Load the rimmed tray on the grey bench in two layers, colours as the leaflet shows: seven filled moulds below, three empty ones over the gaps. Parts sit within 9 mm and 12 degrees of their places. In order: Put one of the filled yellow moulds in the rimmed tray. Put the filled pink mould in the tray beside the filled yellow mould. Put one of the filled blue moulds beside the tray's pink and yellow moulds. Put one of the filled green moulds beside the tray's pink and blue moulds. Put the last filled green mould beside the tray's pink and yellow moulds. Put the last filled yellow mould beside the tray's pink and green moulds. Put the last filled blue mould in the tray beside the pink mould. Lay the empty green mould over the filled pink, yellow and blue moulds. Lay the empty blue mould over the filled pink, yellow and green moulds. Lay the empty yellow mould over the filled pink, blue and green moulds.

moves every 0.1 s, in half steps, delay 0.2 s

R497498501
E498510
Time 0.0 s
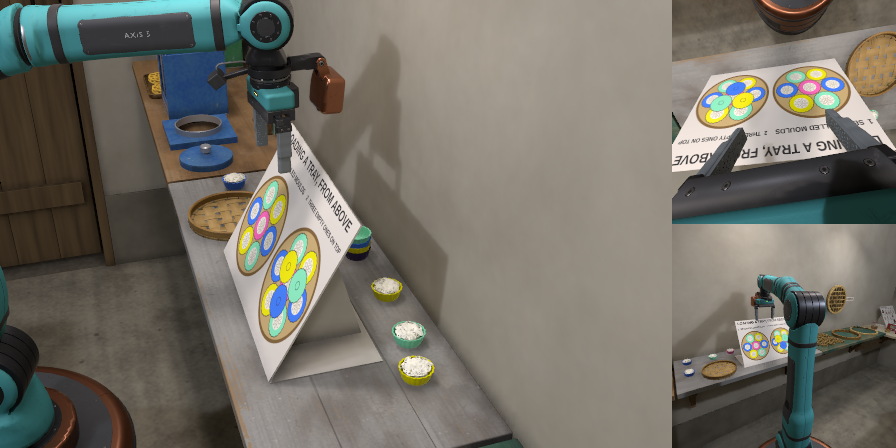C529 R471636556500600500461500592110

E495535
E490566
E487590
E486594
E489576
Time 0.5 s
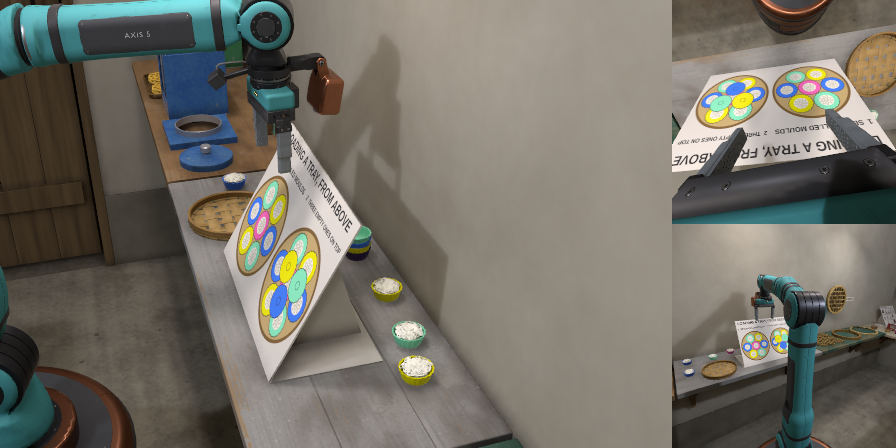C529 R471636556500600500461500592110

hold
hold
hold
hold
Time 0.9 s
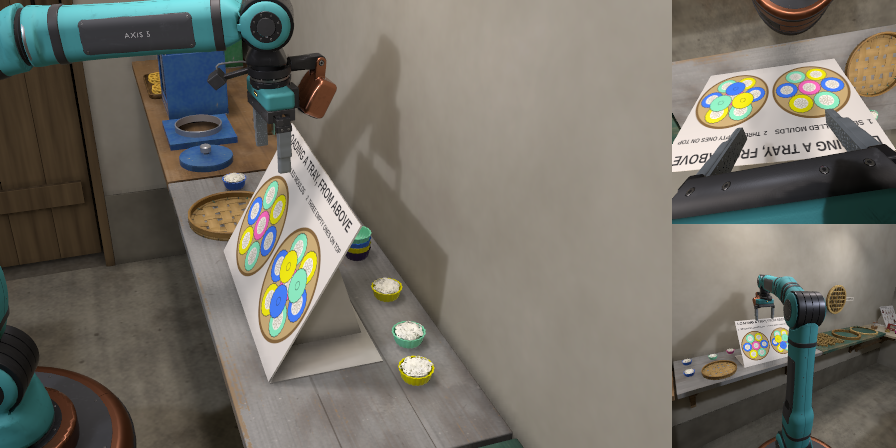C529 R471636556500600500461500592110

hold
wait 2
R508496491502500496500
R525492478503498493469
R551488456505496487500
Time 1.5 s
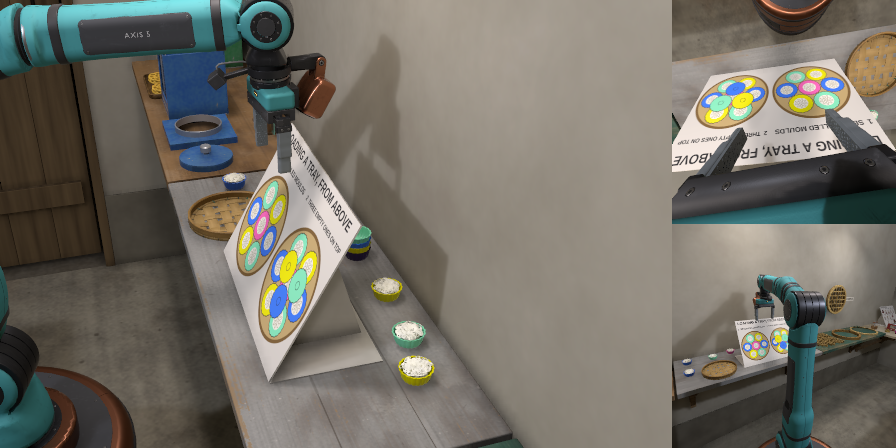C529 R471636556500600500461500592110

R573486440508494482500
R591486426510494478500
R597484421511494476500
R598486415508494477500
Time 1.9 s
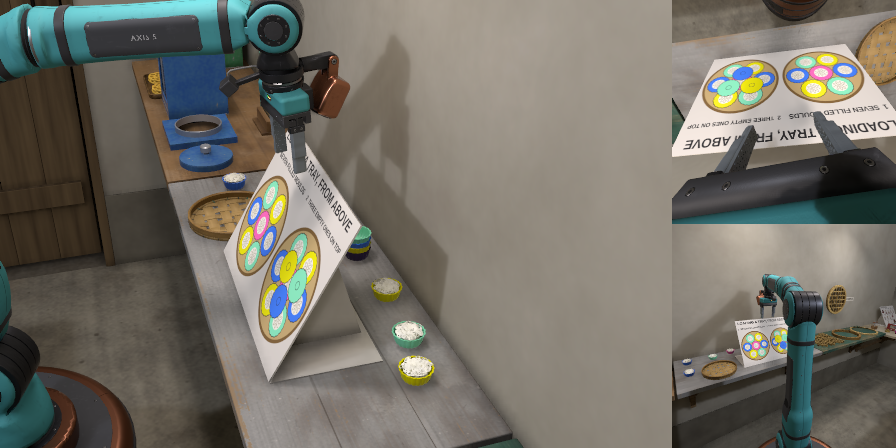C529 R483634546510599505458499591079

R597488415508494479500
R595496413508492479500
R593502412509492482500
R587514410508490484500
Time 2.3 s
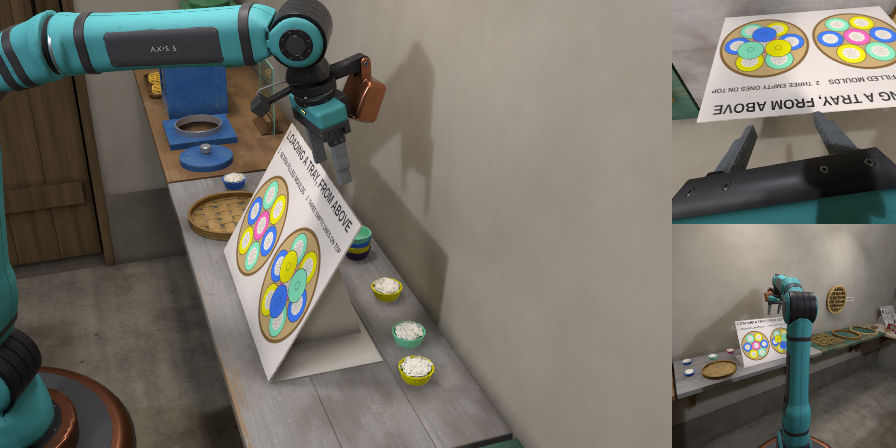C529 R501633531522597511455500589079

R582524410508490486500
R575538409506490485500
R568548410505490487500
R560558410504490489500
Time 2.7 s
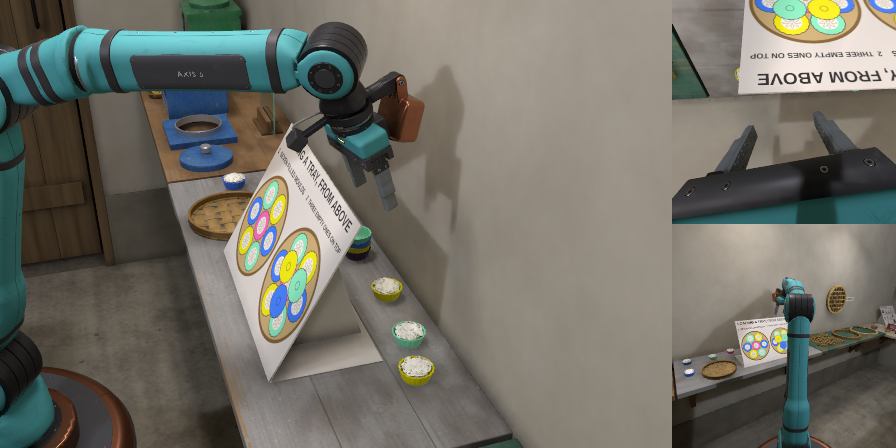C529 R515636517528594517450499586079

R554570416506490490500
R546584425506492490500
R536596438507494490500
R525608456504500491500
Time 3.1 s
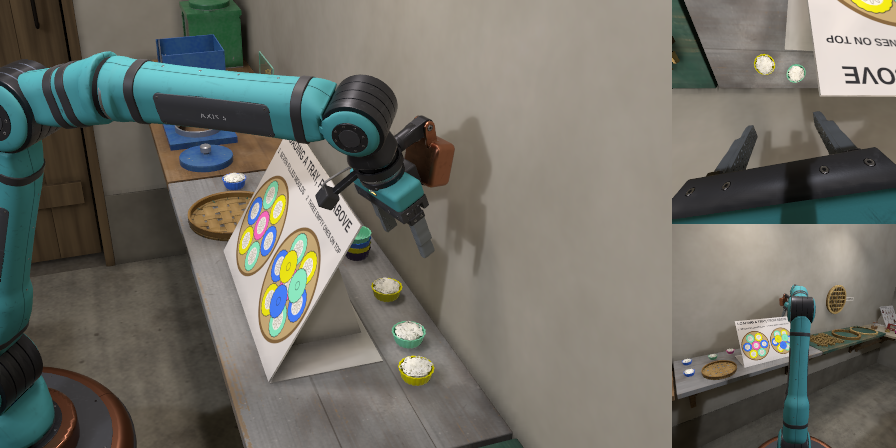C529 R527647501533591523444499583079

R515616474504504491500
R504620491504506491500
R496620502504508491500
R493610510504508491500
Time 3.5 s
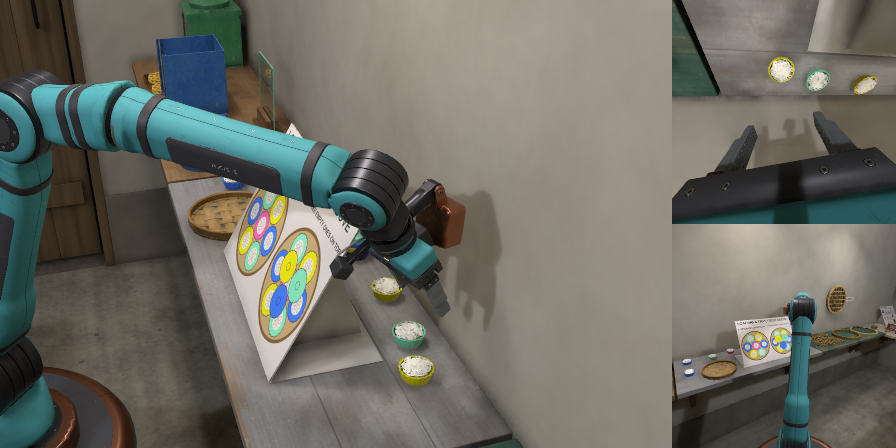C529 R532670493539588526444500583079

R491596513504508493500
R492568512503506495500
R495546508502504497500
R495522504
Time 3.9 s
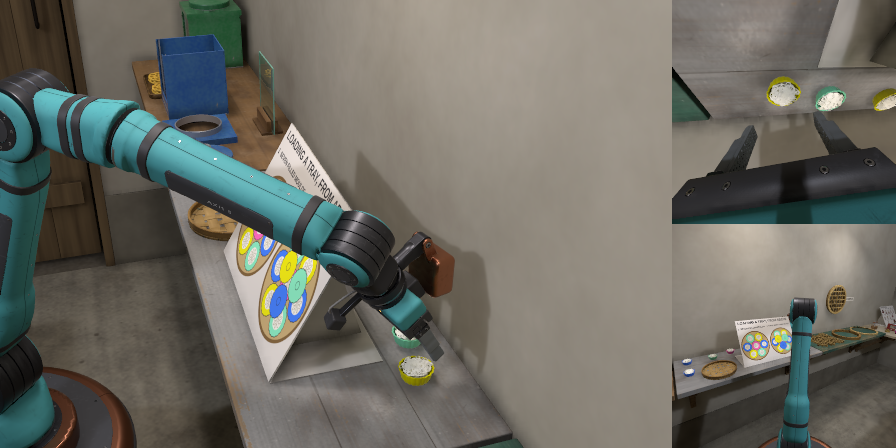C529 R531687494544586527448500585079

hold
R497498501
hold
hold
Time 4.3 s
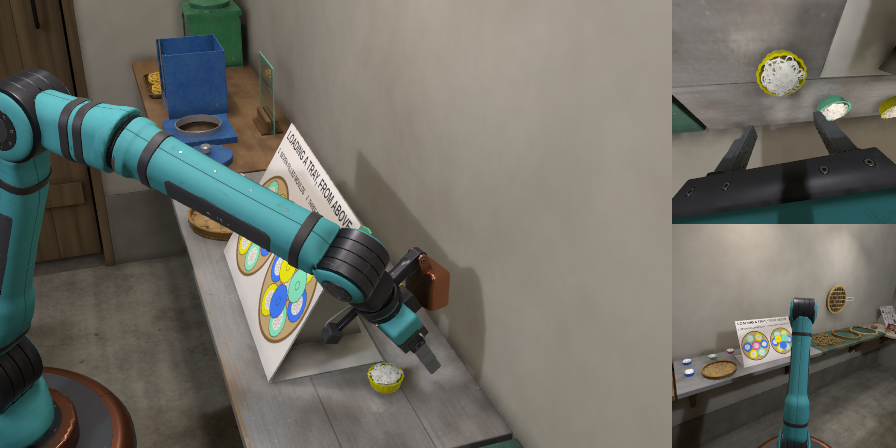C529 R530692495545585527449500586079

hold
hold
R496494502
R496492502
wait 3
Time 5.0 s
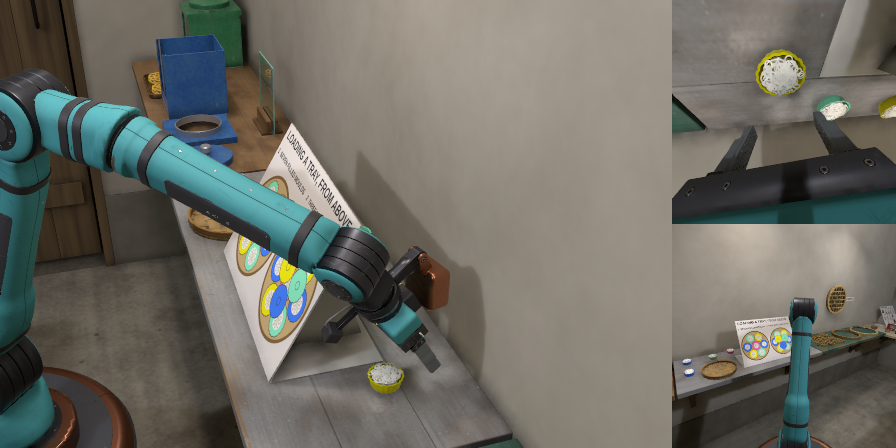C529 R530692495545585527449500586079

R486498496
R472502493
R452508487
R441516486
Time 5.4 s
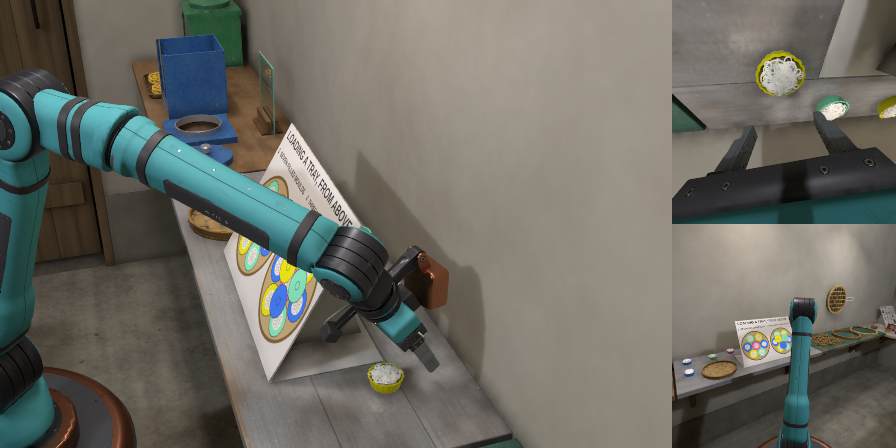C529 R529692495545585527449500586079

R450528486
R464534490
R483534497
R491524499
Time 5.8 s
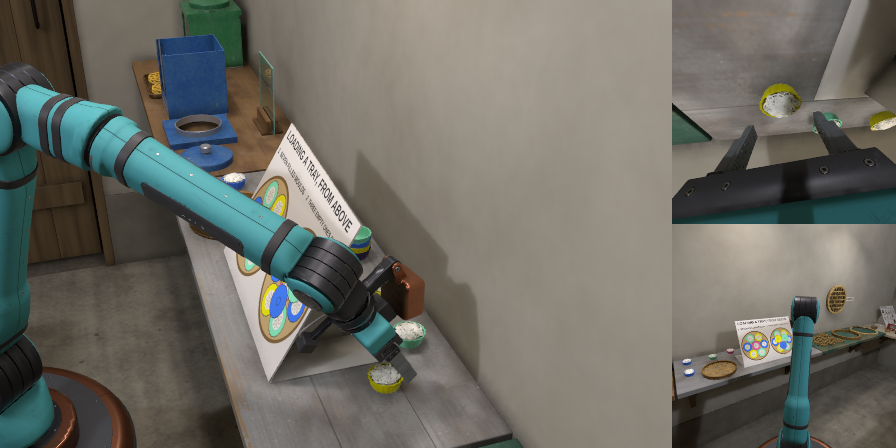C529 R520696492545585527449500586079

R496512500
hold
hold
R499496502500500500469
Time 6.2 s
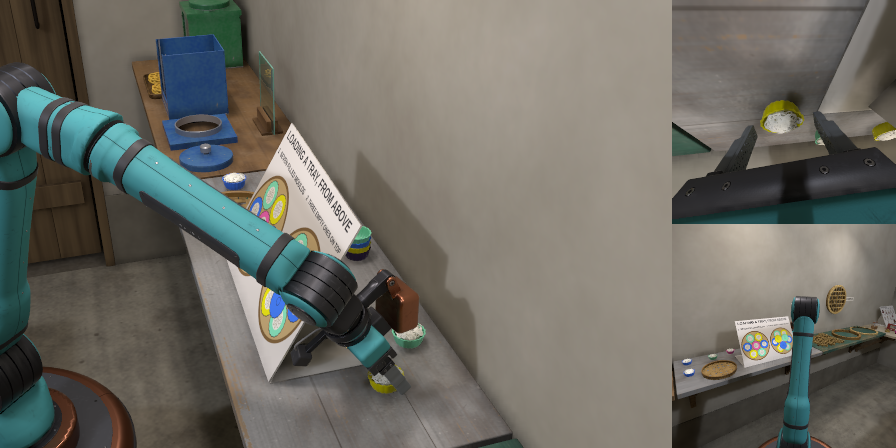C529 R519700492545585527449500586079

hold
hold
hold
R497494501
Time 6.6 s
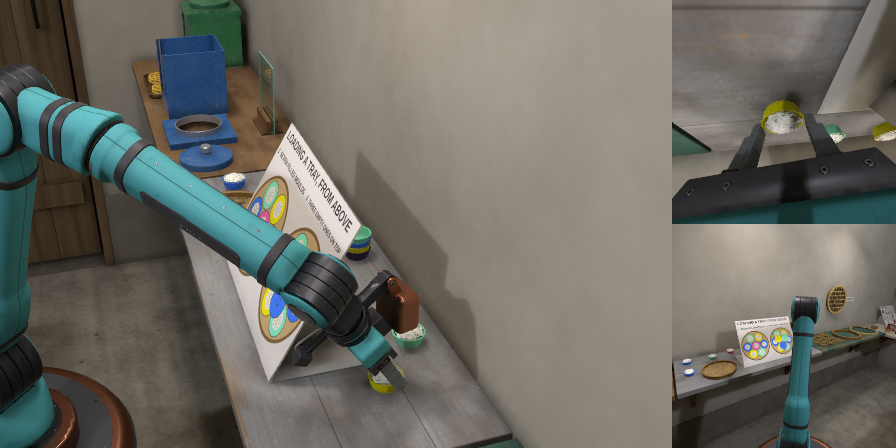C529 R519700492545585527449500586056

R497484501
R497472501498500499490
R494464499
R490466497
R490476497
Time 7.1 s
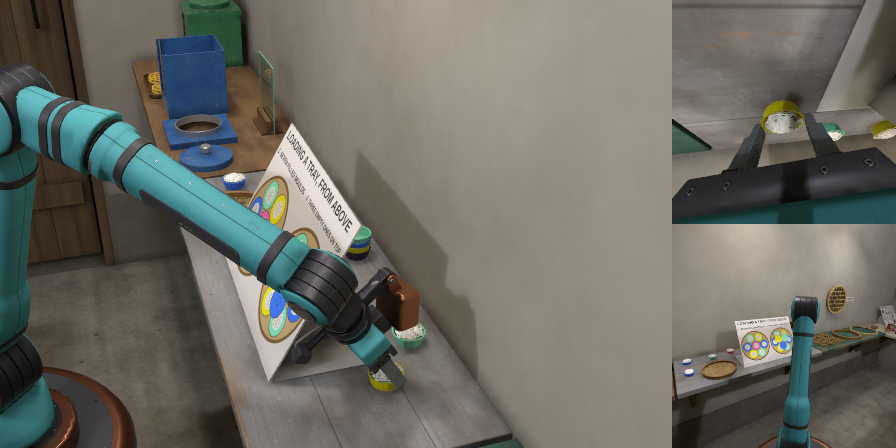C529 R519697492545585527449500586056

hold
R497494501
hold
hold
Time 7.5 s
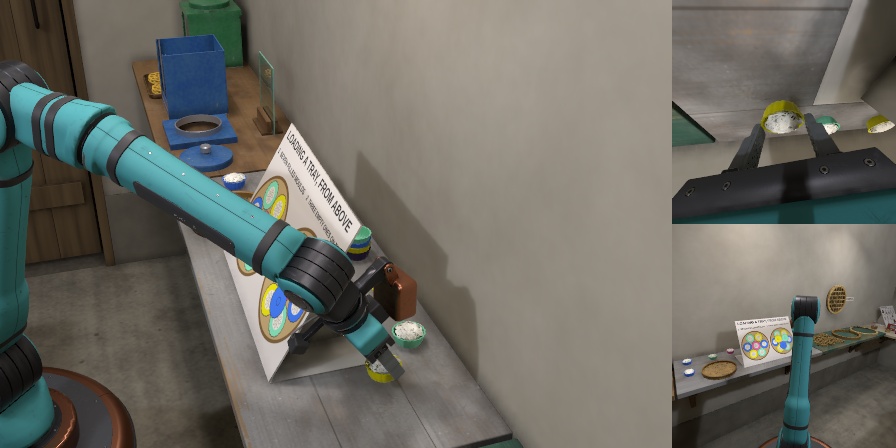C529 R518694491545585526449500586056

R487486495500498500500
R473474484500496500500
R442458468500494500500
R419450455500492500500
R396448454502490501500
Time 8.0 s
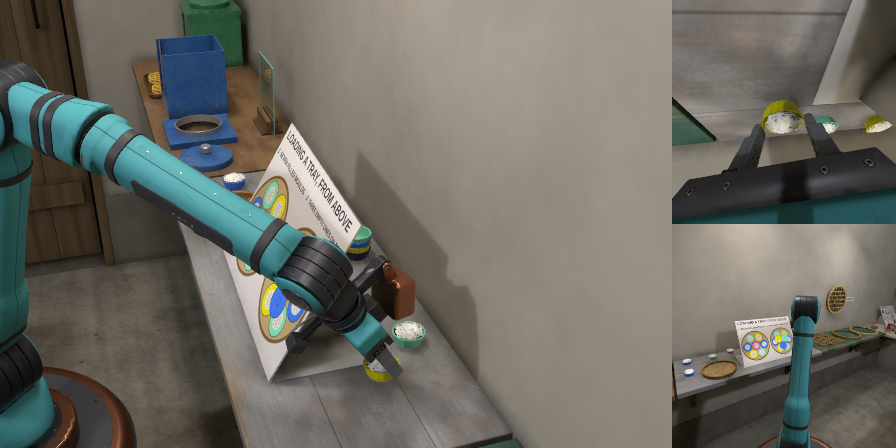C529 R516692490545585527448500585056

R387448461502490501500
R380450478499490502500
R379452499499492502500
R382456529499494502500
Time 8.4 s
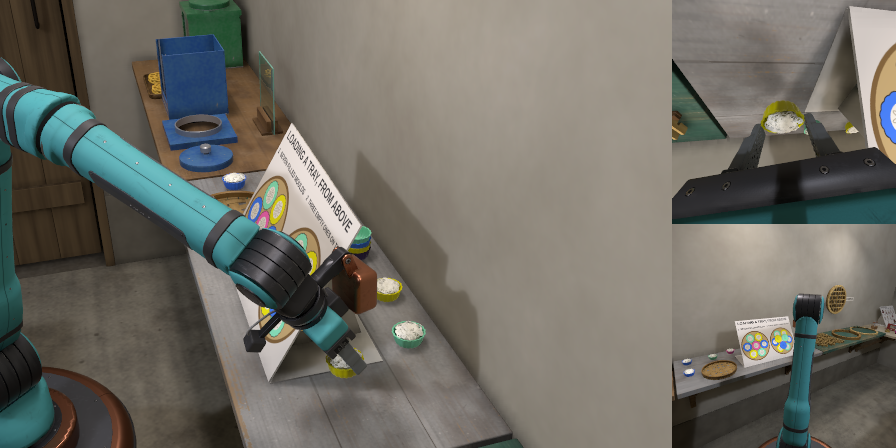C529 R498683482543585530443500582056

R390464556
R405474584
R422484604500498500500
R438492616
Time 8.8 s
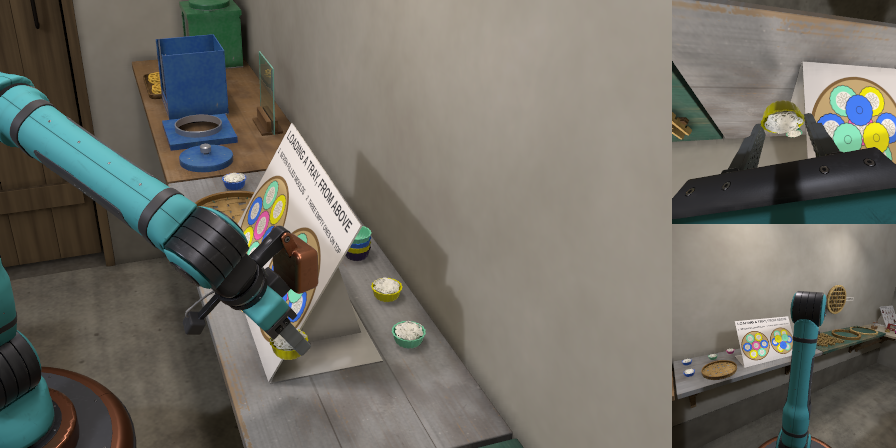C529 R480676486542585531440500580056

R447498620
R454500623502498501500
R458502626
R459504627
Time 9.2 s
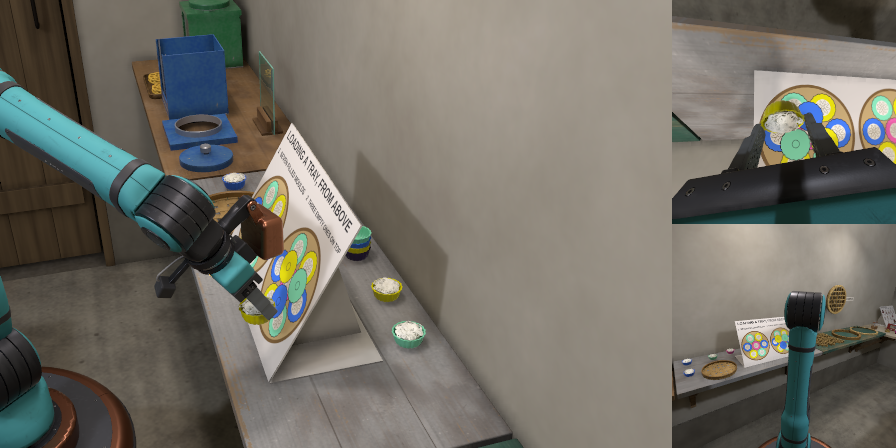C529 R467675508542585531440501580056

R460504628
R460504628
R460502625
R457502626
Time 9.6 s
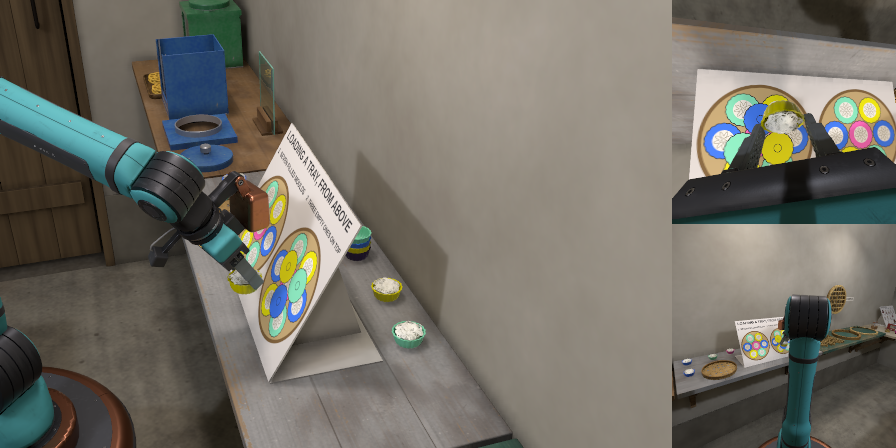C529 R460676530541586531439500580056

R457500626
R457500626501498498500
R455500624
R455504624
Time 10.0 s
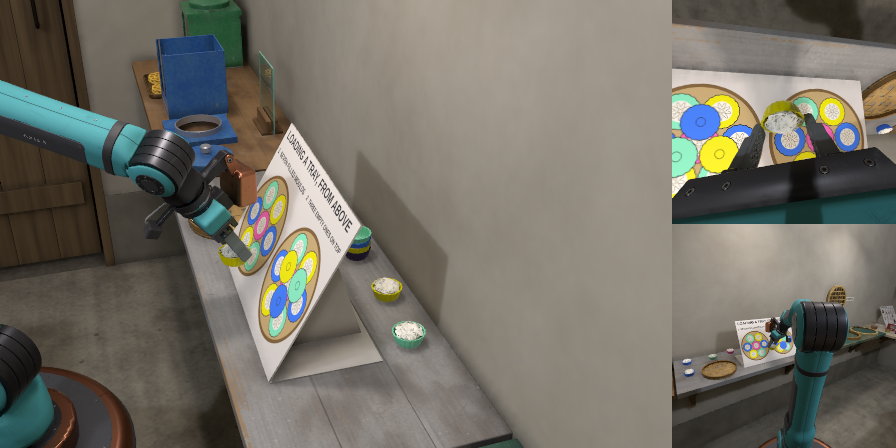C529 R454677550541586531439500580056

R455504624
R455506624
R456508625
R459510625
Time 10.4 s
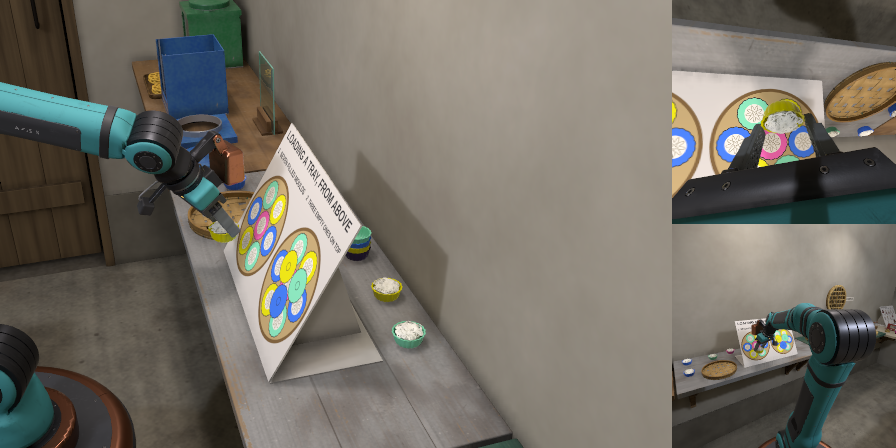C529 R445678575542585531439501579056

R459514625
R459516625
R459520625
R462522625502498501500
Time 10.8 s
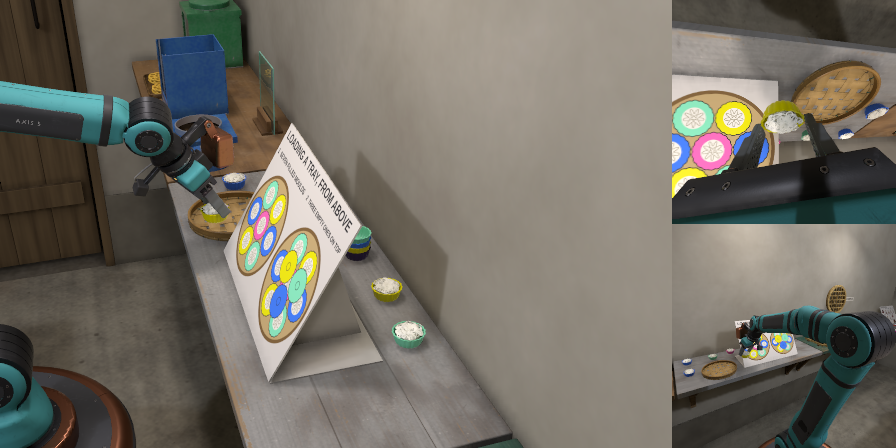C529 R439680594542585531439501579056

R463524623
R468522614
R470520601
R478514574
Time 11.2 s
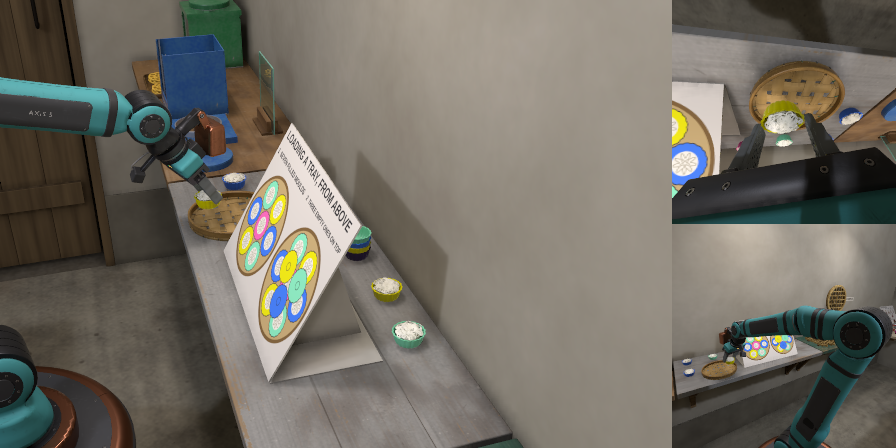C529 R431685619541586531439501579056

R485510552
R492504527
hold
hold
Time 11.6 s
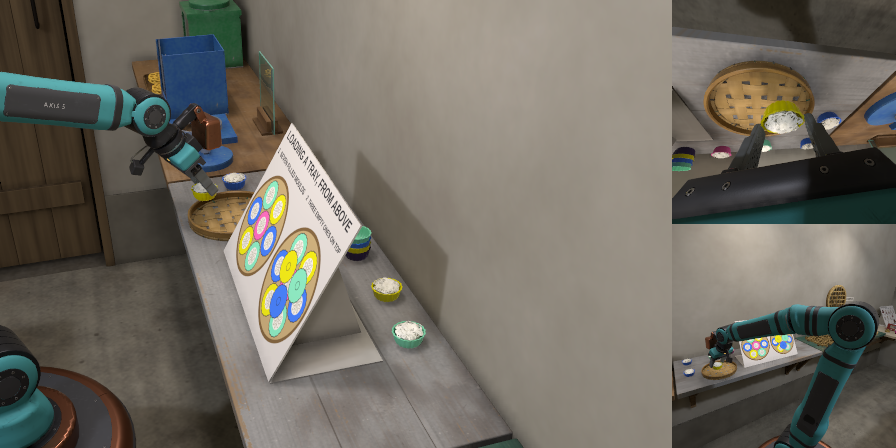C529 R427688632541585532438500579056

hold
hold
hold
R500498497
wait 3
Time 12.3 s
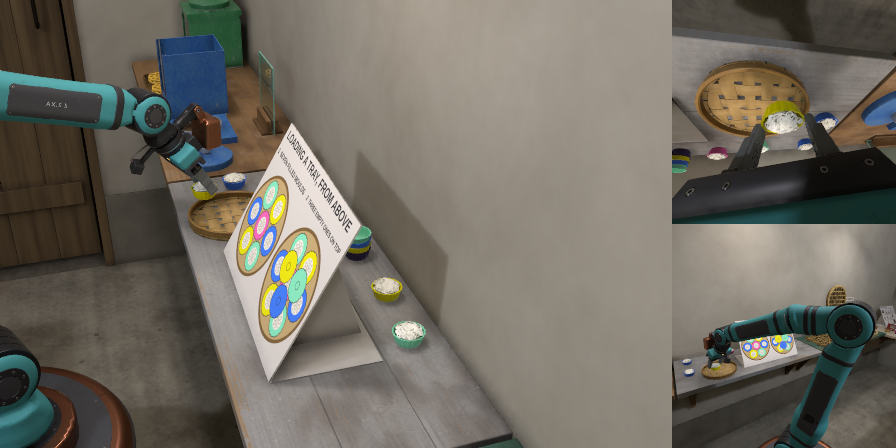C529 R427688632541585532438500579056

R498512499
R500526497
R500540497
R500544497
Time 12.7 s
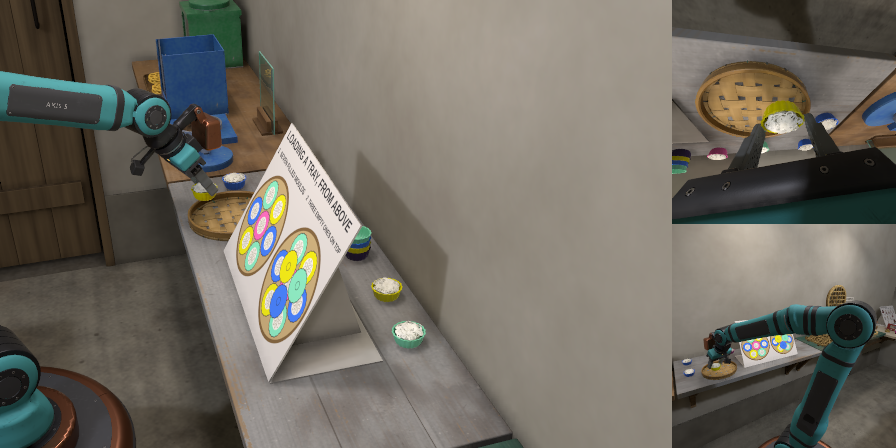C529 R428690632541585532438500579056

R498540499
R498530499
hold
R498506499500500500515
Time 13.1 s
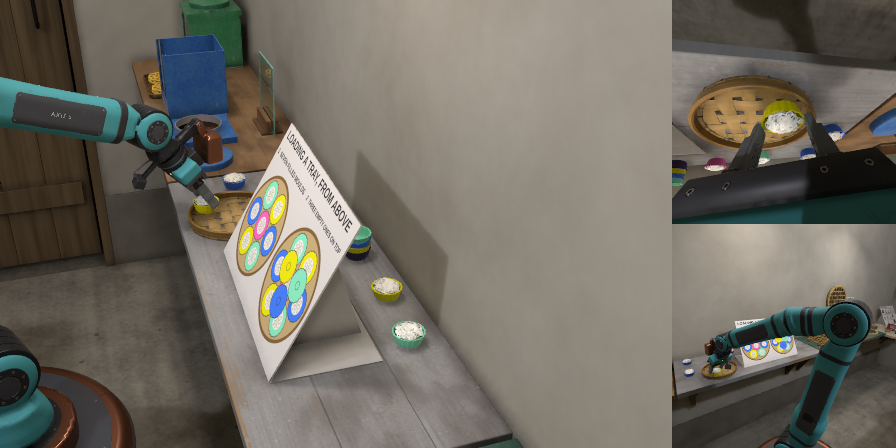C529 R428698632541585532438500579056

R498502499500500500506
R498498499
R498482499
R503466500501502498517
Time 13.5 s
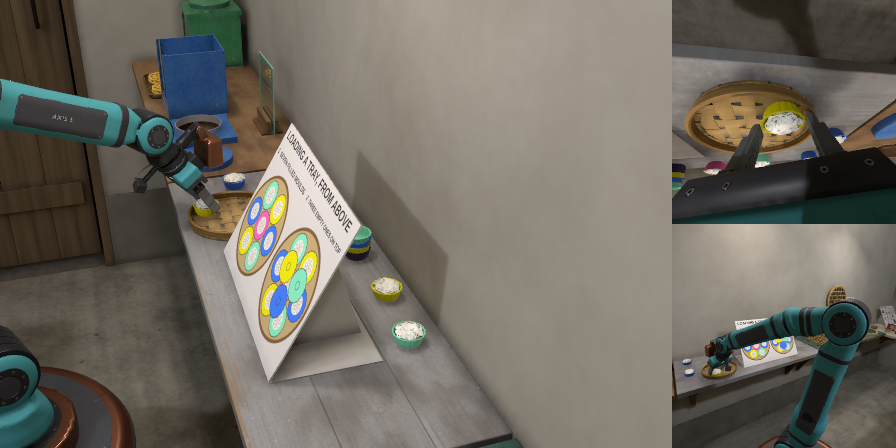C529 R428699632541585532438500579062

R527450495501510498500
R556446490502520497500
R592460484502532497500
R611482481503540495500
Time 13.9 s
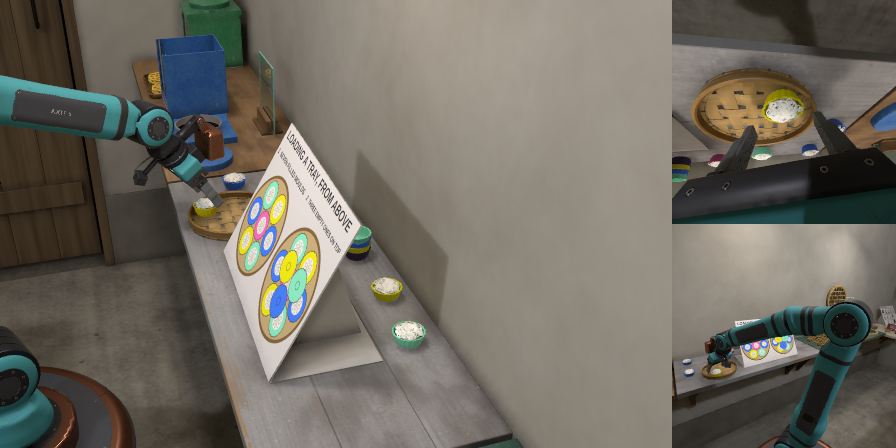C529 R432691631543585531443500582079

R624500479503544492500
R625504479502544492500
R627506477501544492500
R626506477501544492500
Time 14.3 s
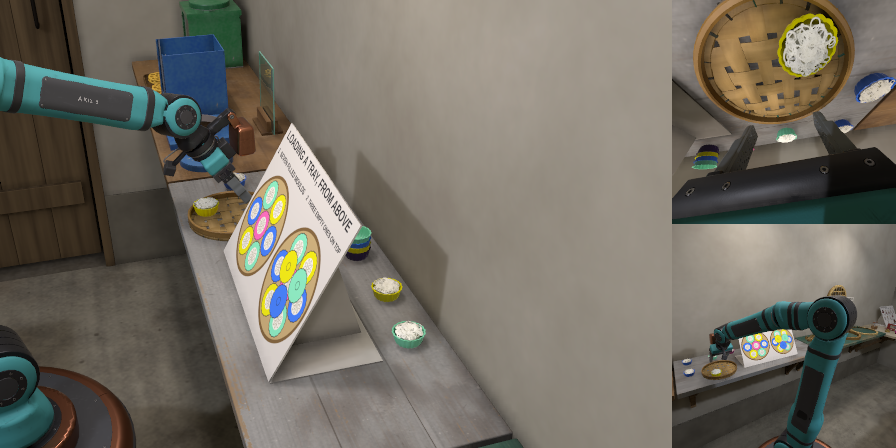C529 R450690629551583522462499592079

R626506476501546490500
R627506474501546488500
R627504467500544488500
R624502460499542488500
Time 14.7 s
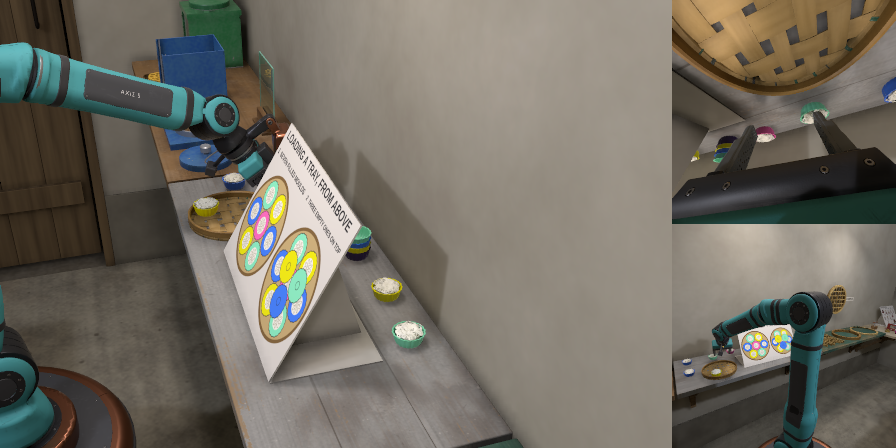C529 R473691625558581507488499599079

R611498454498536488500
R594494454497530488500
R568492461497520490500
R544494471499514492500
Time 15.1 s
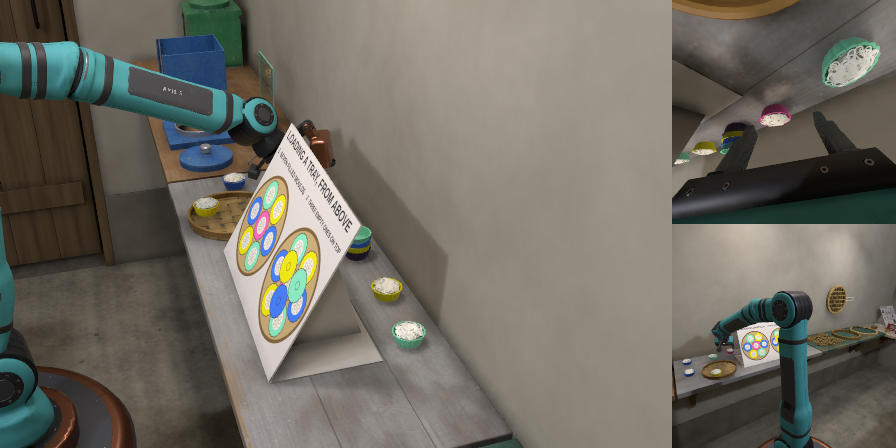C529 R496692617564577491515500599079

R522496484
hold
hold
hold
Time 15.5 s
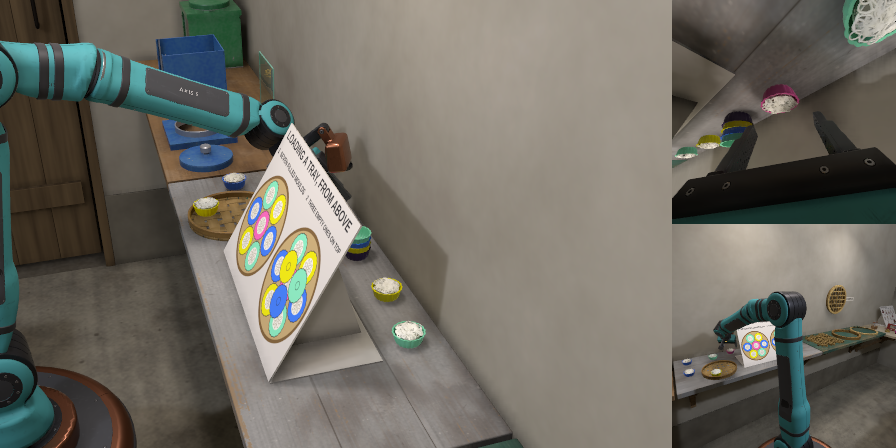C529 R502692613565575487521500598079

R504506497
R509518496
R510532498
R506538499
R500534500
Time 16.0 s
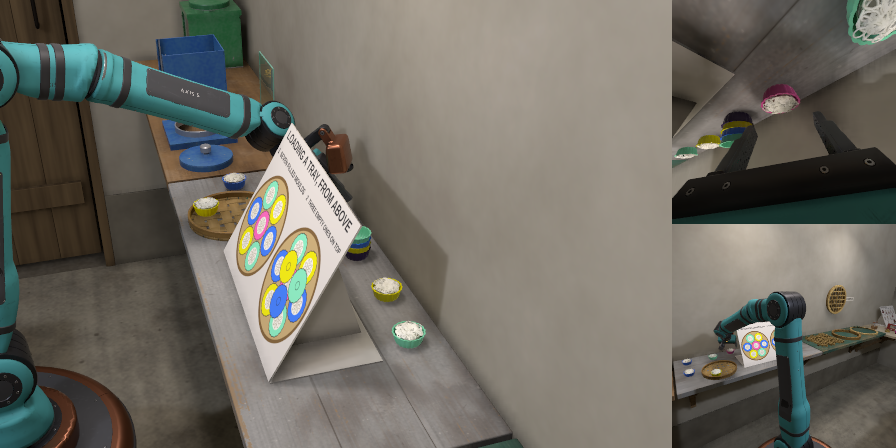C529 R503694613566574486521500598079

R498522498
R498510500
hold
hold
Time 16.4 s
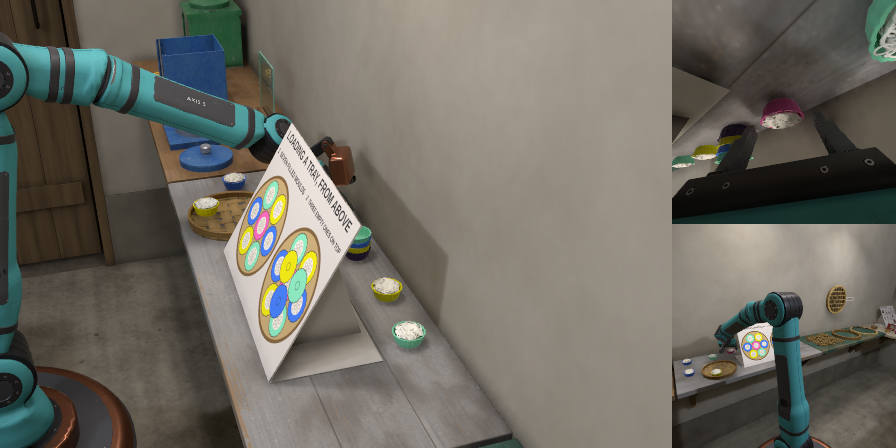C529 R504699613566574486521500598079

R500498498500500500470
hold
hold
hold
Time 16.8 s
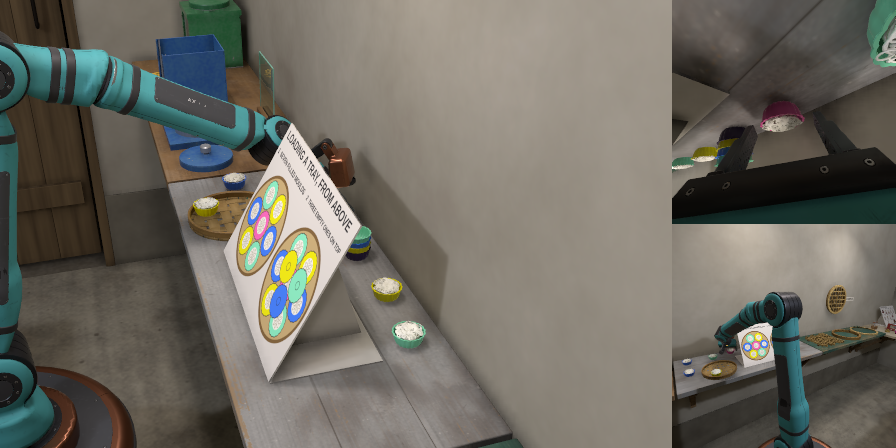C529 R504700613566574486521500598071

R498494498
R498486498
R494472501500500500490
R481456506500498500500
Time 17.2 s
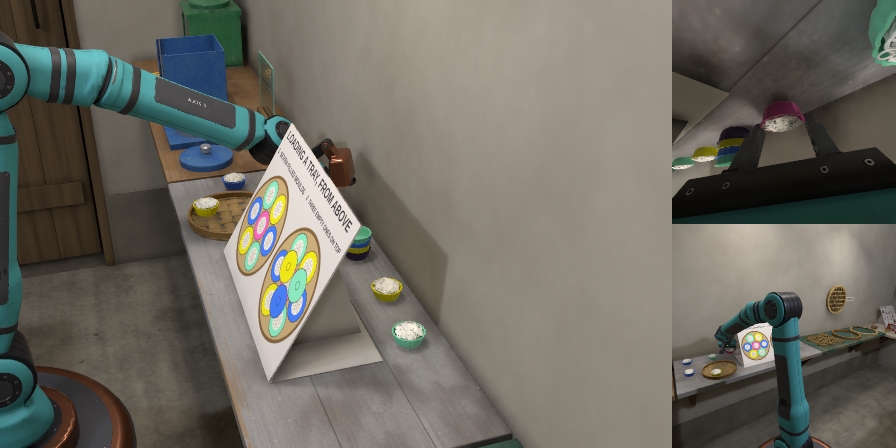C529 R504699613565574486521500598056

R460446515500492500500
R427454523500484500500
R400472532500474500500
R382486536500466500500
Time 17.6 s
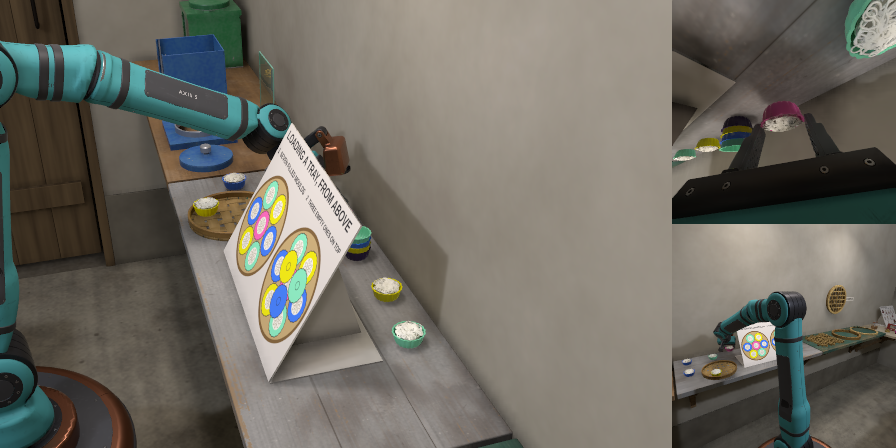C529 R500693614566574488518500598055

R375492534500462500500
R374492531500460500500
R372492529500458502500
R372492530502456502500
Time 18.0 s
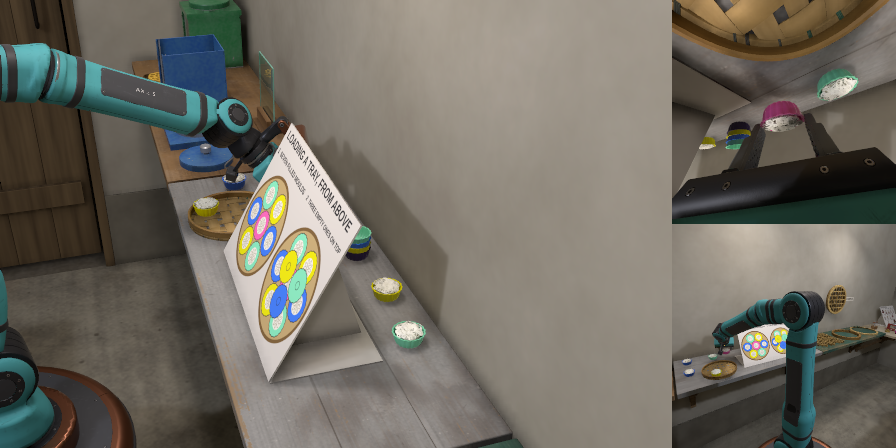C529 R479690621567574501498501600055

R372492527502456502500
R383492525502460500500
R398494521502466500500
R426496516499474502500
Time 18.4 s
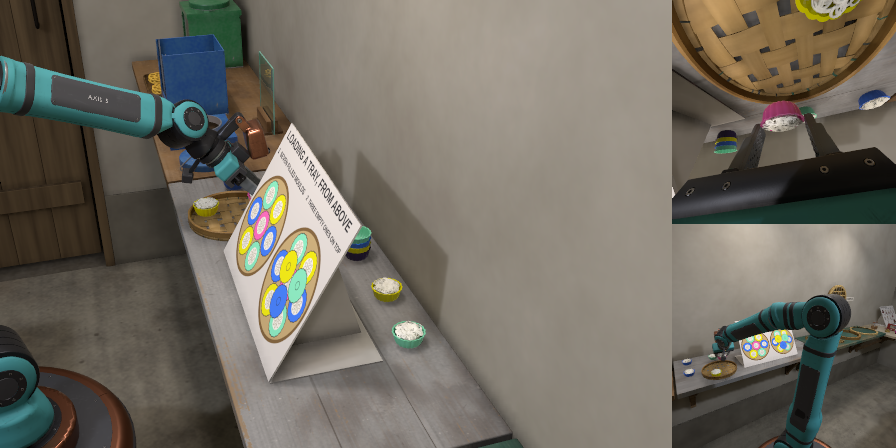C529 R454688626564574520469501595055

R449496511499482502500
R474498506
R486498502502496501500
R496498500
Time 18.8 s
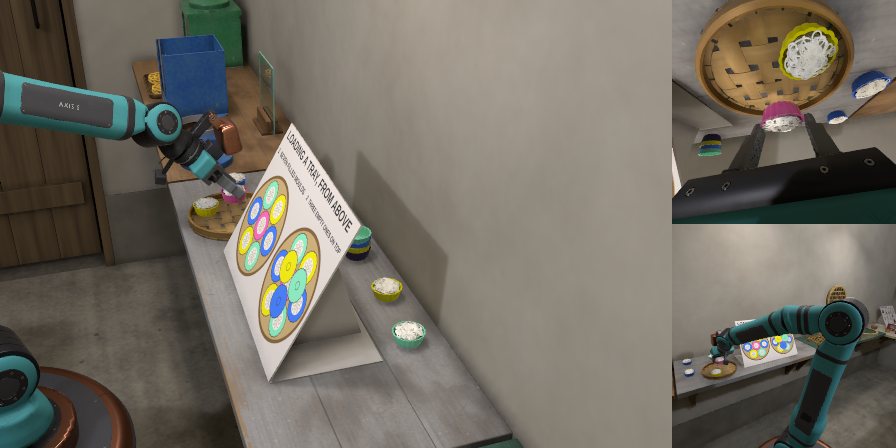C529 R444688628561574528458501591055

hold
hold
R498510499
R498524499
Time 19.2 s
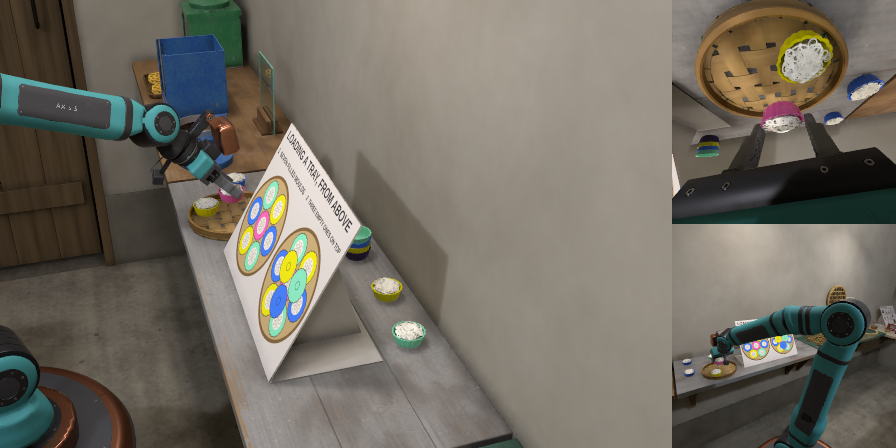C529 R443688629560574529457500590055

R498540499
R501546498
R501540498
R498528499
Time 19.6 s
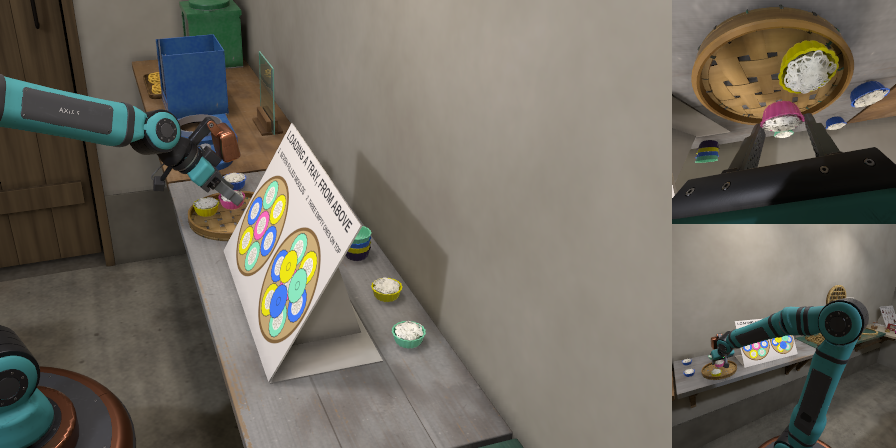C529 R443694629560574529457500590055

R498514499
R498506499500500500514
R498500499500500500506
hold
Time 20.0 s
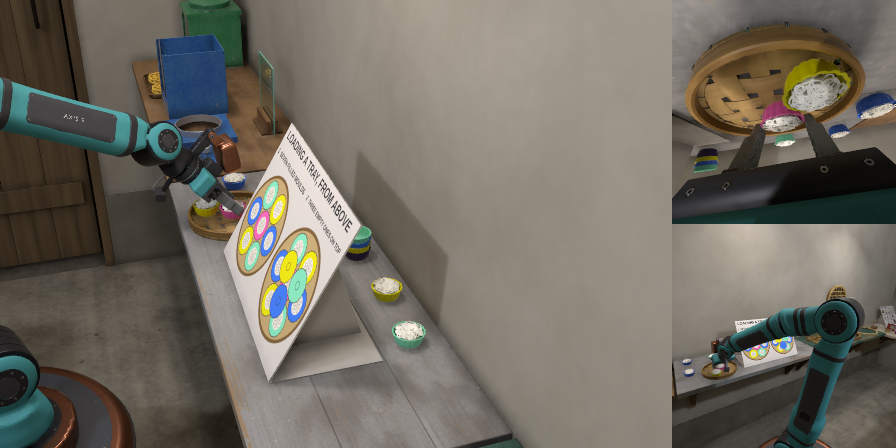C529 R443698629561574529457500590055

hold
hold
hold
hold
R498484499
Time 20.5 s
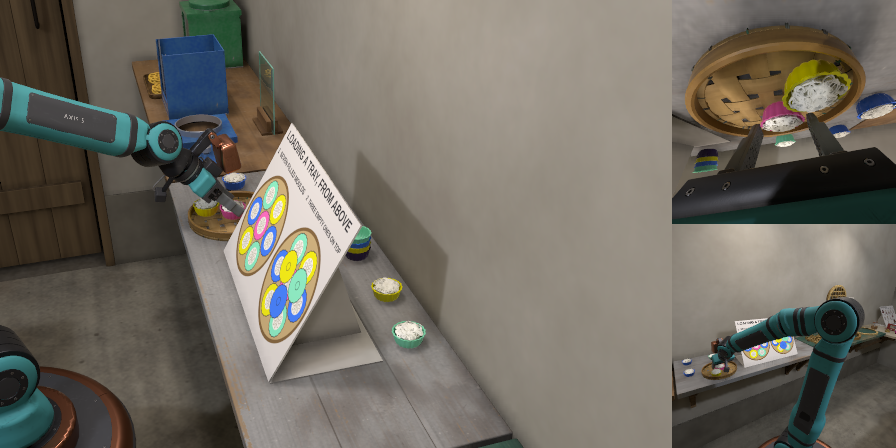C529 R443698629560574529457500590061

R498470504500498500518
R495450524498490504500
R493444552496480509500
R487454585492472512500
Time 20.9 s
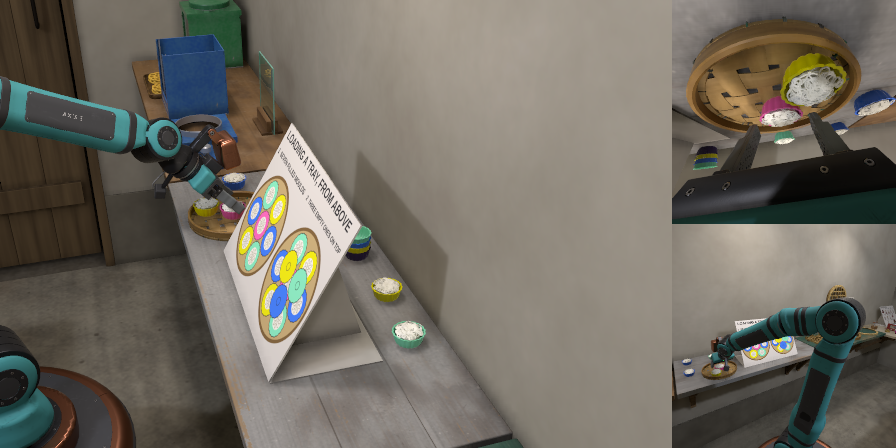C529 R443695629560574529457500590079

R484472610491468513500
R481488621489466514500
R481498622490466515500
R481504608490470513500
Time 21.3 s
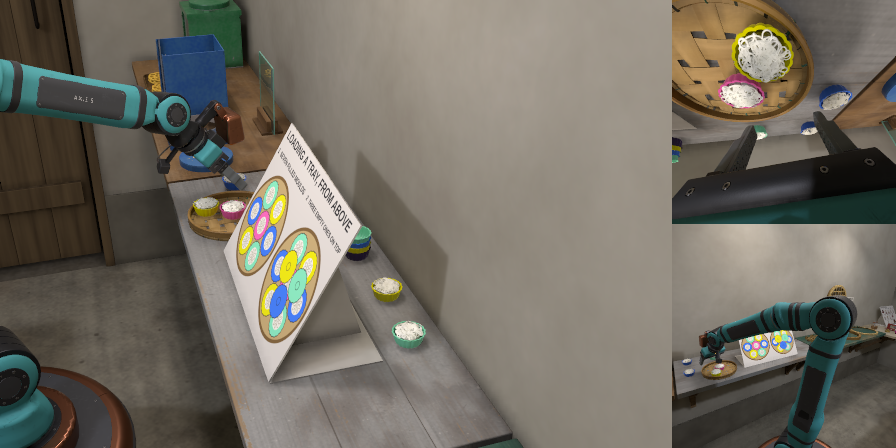C529 R441688647548581534440501580079

R484510591493474512500
R489516563495480509500
R493518535497486506500
R495514515
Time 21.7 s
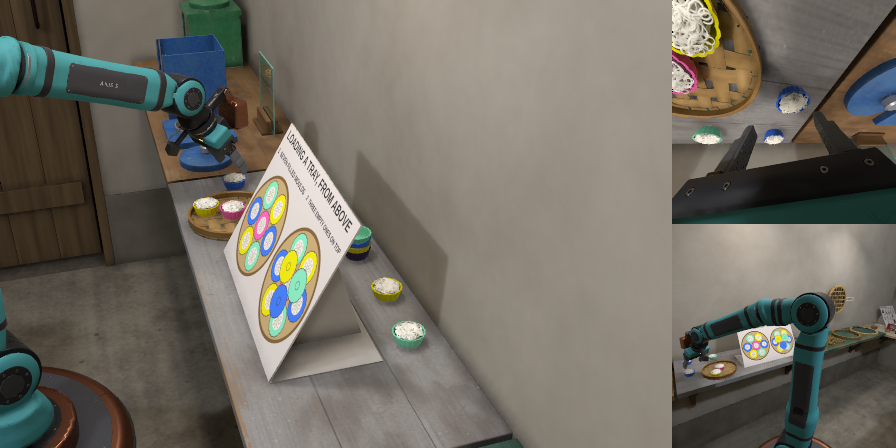C529 R438690664536586536428501569079

hold
hold
hold
R501506501
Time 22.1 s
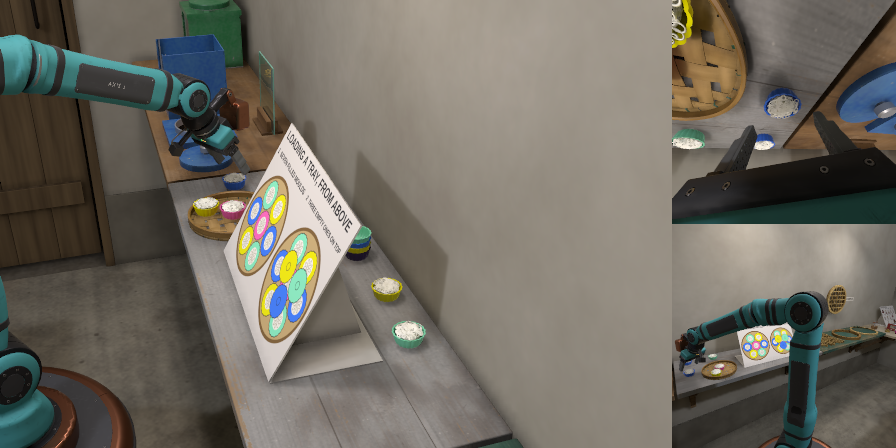C529 R438692667534587537426500567079

R504518507
R504532507
R503538506
R500532500
R499522499
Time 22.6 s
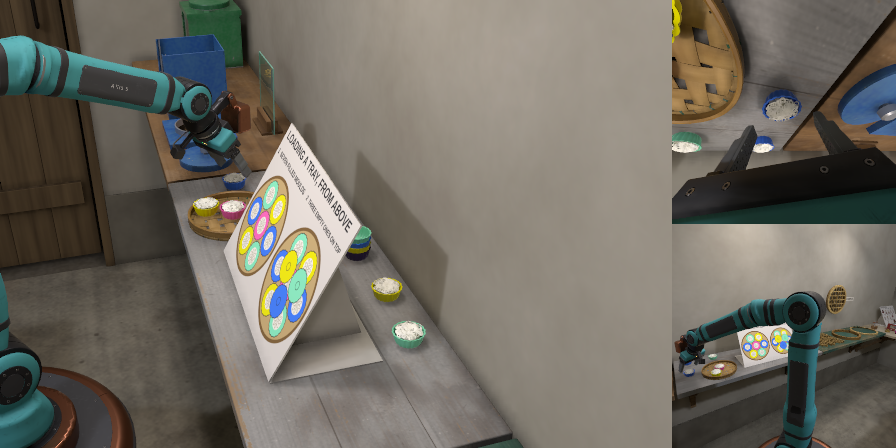C529 R438696668534587537426500567079

R499510499
hold
hold
R499498499500500500469
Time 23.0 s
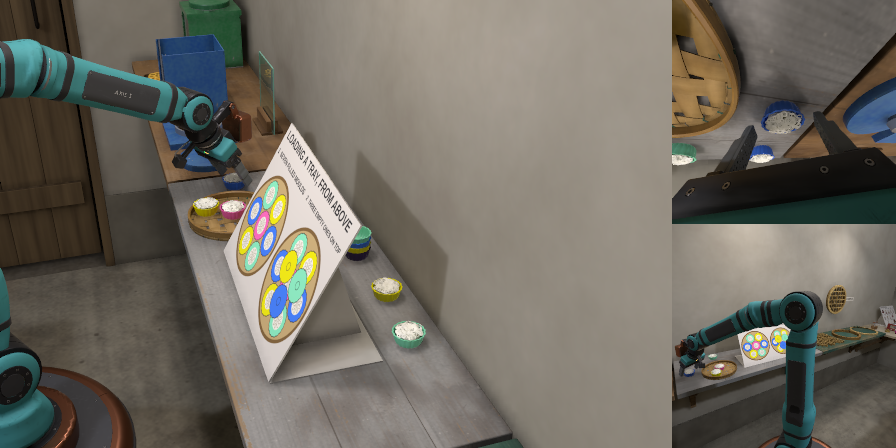C529 R439700668534587537426500567079

hold
hold
hold
R499496499
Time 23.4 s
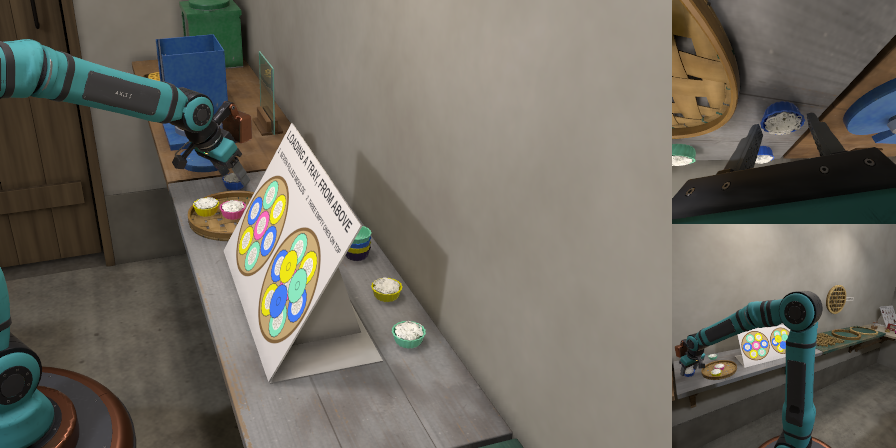C529 R438700668534587537426500567056

R499486499
R499470496500498500490
R498446483500494500500
R498430467500488500500
R496432435500482500500
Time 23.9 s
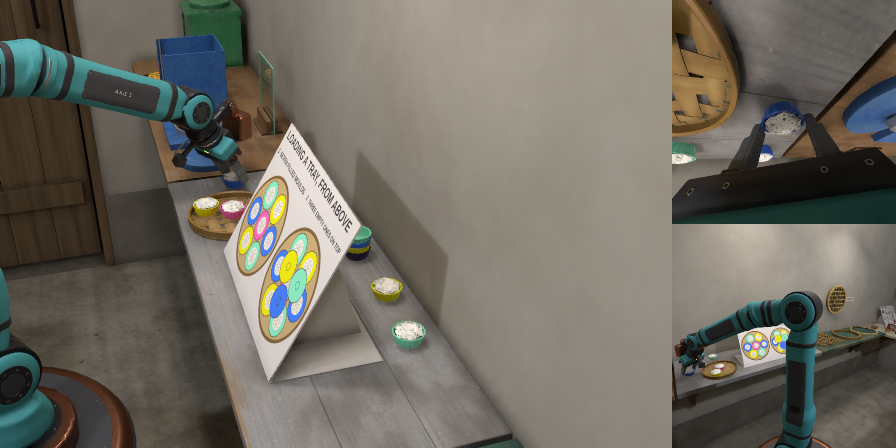C529 R438698668533587537425500566056

R495446407500478500500
R495468394500476500500
R495488402500480500500
R496506430500484500500
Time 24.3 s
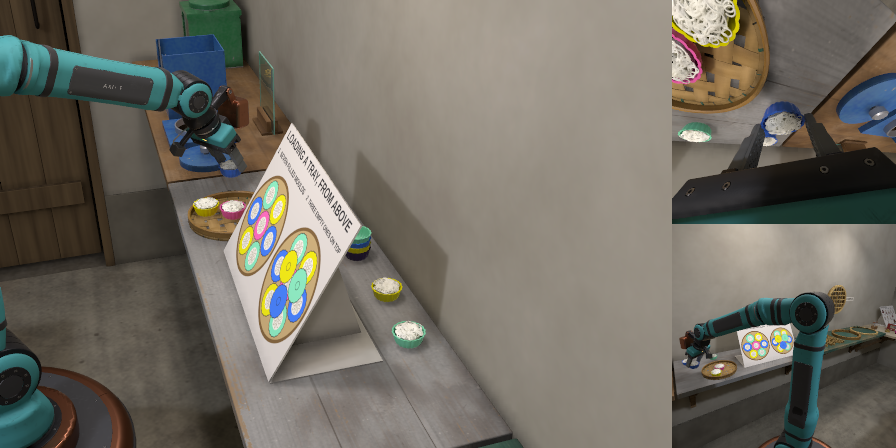C529 R438687656529586541418500558056

R497516457500490500500
R498512480
hold
hold
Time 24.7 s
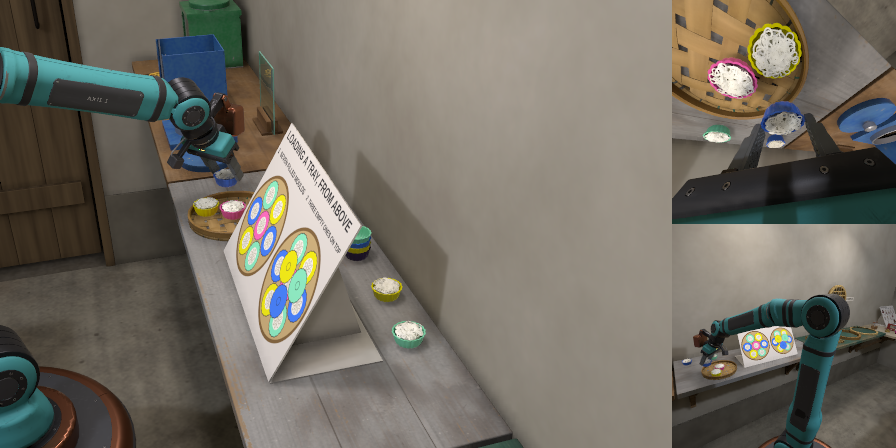C529 R437688644525586544413500550056

hold
R499512498
R499526498498500501500
R500540500
R500544500
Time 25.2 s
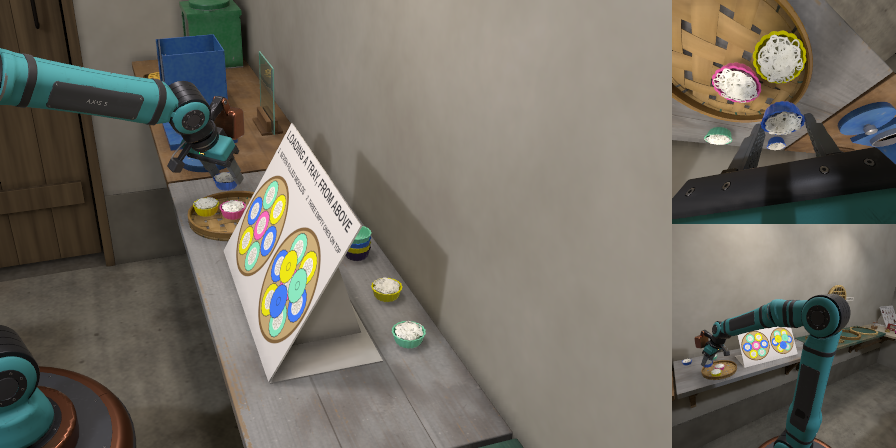C529 R438689644525586544413500549056

R500538500
R497530499
R497516499
R497506499502500499515
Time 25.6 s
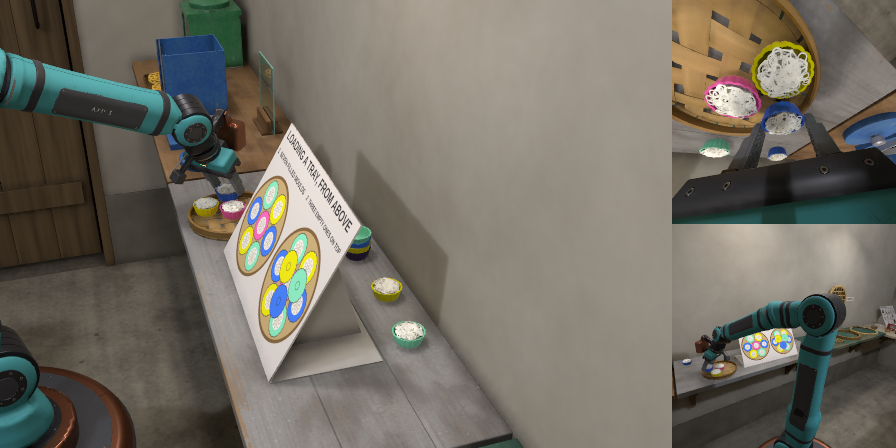C529 R438697644524587543413500549056

R499498498502500499505
hold
R499498498
R499496498
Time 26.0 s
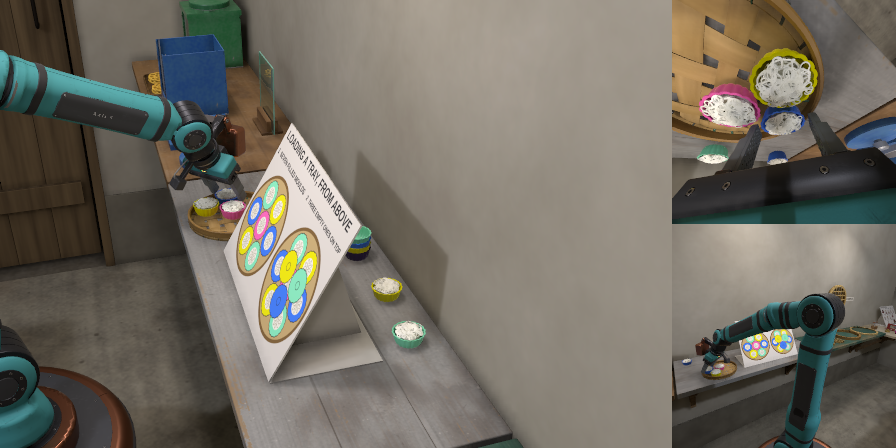C529 R438699644525586544413500549061

R499486498
R502470499500500500518
R520452498500508500500
R544440496500516500500
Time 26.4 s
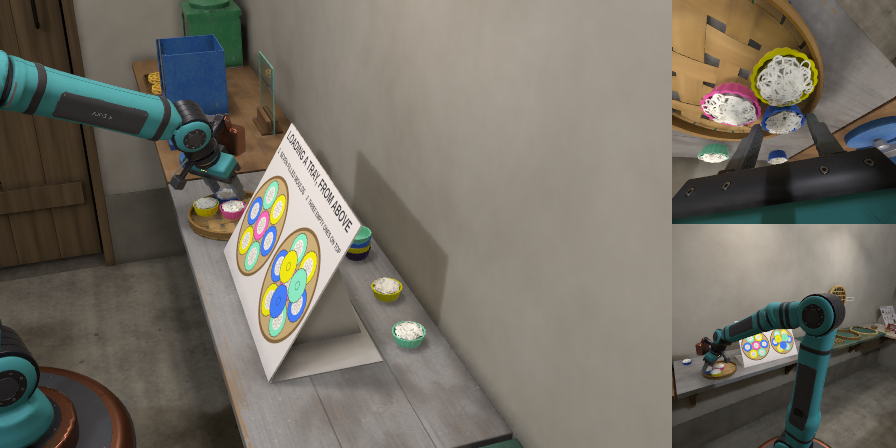C529 R438698644525586544413500549061

R577450493500526500500
R601466492500530500500
R617484491500534500500
R620494490499534498500
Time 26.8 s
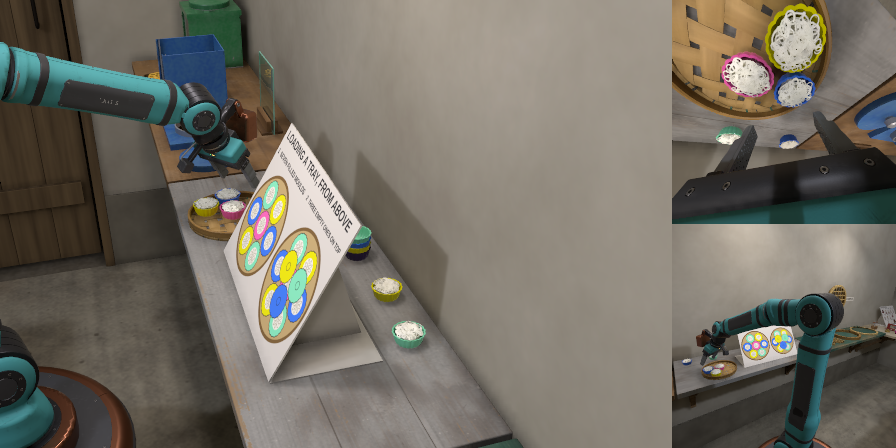C529 R449688643530587540420500560079

R620498488499534498500
R616500490499532499500
R603506491501530499500
R584512492501526498500
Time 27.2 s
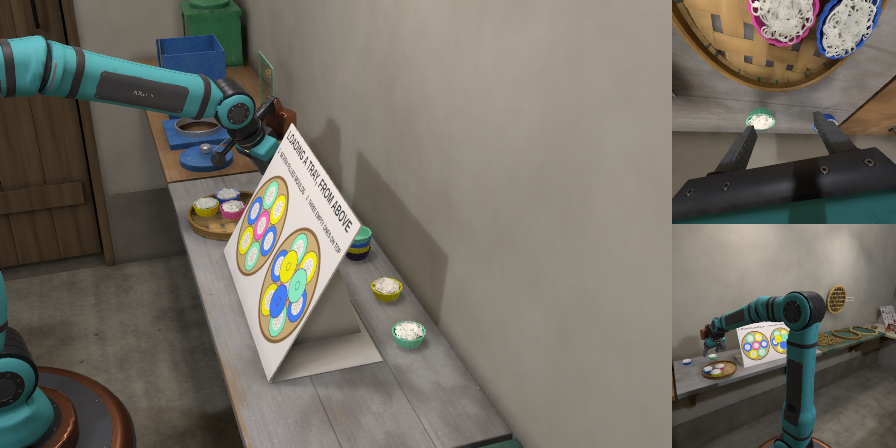C529 R471688641537587533434500575079

R556518494500518497500
R531518495500512497500
R512514496
R502504497
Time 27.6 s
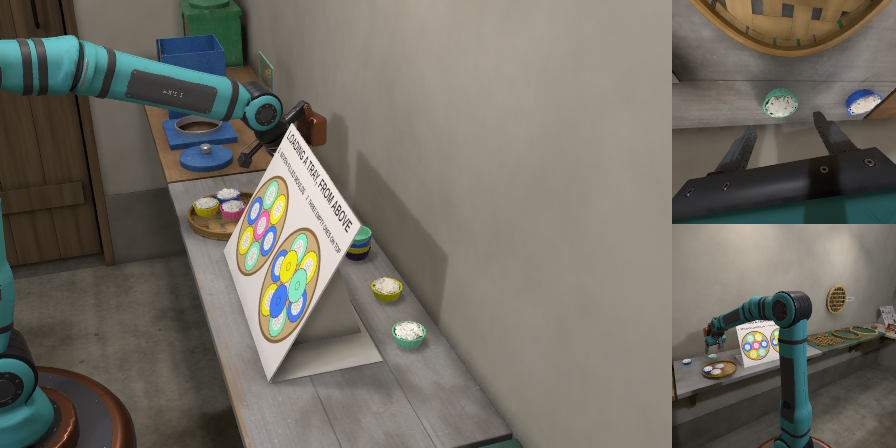C529 R483691641541587528444500583079

hold
hold
R504506505
R506518509
R508532510
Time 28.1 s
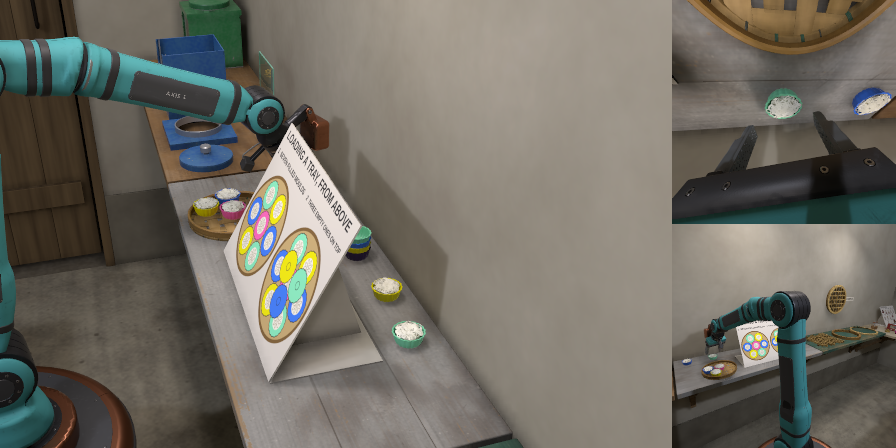C529 R483692640542587527445500584079

R503538507
R499534502
R498522499
R498510499
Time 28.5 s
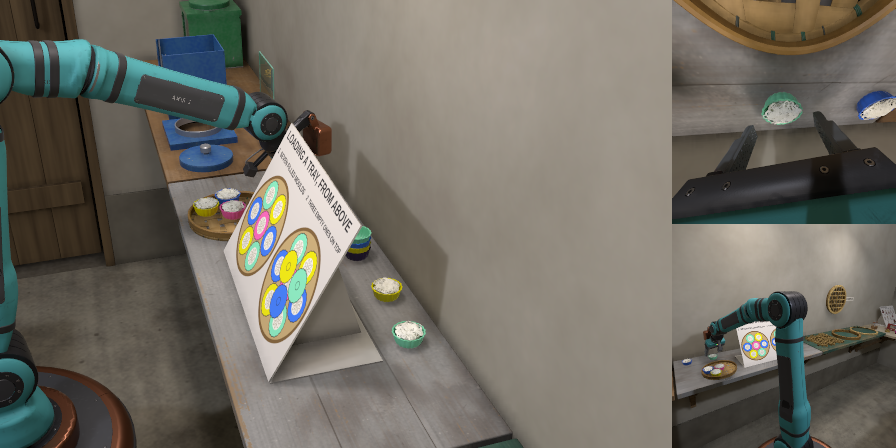C529 R485697642542587527445500584079

hold
hold
R498498499500500500469
hold
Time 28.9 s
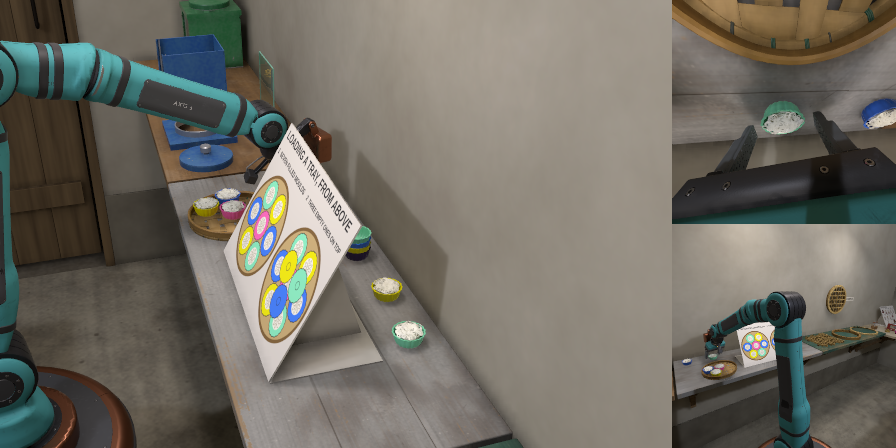C529 R485700642542586527445500584079

hold
hold
R498492499
R498482499
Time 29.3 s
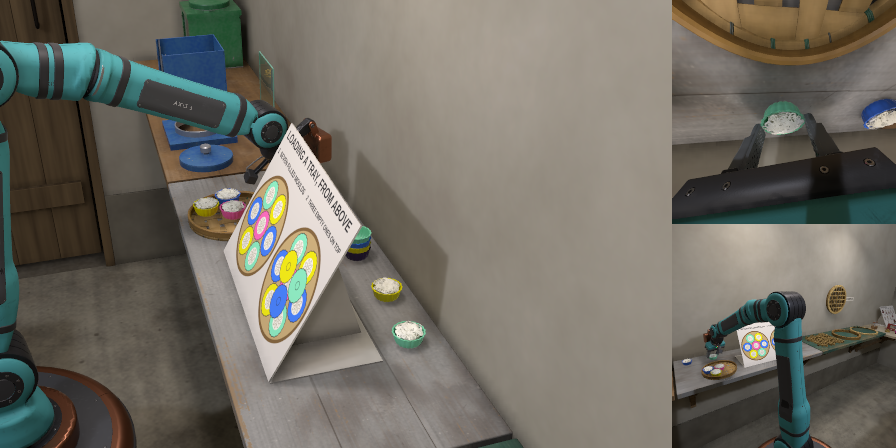C529 R485700642542587527445500584056

R494464498500500500490
R483444496
R460434495500498500500
R430434494
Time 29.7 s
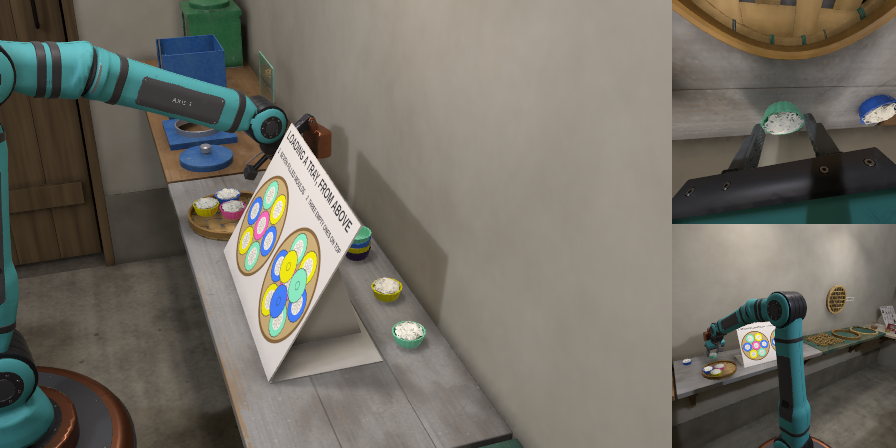C529 R484695642542587527445500584055

R402448495500496500500
R386466494
R389486493500496500500
R401500493
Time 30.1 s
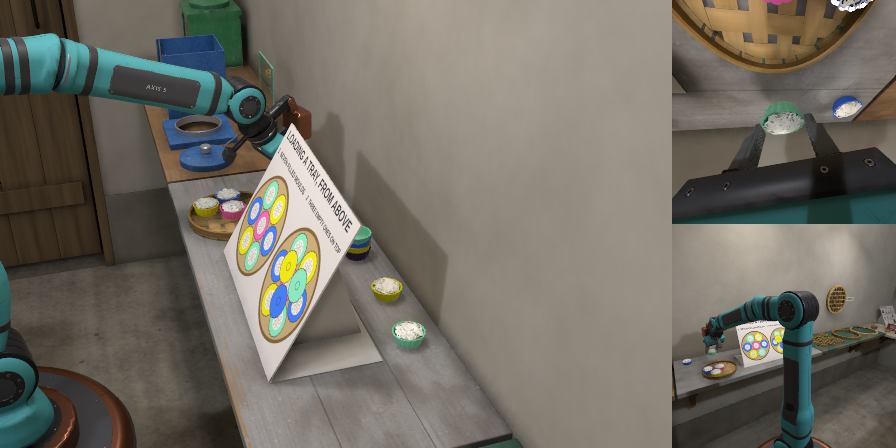C529 R469686641542586528444501583055

R424510494499496502500
R451516497
R474514499
R488508499
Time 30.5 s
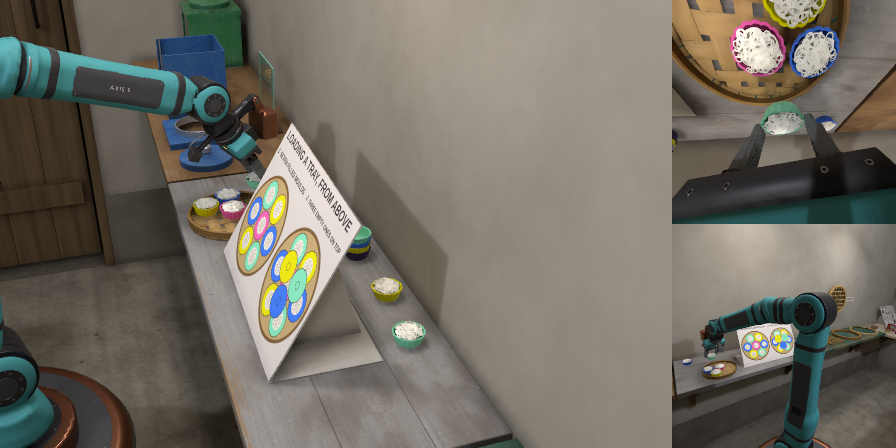C529 R455687640541587528442501582055

hold
hold
hold
R501510498
R501524498
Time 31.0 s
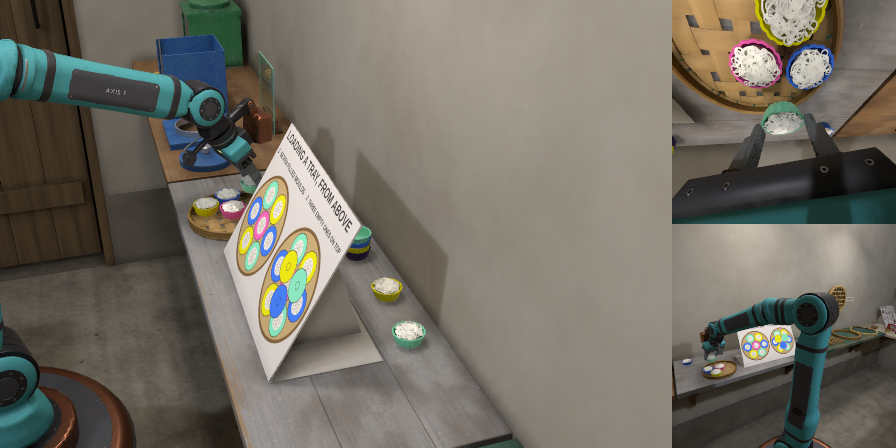C529 R453688640541587528442501581055

R501540498503500500500
R498544499
R497540498
R498528499500500500500
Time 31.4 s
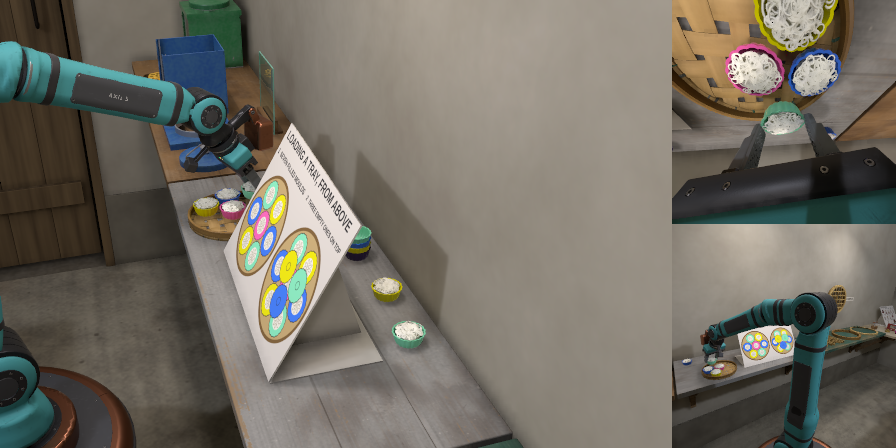C529 R453695640541587529442500581055

R498514499
R498506499500500500514
R498500499500500500506
hold
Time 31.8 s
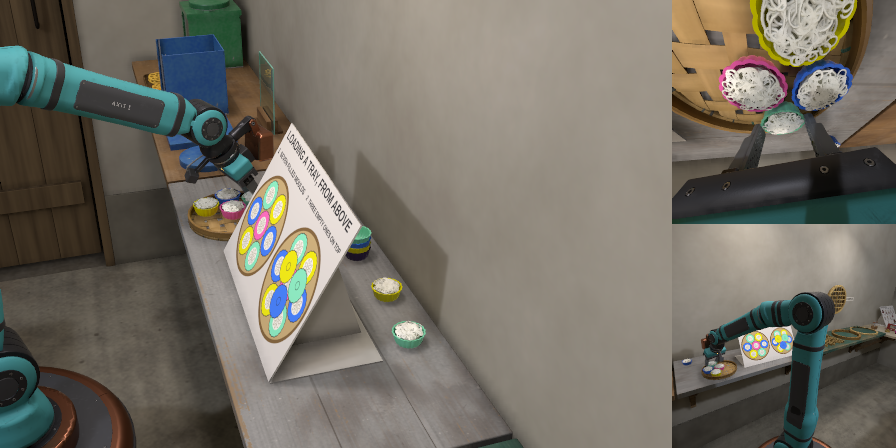C529 R453699640541587529442500581061

hold
R498496499
R498484499
R498466499500502500518
R496436499500506500500
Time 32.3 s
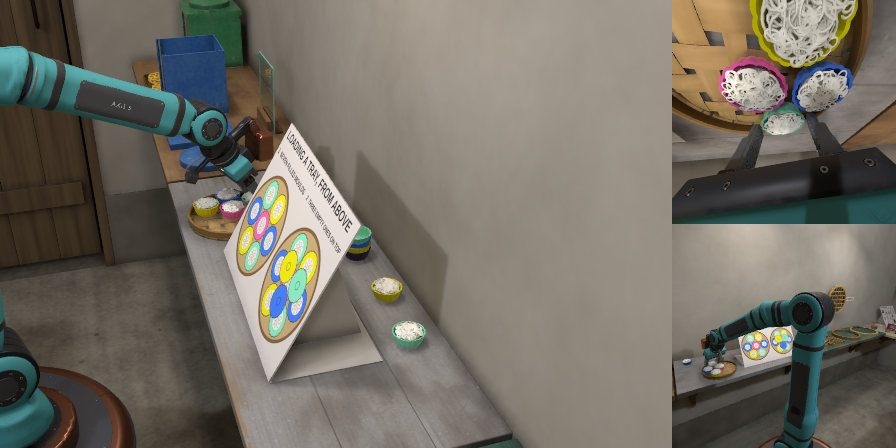C529 R453699640541587529442500581061

R492410501500512500500
R483390503500518500500
R474384507500522500500
R458386514500524500500
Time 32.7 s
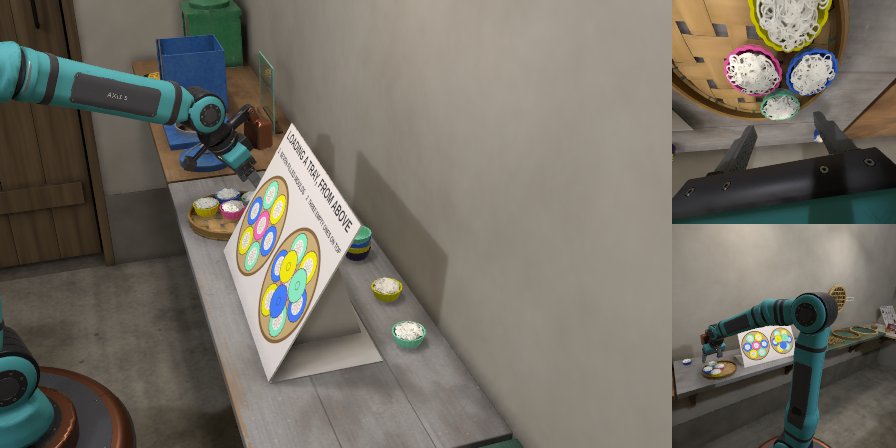C529 R452687640542587527446500584079

R444394521500524500500
R426410529500524500500
R411426533500524500500
R398448539500522500500
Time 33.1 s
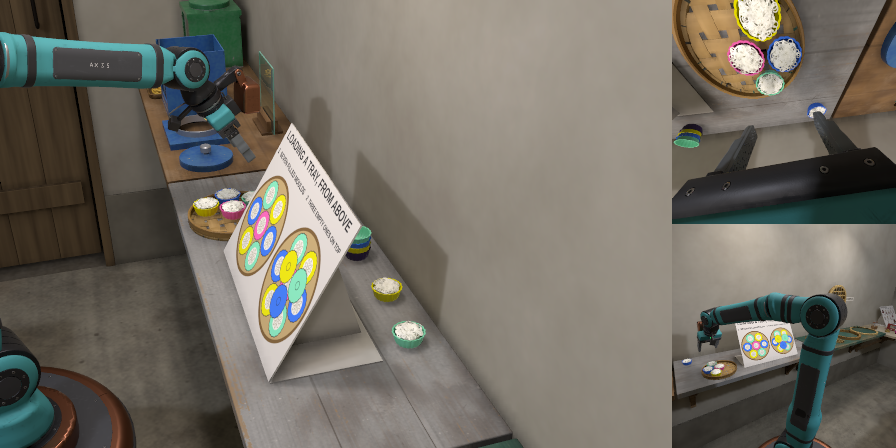C529 R446670643545587522457500590079

R394466541500522500500
R402486538500520500500
R415500532500518500500
R443516520499512502500
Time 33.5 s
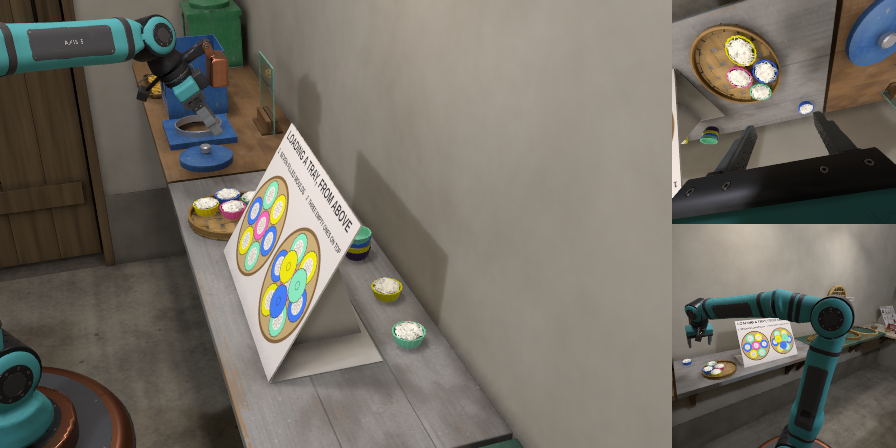C529 R427659650548586514472500596079

R469522511500508502500
R489518504
R496508501
hold
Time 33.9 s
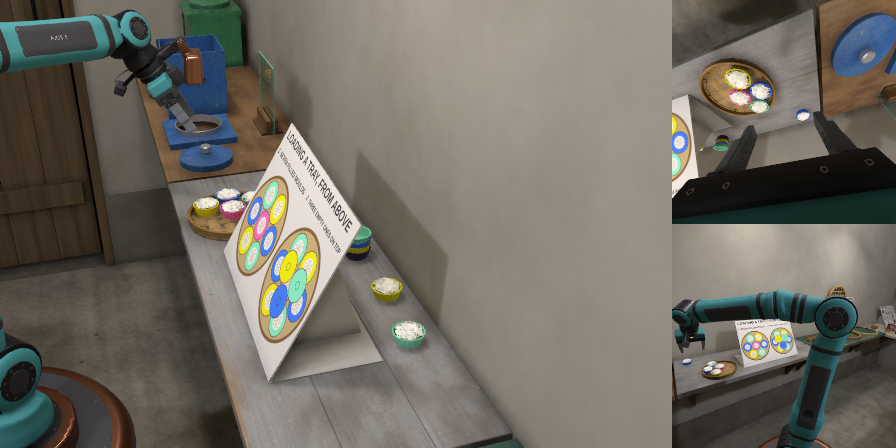C529 R418661654549586510479500598079

hold
R498498498
hold
B500498500
B500493501
B499488502
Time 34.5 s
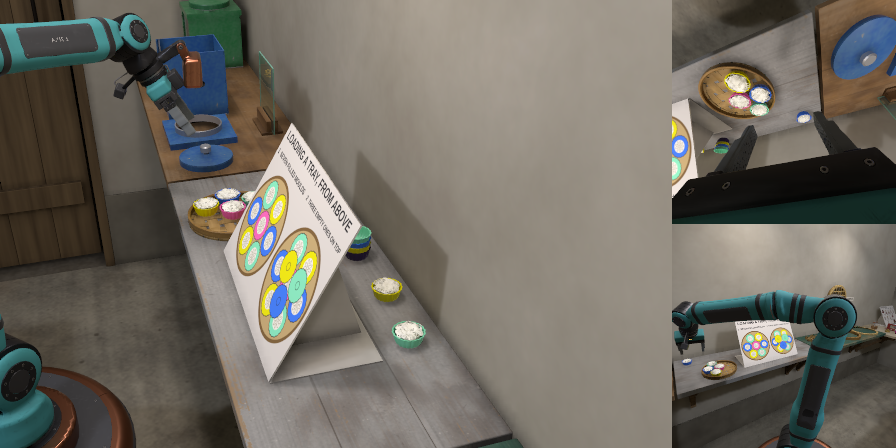C529 R418662654549587510480500598079

B499483504
B499478505
B499473505
B499469506
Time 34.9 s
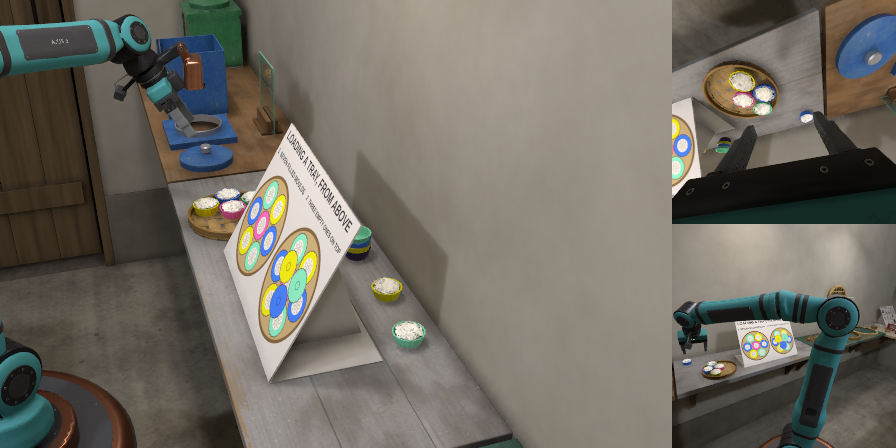C529 R419662650549587510479500598079

B499465507
B499460508
B499455508
B498451509
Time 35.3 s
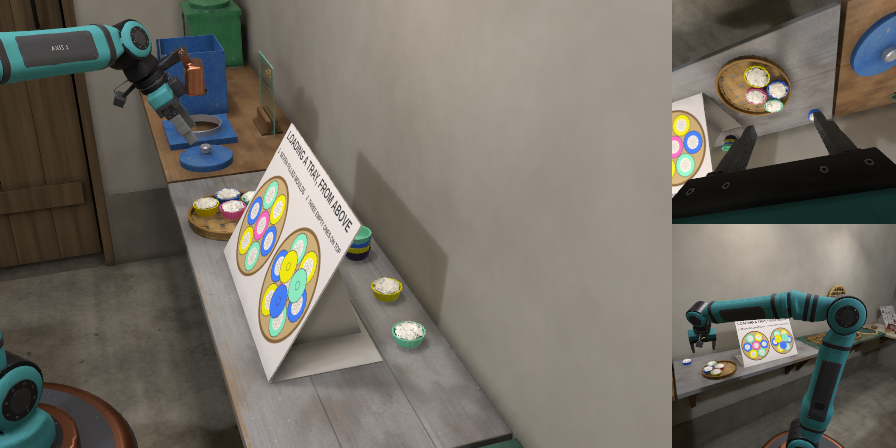C529 R422662639549587511477500597079

B498447510
B498444511
B498440512
B498437513
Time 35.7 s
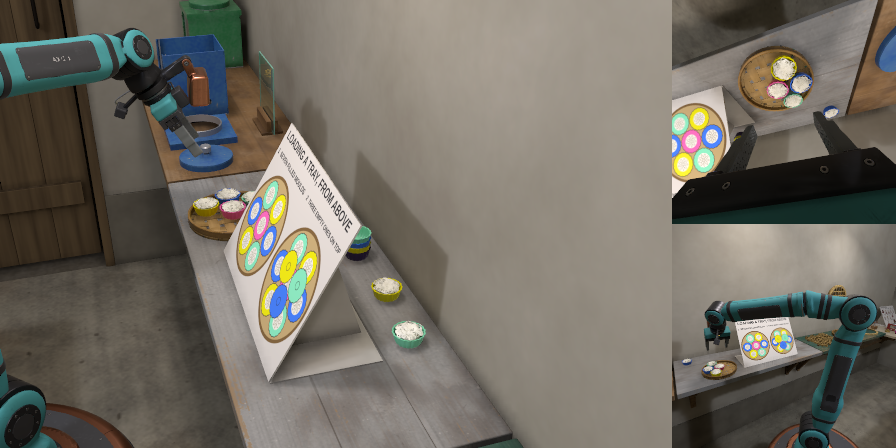C529 R426662625548587512475500597079

B498434513
B498432513
B498429514
B498427514
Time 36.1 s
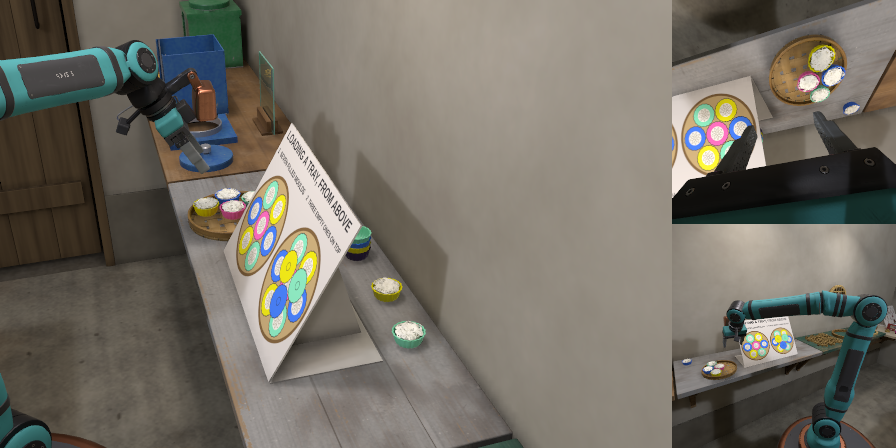C529 R433662602548587514471500596079

B498425515
B498424515
B498423515
B498422515
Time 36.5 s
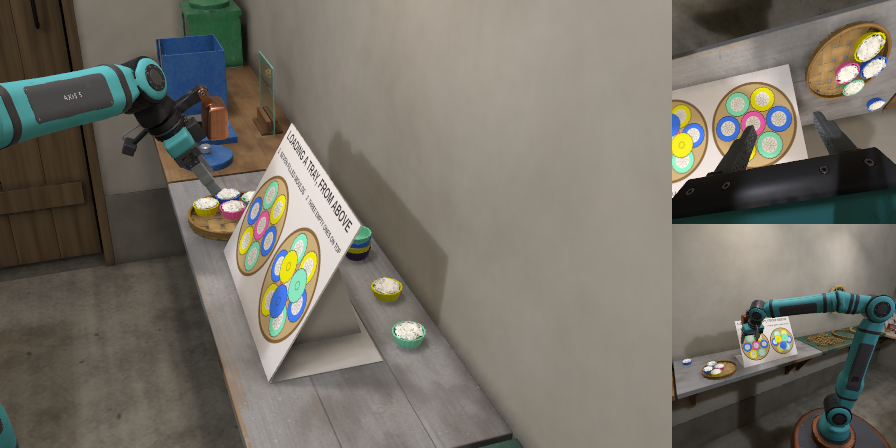C529 R441662581547587516468500595079

B498421515
B497421516
B497421516
B498421515
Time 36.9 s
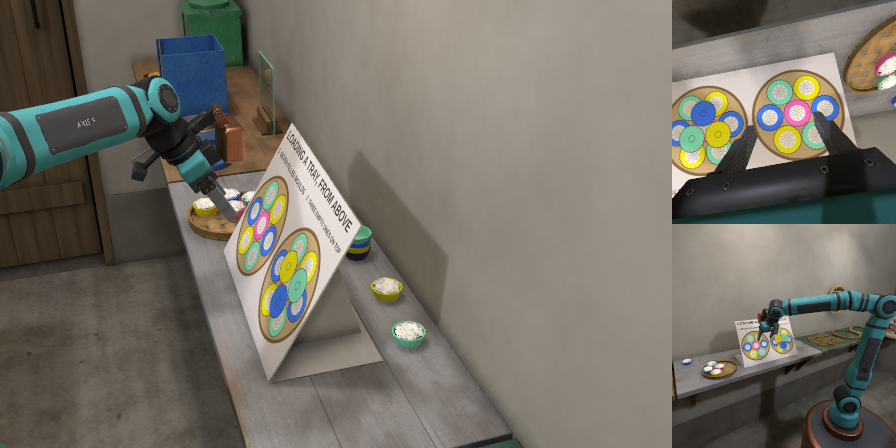C529 R452662553546587518463500593079

B498422515
B498423515
B498425515
B498427514
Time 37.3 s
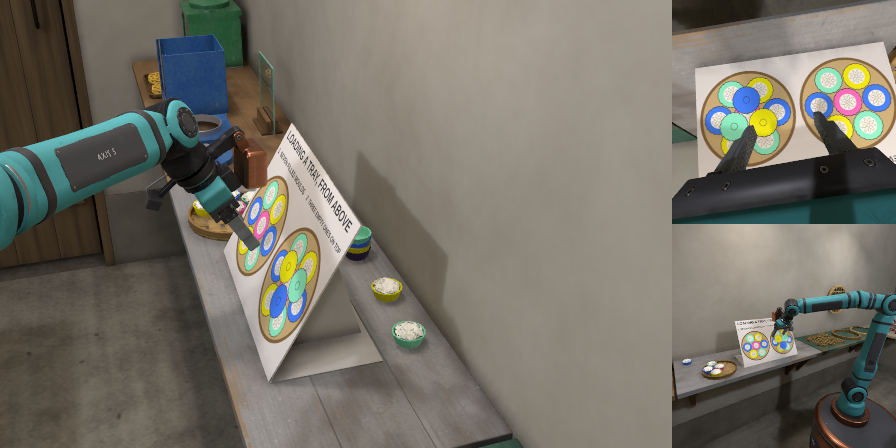C529 R462662532546587520459500591079

B498429514
B498431513
B498433513
B498436513
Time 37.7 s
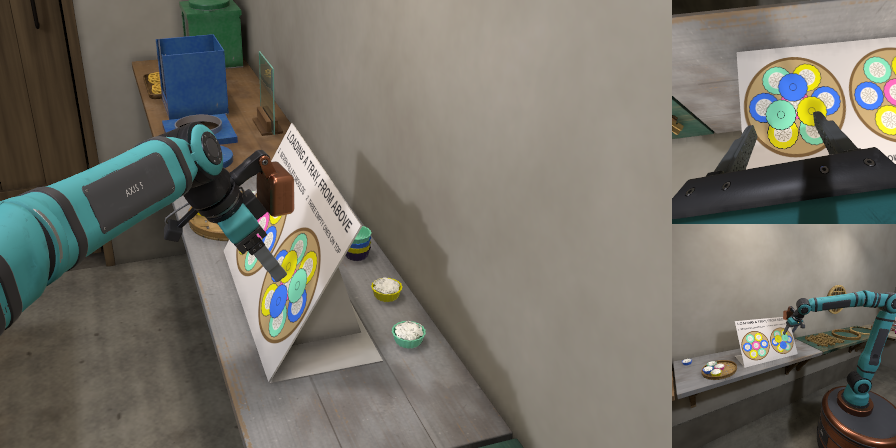C529 R475662507545587522455500589079

B498440512
B498443511
B498447510
B498450510
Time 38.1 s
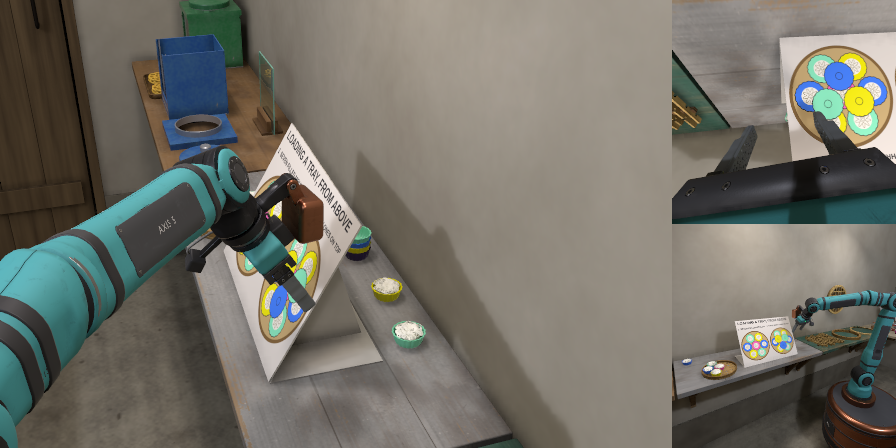C529 R485662490544587524452500588079

B498455509
B499459508
B499463507
B499467506
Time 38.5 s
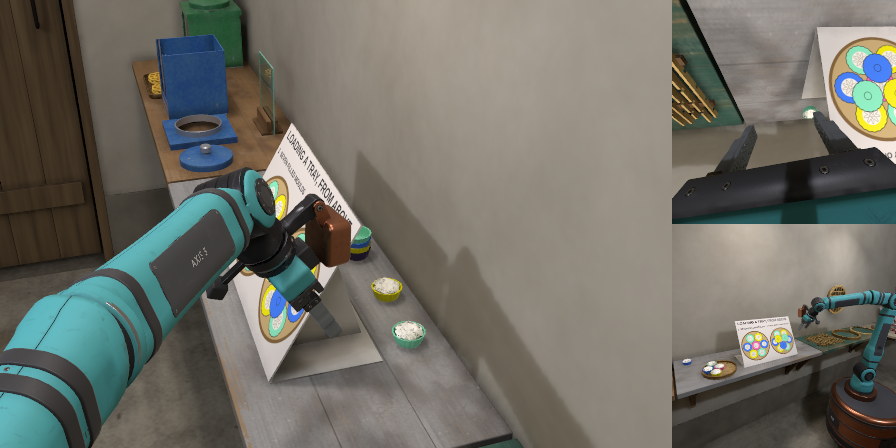C529 R495662474543587525450500586079

B499472505
B499477505
B499482504
B499487503
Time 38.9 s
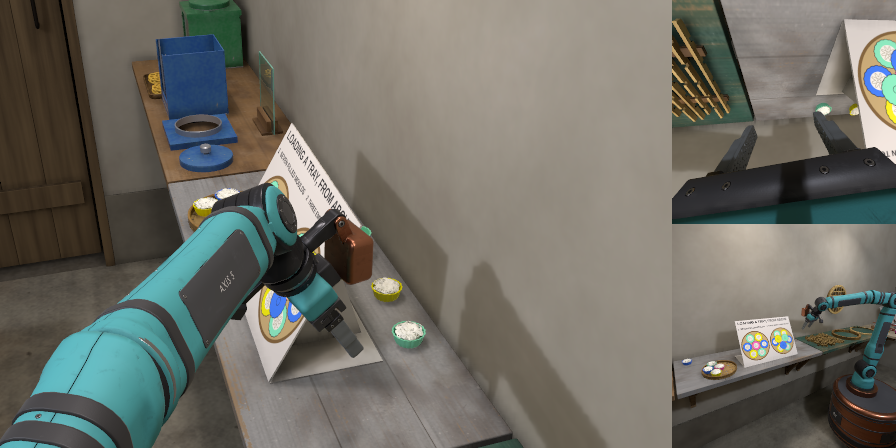C529 R501662465543587526448500586079

B500493501
hold
hold
hold
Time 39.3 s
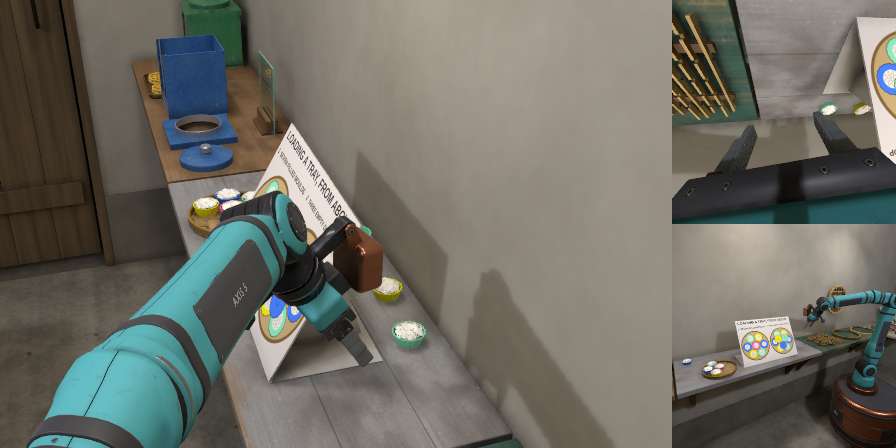C529 R503662462542587526448500585079

hold
R499482497500496500500
R500464500500490500500
R500432504499480502500
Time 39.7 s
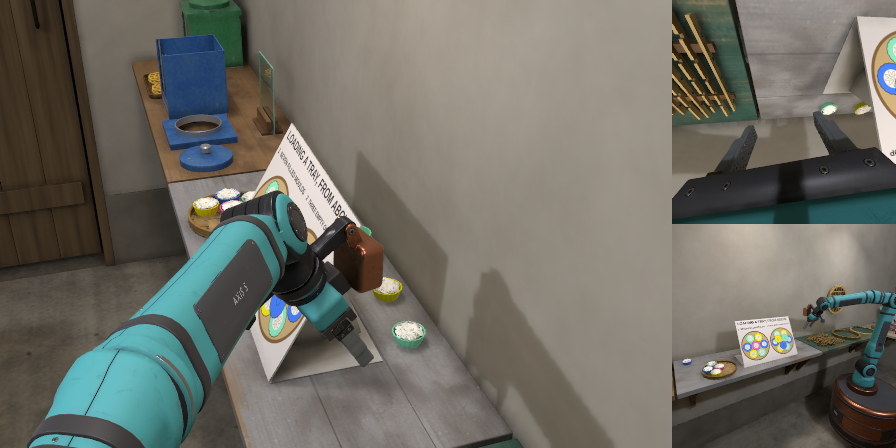C529 R503662462542587526447500585079

R502408511499472502500
R505388521498466503500
R508382532498464503500
R511386549497462503500
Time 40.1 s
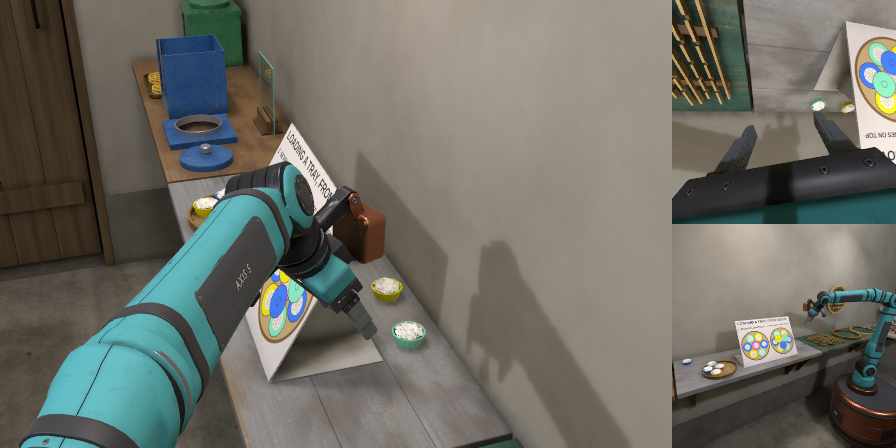C529 R503650464538587531437500578079

R517394563497462503500
R521406579499462501500
R525420593498462501500
R526438604498462501500
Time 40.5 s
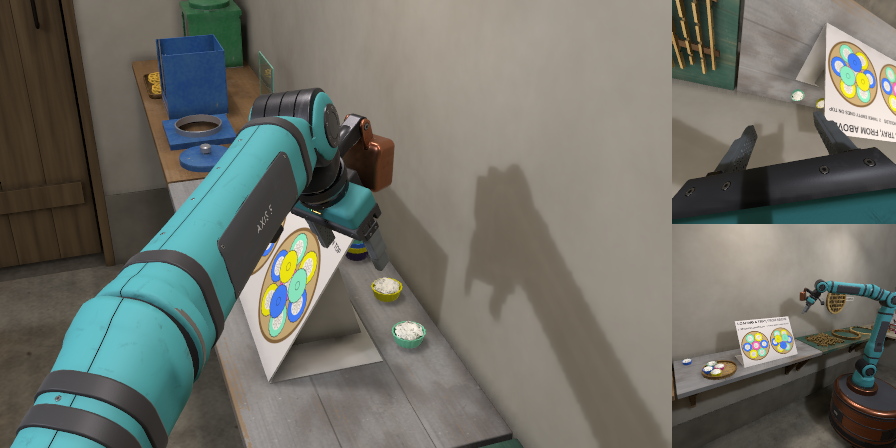C529 R506628475527589537419500559079

R530452611497462502500
R533468617497464502500
R532480618498464501500
R529496607498466501500
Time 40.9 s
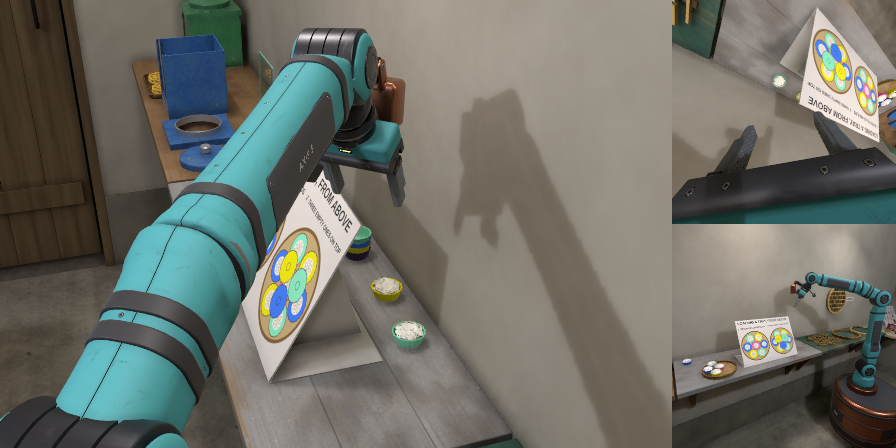C529 R511619494517590540408500538079

R524510587499470503500
R516520556499478502500
R507522529500486500500
R502516508
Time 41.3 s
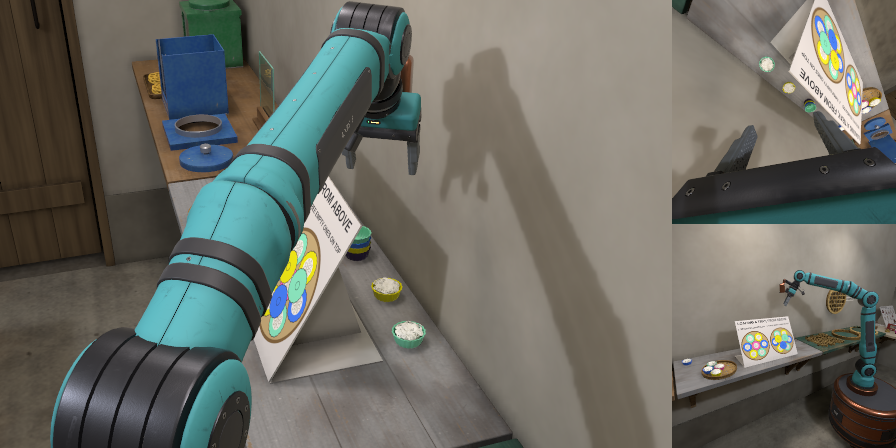C529 R516620511508591541402500520079

hold
hold
hold
hold
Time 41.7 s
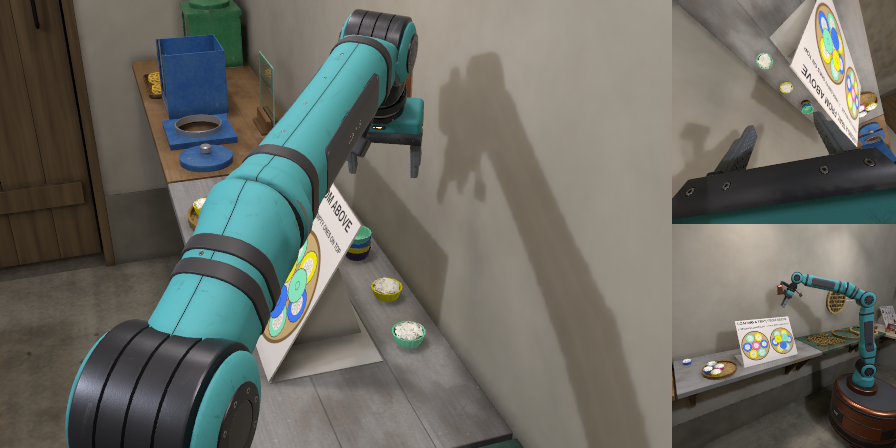C529 R516622513508591541401500517079

hold
R501496496
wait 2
R509510494502498500500
R519528493
R535558490506496501500
R547582488508496501500
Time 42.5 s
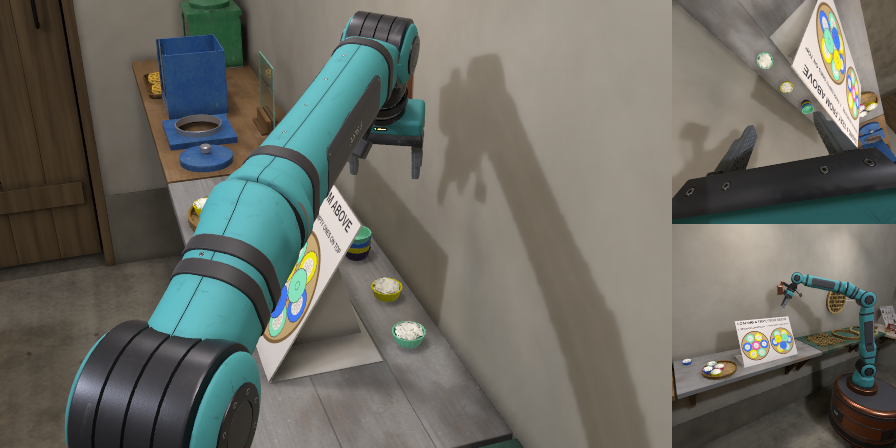C529 R517624512507590542401500516079

R552604485508494499500
R552614484508494499500
R542620484510494499500
R534622485510496499500
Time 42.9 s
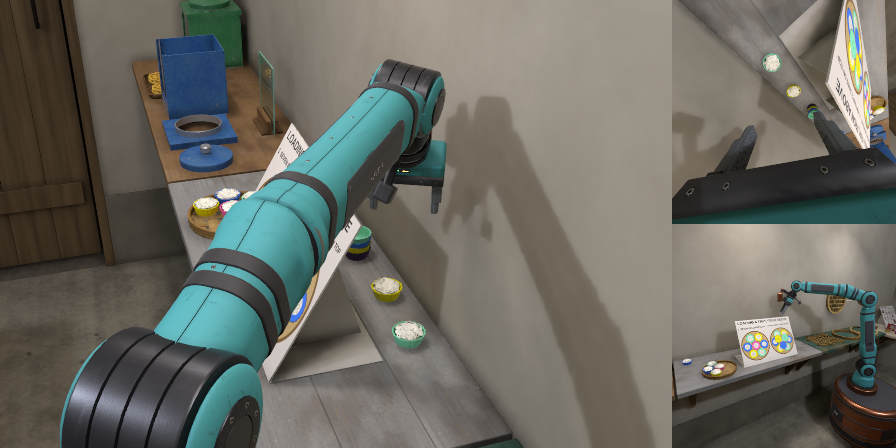C529 R526642511506588546401500513079

R519624494510498497500
R511626505508500497500
R498626518506504499500
R491622529506506499500
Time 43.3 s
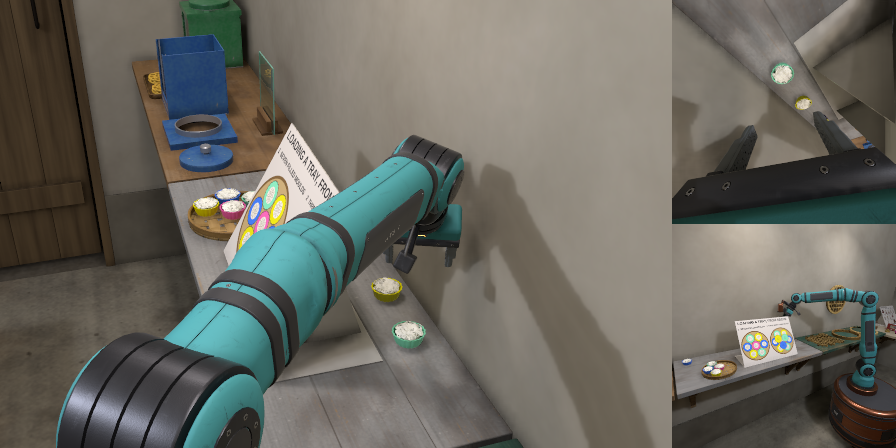C529 R530661510506586551401500511079

R488612536504508500500
R490596534504508499500
R494570527502506500500
R495546517502504500500
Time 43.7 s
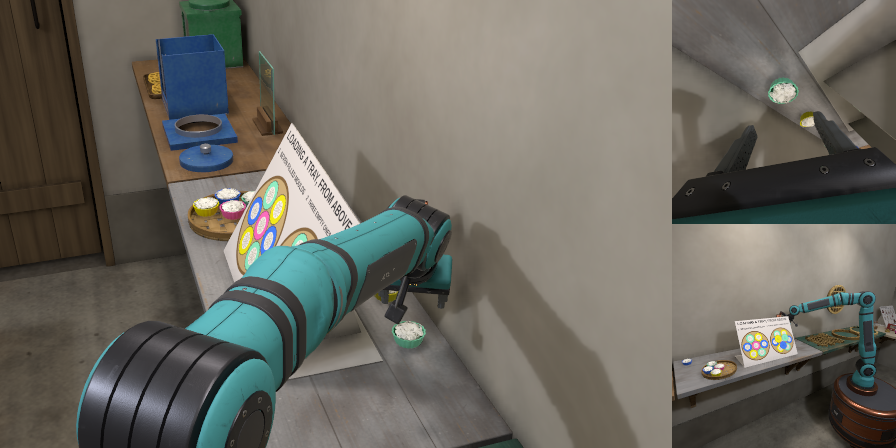C529 R529685516508584553401500516079

R497522509
hold
hold
hold
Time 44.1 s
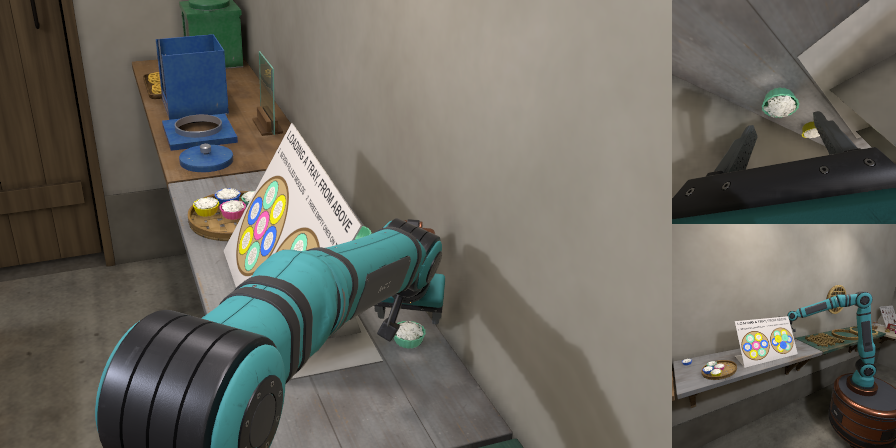C529 R528692519509584554402500517079

R503506504
R503516508
R504530510
R503536504
R502534500
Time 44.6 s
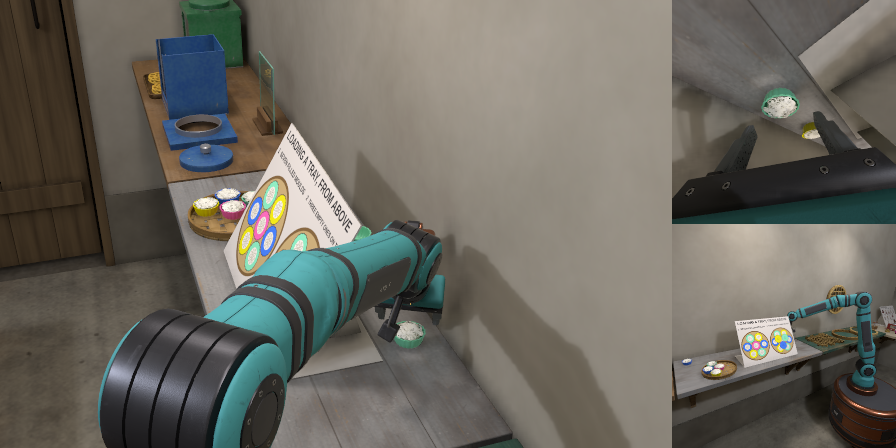C529 R529693520509584554402500517079

R502524498
R500510498
hold
hold
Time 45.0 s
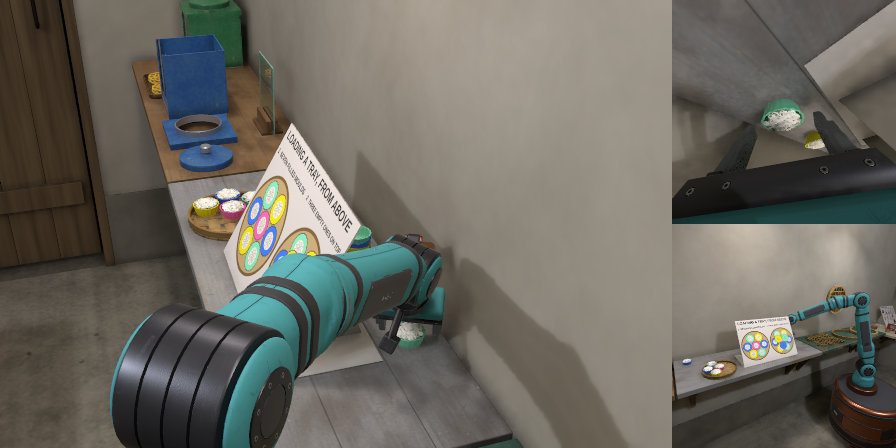C529 R529700520509584554401500517079

R500496498500500500469
hold
hold
hold
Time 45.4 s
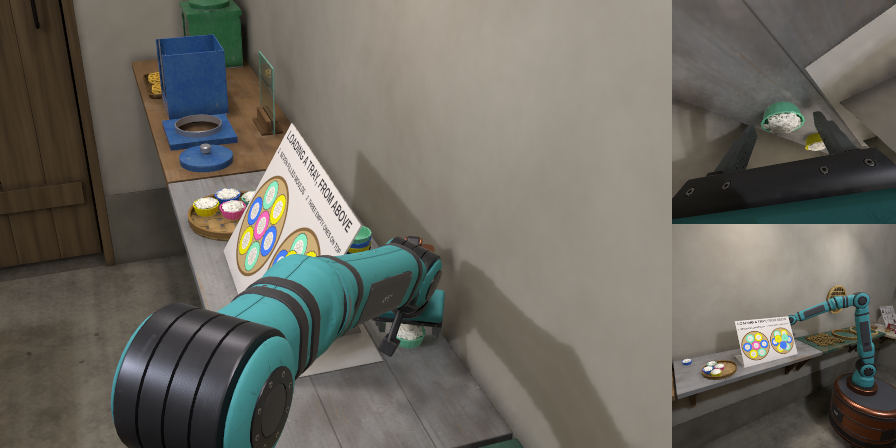C529 R529700520509584554402500517078

R500494498
R500484498
R499472496500500500490
R499466492
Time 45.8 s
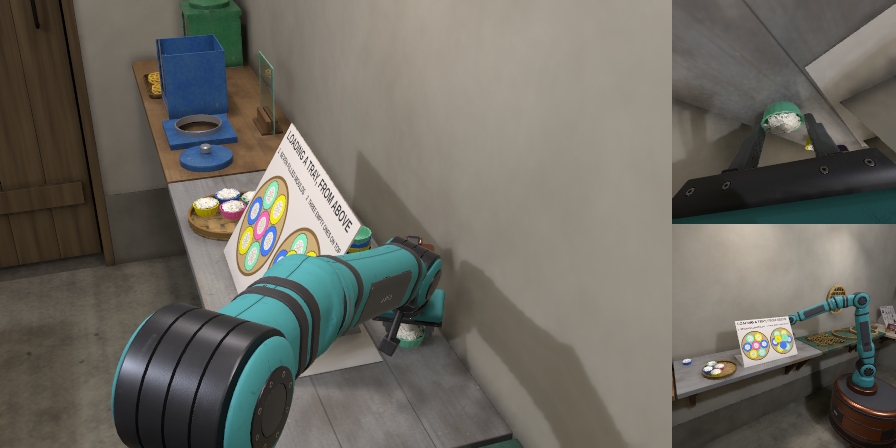C529 R529700521509584554401500517056

R498468486
R498478488
hold
hold
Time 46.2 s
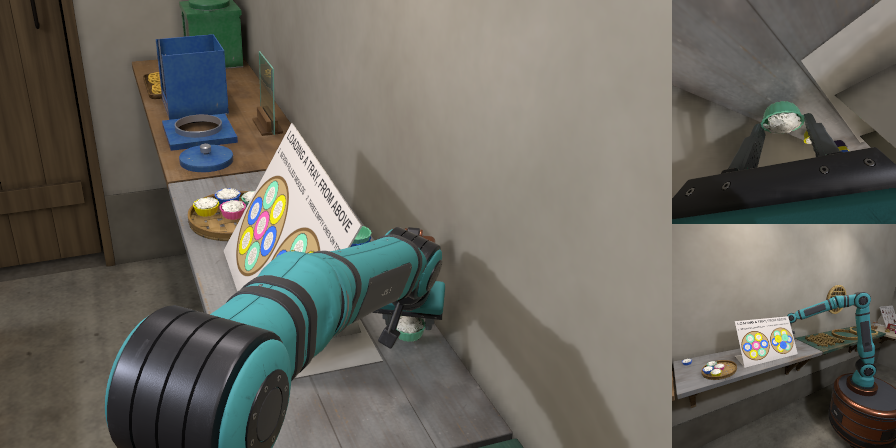C529 R529695519509584554402500517056

hold
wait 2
R497490482
R490482463
R479476428
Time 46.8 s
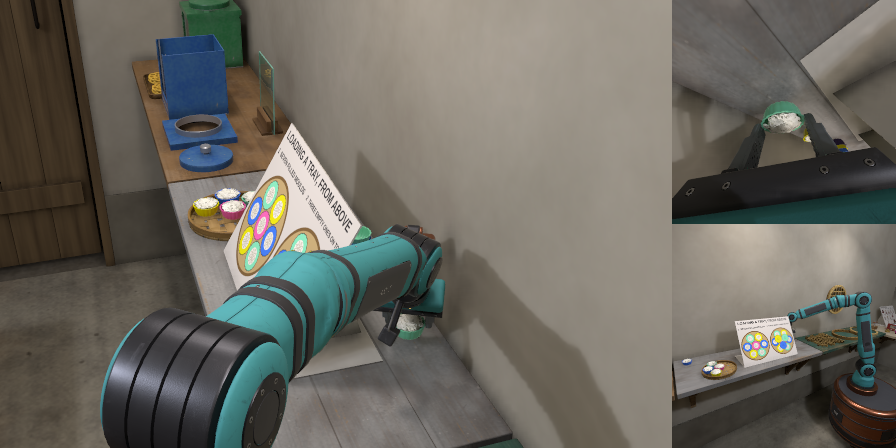C529 R529694519509584553401500517056

R469474402
R455476384
R445476382
R432474390
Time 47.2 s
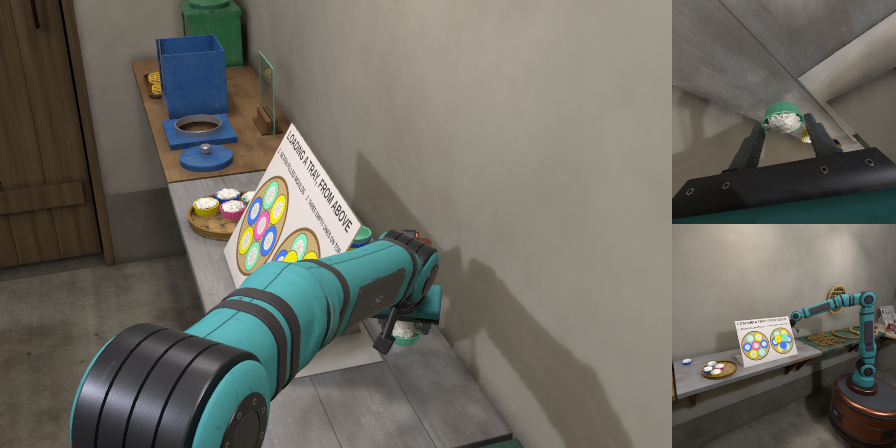C529 R525691506509584554401500517056

R420472400
R404466417
R391462436
R382458462500498500500
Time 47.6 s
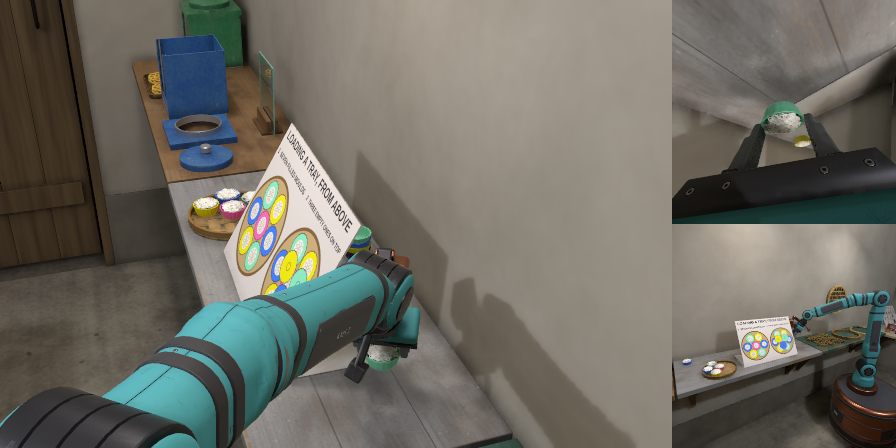C529 R512687487510584554402500517056

R378458485500496500500
R378460513
R383464538500496502500
R393470566500496502500
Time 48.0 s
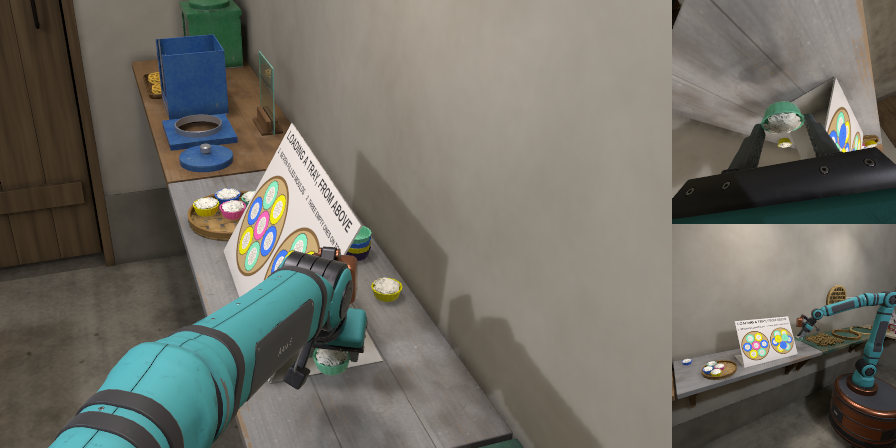C529 R492680481510584554401501516056

R407478588500496502500
R421486607500496502500
R435494619500496502500
R447498623
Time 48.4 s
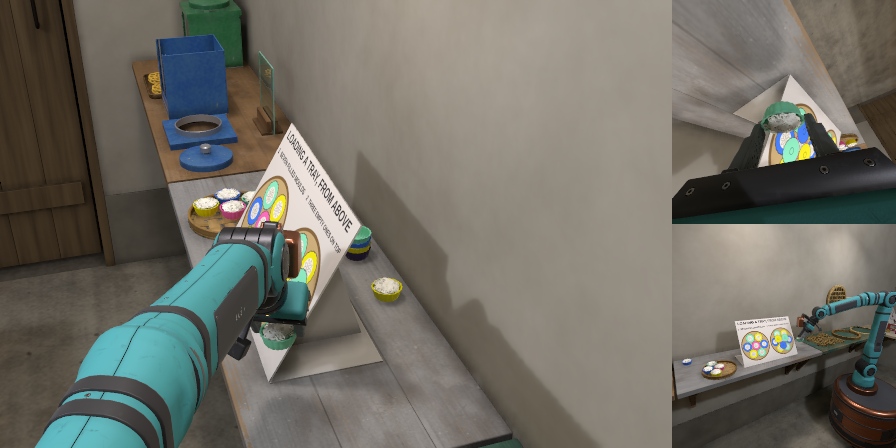C529 R473675493508584554401500515056

R455500625502496500500
R458502625
R460504624502496500500
R459506624
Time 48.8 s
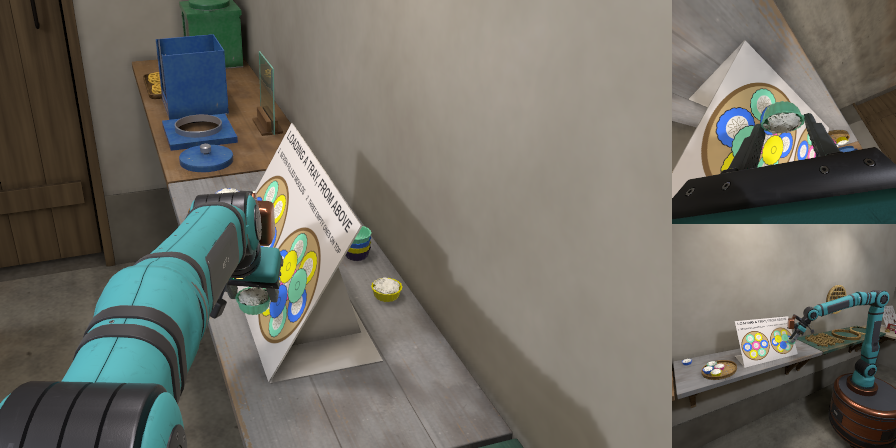C529 R464675515507584554401500513056

R460504624
R460504625502498500500
R458504624
R457506623502496500500
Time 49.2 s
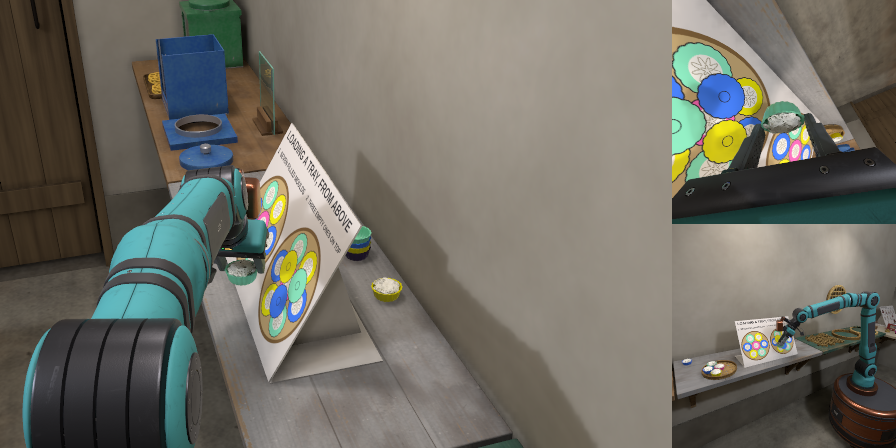C529 R457677538506584554401500511056

R457506621
R456508621
R455510621502498502500
R457512623
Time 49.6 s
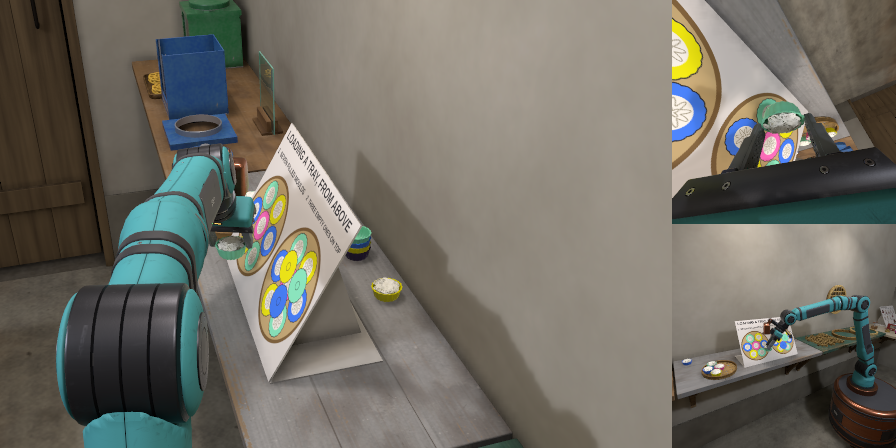C529 R449678560506584554400501510056

R459512622502496500500
R459516622
R458518622502496500500
R459520622
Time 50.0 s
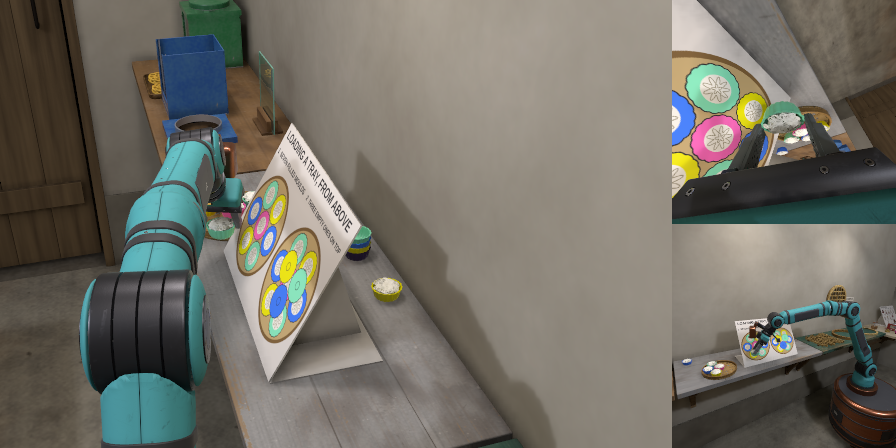C529 R442681583505584554400500508056

R463520619
R467520610502498500500
R470518596
R479512572502498500500
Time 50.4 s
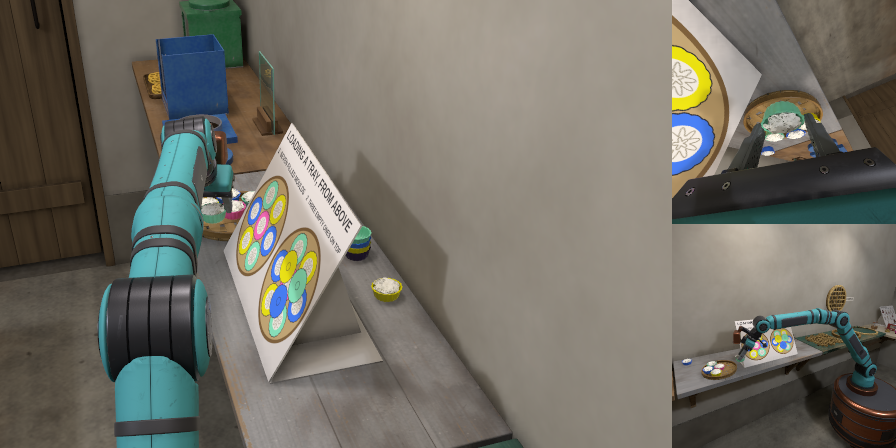C529 R435685602504584554400500507056

R485506547
R493500522
hold
hold
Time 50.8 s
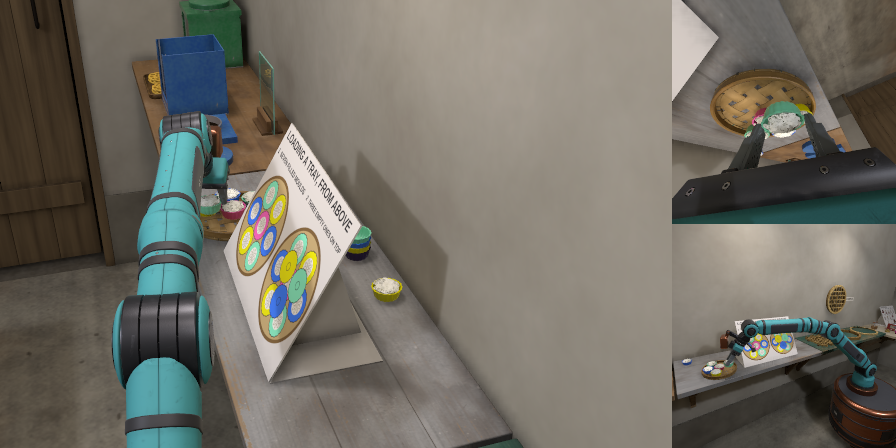C529 R431688617503584554400500506056

hold
hold
R500508496500498500500
R502522496
R502538496
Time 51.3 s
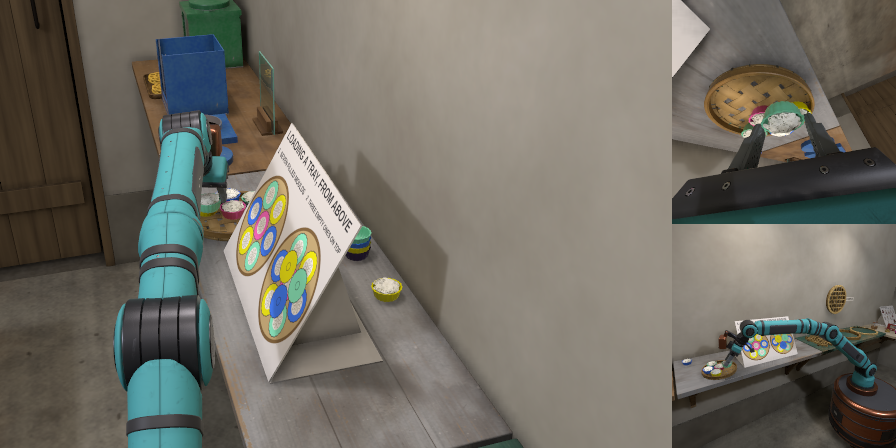C529 R430688618503584555400500506056

R502544496
R500538496
R500526496
R500512496
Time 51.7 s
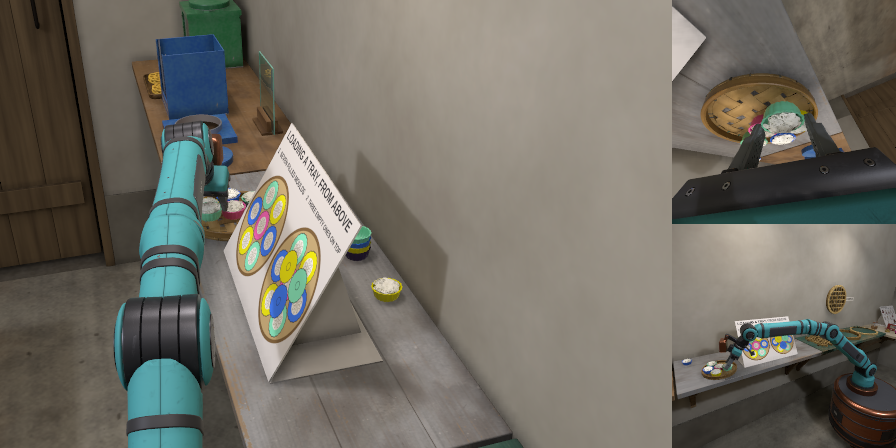C529 R431695618503584554400500505056

R500504498500500500514
R500498498500500500506
hold
hold
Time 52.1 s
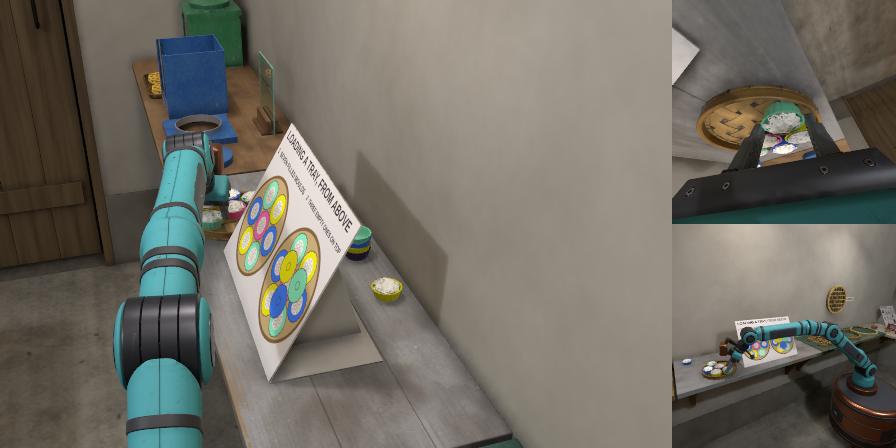C529 R431698618503584554400500505070

R500492496
R500480496
R502462496500500500506
R508430490502498500500
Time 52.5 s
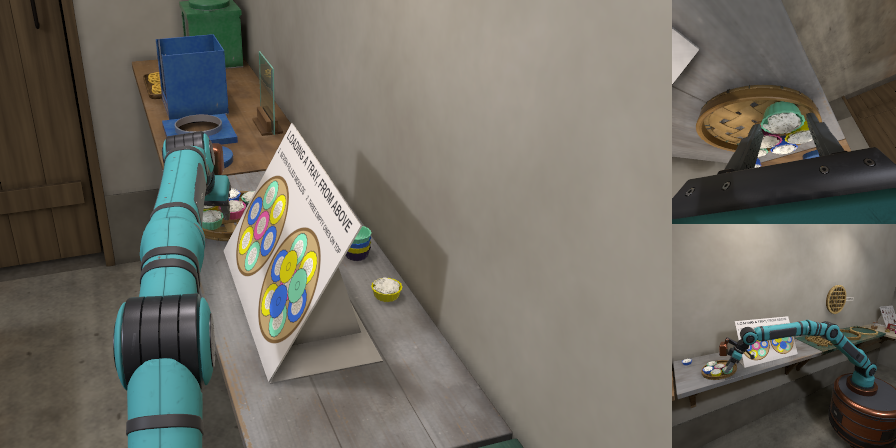C529 R431698618503584554400500505062

R515404481504496500500
R529386467508494500500
R538382457510494502500
R551384447512492502500
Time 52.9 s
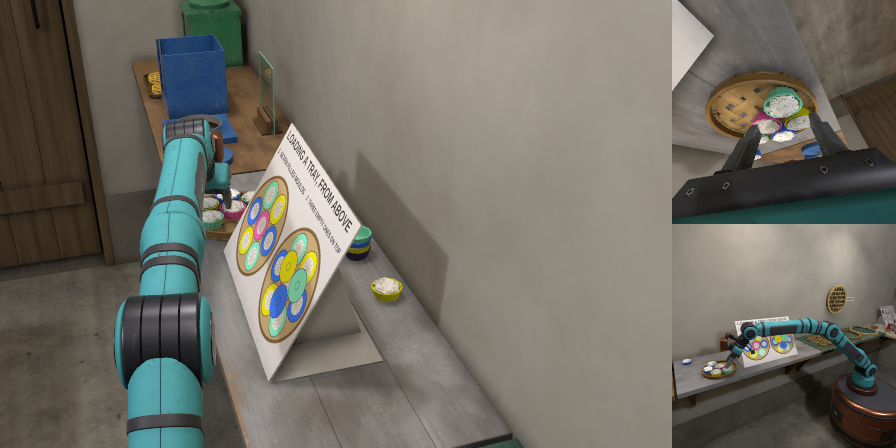C529 R432689617502583555400500504068

R557390441512492500500
R560396438512492500500
R561400435512490500500
R565402433512490500500
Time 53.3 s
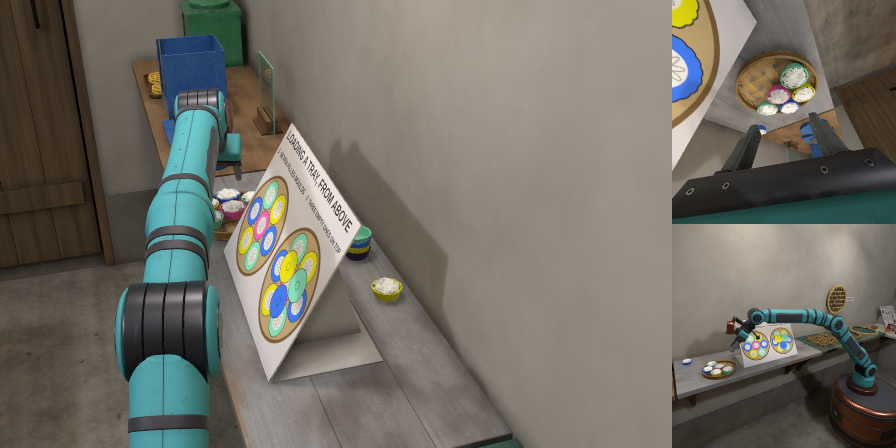C529 R440669608499580561400500499068

R568404432510490500500
R574408432510492501500
R577414433508490501500
R580420430508490501500
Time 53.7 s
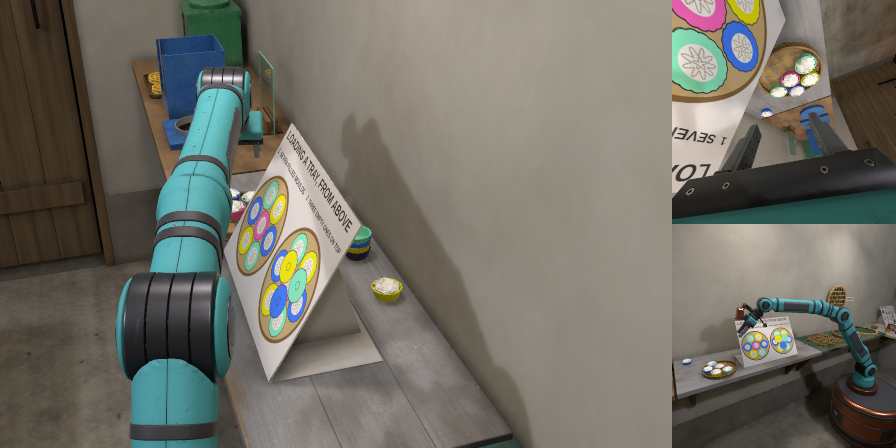C529 R453650596495575566400500493068

R583424430508490501500
R589434428506492501500
R594440426504492501500
R598454425504492501500
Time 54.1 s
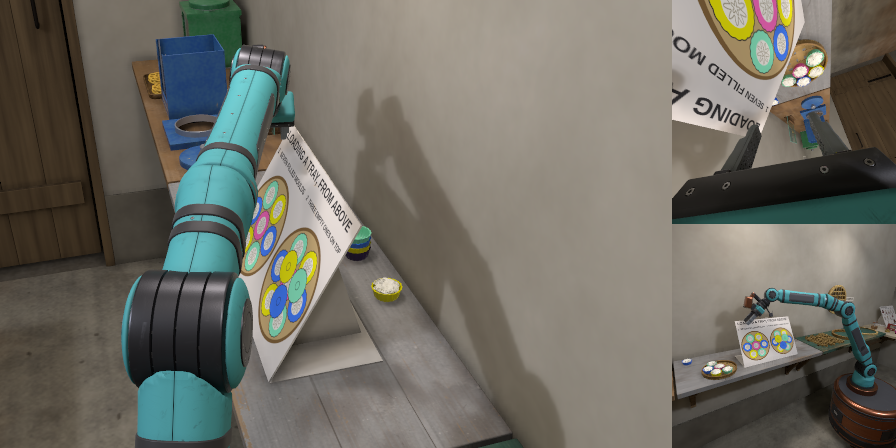C529 R467636584491571570401500486068

R599464422502494500500
R601478418502494500500
R601488415
R600502413500496500500
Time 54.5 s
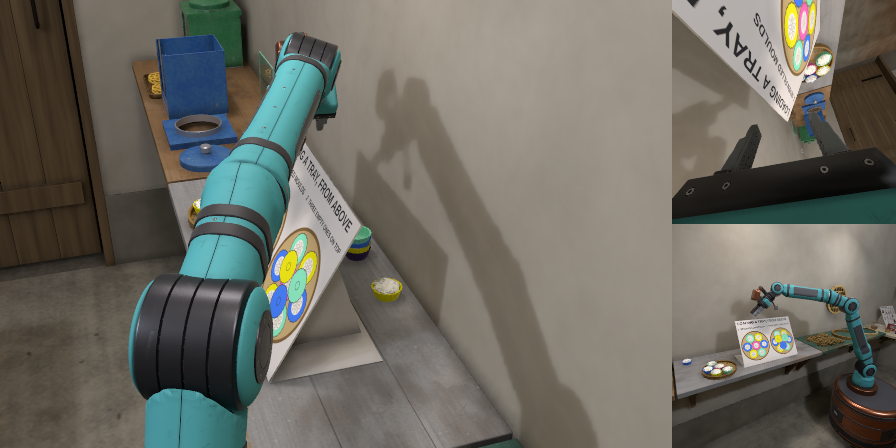C529 R483629572487569571402500482068

R595512411500496500500
R590522408
R586528404502498500500
R578536402502498500500
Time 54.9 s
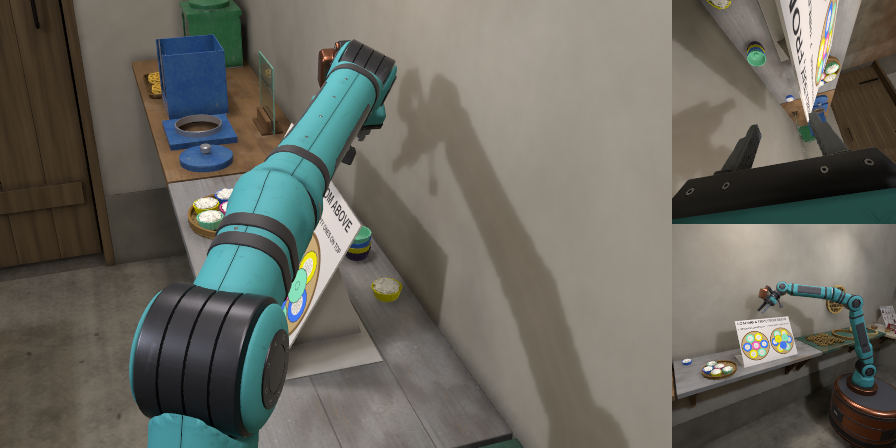C529 R501629557485569571402500479068

R571544399
R563554399502500500500
R558562400
R548572406504502501500
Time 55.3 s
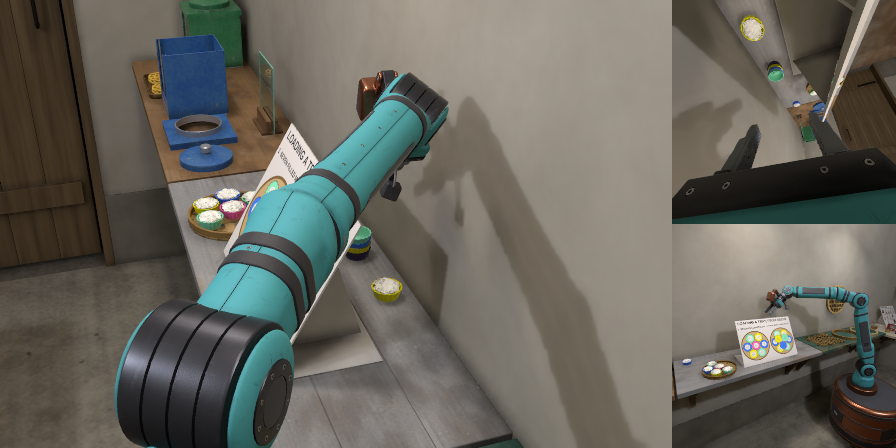C529 R517637538484568572402500478068

R539586417504502501500
R527602445504504501500
R516612475504508501500
R503616515502510498500
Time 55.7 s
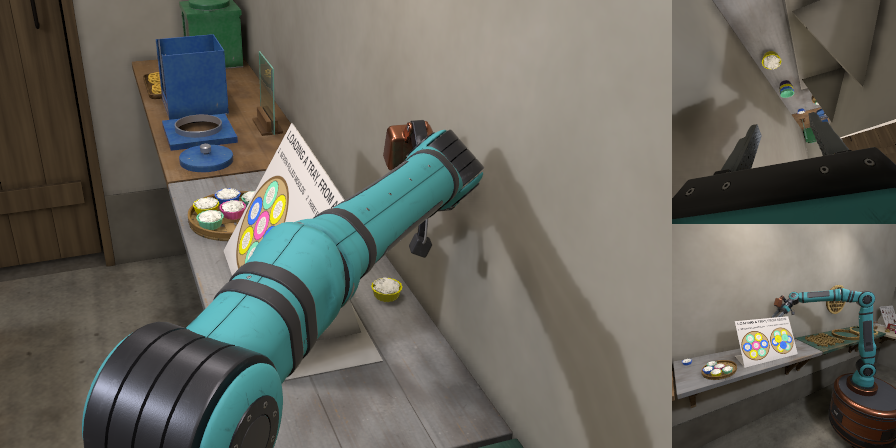C529 R525651523484566574402500479068

R492610547502512498500
R487600573502512500500
R482590586502512500500
R483578586502510500500
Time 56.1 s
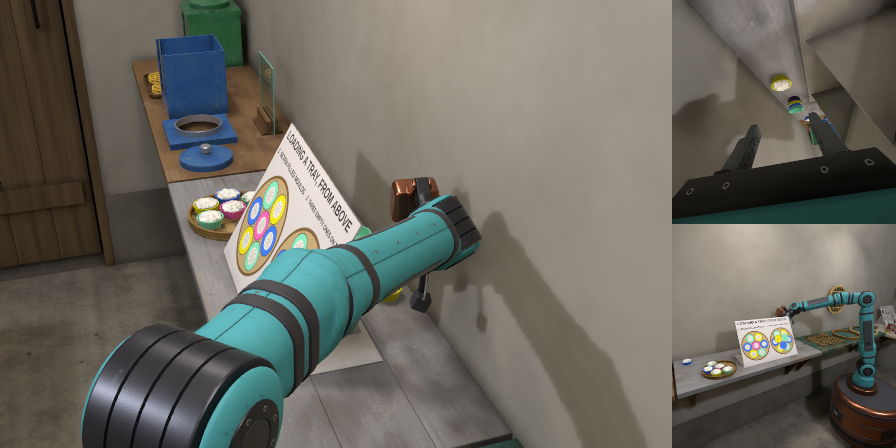C529 R526669524488564576401500484068

R484566583502510500500
R488552571502508500500
R488540557502506500500
R493526540502504500500
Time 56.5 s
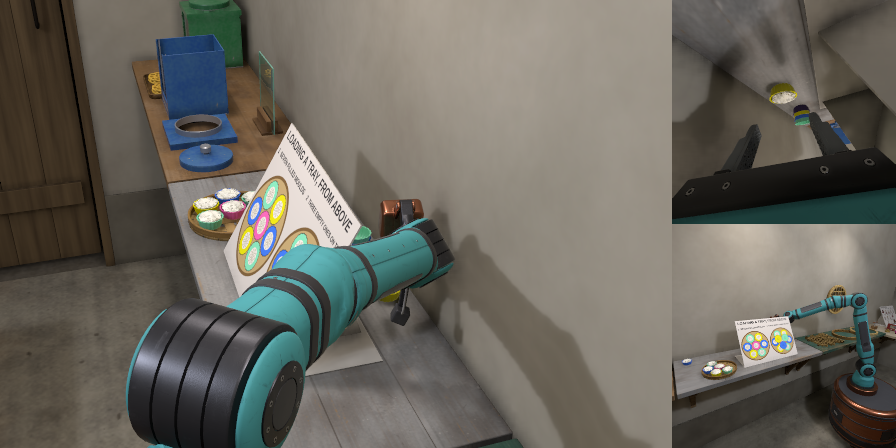C529 R523686542493564577400500491068

R494516526502504500500
R497506512
hold
R500496498
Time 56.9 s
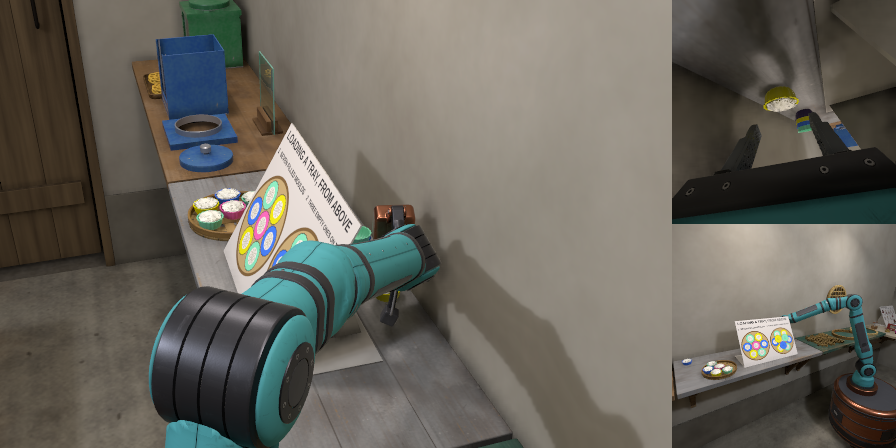C529 R522691549495563577400500494068

R500496498
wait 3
R499502510
R501510522500502500500
R500526528500504500500
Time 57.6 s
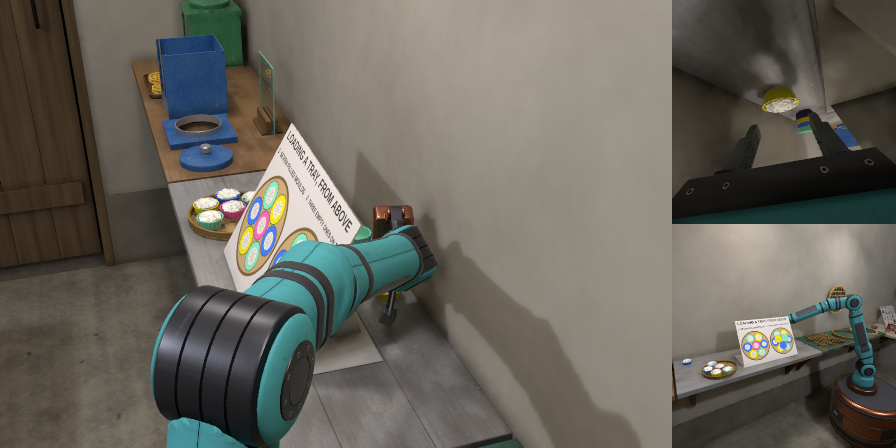C529 R521692550495563578400500494068

R501538522
R499536512
R498526504500502498500
R498514500
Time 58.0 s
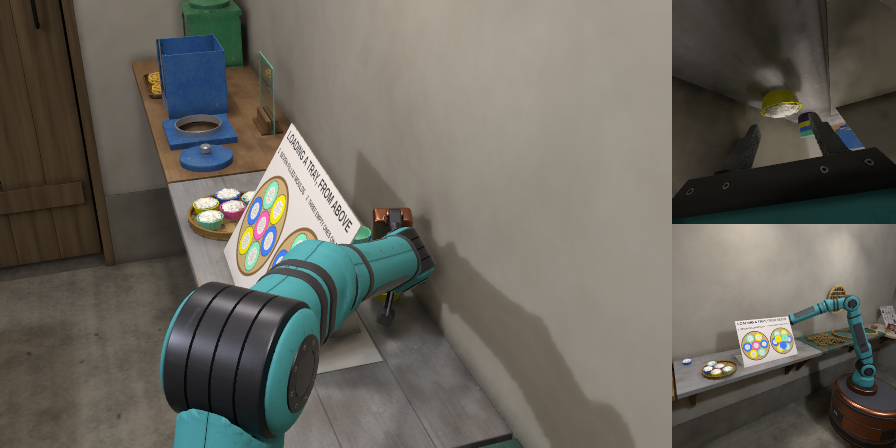C529 R521696554497563578400500496068

hold
hold
hold
R500496496500500500481
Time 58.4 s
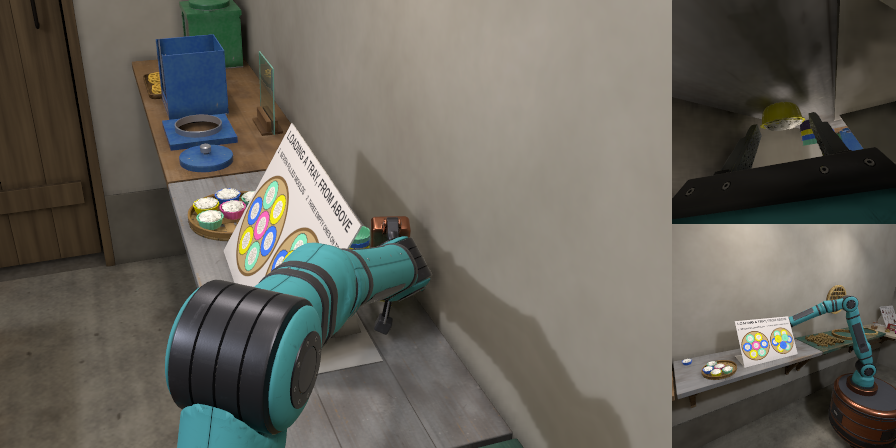C529 R521700555498563578400500497068

hold
hold
R500496498
R500490498
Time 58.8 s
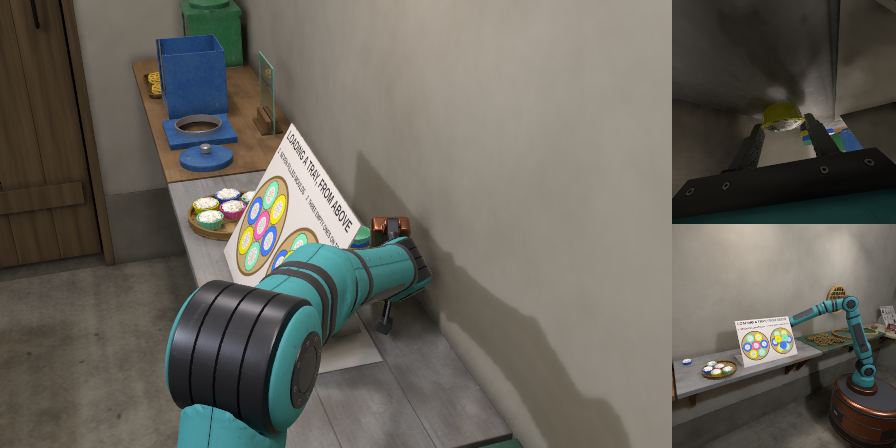C529 R521700555498563577400500497056

R500478498
R500466496502500500490
R500462492
R500468490
hold
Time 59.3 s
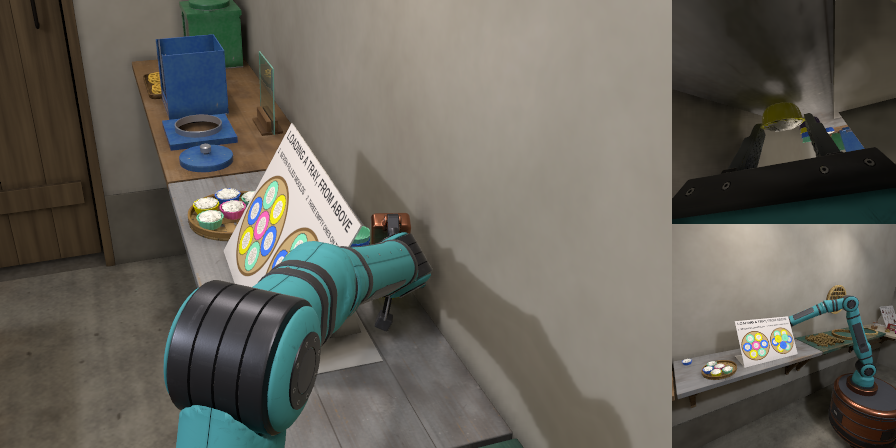C529 R521697555498563578400500497056

hold
hold
R500488486
R503478472500502502500
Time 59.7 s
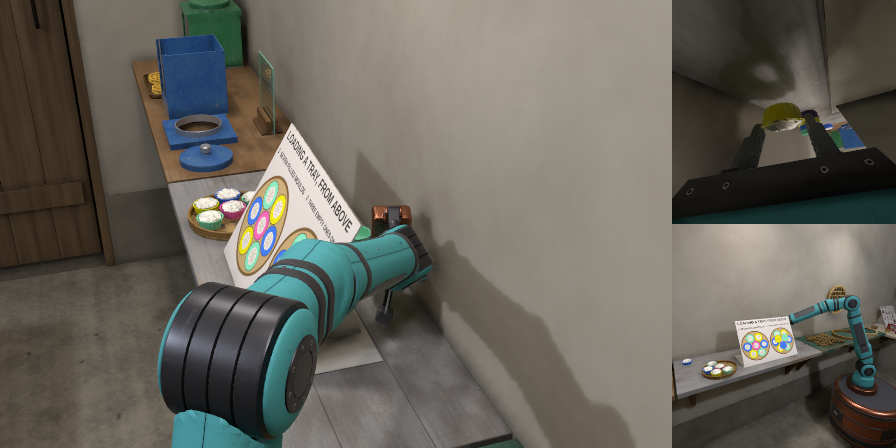C529 R521694554498563578400500497056

R506466442
R508462416500504500500
R513458394500506500500
R514456380500510500500
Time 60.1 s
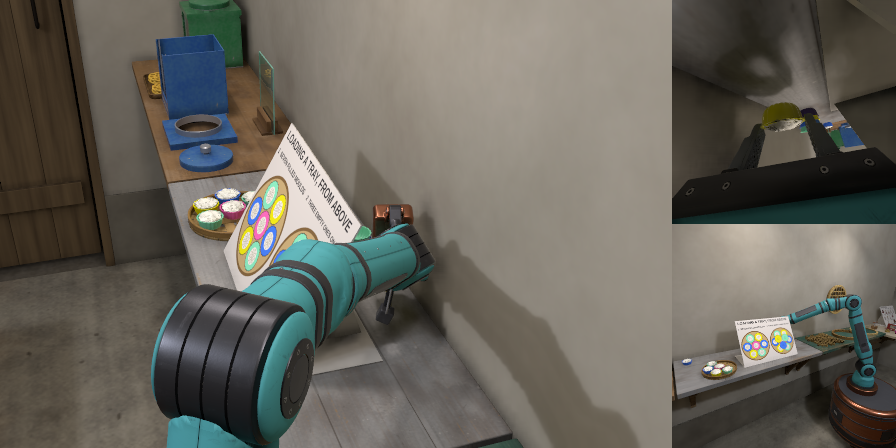C529 R522691550498563578400500498056

R513454378498514500500
R511450376498518500500
R511446378498522500500
R507444377500526500500
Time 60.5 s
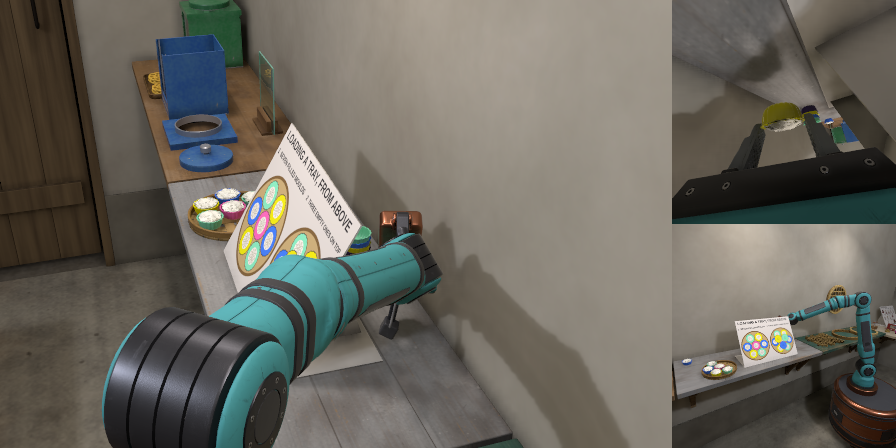C529 R524683527503563578400500504056

R505442379500530500500
R502442379500532498500
R499442378498536498500
R494442378498538499500
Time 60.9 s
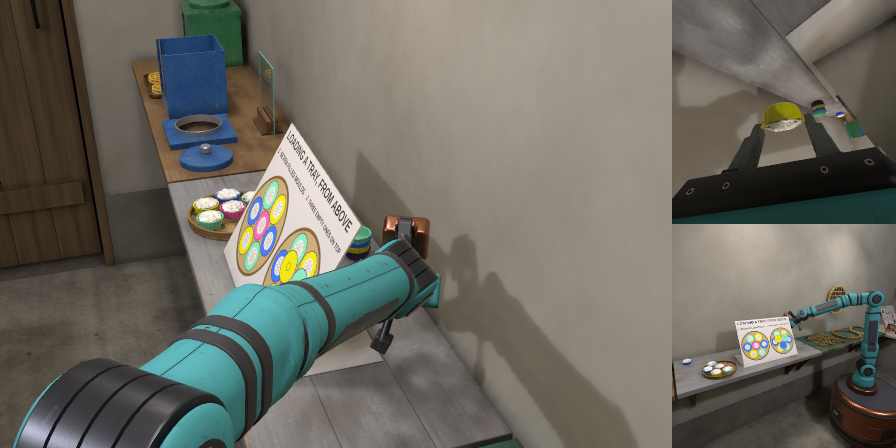C529 R525673506515562577402499520056

R492444379500540500500
R490446381500542500500
R488448384500544500500
R488448385499546498500
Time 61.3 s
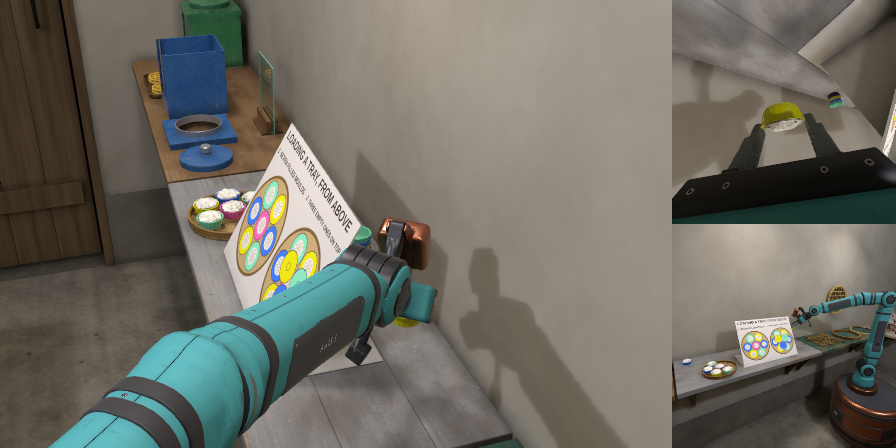C529 R525665487530563572408500539056

R487450387499546498500
R485452389499546498500
R483452391500548500500
R484452393500548500500
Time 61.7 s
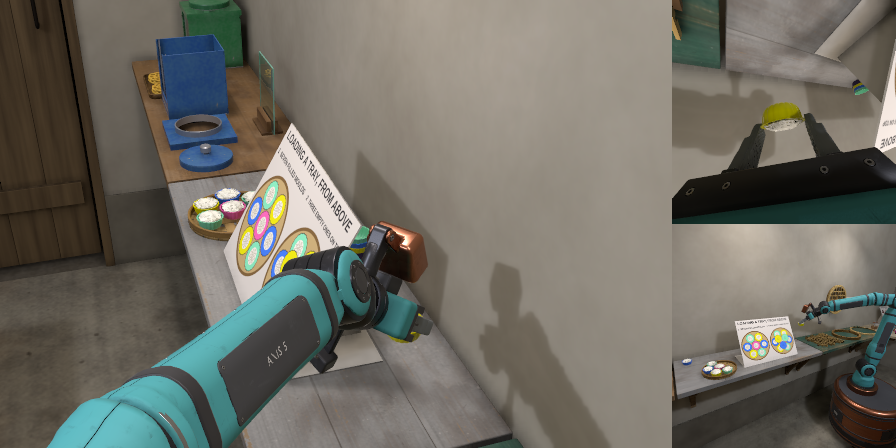C529 R522655464550563560424500565056

R483454393499548501500
R484456396497546500500
R485460404498542499500
R485464416498538499500
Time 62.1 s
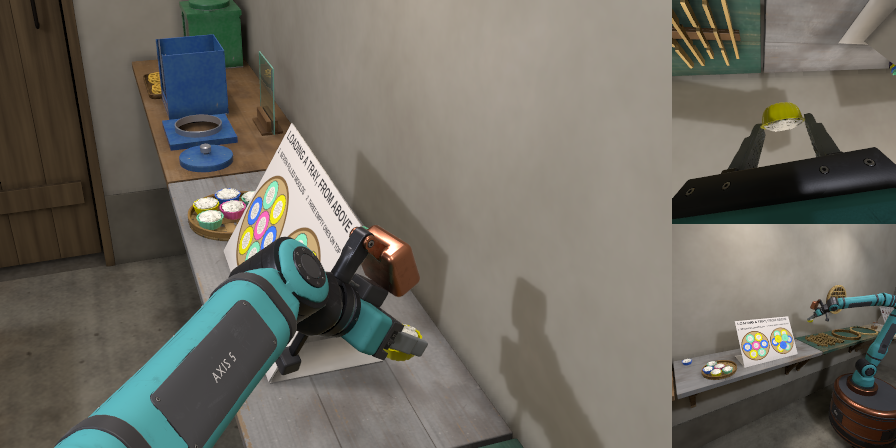C529 R519648445565563543445499584056

R489472435498530499500
R491480456500520500500
R495488476500512500500
hold
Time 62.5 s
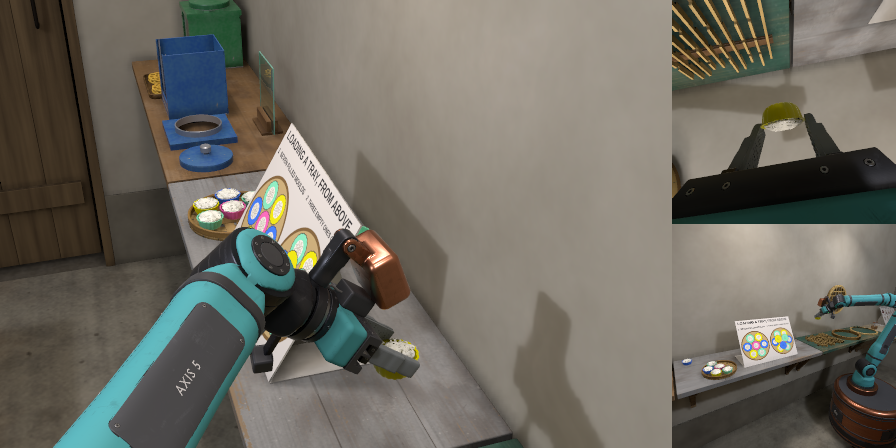C529 R517642431572563528464500593056

hold
hold
hold
hold
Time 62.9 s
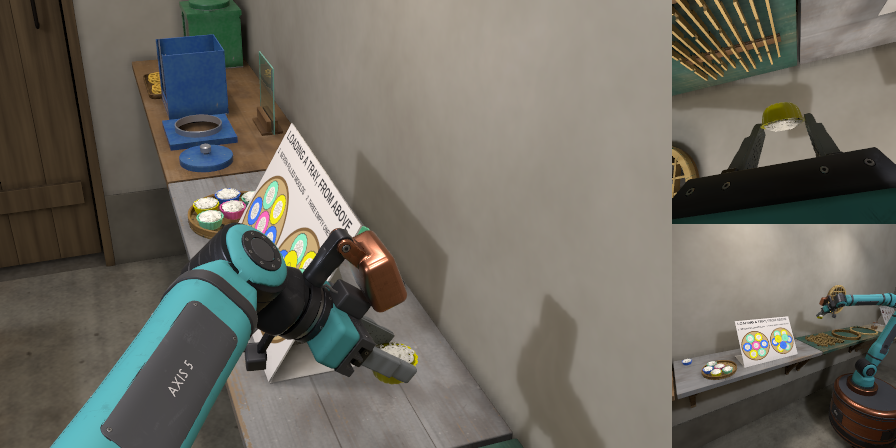C529 R517641429573563525468500595056

R497498501
hold
R497500501
hold
hold
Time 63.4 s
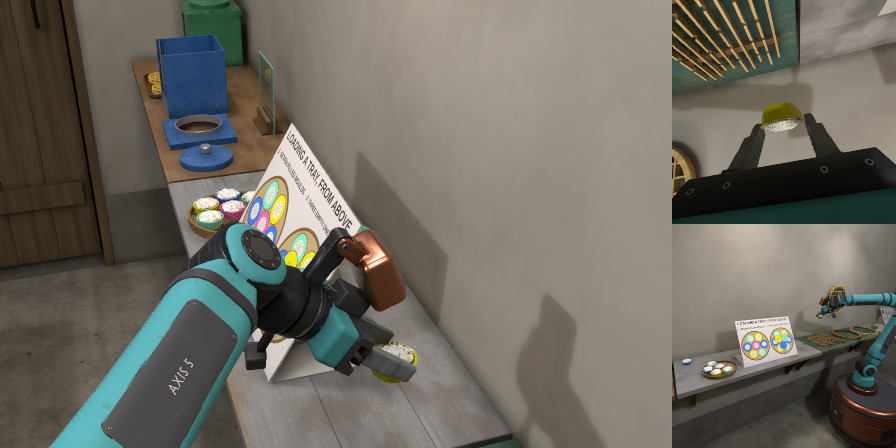C529 R517641429573563525468500595056

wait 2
B500501499
B500504498
B499508497
B499512496
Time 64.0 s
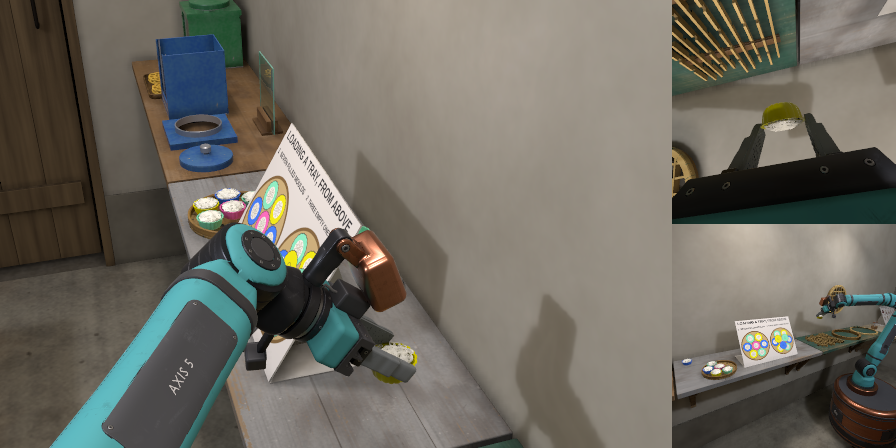C529 R517641429573563525468500595056

B499515494
B498519492
B498522491
B498526490
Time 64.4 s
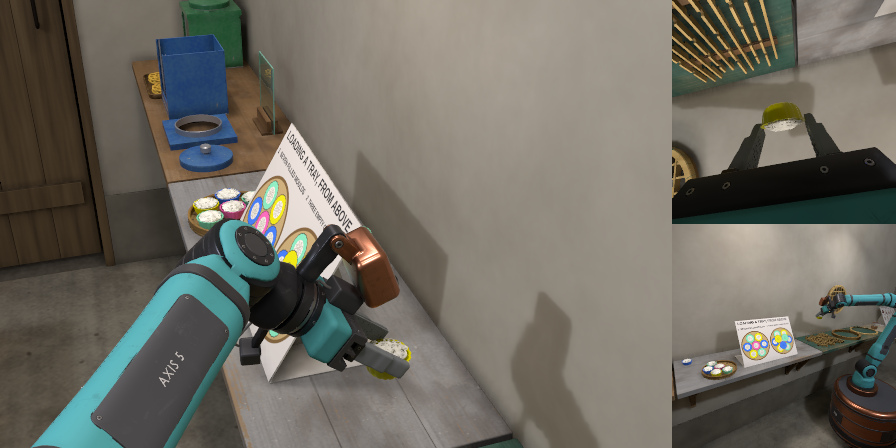C529 R515641432574563525469500595056

B498529489
B497532487
B497536486
B497539484
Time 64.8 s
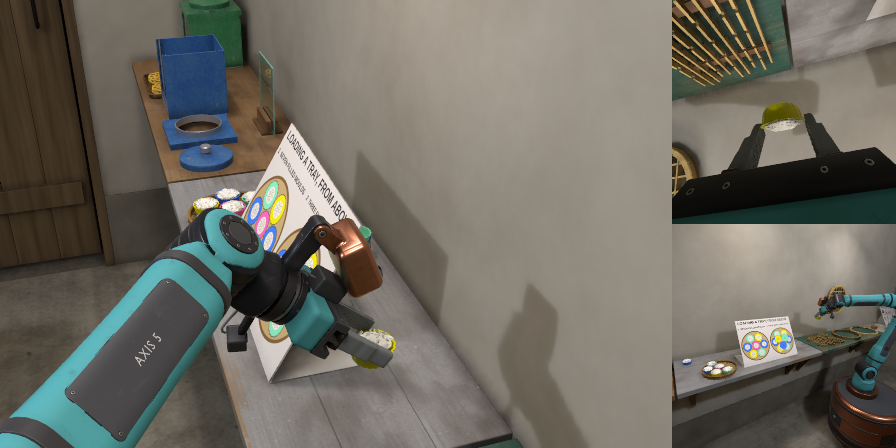C529 R509641437574563522472500596056

B497542483
B497545482
B497548481
B497551480
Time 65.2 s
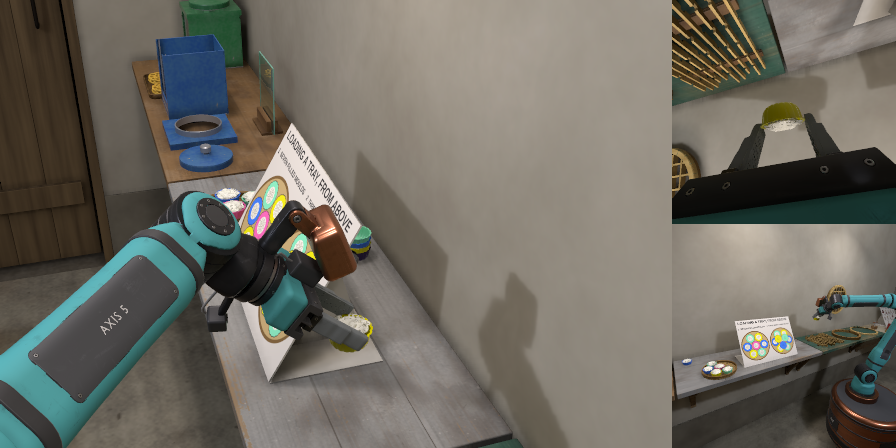C529 R503641446575563519476500597056

B496553479
B496556477
B496559476
B496561475
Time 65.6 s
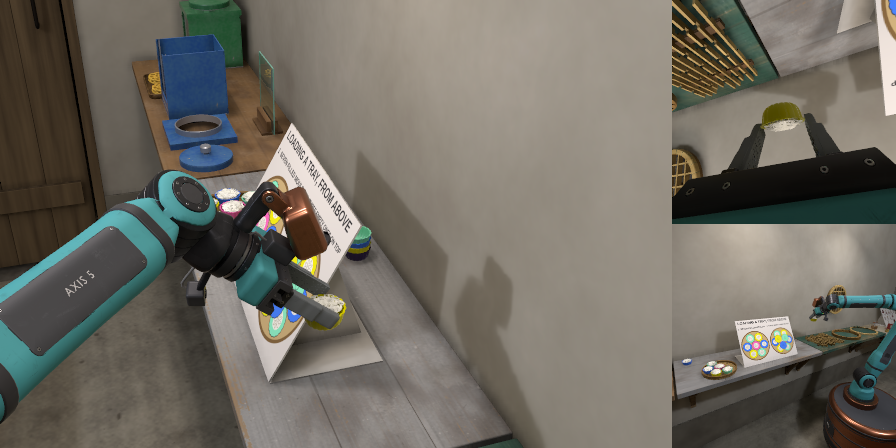C529 R494641457576563514482500598056

B496563475
B496565474
B495568473
B495570472
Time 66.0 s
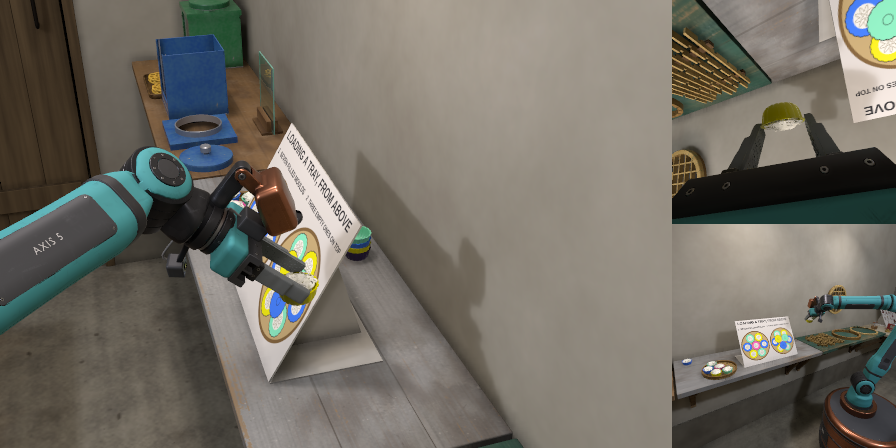C529 R485641471577563509489499599056

B495571472
B496573471
B496574470
B495576470
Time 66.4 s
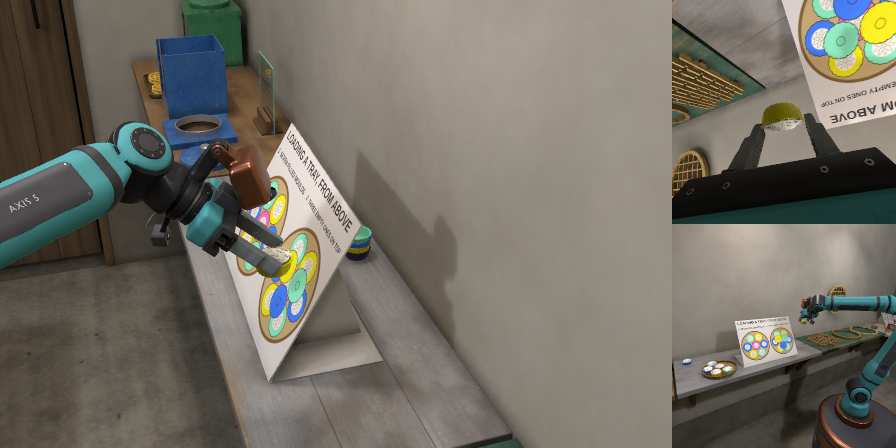C529 R476641488578563502497500600056

B495577469
B495578469
B496578469
B495579469
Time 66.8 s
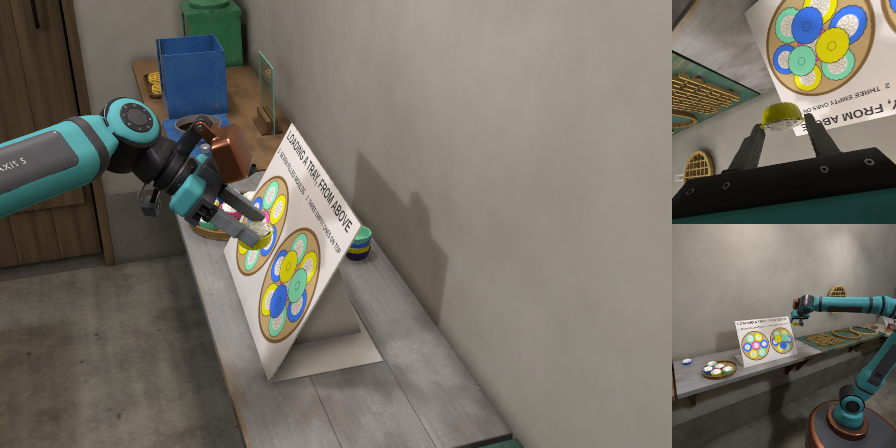C529 R468641507578563495506500600056

B495580468
B495580467
B496580468
B495580468
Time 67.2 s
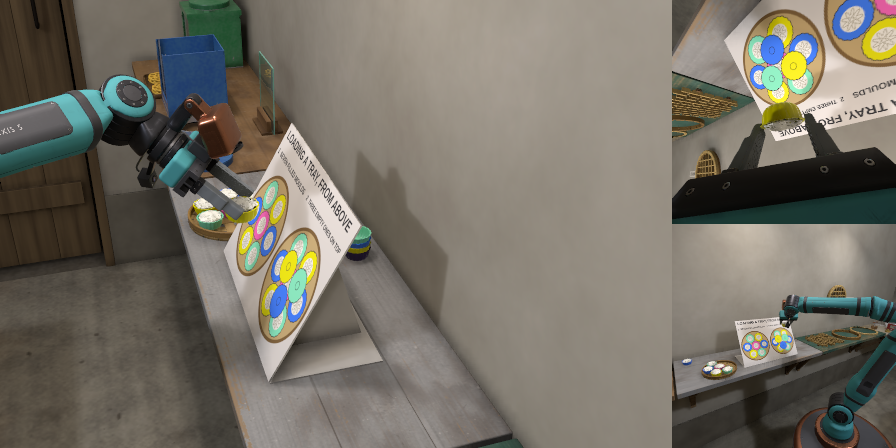C529 R461641527577563488515500599056

B495580468
B495580468
B495580468
B495579468
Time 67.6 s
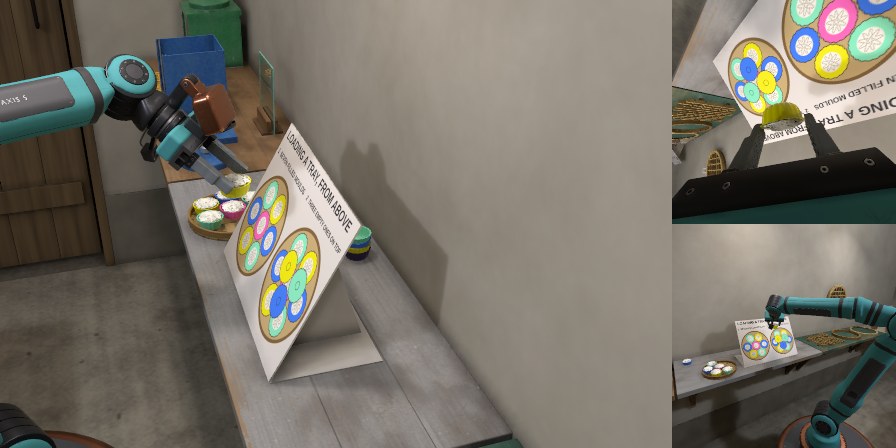C529 R457641548575563481525500597056

B496578469
B496577469
B495576469
B495575470
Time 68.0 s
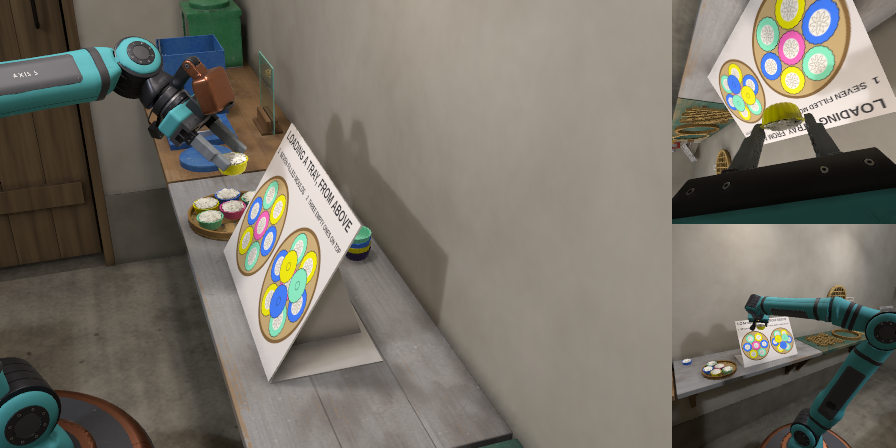C529 R454641567574563475532500595056

B495574471
B496572471
B496570472
B496569473
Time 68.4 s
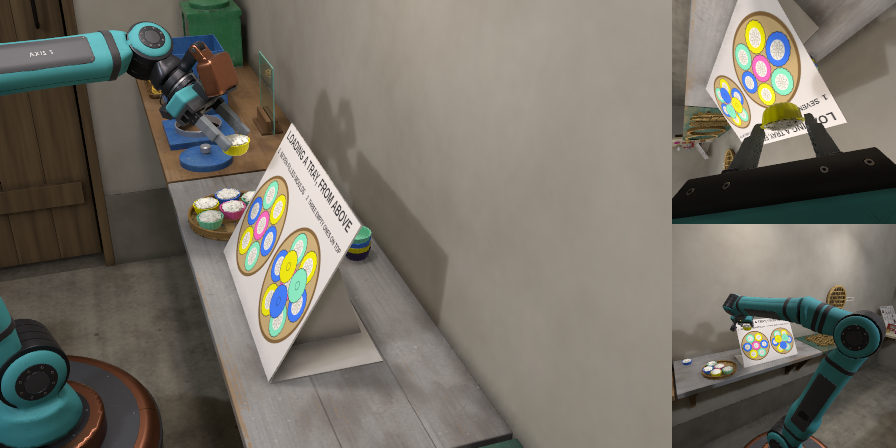C529 R453641590571563468541500591056

B495567473
B495565474
B496562475
B496560476
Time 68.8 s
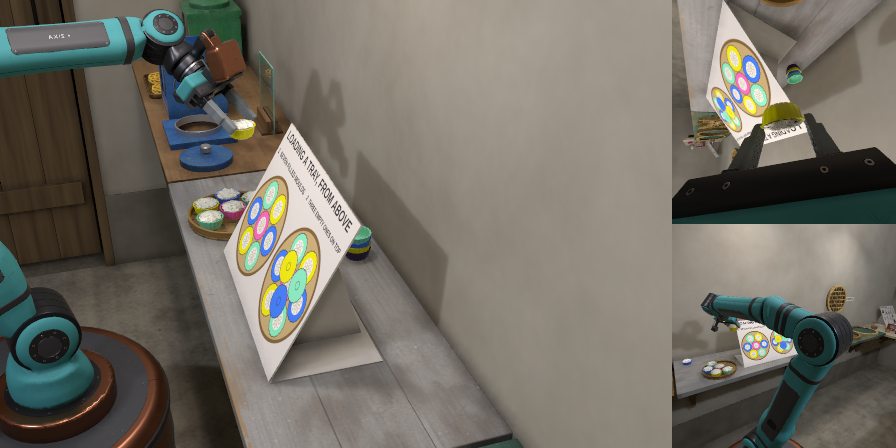C529 R454641608568563463548500587056

B496557477
B496555478
B497552479
B497549480
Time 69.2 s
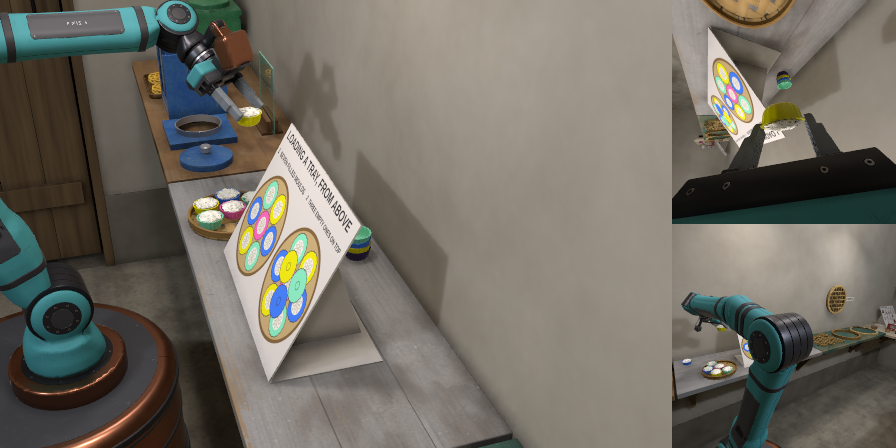C529 R455641624565563458554500584056

B497546482
B496544483
B497541484
B497537485
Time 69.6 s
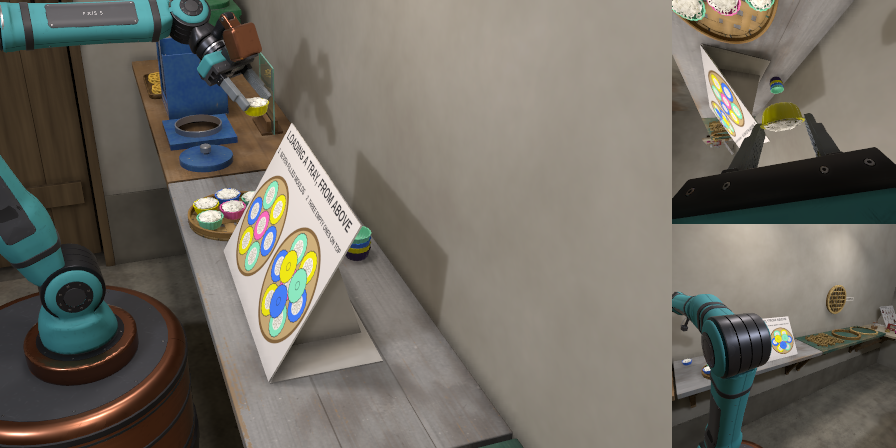C529 R458641637563563454559500581056

B498534486
B498531487
B498528489
B498524491
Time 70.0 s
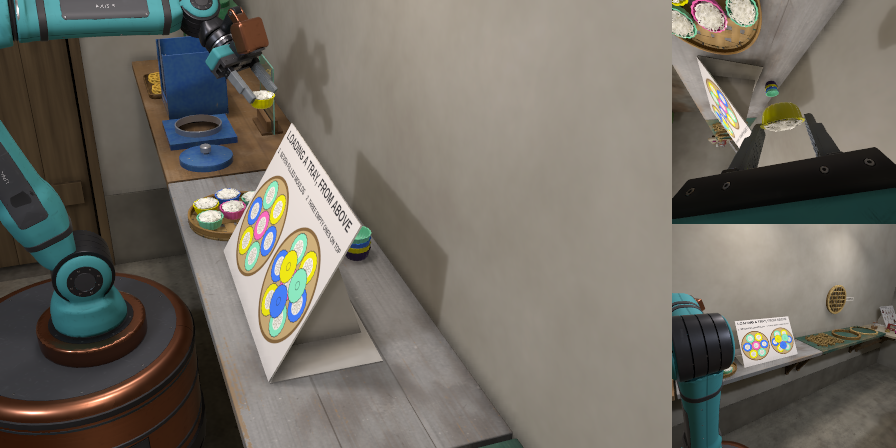C529 R460641647561563452562500578056

B498520492
B498517493
B499513494
B499510496
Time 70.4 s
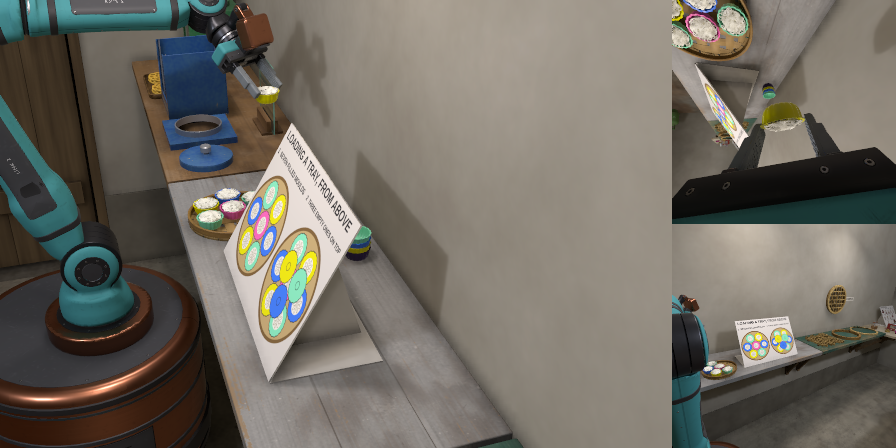C529 R462641653560563450564500576056

B500506498
hold
hold
hold
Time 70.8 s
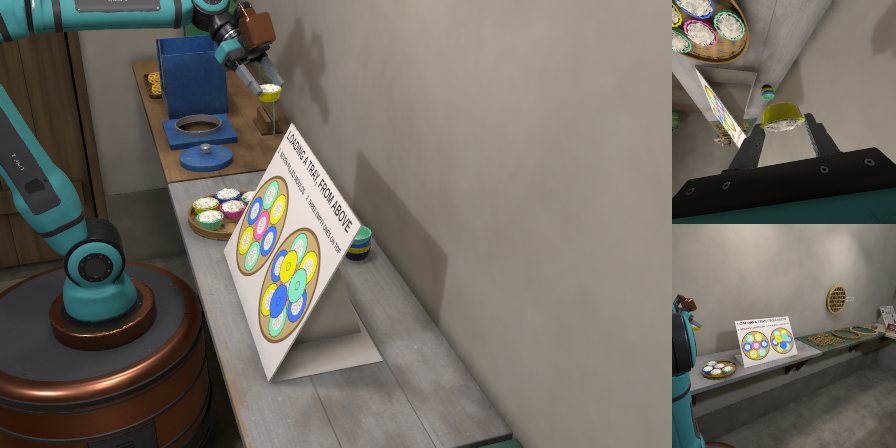C529 R463641656559563450565500576056

hold
R498508494500502500500
R496522483500504500500
R493544467500508500500
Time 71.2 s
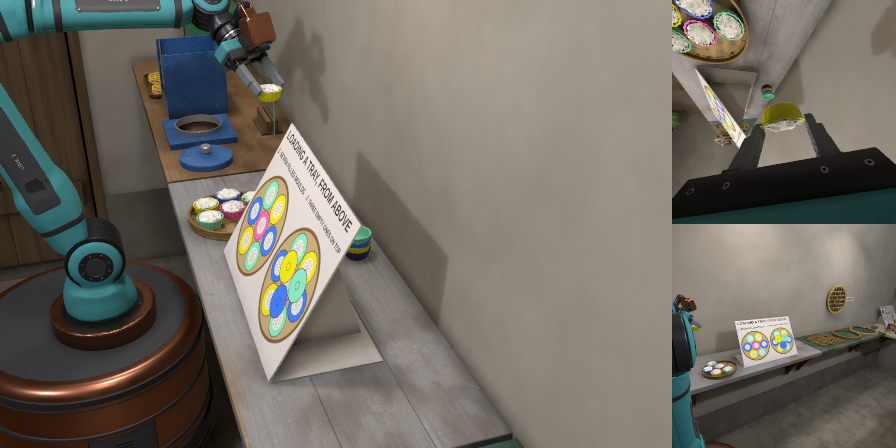C529 R463641655559563450565500576056

R490564453500512500500
R489582440499514501500
R488592432499514501500
R487598429499516499500
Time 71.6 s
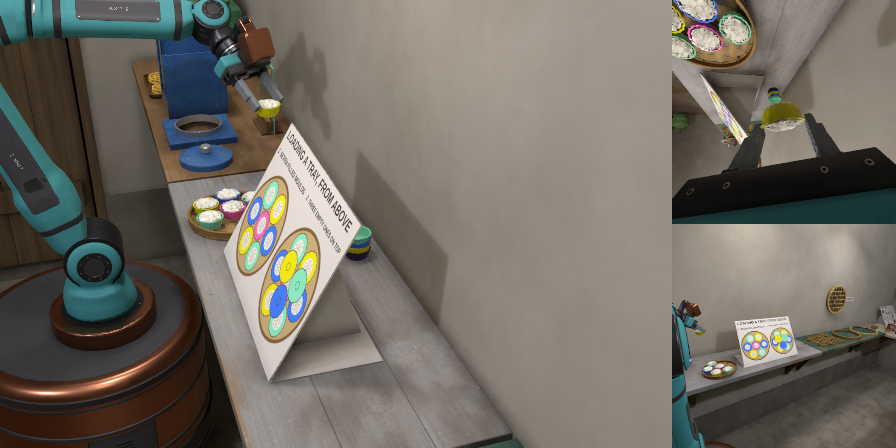C529 R461652647556563446570500571056

R487600428500516500500
R488600431500516500500
R488600433500516500500
R488592440498514499500
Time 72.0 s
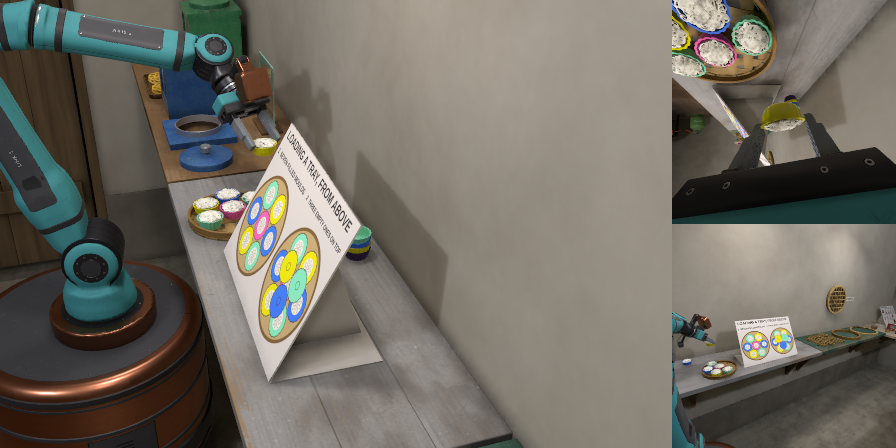C529 R460668636551563441576500565056

R490578448498512499500
R492556464500508500500
R494538478500506500500
R495520489500504500500
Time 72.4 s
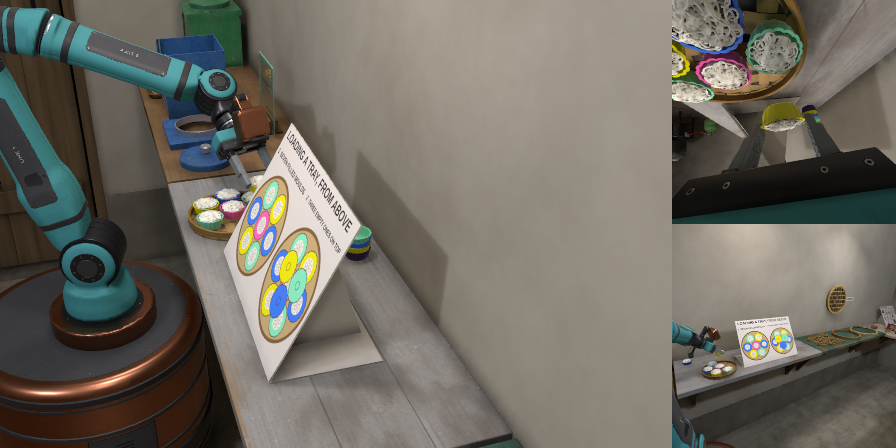C529 R458685625546563437581500559056

hold
hold
hold
R499510502
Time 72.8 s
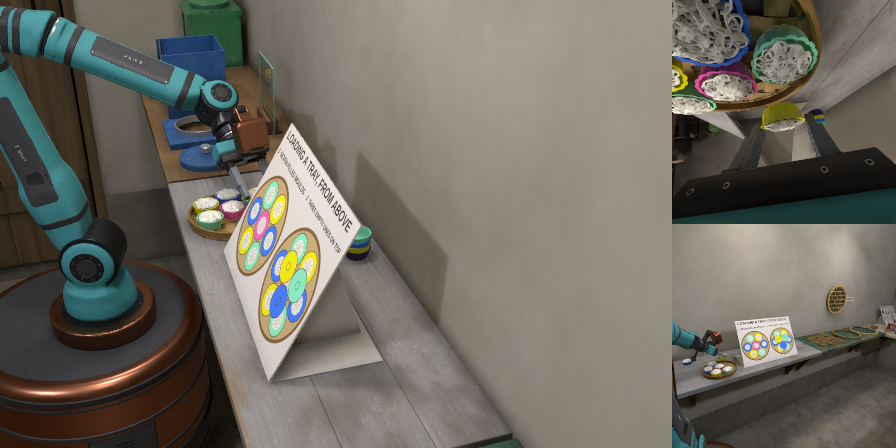C529 R458688623545563436582500557056

R499524502
R499538502
R497544500
R497540500
R498530499
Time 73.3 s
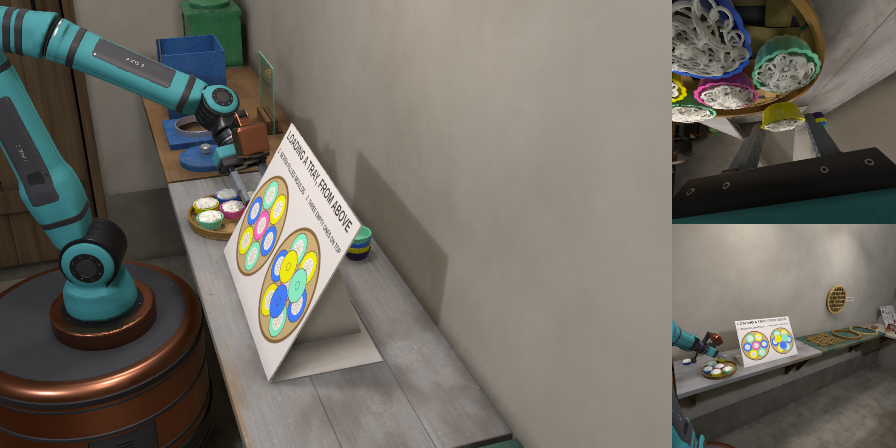C529 R458693623545563436582500557056

hold
R497506500500500500515
R499500502500500500505
hold
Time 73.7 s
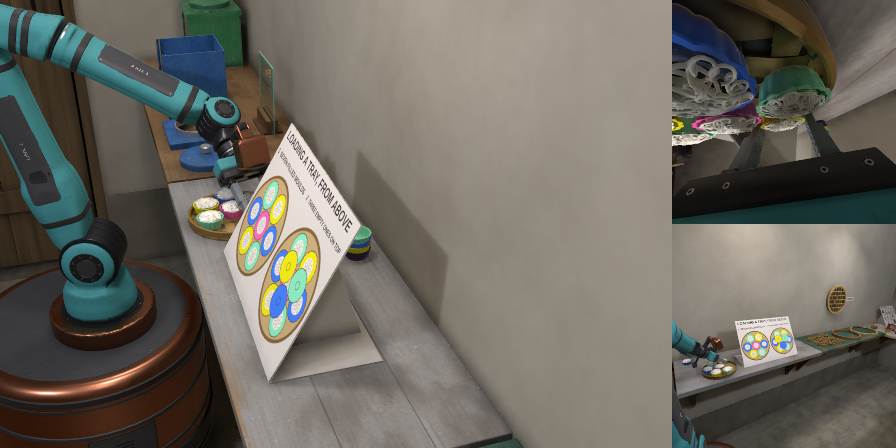C529 R458698623545563436582500557056

hold
R497494500
R497482500
R499464504502498501518
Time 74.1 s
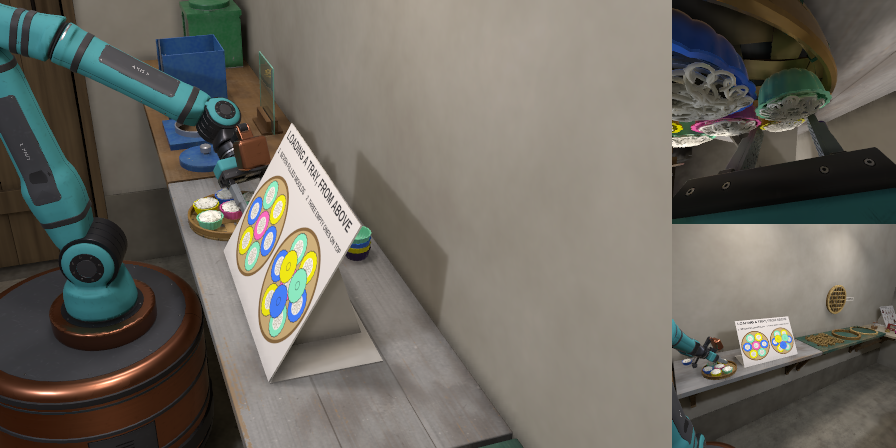C529 R458698623545563436582500557061

R506448523505488503500
R513440548509476509500
R519450576513466512500
R526468595514460514500
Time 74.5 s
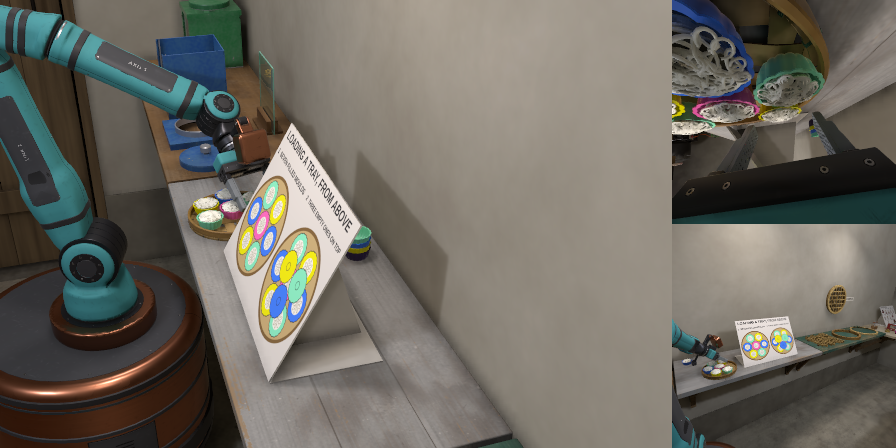C529 R458693624545564438581500559079

R530484604516458515500
R532494609516458516500
R531498611514458517500
R531500612513458517500
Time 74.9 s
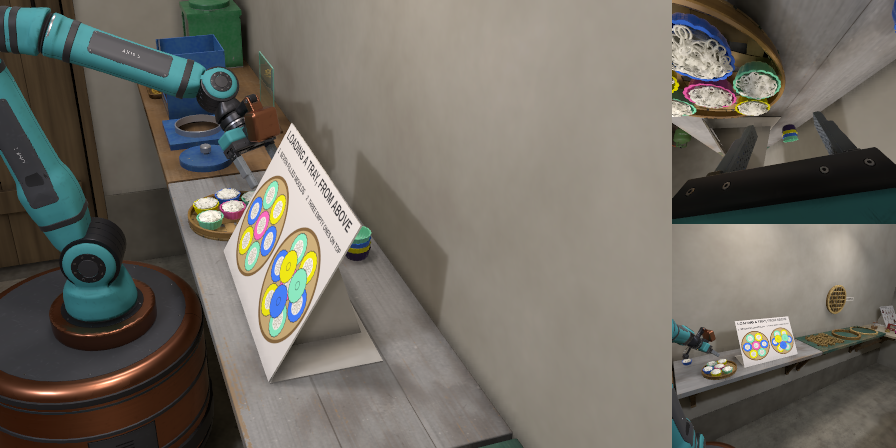C529 R463687639552572454566501575079

R530502613511458519500
R529506610511458519500
R528512600509462518500
R524518588507466517500
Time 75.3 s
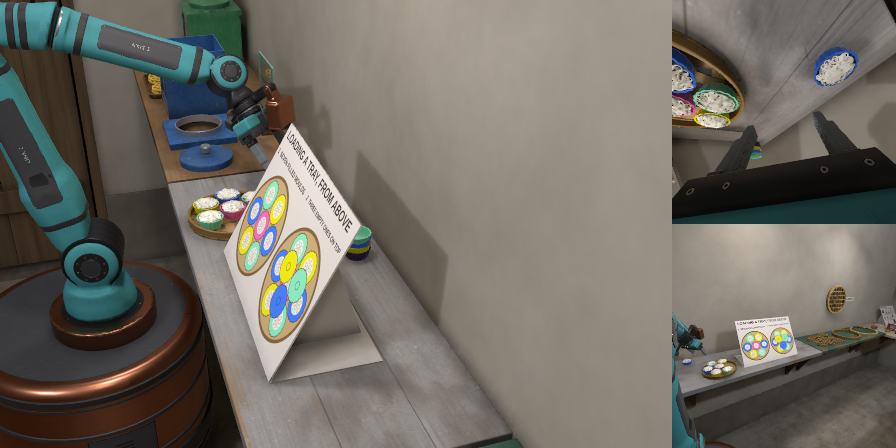C529 R469687661552582475542501591079

R515524560505474513500
R506524536505482509500
R502516514
hold
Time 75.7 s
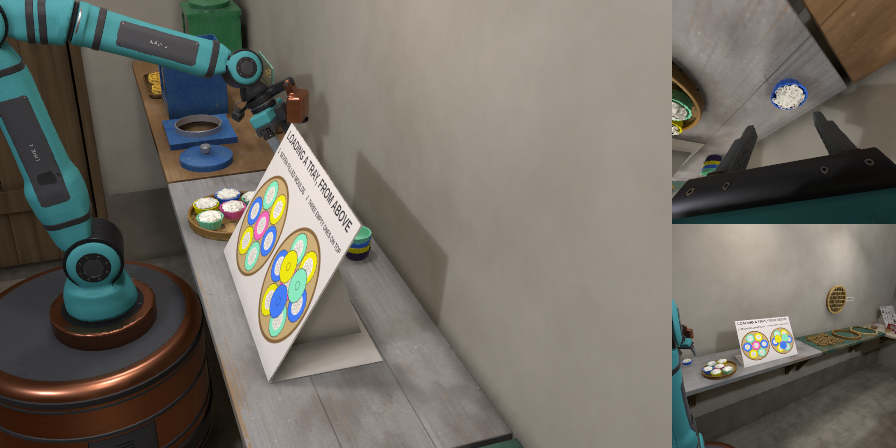C529 R473690676547587488523501597079

hold
hold
R502508502
R507520503
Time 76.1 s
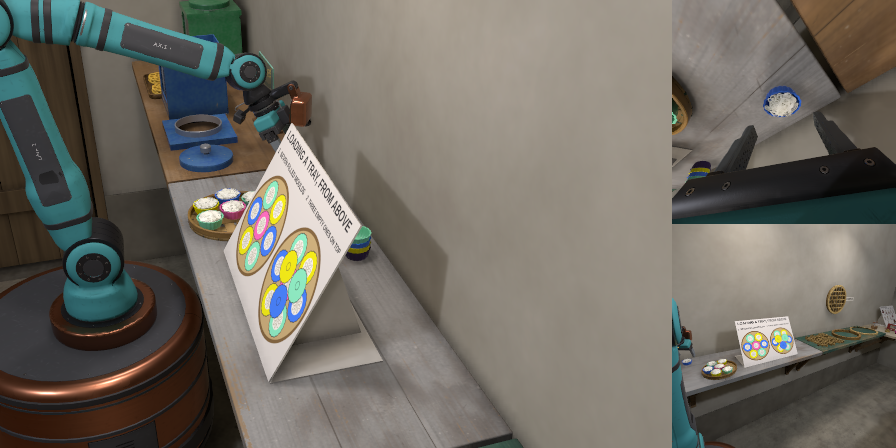C529 R473692677547588490521500598079

R509532502
R504538501
R500532500
R498524500
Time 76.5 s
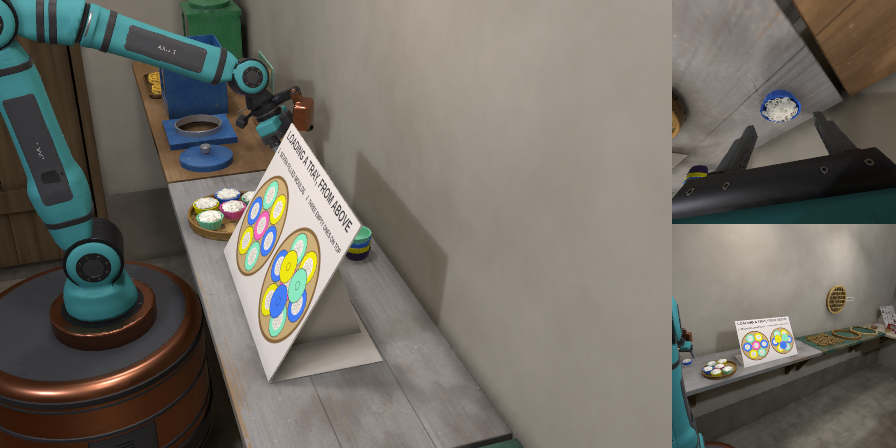C529 R475697677547588490521500598079

R498512500
hold
hold
R498498500500500500469
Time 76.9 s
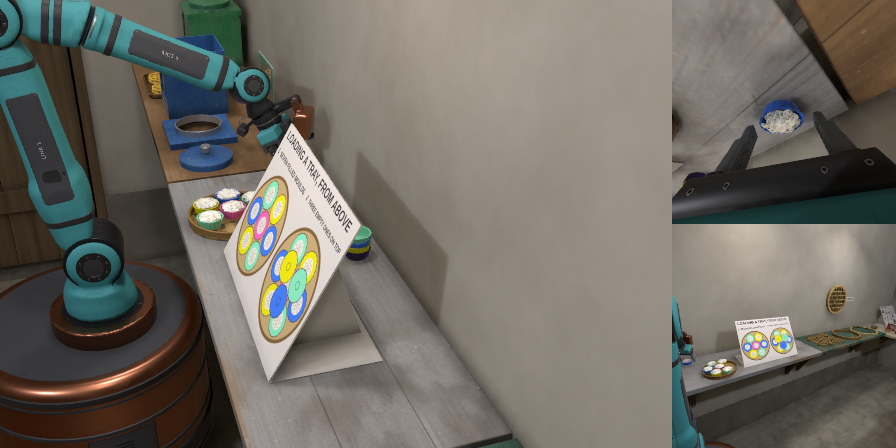C529 R475700677547588490521500598079

hold
hold
hold
R498496498
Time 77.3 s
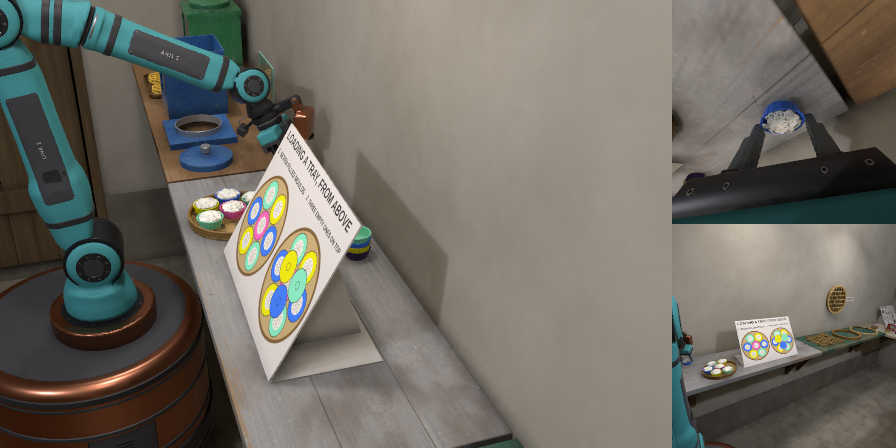C529 R475700677547588490521500598056

R498486498
R498472498
R496452491500510500500
R491436475500520500500
R479430452500532500500
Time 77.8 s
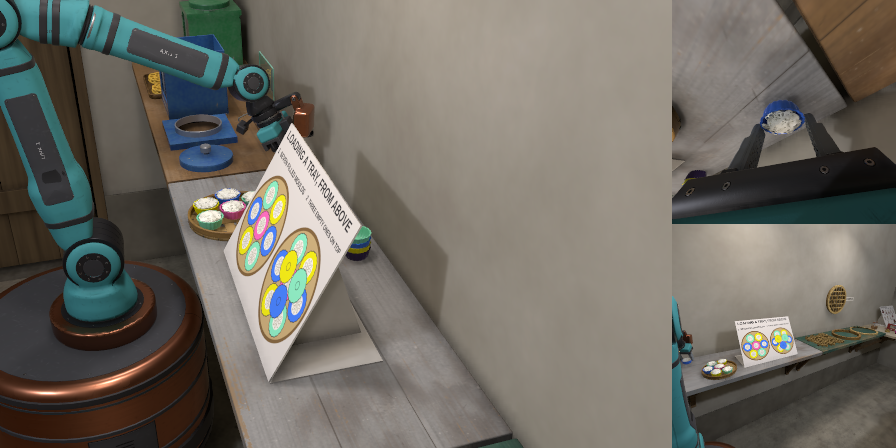C529 R475698677547588490521500598056

R468434428500540500500
R460450408498544501500
R457464397498544501500
R455478393498544501500
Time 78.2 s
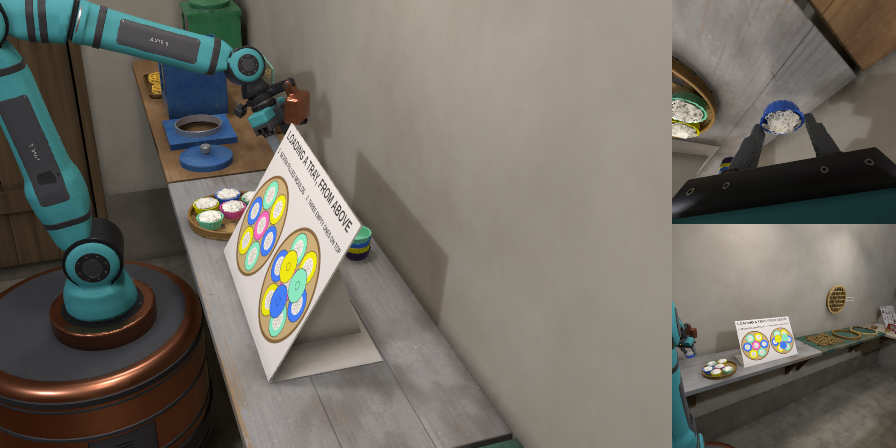C529 R470685665543588480543499590056

R454486390498544501500
R454492389497546499500
R452496391497546500500
R452498390497546500500
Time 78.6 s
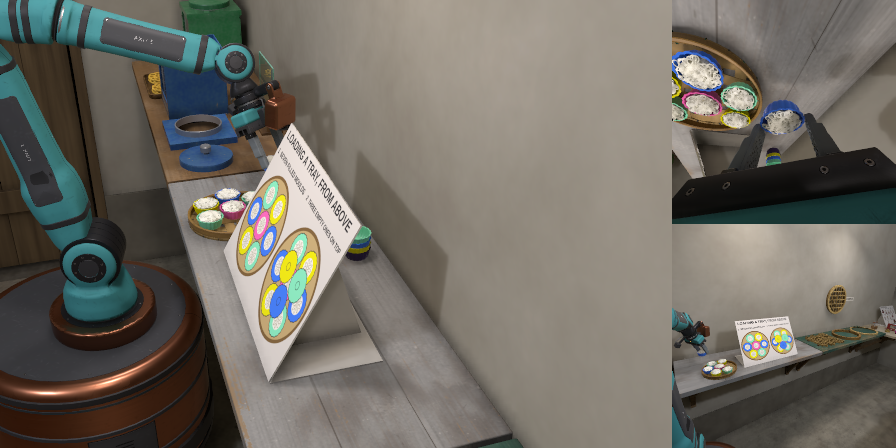C529 R463683649537588471563499578056

R452500390499544501500
R452502390499544502500
R452506394499544502500
R457514405497540501500
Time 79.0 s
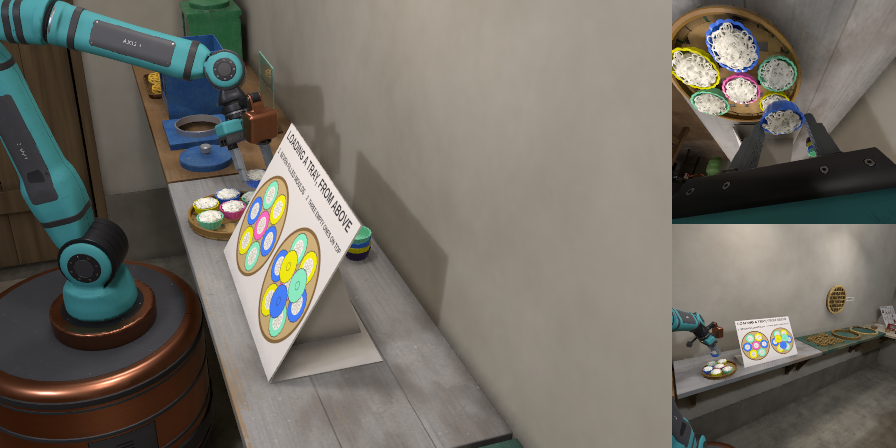C529 R454683627526588461584499555056

R463524422497536501500
R474528448497526501500
R486526472497518501500
R493516489
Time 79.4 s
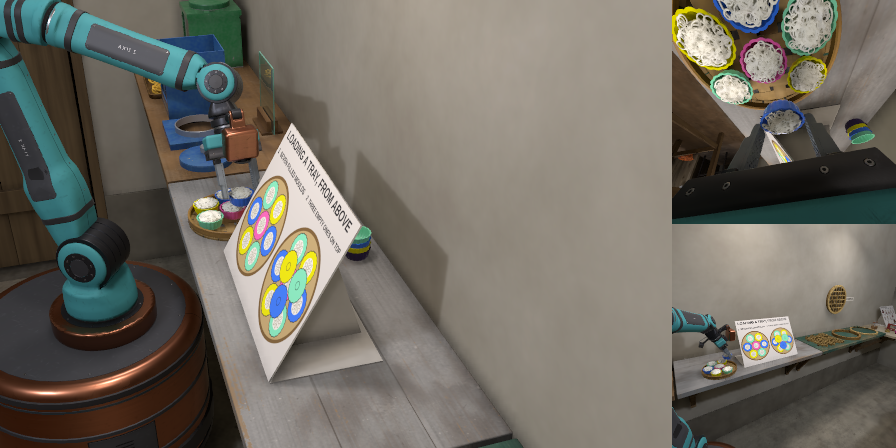C529 R448685613518588456593499536056

hold
hold
hold
R497512501
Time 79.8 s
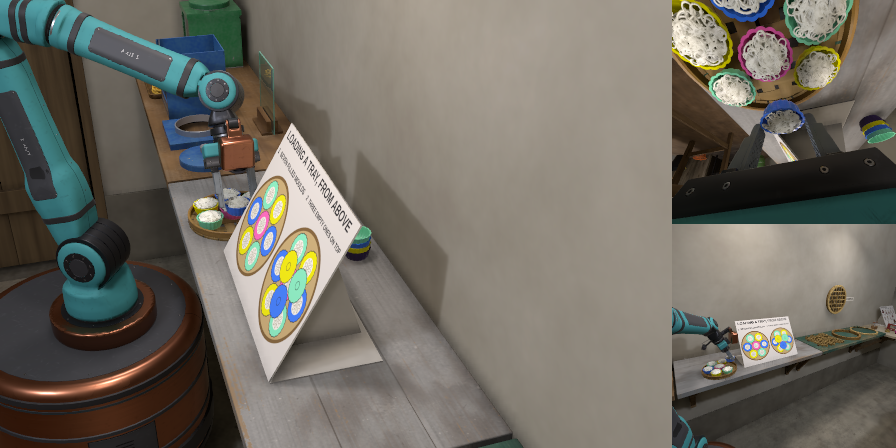C529 R447688610515588454595500531056

R497526501
R497540501
R499546502
R497540501
R497530501
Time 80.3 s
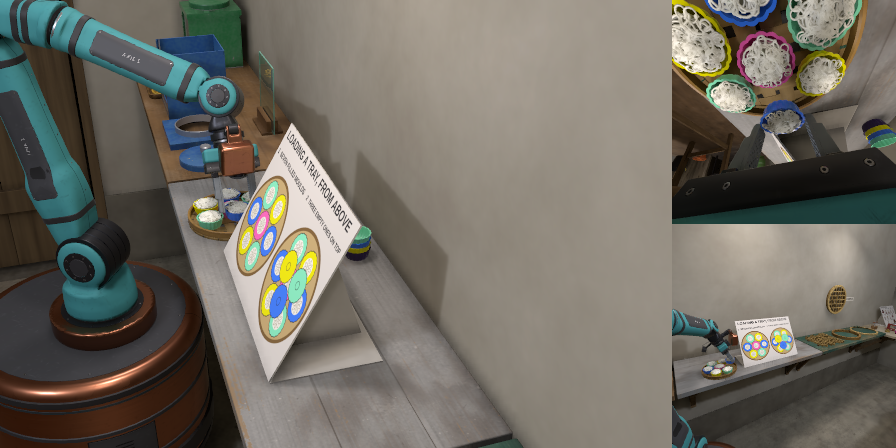C529 R447693611515588454595500531056

hold
R498506499500500500515
R500500500500500500505
R500496500
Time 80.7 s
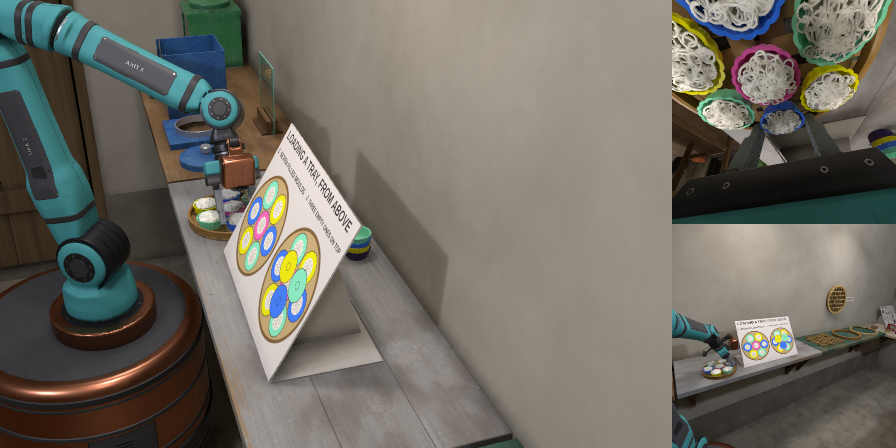C529 R447699611515588454595500531059

R497482501
R501464503500500500508
R527446509496498499500
R558440515492494497500
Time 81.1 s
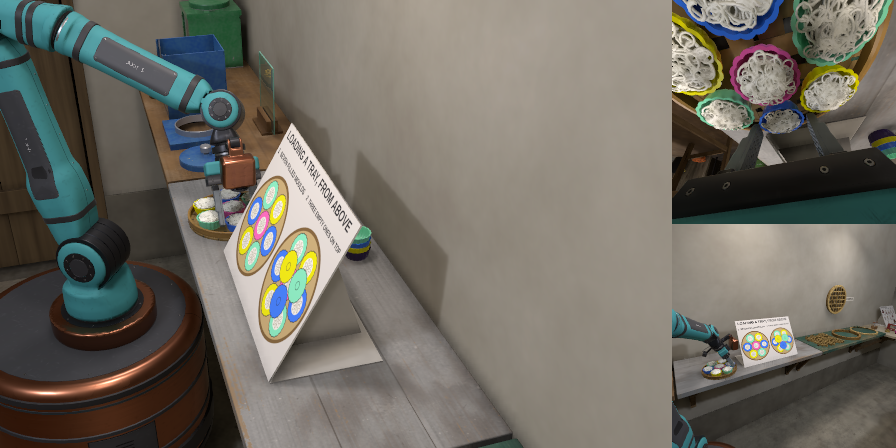C529 R447697611515588454595500531061

R594454523489490496500
R616472527487486494500
R630486524486484493500
R632490514484482492500
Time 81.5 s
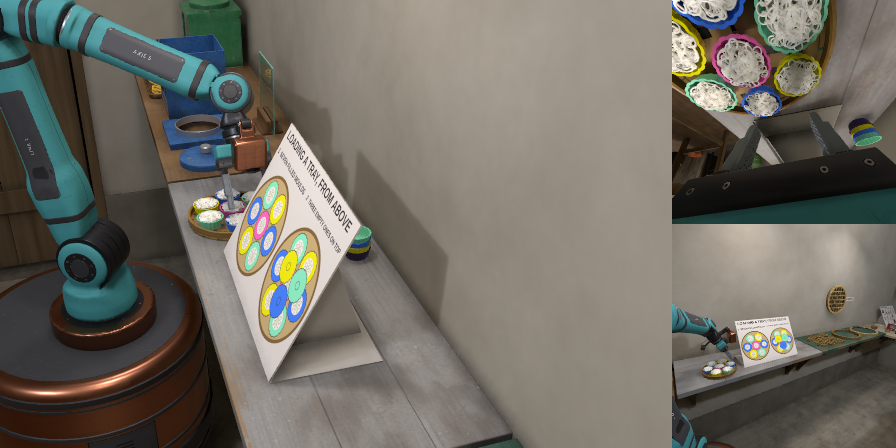C529 R458688613518585451594501535069

R630490489486482492500
R624488463488482492500
R611486431490482493500
R598484413492480494500
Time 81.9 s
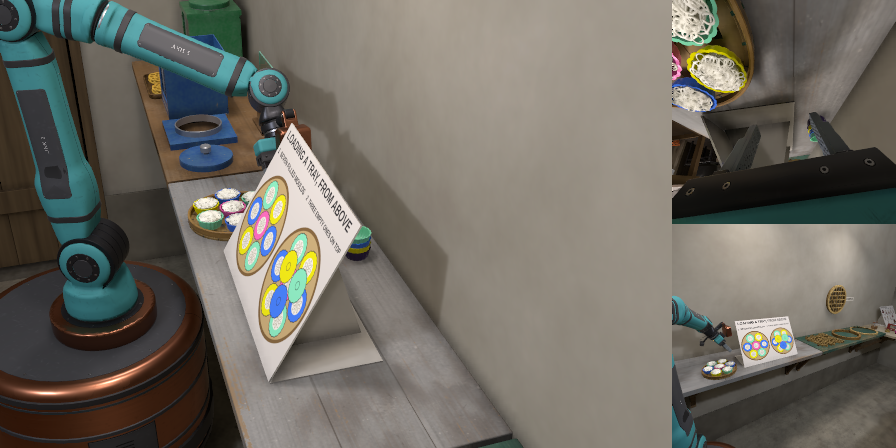C529 R479687615525580446590500543069

R581484407492482493500
R567486414491484495500
R547488433493488496500
R531492453495492497500
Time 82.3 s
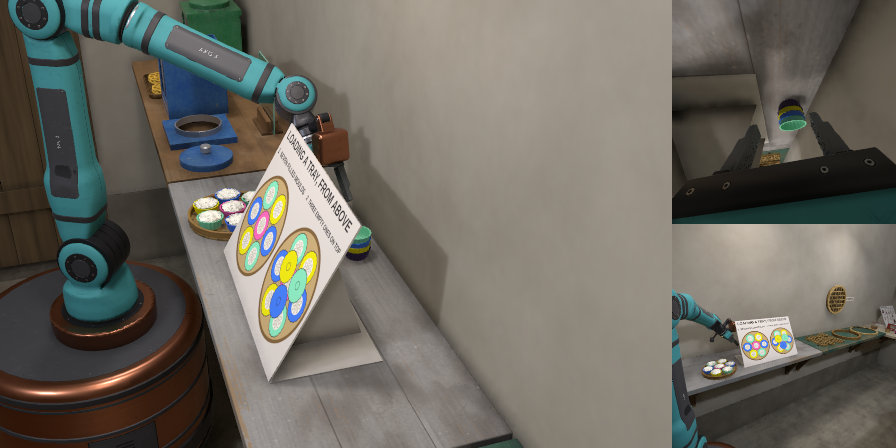C529 R499684600535577446584500554069

R513492475
hold
hold
R498498499
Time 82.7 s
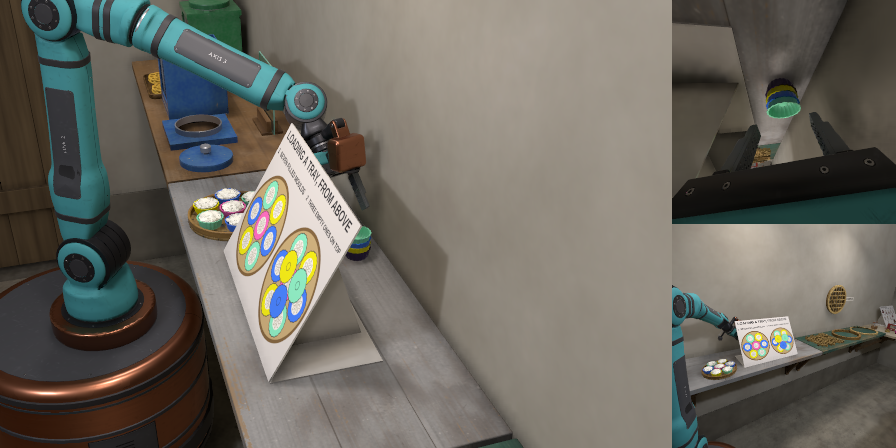C529 R505683593538575446581500558069

hold
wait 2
R508502489
R516508477
R523524472
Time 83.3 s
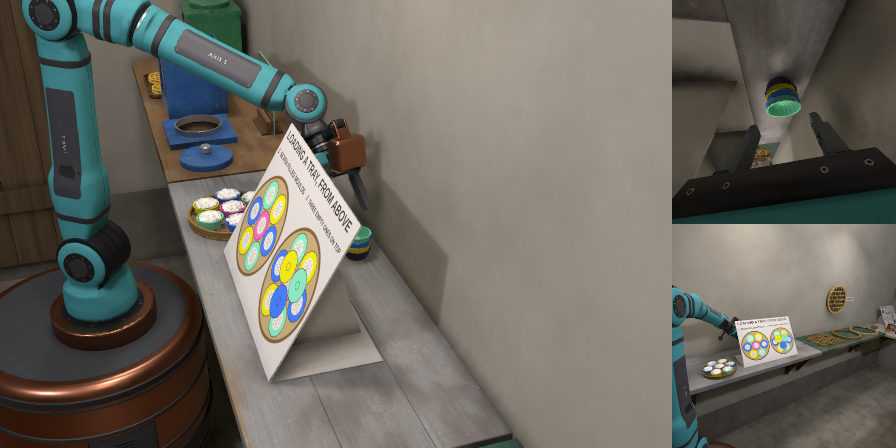C529 R505683592538574445582500558069

R520536475
R512538484
R503532492
R498516499
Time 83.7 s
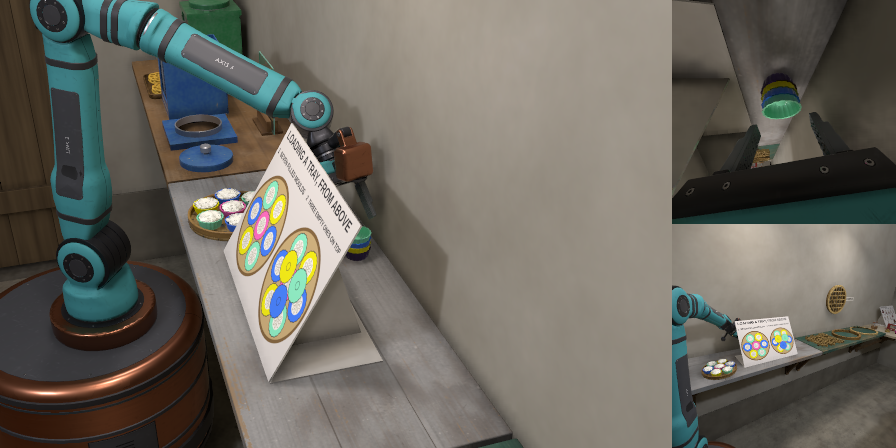C529 R509688588538575445582500558069

hold
hold
hold
R499498502500500500479
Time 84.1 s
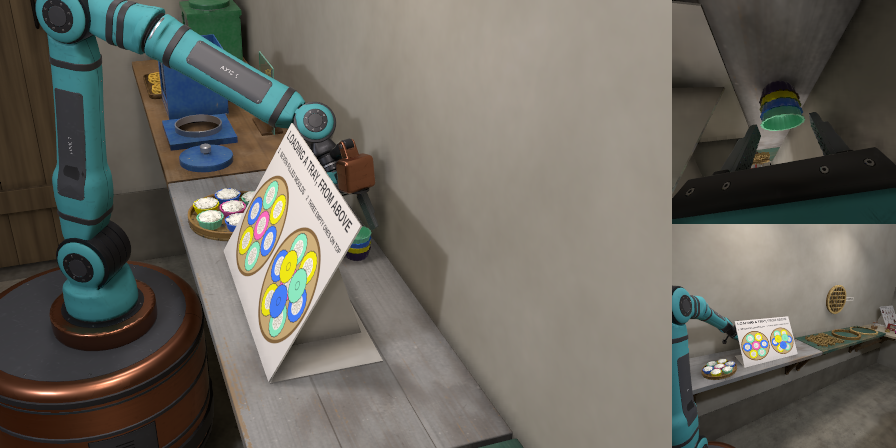C529 R509692587539574445582500558069

hold
hold
R498496499
R498490499
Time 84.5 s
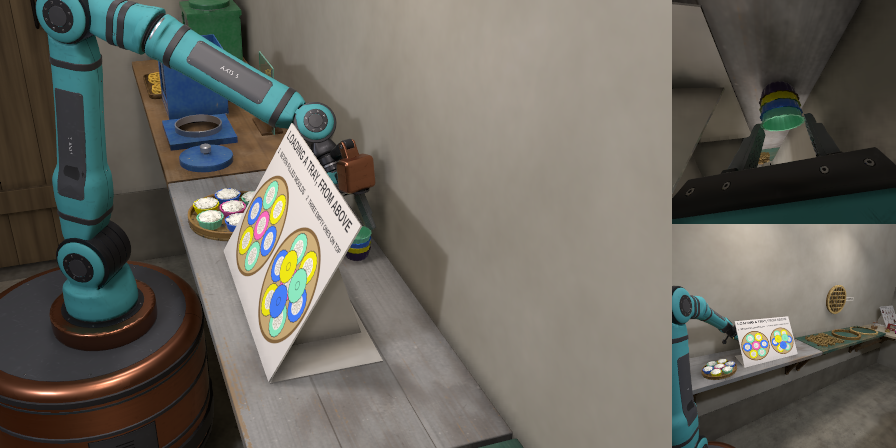C529 R509692587538574445582500558056

R498480499
R495462507501500498490
R489442519
R474442543500498500500
R453462572500496500500
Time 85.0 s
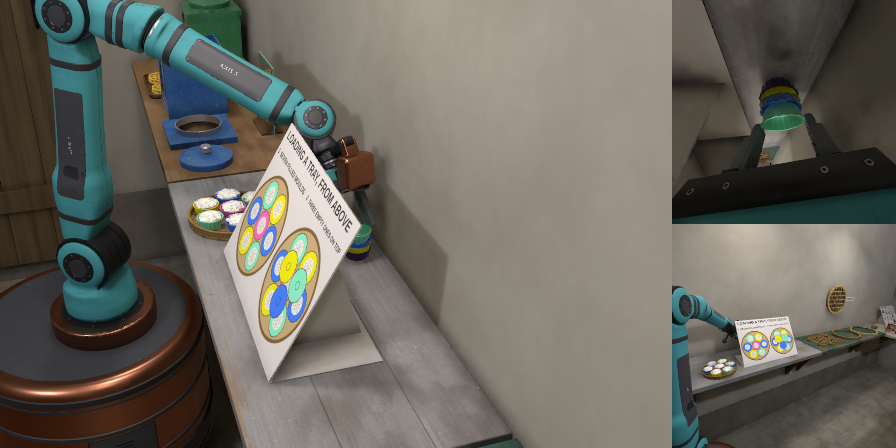C529 R509688587539575446582500558056

R434492593500490500500
R418506599500486500500
R407512590500480500500
R399510581502476501500
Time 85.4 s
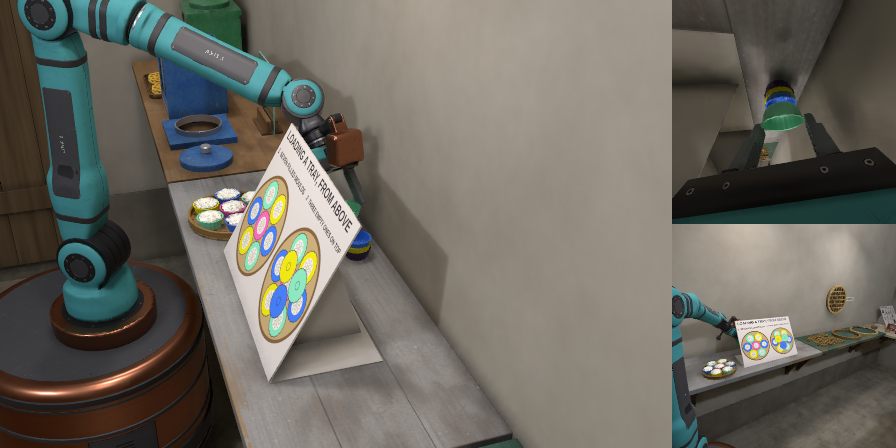C529 R501682600541574447579500561056

R388506565502472501500
R381500551501472501500
R376496538501472499500
R374492529501472499500
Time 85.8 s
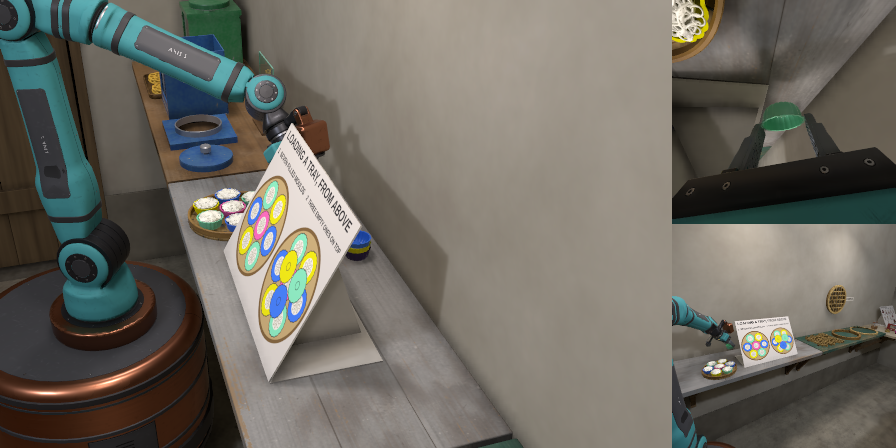C529 R482684614548574453570501572056

R380490523500474500500
R391488519501476502500
R413490515501482502500
R437492510500486500500
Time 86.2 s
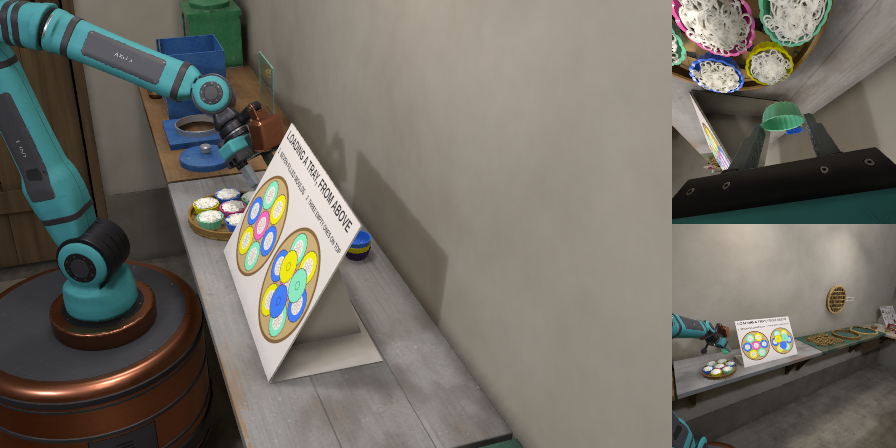C529 R463683619555574461558500581056

R462496507500492500500
hold
R494498501
hold
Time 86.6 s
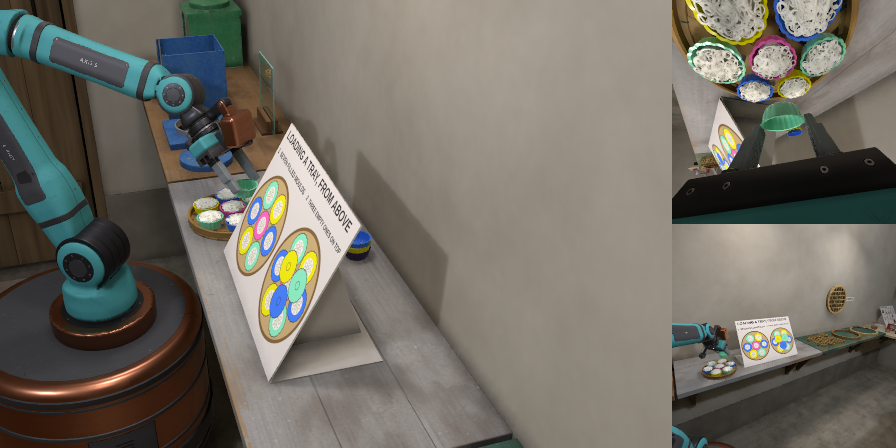C529 R450682621559574467550500587056

hold
R500510500
R498520501
R498534501
R498538501
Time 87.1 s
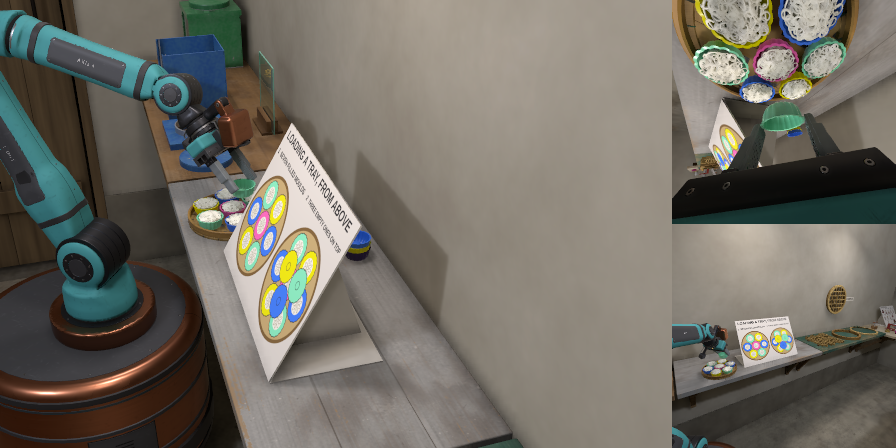C529 R450683621558574467550500587056

R500532500
R500524500
hold
R498504501500500500514
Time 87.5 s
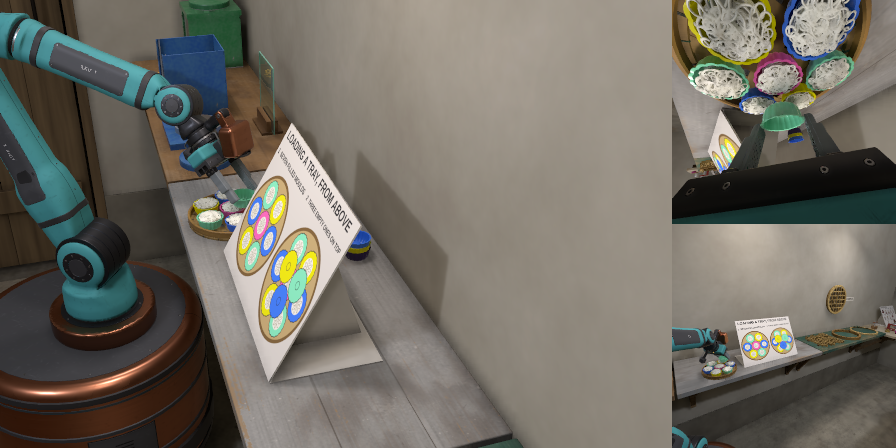C529 R450689621558574467550500587056

R498500501500500500505
hold
R500498500
R500494500
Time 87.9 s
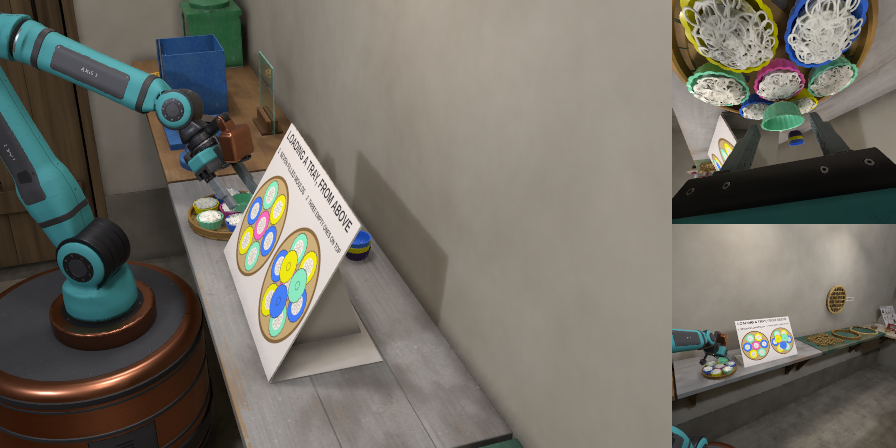C529 R450691621558574467549500587061

R500482500
R503468498500500500507
R528456496501506502500
R559458494503512505500
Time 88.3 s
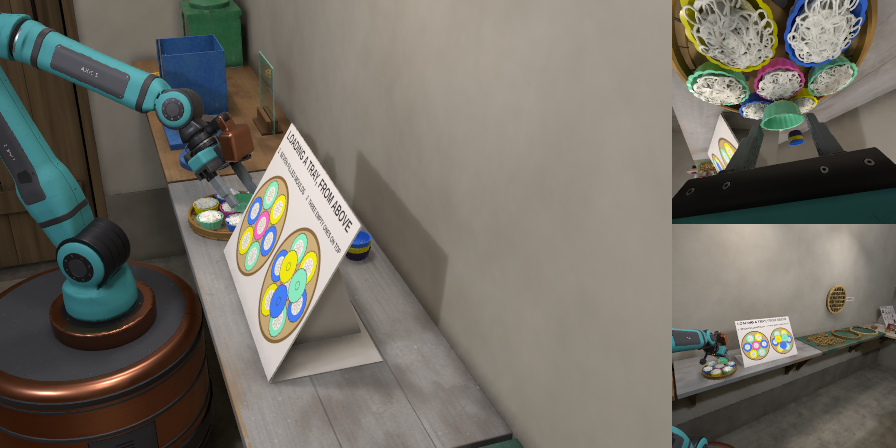C529 R450689621558574467550500587061

R594480491504518507500
R614504487504522507500
R624520481503524505500
R625522473501524502500
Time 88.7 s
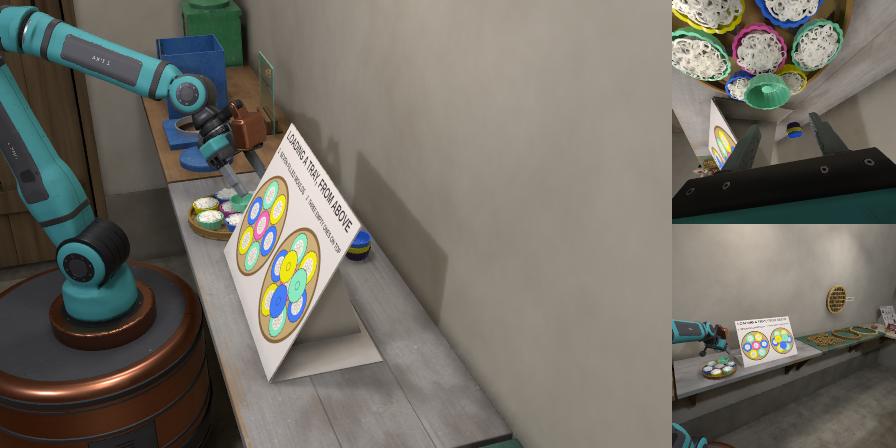C529 R461683620553577464556500583068

R620518459500524500500
R611512442499526498500
R601502424497526497500
R592496411496524496500
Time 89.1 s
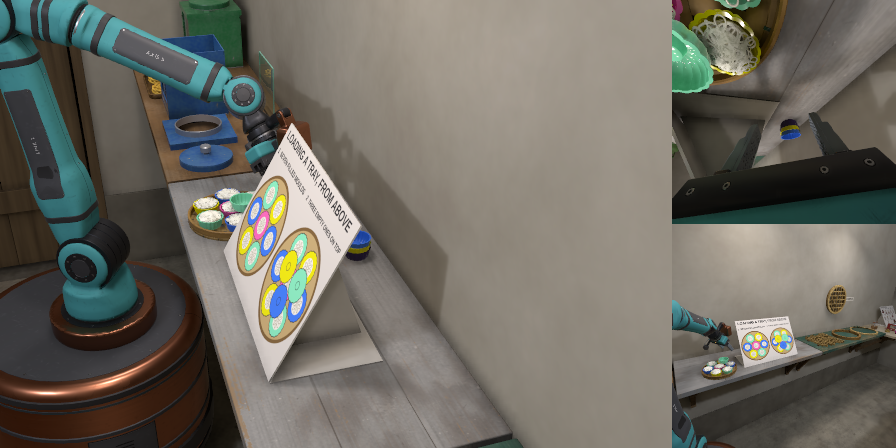C529 R483687614546578458568500573068

R580490410494522494500
R566490419494520495500
R547490437494514495500
R530492458495510496500
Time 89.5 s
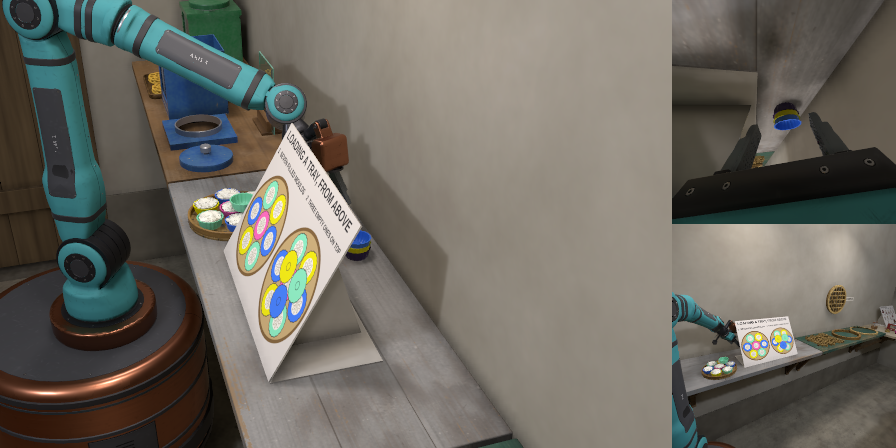C529 R500687599541576450578500562068

R514494478
hold
hold
R497496500
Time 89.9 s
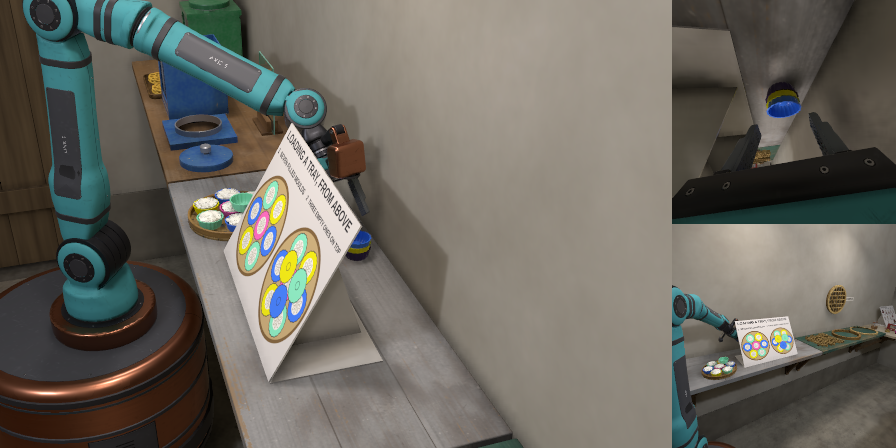C529 R505686592539575446582500558068

hold
R500498500
R507502490
R517508480
R519524474
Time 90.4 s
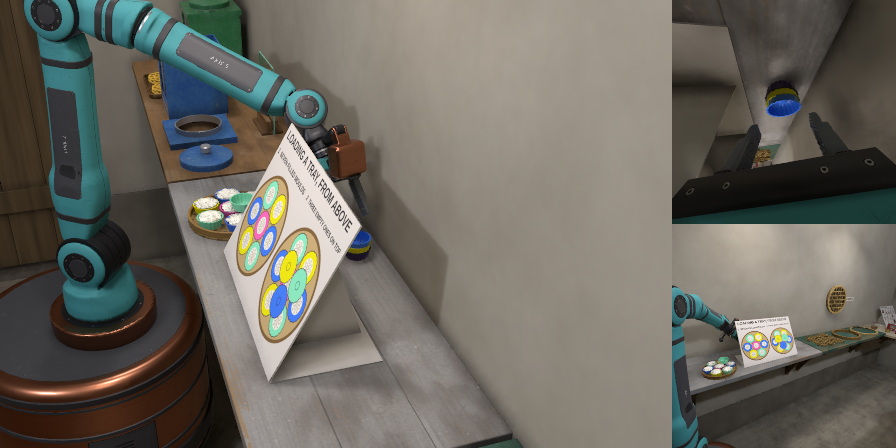C529 R505686592539574445582500558068

R518538478
R509540487
R505530493
R498514499
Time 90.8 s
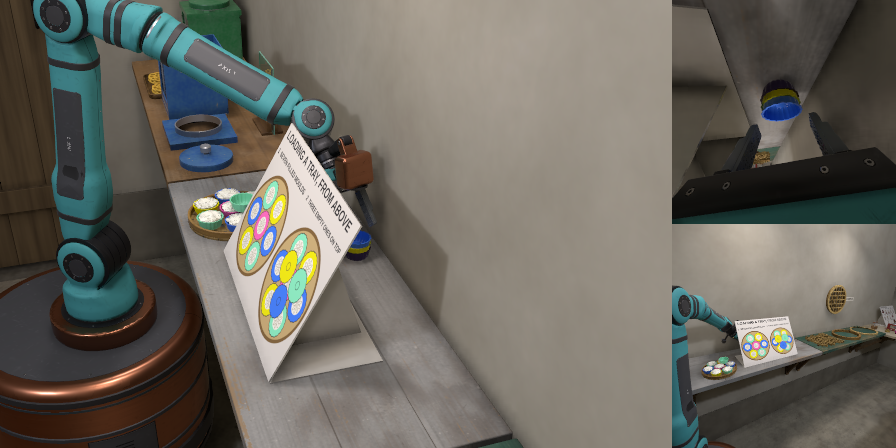C529 R509692587539574446582500558068

hold
hold
hold
R500498500500500500480
hold
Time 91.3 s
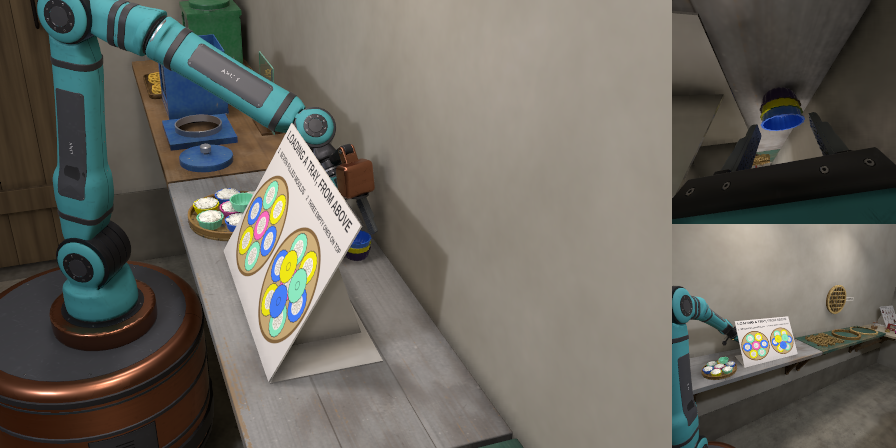C529 R509694587539574445582500558068

hold
R497498500
hold
hold
R499490502
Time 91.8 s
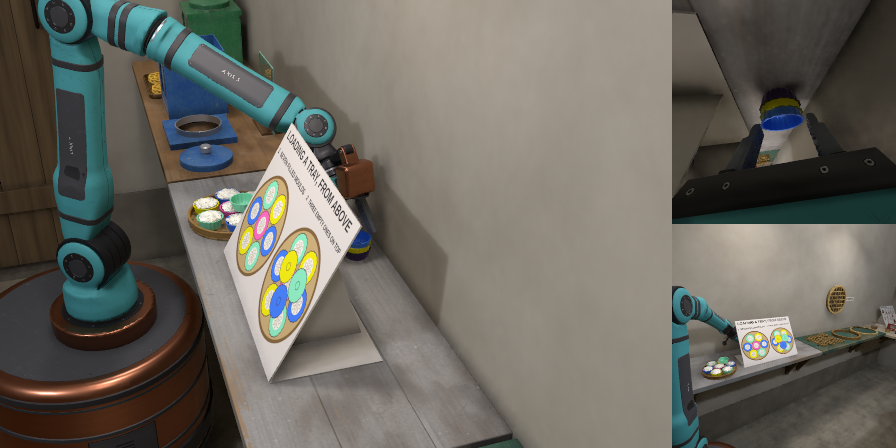C529 R509694587539574445582500558056

R500478500
R493460507
R482446522
R462446547
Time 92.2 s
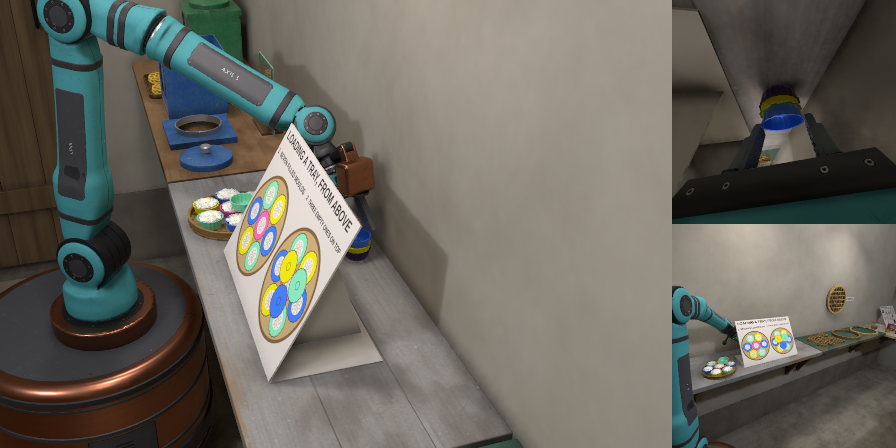C529 R509692587539574445582500558056

R443464577
R425486596499496502500
R414496604500490500500
R404494596502484501500
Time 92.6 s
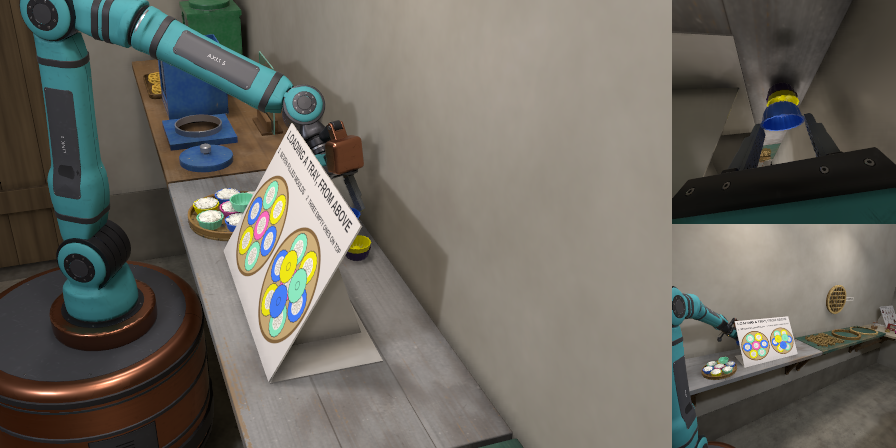C529 R501685599539574445581500558056

R397488585502480501500
R387484569502478501500
R380480553502476501500
R375476538501476501500
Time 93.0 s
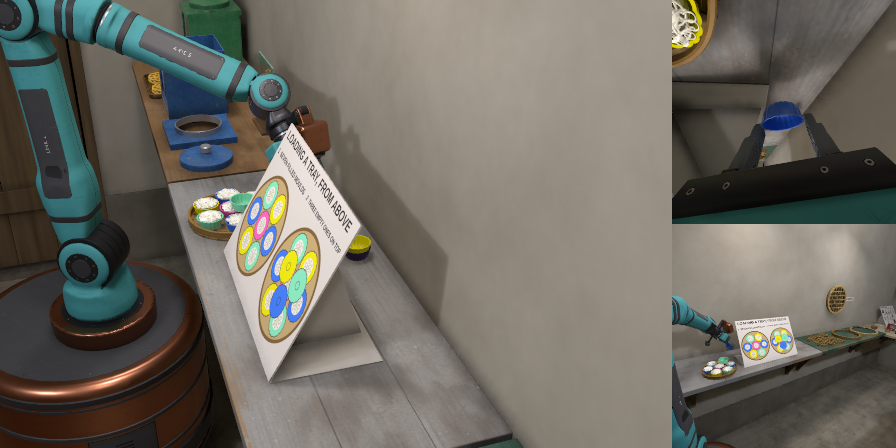C529 R485684613544574449576500565056

R370476528501476501500
R368484524500476500500
R367492522500476500500
R373500519500476500500
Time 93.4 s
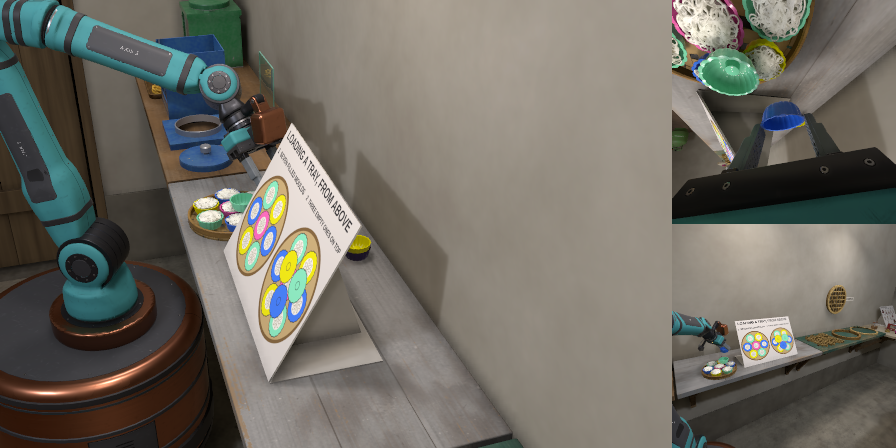C529 R463680620550574456565500576056

R385508517501478502500
R407512514501482502500
R433512510501488502500
R461508505500492500500
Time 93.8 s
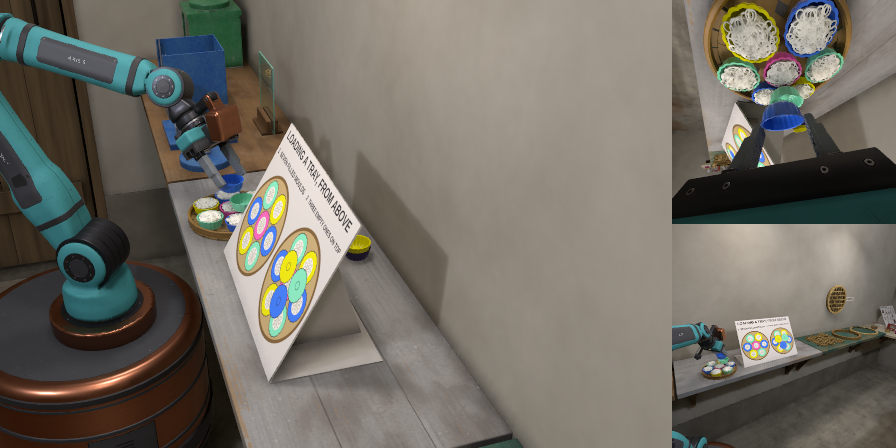C529 R439681624557574465552500585056

hold
hold
hold
R500498500
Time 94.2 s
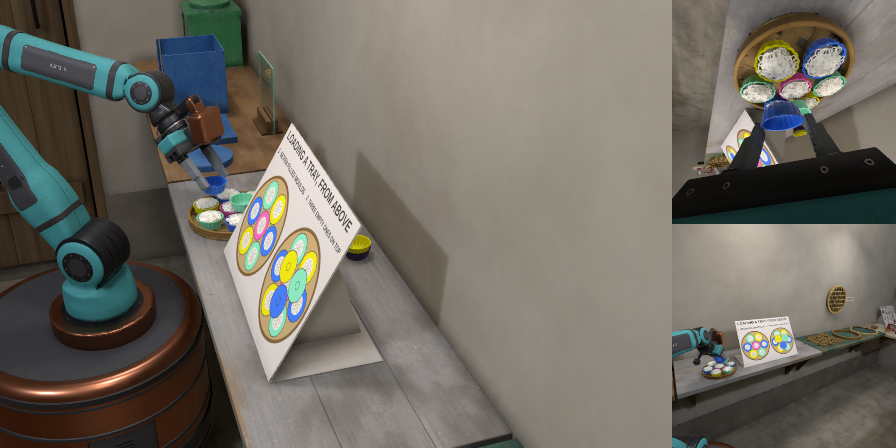C529 R434682624558574467549500587056

hold
R500504500
R500514500
R502526499
R502536499
R500538500
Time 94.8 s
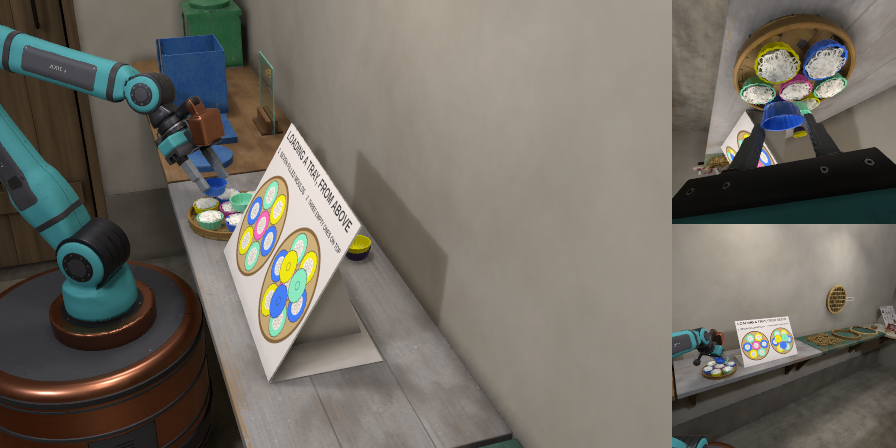C529 R434683624558574467549500587056

R500530500
R501518502
R500508500
R500502500500500500514
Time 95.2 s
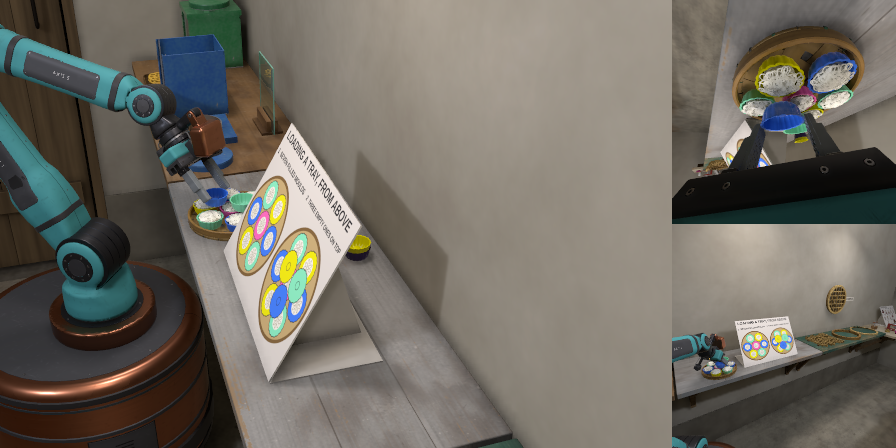C529 R434690624558574467549500587056

R500500500500500500505
hold
hold
R500490500
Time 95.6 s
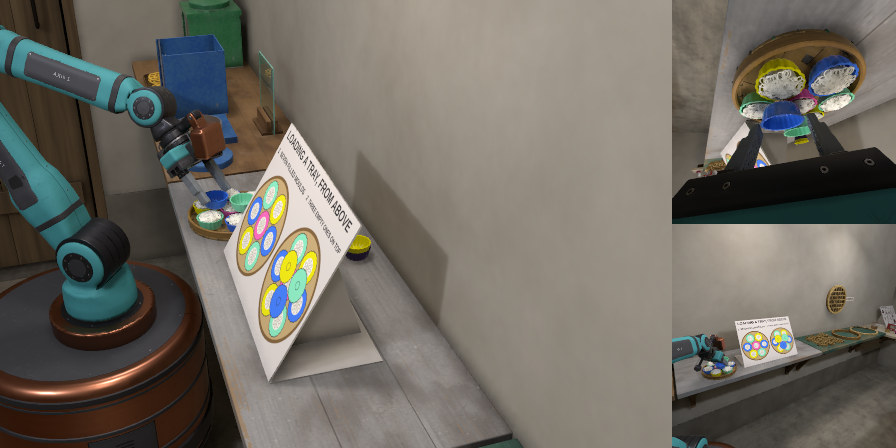C529 R434690624558574467549500587061

R500472500
R517458497501502502507
R549452493502506503500
R586464490503512505500
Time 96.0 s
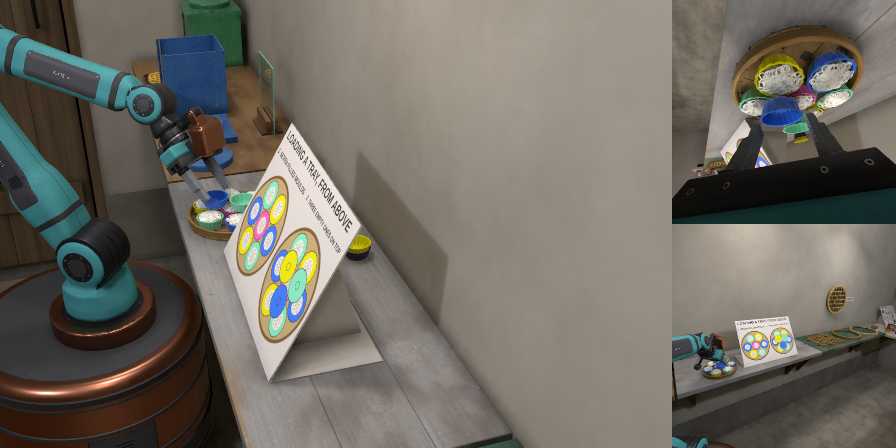C529 R435686624558574467550500587066

R614484485503516505500
R628504483503518505500
R633518481502518503500
R632522480503518501500
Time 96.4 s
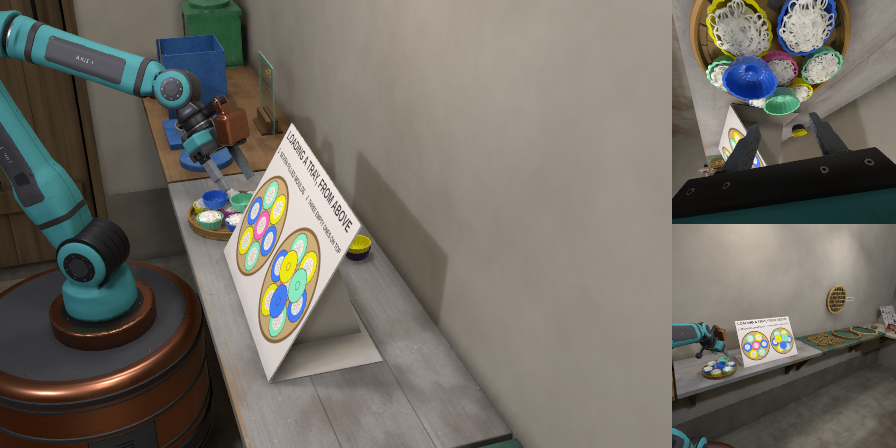C529 R453682622552577463557500582068

R630522474502518499500
R624518464499518498500
R620516450499518498500
R612512434497520497500
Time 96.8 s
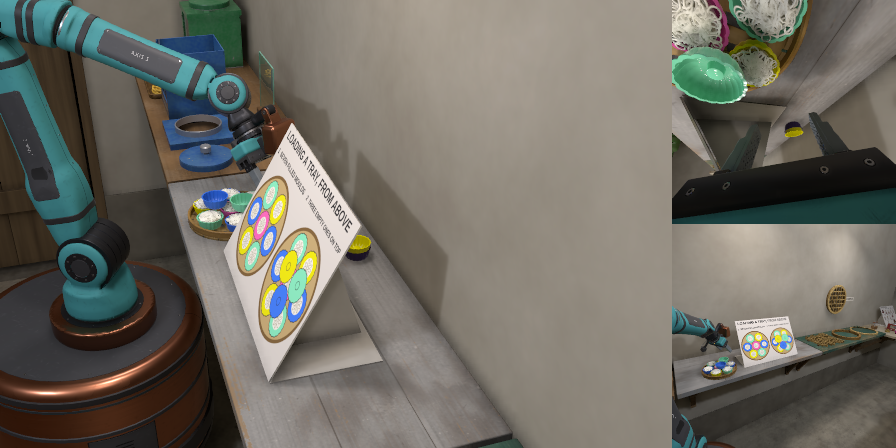C529 R476687617547578459566500575068

R604508418496520496500
R593502409494518494500
R578500409494516494500
R560496425496514496500
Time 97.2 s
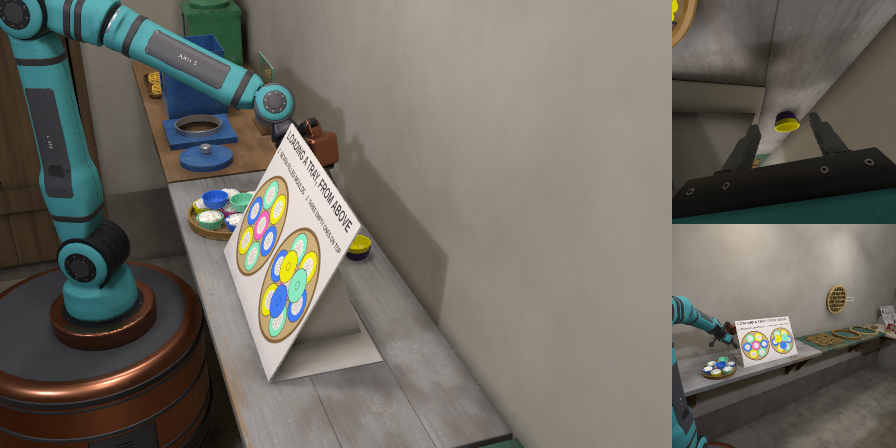C529 R494689606543577453574500568068

R540496444497510497500
R522496467497506497500
R508496483
hold
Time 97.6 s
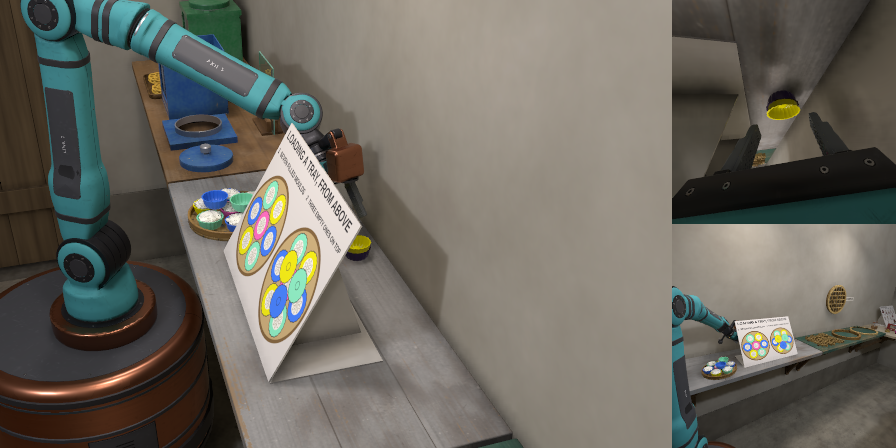C529 R505689593541575448579500562068

hold
hold
R509502489
R517508478
R521526473
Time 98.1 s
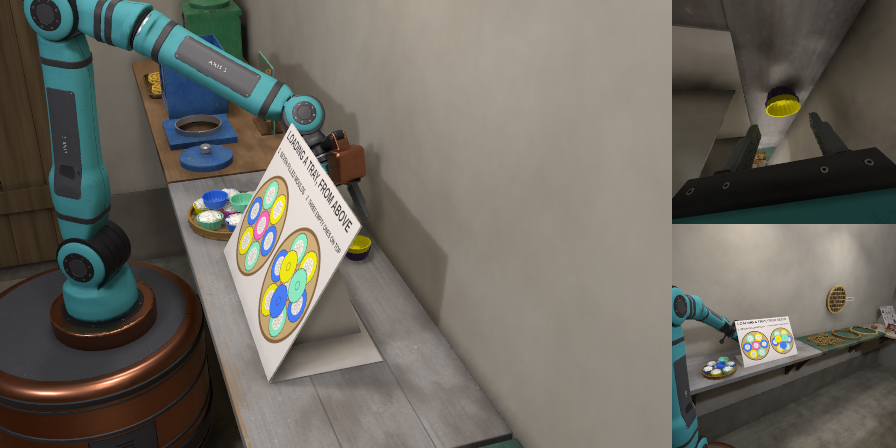C529 R505689592541574447579500561068

R517538478
R510538487
R505528494
R498514499
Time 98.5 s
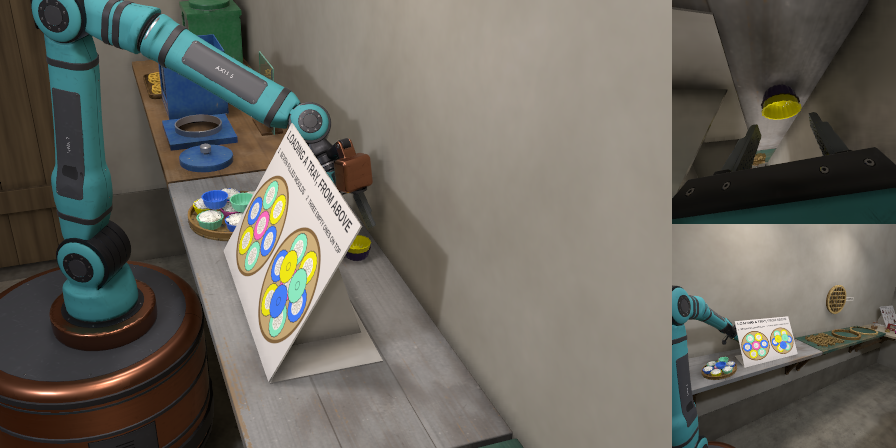C529 R509694588541575447579500561068

R497506500
R497500500
hold
R500498500500500500480
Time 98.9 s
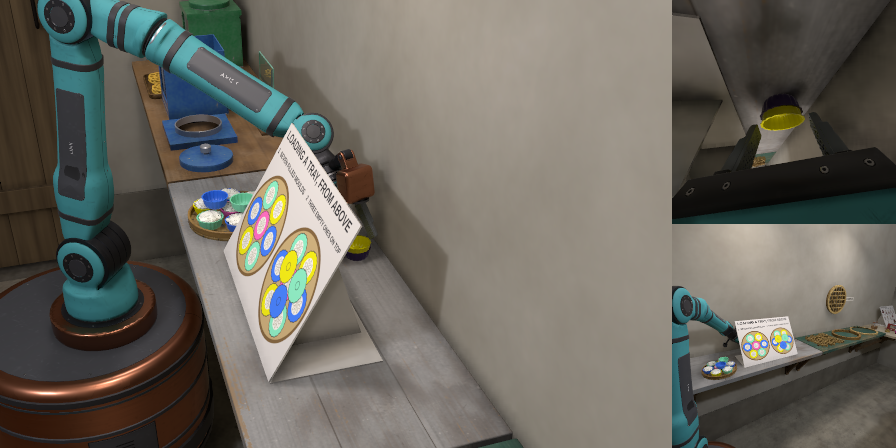C529 R509697587541574447579500561068

hold
hold
hold
R497496500
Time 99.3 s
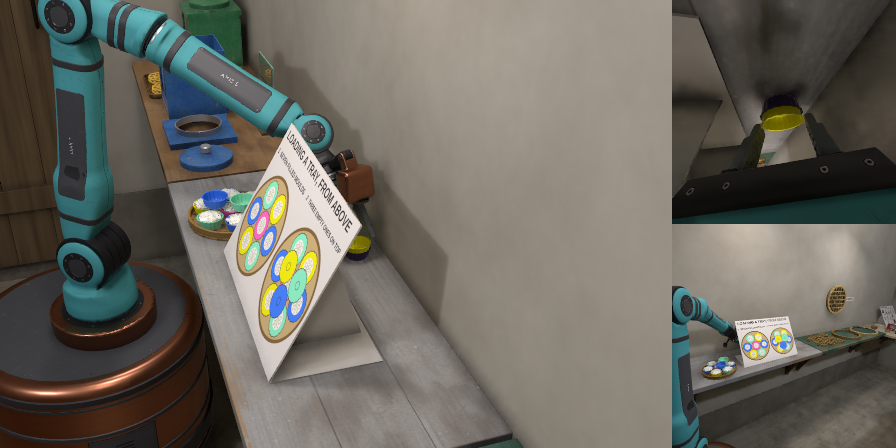C529 R509697587541574447579500561056

R497486500
R496474502
R490456513500506500500
R479446527500510500500
R459454554500520500500
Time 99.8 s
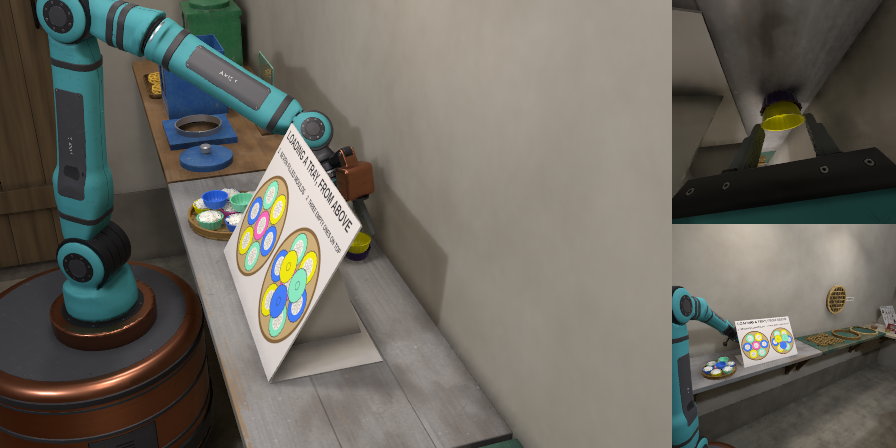C529 R509695587541574447579500561056

R439470577500528500500
R422484589499532502500
R412484589500532500500
R404480584500528500500
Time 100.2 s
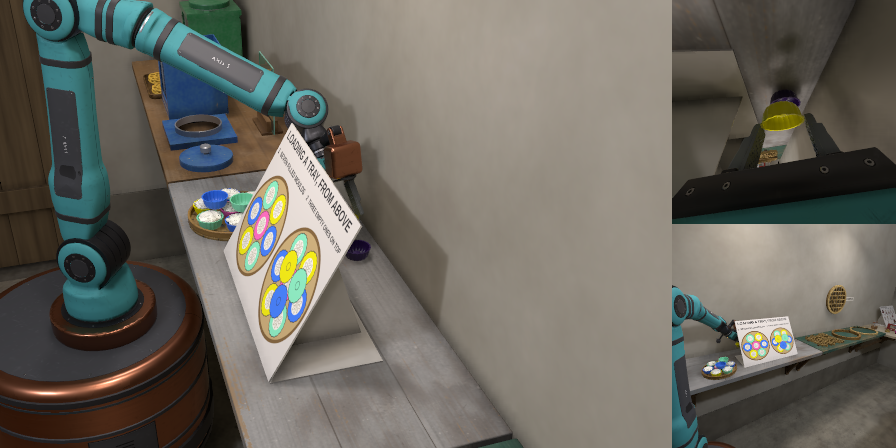C529 R500688599532574441588500548056

R399476579502526501500
R394474572501522503500
R392474567501522503500
R391476563499522502500
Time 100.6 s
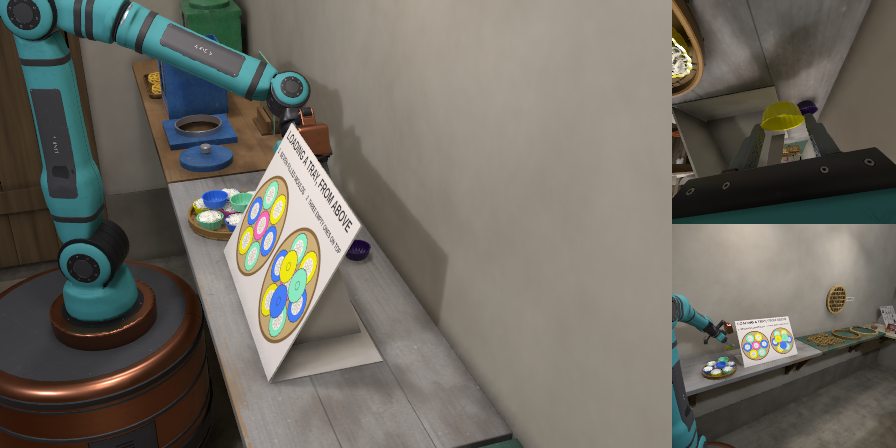C529 R482684614523574437594500533056

R387478562500522500500
R387486561502520501500
R386494560502520500500
R398502556502518502500
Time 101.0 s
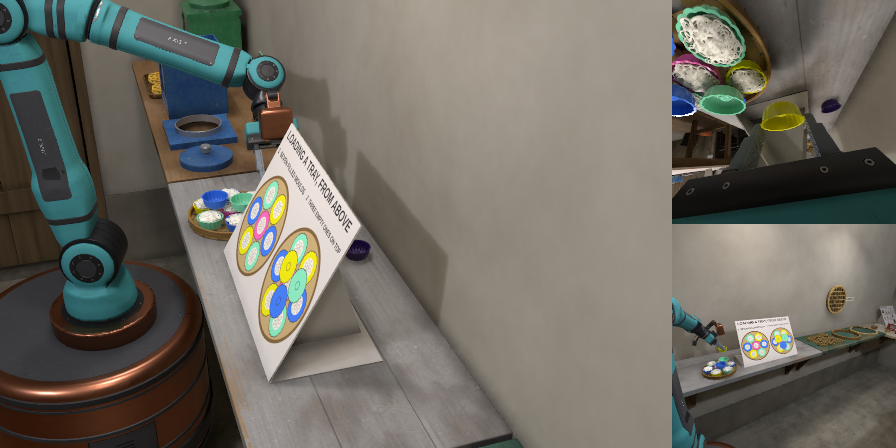C529 R463680625515574434598499521056

R412510546502516502500
R434510534502512502500
R455510522500508502500
R475504511
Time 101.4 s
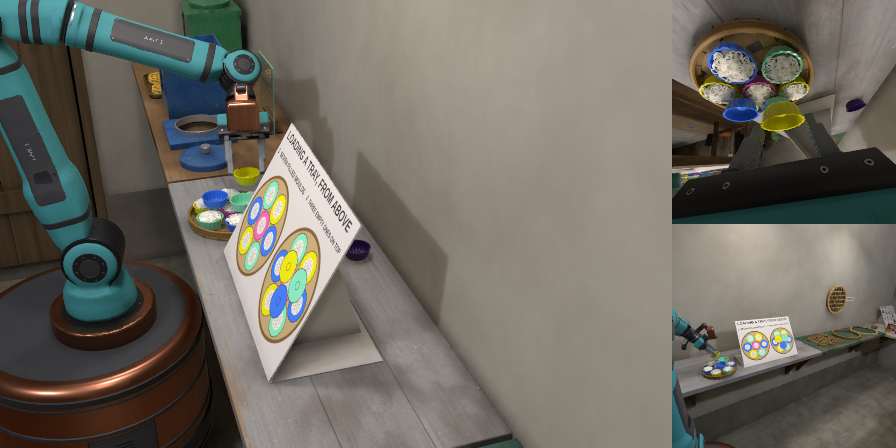C529 R447681633508574433599500512056

R489502505500502500500
hold
hold
R498510502
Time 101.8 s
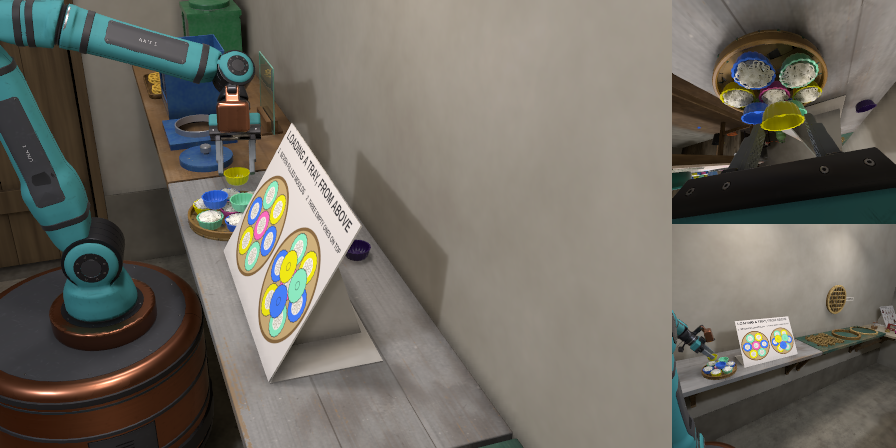C529 R444682635507574433600500510056

R498520502
R498532502
R498536500
R498532500
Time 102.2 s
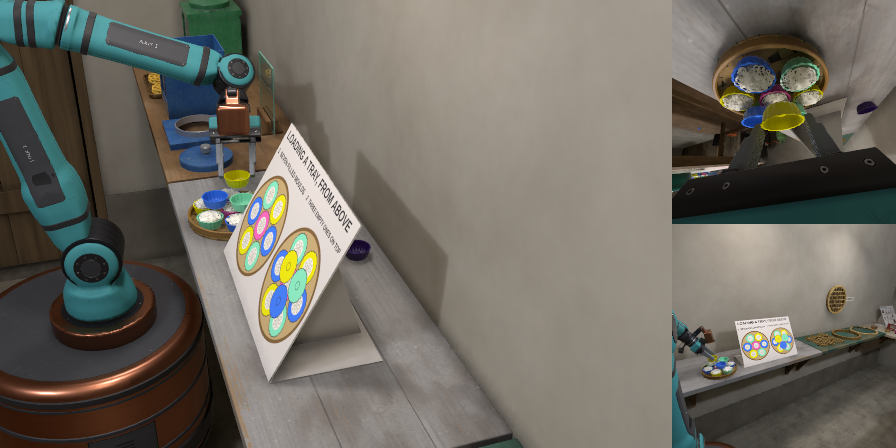C529 R444685635506574433600500510056

R498524500
hold
R498504502502500500514
R498500502500500500505
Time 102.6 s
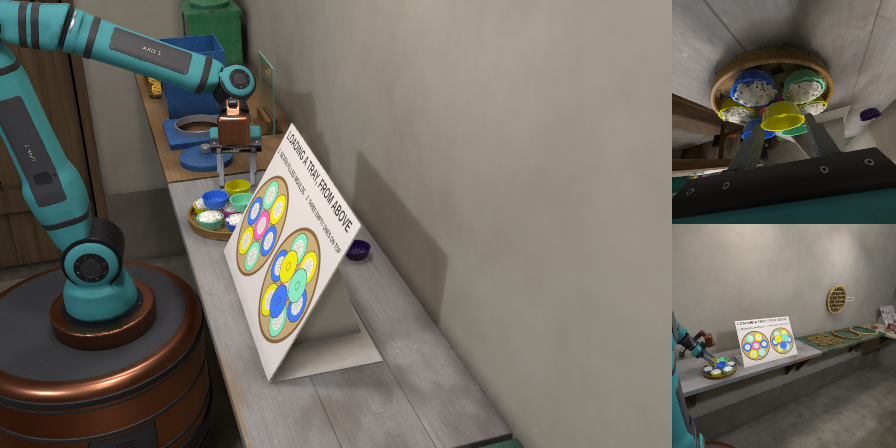C529 R444690635506574433600500510056

R498496500
R498484500500500500500
R498468500502500500540
R498446500504492500540
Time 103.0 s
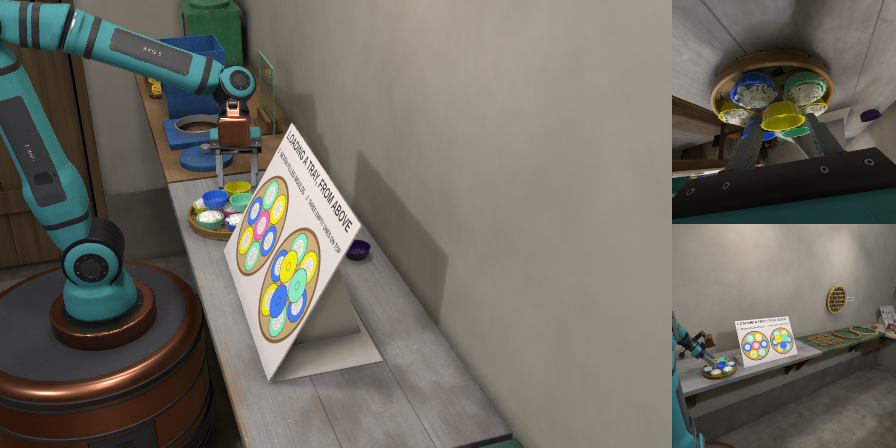C529 R444690635506574433600500510061

R498430500508482501537
R496420500514472502500
R496418499516466502500
R492418499517462505500
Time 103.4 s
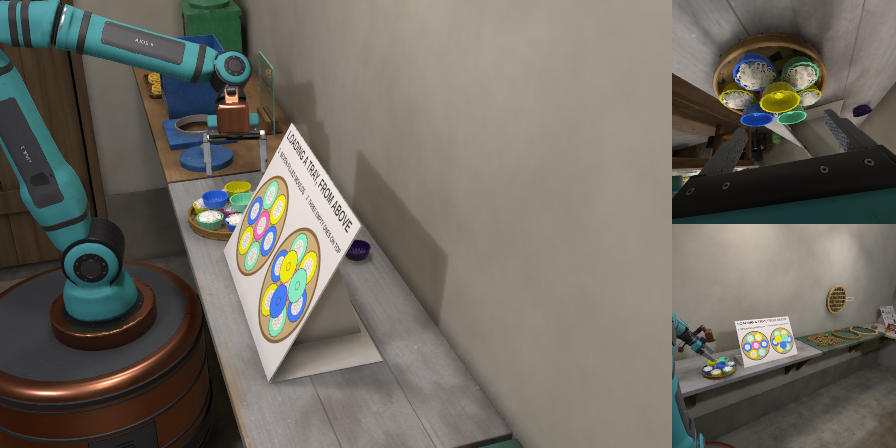C529 R444679635512577438598500519110

R486420497517462506500
R476434495515464505500
R471450493513470505500
R474476495509478504500
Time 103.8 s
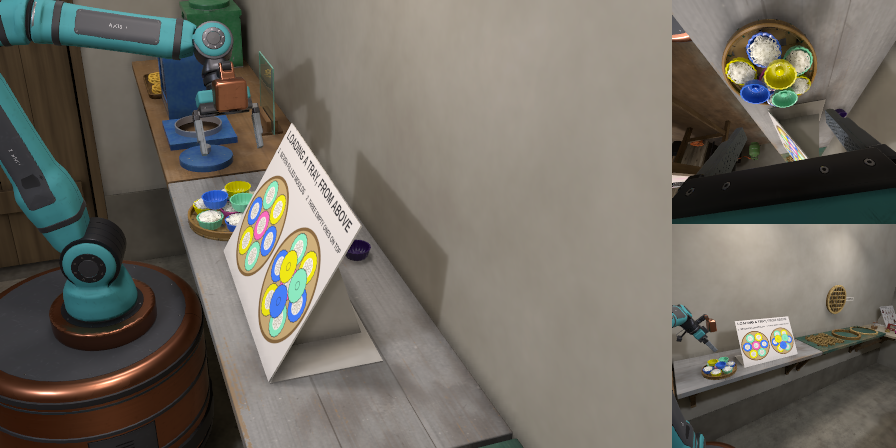C529 R442665634522584450591501541110

R483496498505486503500
R493506501
R497504501
hold
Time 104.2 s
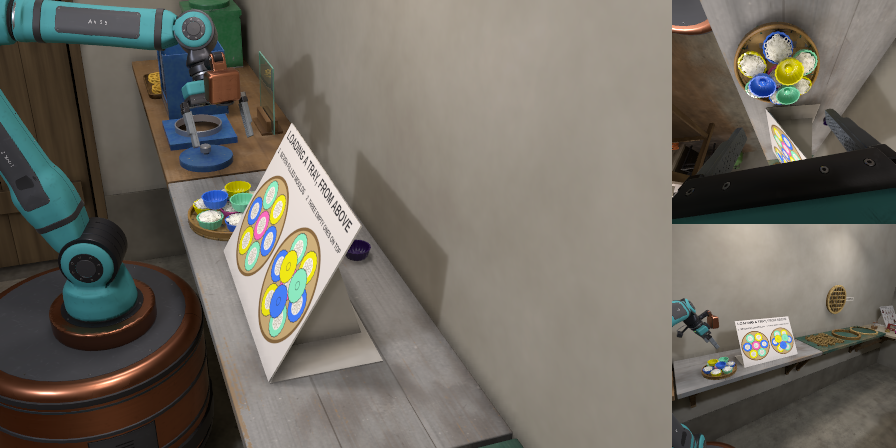C529 R438663634525586457586500550110

hold
hold
hold
hold
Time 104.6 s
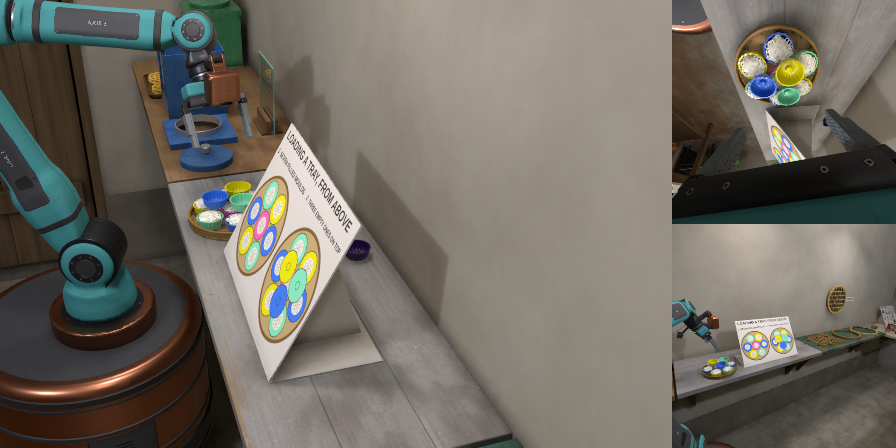C529 R438663634525586456586500550110

hold
hold
hold
hold
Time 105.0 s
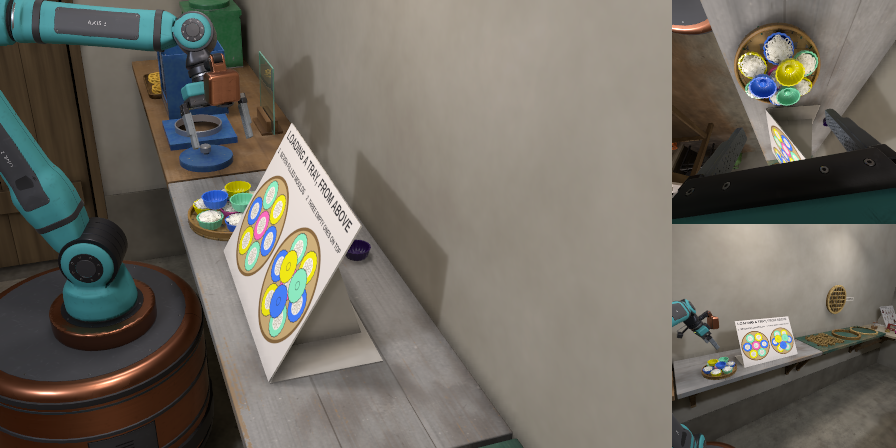C529 R438663634525586456586500550110

done
